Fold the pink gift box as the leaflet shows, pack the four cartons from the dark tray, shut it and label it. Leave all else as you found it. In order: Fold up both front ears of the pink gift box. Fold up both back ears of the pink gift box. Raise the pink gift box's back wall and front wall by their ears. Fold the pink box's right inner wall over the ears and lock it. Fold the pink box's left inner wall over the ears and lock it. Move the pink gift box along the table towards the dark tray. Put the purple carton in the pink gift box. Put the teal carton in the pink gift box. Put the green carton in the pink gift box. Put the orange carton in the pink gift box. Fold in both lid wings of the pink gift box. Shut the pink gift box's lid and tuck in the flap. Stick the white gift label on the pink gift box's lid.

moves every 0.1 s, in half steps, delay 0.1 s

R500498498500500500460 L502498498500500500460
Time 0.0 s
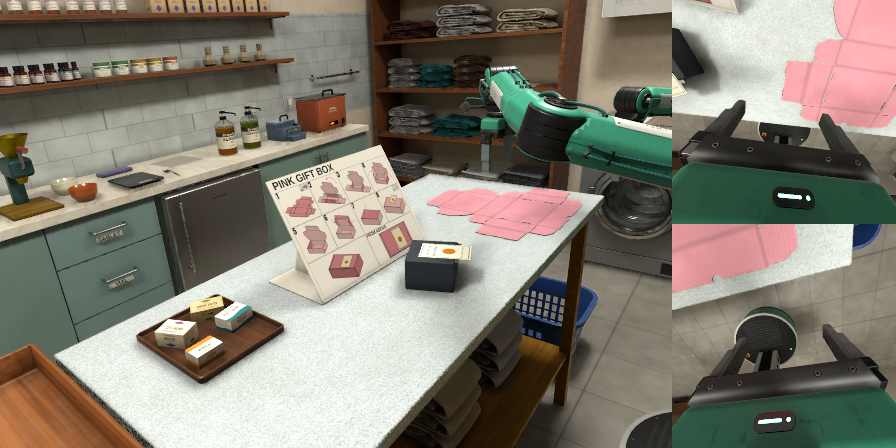C521 R702610589500600500567500574110e785566628 L598586558499600500567500574110e594545466

R493498505500500502460 L508504501502500502460
R482498515503500504460 L520514509505498503460
R462496532505498509460 L538528521511498508460
R441492551508498515500 L559544531516498512472
R428492561511498517500 L570552538518496513500
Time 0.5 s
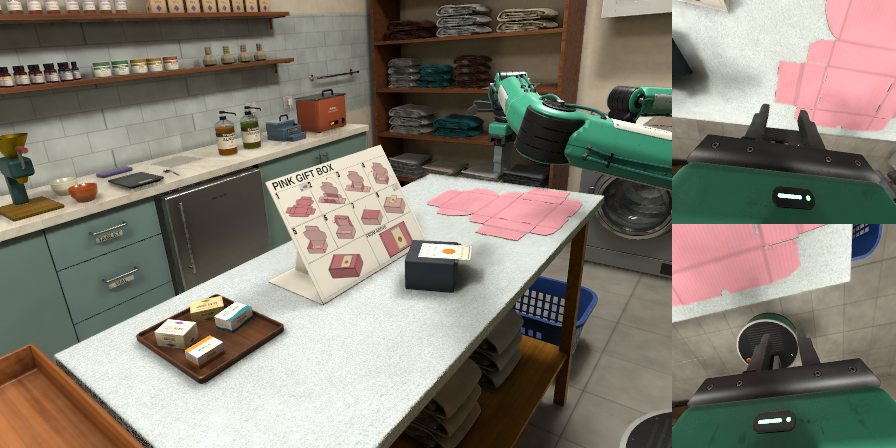C521 R695609595496600502566501575036e783567628 L604591562495600506566499575036e594546466

R421492567511498519500e468500503 L573554541520496515500e506512529
R421492567511498519500e470500503 L569550538520496513500
R423490566511498519500e466500501 L562542533518496511500
R428492561511498517500 L546532523513498508500
R439492552508498515500 L528518514509498505500
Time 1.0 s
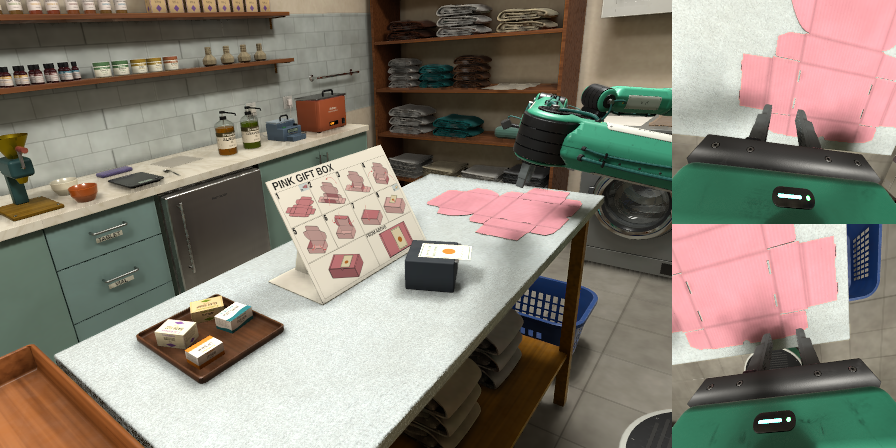C521 R674608614480597511565505576036e776567629 L623605572482596522564494577036e596550474

R453494537506500513500 L515508504
R469494523505500509500 L506502499502500502500
R486494512
hold
hold
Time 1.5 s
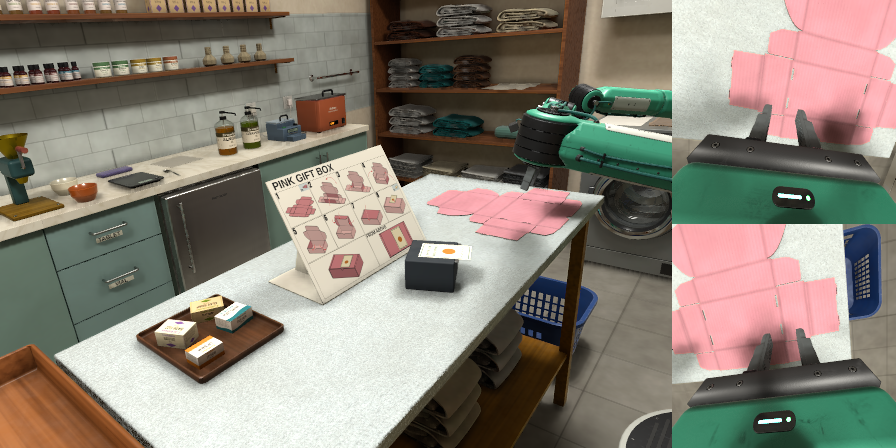C521 R665607622472595514564507577036e771568629 L625607574480595525564493577036e597551476

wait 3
R501496494 L499496496
hold
hold
R502500498500500500484 L501500494498500500484
R512512500500500498500 L500512484496500499500
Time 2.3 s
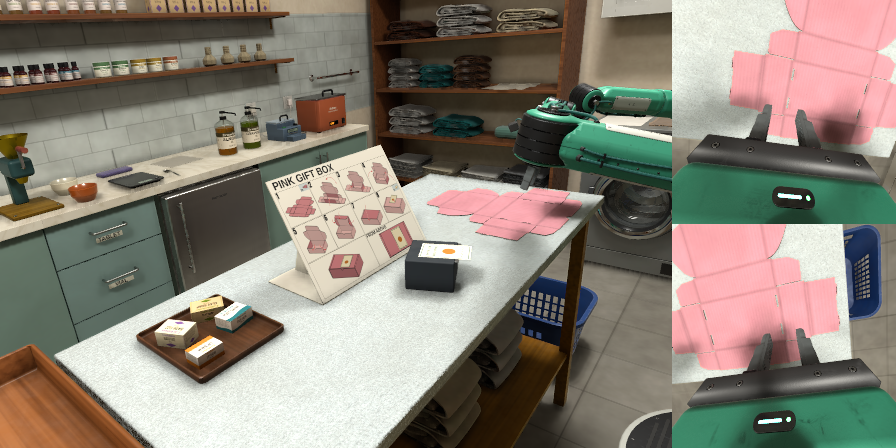C521 R665607622472595515564507577036e771568629 L625607574480595525564493577036e597551476

R529528504499500494500 L500526472496500499500
R552550508500500490500 L498546450491500497500
R569568512500500486500 L498562432485500496500e483526470
R577576515498498484500 L499570425483500494500e483528466
R575576515498498484500 L497574428485500494500e485532470
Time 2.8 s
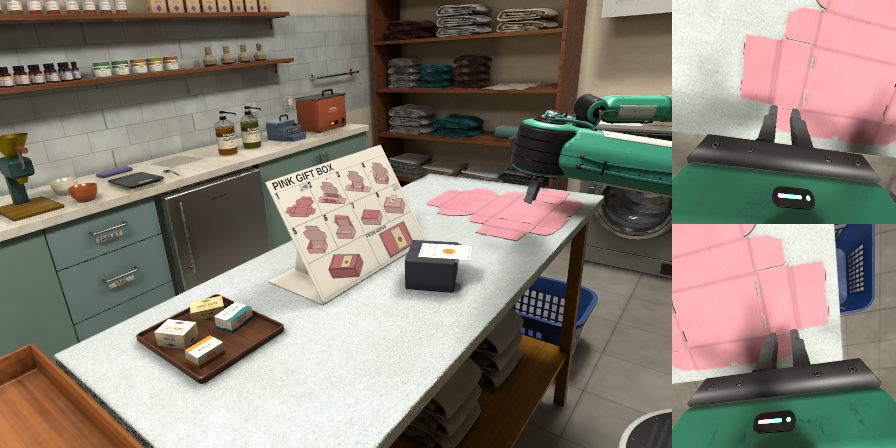C521 R676617624479597514564502577020e779571629 L625617563482597518564498577020e594555471

R554570508500500488500 L500568447490500498500
R531560501501500492500 L501556469494500499500
R512534498 L500530488496500499500
R504508497 L501510496
L502498498
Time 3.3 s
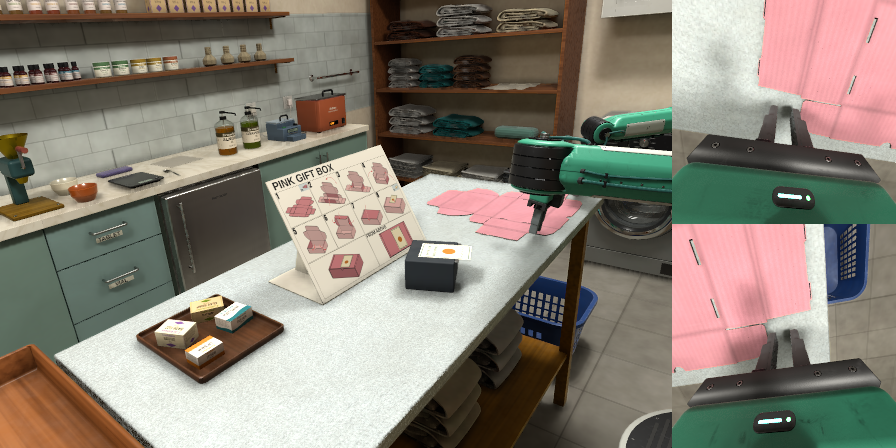C521 R688635626488598513563497577020e787577628 L625633552485598509564503577020e591562466

hold
R500498498
hold
hold
R500498498
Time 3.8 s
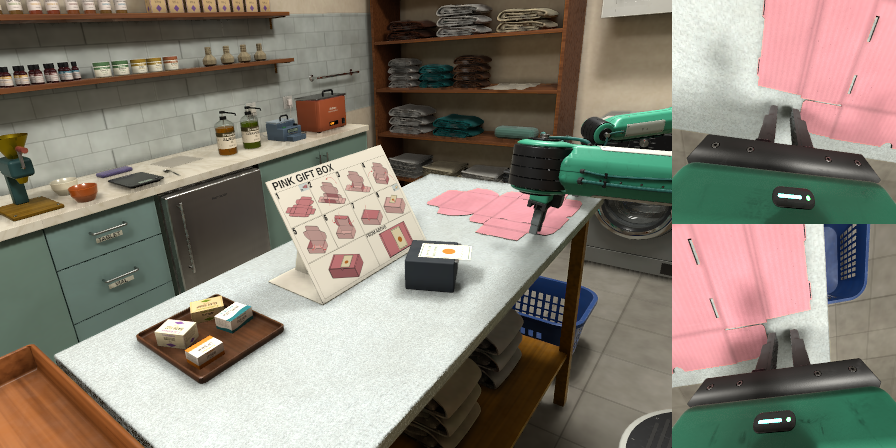C521 R688635626488598513563497577020e787577628 L625633552485599508564503577020e591562466

hold
R500498498
hold
R500498498
R500502498 L500504498
R499510496 L500512498
R499518496500502500500 L502518498
R499518496 L502520500502500500500
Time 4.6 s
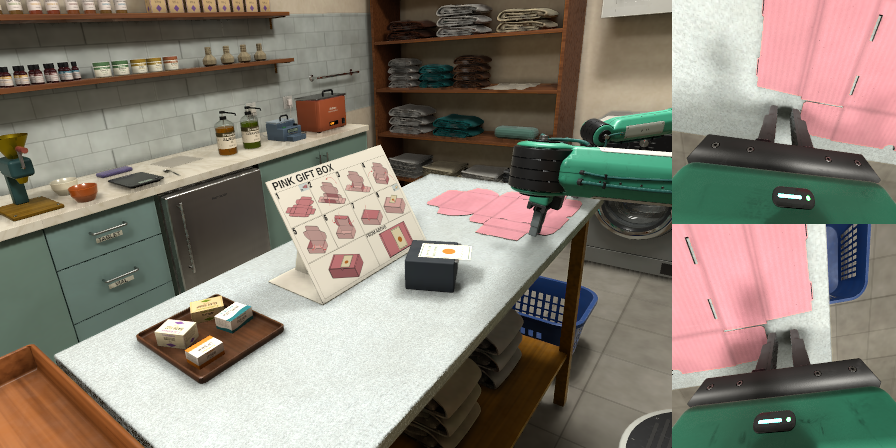C521 R688637626488598513563497577020e787577628 L625635552485599508564503577020e591563466

R501512496 L500514500
R501512496
L498504498
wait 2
R497506492 L502502502
R494502489 L505500505
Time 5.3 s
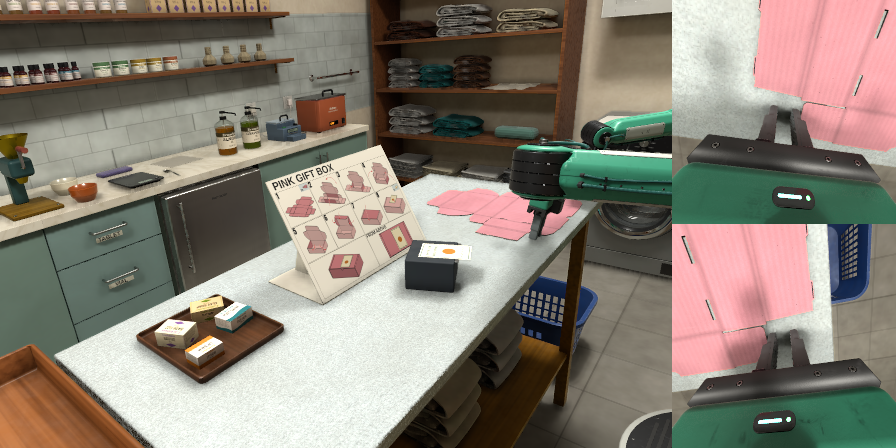C521 R688637626487598513564498577019e787578628 L625637552486598509564502577020e591565466

R492500487 L507500509
R492500487 L507500507
L505500503
R497500492
hold
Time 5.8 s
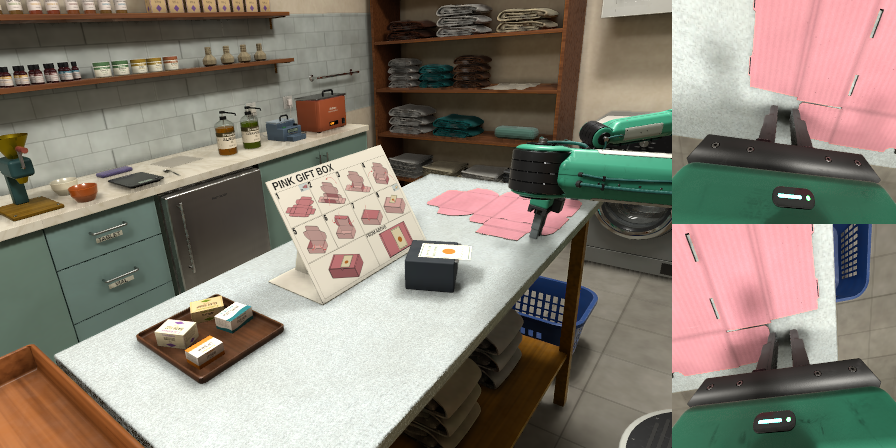C521 R687637624489598513564497577019e785578628 L626637554485599509564503577019e591565468

hold
R497492492
R495484491
R492474489
R490468485
R487464482
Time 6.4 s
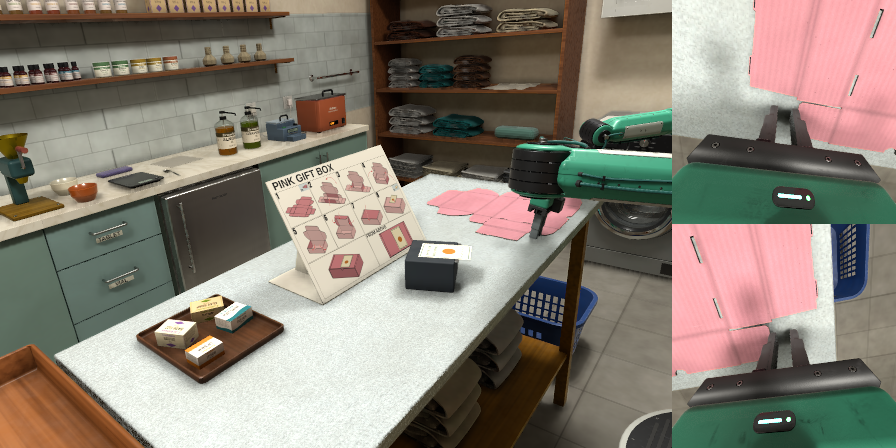C521 R687635624489598514564496577019e785577628 L626637554485598508564503577019e592565468

R484464476e482486503
R477468469e474482504
R470474460e462488504
R464488451 L504500501502502500500
R459506445
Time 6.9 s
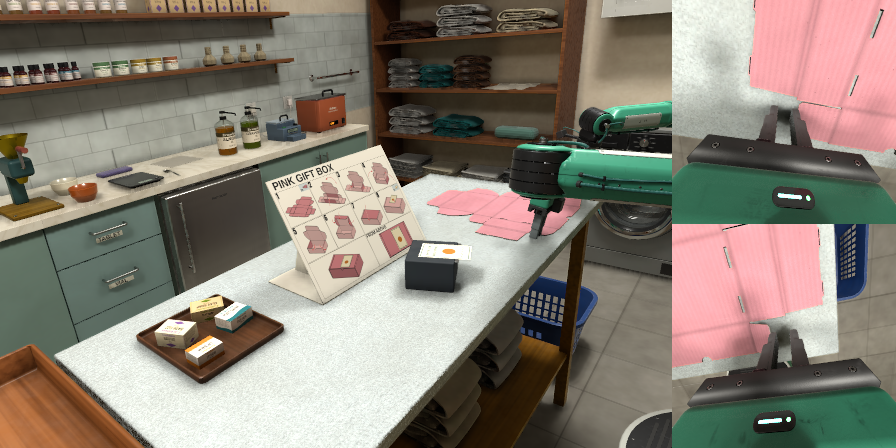C521 R683625619489598514564496577018e780573629 L626637554485598508563503577019e592565468

R463512453
R467520456
R472534462
R477540469 L502500500
R487536482 L502500502
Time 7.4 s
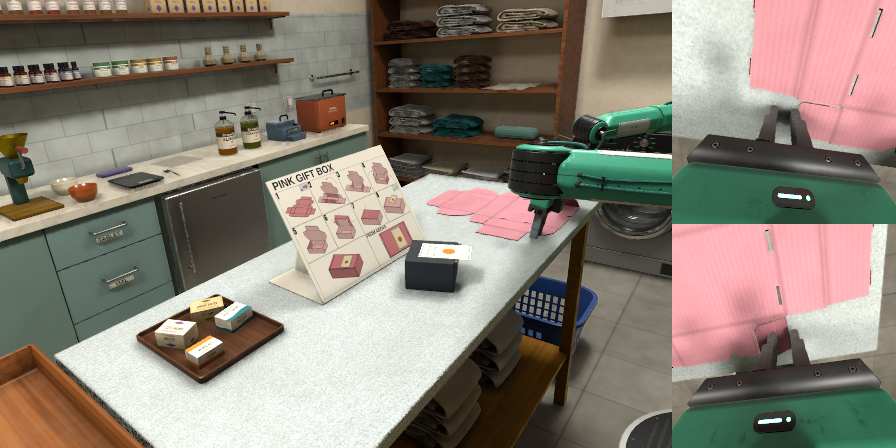C521 R673631607488598513564497577020e767575629 L626637554485598509564503577020e592565468

R495526493 L505500503
R500512498 L505494503
R500510498 L507484505e503490508
L507474507e503484506
L509470509e505482509
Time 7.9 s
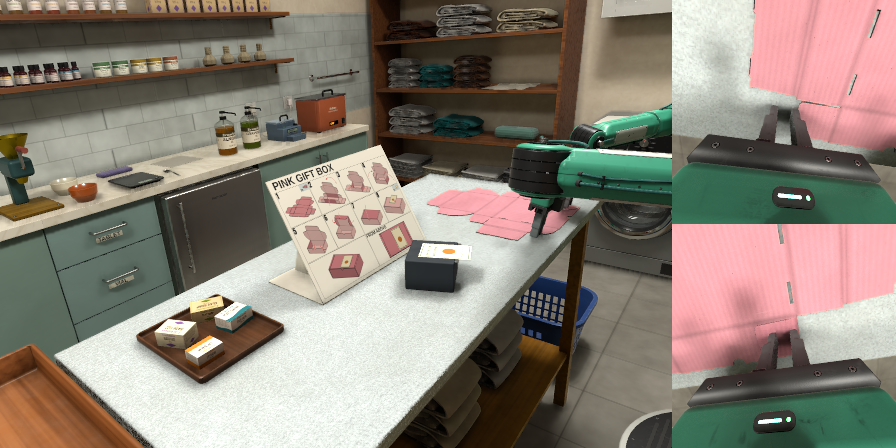C521 R671635605488598513564497577019e765578629 L626636554485598509564503577019e592564469

L514466512e506486511
L517464518e509486519
L524468527
L529474534
L537490541
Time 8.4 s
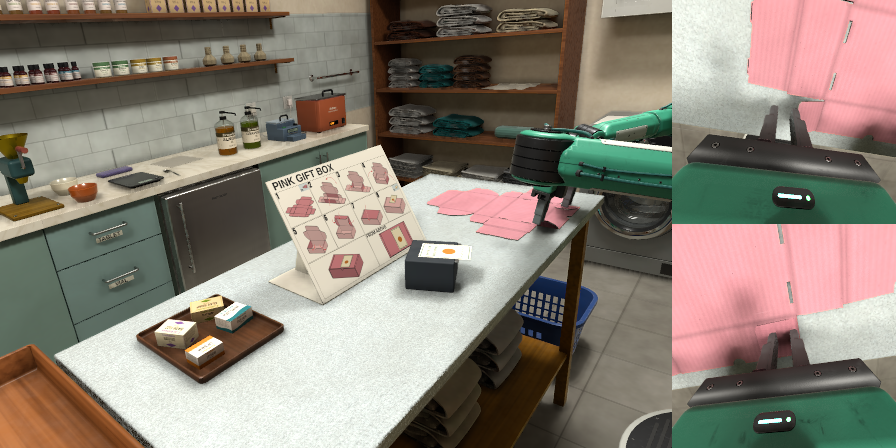C521 R671635605488598513564497577019e765578629 L628628557484598509564503577019e594559473

L542506548
L537516547
L532522538
L529534532
L522540525e517518534
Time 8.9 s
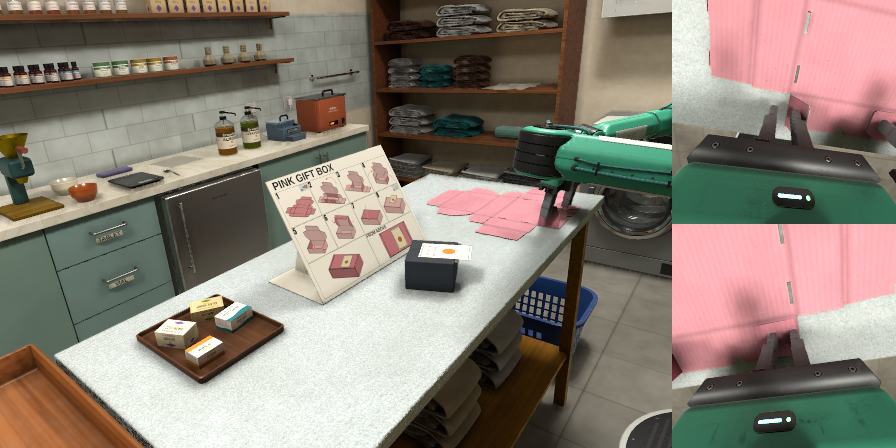C521 R671635605488598513564498577020e764578629 L639628569485598509564503577020e599561485

L512534514
L507524505
L502514500
hold
hold
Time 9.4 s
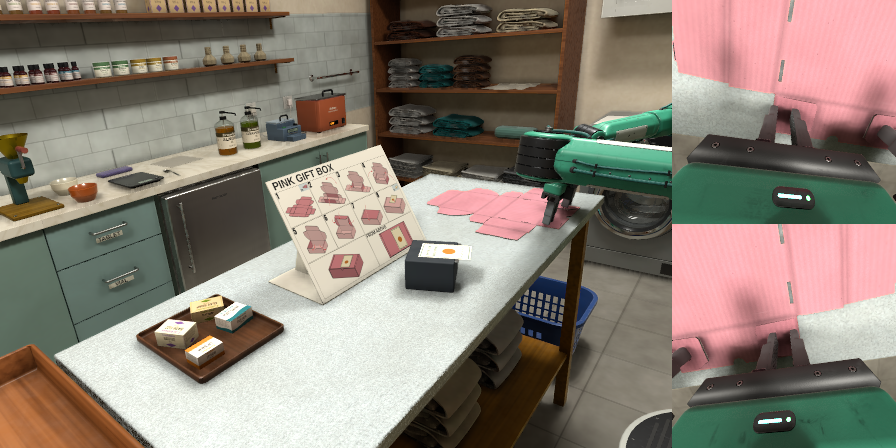C521 R671635605488598513564498577019e764578629 L642635573485598510564502577020e602564490

hold
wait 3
R507486505 L495484491
R514464514 L487462482
R522452527 L477454471
R531460534 L472462460
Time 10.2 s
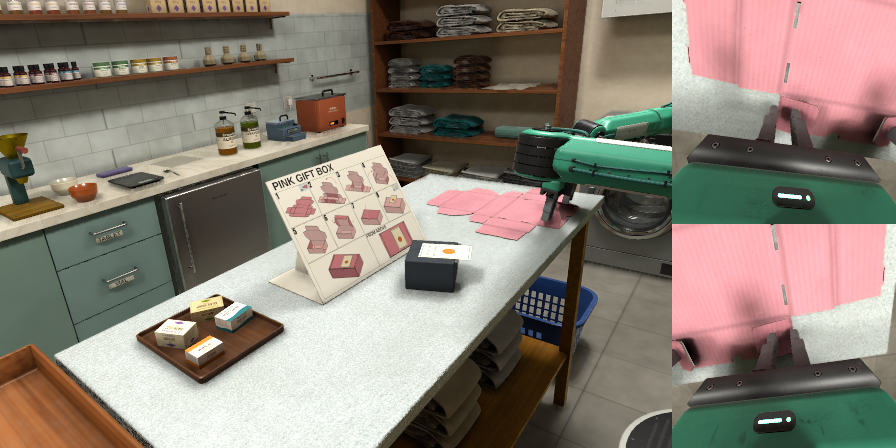C521 R672632607488598513564498577020e766576629 L640632572485598509564502577020e601562488

R530480540 L463480459
R520496550502500502500 L454496466502500502500e482494460
R490502564505500505500 L434504494505500507500
R459502577510500511500 L415502523508500511500
R446502581512500512500 L406504536510500511500
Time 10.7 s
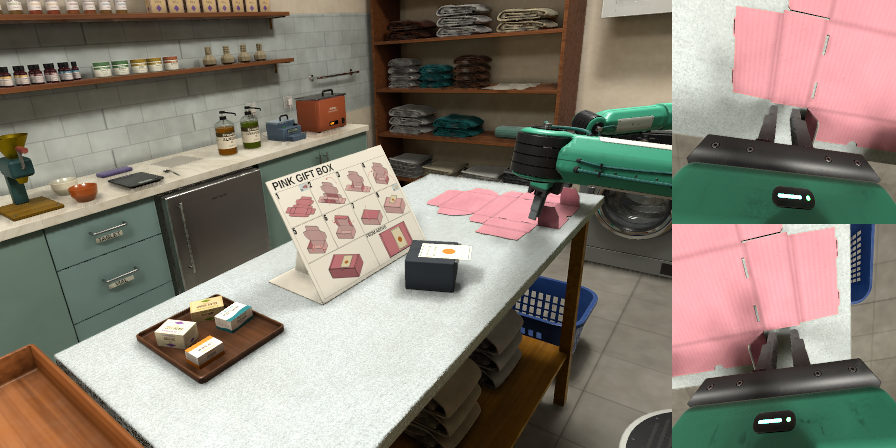C521 R675628622485598515564498577020e775574629 L626627565482598512564503577020e595559477

R444500581510500513500 L404504537510500513500e497506494
R444500581510500513500 L408502534510500513500e500504502
R444500581512500512500 L408498536510500513500e500508502
R443500579512498512500e461502498 L408500536512500512500e501512506
R445502577512498512500 L410504534512500512500
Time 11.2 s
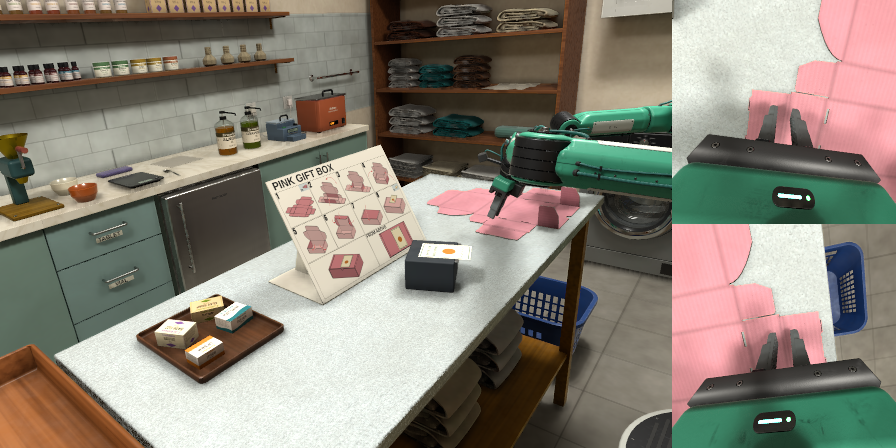C521 R660629645474594524564498577020e768576629 L600628576471594521564503577020e595561476

R459512553507500509500 L439516525507500509500
R475524524505500505500 L470526517505500505500
R491518507 L491518507
hold
hold
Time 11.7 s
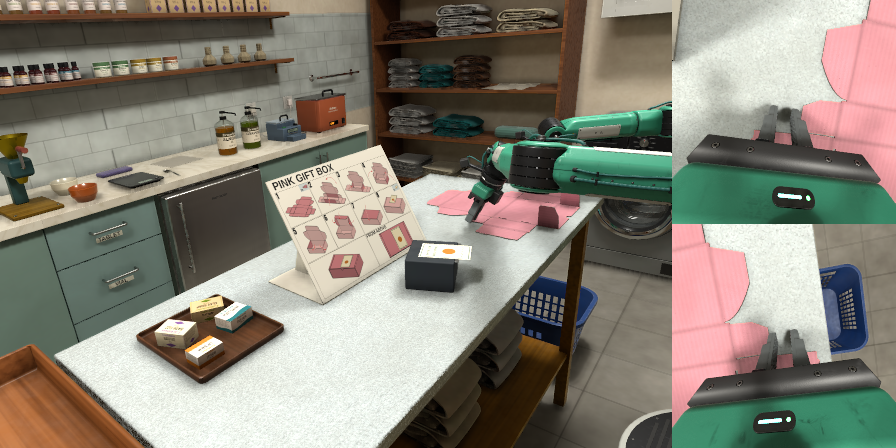C521 R652633656469591528564497577020e761578629 L588633582466591525564502577020e595565477

hold
hold
hold
R500506498 L502508500
R500514498 L504516501
R500520498 L504520501
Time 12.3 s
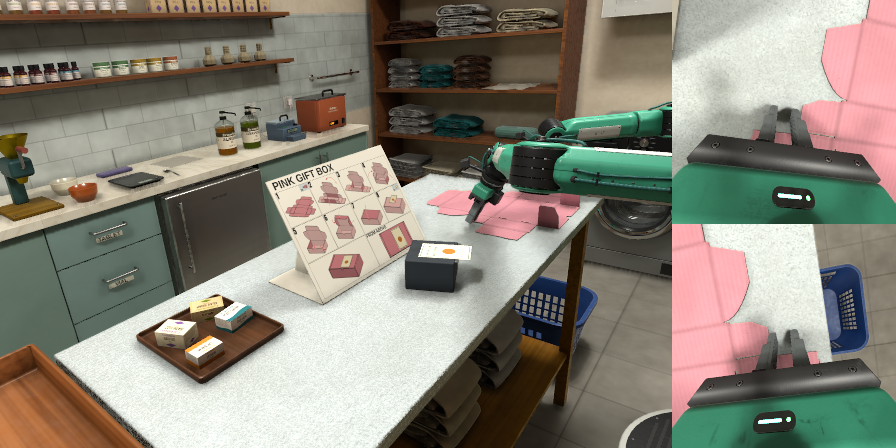C521 R652634656469591529564497577020e761579629 L589634582466591525564502577020e595565477

R500516500 L502518502500502500500
R500508498502500502500 L500512500
hold
R500502498500500500500
hold
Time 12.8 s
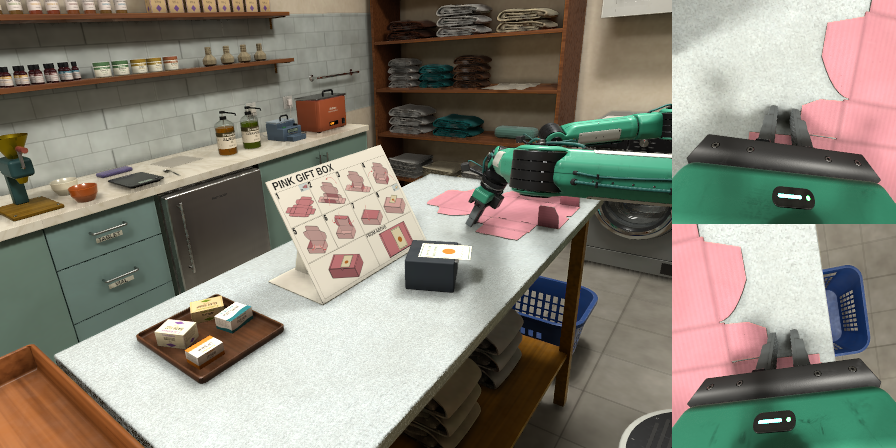C521 R652637656468590529564497577020e761580629 L589636583466591526564502576020e595567478

hold
R497502494 L503504504
R495502491 L507502507
R492500489 L509502509
R490500487 L507502509
L505502505
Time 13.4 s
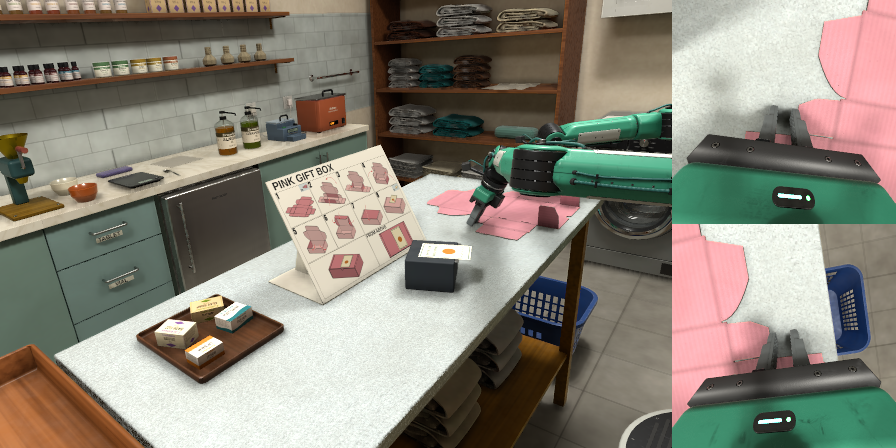C521 R651637655469590529564497577019e761580629 L590636584466591525564503577019e596567479

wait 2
R497494492
R495484493
R492474489
R490466485
R487464480
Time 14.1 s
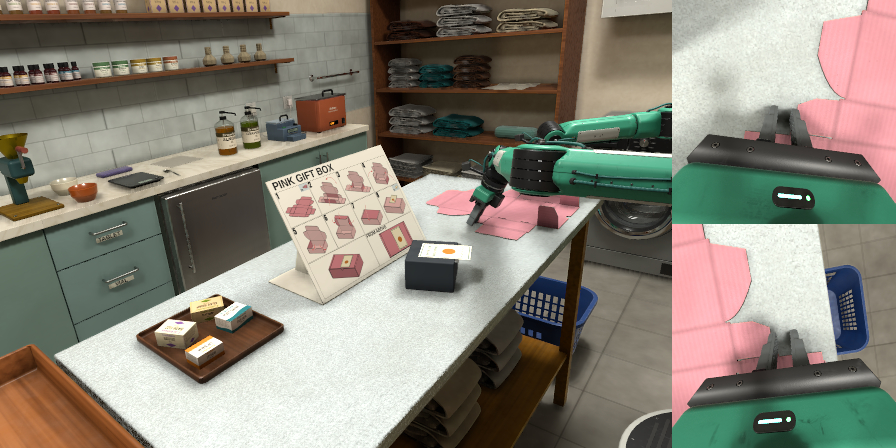C521 R651635655470590530564496577019e760579629 L590636584466591525564503577019e596567480

R484464476
R477468469
R470474460
R462490451
R457508446
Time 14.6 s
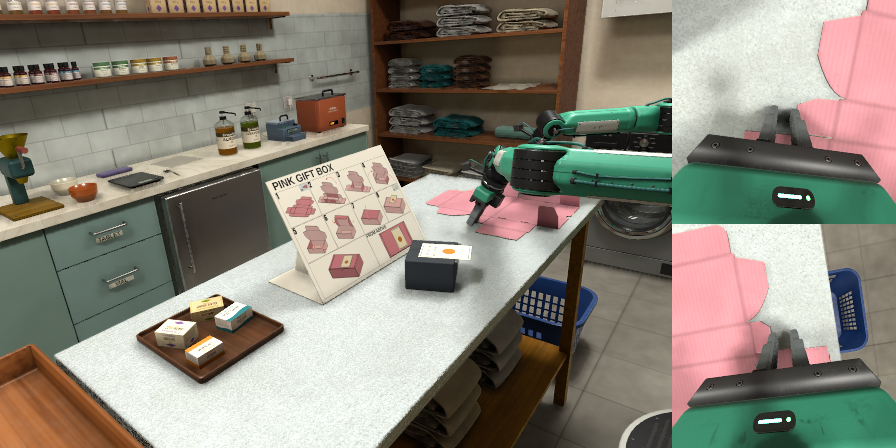C521 R647625650469590530564496576018e757575628 L590636584466591525564503577019e596567480

R463512453 L504502501500500500500
R467520456
R472532464
R477540471
R487536482 L504502501
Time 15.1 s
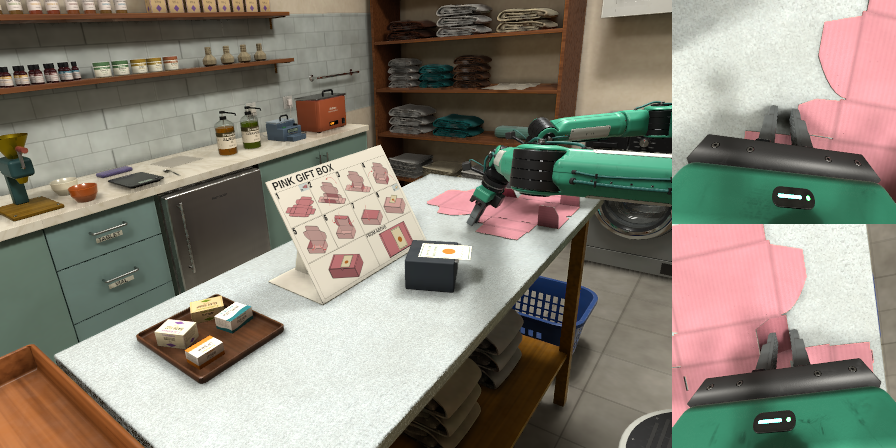C521 R637631637469590529564497577020e746578626 L590636584466591525564503577019e596567480

R495526491 L507502505
L507494505
R502510498 L507486505e503494506
L509476507e505484507
L512470510
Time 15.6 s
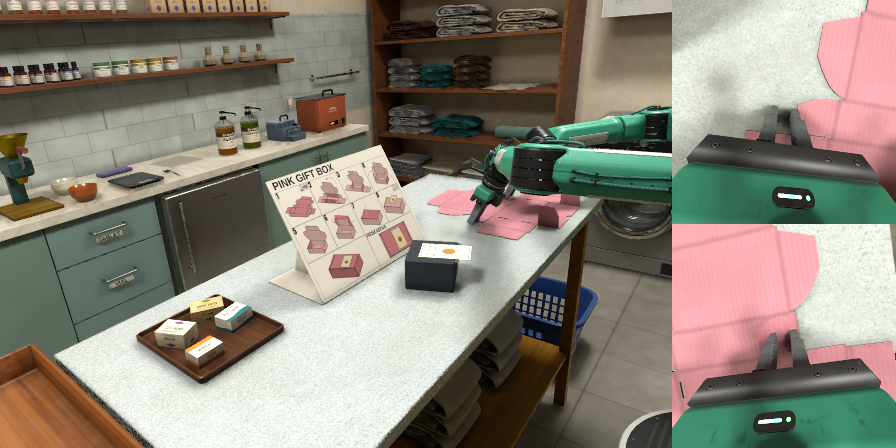C521 R635635635468590530564497577019e745580626 L590635585465591524564504577019e596566481

L514466514
L517464520
L524468527
L531474534
L539488543
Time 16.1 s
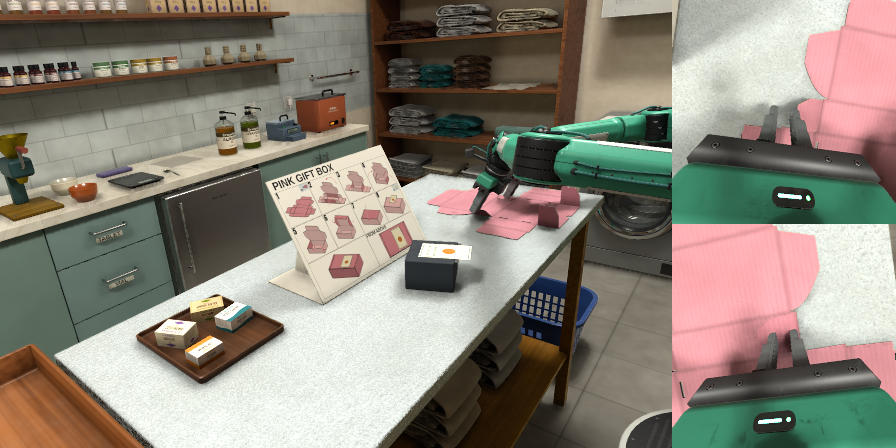C521 R635635635469590530564497577019e745580626 L593626588465591524564504577019e598562484

L544508548
L537516545e530508550
L532520538
L527532532
L522542525
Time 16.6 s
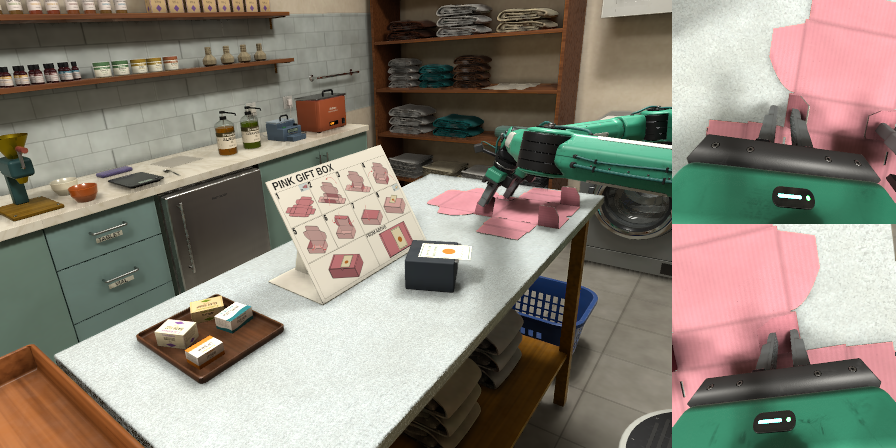C521 R635635635468590529564498577020e745580626 L603627600466591525564503577020e606563495

L512536514
L505524505
L502512500
L500510498
hold
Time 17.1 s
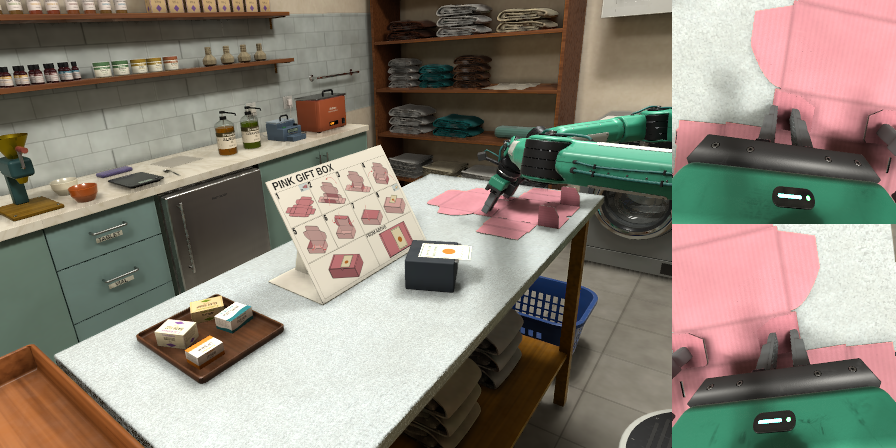C521 R635635635468590529564498577019e745580626 L606634603466590526564503577020e608568500

hold
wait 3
R499500496500500498540 L502500500498500500540
R499490496500500498540 L502490502498500500540
R494482489500498498540 L509482505500502498540
R497474492500500500527 L507474503500502500524
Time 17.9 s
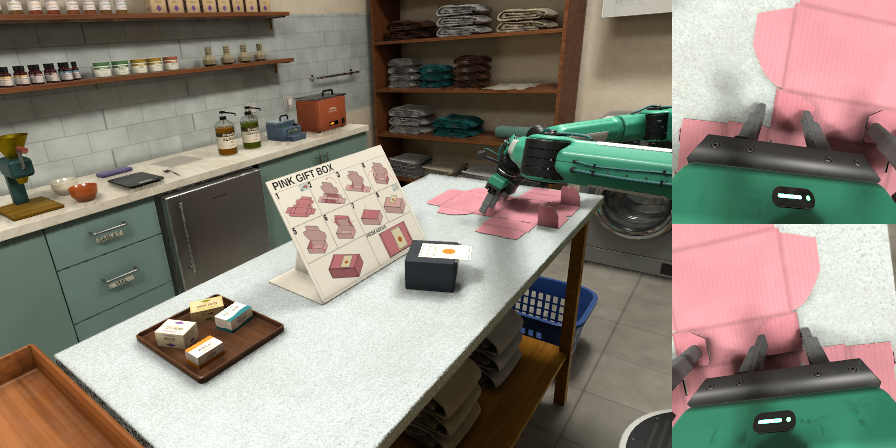C521 R635634635469590529564497577062e744580626 L606633604466591525564503577059e609567500

R499468494 L504468499
R501468494500500500500 L506470497
R501480496 L502480498
hold
hold
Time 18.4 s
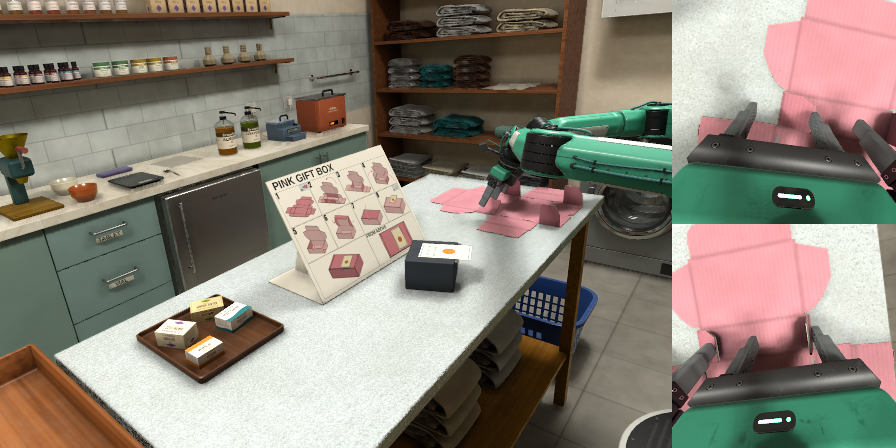C521 R634628634469590529564497577079e744577626 L607627604466591525565503576078e609564500

R500498498
hold
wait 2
R501496496
hold
hold
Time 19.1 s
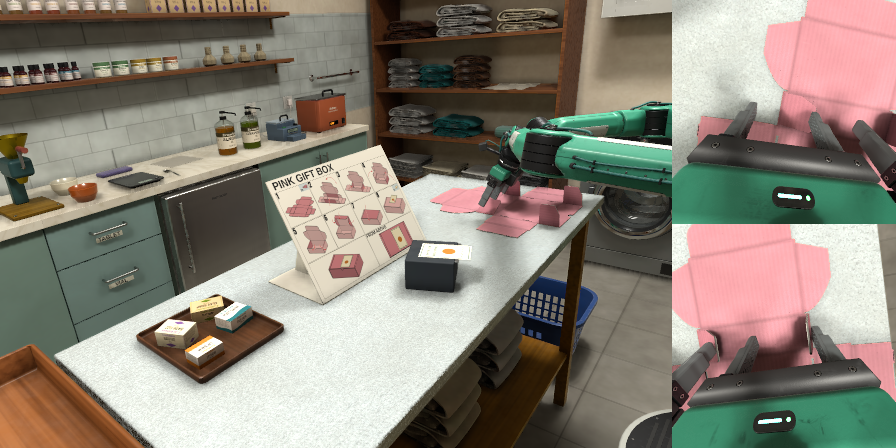C521 R634628634469590529564498577079e744577626 L607627605466591525565503576078e609564500

hold
R511498508500502500500 L507498505e510498511
R521496519 L512496512
R526496524500502500500 L517494518502502500500
R523496521500504500500 L515494516
R514496512 L507496507500502498500
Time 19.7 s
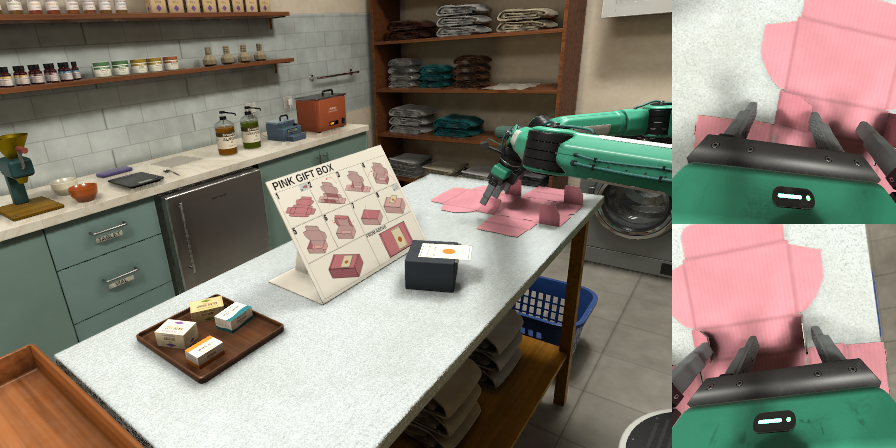C521 R638628638469591529565498576079e748576627 L609627607466590526565503576078e611564502

hold
R499498496
L500498498
hold
hold
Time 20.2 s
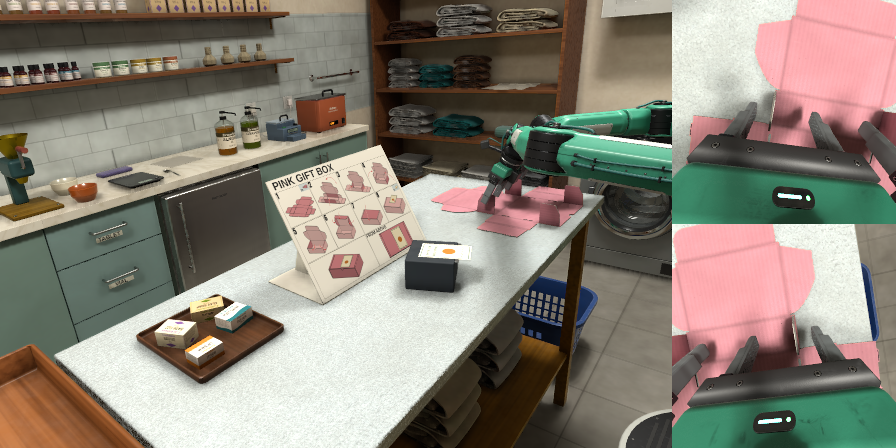C521 R640628640470591530566498575079e749576627 L610627609467591526566502575078e612564503

hold
L499498496
R502498498500500498460 L499498494500500498460
R507500505488500488460 L492500489490500487460
R514504514476500475460 L487504484482500474463
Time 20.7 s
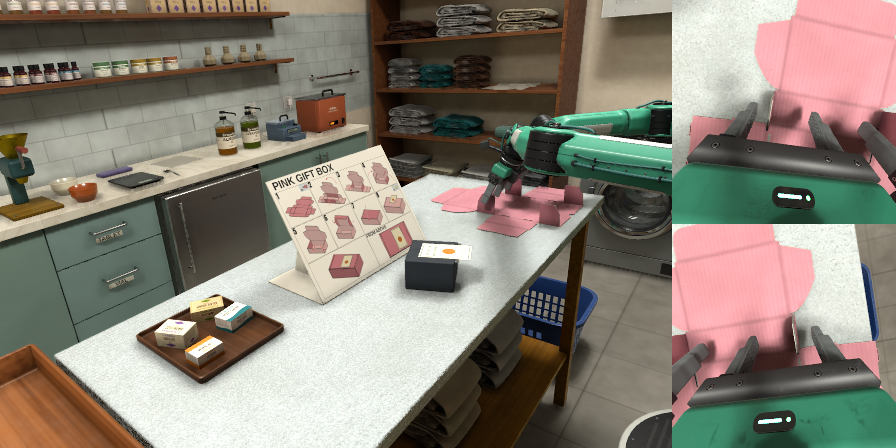C521 R640628640470591529566497575072e749576627 L610627609468591526566502575067e612564503

R517504518471500472460 L485504484477502467500
R514502514474502474468 L485504482477502469500
R509498507485502482500 L494500487487500482500
R506500499495500493500
L501498496500500500500
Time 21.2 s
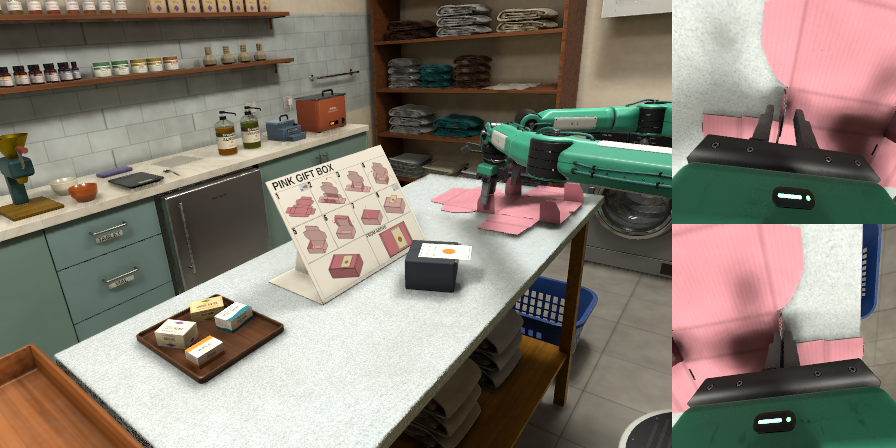C521 R643628644491599509566500575002e740575625 L607628605491599509566500575030e615569507

L500498498
hold
R499502494 L497498496500500500492
R483502480 L485498482
R466502465 L469498468e480494477
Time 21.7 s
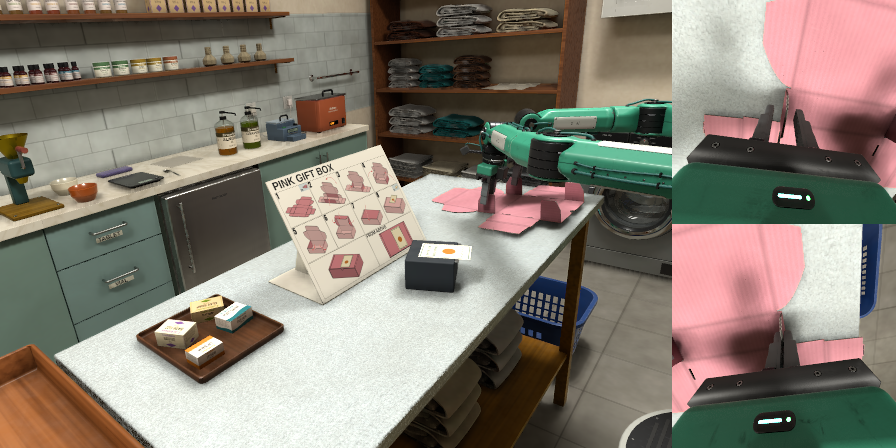C521 R643628643491599509566500575002e740575625 L606628605491599508566500575023e615569507

R459502456e455500483 L462500461e475494471
R459502454 L462498461
R459502456 L466496463
R463502457500500502500 L466498463
R474502463507500509500 L466498463
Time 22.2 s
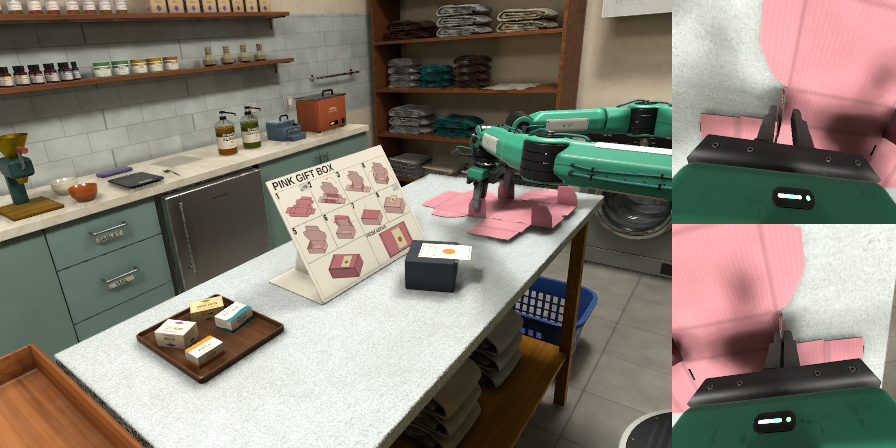C521 R632628633491599509566499575002e730574621 L597628596491599508566500575022e607568498

R488500474517498518500 L473498468
R503494481524498527500 L488496477500500502500
R512492484530500536500 L504494487503500504500
R516494485532500540500 L509494491
R516496485532498538500 L509494493502500502500
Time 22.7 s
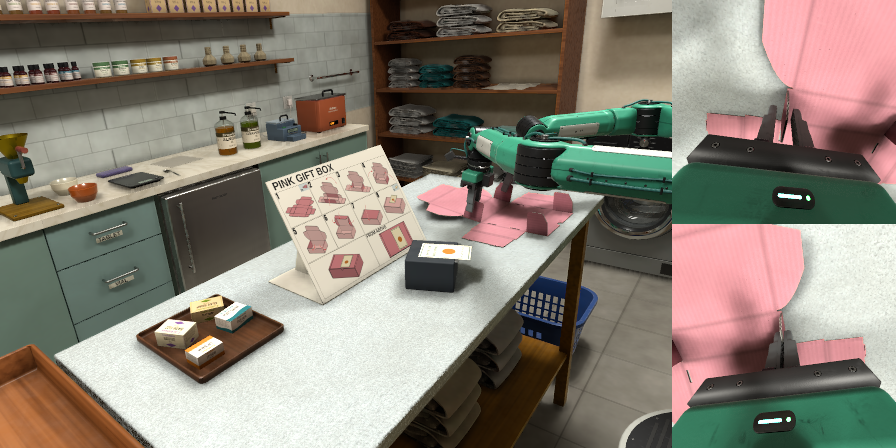C521 R630628627472593526566499575002e737575624 L592628589490599509566500575022e602567491

R514500486532498538500 L509496493502500502500
R514500486532500536500 L507496493
R508502489519500521500
R503504493505498507500
R500504498 L500500498
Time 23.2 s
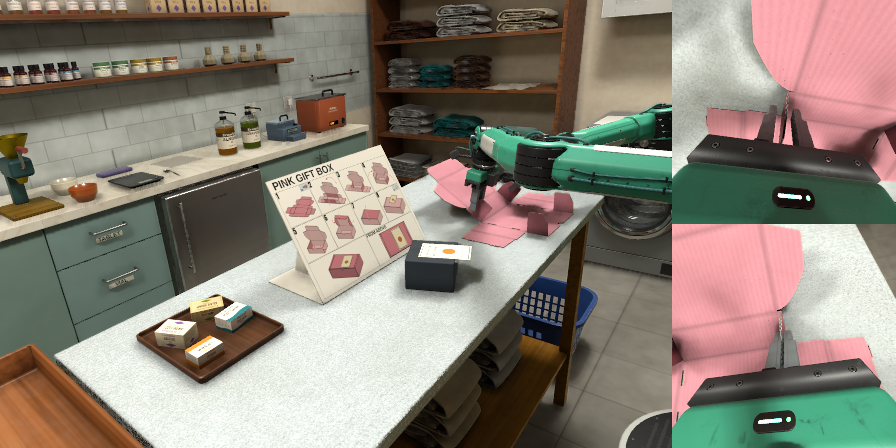C521 R633626624447570548567499575002e750579627 L593627588488599511566500575022e601567489

hold
hold
hold
L502500498493498493478
L503500495488498486500
L504500497492500489500
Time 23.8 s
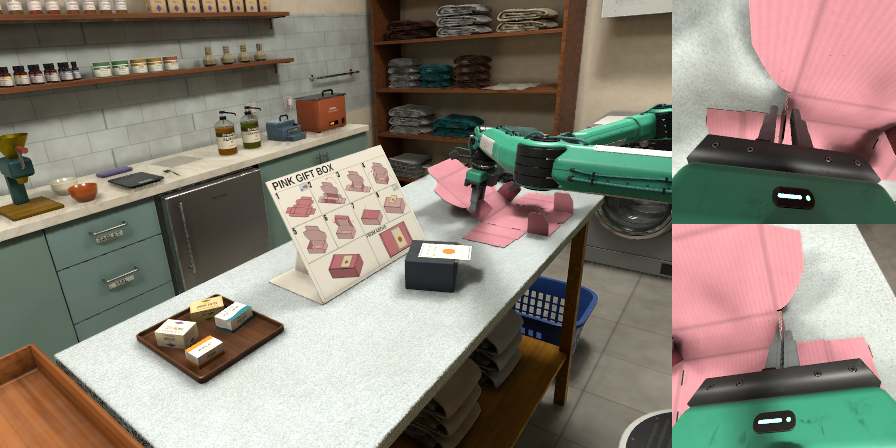C521 R633626624446570548566500575002e750579627 L593627588491599508566500575010e602567490

R500504500502500502500
L503500495498500498500
hold
L502500498
hold
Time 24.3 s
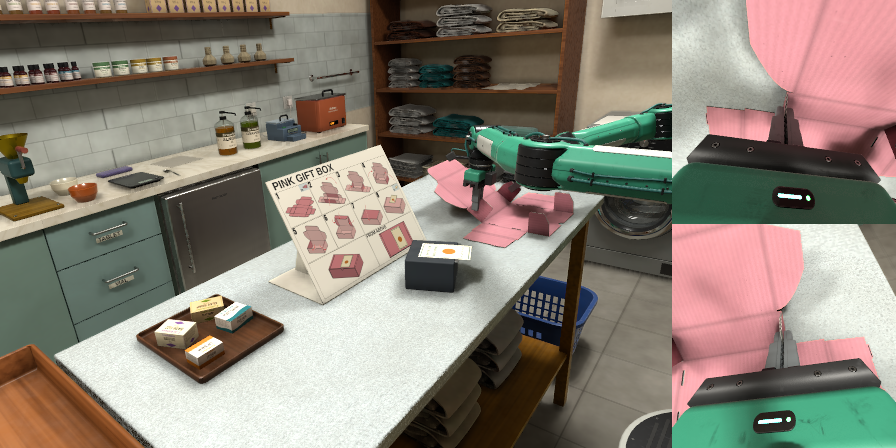C521 R633626624447571547566499575002e750579627 L594627588494600505566500575002e603568492

hold
R500504500502500502538
hold
hold
hold
R501490496 L502498498
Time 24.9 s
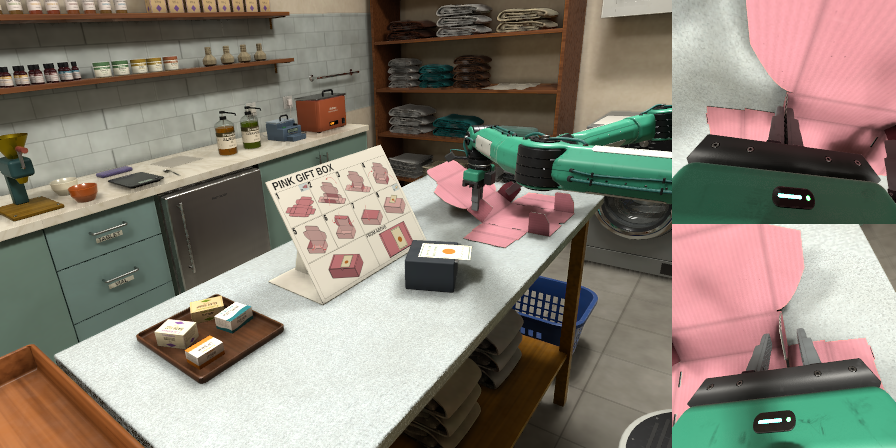C521 R633627624447570547566499575040e750579627 L594627588496600504566500575002e603568493

R505468493500500500500
R511448490498500498500
R525450478
R539466466
R553486451502500502500
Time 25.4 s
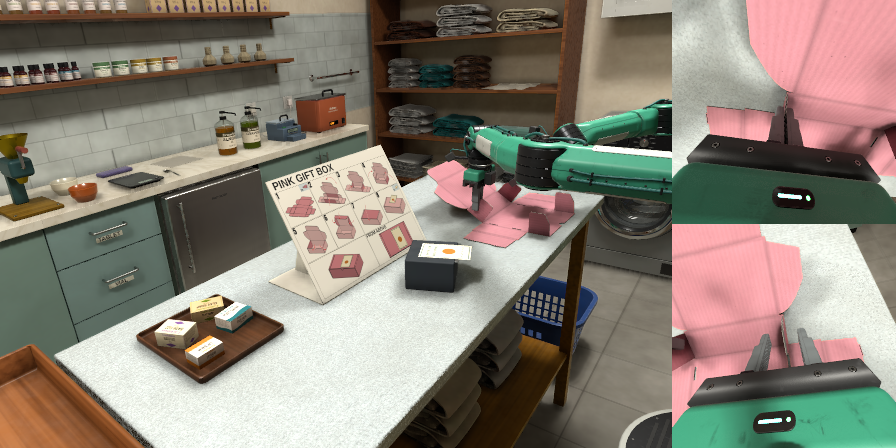C521 R636619622447571547566500575040e752575628 L594627588496600504566500575002e603568493

R564500442505500503500
R569504437505500503500
R570506439505500503500
R569512437505500505500
R564518440505500505500
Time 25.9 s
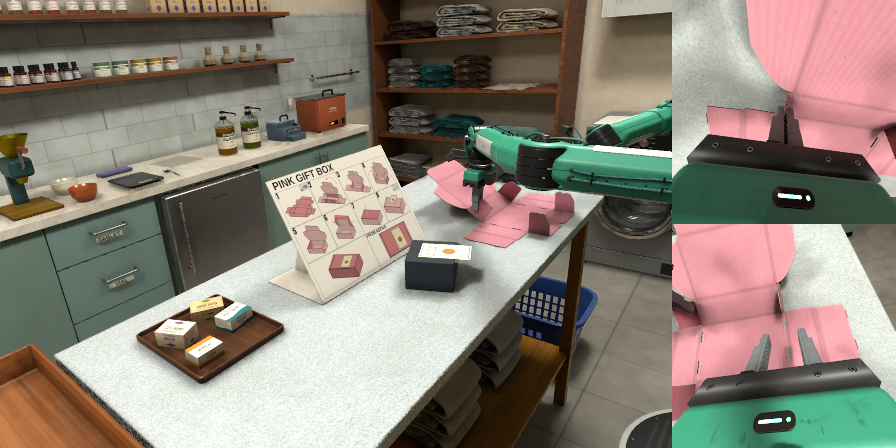C521 R653618607445568549566499575040e761576629 L594627588496600504566500575002e603568493

R544528459503500504500
R523536480502500502500
R511542490
R504538497
R502524500
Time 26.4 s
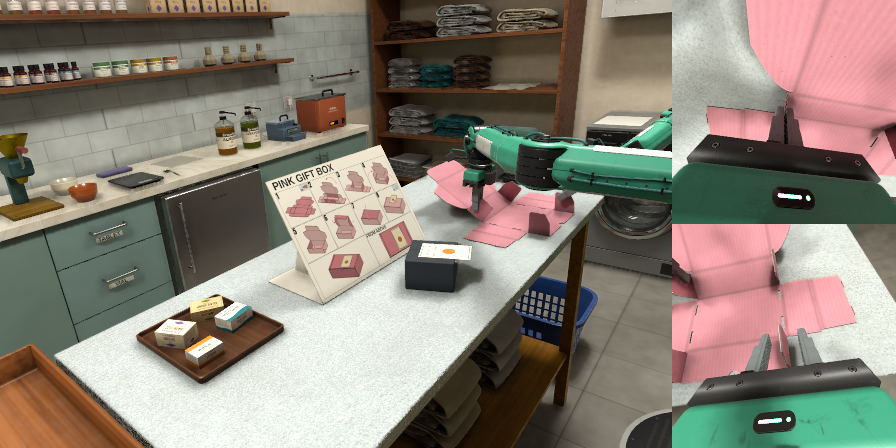C521 R663626597443564551566499575040e765582629 L594627588496600504566500575002e603568493

hold
hold
R499498496
R499498496500500500460
R501498496
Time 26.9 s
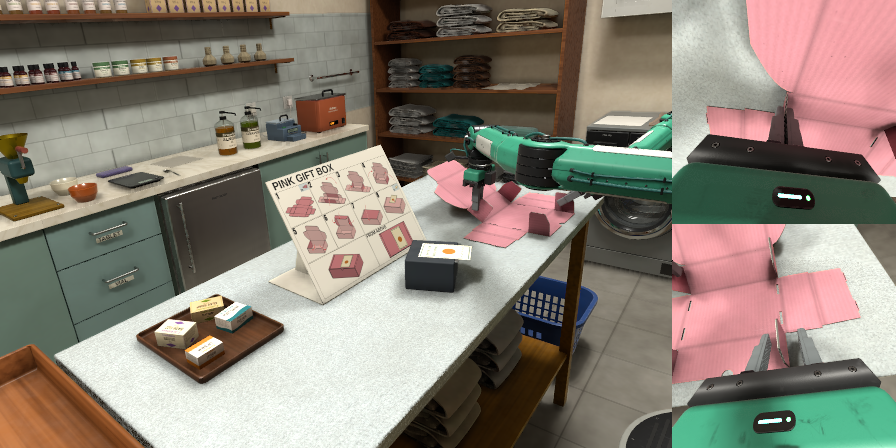C521 R663629598443564551566499575040e765584629 L594627588496600504566500575002e603568493

R505498495
hold
hold
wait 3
R497498505488500486500
R491496507475500469500
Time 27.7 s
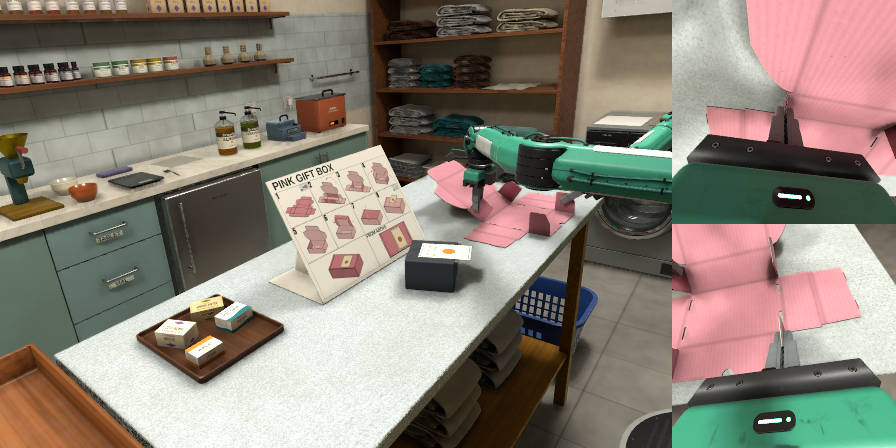C521 R664629597443564551566499575002e766584629 L594627588496600504566500575002e603568493

R489496510470502462500
R487498510470502464500
R487500510468502464500
R487500510468502462500
R487502510470502462500
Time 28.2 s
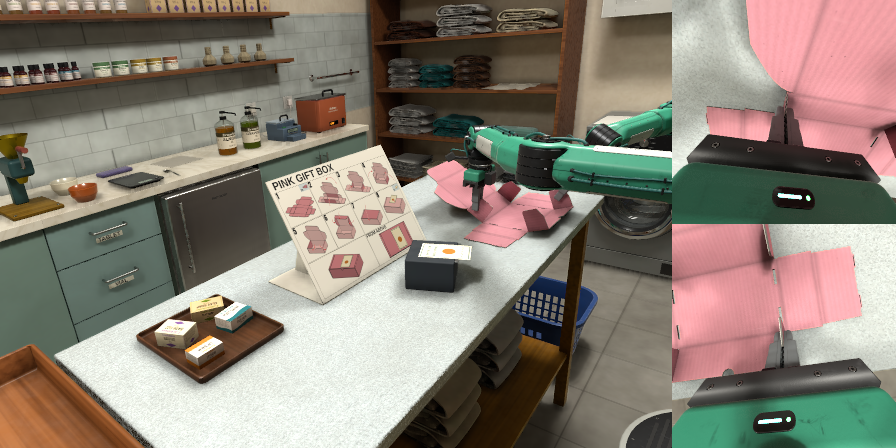C521 R661628600467590529565500576002e760576629 L594627588495600504565500576002e603568493

R487504510470502464500
R489506508470502464500
R489508508470502464500
R487510508470502464500
R489510508473500468500e436506481
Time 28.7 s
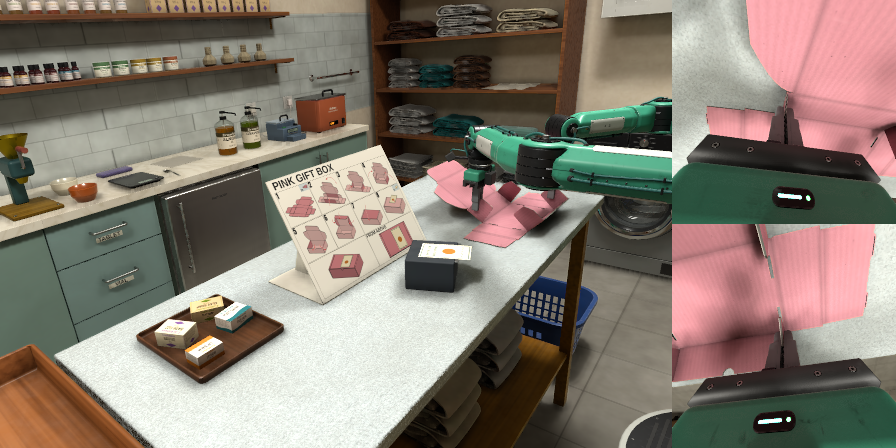C521 R658628603497600503565500576002e747574627 L594627588495600504565500576002e603568493

R493508505485500480500e455500487
Re483502494 Le503502506
hold
hold
R502504498500502498522
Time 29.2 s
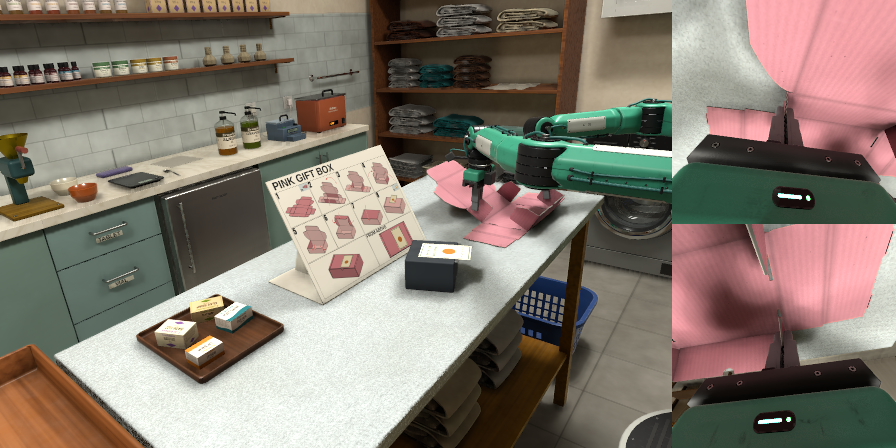C521 R656629604515598486565500576002e739574624 L594627588495600504566500576002e603567492

hold
R500504498502500500500
hold
R502498498505500503500
R504500497517500520500
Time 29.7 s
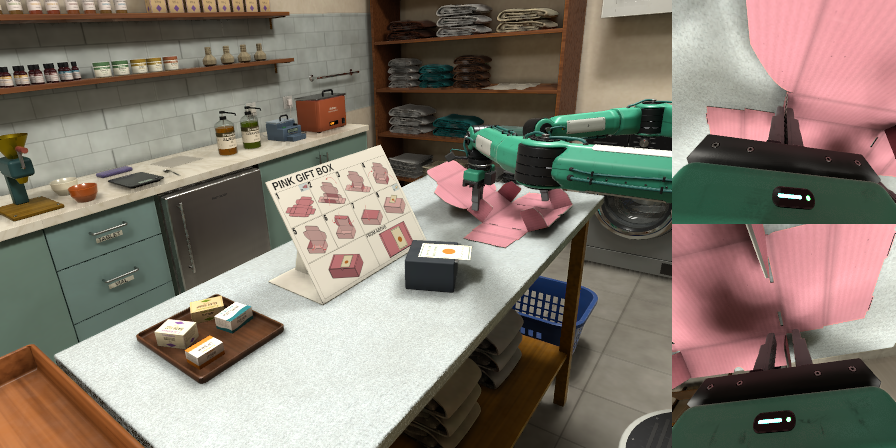C521 R656629604516598486565500576024e739575624 L594627588496600504566500575002e603568493

R507502495532500536500
R511500492537500543500
R509498493537500545500
R507496493539500545500
R507496493539500543500
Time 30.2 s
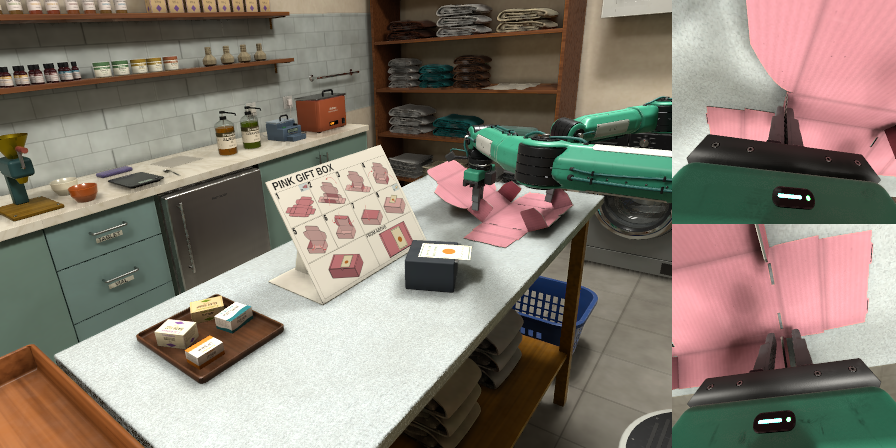C521 R657630603485598513566500575024e752574628 L594627588496600504566500575002e603567492

R507496491539500545500
R509492491537498545500
R509490491537498543500
R509490491537500541500
R505492493522500527500
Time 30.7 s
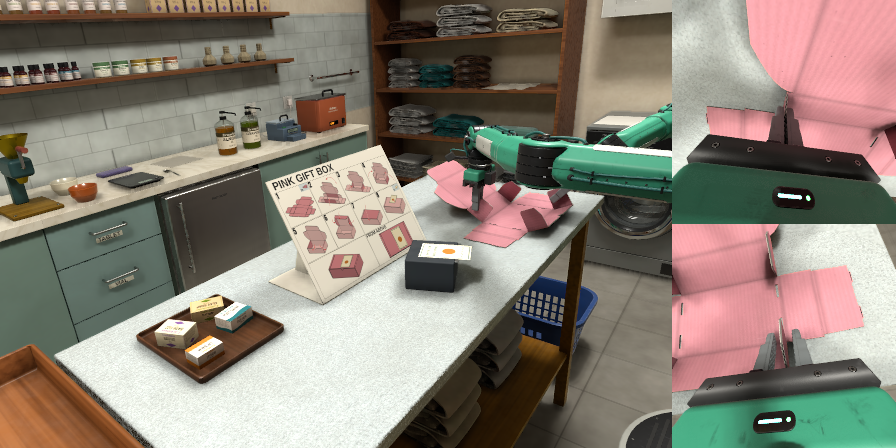C521 R660628601449573545566499576024e763579629 L594627588496600504566500575002e603568493

hold
hold
hold
hold
R500496500502500500476
hold
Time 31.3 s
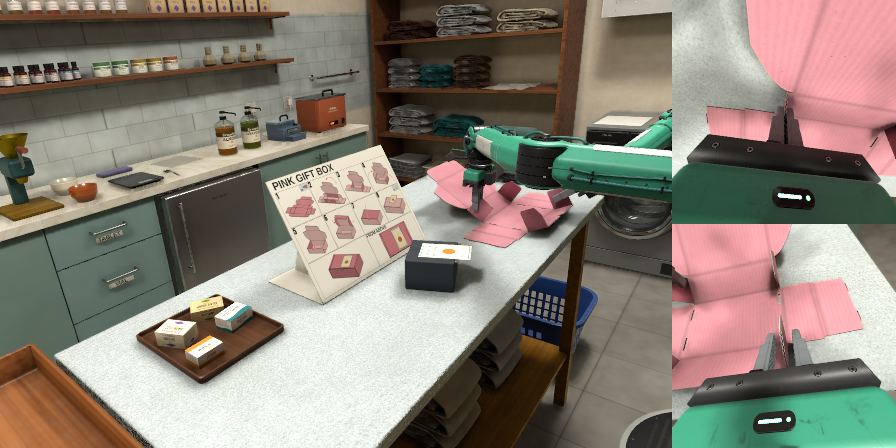C521 R660628601441562552566500575024e765582629 L594627588496600504566500575002e603568493

hold
hold
hold
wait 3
R502500500
hold
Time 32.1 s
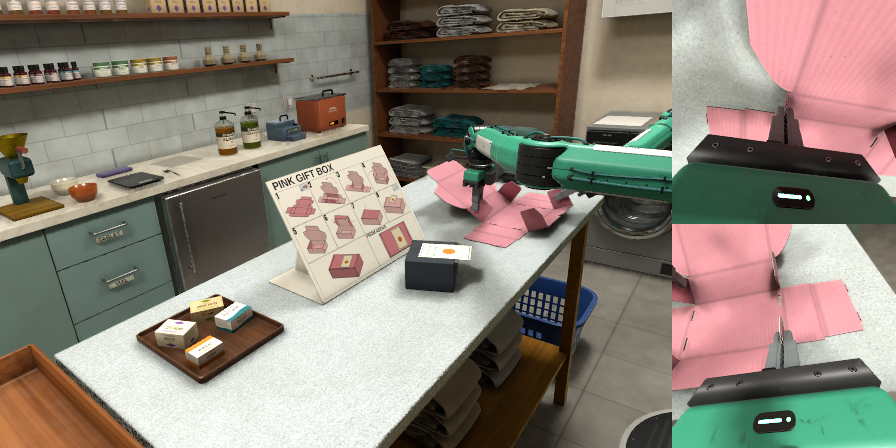C521 R660627601440561552565500576002e765582629 L594627588496600504566500575002e603568493

hold
hold
R497502505487500482500
R491504509473502466500
R488506512468502460500
R487508510468502460500
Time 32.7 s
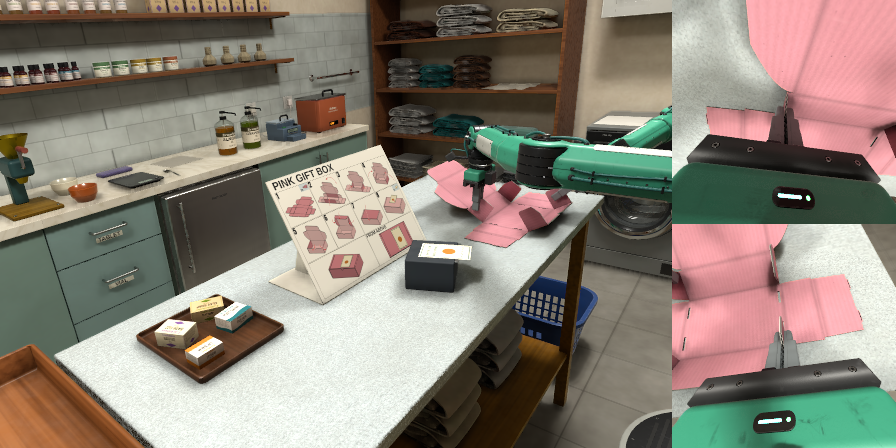C521 R659627602448573545565500576002e764578629 L594627588496600504566500576002e603568493

R487510510470502462500
R489512510470502462500
R489514510470502460500
R491514509470500460500 L501498496503500504500
R491516507470500460500 L505500493513500516500
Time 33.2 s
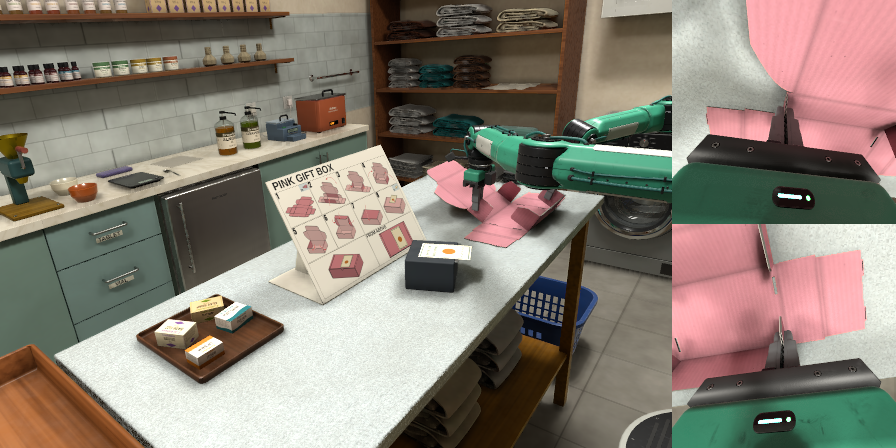C521 R655629605479596518565500576002e754573628 L594627588496600504565500576002e603568493

R491518507470502460500 L510500488523500529500
R493520505470502462500 L514502486527500532500
R493518505473500466500 L514504486529502534500e477484453
R496512503483500478500 L512506486529502534500
R498508500 L512508486527500532500
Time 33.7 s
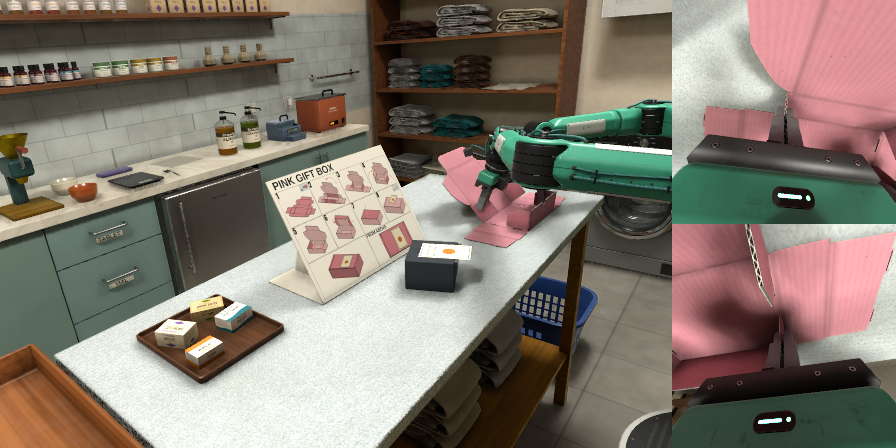C521 R653633607514598487565500576002e738575624 L597626586472593524565500576002e597563481

L512510486525500533500
L512512486525500533500
L512514486527500532500
L510516486525500531500
L508518489520500523500e498522498
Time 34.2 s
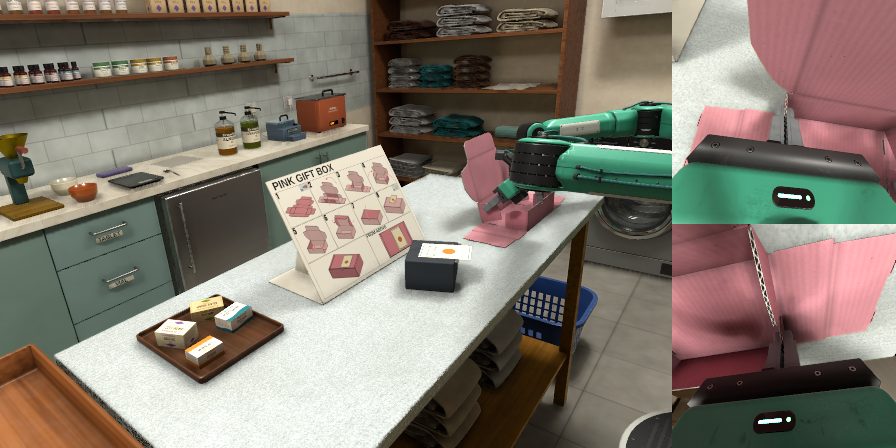C521 R653633607517597485565500576002e736576623 L600626583446569548566500575002e594564474

L507518491513500516500e501516504
L503520493508498511500
L503522493505498509500
hold
L497520496498500498500
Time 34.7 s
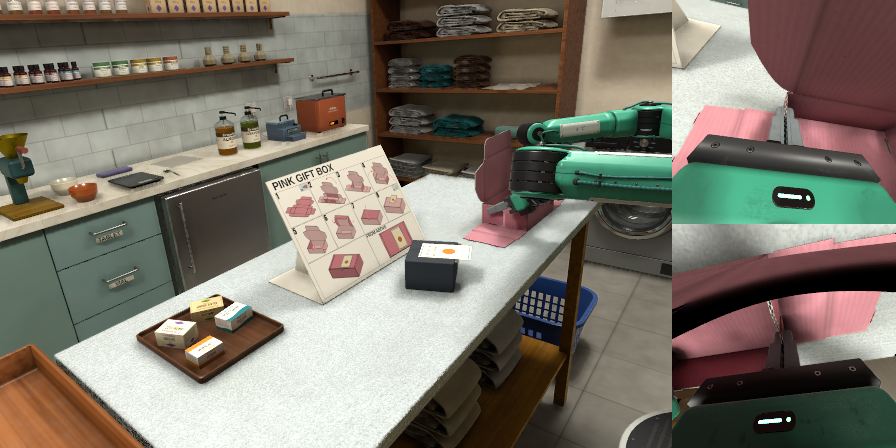C521 R653633607517597485565500576002e736576623 L602626581434549557566500575002e594568475

L497520496
hold
R502504500502500500514 L498520498495498495500
hold
hold
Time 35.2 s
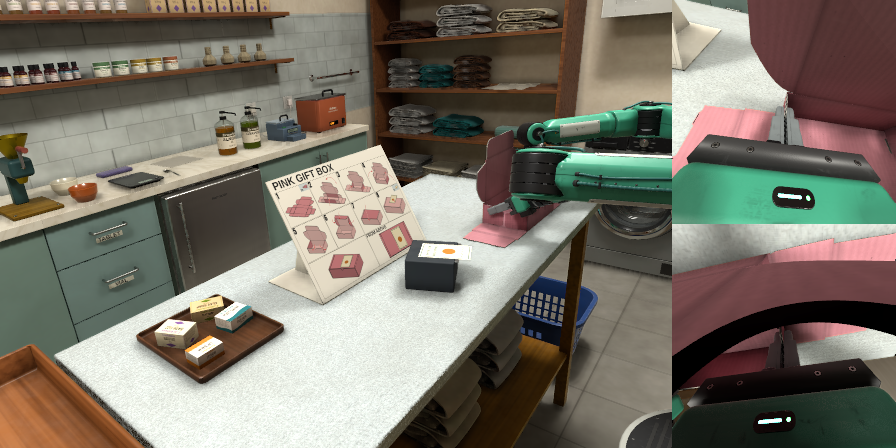C521 R653633607517597485565500576011e736576623 L603626581434548558566500575002e594569475

hold
R498494500
R496468503505500505500
R495438505510500511500
R501432518515500518500 L497520496
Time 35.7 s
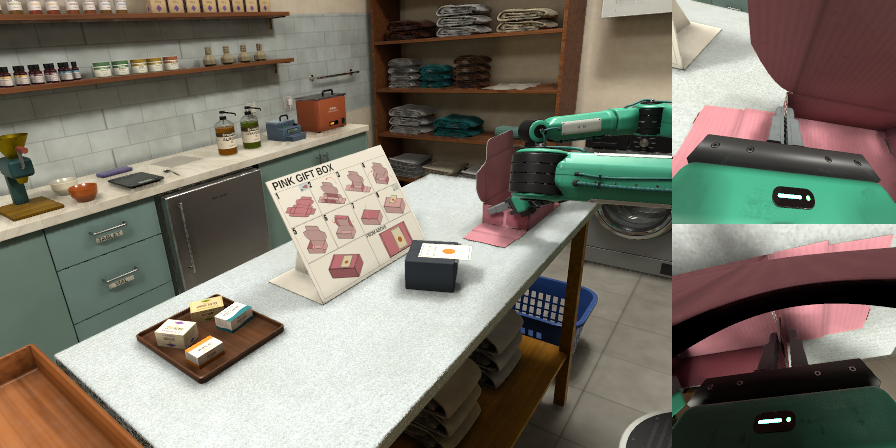C521 R653629608514598488565500576016e736575623 L603626581434548558566500575002e594569475

R512446537522500525500
R526470565529500532500e586480523
R536490590532500538500e609494524
R535512600527500532500e600508517
R527528601519498521500
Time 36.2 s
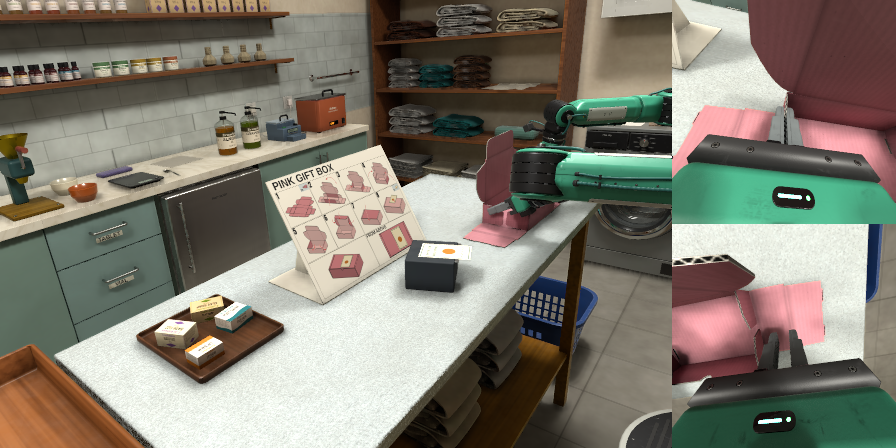C521 R659620624486598512566500575016e755568628 L603626581434548558566500575002e594569475

R522534602515498516500
R521536596512500514500
R516544566509502507500
R509550533
R502532510504500497500
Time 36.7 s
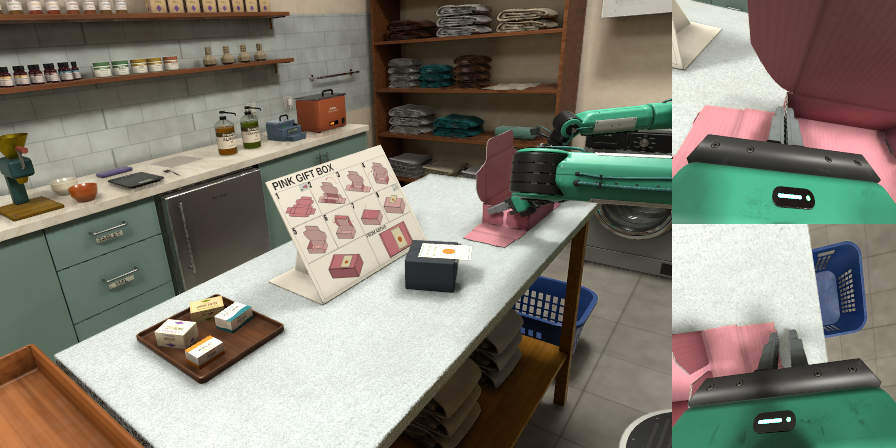C521 R665631647475594523566499575016e770574629 L603626581434548558566500575002e594569474

hold
R497498496
hold
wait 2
R496500499
hold
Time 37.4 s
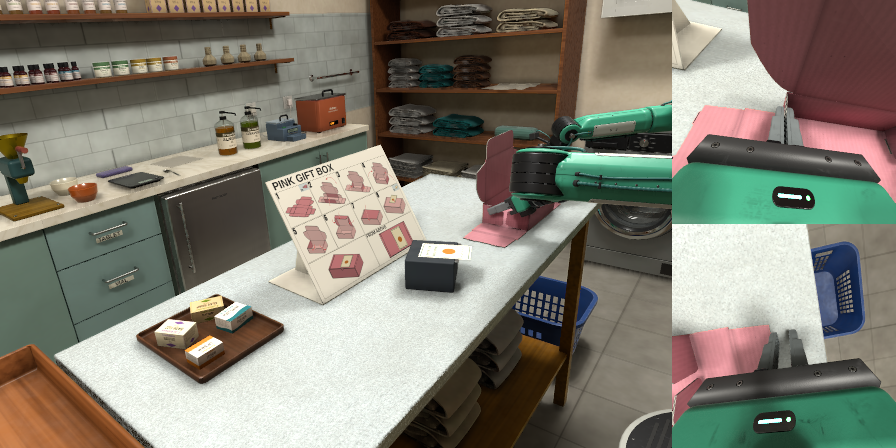C521 R665633648476594524566497575016e770575629 L603626581434548558566500575002e594569474

hold
hold
R498508498498500500484
R498518498
R498522498
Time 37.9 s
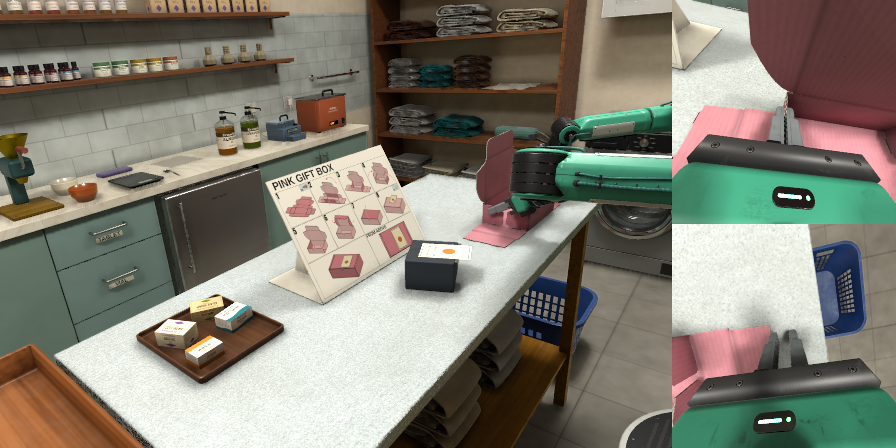C521 R664635648476594524566498575006e770576629 L603626581434548558566500575002e594569474

R498520498
R498512498
hold
hold
R495504495
R491502491
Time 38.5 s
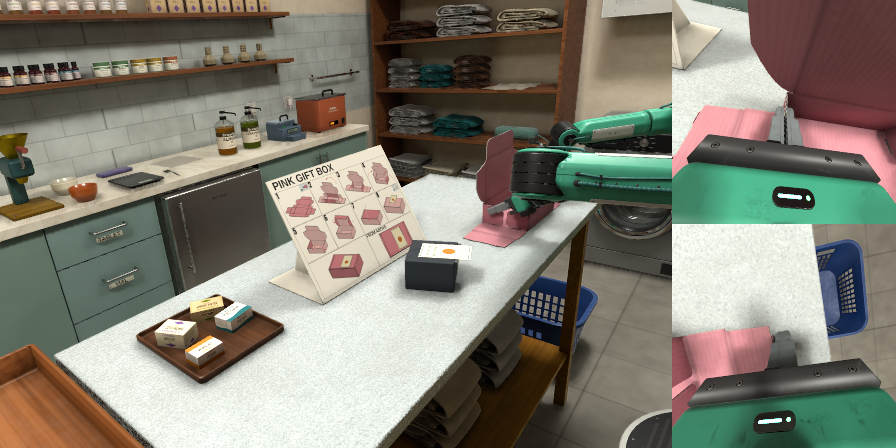C521 R664637648475594524566498575000e769577629 L603626581434548558566500575002e594569475

R485500484
R485500482
R490500487
hold
R493500491498498502500
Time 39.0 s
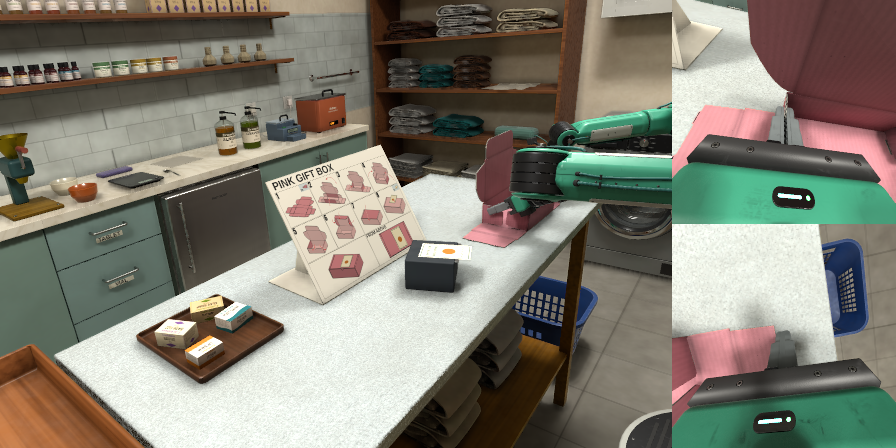C521 R663637646476594524566497575000e768577629 L602626581434548557565500576002e594569474

hold
hold
R493492491496500503500
R493482491495500505500
R490470489488498512500
R490464485480498517500
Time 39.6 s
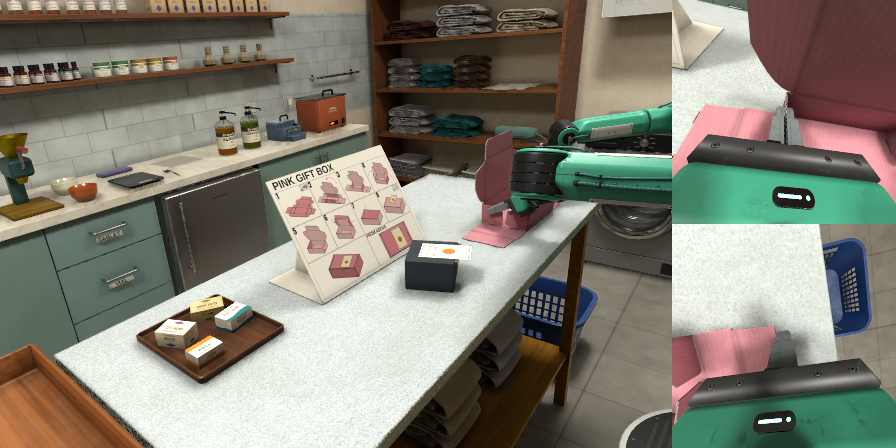C521 R662635646474594522566501575000e768577629 L602626581434549557565500576002e593569474

R485464482475500522500
R480466477473500524500
R480472475471498525500
R480482475471498525500
R480488477471500525500
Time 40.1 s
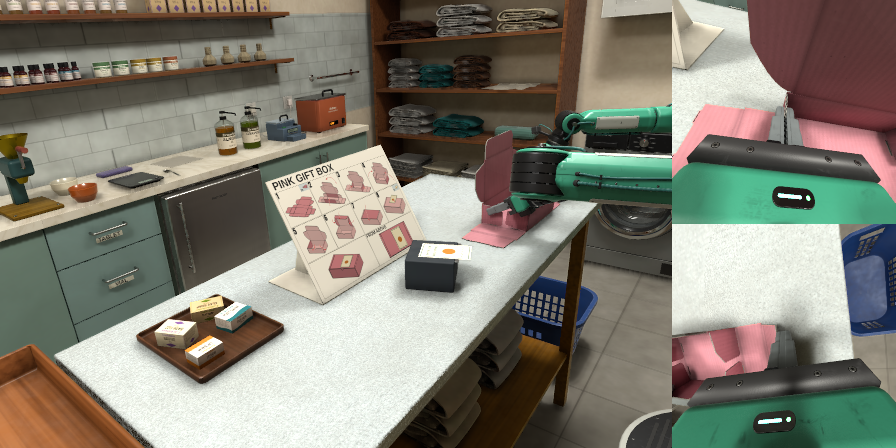C521 R659626642455589500562531572000e774578629 L602626581434549557565500576002e593569474

R483492480471500525500
R483506482478500517500
R485520484489500510500e500514498
R485530484e494510499
R485534482
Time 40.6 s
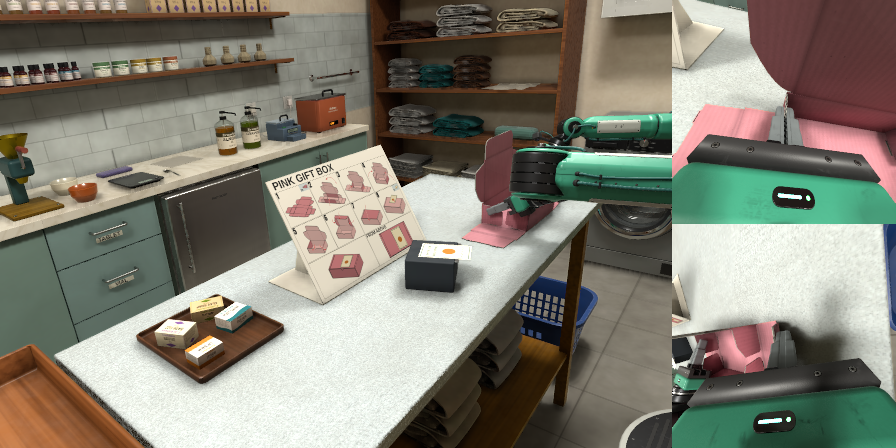C521 R655628637442580485556553564000e778583628 L602626581434549557565500576002e594568474

R480536477
R477534471502498498500
R475518467507500495500
R476486475516502496500
R483456478519504495500
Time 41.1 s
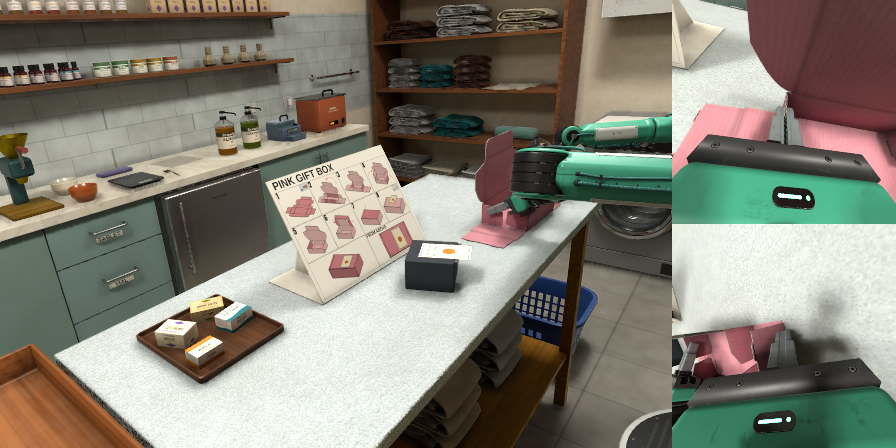C521 R651633633442581488557550565000e774585628 L602627580433549556565500576002e594569474

R482454474521504495500
R478460473523504494500
R478466473523504494500
R485478482516502496500
R495492493
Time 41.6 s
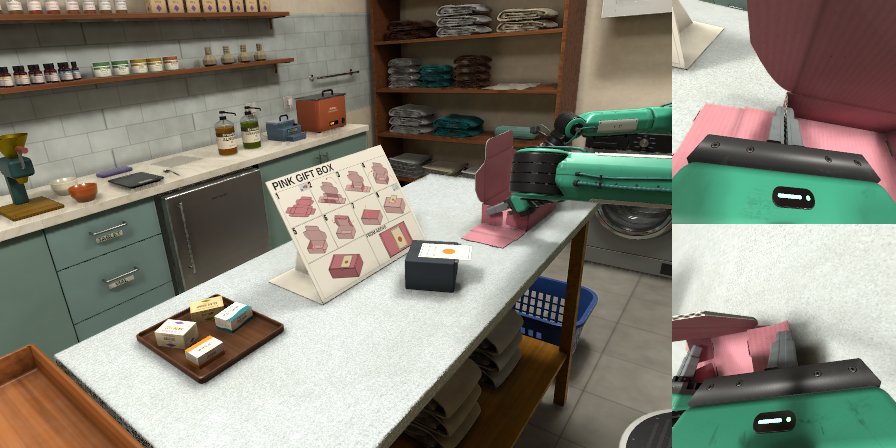C521 R646622627447584508562532572000e768578629 L602627580434549557565500576002e594569474

hold
hold
R493498491504502499540
R486496486508502501540
R485498484505502507536
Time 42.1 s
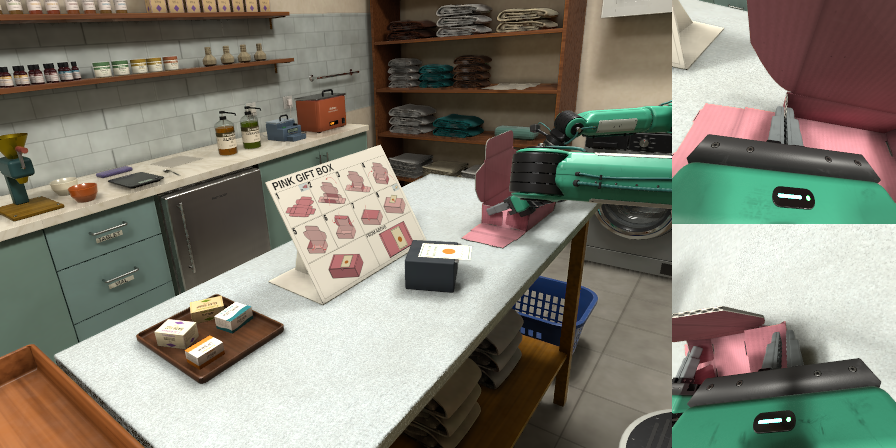C521 R645621626447584511563530572019e766577629 L602627580434549557565500576002e593569474

R490504489496504515500
R495512495482504525500
R500516498473504532500
R497514496475504532500
R490512489482504525500
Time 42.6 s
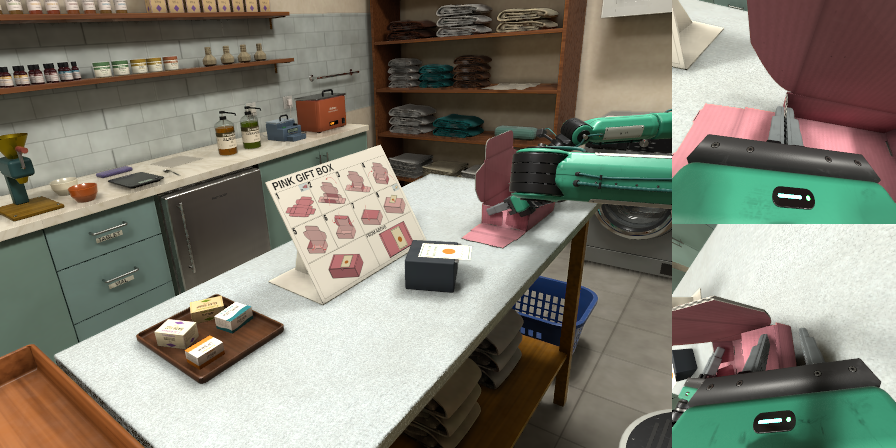C521 R643622623430571504556552565045e772582629 L602627580434549557565500576002e594569474

R480506477498506514500e496512499
R471502466513508504500
R473502468523508492500
R481504479532506485500
R488504488539504478500
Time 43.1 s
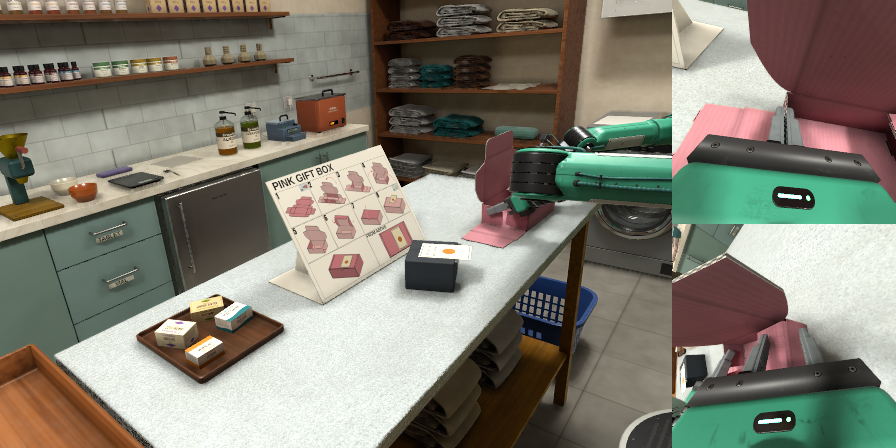C521 R637622617426566513556551565044e770586628 L602627581434549557565500576002e594569474

R493506491542504473500
R495510495544504471500
R498516498542502473500
R500522500533500479500
R500524500520502485500
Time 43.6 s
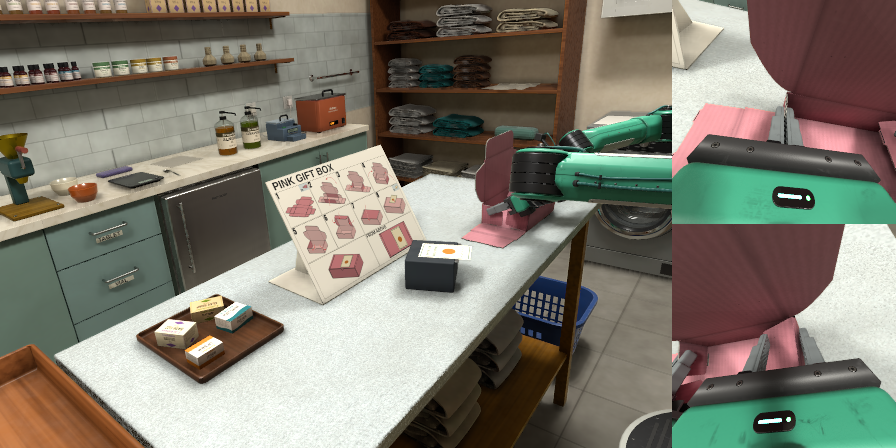C521 R636625615443571541565509576044e754581628 L602627581434549557565500576002e594569475

R500514500511502492500
hold
hold
R507512509505500495490
R515522516510500488490
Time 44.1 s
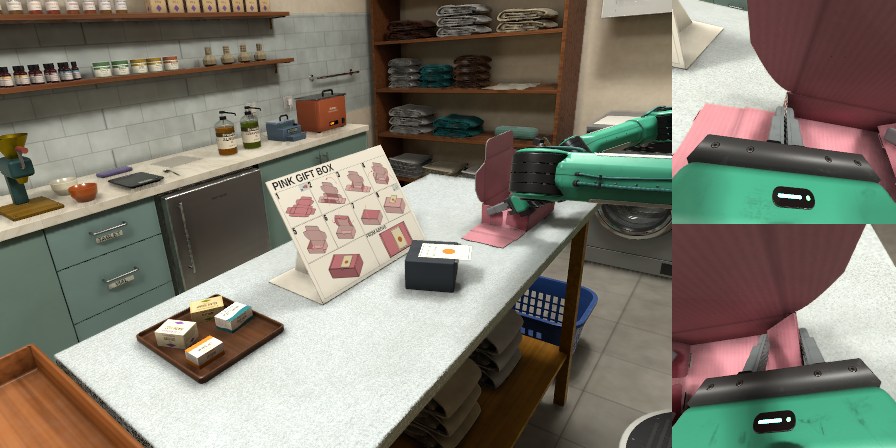C521 R636627615447570547566499575044e749581627 L602627581434549557565500576002e594569474

R515522520514500486471
R513516516512500488500
R510512511507500493500
R503506506504500497500
hold
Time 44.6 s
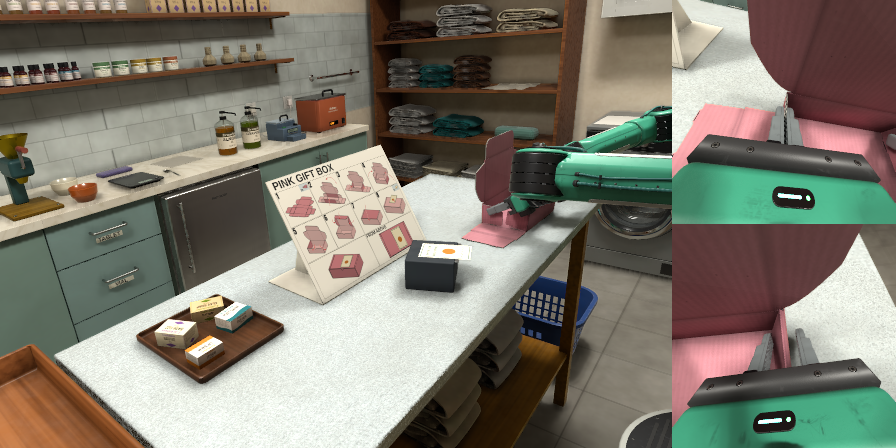C521 R639631619453570553565487575034e749580627 L602627581434549557565500576002e594569474

hold
hold
hold
R501502504502500500496
R501504504502500500510
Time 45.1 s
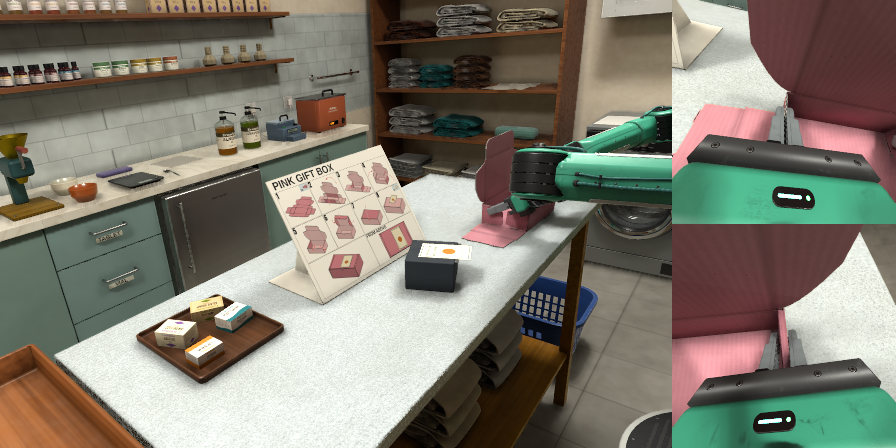C521 R639632619452571552565487575014e749580627 L602627581434549557565500576002e594569474

R500512502
R500522502
R500532502
R500540502
R500546502504502501491
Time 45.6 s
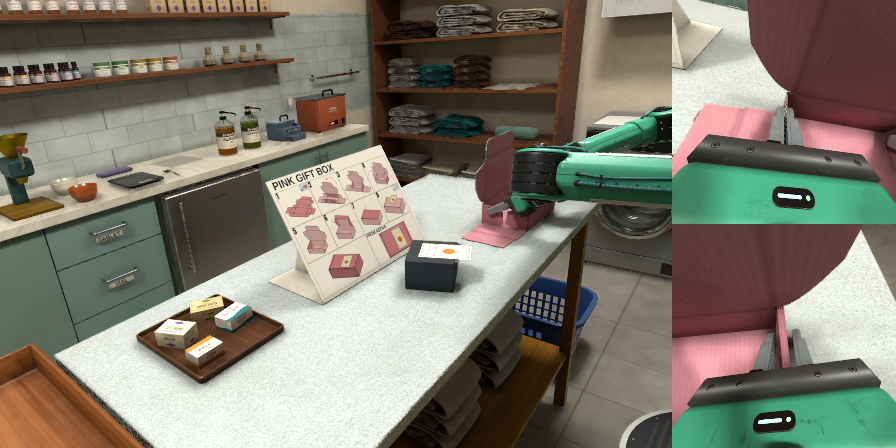C521 R639633619453571552564487576024e749581627 L602627581434549557565500576002e594569475

R500552502
R499550504
R499546504
hold
hold
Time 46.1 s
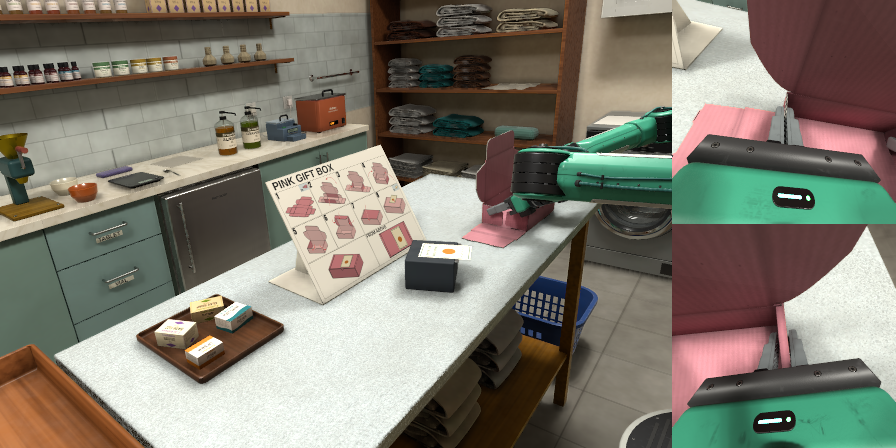C521 R639634619455573551564487575016e748581626 L602627581434548557566500576002e594569475

R497542505509500507500
hold
hold
R497532505504500514500 L502518500495500497514
R497522505499500518500 L502514500
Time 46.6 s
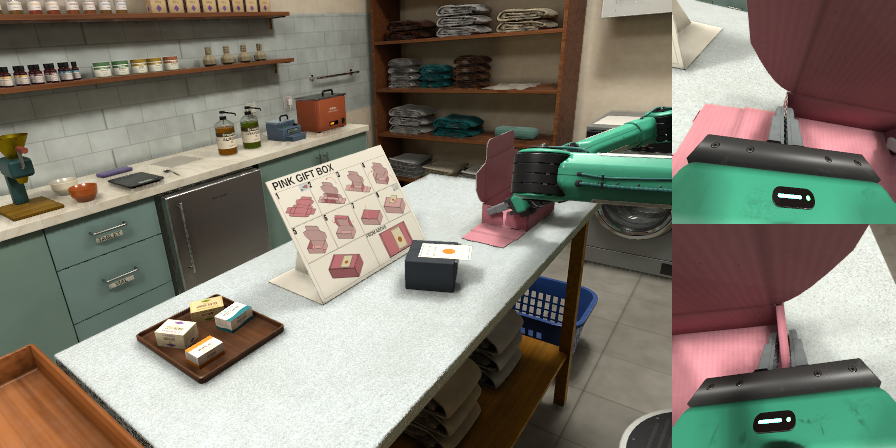C521 R639634618455574550564488576016e748581626 L602627581434548557565500576004e594569475

R497512507497502521500 L502492498493500493500
R499506506497502521500 L503466495492500489500e499468492
R499504506 L505446495490500487500e498456488
R499506504503500510500 L505446493490502487500e500458490
L494470485492502485500
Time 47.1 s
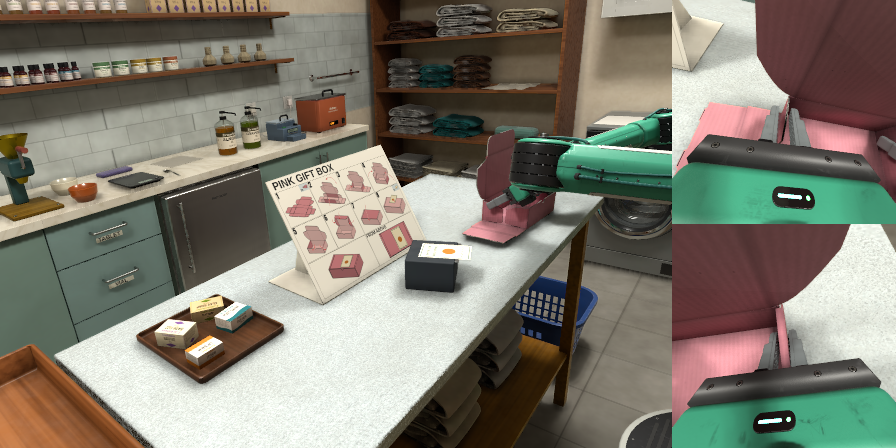C521 R639633619448573545566500575015e753582627 L603620580439559553566500576016e593563473

L478492475493502481500
L457504456494502471500
L442508438490502461500e479500412
L436516427480502463500e483496418
L436522423473502470500e491496439
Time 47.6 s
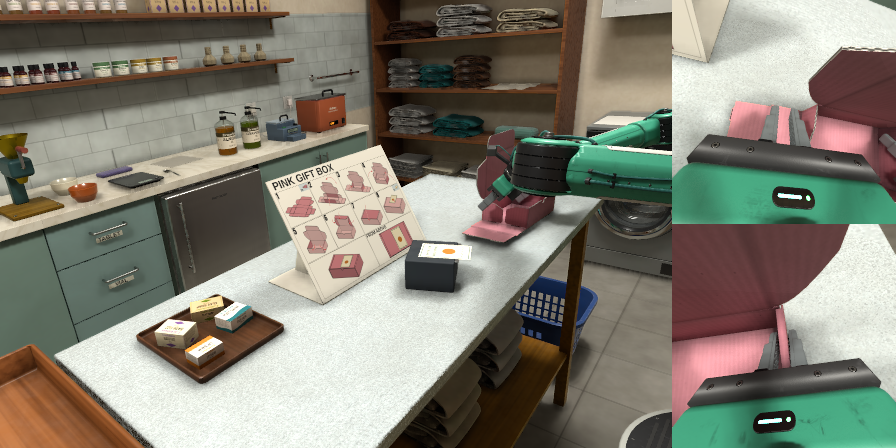C521 R639633619448572545566500575015e753583627 L592619569458577548566490575016e589560458

L438532422466502477500
L443540428461502482500
L460548451470502488500
L482550476483500496500
L495532491
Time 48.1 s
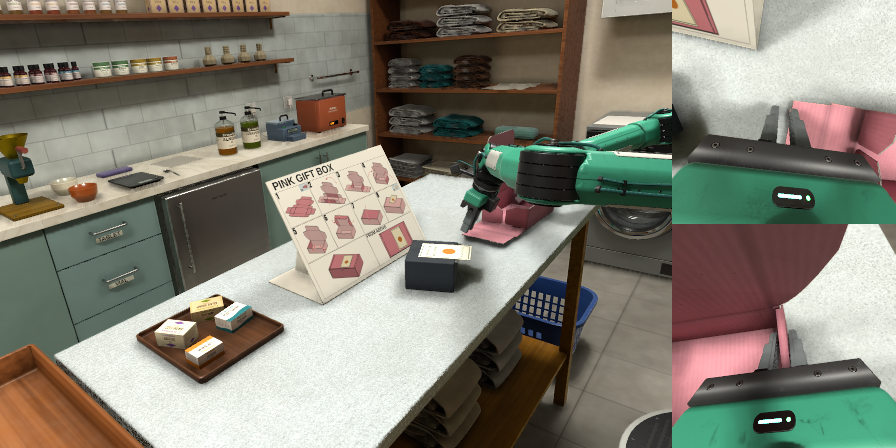C521 R639633619448572546566500575015e753583627 L578630551473593523566500575016e587560447

L500510498498500500500
hold
hold
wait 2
L503500504
hold
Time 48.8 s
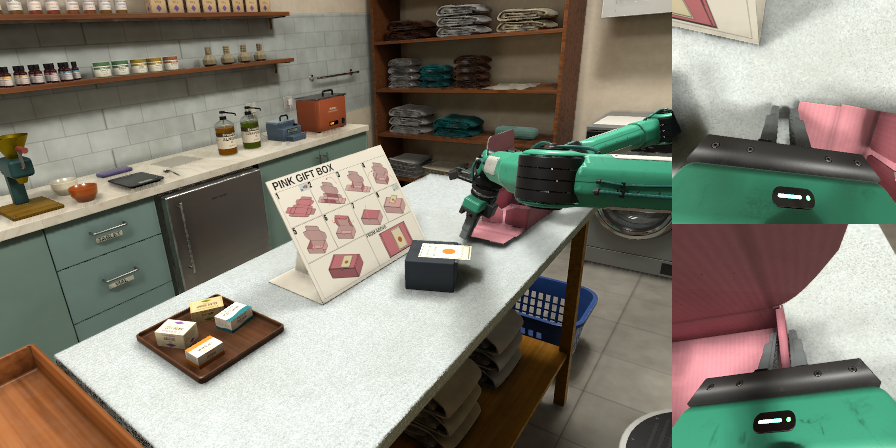C521 R639633619448572546566500575015e753583627 L577632551473594522566502575016e587562448

L502500502
hold
hold
L499506504500502500484
L495512509500504500500
L493516509500504500500e500506516
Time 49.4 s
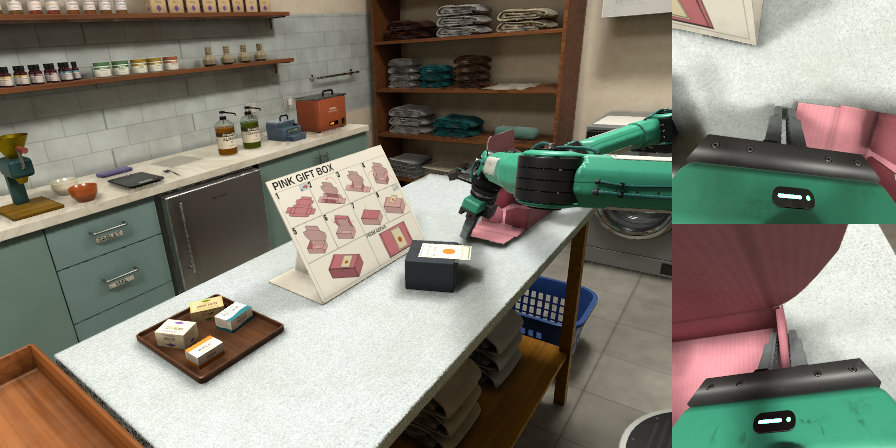C521 R639633619448572546566500575015e753583627 L577633551473594522566501575008e587563449

L493516509500504500500e502502512
Re500506500 L493514509500504500500e500508514
L493512507500504500500
L495508505
hold
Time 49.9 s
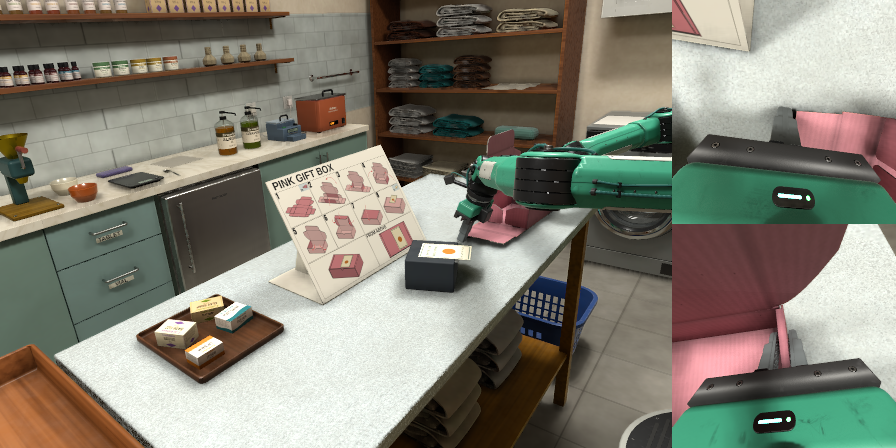C521 R639633619448572546566500575015e753582627 L575636554474594523569501572000e587564451

hold
L503506506
L506502511
L513502516
L515502516
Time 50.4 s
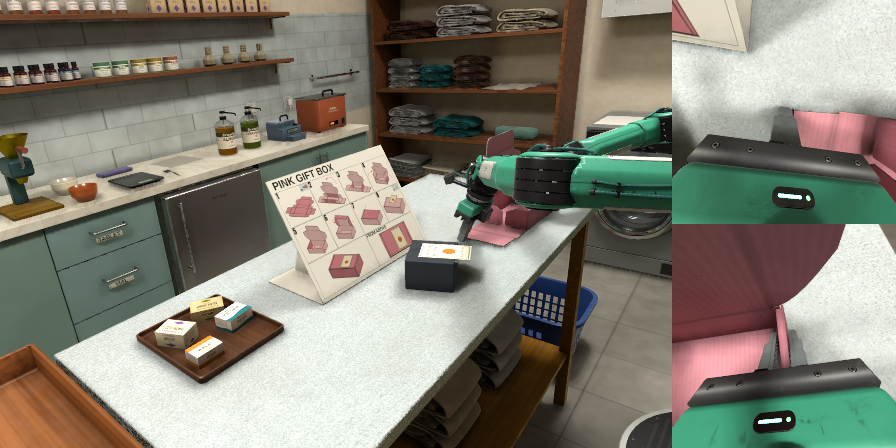C521 R638633618448572546566500575015e753582627 L576636555474594522569502572000e588564452

L512502512
hold
hold
hold
L506502499502498500500
L505500491502494500500
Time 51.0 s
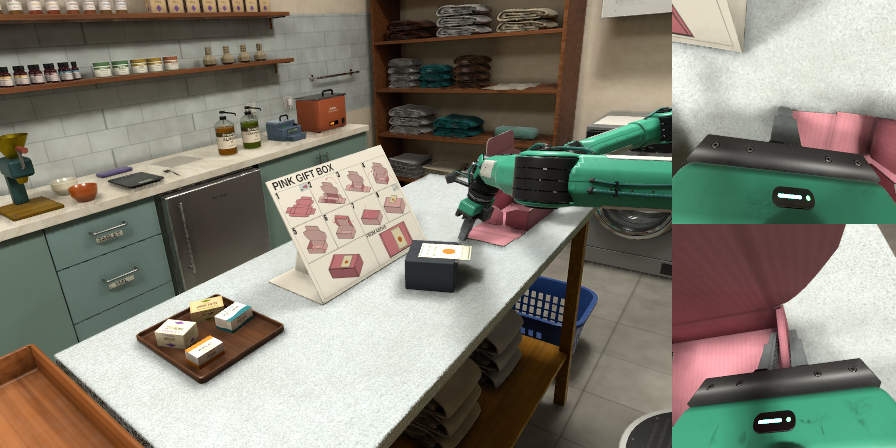C521 R639633619448572546566500575016e753582627 L576636556473594522569503573000e588564454

L510502484
L516502485500498498500
L517502495
L517502506
L515502508
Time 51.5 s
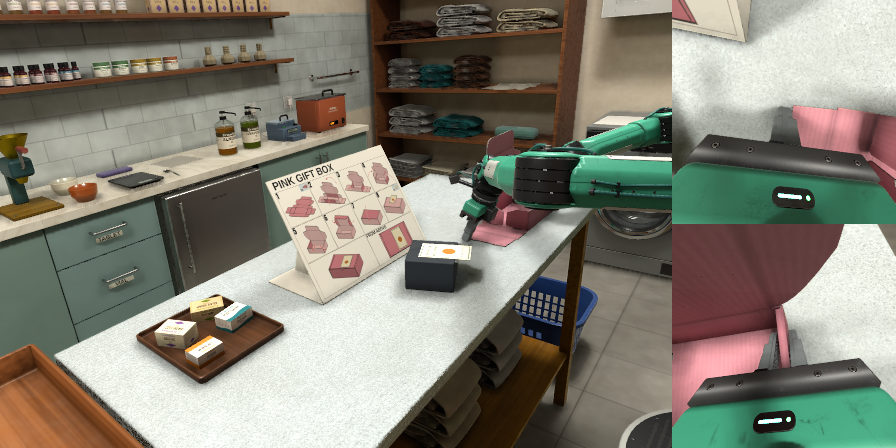C521 R639633619448572545566500576015e753582627 L578636554473594522567502575000e588564452

hold
hold
L511492506501502496500
L511482506505502493500
L511470508512502488500e498496484
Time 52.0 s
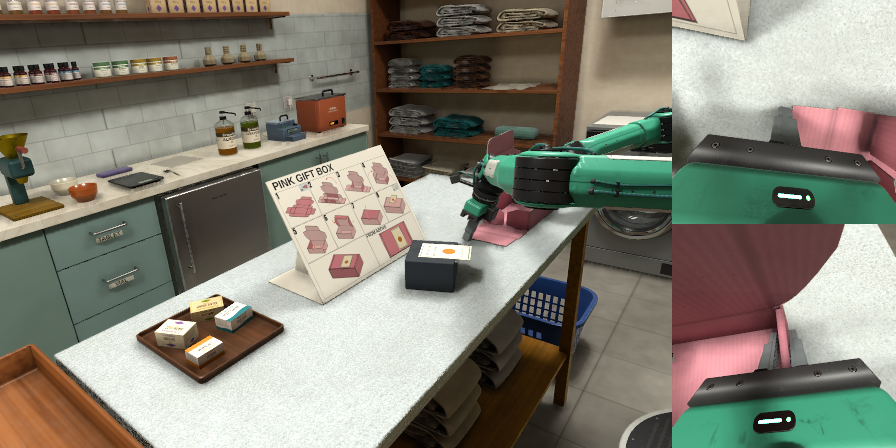C521 R639633619448572545565500576016e754582627 L579636554473594521566502575000e588564452

L514464512520502483500e497496470
L519464517525500478500
L521466519529500475500
L522470523530502473500
L524480523528502473500
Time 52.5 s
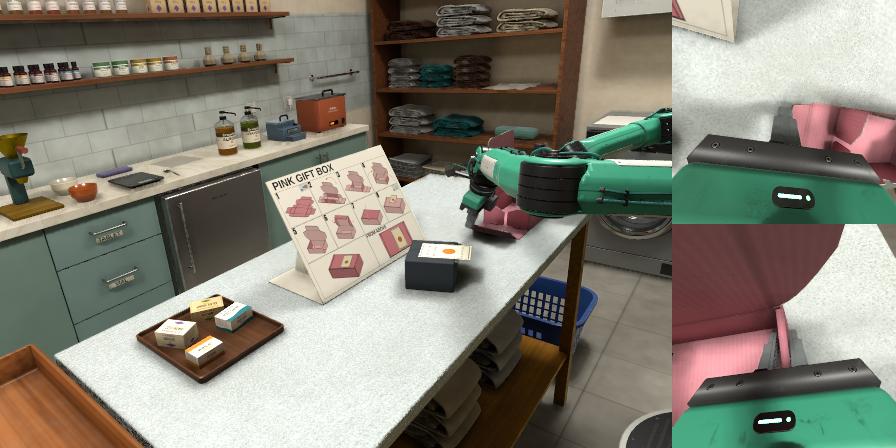C521 R639633619448572545565500576016e754582627 L582627557489591540564476573000e587564444

L521488521529500475500
L517492518529500477500
L515504516522500483500
L512516514511500490500e500516500
L515528516
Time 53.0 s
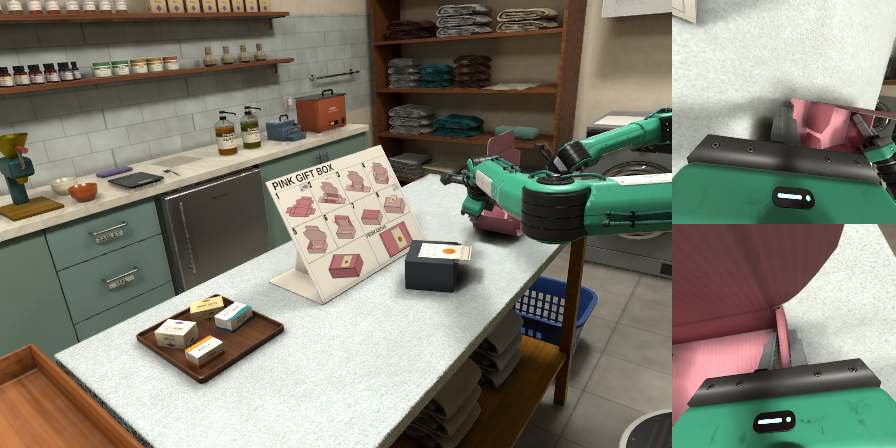C521 R639633619448572545565500576016e754582627 L586626562506580559557449564000e586573437

L517536518
L521536521
L526538522496502503500
L522512525495500509500
L519472519494496515500
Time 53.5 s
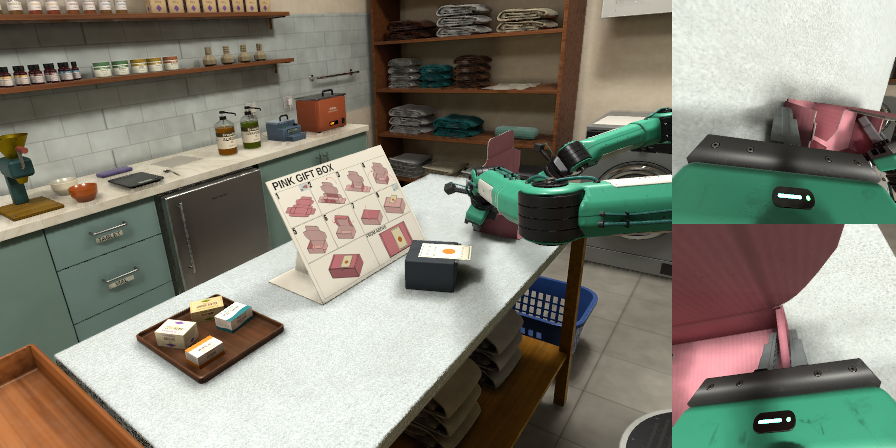C521 R639633619448572545565500576016e753582627 L590633566506581559558449564000e586576441

L519456519493496519500
L523456521491496520500
L524460523489496522500e508452549
L524466525489496522500
L517480516494498515500
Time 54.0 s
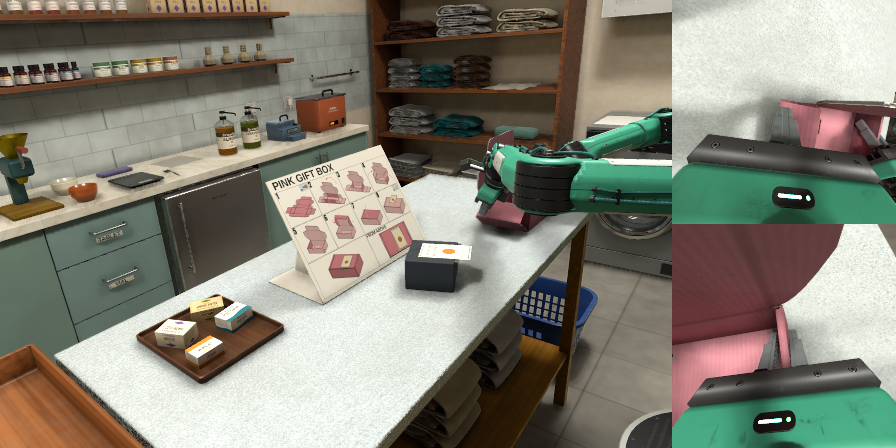C521 R639633619448572545565500576016e754582627 L595622572488584552563465570000e587566450

hold
hold
hold
L502500500
L505498503498500502540
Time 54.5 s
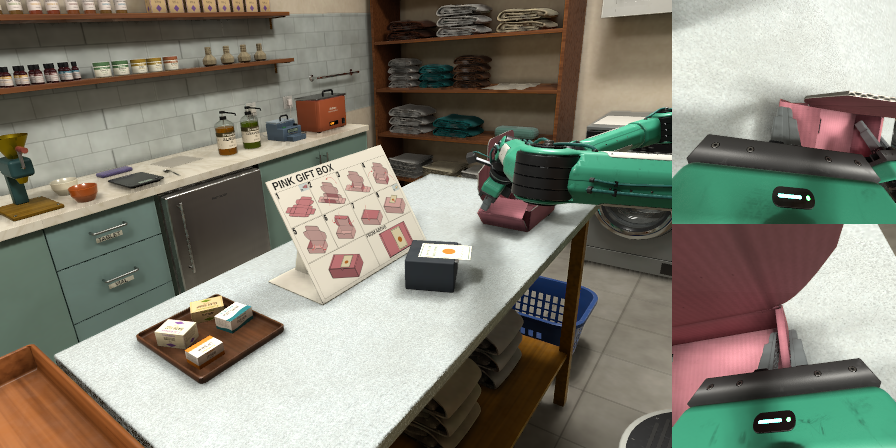C521 R639633619448572545565500576015e753582627 L596621573484584551564469571000e588562454

L511496508499498506540
L516496514501496508536
L516502512509496503500
L509508507517496493500
L502514502530496483500
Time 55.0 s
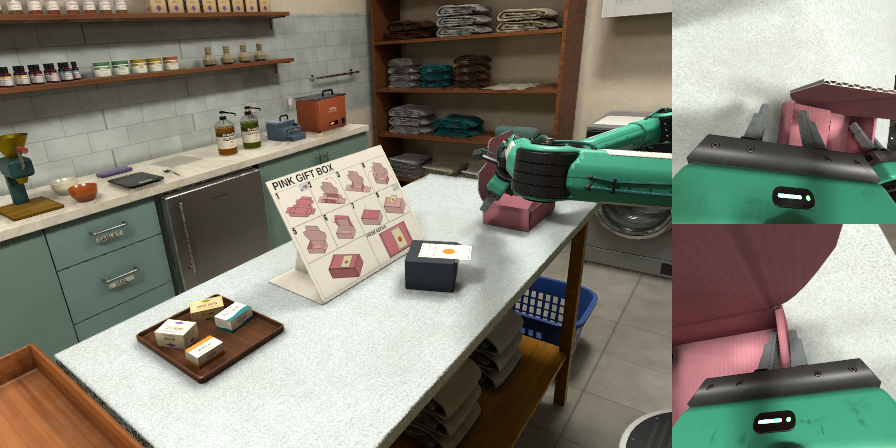C521 R639633619447572545565500576015e753582627 L599620576481581555563467571044e589562456

L502516502537496478500
L505514503533496481500
L512510514523496490500
Re496508499 L524504527511492504500e504518526
L529500534498492516500e506498552
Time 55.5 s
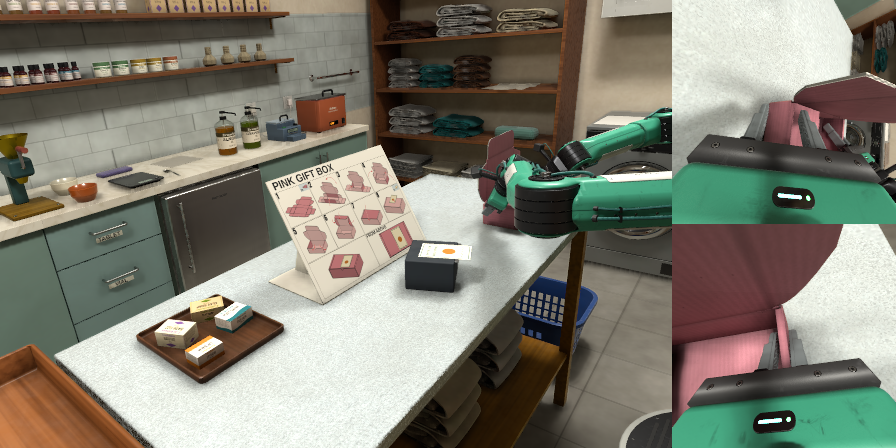C521 R639633619448572545565500576016e754582627 L601621578488565575553440560045e587574447

L525502529488494526500
L517504518479494532500
L509504509471494537500
L507506505468496539500e522458578
L505512505466498540500
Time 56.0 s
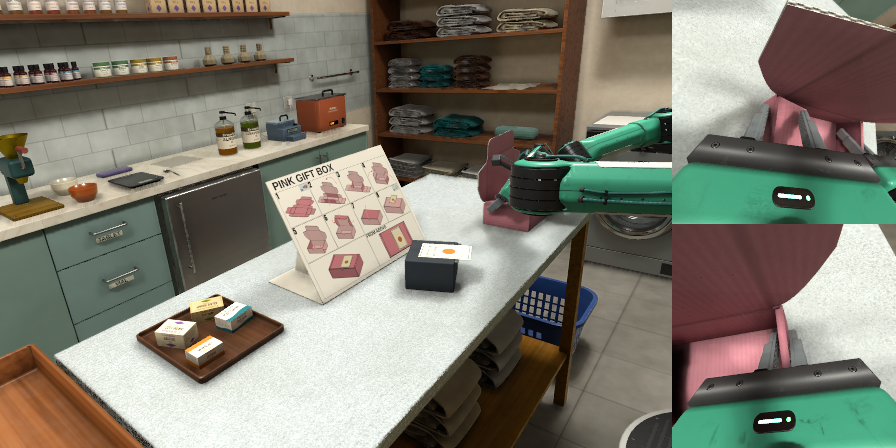C521 R639633619448572545565500576015e753582627 L606622583465570563563468571045e590570462

L505516503469500535500
L504524501476500526500
L502524500484500515500
L500516500493500505497
hold
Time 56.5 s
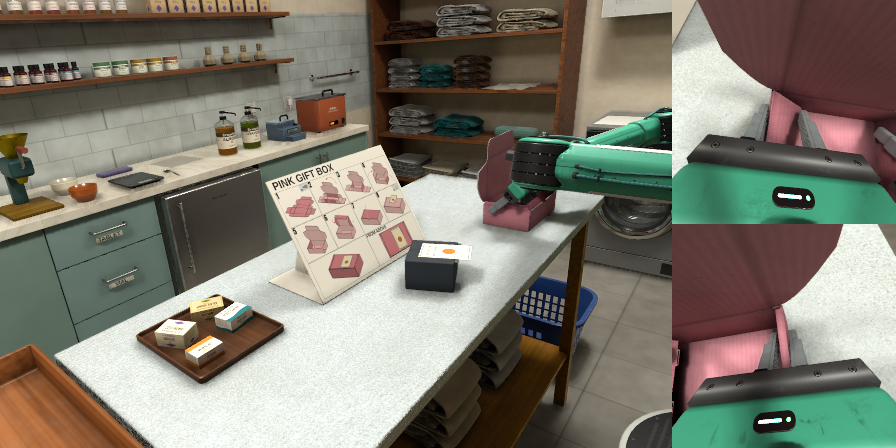C521 R639633619448572545566500576016e753582627 L607626584447570547566500575045e595564478

hold
hold
hold
L495514493494502503490e503496506
L487524484489502508490
L489526483485500510479
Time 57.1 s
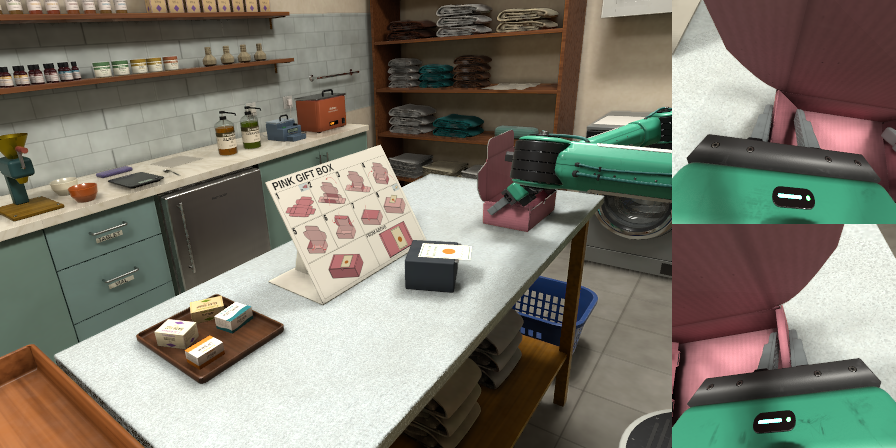C521 R639633619448572545566500576016e753582627 L605628583445570545566504575033e596563478

L485518484486500512500
L495514491491500507494
hold
hold
L499520496
L499530496
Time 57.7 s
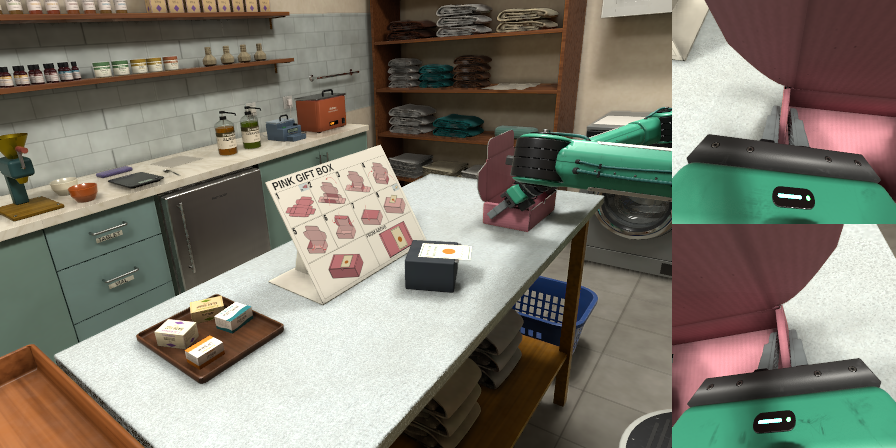C521 R639633619448572545566500576016e753582627 L603630581441570541566513574013e596563480

L499538496496500501510
L497544496
L497550496
L496550499499498504492
L496548499
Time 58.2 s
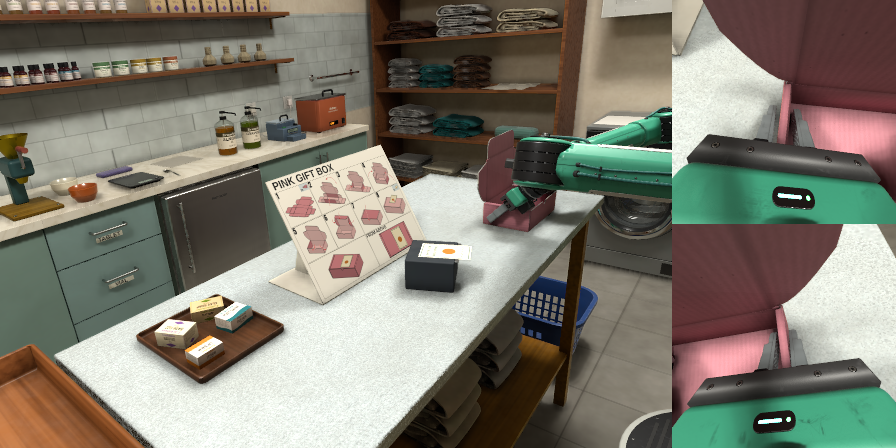C521 R639633619448572545565500576016e753582627 L604632580442571540566513574023e596565480

hold
L492544499503498510497
L492544499
Le506516515
hold
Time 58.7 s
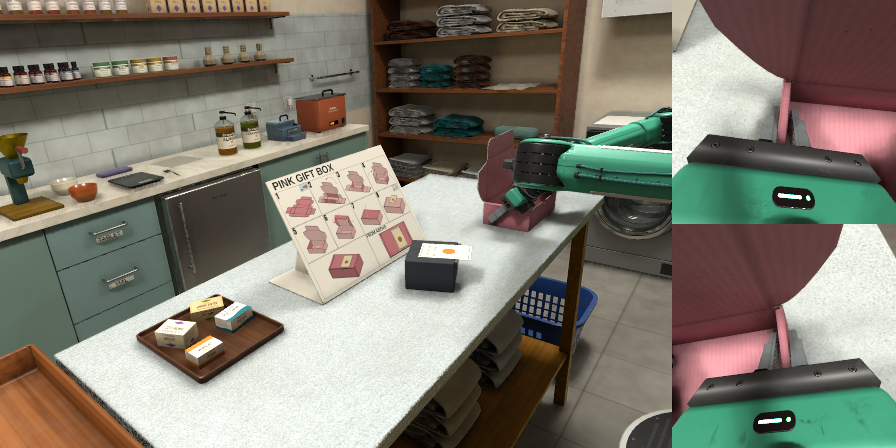C521 R639633619448572545565500576016e753582627 L604633580445574539567512573016e596565480

hold
hold
L492550499
L492554499
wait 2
L492554499502498514503
hold
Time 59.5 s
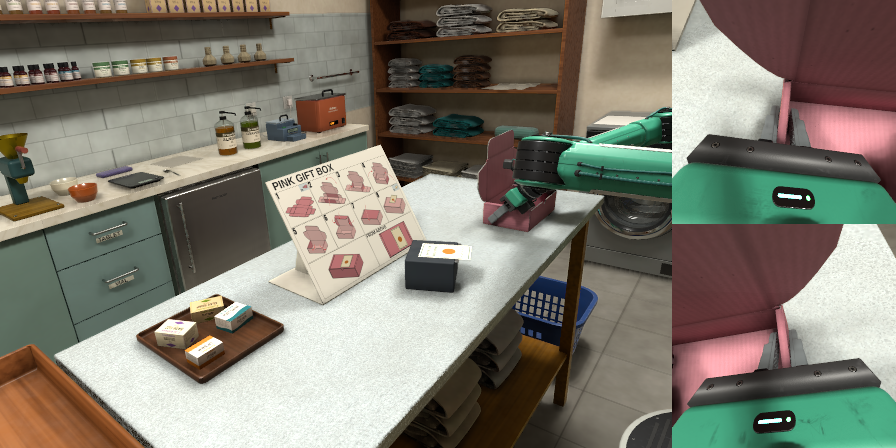C521 R639633619448572545566500576016e753582627 L604633580445574539567511573016e596564480

hold
L492550501506498513500
hold
hold
hold
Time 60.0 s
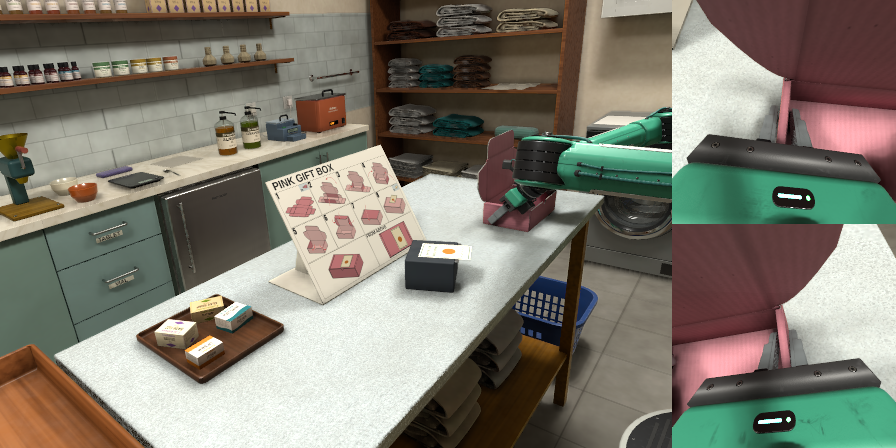C521 R639633619448572545565500576016e753582627 L604634580446575538567512573019e596565480

hold
L490532502
L490516502
L490502502
L492490501
L492492501
L494496501
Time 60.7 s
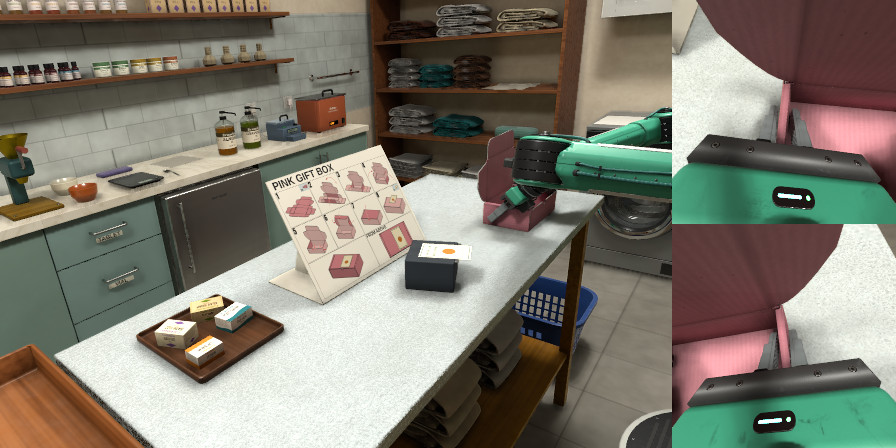C521 R639633619448572545566500576016e753582627 L604632580443573538567514573019e596564480

hold
hold
L498502498503498504492
hold
L500504498500500502500
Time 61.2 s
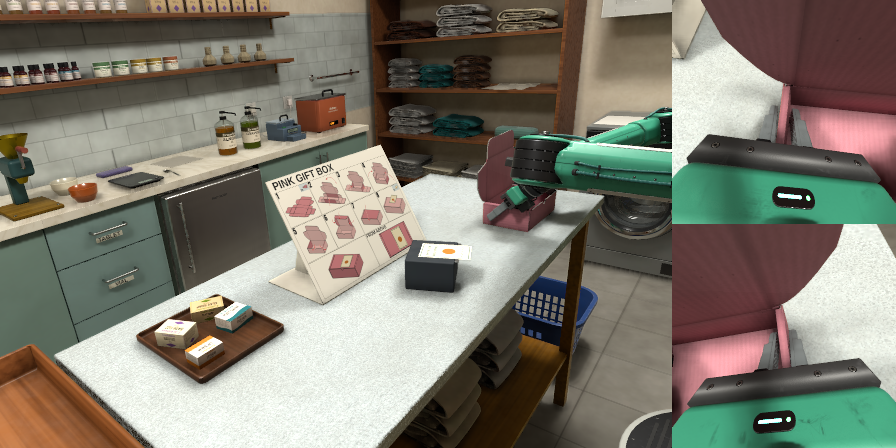C521 R639633619448572546566500575016e753582627 L603631581441570539566514574016e596564480

L500504498500500502500
hold
L498504498498500502496
hold
hold
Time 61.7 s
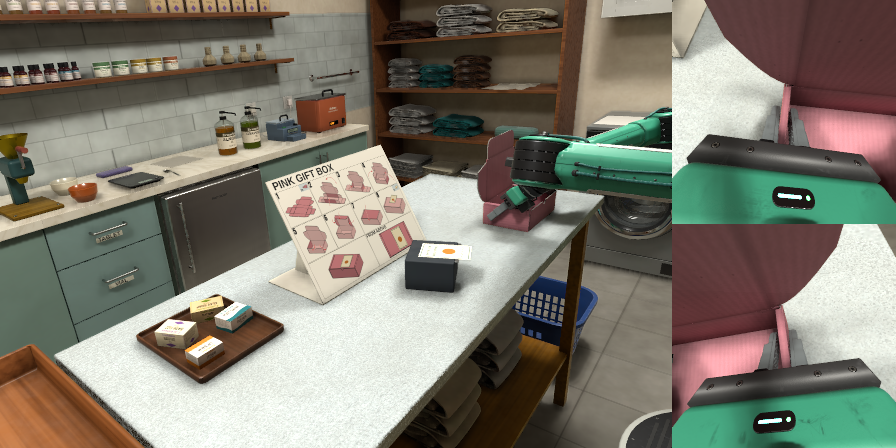C521 R639633619448572545565500576016e753582627 L603631581442570540566512574014e596564479

L498514498499498504510
L498524498e506508515
L498534498
L498540498
L498548498
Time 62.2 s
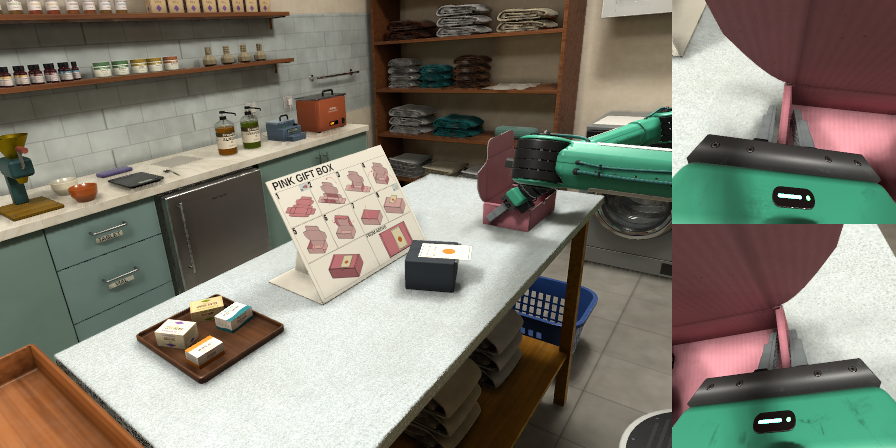C521 R639633619448572546566500576016e753582627 L603632580442571540566513574024e596564480

L498554500501500504491
L498554500
L493552497502496510500
L491552497502496512496
R498512498
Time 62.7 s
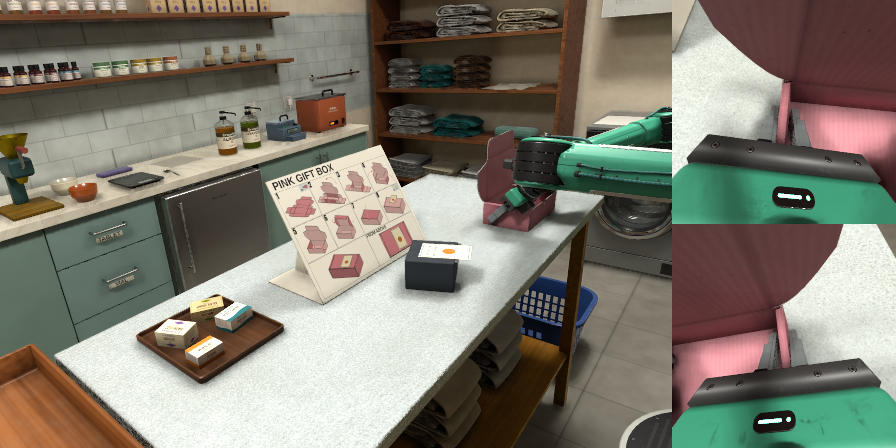C521 R639633619448572546566500575016e753582627 L604633581445573540568511573017e596565480

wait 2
L491536497
L491522497
L491506497
L493492497e506492511
L494490499e505486509
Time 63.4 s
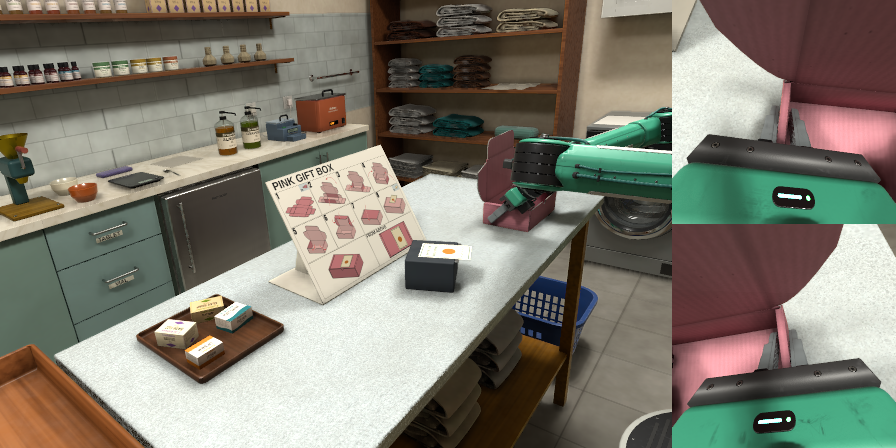C521 R639633619448572546566500575016e753582627 L604633580444573538566512574015e596565479

Le503496506
hold
hold
hold
hold
L498500498
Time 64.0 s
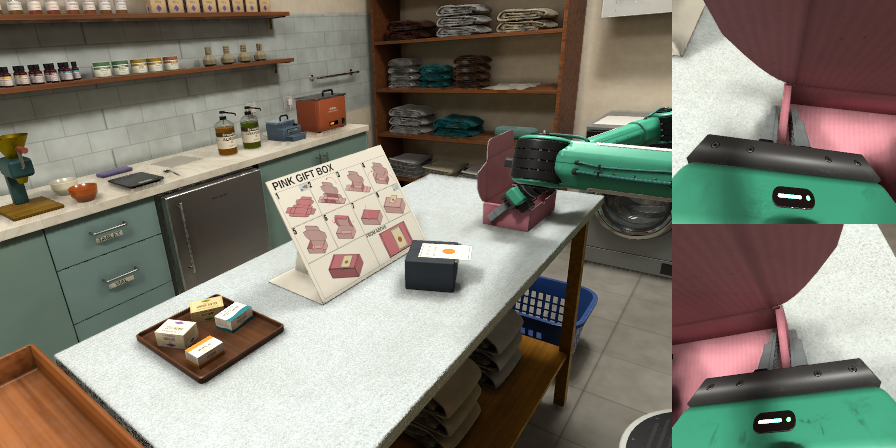C521 R639633619448572545566500575016e753582627 L603632580442571539566513574015e596563480

L495500497
hold
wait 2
L496510499
L495520497
L495532497
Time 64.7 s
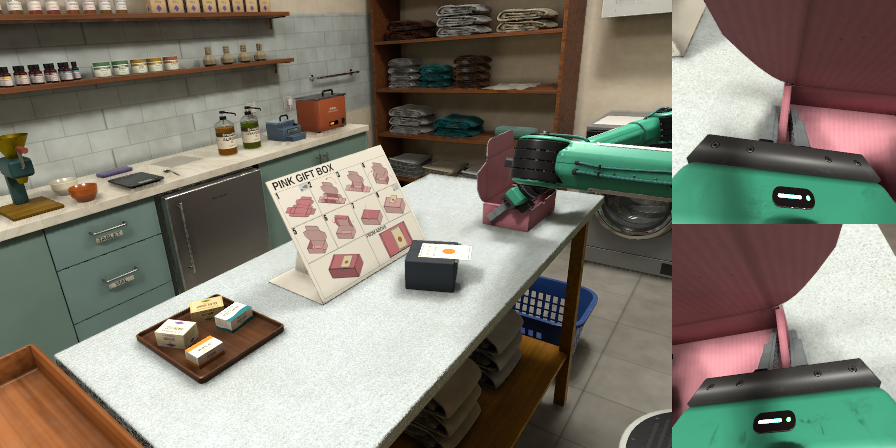C521 R639633619448572545566500575016e753582627 L603632580442571539566513574015e596563480

L495542497
L495548495
L493554495
L493554495
hold
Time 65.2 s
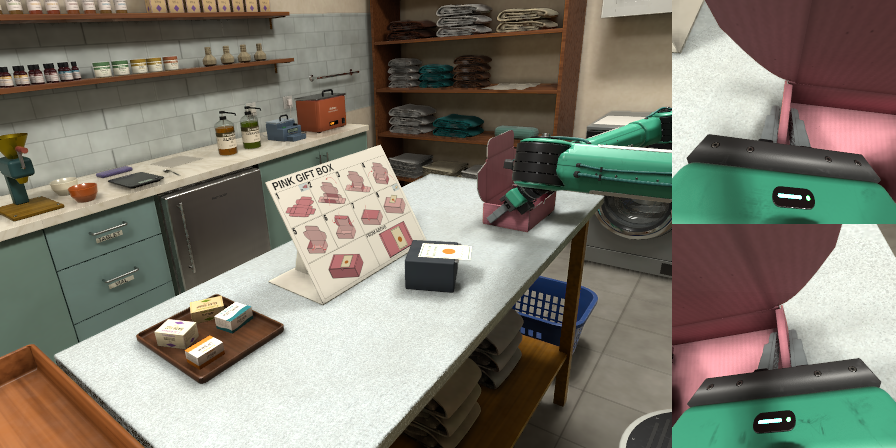C521 R639633619448572546566500575016e753582627 L603633580443572539566512574015e596565480

hold
hold
R498508498503500504493 L494530499505502509525e500510502
R500504498 L494508501507502509500
R497500494 L496482501511502506500
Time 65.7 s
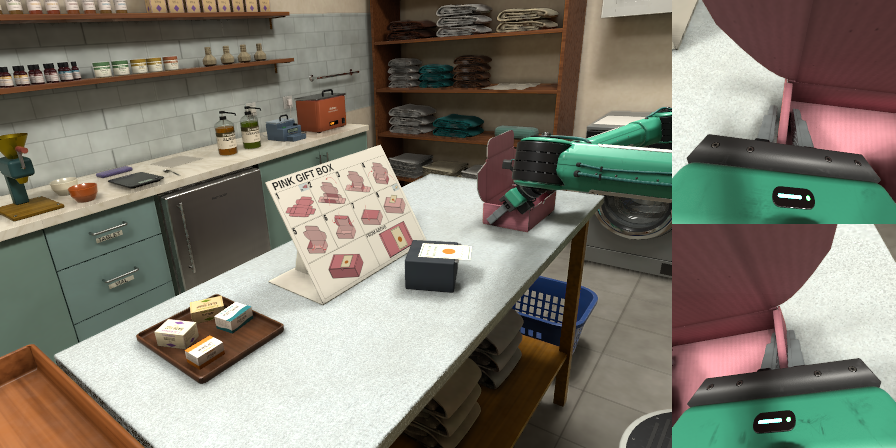C521 R639633619448572546566500575010e753582627 L604633580445574538566512574032e596565480

R499496494503500504497 L500456498512500502500
L507430495512500496500e492468475
L512420486510498488500e491460467
L501424464504490485500e490464461
L486438437498482484500e489468451
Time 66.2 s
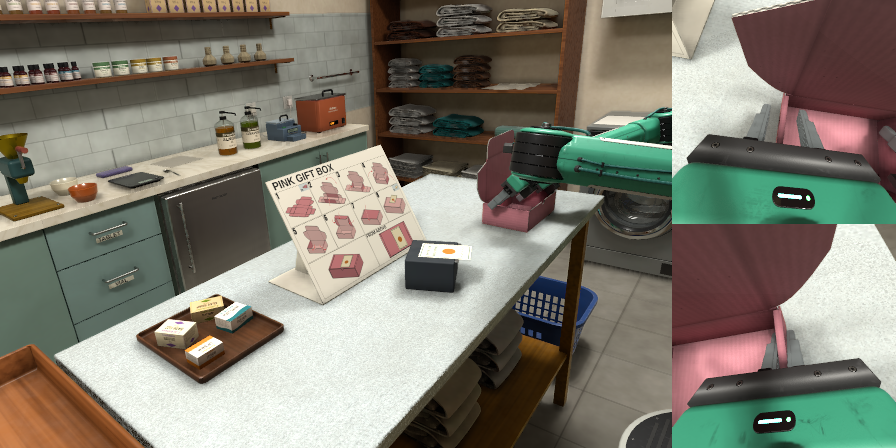C521 R639632619447571546566500575009e753582627 L604619578449575542565502576040e594558474

L477448418492474485500
R500494500 L476454407489468483500
R500474500 L492464392492460477500
R501450496 L510474379496454472500e487490425
R501436478 L521478369498450472500e490490421
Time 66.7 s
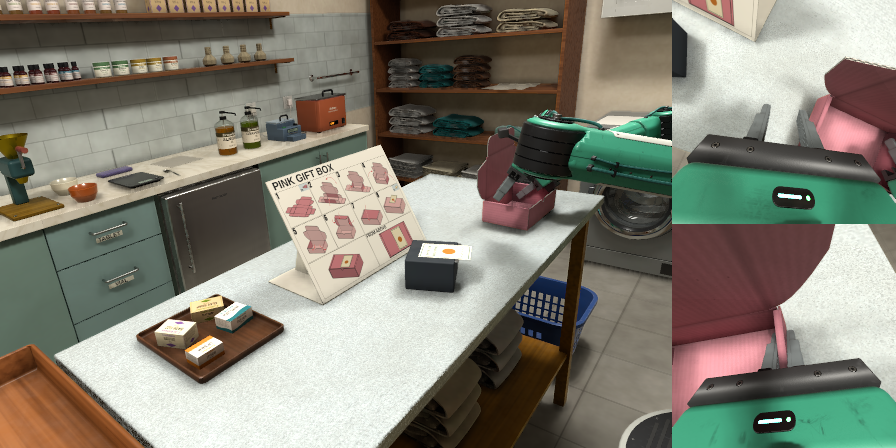C521 R639629619447571547566500575009e754581628 L600606553454586523540497592040e591551457

R502434459 L523478371498448472500e491496416
R500436449500502500500 L523478373497446470500e495502414
R500438447 L523480375497446470500e498506405
R500442449500502500500 L525478373499446470500e505508398
R502448457 L526478379497450470500e509512398
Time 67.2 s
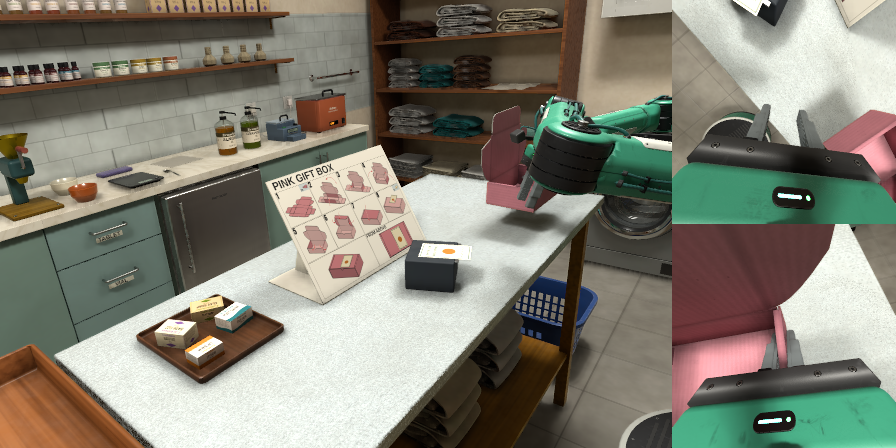C521 R639612608447571547567500574009e749573627 L606600519472596504491493599040e589550433

R501462469 L524480391498454474500e514514405
R501476482 L520482408499460478500e516516417
R503490491 L516488435497472482500e513512441
L510492462498484488500
L506496483
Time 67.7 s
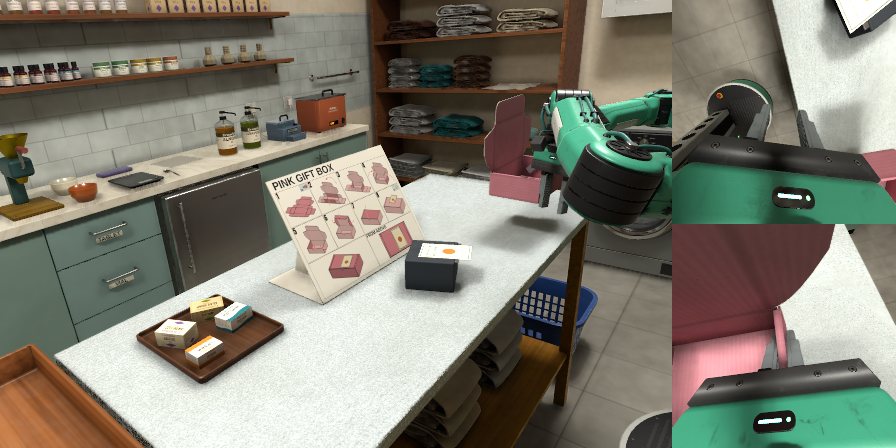C521 R639604602448571548567500574009e745568626 L611596495493600497456499590040e592553408

hold
L502500500498498500500
hold
L504498499500500500500
hold
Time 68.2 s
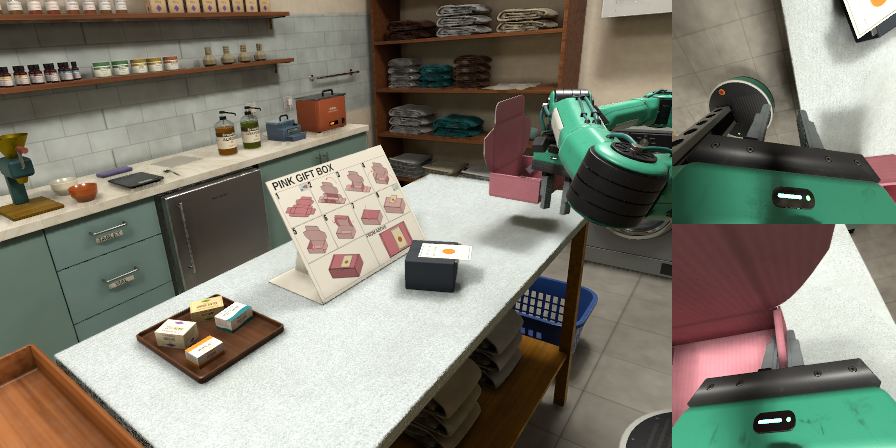C521 R639604602448571548567500574009e745568626 L611596493494600496454501589040e593553406

L502498500
L502498500
R506498499 L504498501
hold
hold
R502498500
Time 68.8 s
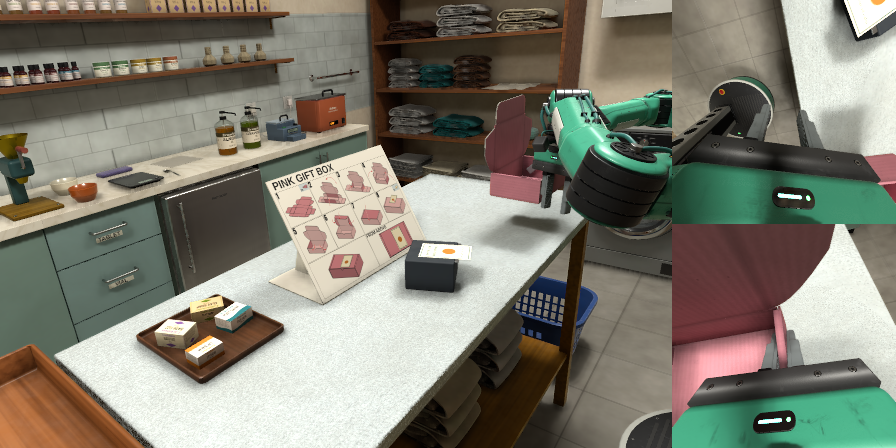C521 R639604602448571548567500574009e746568626 L611596494494600497454500589040e593553406

hold
B500501500
B499504499
B498509498
B498514496
L501498496 B497519495
B496524494
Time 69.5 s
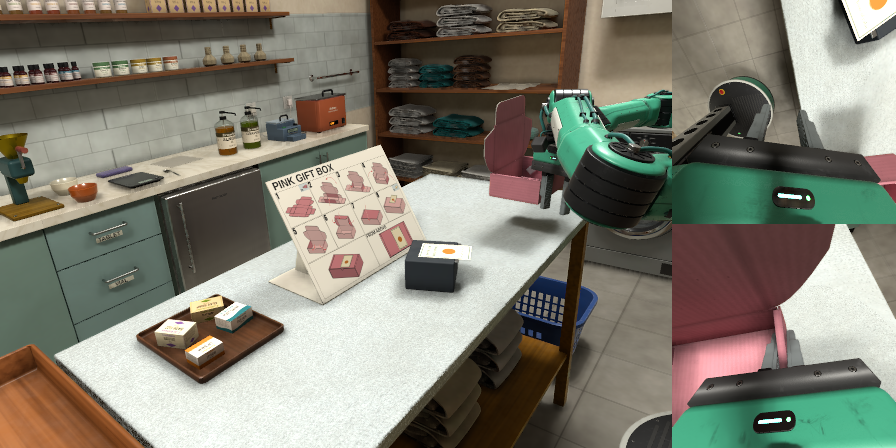C521 R638604600448571548568500574009e745568623 L610595492494600496455500589040e590553404

B495528493
R502498498 B494533491
B494538490
B493542489
B493545488
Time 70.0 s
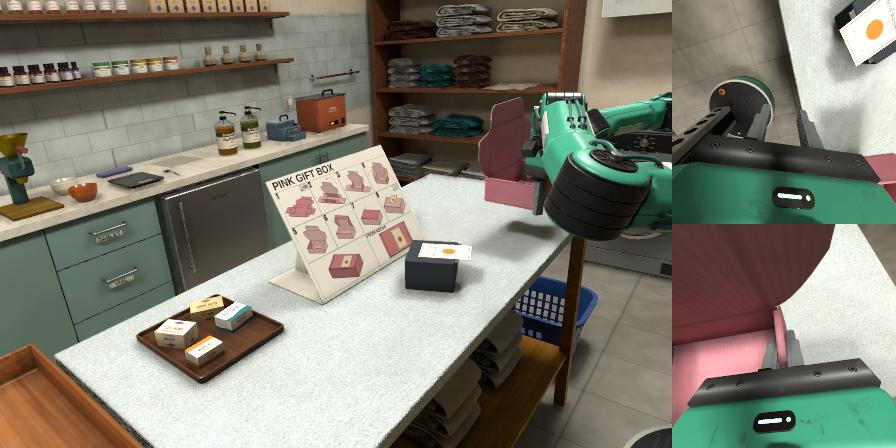C521 R633604589449571549570500572009e740568609 L601595482494600497458500591040e579553395

B492549487
B491554486
B491557485
B491559485
B490562484
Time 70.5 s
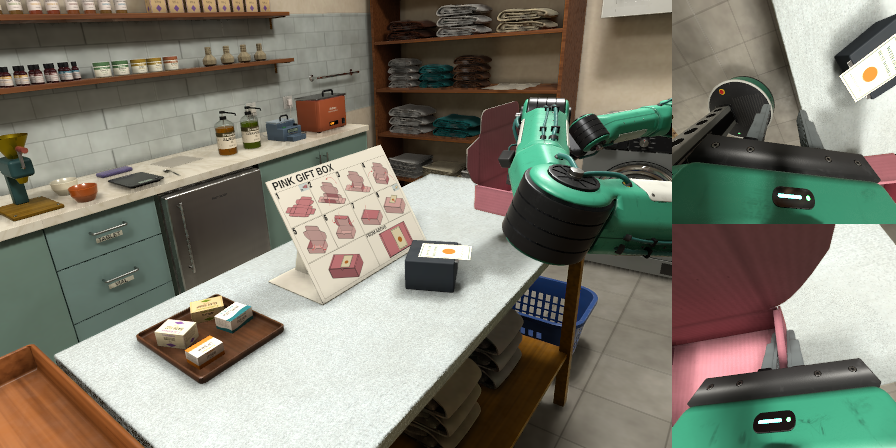C521 R623604571452571552573500568009e732568585 L586595465494600497462500593040e560553380

B489565483
L502498498 B489567482
B489568482
B489570482
B489571482
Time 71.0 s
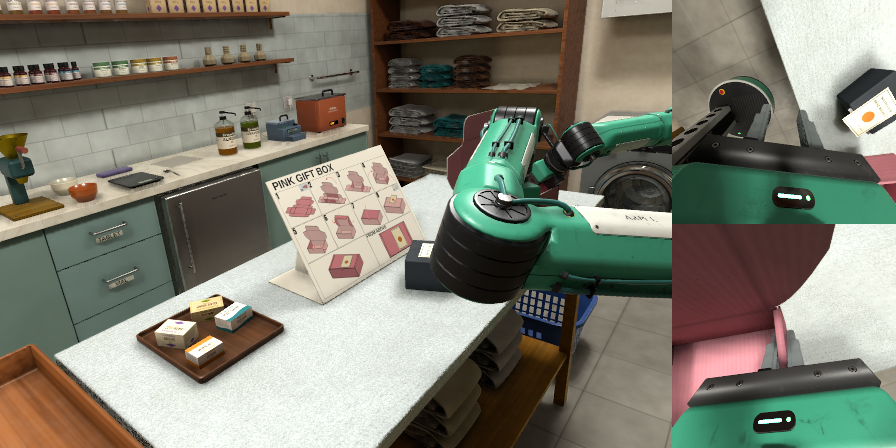C521 R610604548456571555578500563009e718568555 L565595445493600497468500595040e534553362

B489573481
B488574480
B488572481
B488573481
B489573481
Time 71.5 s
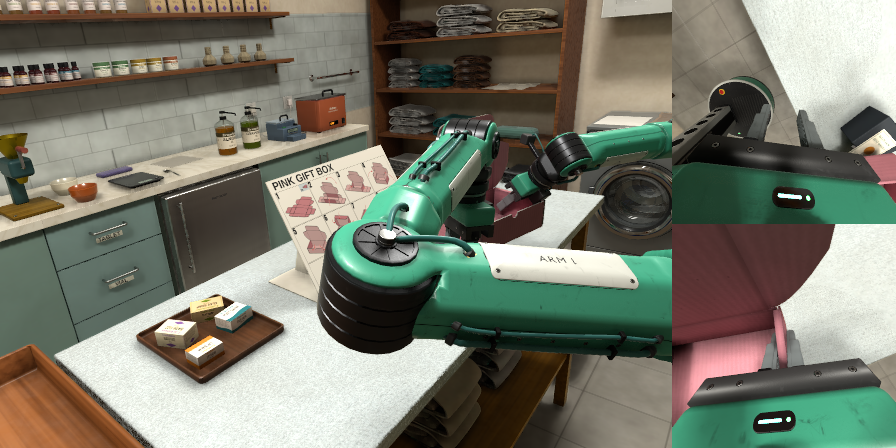C521 R593605524460571558582500557009e702568524 L541595425493600498475500597040e503553344

B489571482
B489569482
B490567482
B490566483
B489565483
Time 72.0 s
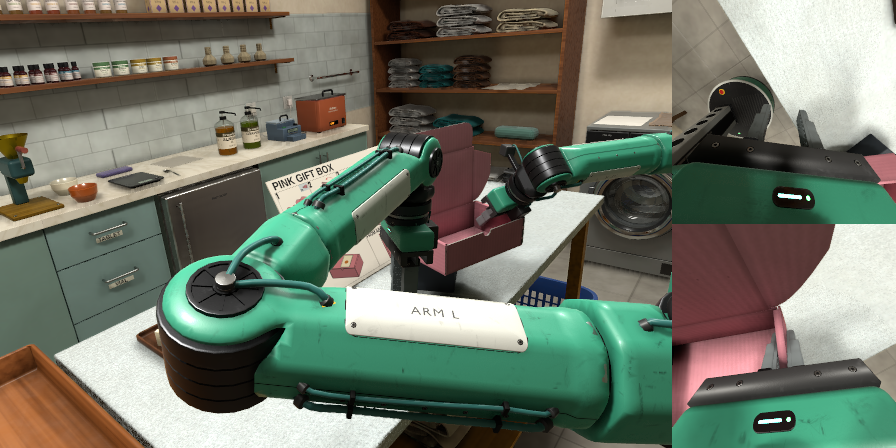C521 R574604502464571561586500551009e683568494 L515595407493600499482500598040e473553329

B490562484
B491559485
B491556485
B491552486
B492549487
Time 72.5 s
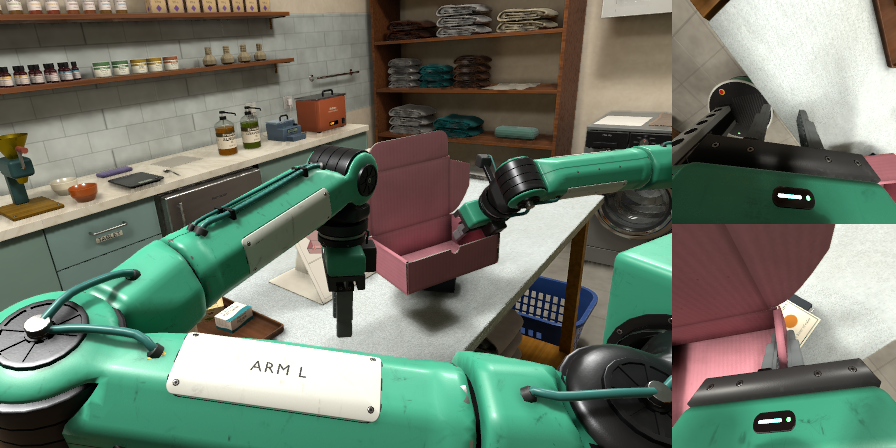C521 R557604484468571563589500546009e665568469 L492596392493600499488500599040e445553317

B493545488
B493541489
B494537491
B494533492
B495528492
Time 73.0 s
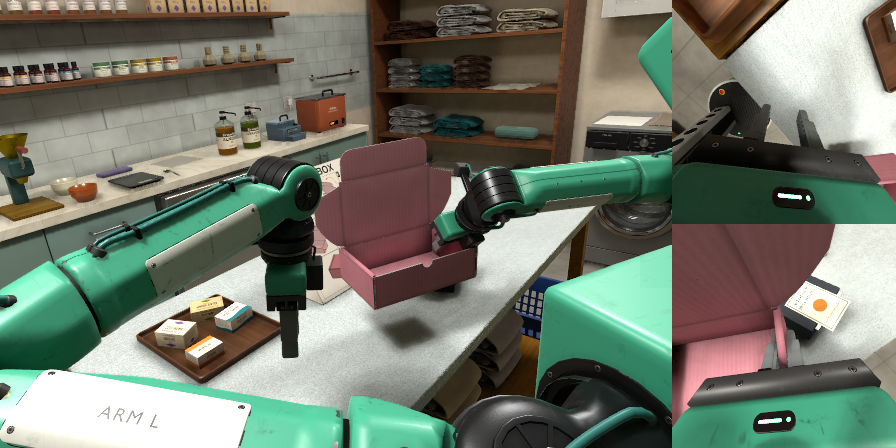C521 R544605472471571564591500542009e652568452 L476596383493600499493500600040e425553310

B496523494
B497519495
B498513496
B499508498
hold
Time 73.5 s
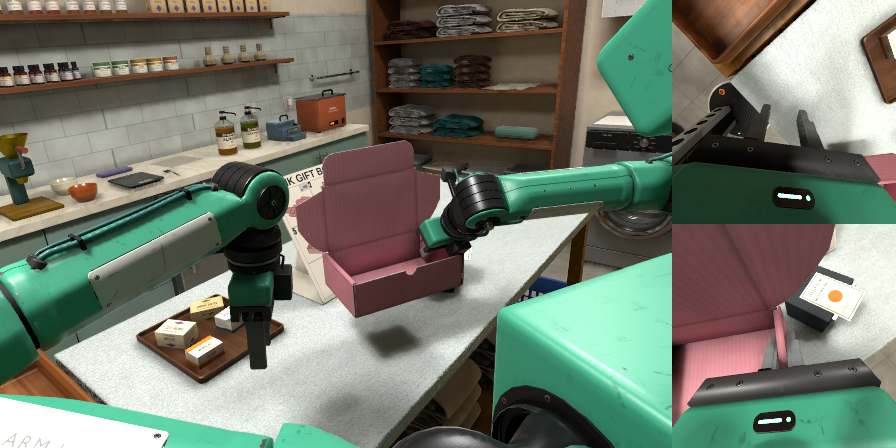C521 R538604466472571565592500540009e645568444 L467596379493600499495500600040e415553307

hold
hold
R500522500 L491498520500506500540
R498544500 L476500544500514500540
R497556505 L463502578500524500540
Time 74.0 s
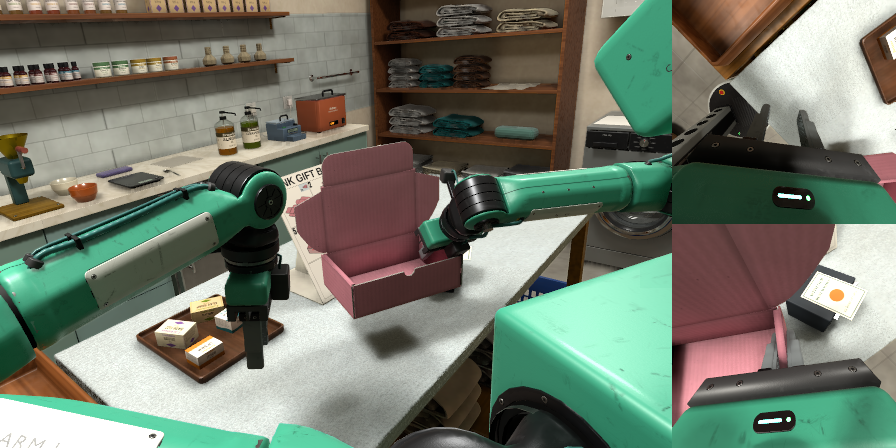C521 R537606466472571565592500540009e644569444 L466595380493600500497500600051e414553308

R497554505 L451502605500532500528
R498554502 L445500616502534498500e514498569
R500550502 L443500616502534498500e519496572
R500546502 L444500614502536500500e524496579
R498544500 L445500616502536502500
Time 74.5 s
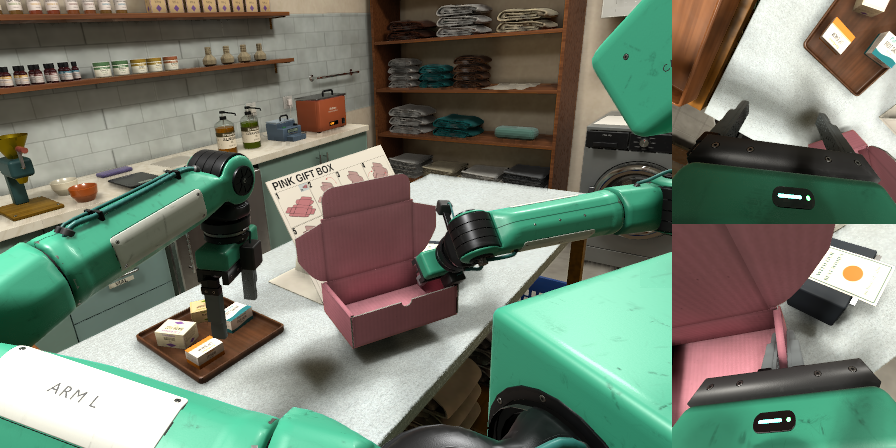C521 R536622467472571565592500539009e643577444 L452596408495600501525501597100e418553324

R500534500 L441500620502536502500
R502524500 L443502616502534500500
R502522498 L447500607502534500500e545504586
R502518498 L457500589502528502500e549496580
R502510498 L469498563502520502500
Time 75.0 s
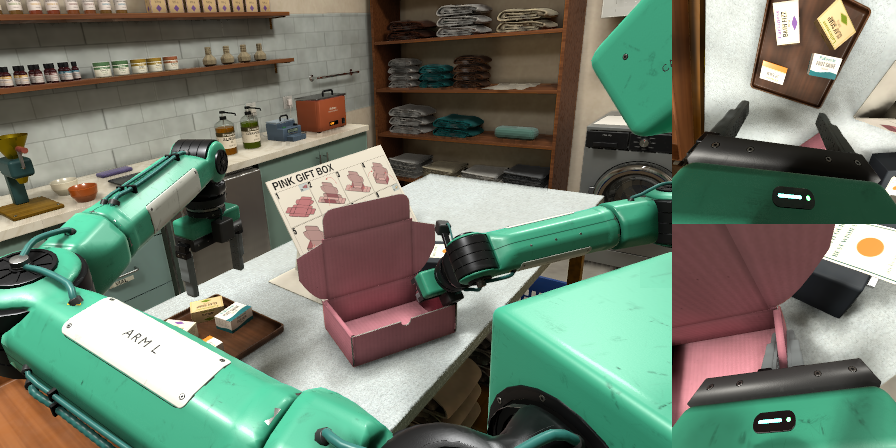C521 R536631468472571565592500539009e643582443 L437597439496600502555501583100e427554346

R504504497500502500500 L483496537502512502500
L493496517
L499498504502502500500
hold
hold
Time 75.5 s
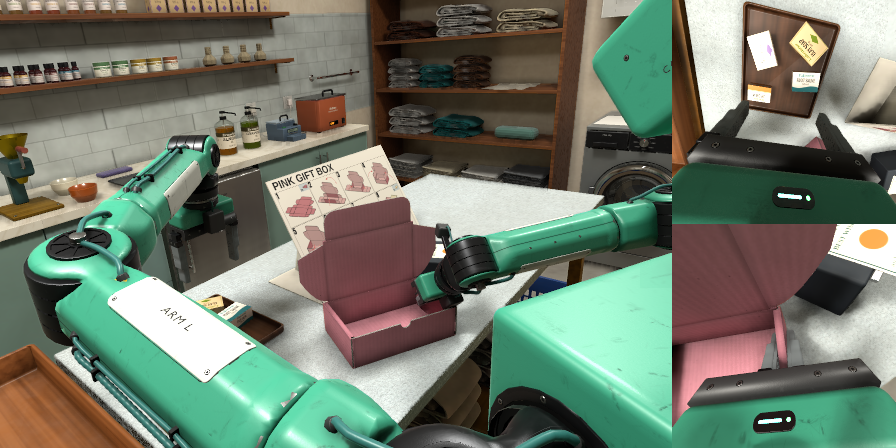C521 R536633467473572564592500539009e642583443 L432597449496600503564500577100e433554355

R500502498502500500527 L486512498507520503477
R502496498 L467526497511542504500
R503468493500500500500 L461532494513550504500
R506436489498500498500 L463532496513550504500
R512420484493500497500 L463530494513550504500
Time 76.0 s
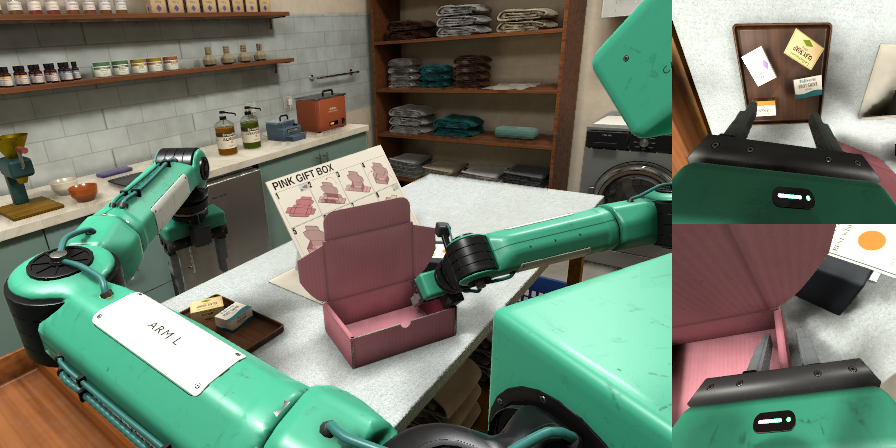C521 R536630467473572564592500539036e643581444 L426602449496599511581497558077e429558350

R520422483491500497500 L465530493513550504500e483524478
R545432479485500494500 L465530495515550504500e484518476
R571438473478500491500 L465532495515550504500e487522478
R582442469476500489500 L467530495513548504500e489530483
R580444470478500491500 L469528495513548504500
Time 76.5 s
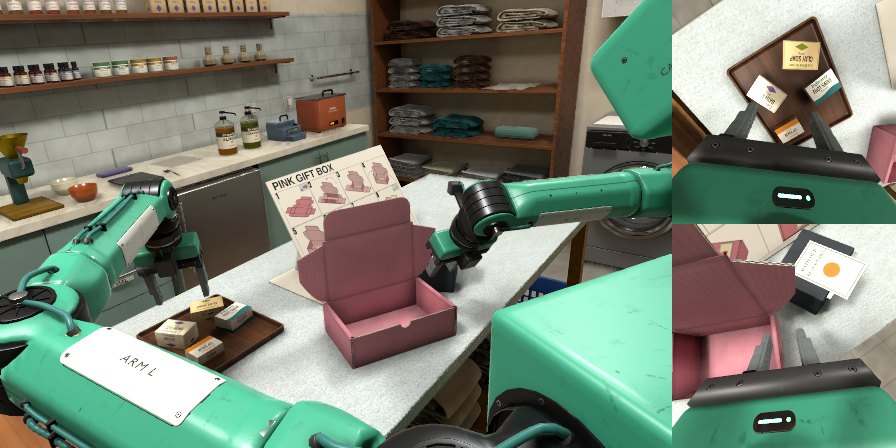C521 R546611462477580555592500539036e651570442 L415612448501597524599496514077e424564342

R573452473480502491500 L465532493513550504500
R561460477481502493500 L467530493513548504500
R542470484487500494500 L481516497509528503500
R529482490491500495500 L494504499502510502500
R513492494
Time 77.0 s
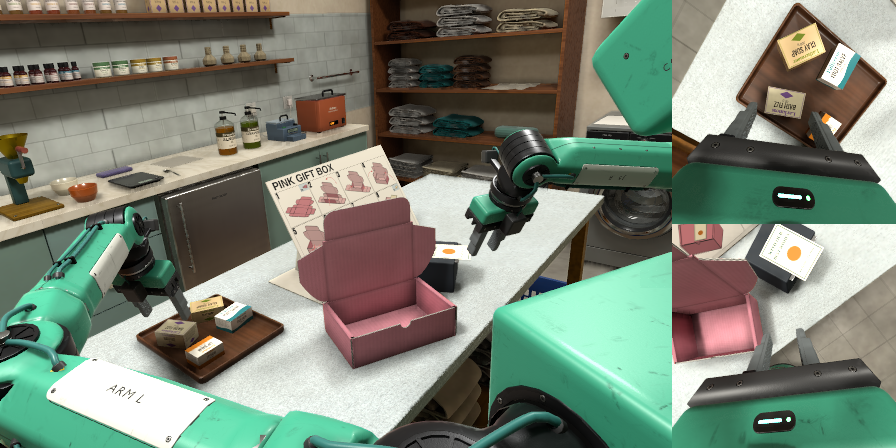C521 R563599455483590540592500539036e664563438 L407619447509594532596500473077e421571338

hold
hold
hold
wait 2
L501496496
hold
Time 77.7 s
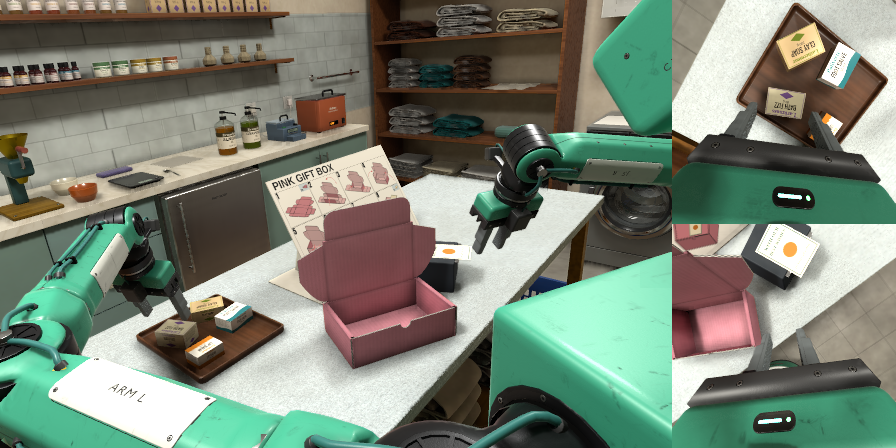C521 R564598455484591539592500539036e665563437 L407619447509594531596500472077e422571339

hold
hold
L504514501
L507530505
L507534507
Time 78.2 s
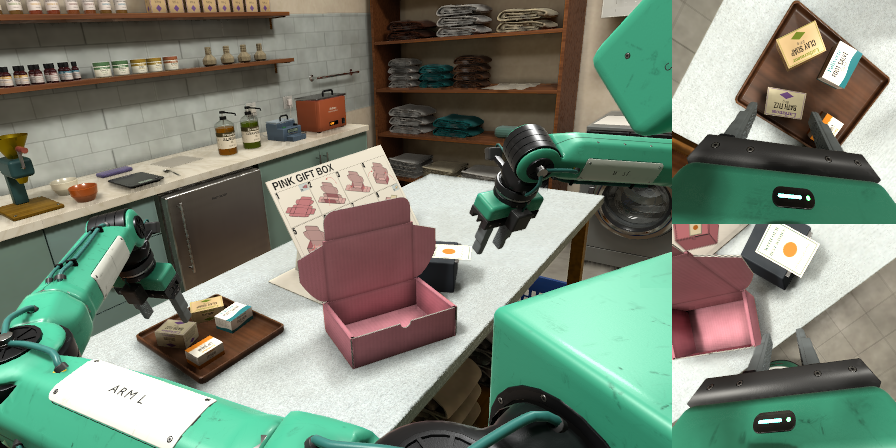C521 R564598454484591539592500539036e665563437 L407622448509595531596500472077e421572339

L507532507
L505530507
L505526507e509510517
L505526507e509508519
L505526507
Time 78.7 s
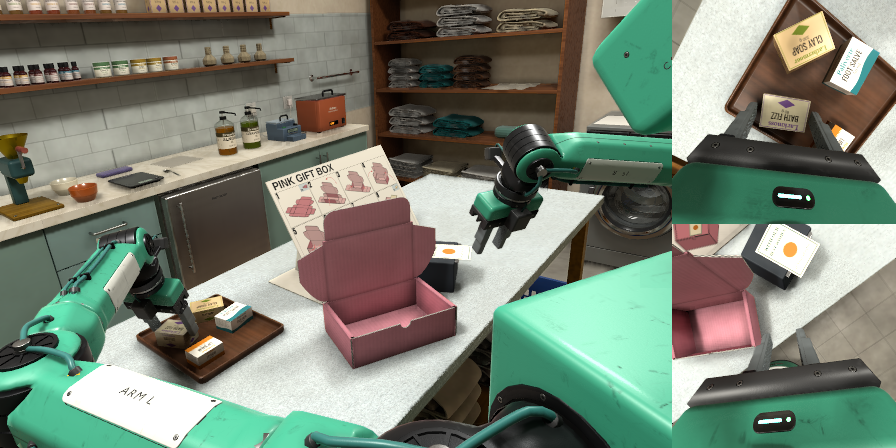C521 R564598455484591539592500539036e665563437 L408631450509595531596500472077e423576341

L503514504
L502502500
hold
hold
L502498498500500500497
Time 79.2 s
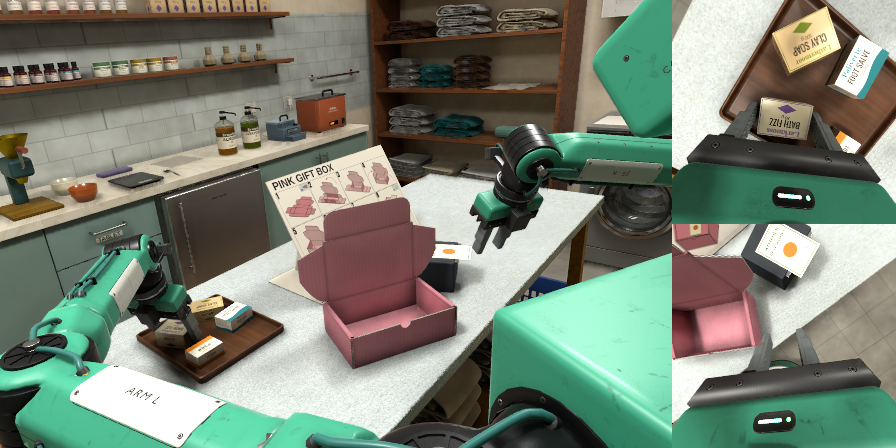C521 R564598454484591539592500539036e665563437 L409634451509595531596500472077e424577342

L502498498500500500496
L502498498500500500497
hold
L502496500500500500497
hold
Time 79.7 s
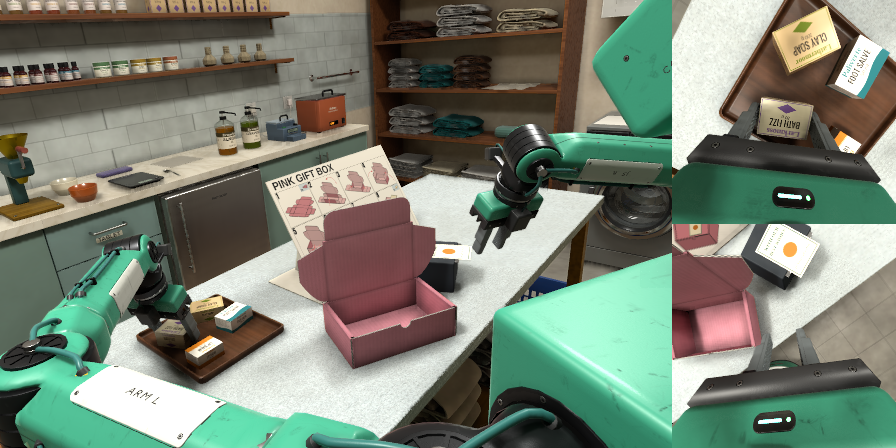C521 R564598455484591539592500539036e665563437 L409634451509595531596500473068e423577342

L502498498500500500497
L502498498
hold
L502498498500500500497
hold
L502498498500500500496
L502498498500500500508
L502492498
L502466498
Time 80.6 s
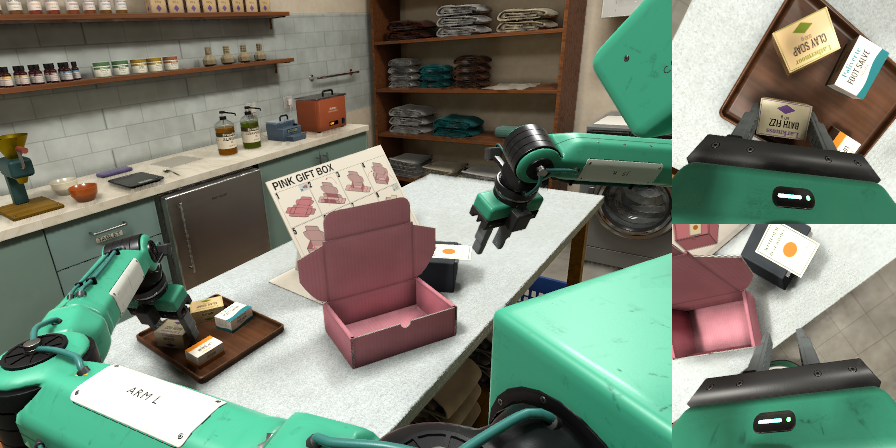C521 R564598455484591539592500539036e665563437 L409634451509595531596500472066e424577343

L506436497
L530420499500492500500
L557422499500484500500
L580446484498480500500e493464483
Re498498500 L596468465494476501500e488474475
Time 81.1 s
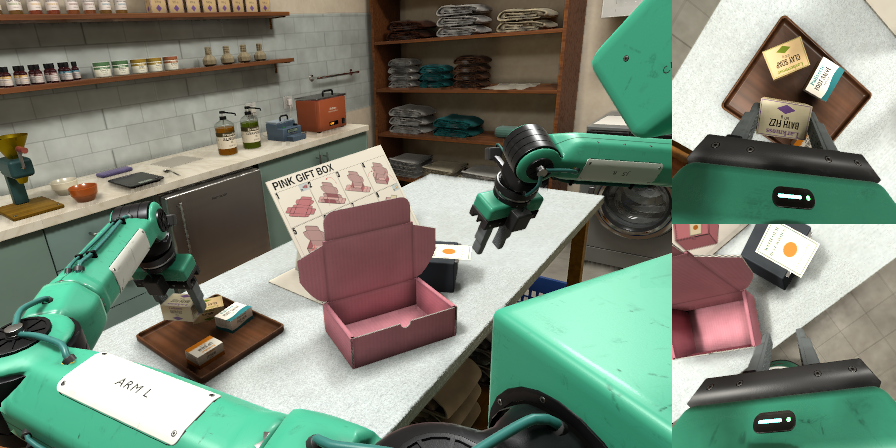C521 R564598455484591539592500539036e665563437 L417617451507595532598500480066e423571341

L604482454494472499500e490482475
L608488449494472499500
L609496445492472499500
L611492445492472499500
L611492445494472499500
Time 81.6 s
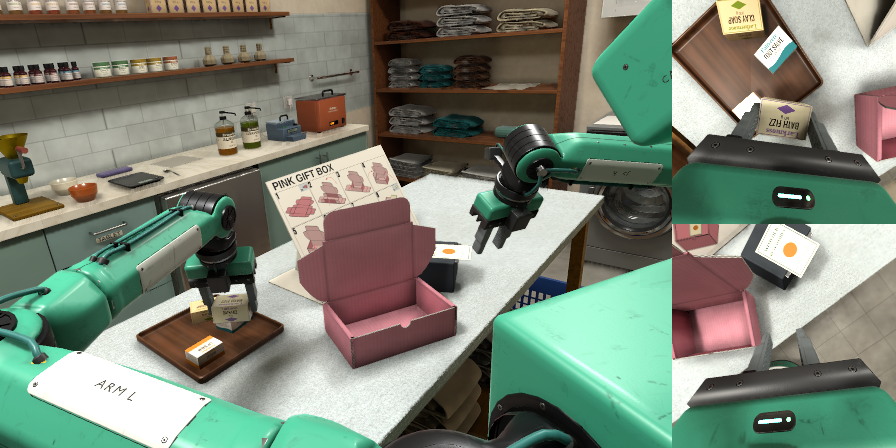C521 R564598455484591539592500539036e664563437 L446614438498596527600500507066e420565334

L612494453494472499500
L610498493496480501500e525486555
L609502538500488500500e541490585
L610506558504490501500e553492595
R502500500 L610506558506492501500e561496594
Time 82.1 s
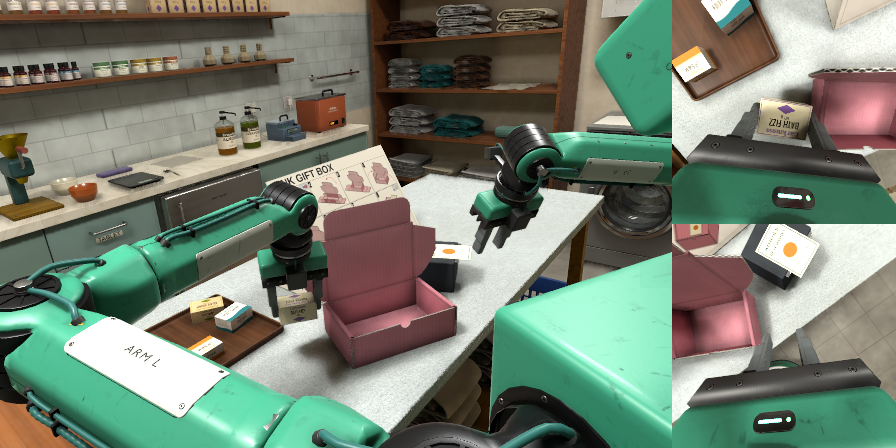C521 R564598454484591539592500539036e665562437 L475613436493597525597500526066e425561344

L610502558506492501500
L605502555504492501500
L605502555504492501500
L606504557506492501500e587498582
L595502550506492501500e579498565
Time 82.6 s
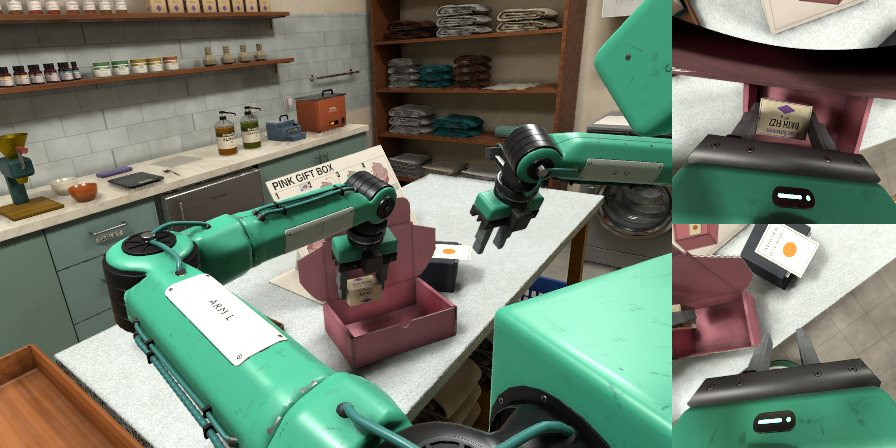C521 R564598455484591539592500539036e665562437 L505615453489596528594501534066e444561369

L579500541506494501500e571504554
L553500526504496499500e550504535
L531498516
L511498506
L504498499
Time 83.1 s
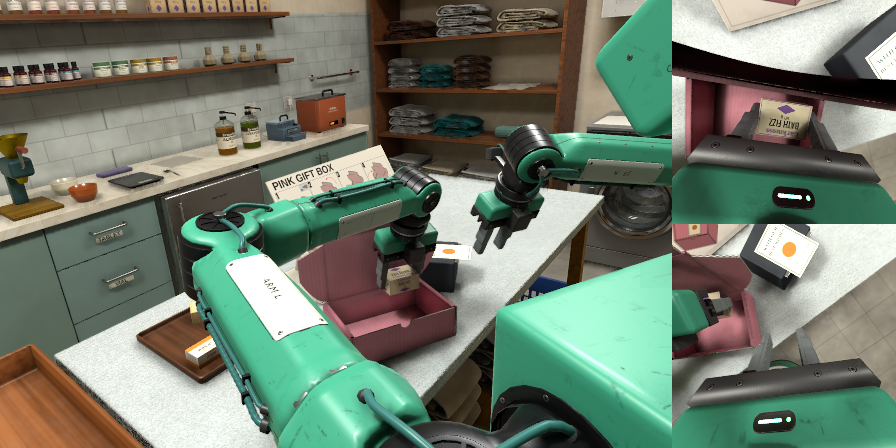C521 R565598455484591539592500539036e665563437 L521616461488595530592500538066e460560381

hold
hold
hold
L498498498500498500500
L498514498
L500546500
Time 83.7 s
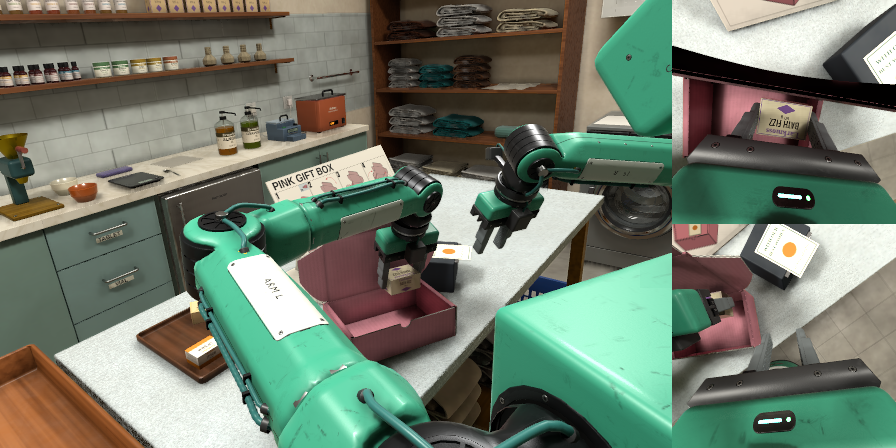C521 R565598455484591539592500539036e665563437 L522616462488595530592500539066e461560381

L498568500
L498566500
L498552498e505526505
L499538496
L499522496
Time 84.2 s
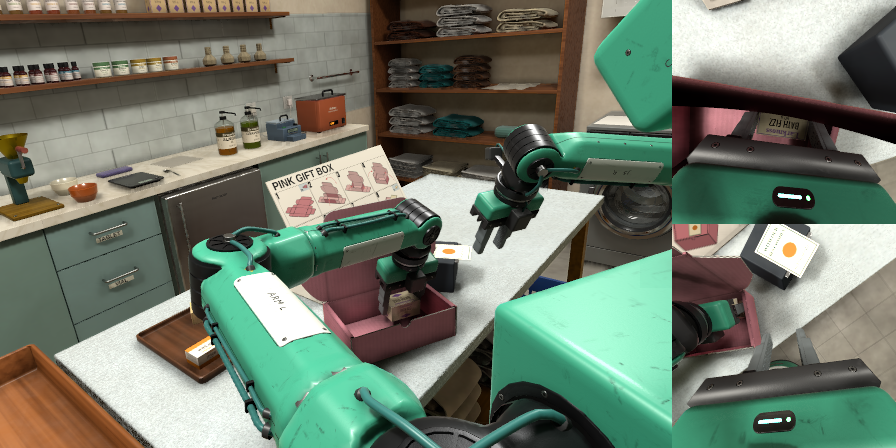C521 R565598455484591539592500539036e665562437 L522632462488595530592500539066e461569382

L499510496
hold
hold
L500500498500500500510
L500500498500500500506
hold
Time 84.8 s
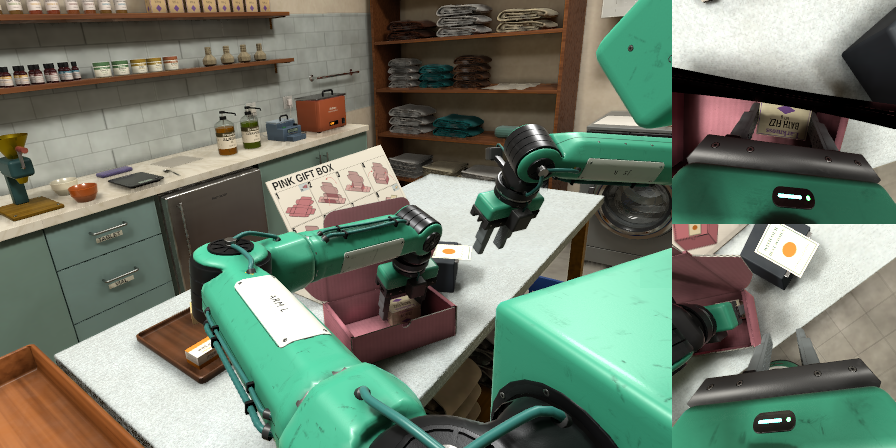C521 R565598455484591539592500539036e665562437 L522634462488595530592500539076e461570382

hold
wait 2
L497476496
L498442498
L493420495
L486418490
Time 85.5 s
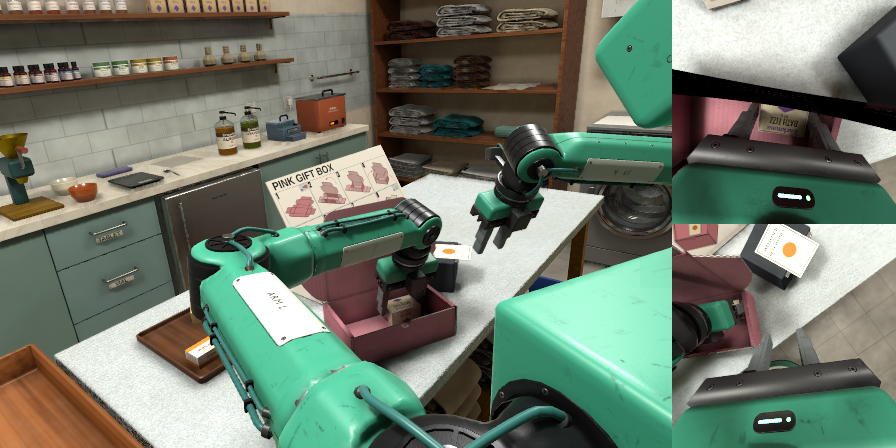C521 R565598455484591539592500539036e665562437 L522629462488595530592500539072e461568382

L460440476498498500500e470468478
L422468455496494499500e439480455
L396486441495492497500e417494436
L387494436495492497500e416500428
L391494436496492499500e426500428
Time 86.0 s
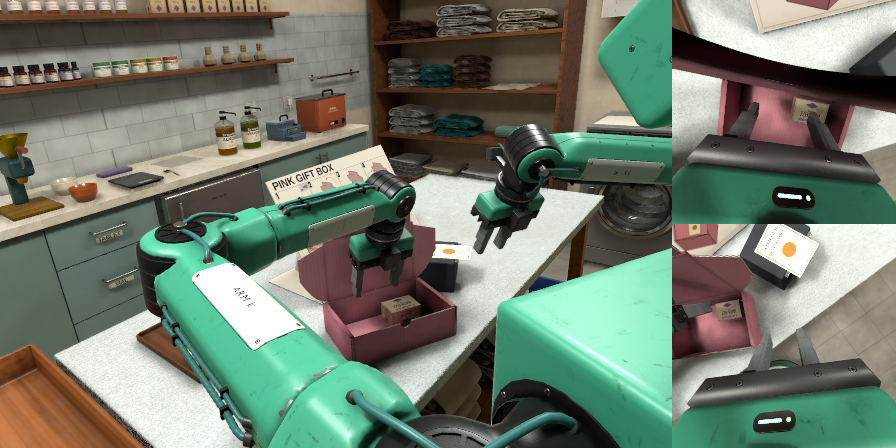C521 R565598455484591539592500539036e665562437 L506616454488595528591500542072e448560372

L391492436496490499500e427502420
L391492438496490499500e435506421
L391494438496492499500e441502416
L393496449493490497500
L398496471493486495500
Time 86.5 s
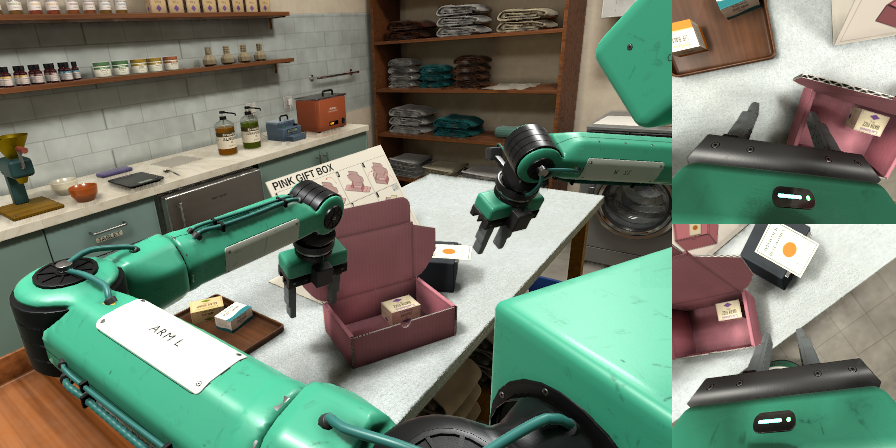C521 R565598455484591539592500539036e665562437 L476614437487596523587499549072e428560349

L406504508491478493500
L417512553489470492500
L424516584488464490500e539508569
L427516592488462490500e553508583
L432514585491464491500e559514584
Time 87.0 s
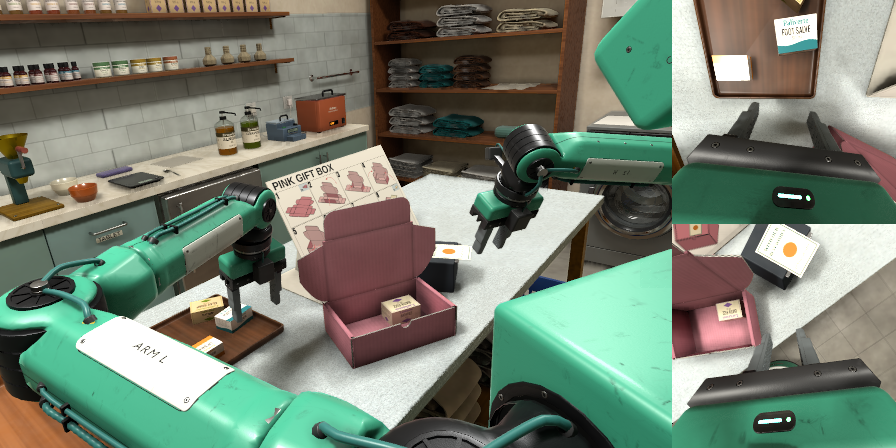C521 R564598455484591539592500539036e665562437 L451617444491599512573499568072e427563349

L438512574493470491500e566514587
L454508558495476495500
L471506537496484499500
L487502518498492498500
L497498507
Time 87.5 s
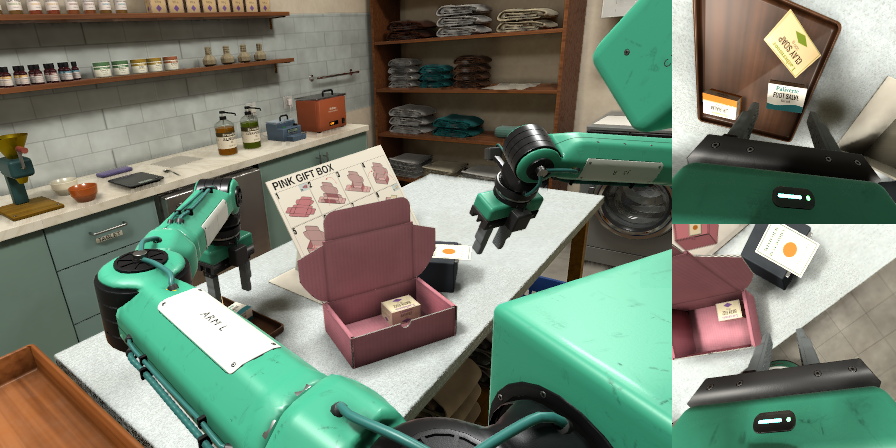C521 R564598455484591539592500539036e665562437 L436620462497600502553500585072e443566368

hold
hold
hold
L500516498
L498532498502498502500
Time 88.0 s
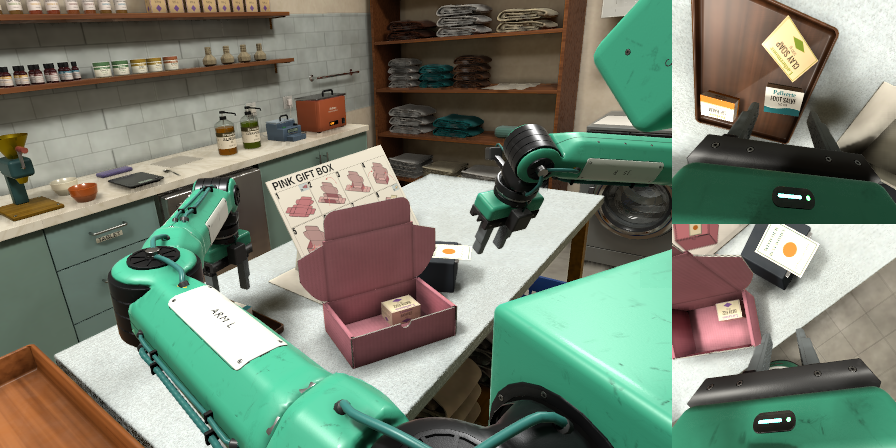C521 R564598455484591539592500539036e665562437 L435620463497600501552500585072e444566369

L498536498
L500534498
L502532498
L500528498
L500516498
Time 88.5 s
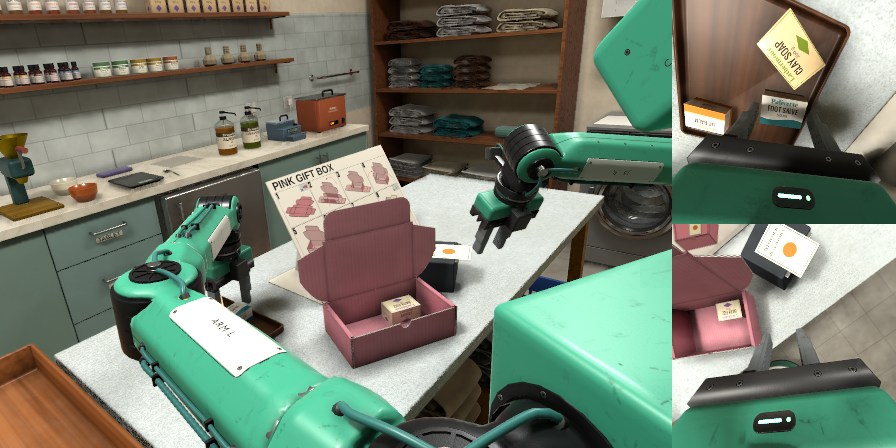C521 R564598455484591539592500539036e665562437 L435630464497600502552500586072e444571369

L502504498
hold
hold
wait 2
L499498496500500500497
L499498496500500500496
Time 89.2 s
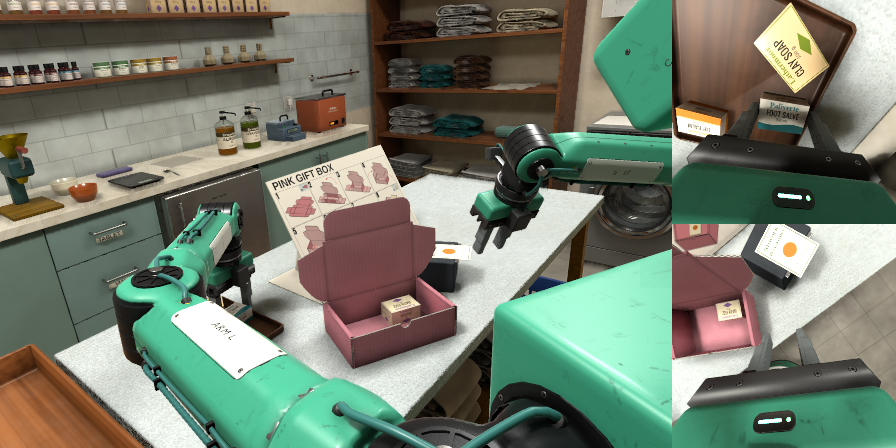C521 R564598455484591539592500539036e665562437 L435632464497600502552500586072e444572369

L502498498500500500497
hold
L502498498500500500497
hold
hold
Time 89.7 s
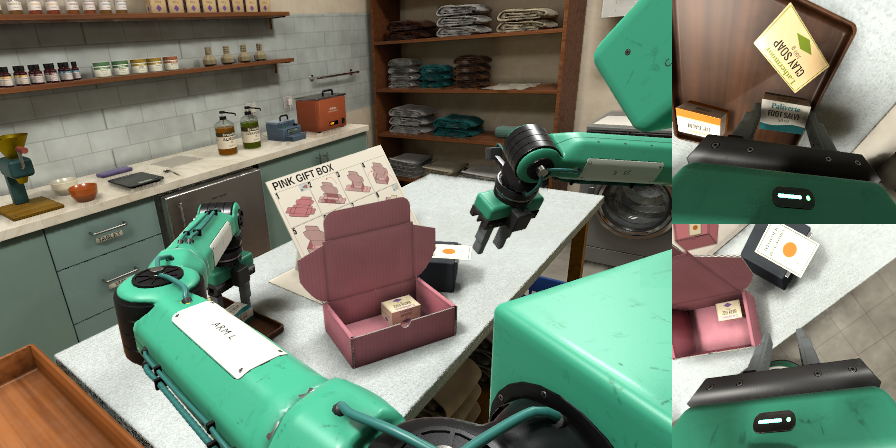C521 R564598455484591539592500539036e665562437 L435632464497600502552500586064e444572369

hold
hold
L499498496500500500497
L499498496500500500496
L502498498500500500508
L502498498
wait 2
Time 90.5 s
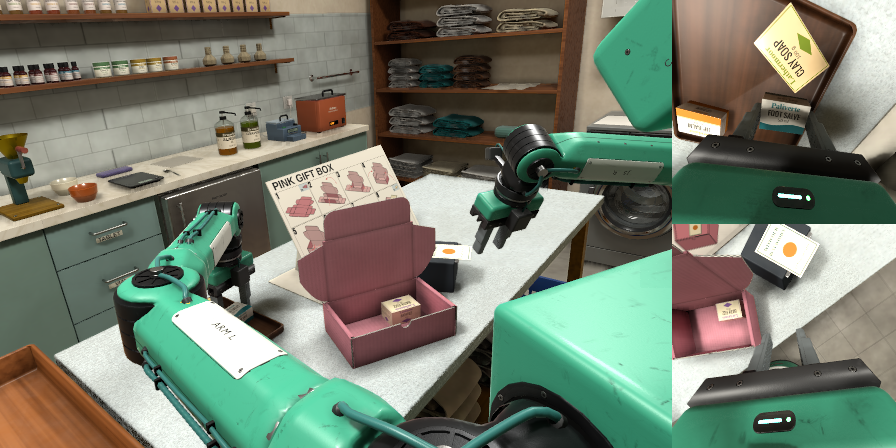C521 R564598455484591539592500539036e665562437 L435632464497600502552500586064e444572369

hold
hold
hold
L499498496
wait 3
L500466498
L504434497e507468503
L527418492502506502500e498454498
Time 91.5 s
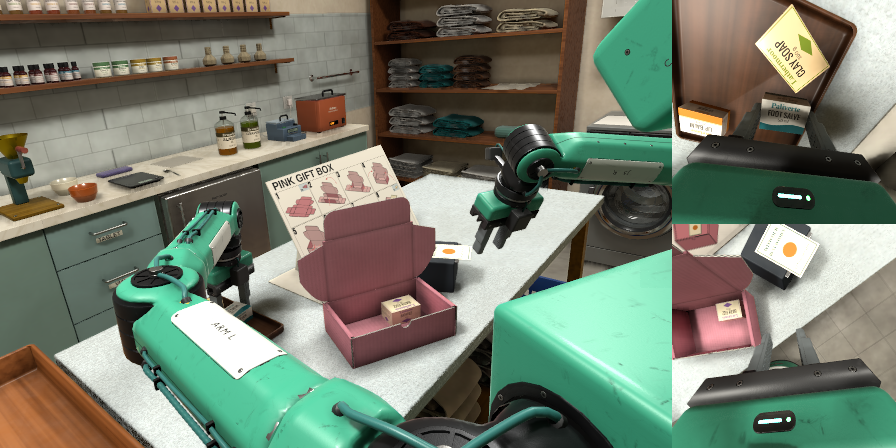C521 R564598455484591539592500539036e665562437 L434630464497600502552500586064e444571369

L552426482502514502500
L562446458503522506500
L562466430507528507500
L561482408511532508500
L561488398512536510500e441492416
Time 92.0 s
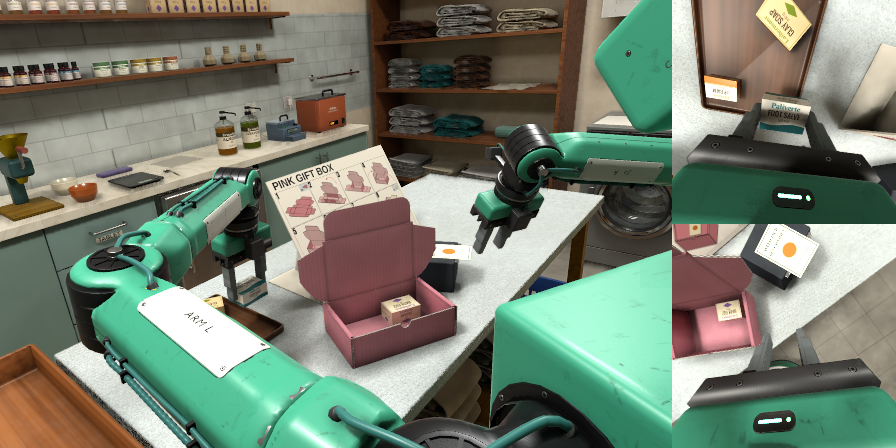C521 R565598455484591539592500539036e665562437 L445614458493600506562500578064e435562359

L563490395512536512500e452490422
L569492407510534511500e464494435
L586498451503526506500
L603502499496516499500
L617506527491510495500
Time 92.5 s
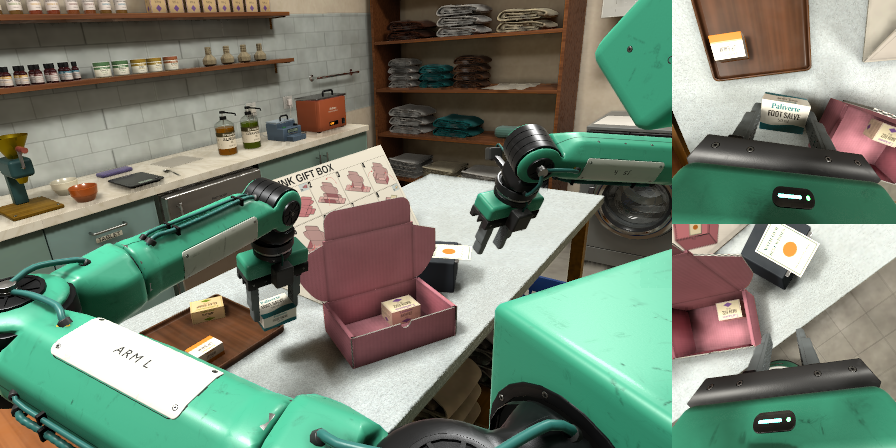C521 R564598454484591539592500539036e665562437 L466611432488597520585500553064e424560342

L619504535491508495500e558498586
L619504535491508495500e566496587
L618502533491510493500e571500584
L618504533491510493500e577506581
L615504535491508495500e580508575
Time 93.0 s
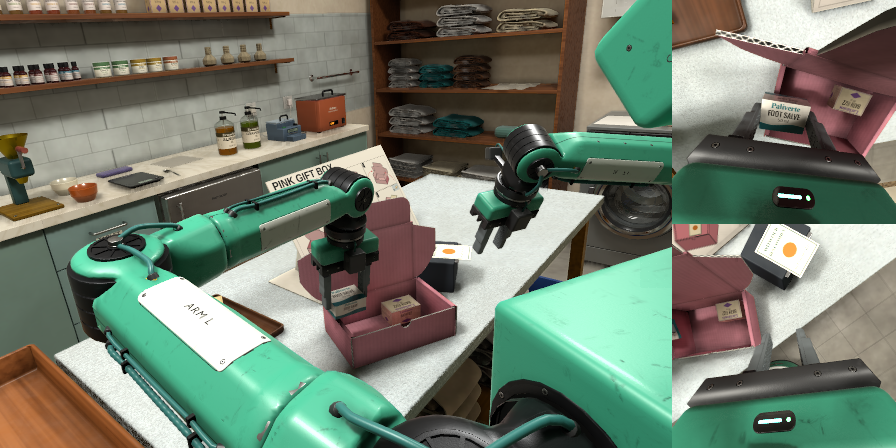C521 R564598455484591539592500539036e665562437 L498613441494599512589500546064e440559365

L602504531493506495500e579508567
L587502525493506495500e569508552
L561500515
L536498509500504498500
L514498502500502498500
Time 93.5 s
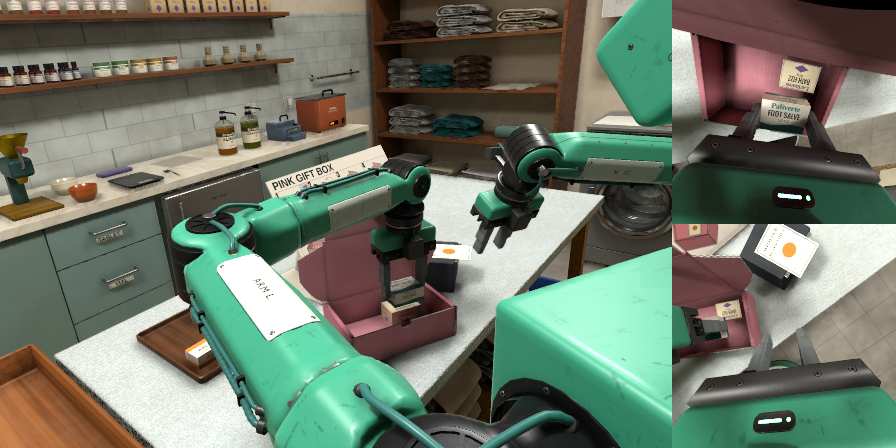C521 R565598455484591539592500539036e665562437 L524614449498600505591500540064e459560380

hold
hold
hold
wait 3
L498498498
hold
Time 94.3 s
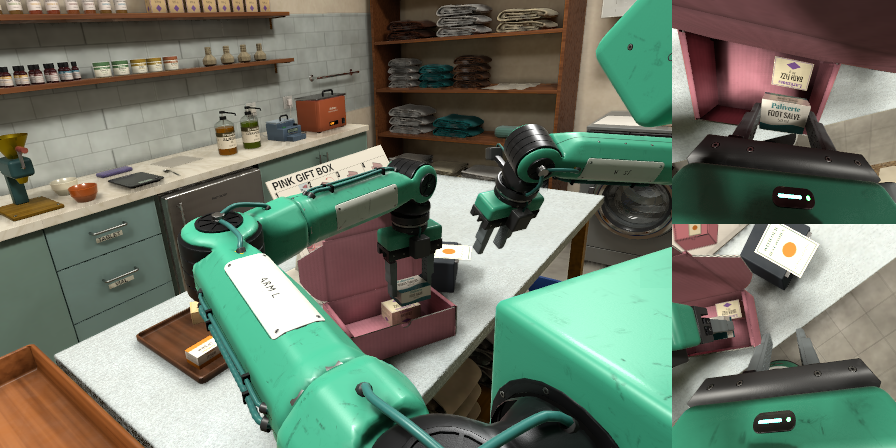C521 R565598455484591539592500539036e665562437 L526614450499600504592500540064e461561381

hold
hold
L499532496
L499564496
L499570496
L499560496e505528505
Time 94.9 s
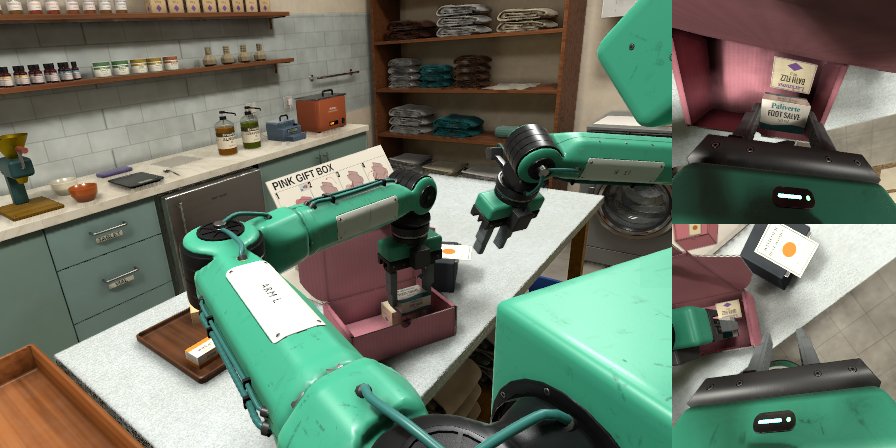C521 R565598455484591539592500539036e665562437 L525622449498600504592500540064e460565382

L499544496
L499530496
L500514498
L500504498
hold
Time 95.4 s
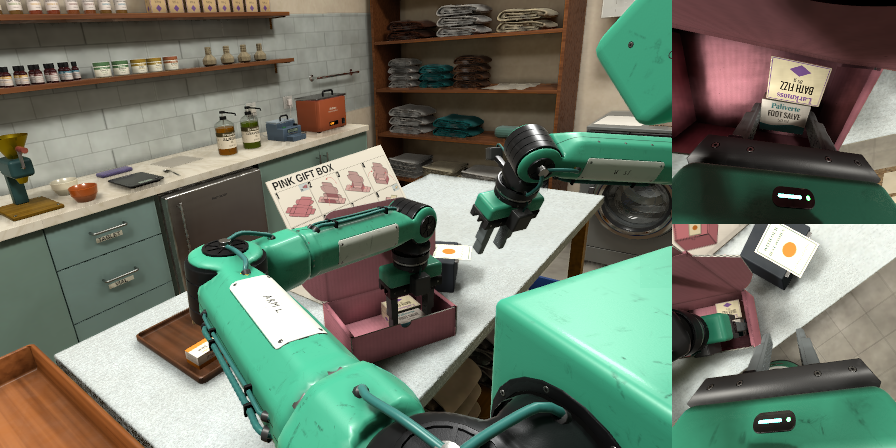C521 R565598455484591539592500539036e665562437 L525633449498600504592500540064e461570382

hold
L499500496500500500510
L499500496500500500507
hold
hold
hold
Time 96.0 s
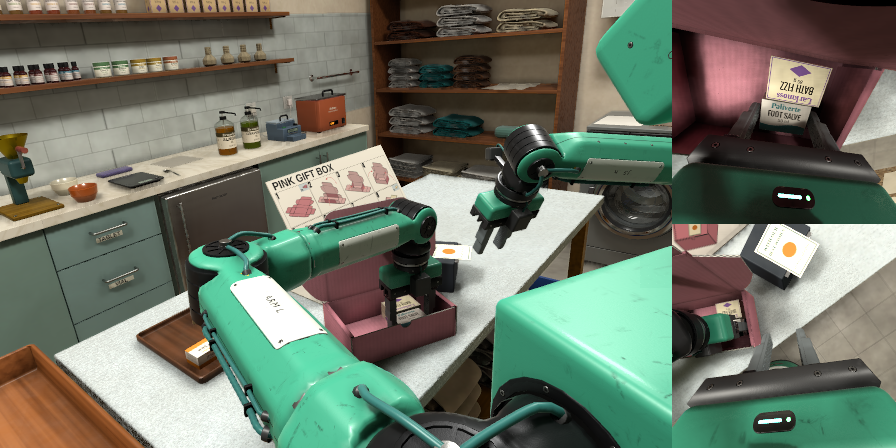C521 R565598455484591539592500539036e665562437 L526633449498600504592500539071e461570382

L500496498
L498478498
L498446498
L500430498
L499430496
L499446496
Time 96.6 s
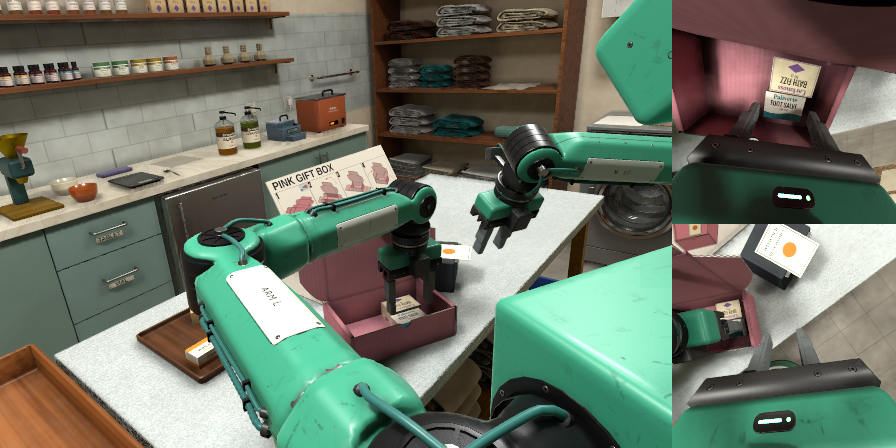C521 R565598455484591539592500539036e665562437 L526622449498600504592500540071e460566382

L500464498e504476499
L500482498e504488501
L498490498
hold
hold
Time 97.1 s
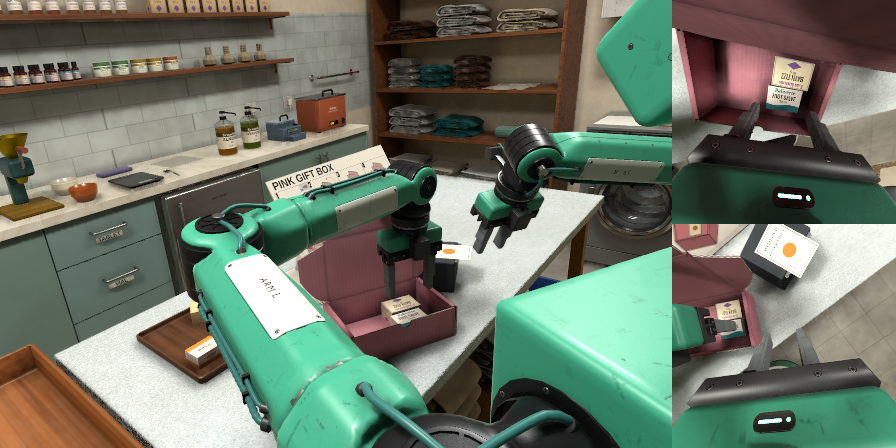C521 R565598455484591539592500539036e665562437 L525615449498600504592500540071e461561381

hold
L478498491502500502510
L451498481504500501500
L413496471509500503500
L385494465510502502500e417496434
L375494460511502504500e413492420
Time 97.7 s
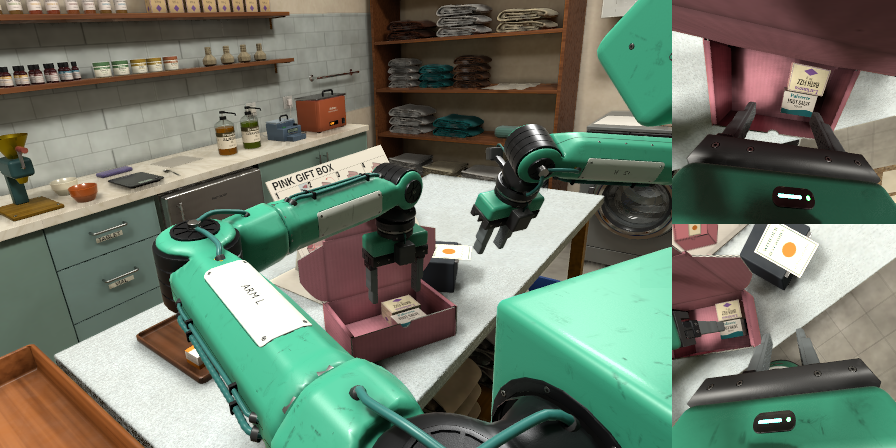C521 R565598455484591539592500539036e665562437 L515615446497600508592500539081e452561375

L374496458511500504500
L375494460509500505500
L373494461509502505500
L373496461511502504500e439506408
L376498468511500504500e451506414
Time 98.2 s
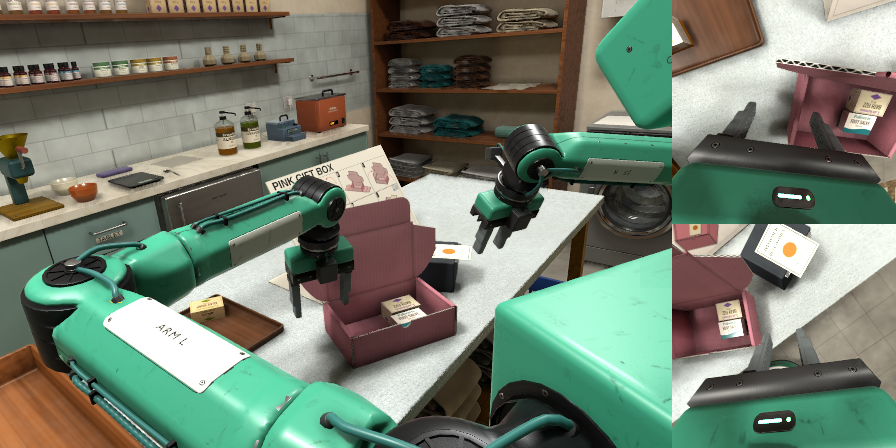C521 R565598455484591539592500539036e665562437 L480614436493598518593499538081e429561351

L382500508511502504500e472510448
L394506550509502505500e495512491
L398512576509502505500e509510521
L401512584509504505500
L402510586511504504500
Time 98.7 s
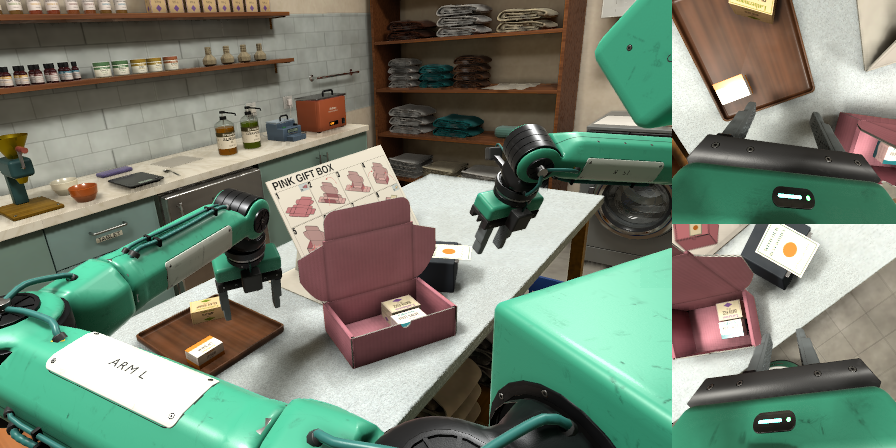C521 R564598455484591539592500539036e665562437 L448616442490596527593499536081e422563340

L403510583511502504500
L412510576509502503500e530514554
Re498500500 L423508568509502503500
L449504548507502503500e529512546
Re498510502 L470504529505502503500e523506531
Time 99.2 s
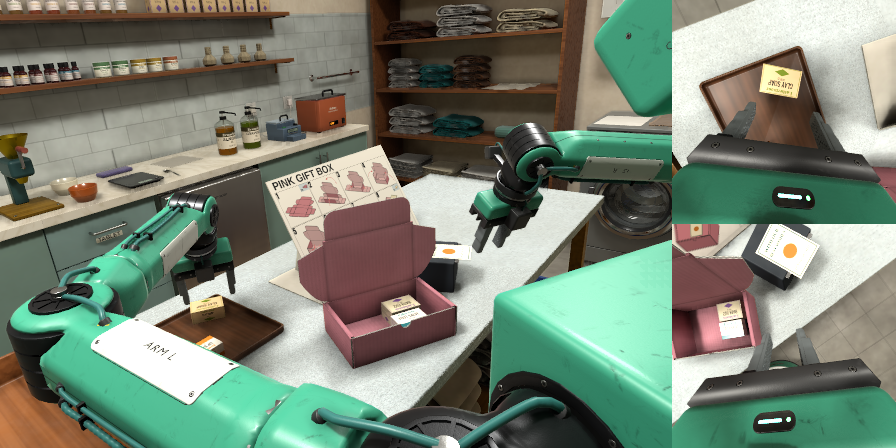C521 R564598455484591539592500539036e665561437 L422619464489593534594499533081e429568352

L488494514
hold
L502496500
hold
hold
hold
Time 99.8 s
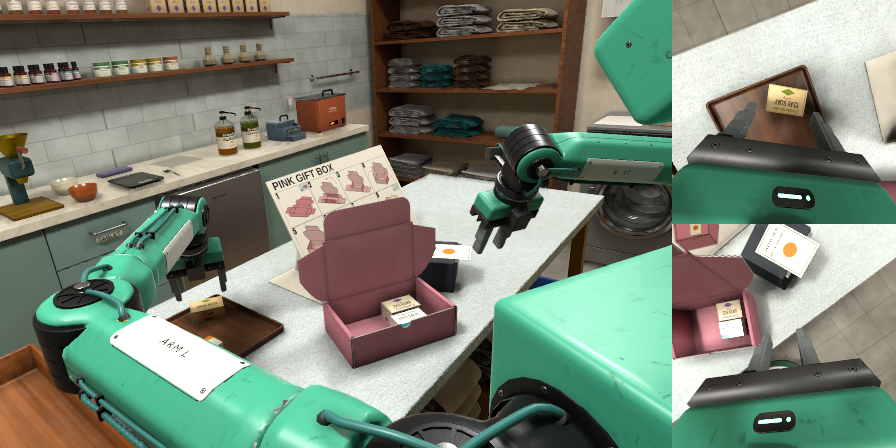C521 R564598455484591539592500539036e665562437 L418620468488592536595500533081e431568355

L504498499
hold
hold
hold
Re494508501 L503518504
L502538510498500500500
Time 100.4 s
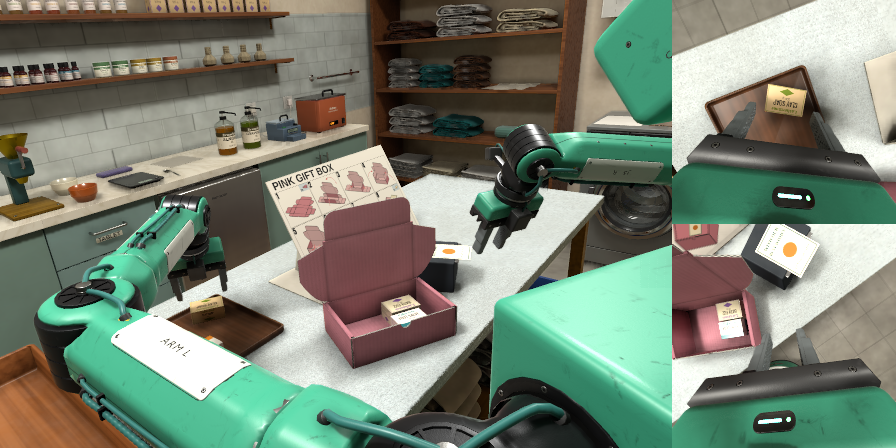C521 R564598455484591539592500539036e665562437 L418620469488592536595500533081e431569355

L498544512
L498536512
L498538510
L498532510
L499520506
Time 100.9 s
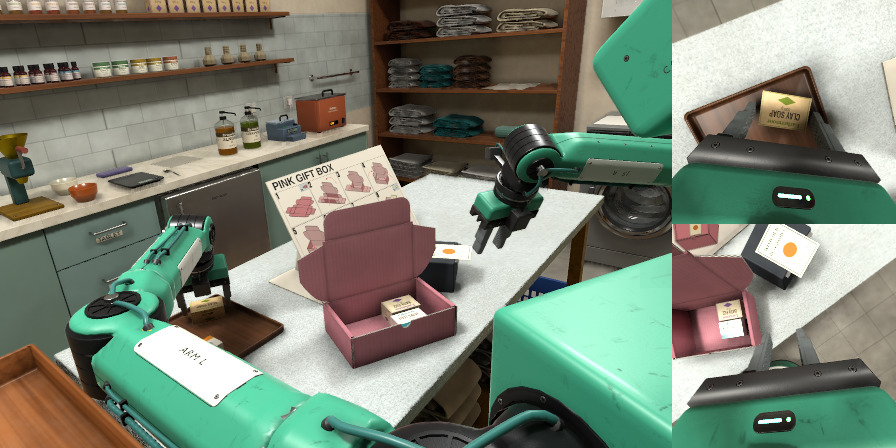C521 R564598455484591539592500539036e665563437 L418632472488593535595500532081e435575360

hold
hold
hold
hold
L500498498500500500497
L500498498500500500496
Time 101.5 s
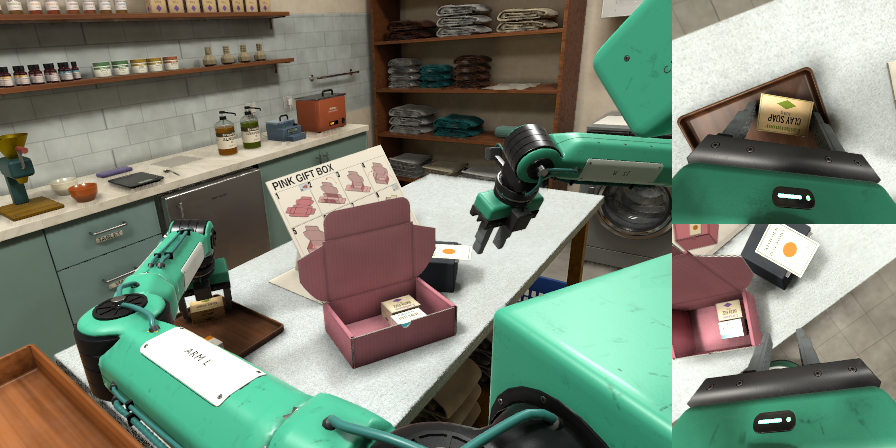C521 R564598455484591539592500539036e665563437 L418633473488593535595500532080e436577361

L502498498500500500497
hold
L502498498500500500497
hold
L502496498502500500497
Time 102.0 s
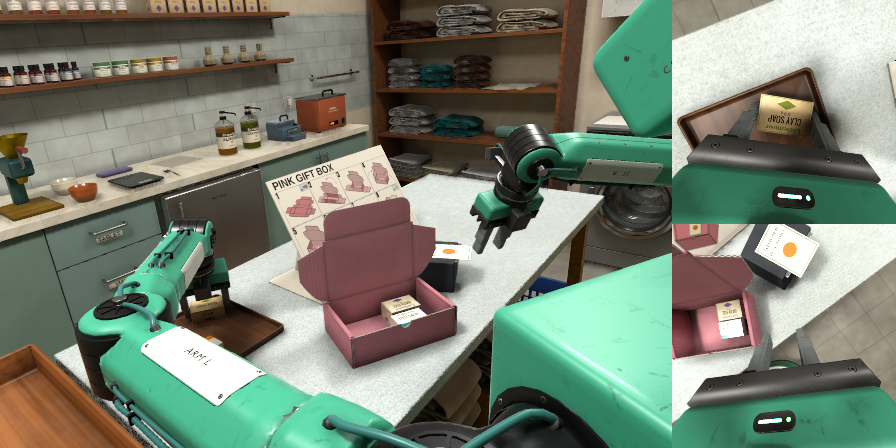C521 R564598455484591539592500539036e665563437 L418634473488593535595500532072e436577361

hold
L499498496500500500497
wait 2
L502496498500500500496
L502496498500500500508
hold
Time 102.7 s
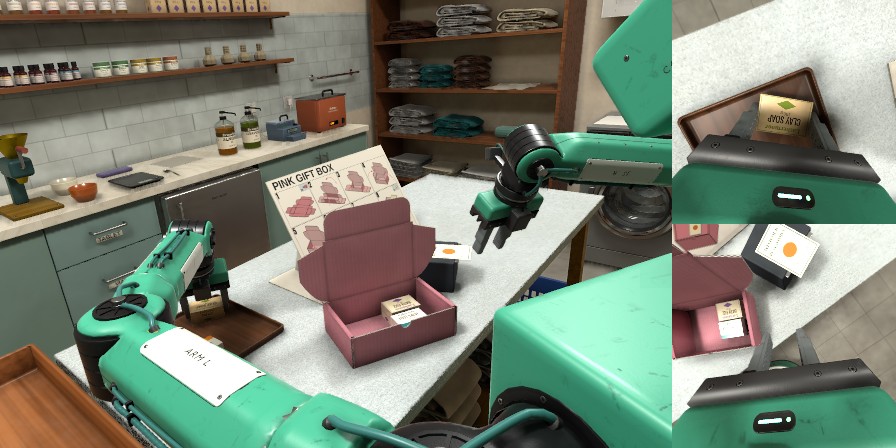C521 R564598455484591539592500539036e665563437 L417633473488593535595500532069e436577361

hold
L502498498
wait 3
L502464498
L507430495e500466502
L533412489500498500500e495456497
L561420479e490458487
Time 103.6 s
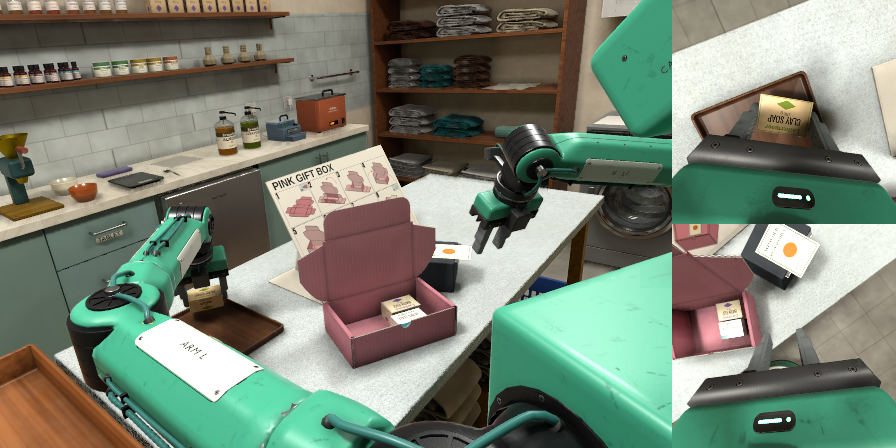C521 R564598455484591539592500539036e665563437 L419624473488593535594500533069e436573361

L577446450496498499500
L585472420491498497500
L587486406491498495500
L590492401489498496500e470490450
L590494401489496496500e478486459
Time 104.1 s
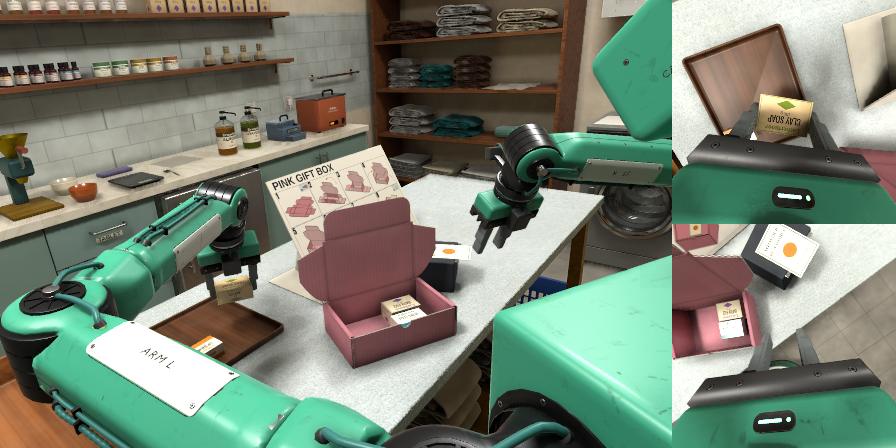C521 R564598455484591539592500539036e665563437 L441614455488594531594500535069e427566349

L591494403489496496500e483490466
L590496412491498495500e488498477
L595494431493498497500e497496494
L603502482498498500500e520494537
L613506535504498501500e544494578
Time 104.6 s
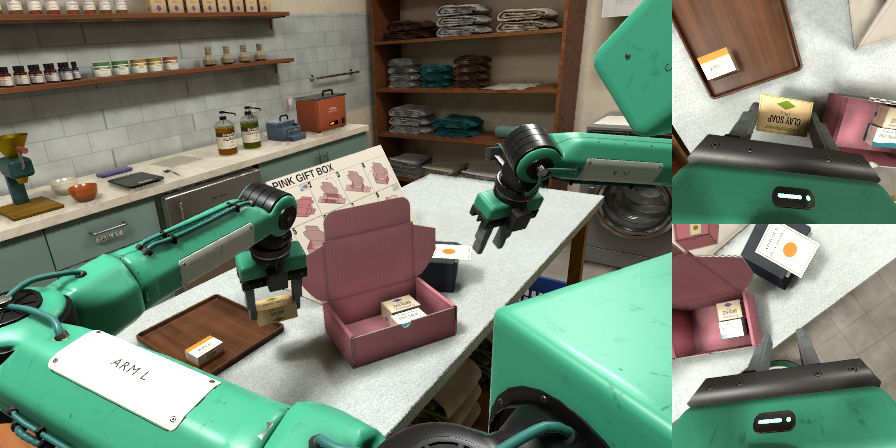C521 R564598454484591539592500539036e665563437 L466612434490596524593500538069e423563340

L617510561509498503500
L613508564511500504500
L601506555511500504500
L586502546510498502500e556500564
L561502531508500501500
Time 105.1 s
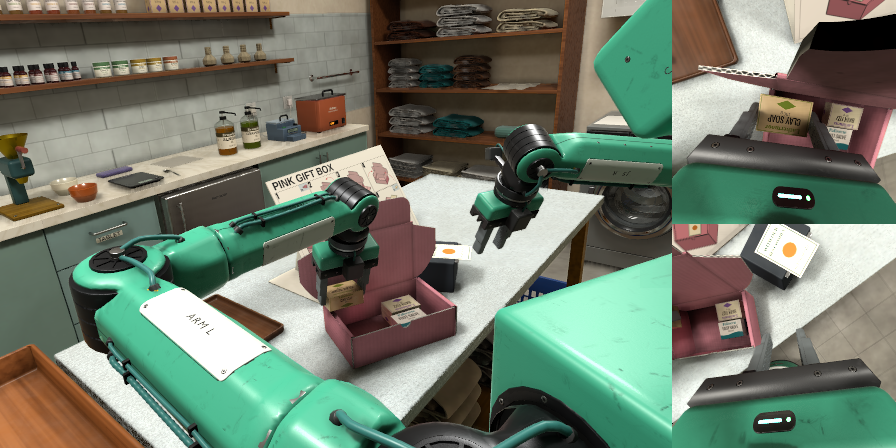C521 R565598455484591539592500539036e664563437 L495615449486594531592501539069e438562362

L537500519504500501500
L515500506
hold
hold
hold
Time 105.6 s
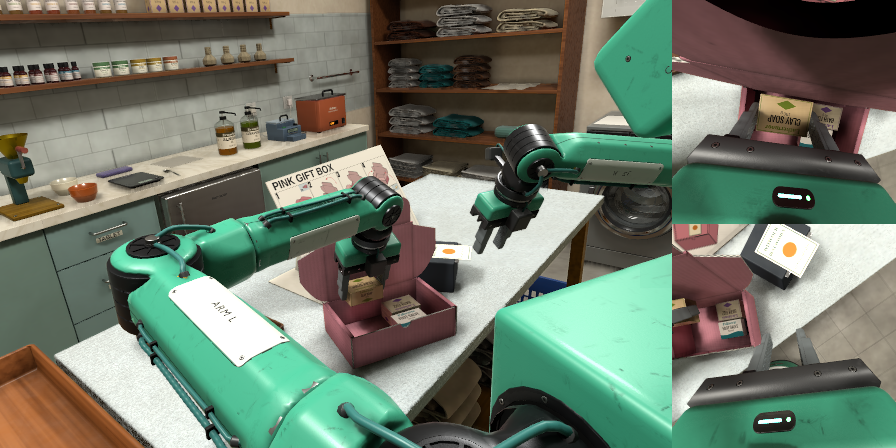C521 R564598455484591539592500539036e665563437 L502616453486593534592500539069e444562369

hold
hold
L497498496
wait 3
L496530499
L493562497
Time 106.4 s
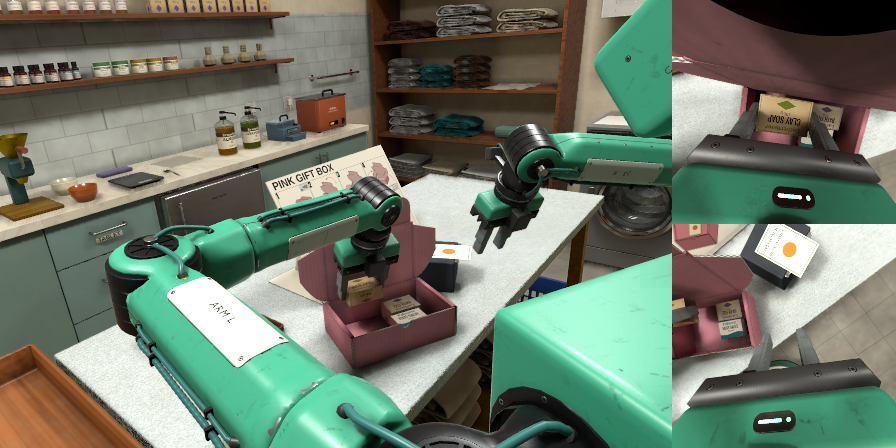C521 R565598455484591539592500539036e665563437 L502616453486593534592500539069e444562369

L495572497
L498560498e500528502
L500546498
L499532496
L500514498
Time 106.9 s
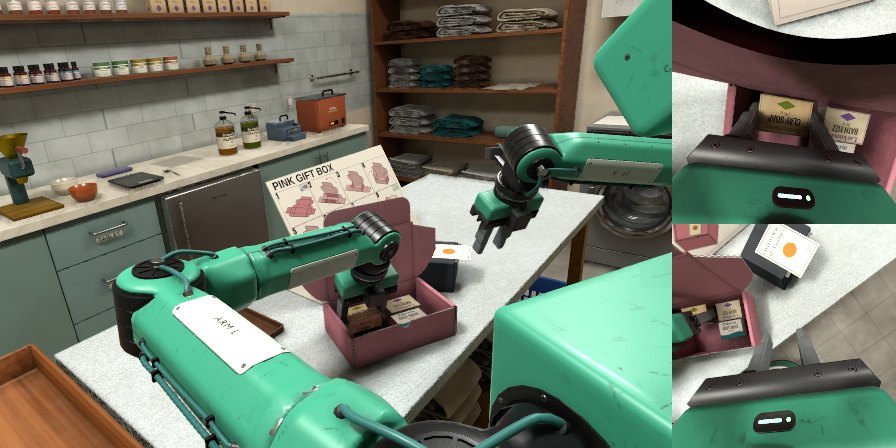C521 R564598455484591539592500539036e665563437 L501632453486593534592500539069e444570369

L500502498
hold
hold
L500500498500500502510
L500500498500500502506
hold
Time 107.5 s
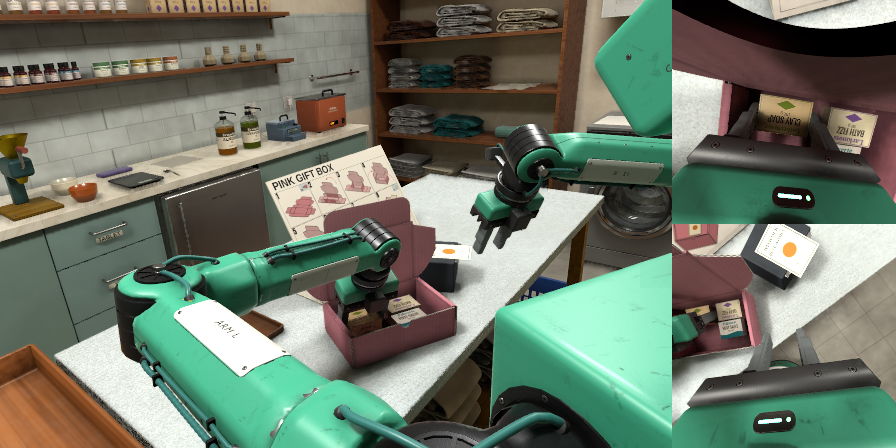C521 R565598455484591539592500539036e665563437 L501634453485593534592500539079e444571369

hold
hold
hold
L500478498
L500446498
L499428496
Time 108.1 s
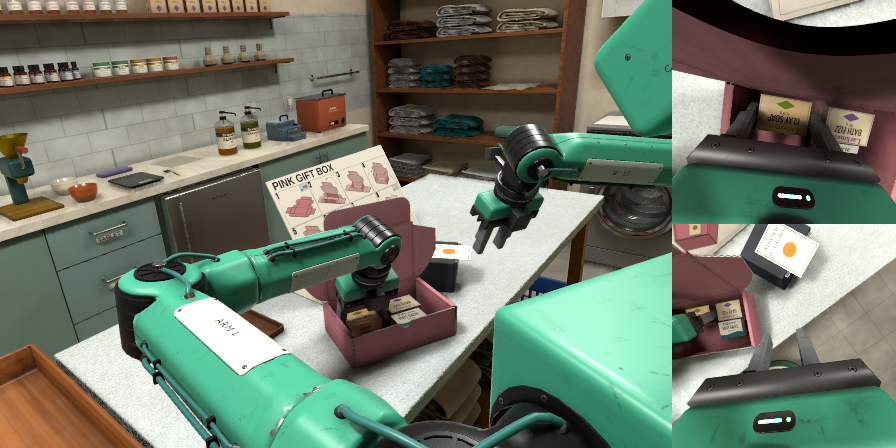C521 R564598455484591539592500539036e665563437 L501631453485593534592501539075e444571369

L499430496e502464500
L500446498e502474500
L500464498e502482500
L500482498
hold
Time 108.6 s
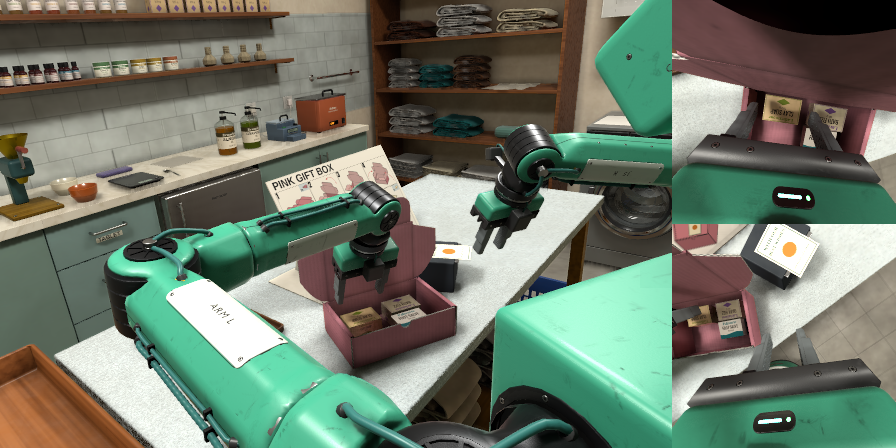C521 R565598455484591539592500539036e665563437 L501617453485593534592501539075e444563369

L500496498
hold
hold
L484498488500498498493
L462496475497498496500
L433494458493494497500
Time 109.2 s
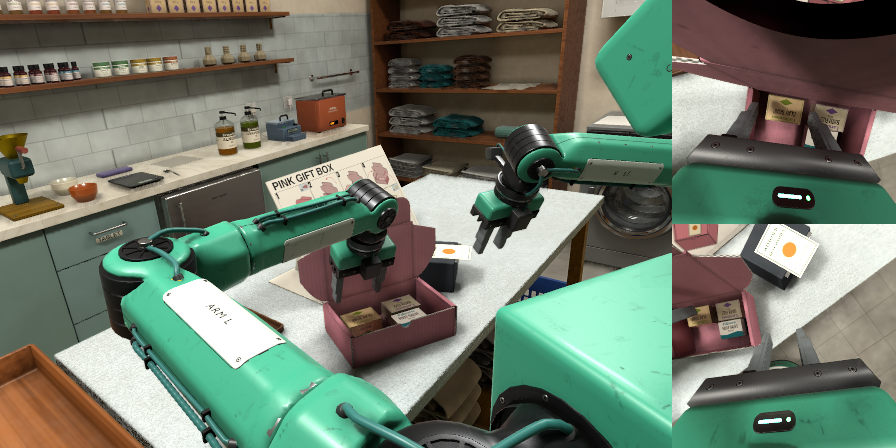C521 R565598455484591539592500539036e665563437 L499616452485593533592500540068e443562368

L413492444491492497500e446498437
L400490438491492495500e442496426
L397490437491490493500e446502423
L400490438491490495500e452506424
L396492443491490495500e458504425
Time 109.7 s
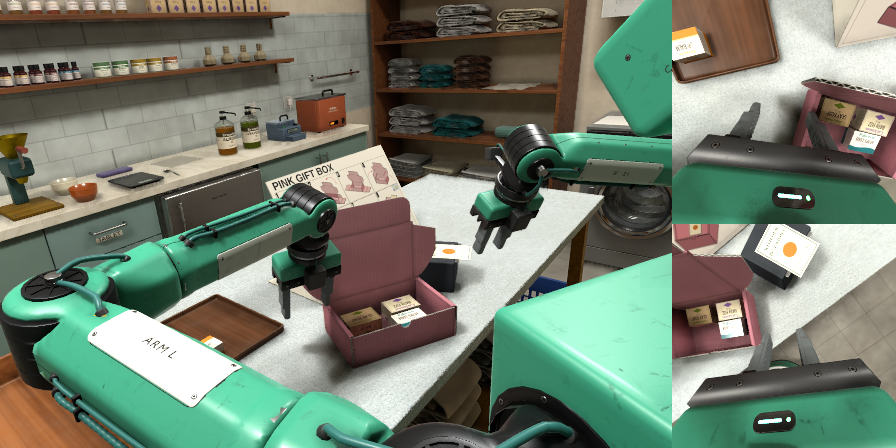C521 R564598455484591539592500539036e665563437 L473615437487596525588499547068e428562350

L396502467489482492500e474508451
L392512492486472490500e488508477
L390518509484468488500
L391518513486466488500
L403516511488470490500
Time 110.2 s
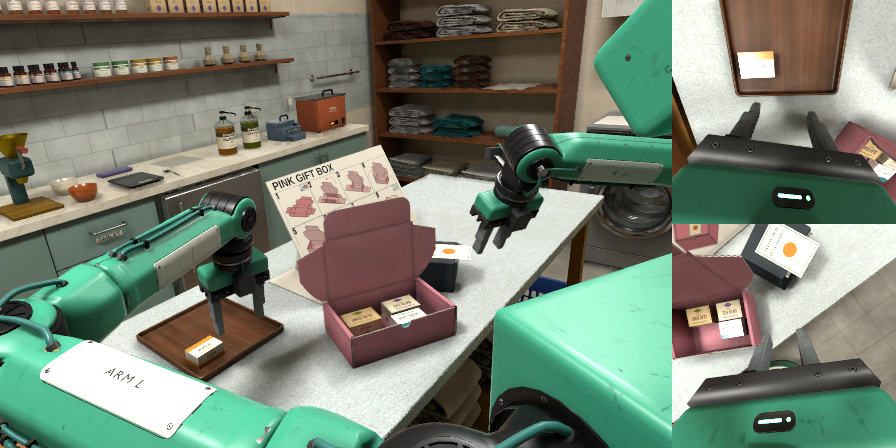C521 R564598455484591539592500539036e665563437 L443617433493599511575499566068e421564337

L420514506489476492500
L446508504493482495500
L470504503496490499500
L486500500498496500500
hold
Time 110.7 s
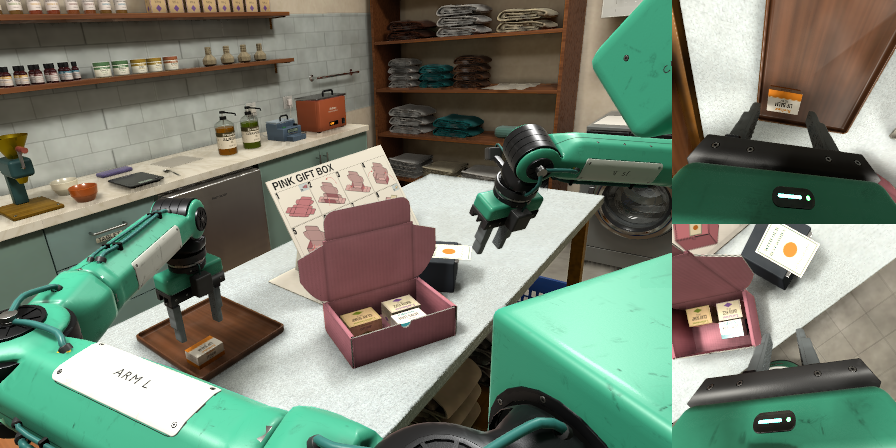C521 R564598455484591539592500539036e665563437 L427620434498600502563500578068e422567340

hold
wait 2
L502498500
L504498501
hold
hold
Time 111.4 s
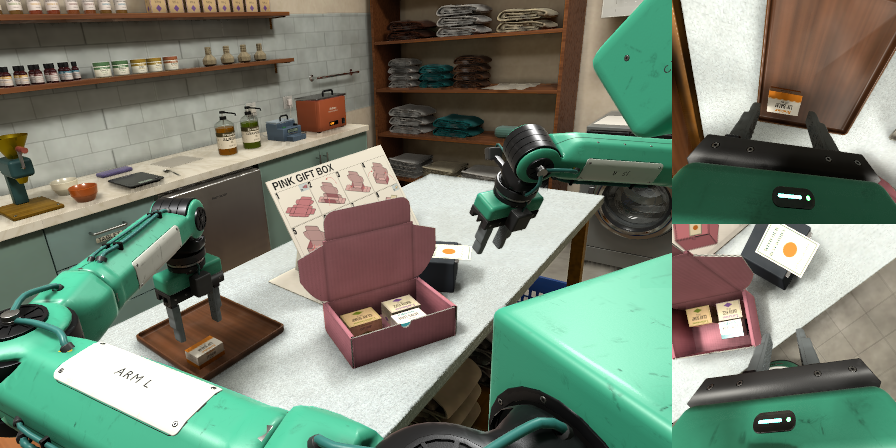C521 R564598455484591539592500539036e665563437 L427620435498600502563500578068e422567340

hold
L502514498
L504530497500498500500
L502538498e503512506
L502534498
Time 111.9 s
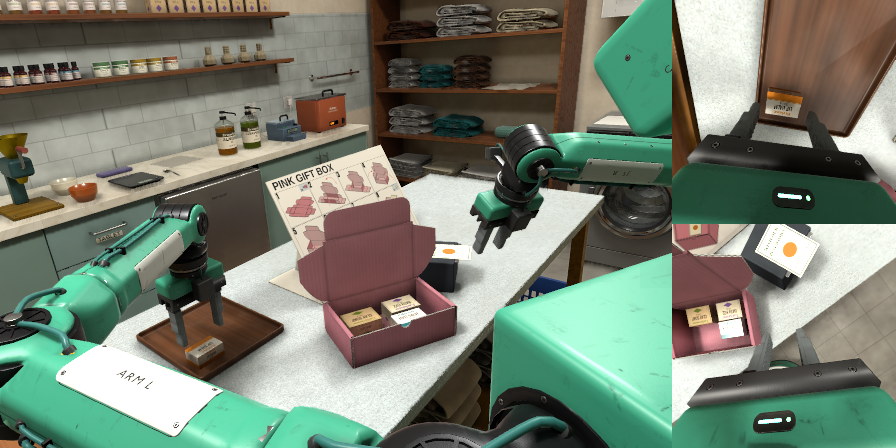C521 R564598455484591539592500539036e665563437 L427624435498600502562500578068e422569341

L502530498
L502526498
L500518498
hold
hold
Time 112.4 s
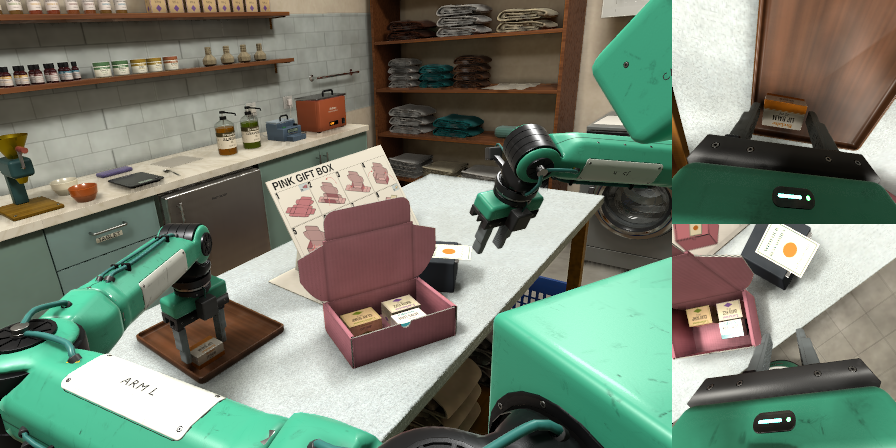C521 R564598455484591539592500539036e664563437 L427632434498600502562500579068e422572341

hold
hold
L502498498502500502497
L502498498502500502496
L502498498500500500500
L502498500500500500497
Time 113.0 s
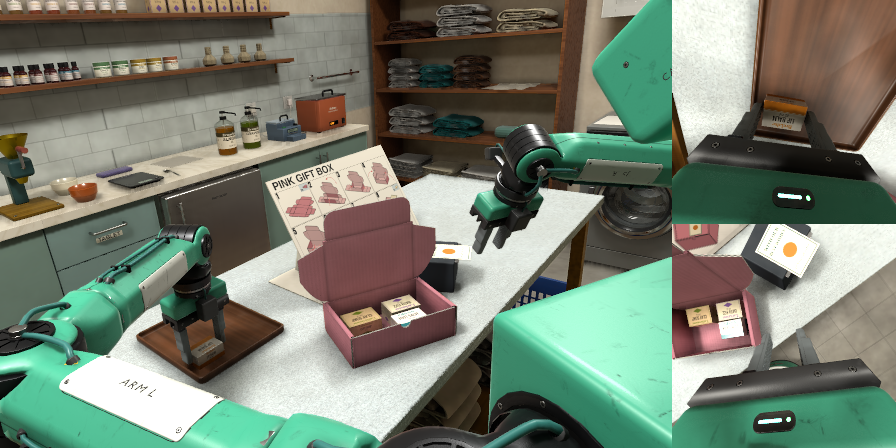C521 R564598455484591539592500539036e664563437 L427632435497600503562500579064e422572340

L502498500500500500500
L502498498500500500497
hold
L502498498500500500497
hold
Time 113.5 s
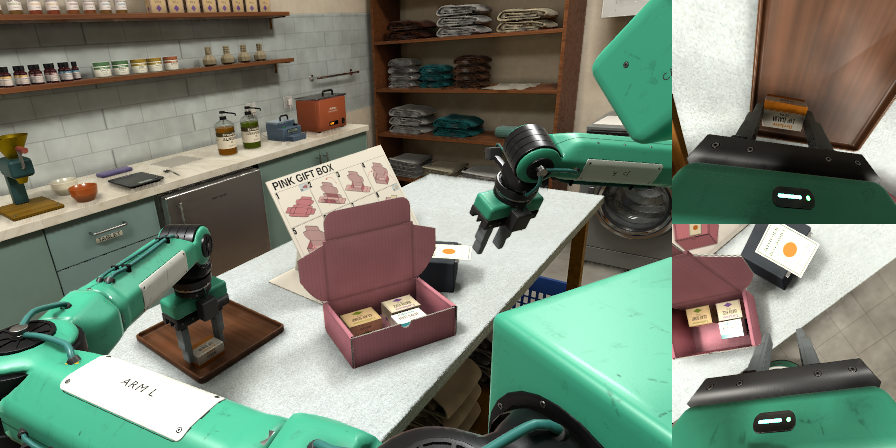C521 R564598455484591539592500539036e664563437 L427632435497600502562500579057e422572340

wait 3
L502462498
L508428497
L535412501500506500500
L565420502502514502500e511462517
L594444494509526509500
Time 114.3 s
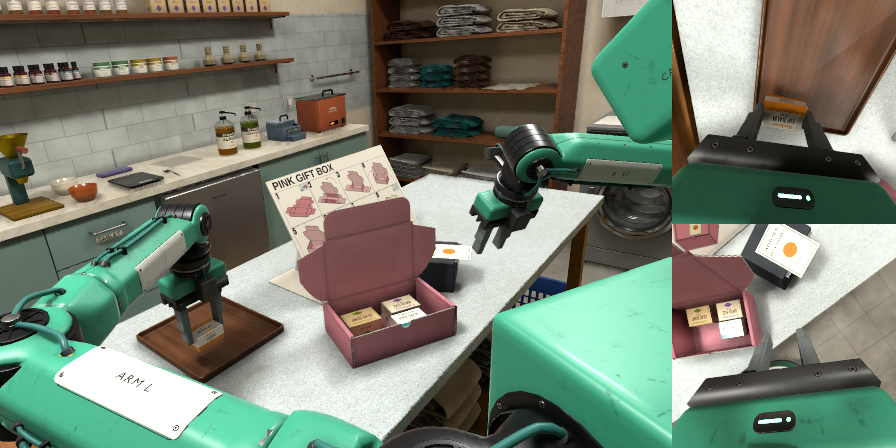C521 R564598454484591539592500539036e664563437 L430620435497600502563500577057e423567340

L615470483516538514500
L622484477519542515500
L627488481519540515500
L630496501505528505500e523492545
L629504523491516495500e547490584
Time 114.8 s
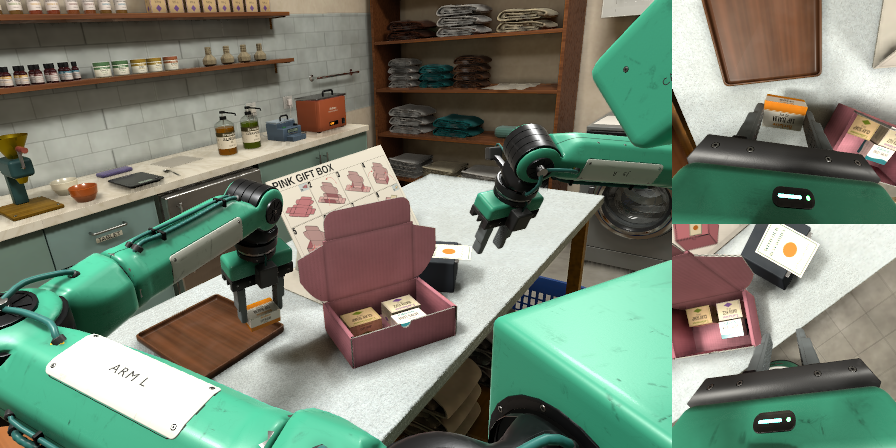C521 R564598454484591539592500539036e664564437 L460611431489598519585500553057e423562339

L630508533485512492500e562498600
L628510531485512492500e567502595
L617506527487510492500
L602504521487508492500
L573502513491506493500
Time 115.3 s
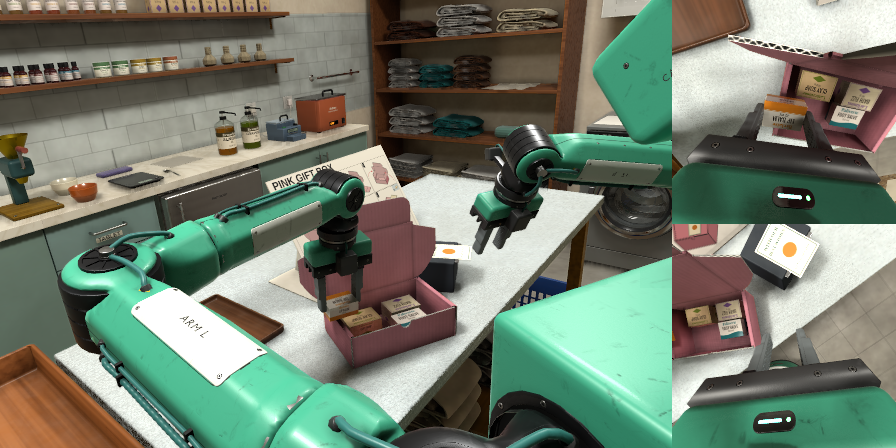C521 R564598455484591539592500539036e664564437 L495613439496600508591501541057e438561363

L544502508495504497500
L519500503
hold
hold
hold
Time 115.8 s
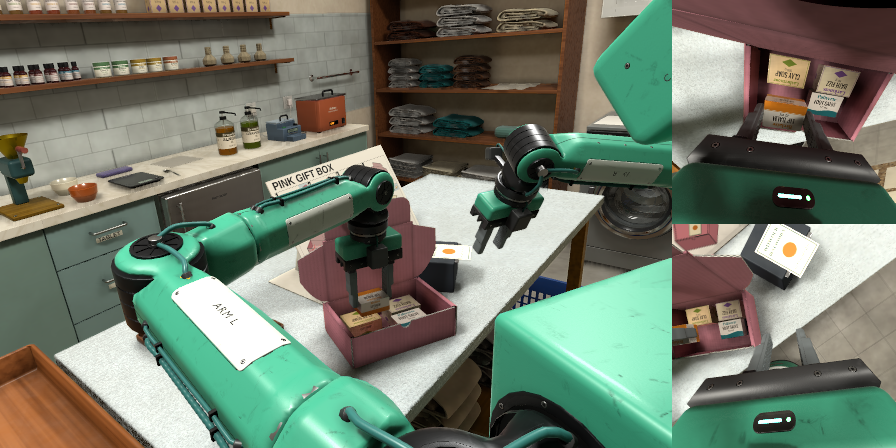C521 R565598455484591539592500539036e664563437 L506614441498600503592500539057e446562370

hold
hold
L497498496
hold
L497498496
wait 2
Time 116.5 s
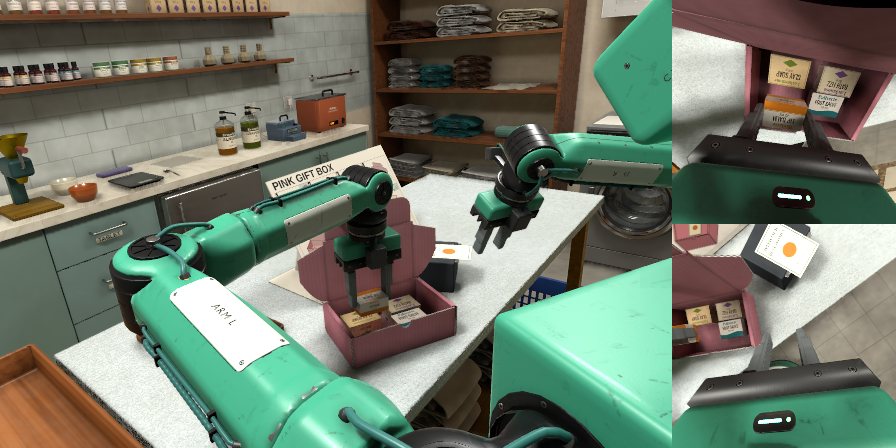C521 R565598455484591539592500539036e664563437 L506614441499600504592500539057e445562370

L499530496
L501562496e498530502
L501572496e501532504
L499560496
L499548496
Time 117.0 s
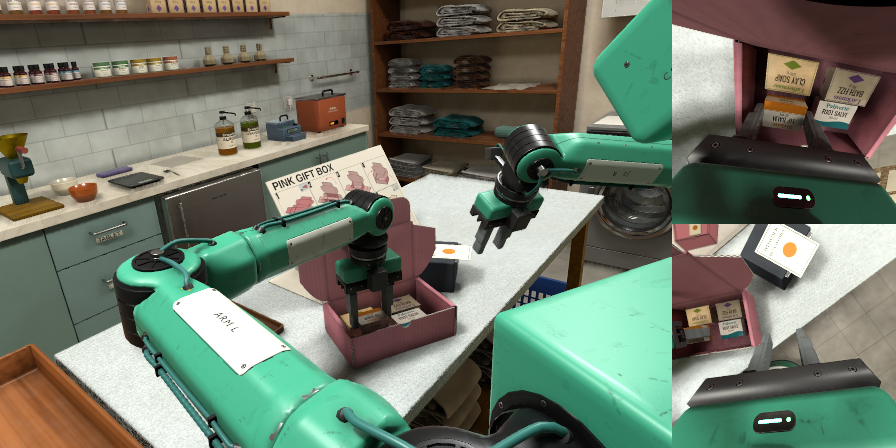C521 R564598455484591539592500539036e664563437 L506627441499600503592500539057e445567370

L500530498
L500514498
L500504498
hold
hold
R500498498500500500504 L500500498500500500507
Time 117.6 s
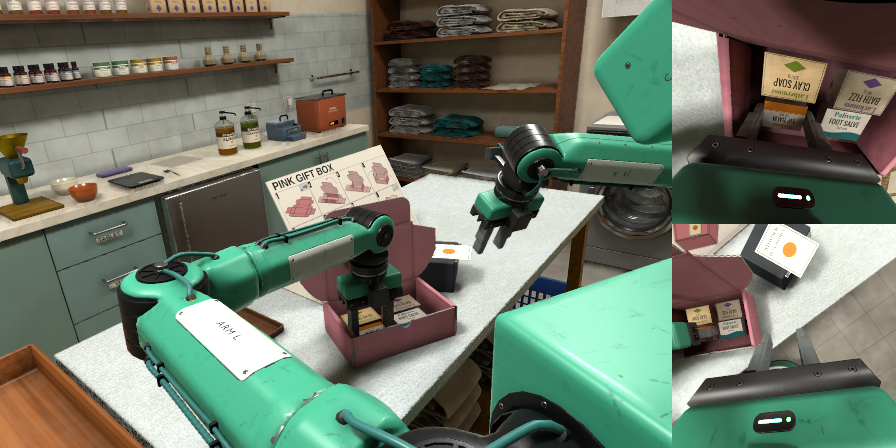C521 R565598455484591539592500539036e664563437 L506633441499600504592500539057e445571370

hold
L500498498
hold
hold
L500496498
L500476498
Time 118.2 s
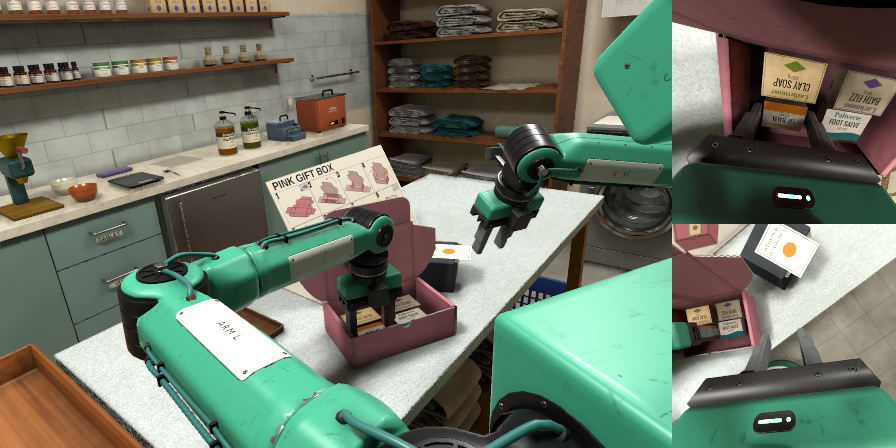C521 R565598455484591539592500539040e665563437 L506633441499600503592500539064e445571370

L500440498
L497418496502496502500
L493416493503490504500e499452494
R494496503491510505500 L478430491507476509500
R485490510474528516500 L461446486515458518500
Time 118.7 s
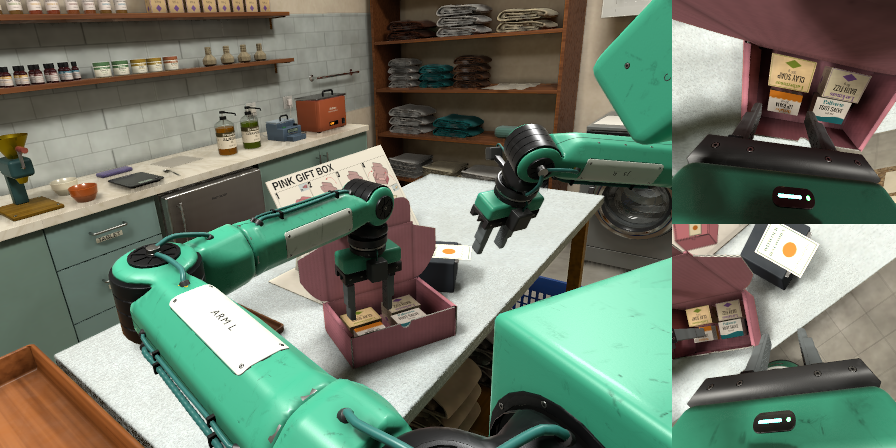C521 R565598455484591539592500539040e665563437 L505618440497600505591501542064e444563369

R478486515461540524500 L451462481520446523500
R474484516458544527500 L446462480522440525500
R474482516460544526500 L446460478522440525500
R474482516460544526500 L448462478522440525500
R474482518460544526500 L453464481520444515500e496472486
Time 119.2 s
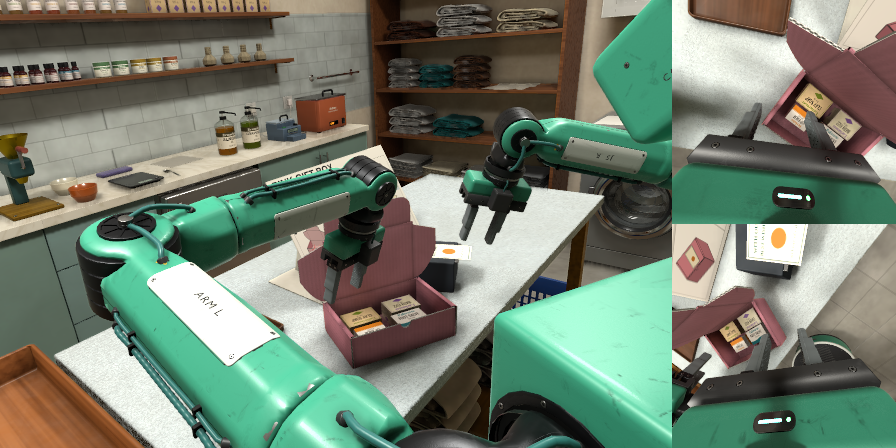C521 R559595459474595515596527500040e662566439 L492606436472595515559505581064e441552363

R475480520460544528500 L458466490518452497500e484482476
R474478518460544528500 L462468502516464475500
R472480518460542526500 L472472512517474453500
R471478521460542526500 L474474518517480441500
R473480520458544527500 L475474522519482436500
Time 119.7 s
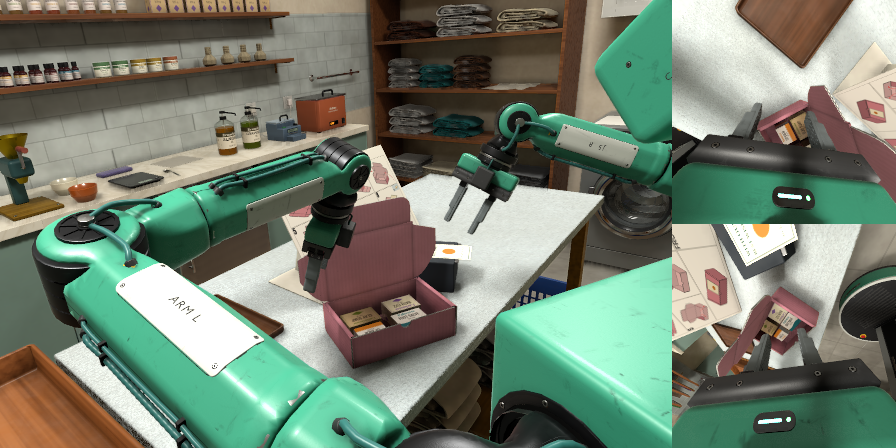C521 R552590465451587494576539448040e661572439 L482597436477596518520486597064e434551355

R475478522458544527500e502514500 L475470524519482436500
R475478524460542526500 L477468524519482438500e464546449
R473486522464534518500 L477466524521484438500e468548452
R470506517468518505500 L473464524521482436500e473554456
R471516510477506495500 L472468529517482441500e483550470
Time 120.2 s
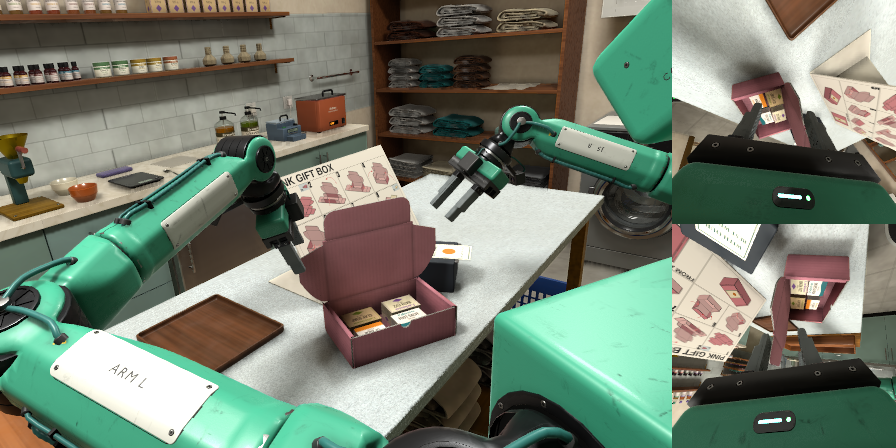C521 R546585471430570487543527414040e662576439 L476590442525591533492467594064e423564340

R481514507485502494500 L473474536514484447500
R492506503493500497500 L481488547508490460500
L489508560499496478500
L497518557493500493500
L500516540494500499500
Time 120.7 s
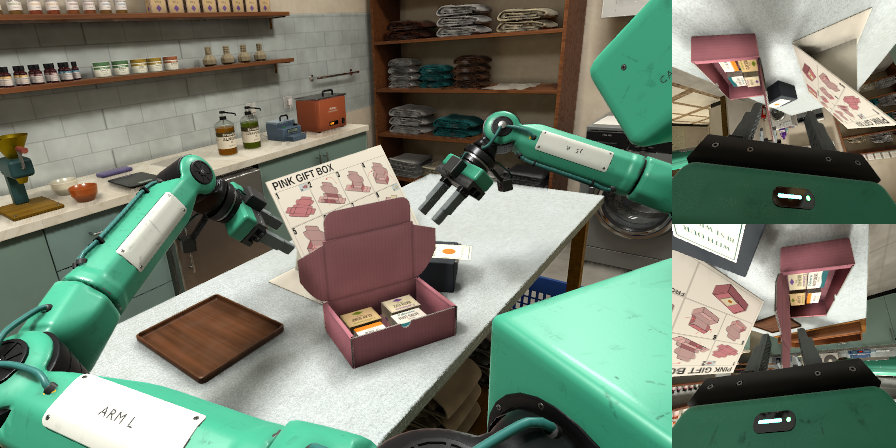C521 R540588474431569479538511408040e655577441 L468585455558566548463469588064e422575340

L501508520
hold
hold
hold
hold
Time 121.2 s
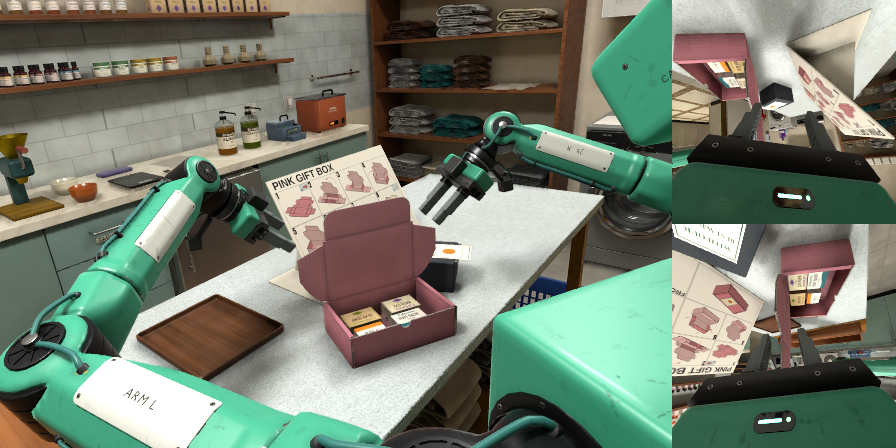C521 R540588474431569480539512408040e655577441 L468588461559567546463472589064e425575346

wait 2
L502496500
R499498496
hold
R500498498
hold
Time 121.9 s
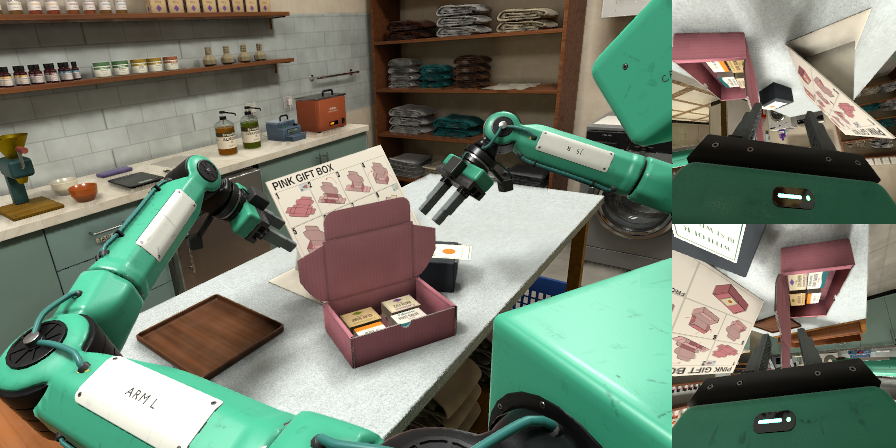C521 R540588474431569480539511408040e655577441 L468588461559567546463472589064e426575347

R497498496498500500486 L502500498500500500496
R481508493496500499500 L506514501498500498500
R462520488493500497500 L509530507
R453524483491500495500 L509540509498500498500
R453524483491500495500 L509540509496500499500e510514513
R453522483491502497500 L511538508496500499500e510510515
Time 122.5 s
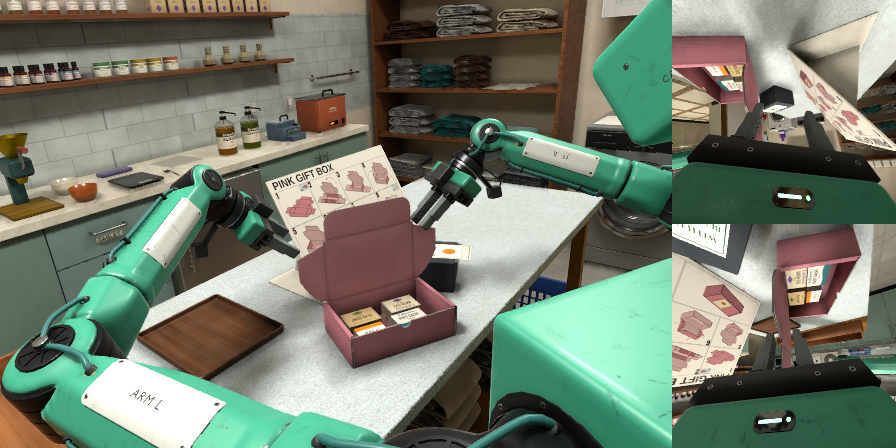C521 R534591473432569477539507408026e649578443 L469592462559567545463473589060e427578348

R457520482491502497500 L511534506498500498500
R474514490 L507522503
hold
hold
hold
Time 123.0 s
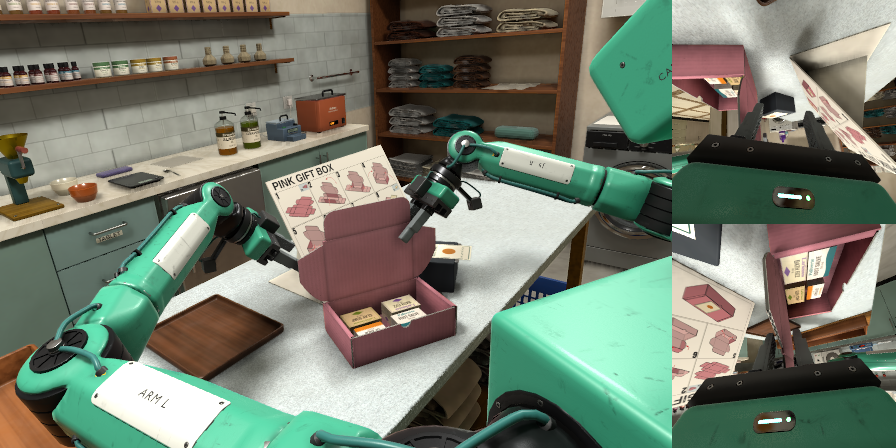C521 R524597470434570472538500408026e641579444 L471601465560567543463476590060e428580350

L502498498
hold
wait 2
L502498498
hold
hold
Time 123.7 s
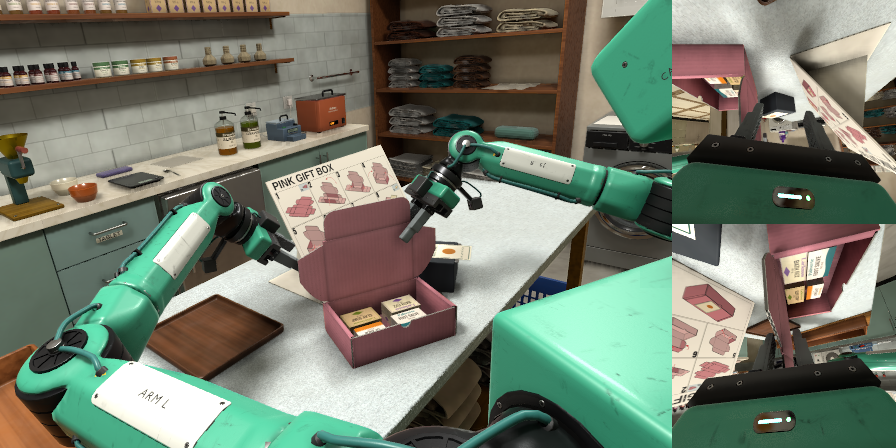C521 R524596470433569473538500408026e641579444 L471601464560567543463476590060e428580349

R502500498500500500474
hold
R502498498
hold
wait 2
L508498487498500498500
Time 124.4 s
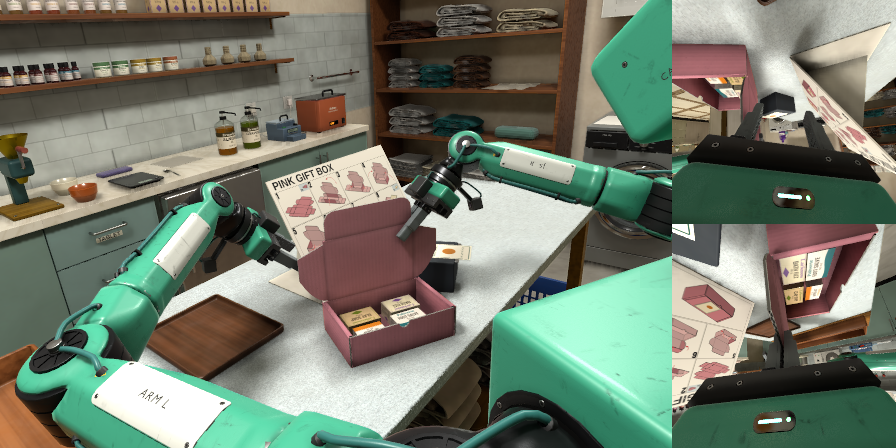C521 R524597470434569472538500408002e641579444 L471601464560567543463476590060e428580349

L519498467495500497500
L530498455491500497500
L539496454485500494500
L549496466480500491500
R500500502500504500500 L556496483478500491500
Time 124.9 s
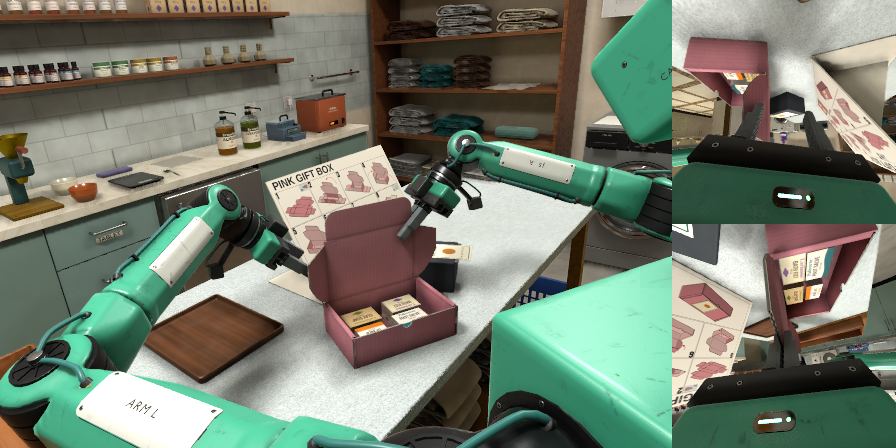C521 R524596469434569470540499409002e641579444 L478601456562568538461485591060e425580345

L557496503480502491500
L548496521485502492500e532492552
L536498523489500496500
L518498511
hold
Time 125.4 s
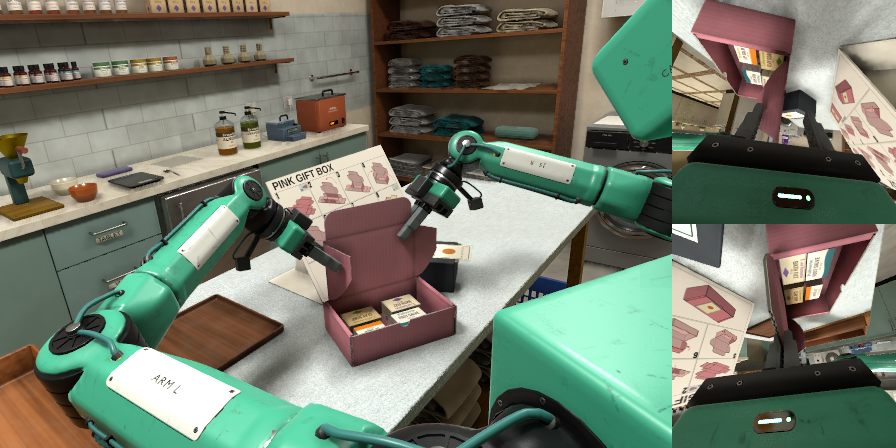C521 R525597470434569472538500408002e641579444 L489601458566570527462500592060e430578354

hold
hold
L504498497500500500460
L503498493500500500460
L503498491500500500460
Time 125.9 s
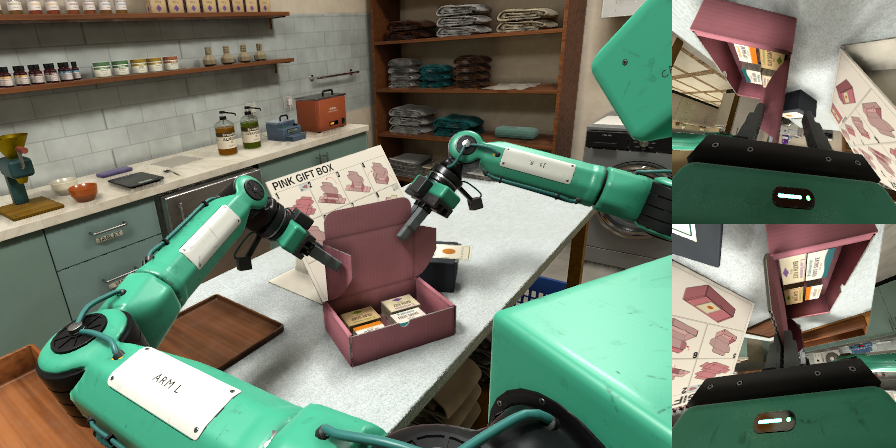C521 R524597470434569472538500407002e641579444 L490601458566570527462500592045e431578354

L501498494500498500466
hold
L500498498
hold
hold
R501498496500500500540
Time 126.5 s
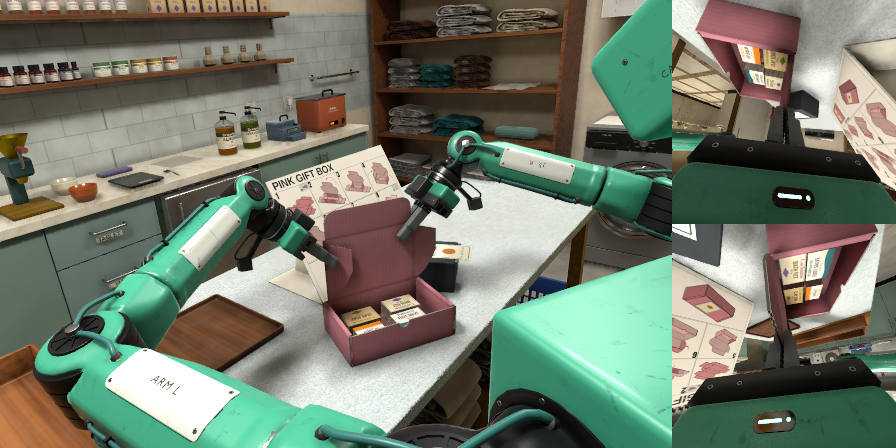C521 R524597470434569472539500408002e641579444 L490601457567570526463500593005e430578353

R501498496500500500540
R502498498500500500540
R500498498500500500523
R500498498
hold
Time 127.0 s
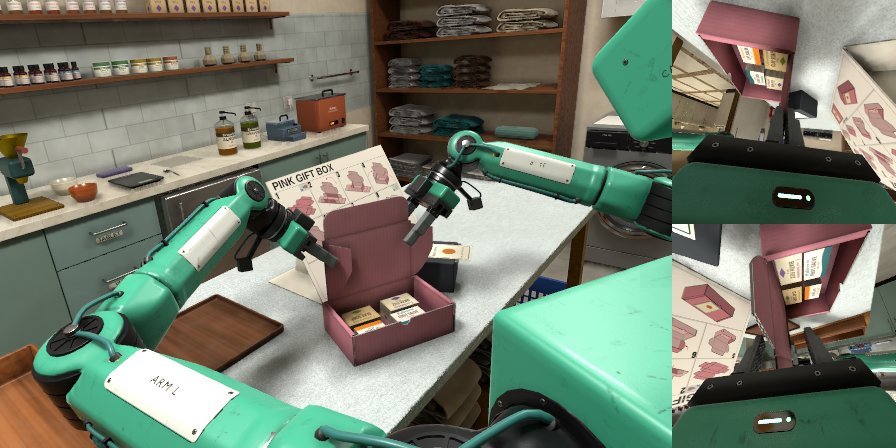C521 R524597470434569472539500408058e641579444 L490601457566570527461501592004e430578353

R517488506
R545472515
R564464525502500502500
R570472532507500503500
R559482542513500506500
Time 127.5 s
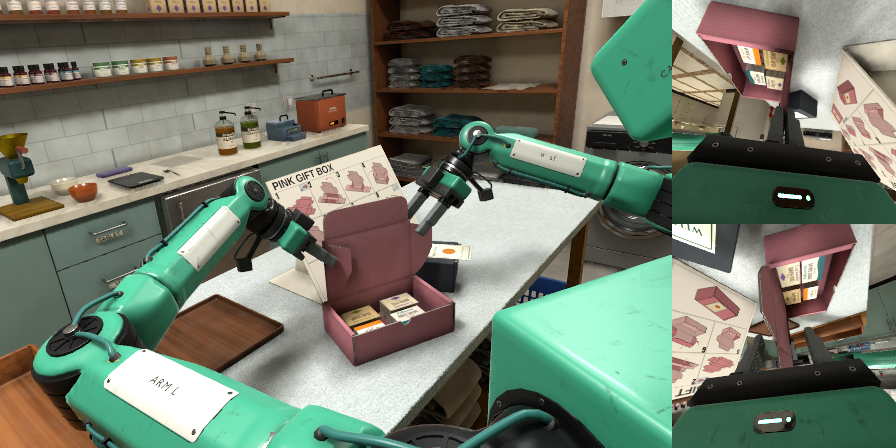C521 R532592473433569473539500408060e647578443 L490601457566570528461500592004e430578353

R543494556522500511500
R516510562526500510500
R487526561524500509500
R470538539517500506500
R471546510
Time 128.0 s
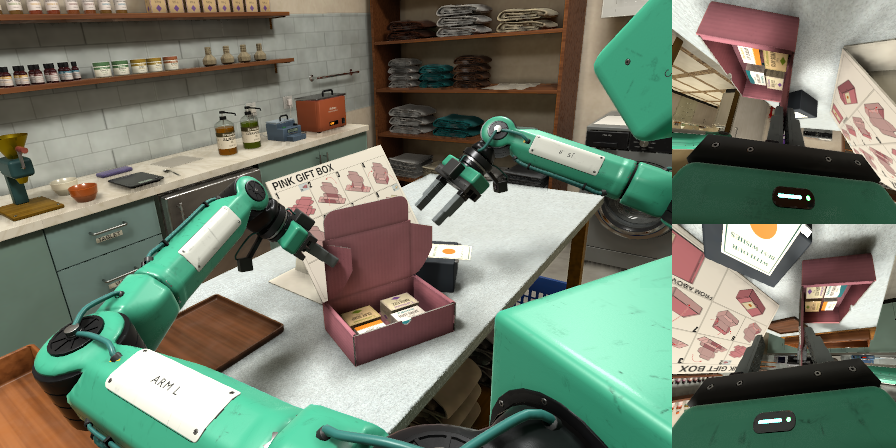C521 R540593488428568485538520410060e651579442 L490601457566570528461500592004e430578353

R483550480
R492552461497500496500
R492554445493500493500
R486550435488500490500
R473544431486500488500
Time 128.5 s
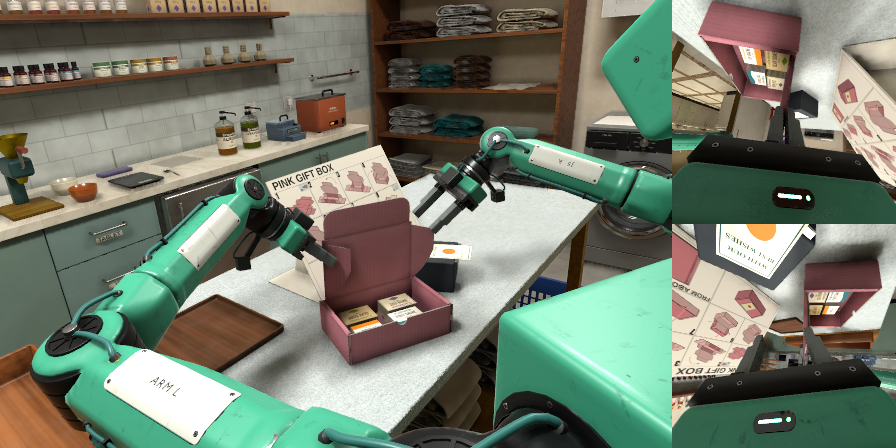C521 R539596484427566485537520409058e652582441 L489600456566570527463499593005e430578353

R454538436484500488500
R453506457485500492500
R453494473489500494500 L503498495500498500500
R462494490493500497500 L503498495
hold
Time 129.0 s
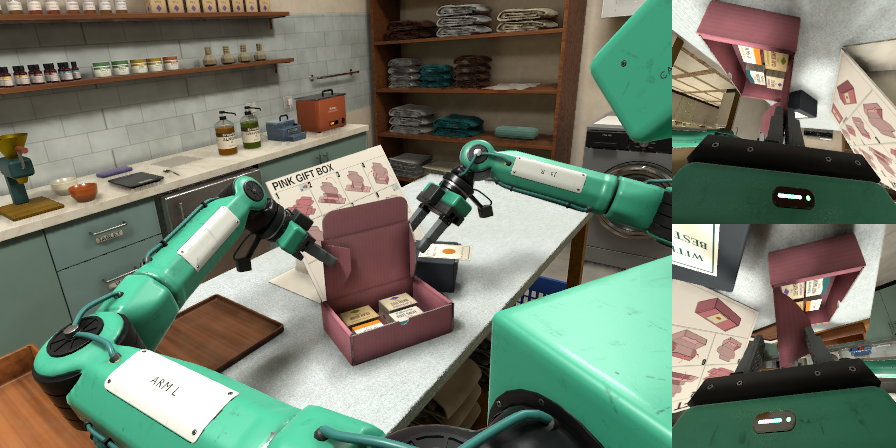C521 R529602472433569473539501408060e645583443 L490601457567569527462500592004e430579353

R498498498
R502498498500502500500
hold
hold
R501498496500492500460
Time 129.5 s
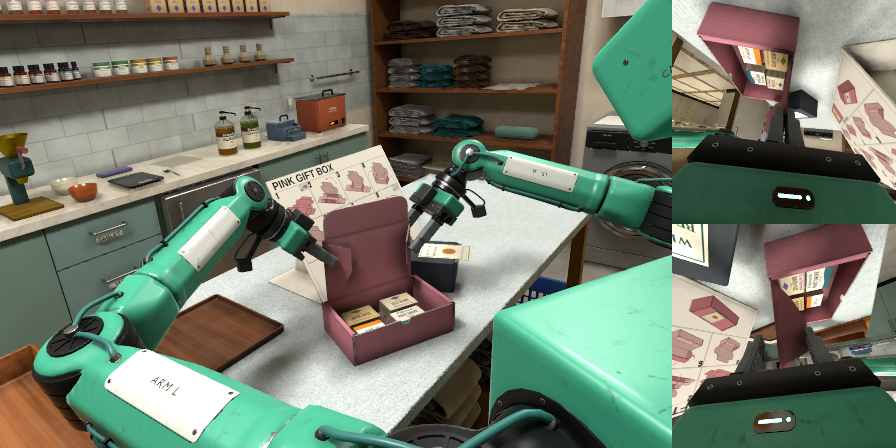C521 R527602472434569472538500408060e643583443 L490601457567569528462500592004e430579353

R503498493500484500460
R503498491500482502460
R503498491500484502470
R503498491500490500500
R501498494
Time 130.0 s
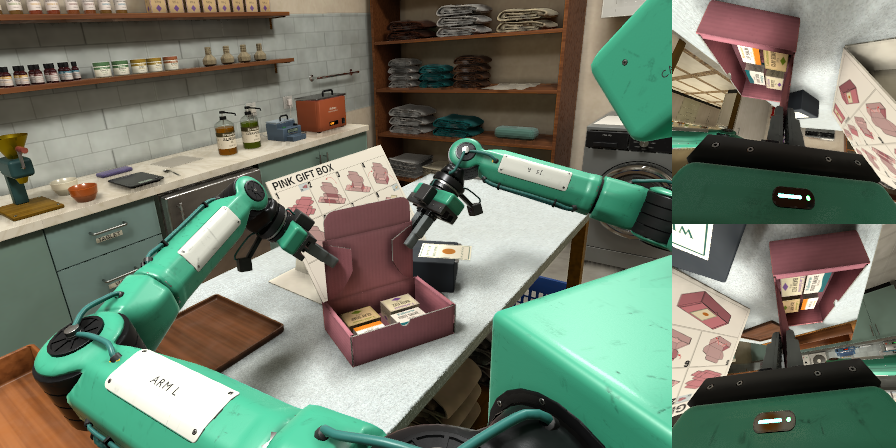C521 R527602471437569464549500413005e640583444 L490601457567569526463500593004e430579353

hold
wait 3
L500498502500496500537
hold
hold
L500498498
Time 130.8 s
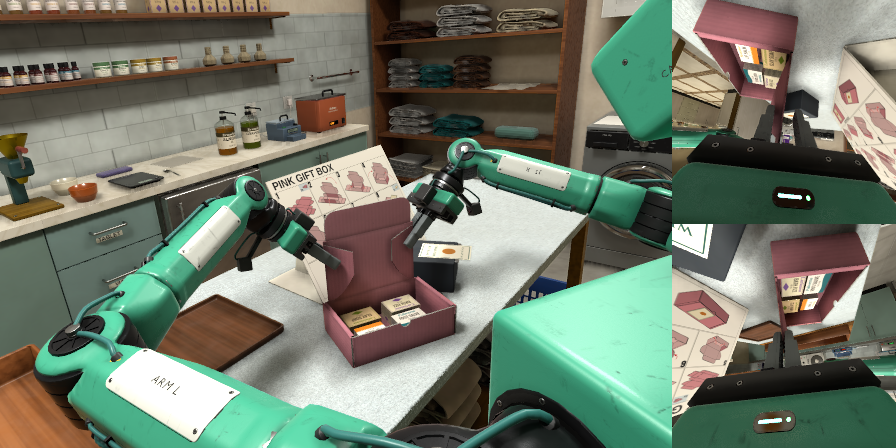C521 R527602471437569464550500413005e640583444 L490601457567569527462501593039e430579353

hold
hold
L491488493
L475468484
L462452477
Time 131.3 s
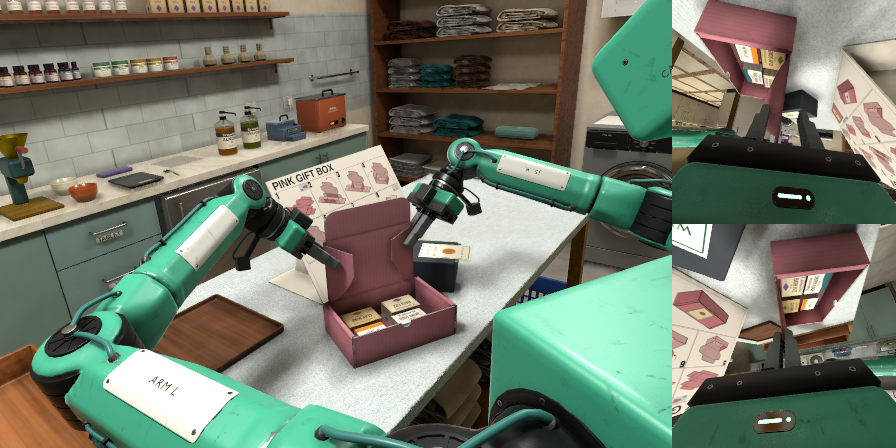C521 R527602471437569463550500414004e639583444 L488599456567569527462501592041e430578353

L460448476
R505498491511498504500e510494500 L469450472509500503500
R509502480528500510500e542502494 L482450464524500511500e471486454
R514506472539500514500e557510489 L499452456537500517500e466486436
R516510469541500516500 L511450450547500519500e465490426
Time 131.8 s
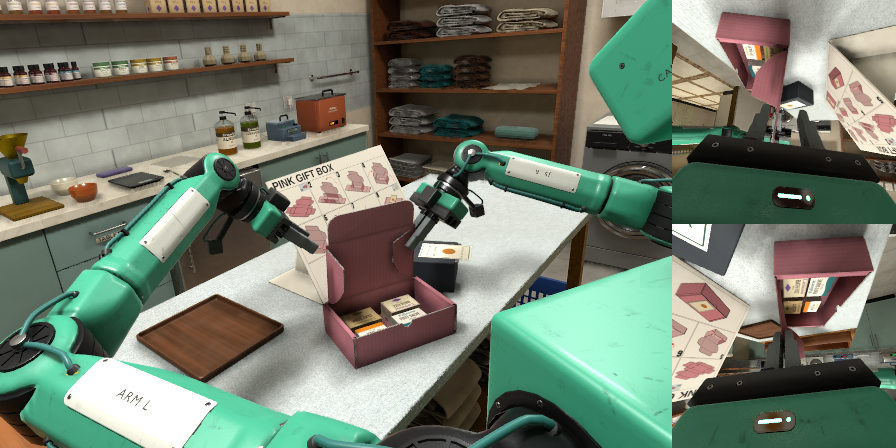C521 R528602468434570473550514414004e644583443 L480586449563569536462487591041e424574344

R514514472543498516500 L521462452554500522500
R512518472543498516500 L536476460556500524500
R512520474543498516500 L555490473547502517500
R513524476543500516500 L569498488537506506500
R509520480532500511500 L573504503526510496500
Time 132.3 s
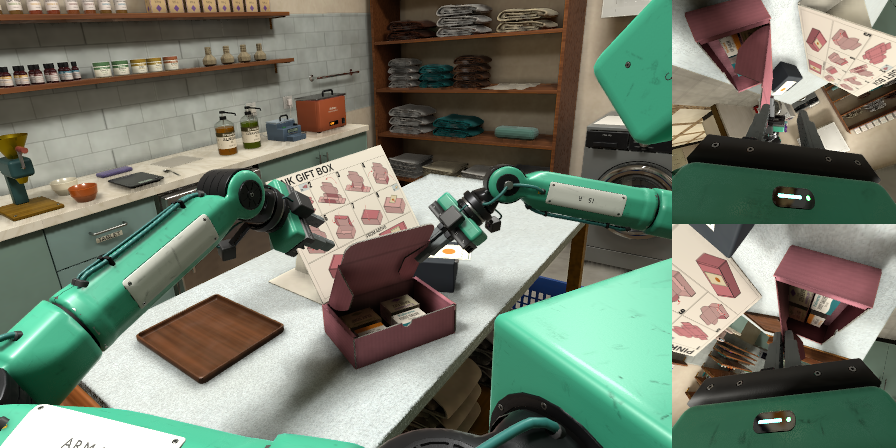C521 R531605461422563501544555429004e661587438 L490579438552555565469441574041e417573326

R504512489513498504500 L577504515514514486500
R502506498 L562512509504512485500
L538524486492506489500e503512510
L518532473485502492500
L509538476480500491500
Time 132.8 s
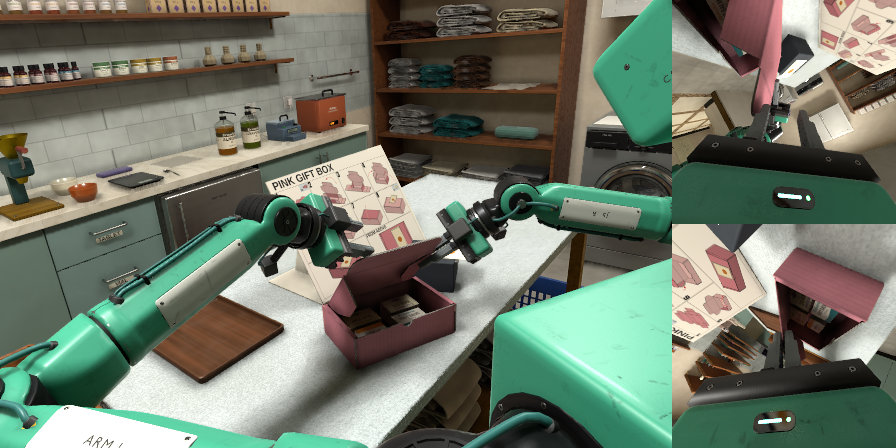C521 R532606459419559506541564436004e666589436 L506583438562546563469440574041e418579331

L504546487478500491500
L499552496476500491500
L495554505476500491500
L494552513474500492500
R501500496497498496500 L491546520474500492500
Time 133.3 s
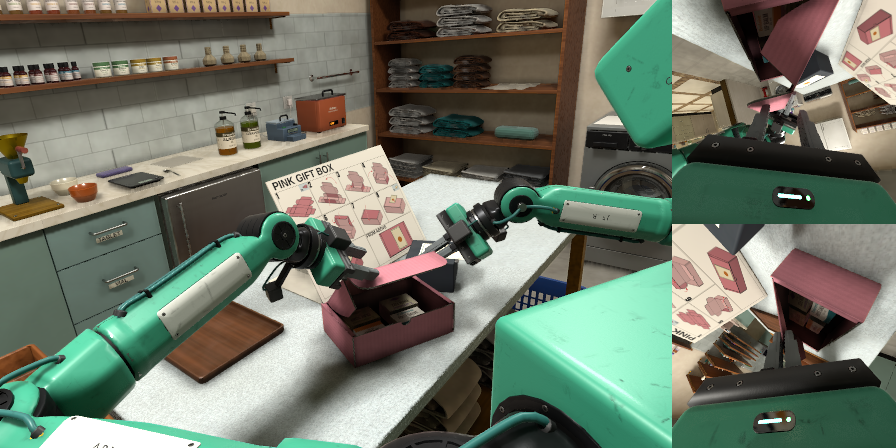C521 R532607459419558508540565436005e666589436 L506594436567551553464459584041e419583331

L488540526477500493500
L487530524483500496500
L494518513
hold
L498504502
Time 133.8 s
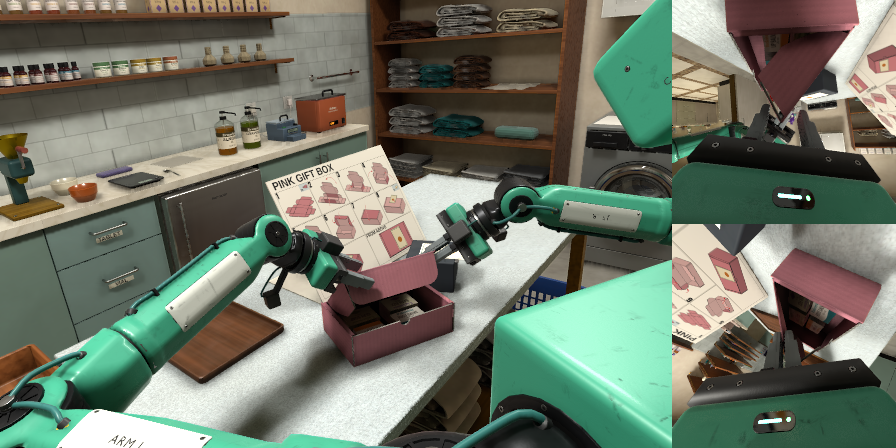C521 R532607459419558509540565435005e666589436 L505601441571555544463475590042e421587336

hold
R503504491504496499500 L500508498507498505494
R504510485517496506500 L502518490520498509500e493504479
R507518481524496509500 L504526485528498512500e489508469
R507520481526496508500 L506528485530498514500
R505522481528496508500 L504530485531500516500
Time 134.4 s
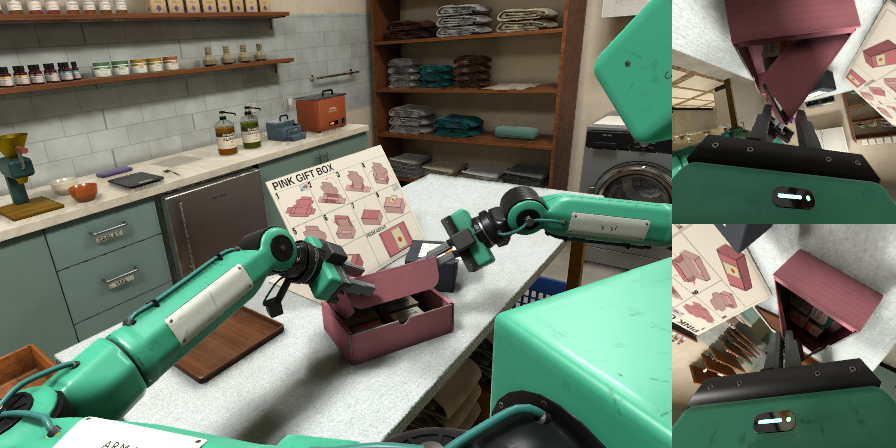C521 R533609458416553516536574443005e669591434 L505604439568552551464463586036e420587332

R506524483528494508500 L504530487530500514500
R504526483528494508500 L502532488530498514500
R504526485528496508500 L502530490532498513500
R502520488521496503500 L501524494524500513500
R500512490 L500510498511500506500
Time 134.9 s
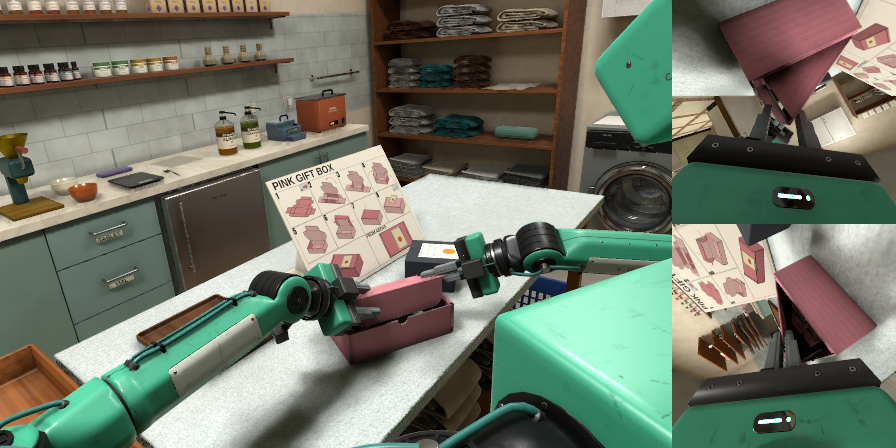C521 R534614455411536529526591467005e675602428 L507612435562544565470436571036e418592325

L498502500
hold
hold
R501506492499496496513 L500502498502500502505
R505504493 L501502494
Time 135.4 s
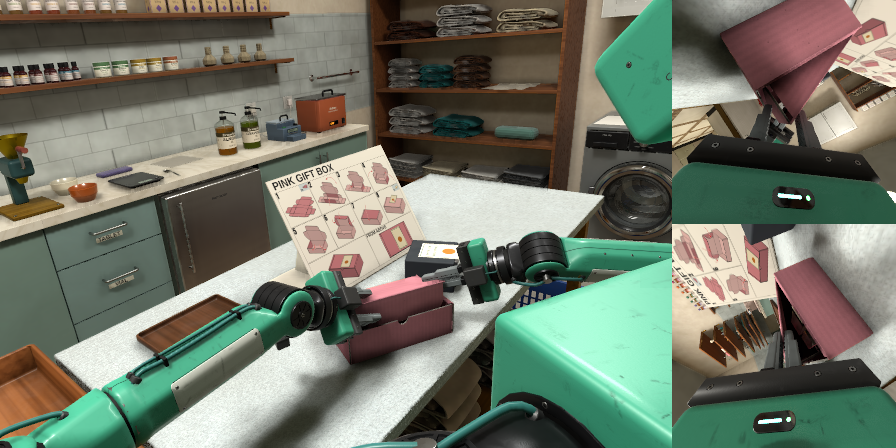C521 R534615455411533531525592471005e675604427 L507613435561542567472432568038e418593324

R531494493494498503500
R560480497494504511500
R577476498494506515500e569474459
R575472503496506513500e572470457 L502500498496500499500
R570466508499504508500e563464460 L501500496476500491500
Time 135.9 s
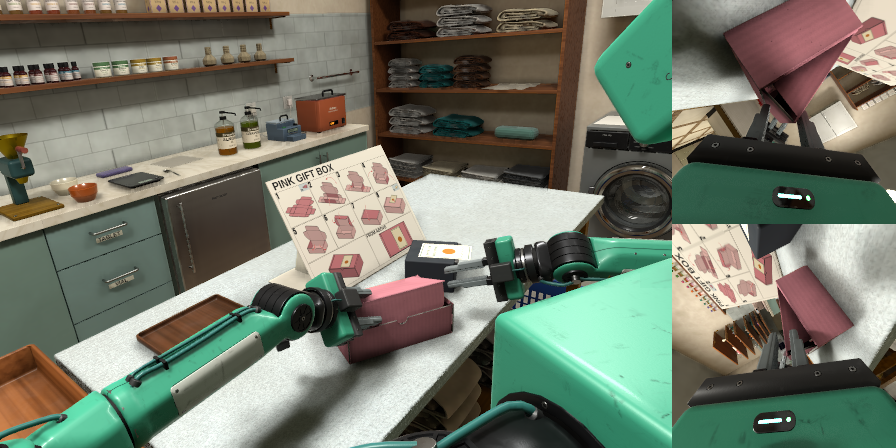C521 R548611454409527532516593467018e686601421 L507613434561542567472432568041e418593323

R560466509503502504500e550456468 L503500493457500482500
R544472508504502501500e535462478 L503502493448500478500
R525482502e519474489 L503506493446500478500
R510490500 L501510494446500478500
L501514496450500479500
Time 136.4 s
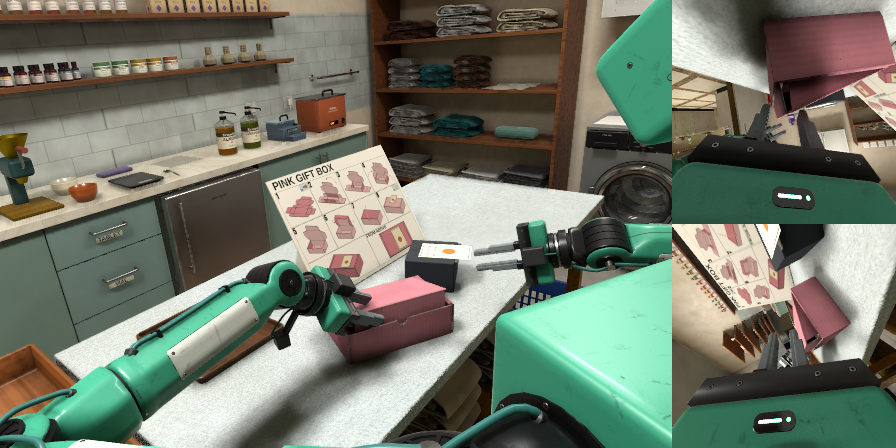C521 R560604456409525534513594468018e699591413 L508614433570555547463471588041e419591328

L501512496470500486500
hold
hold
L502498498500500502500
hold
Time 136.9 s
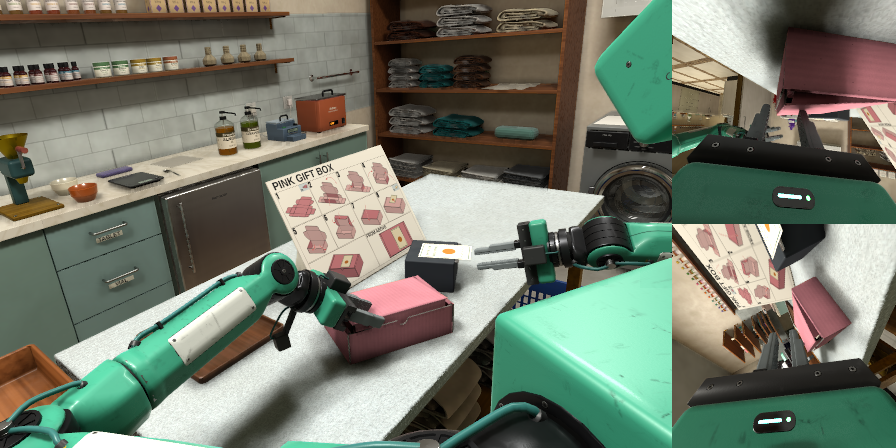C521 R560604456409525534513594468018e699591412 L508616432574557536461491592041e421592332

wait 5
R499498496
hold
hold
hold
L500506498491500495500
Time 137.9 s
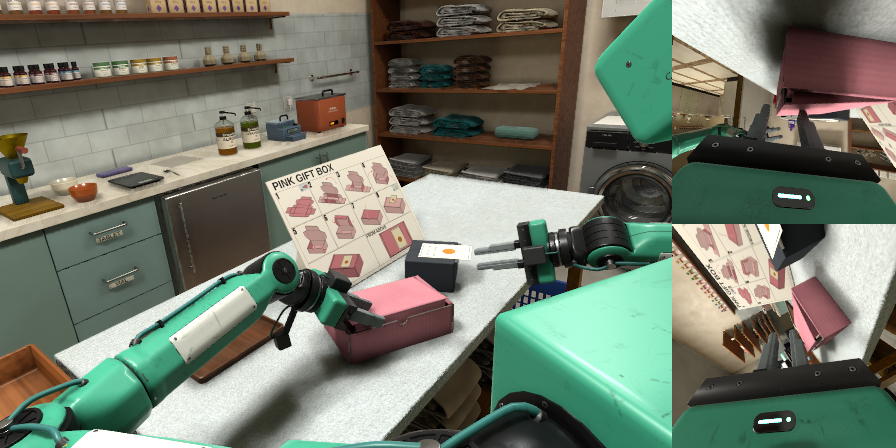C521 R560604456409525534513594468018e699591412 L508616433574557536462491592041e421592333

L500516498483500493500
L500520498
L500518498496500499500
L499510496
L499506496
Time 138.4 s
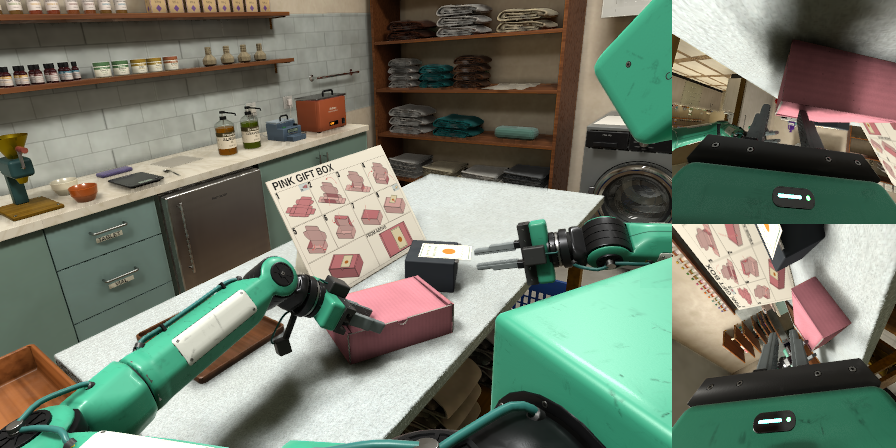C521 R560604456409525534513594468018e699591412 L508620433576557532461500592041e422594334

hold
hold
R509500519469506499527 L500484498498500500505e499484506
R518500540441512495500 L500464498
R523496547426514491500 L507452517500500502500
R525496543422514492500 L516458542499500504500
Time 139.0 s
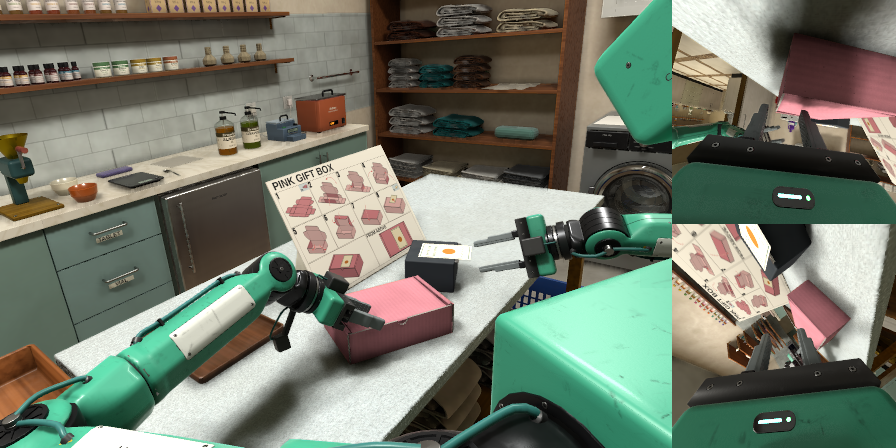C521 R562605461411533532513584447045e699586414 L508617433576557531461501592046e421591334

R527494542418514492500 L526460567497502507500
R527494542418514492500 L530466580497500509500
R525494543418514492500 L530470576497500509500
R522492541418514494500 L526474565499500506500
R522490541418514492500 L517480548
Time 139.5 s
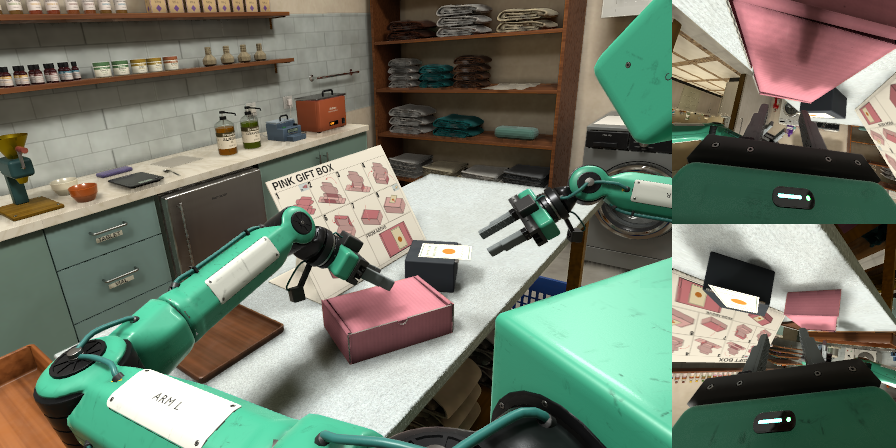C521 R569604473417556507507522403045e692583420 L514607451573562529462501593046e431584353

R525488543418514492500 L510486529500498502500
R518494540418514492500e447496536 L504492514
R512502537420514492500 L500498502500500502500
R505510536420514490500
R501516534418514490500
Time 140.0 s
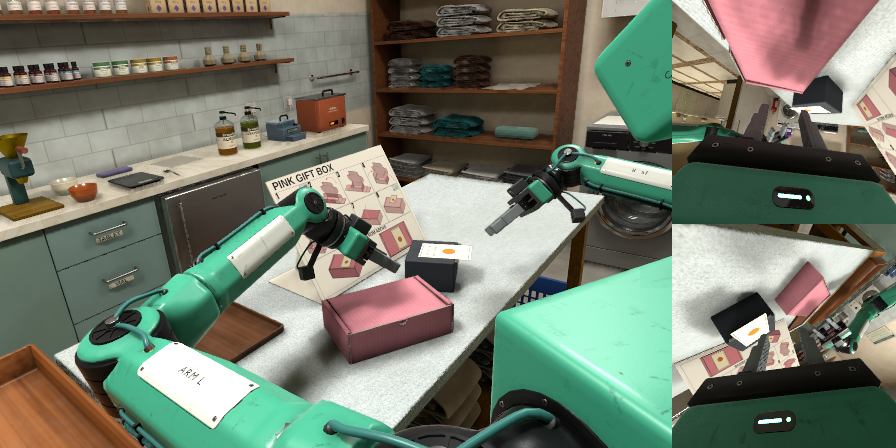C521 R575603484419554476494452412045e679583430 L517604459571564529462500592046e436582360

R497518535420514492500
R497518537422514492500
R497518537420514492500
R496516537420514492500
R496510525444510492500
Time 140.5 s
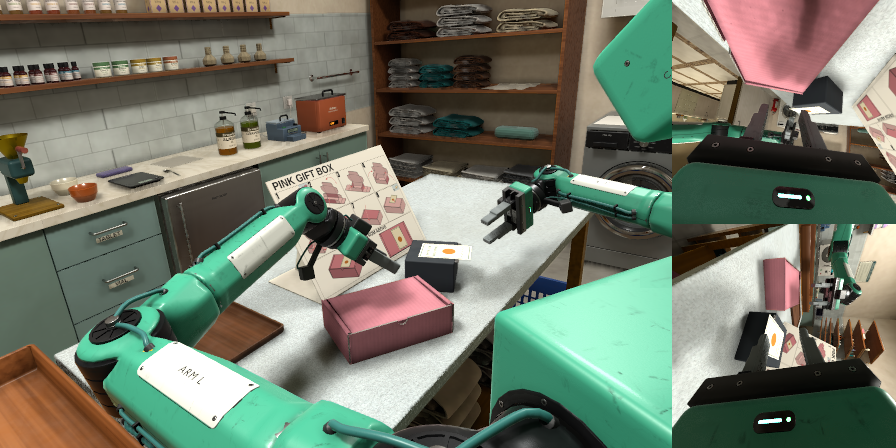C521 R575608496418527450480404481045e659589439 L517604458571564529462500592046e436582360

R499502508477504497500
R502498498
hold
hold
hold
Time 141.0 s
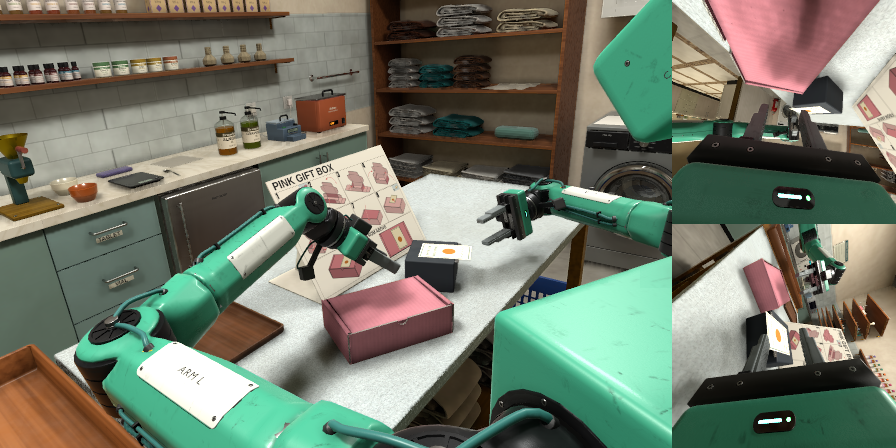C521 R575610500416516448477403507045e651591440 L517604458571564529462500592046e436582360

hold
L497498496
hold
hold
R493516491502502502500 L500498498
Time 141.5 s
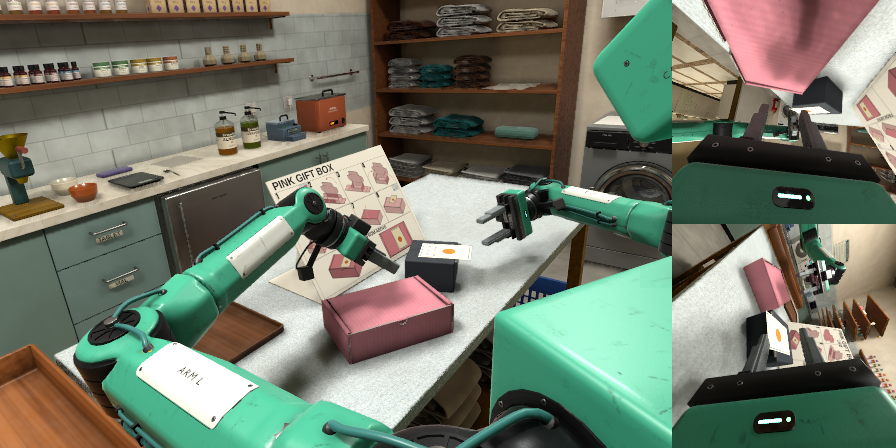C521 R575610500416516448477403507045e651591440 L517604458571564529462500592046e436582360

R486536486503502504500
R483538484501500504500
R479528483501500504500
R475518480
R472510478
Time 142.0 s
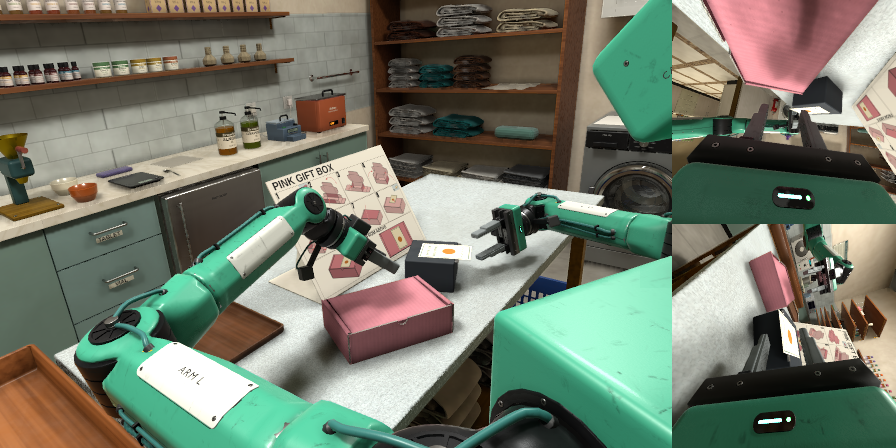C521 R571618497415514449480402506045e652596439 L517604459571564529462500592046e436582360

R473502480
R477498483
R486496490
hold
R499498496
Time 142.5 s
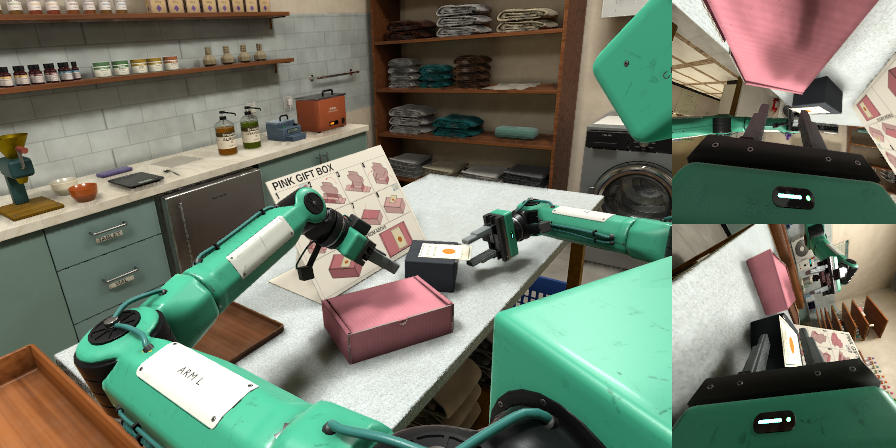C521 R565619494415514449480402506045e653598439 L517604458571564529462500592046e436582360

hold
R501498496500500500460
R502498498500500500460
R500498498500500500468
hold
R499508496
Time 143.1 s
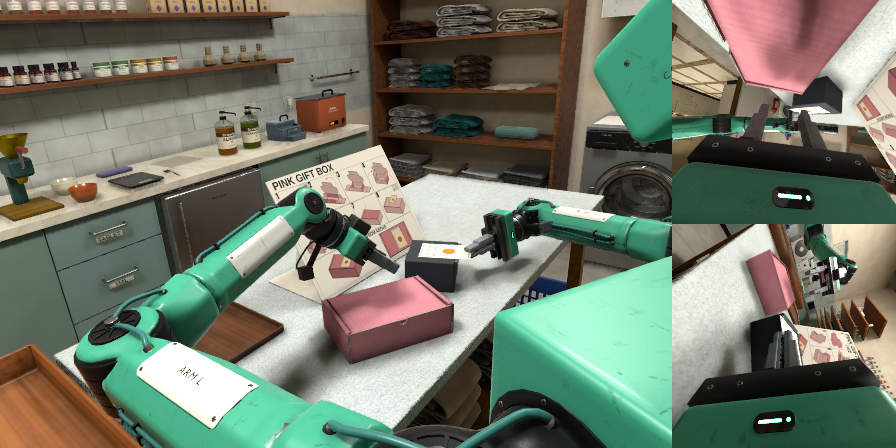C521 R565618494415513449481402506000e653597439 L517604458571564529462500592046e436582360

hold
hold
hold
R503496495499500492500e501482504
R507484495498500488500e505478505
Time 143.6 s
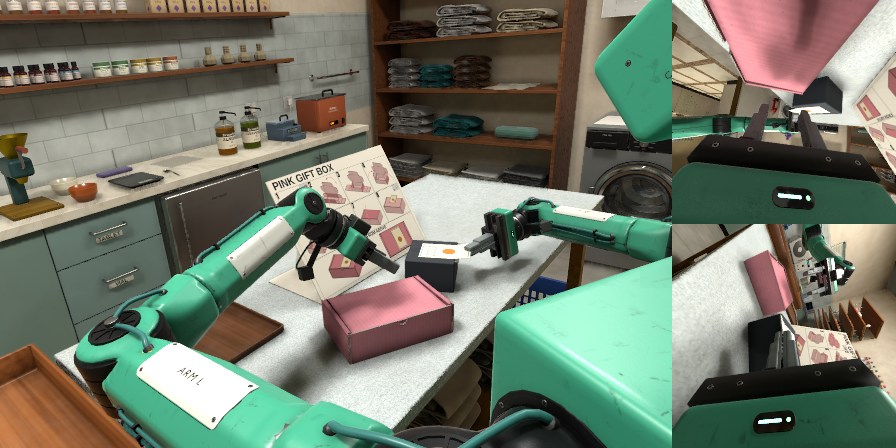C521 R565618494415513449482402506000e653598439 L517604458571564529462500592046e436582360

R513472492498500486500e512476502
R515462492498500488500
R511454492498500490500
R505452495
R498442498500500502500 L500498500
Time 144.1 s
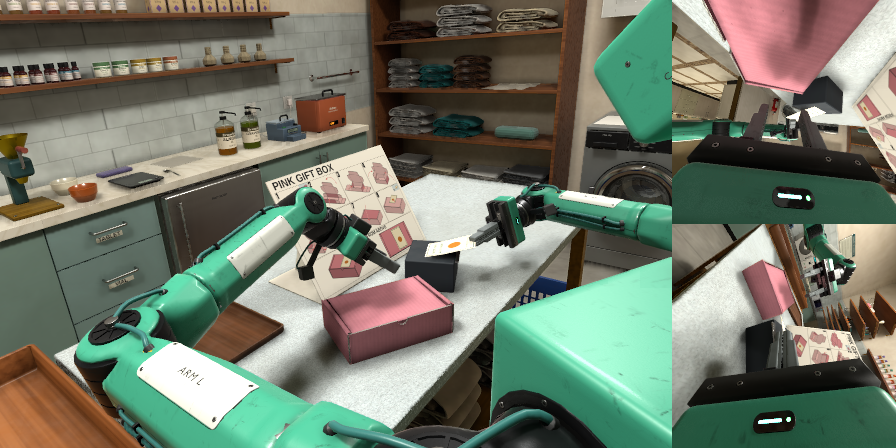C521 R568611493416520449472404508000e658591439 L517604458571564529462500592046e436582360

R489438496501500506500 L502498502500502500500
R477448479503508508500
R464466461503518508500 L502498500
R454486440501526504500 L502496498
R446498425500532502500
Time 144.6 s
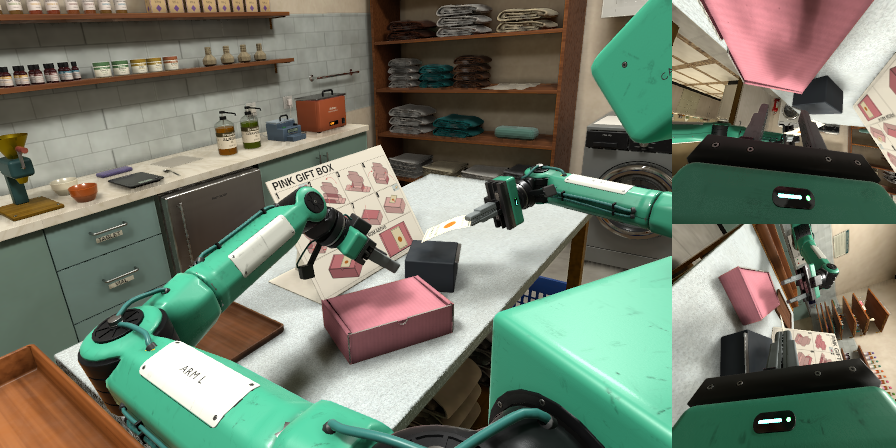C521 R563598489412517455477403508000e664588437 L518604459571564528463500593046e437582361

R443504420500534502500
R443504420500534500500e552494472
R443506418500536500500
R445504419500536500500
R445506419500536500500
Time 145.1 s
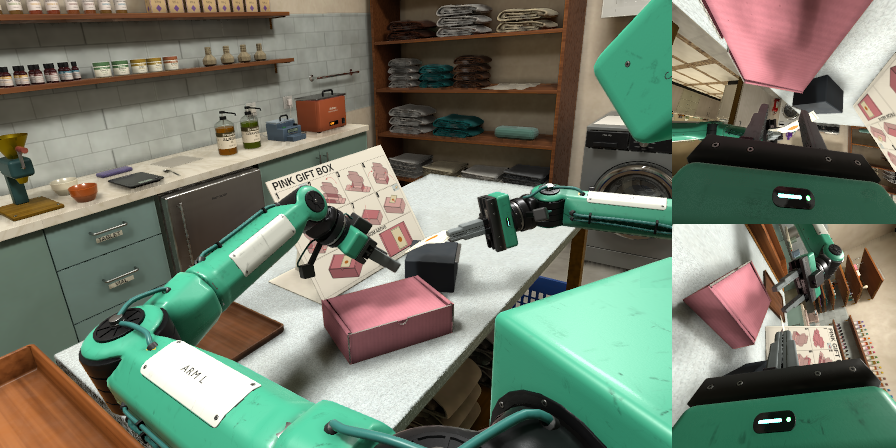C521 R548598468403517485481403515000e681587428 L518604459571564529463500593046e437582361

R446502421500534500500
R450500427500530502500
R458498436502528502500e454398527
R458500438502528500500e434398530 Le502500500
R453506428500530498500e406410536
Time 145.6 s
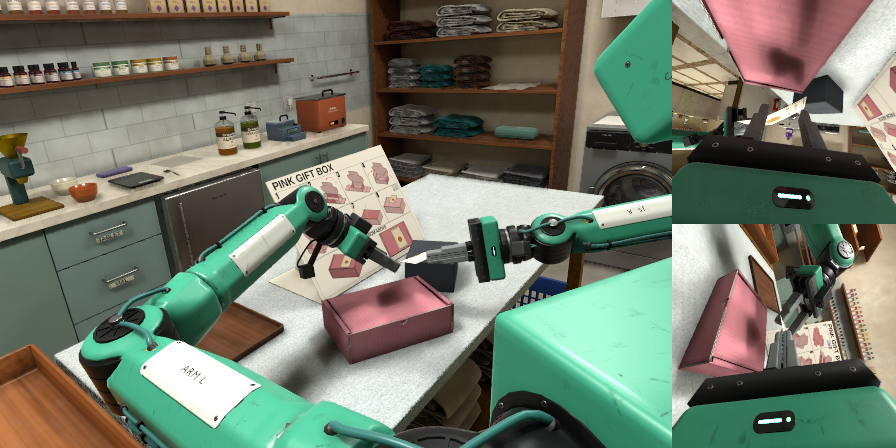C521 R534599449402516515487403520000e678569431 L517604459571565528463500593046e437582361

R446512427498524498500e391446539 L508494501502500498500
R451528457496514499500e412492534
R467538497494506499500
R482546515487500496500
R492544515483498493500
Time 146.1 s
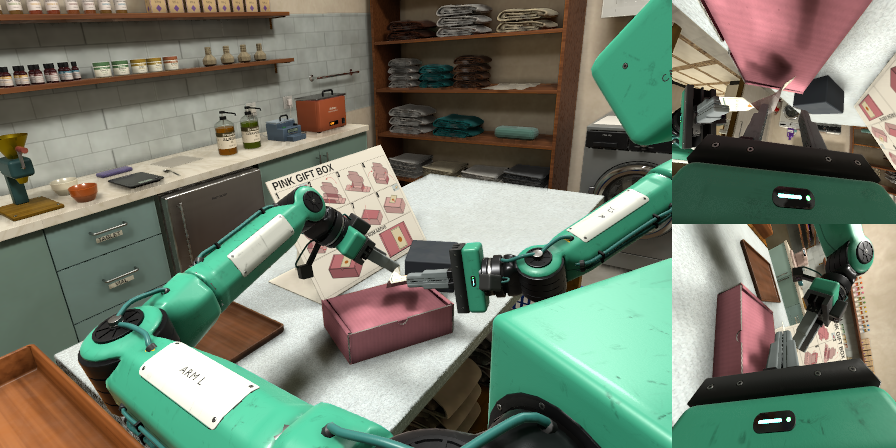C521 R524605438408519536490404525000e657557439 L517604459572564528464500593046e437582362

R496538513480500491500
R495536509478500491500
R497532505478500491500 L500500498
R498524502481500493500
Re492490501
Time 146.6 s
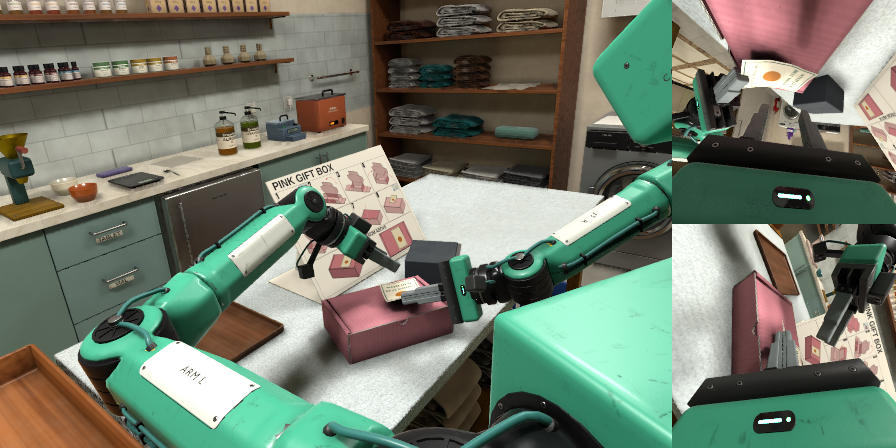C521 R522616441410532530483411542000e654558440 L517604459571564528463500593046e437582361

hold
hold
hold
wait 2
L502496498
R502498500
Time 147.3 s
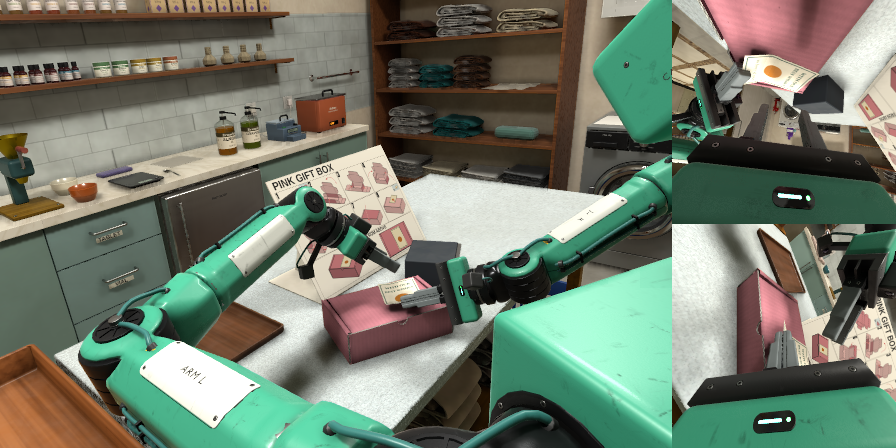C521 R522617441411534529482413546000e653557440 L518604459571564528463500593046e437582361

hold
L502498498
hold
hold
R499496496502492502500
R497492492507480503500
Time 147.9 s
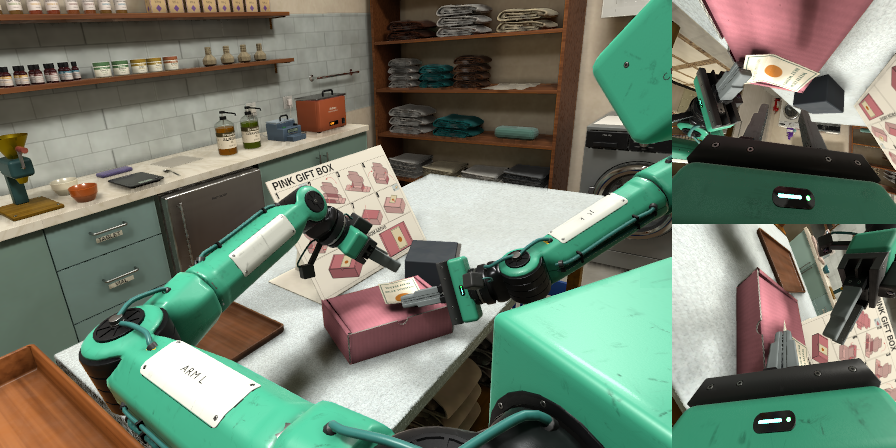C521 R522617441410534528481413546000e654557440 L518604459572564528463500593046e437582361

R497494492504476501500
R499496494502476500500
R499500494498476498500
R497504494495476497500
R497504496495484497500
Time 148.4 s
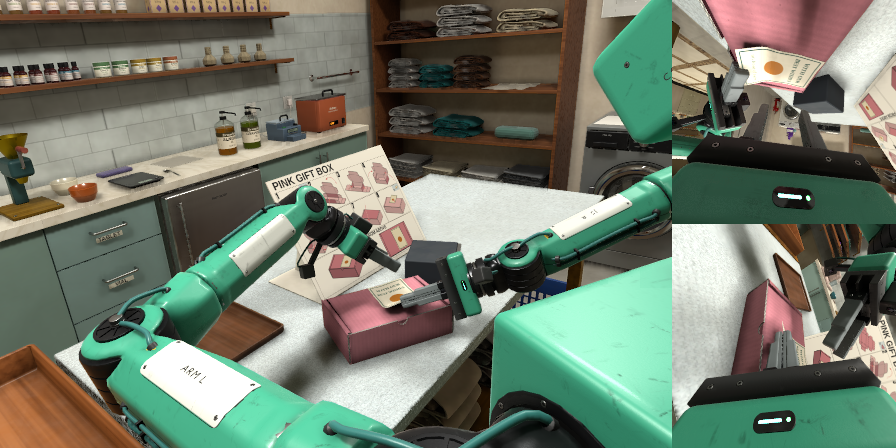C521 R521617440406533508472413540000e658561439 L518604459571564528463500593046e437582361

hold
R500498498500498500500
hold
hold
R501498496 L500518498
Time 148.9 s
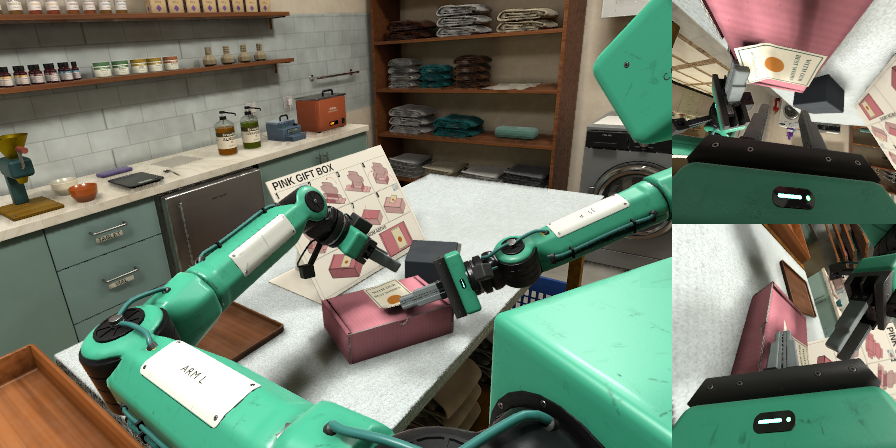C521 R521617440406535502469413539000e659562439 L518604459571564528463500593046e437582361

R501498494 L500538498
R501498494 L500544498
R501498494 L500542498
L502538498e502516498
L502532498
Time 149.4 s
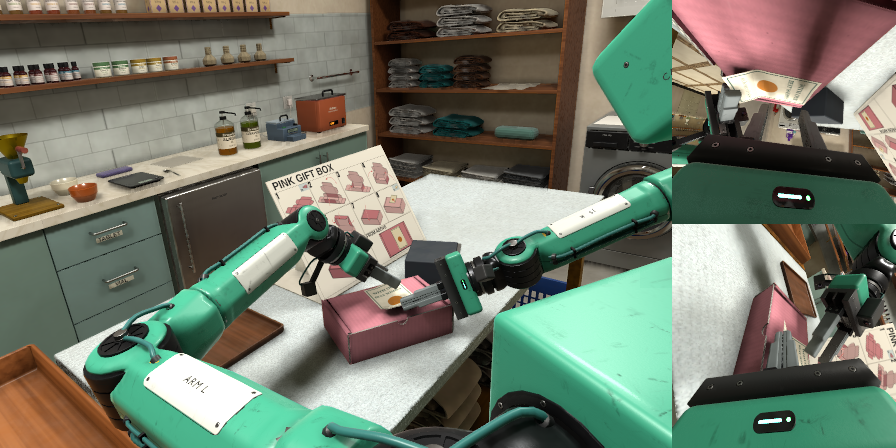C521 R522617439406535502469413539000e659562439 L518614459572564528463500593046e437587361

L500524498
L499522496
L499512496
hold
R500500498
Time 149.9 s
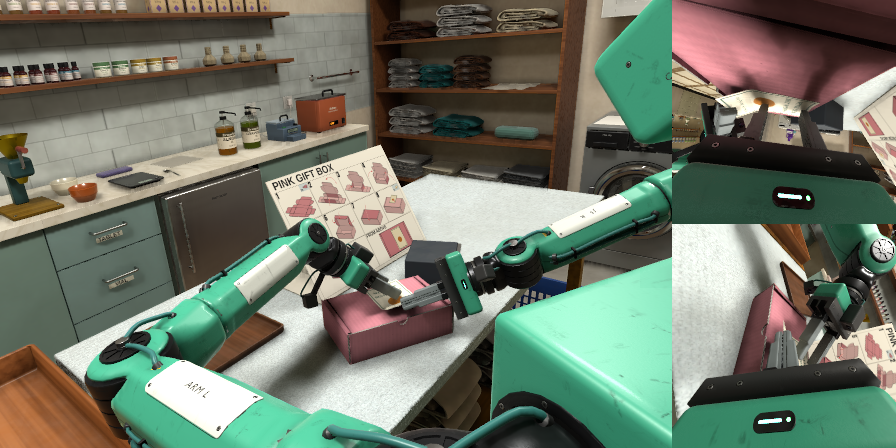C521 R522617439406534502469413539000e659563439 L518619459572563529463499593046e437589360

hold
R500500498500500500513
hold
hold
L502504498
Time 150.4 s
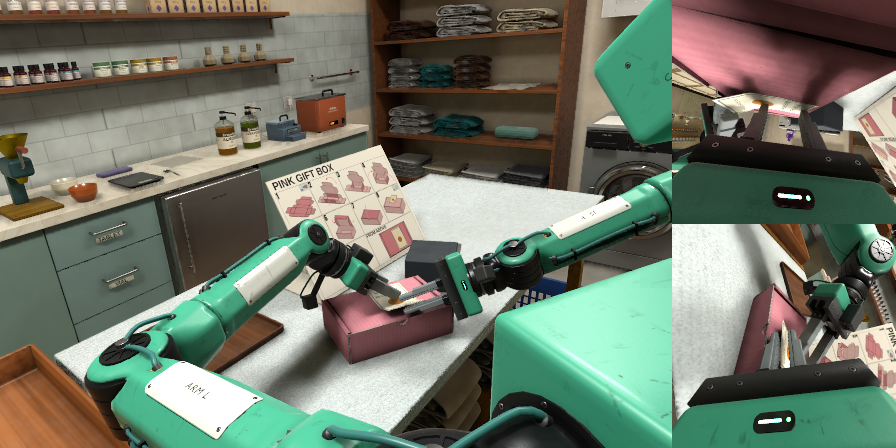C521 R522617439406534502470413540013e659563439 L518619459572563529463499593046e437590360

R504496497
R522490499
R544480499
R565464504
R578454508
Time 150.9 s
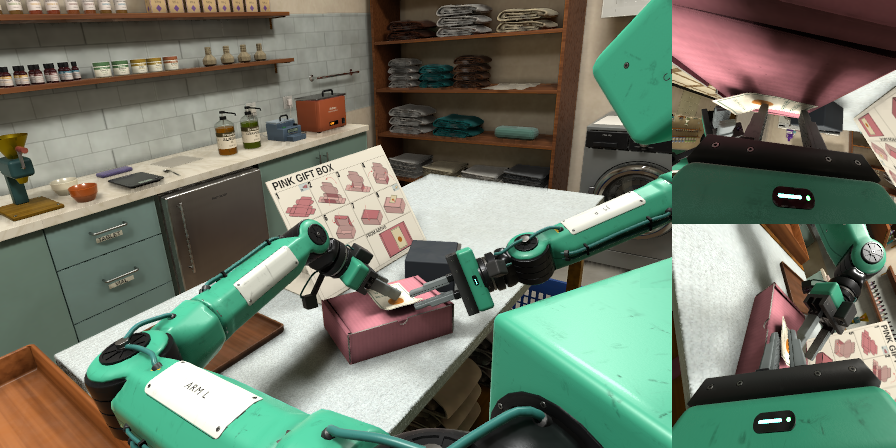C521 R528614439406534502470413539013e664562437 L518619459572564529463499593046e437589360

R576454509
R566458508
R546470507
R527482504
R510492500
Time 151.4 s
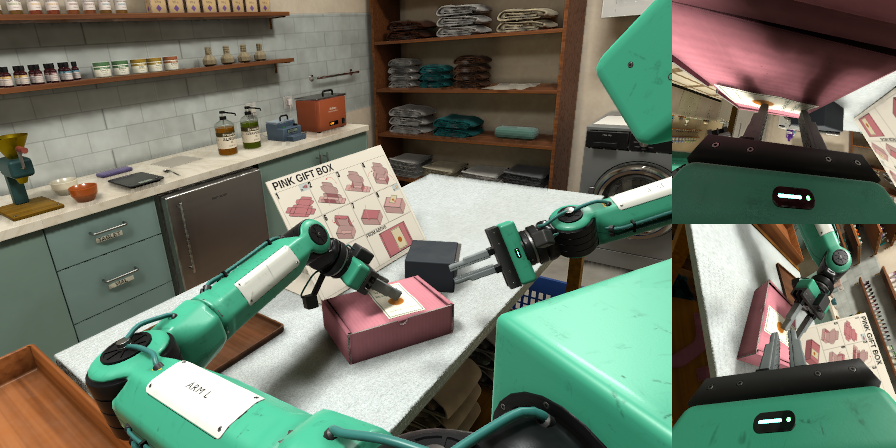C521 R545604442406534502470413539013e683555426 L518619459572564529463499593046e437589360

hold
hold
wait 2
L501484494
L504464487
L509460476
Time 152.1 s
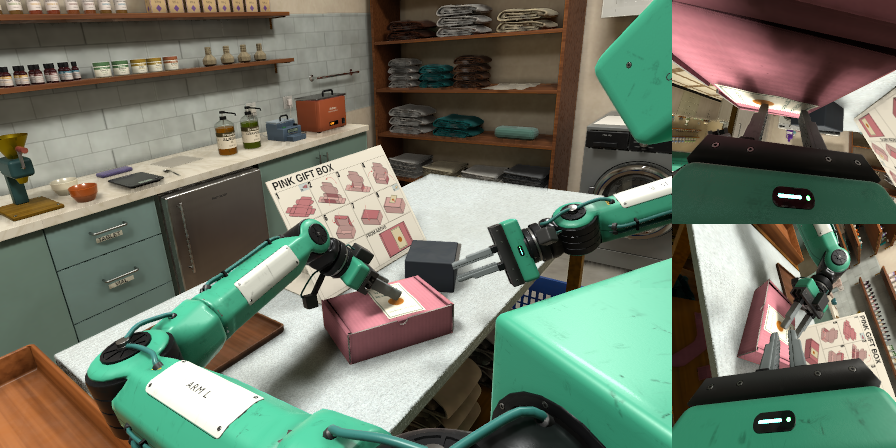C521 R546604442406534502469413539013e684554425 L518618459572564528463500593046e437589360

L513476466
L513494466
L510510472
L505520481
L502526490
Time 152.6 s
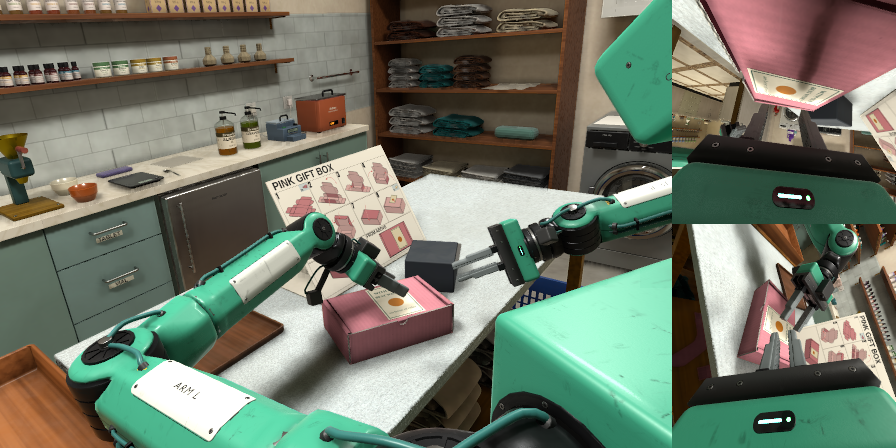C521 R546604442406534502470413539013e684554425 L521614452571564528463500593046e434587357

L501526496
L499520496
L500510498
hold
hold
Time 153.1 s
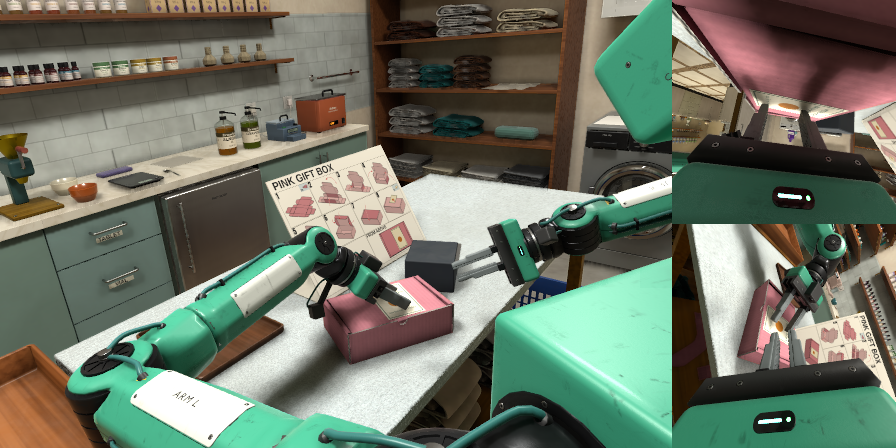C521 R546604442406534502470413539013e684554425 L521619451572564528463500593046e434590356

hold
R500498498500500500540 L500480498498500500514e501482506
R500498498500500500540 L495454493
R502498498500500500534 L480440473
L462446449
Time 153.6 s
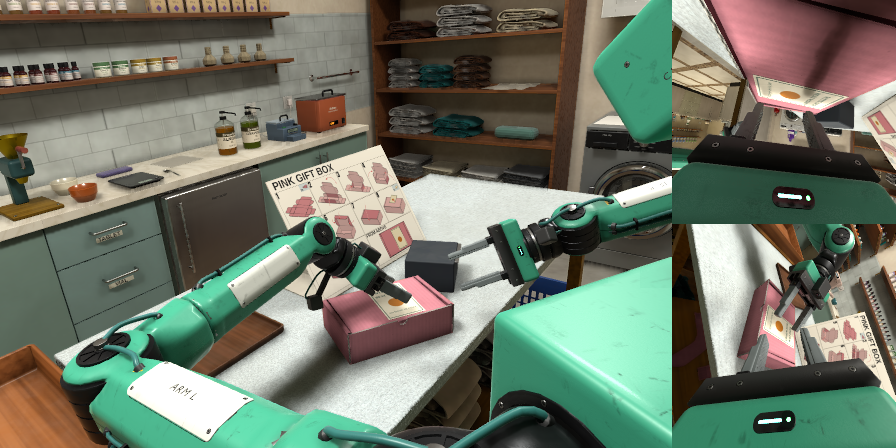C521 R546604442406534502470413539055e684554425 L520614450572564528463500593060e433587356

L450450437
L447454433
L455460442500500500500
R500498498 L465468453
L477478467
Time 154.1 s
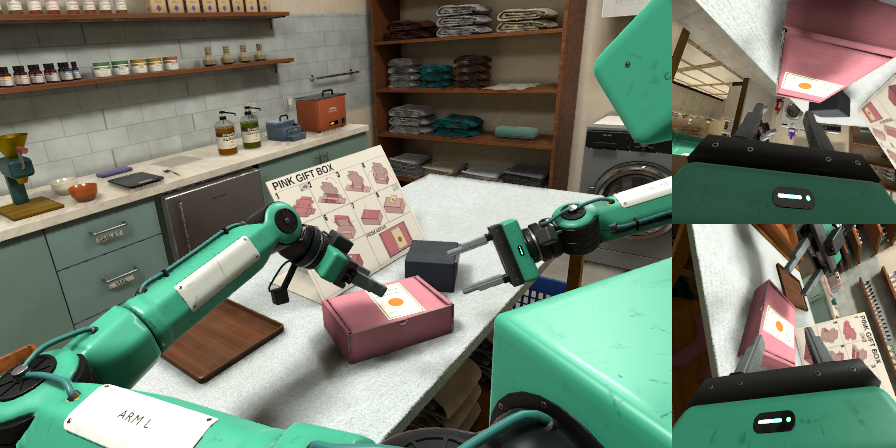C521 R546604442406534502469413539060e685554425 L508601434571564529463500593060e423582341

L487486480
L494492489
hold
hold
hold
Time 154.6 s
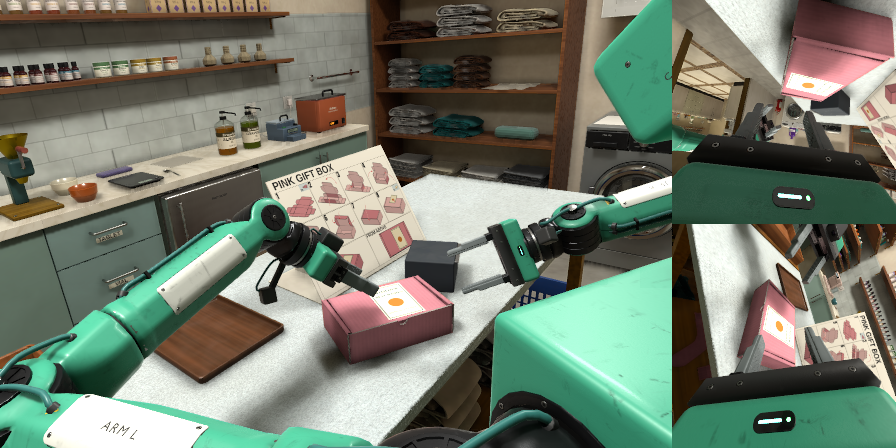C521 R546604442406534502469413539060e684554425 L505599431571564528463500593060e420581336

hold
L500498498
hold
hold
hold
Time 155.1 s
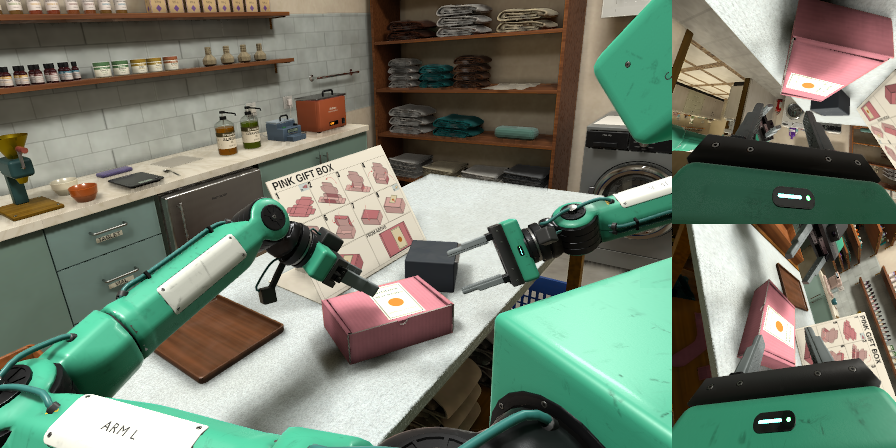C521 R546604442406534502469413539060e684554425 L505599431571564528463500593060e420581336

done
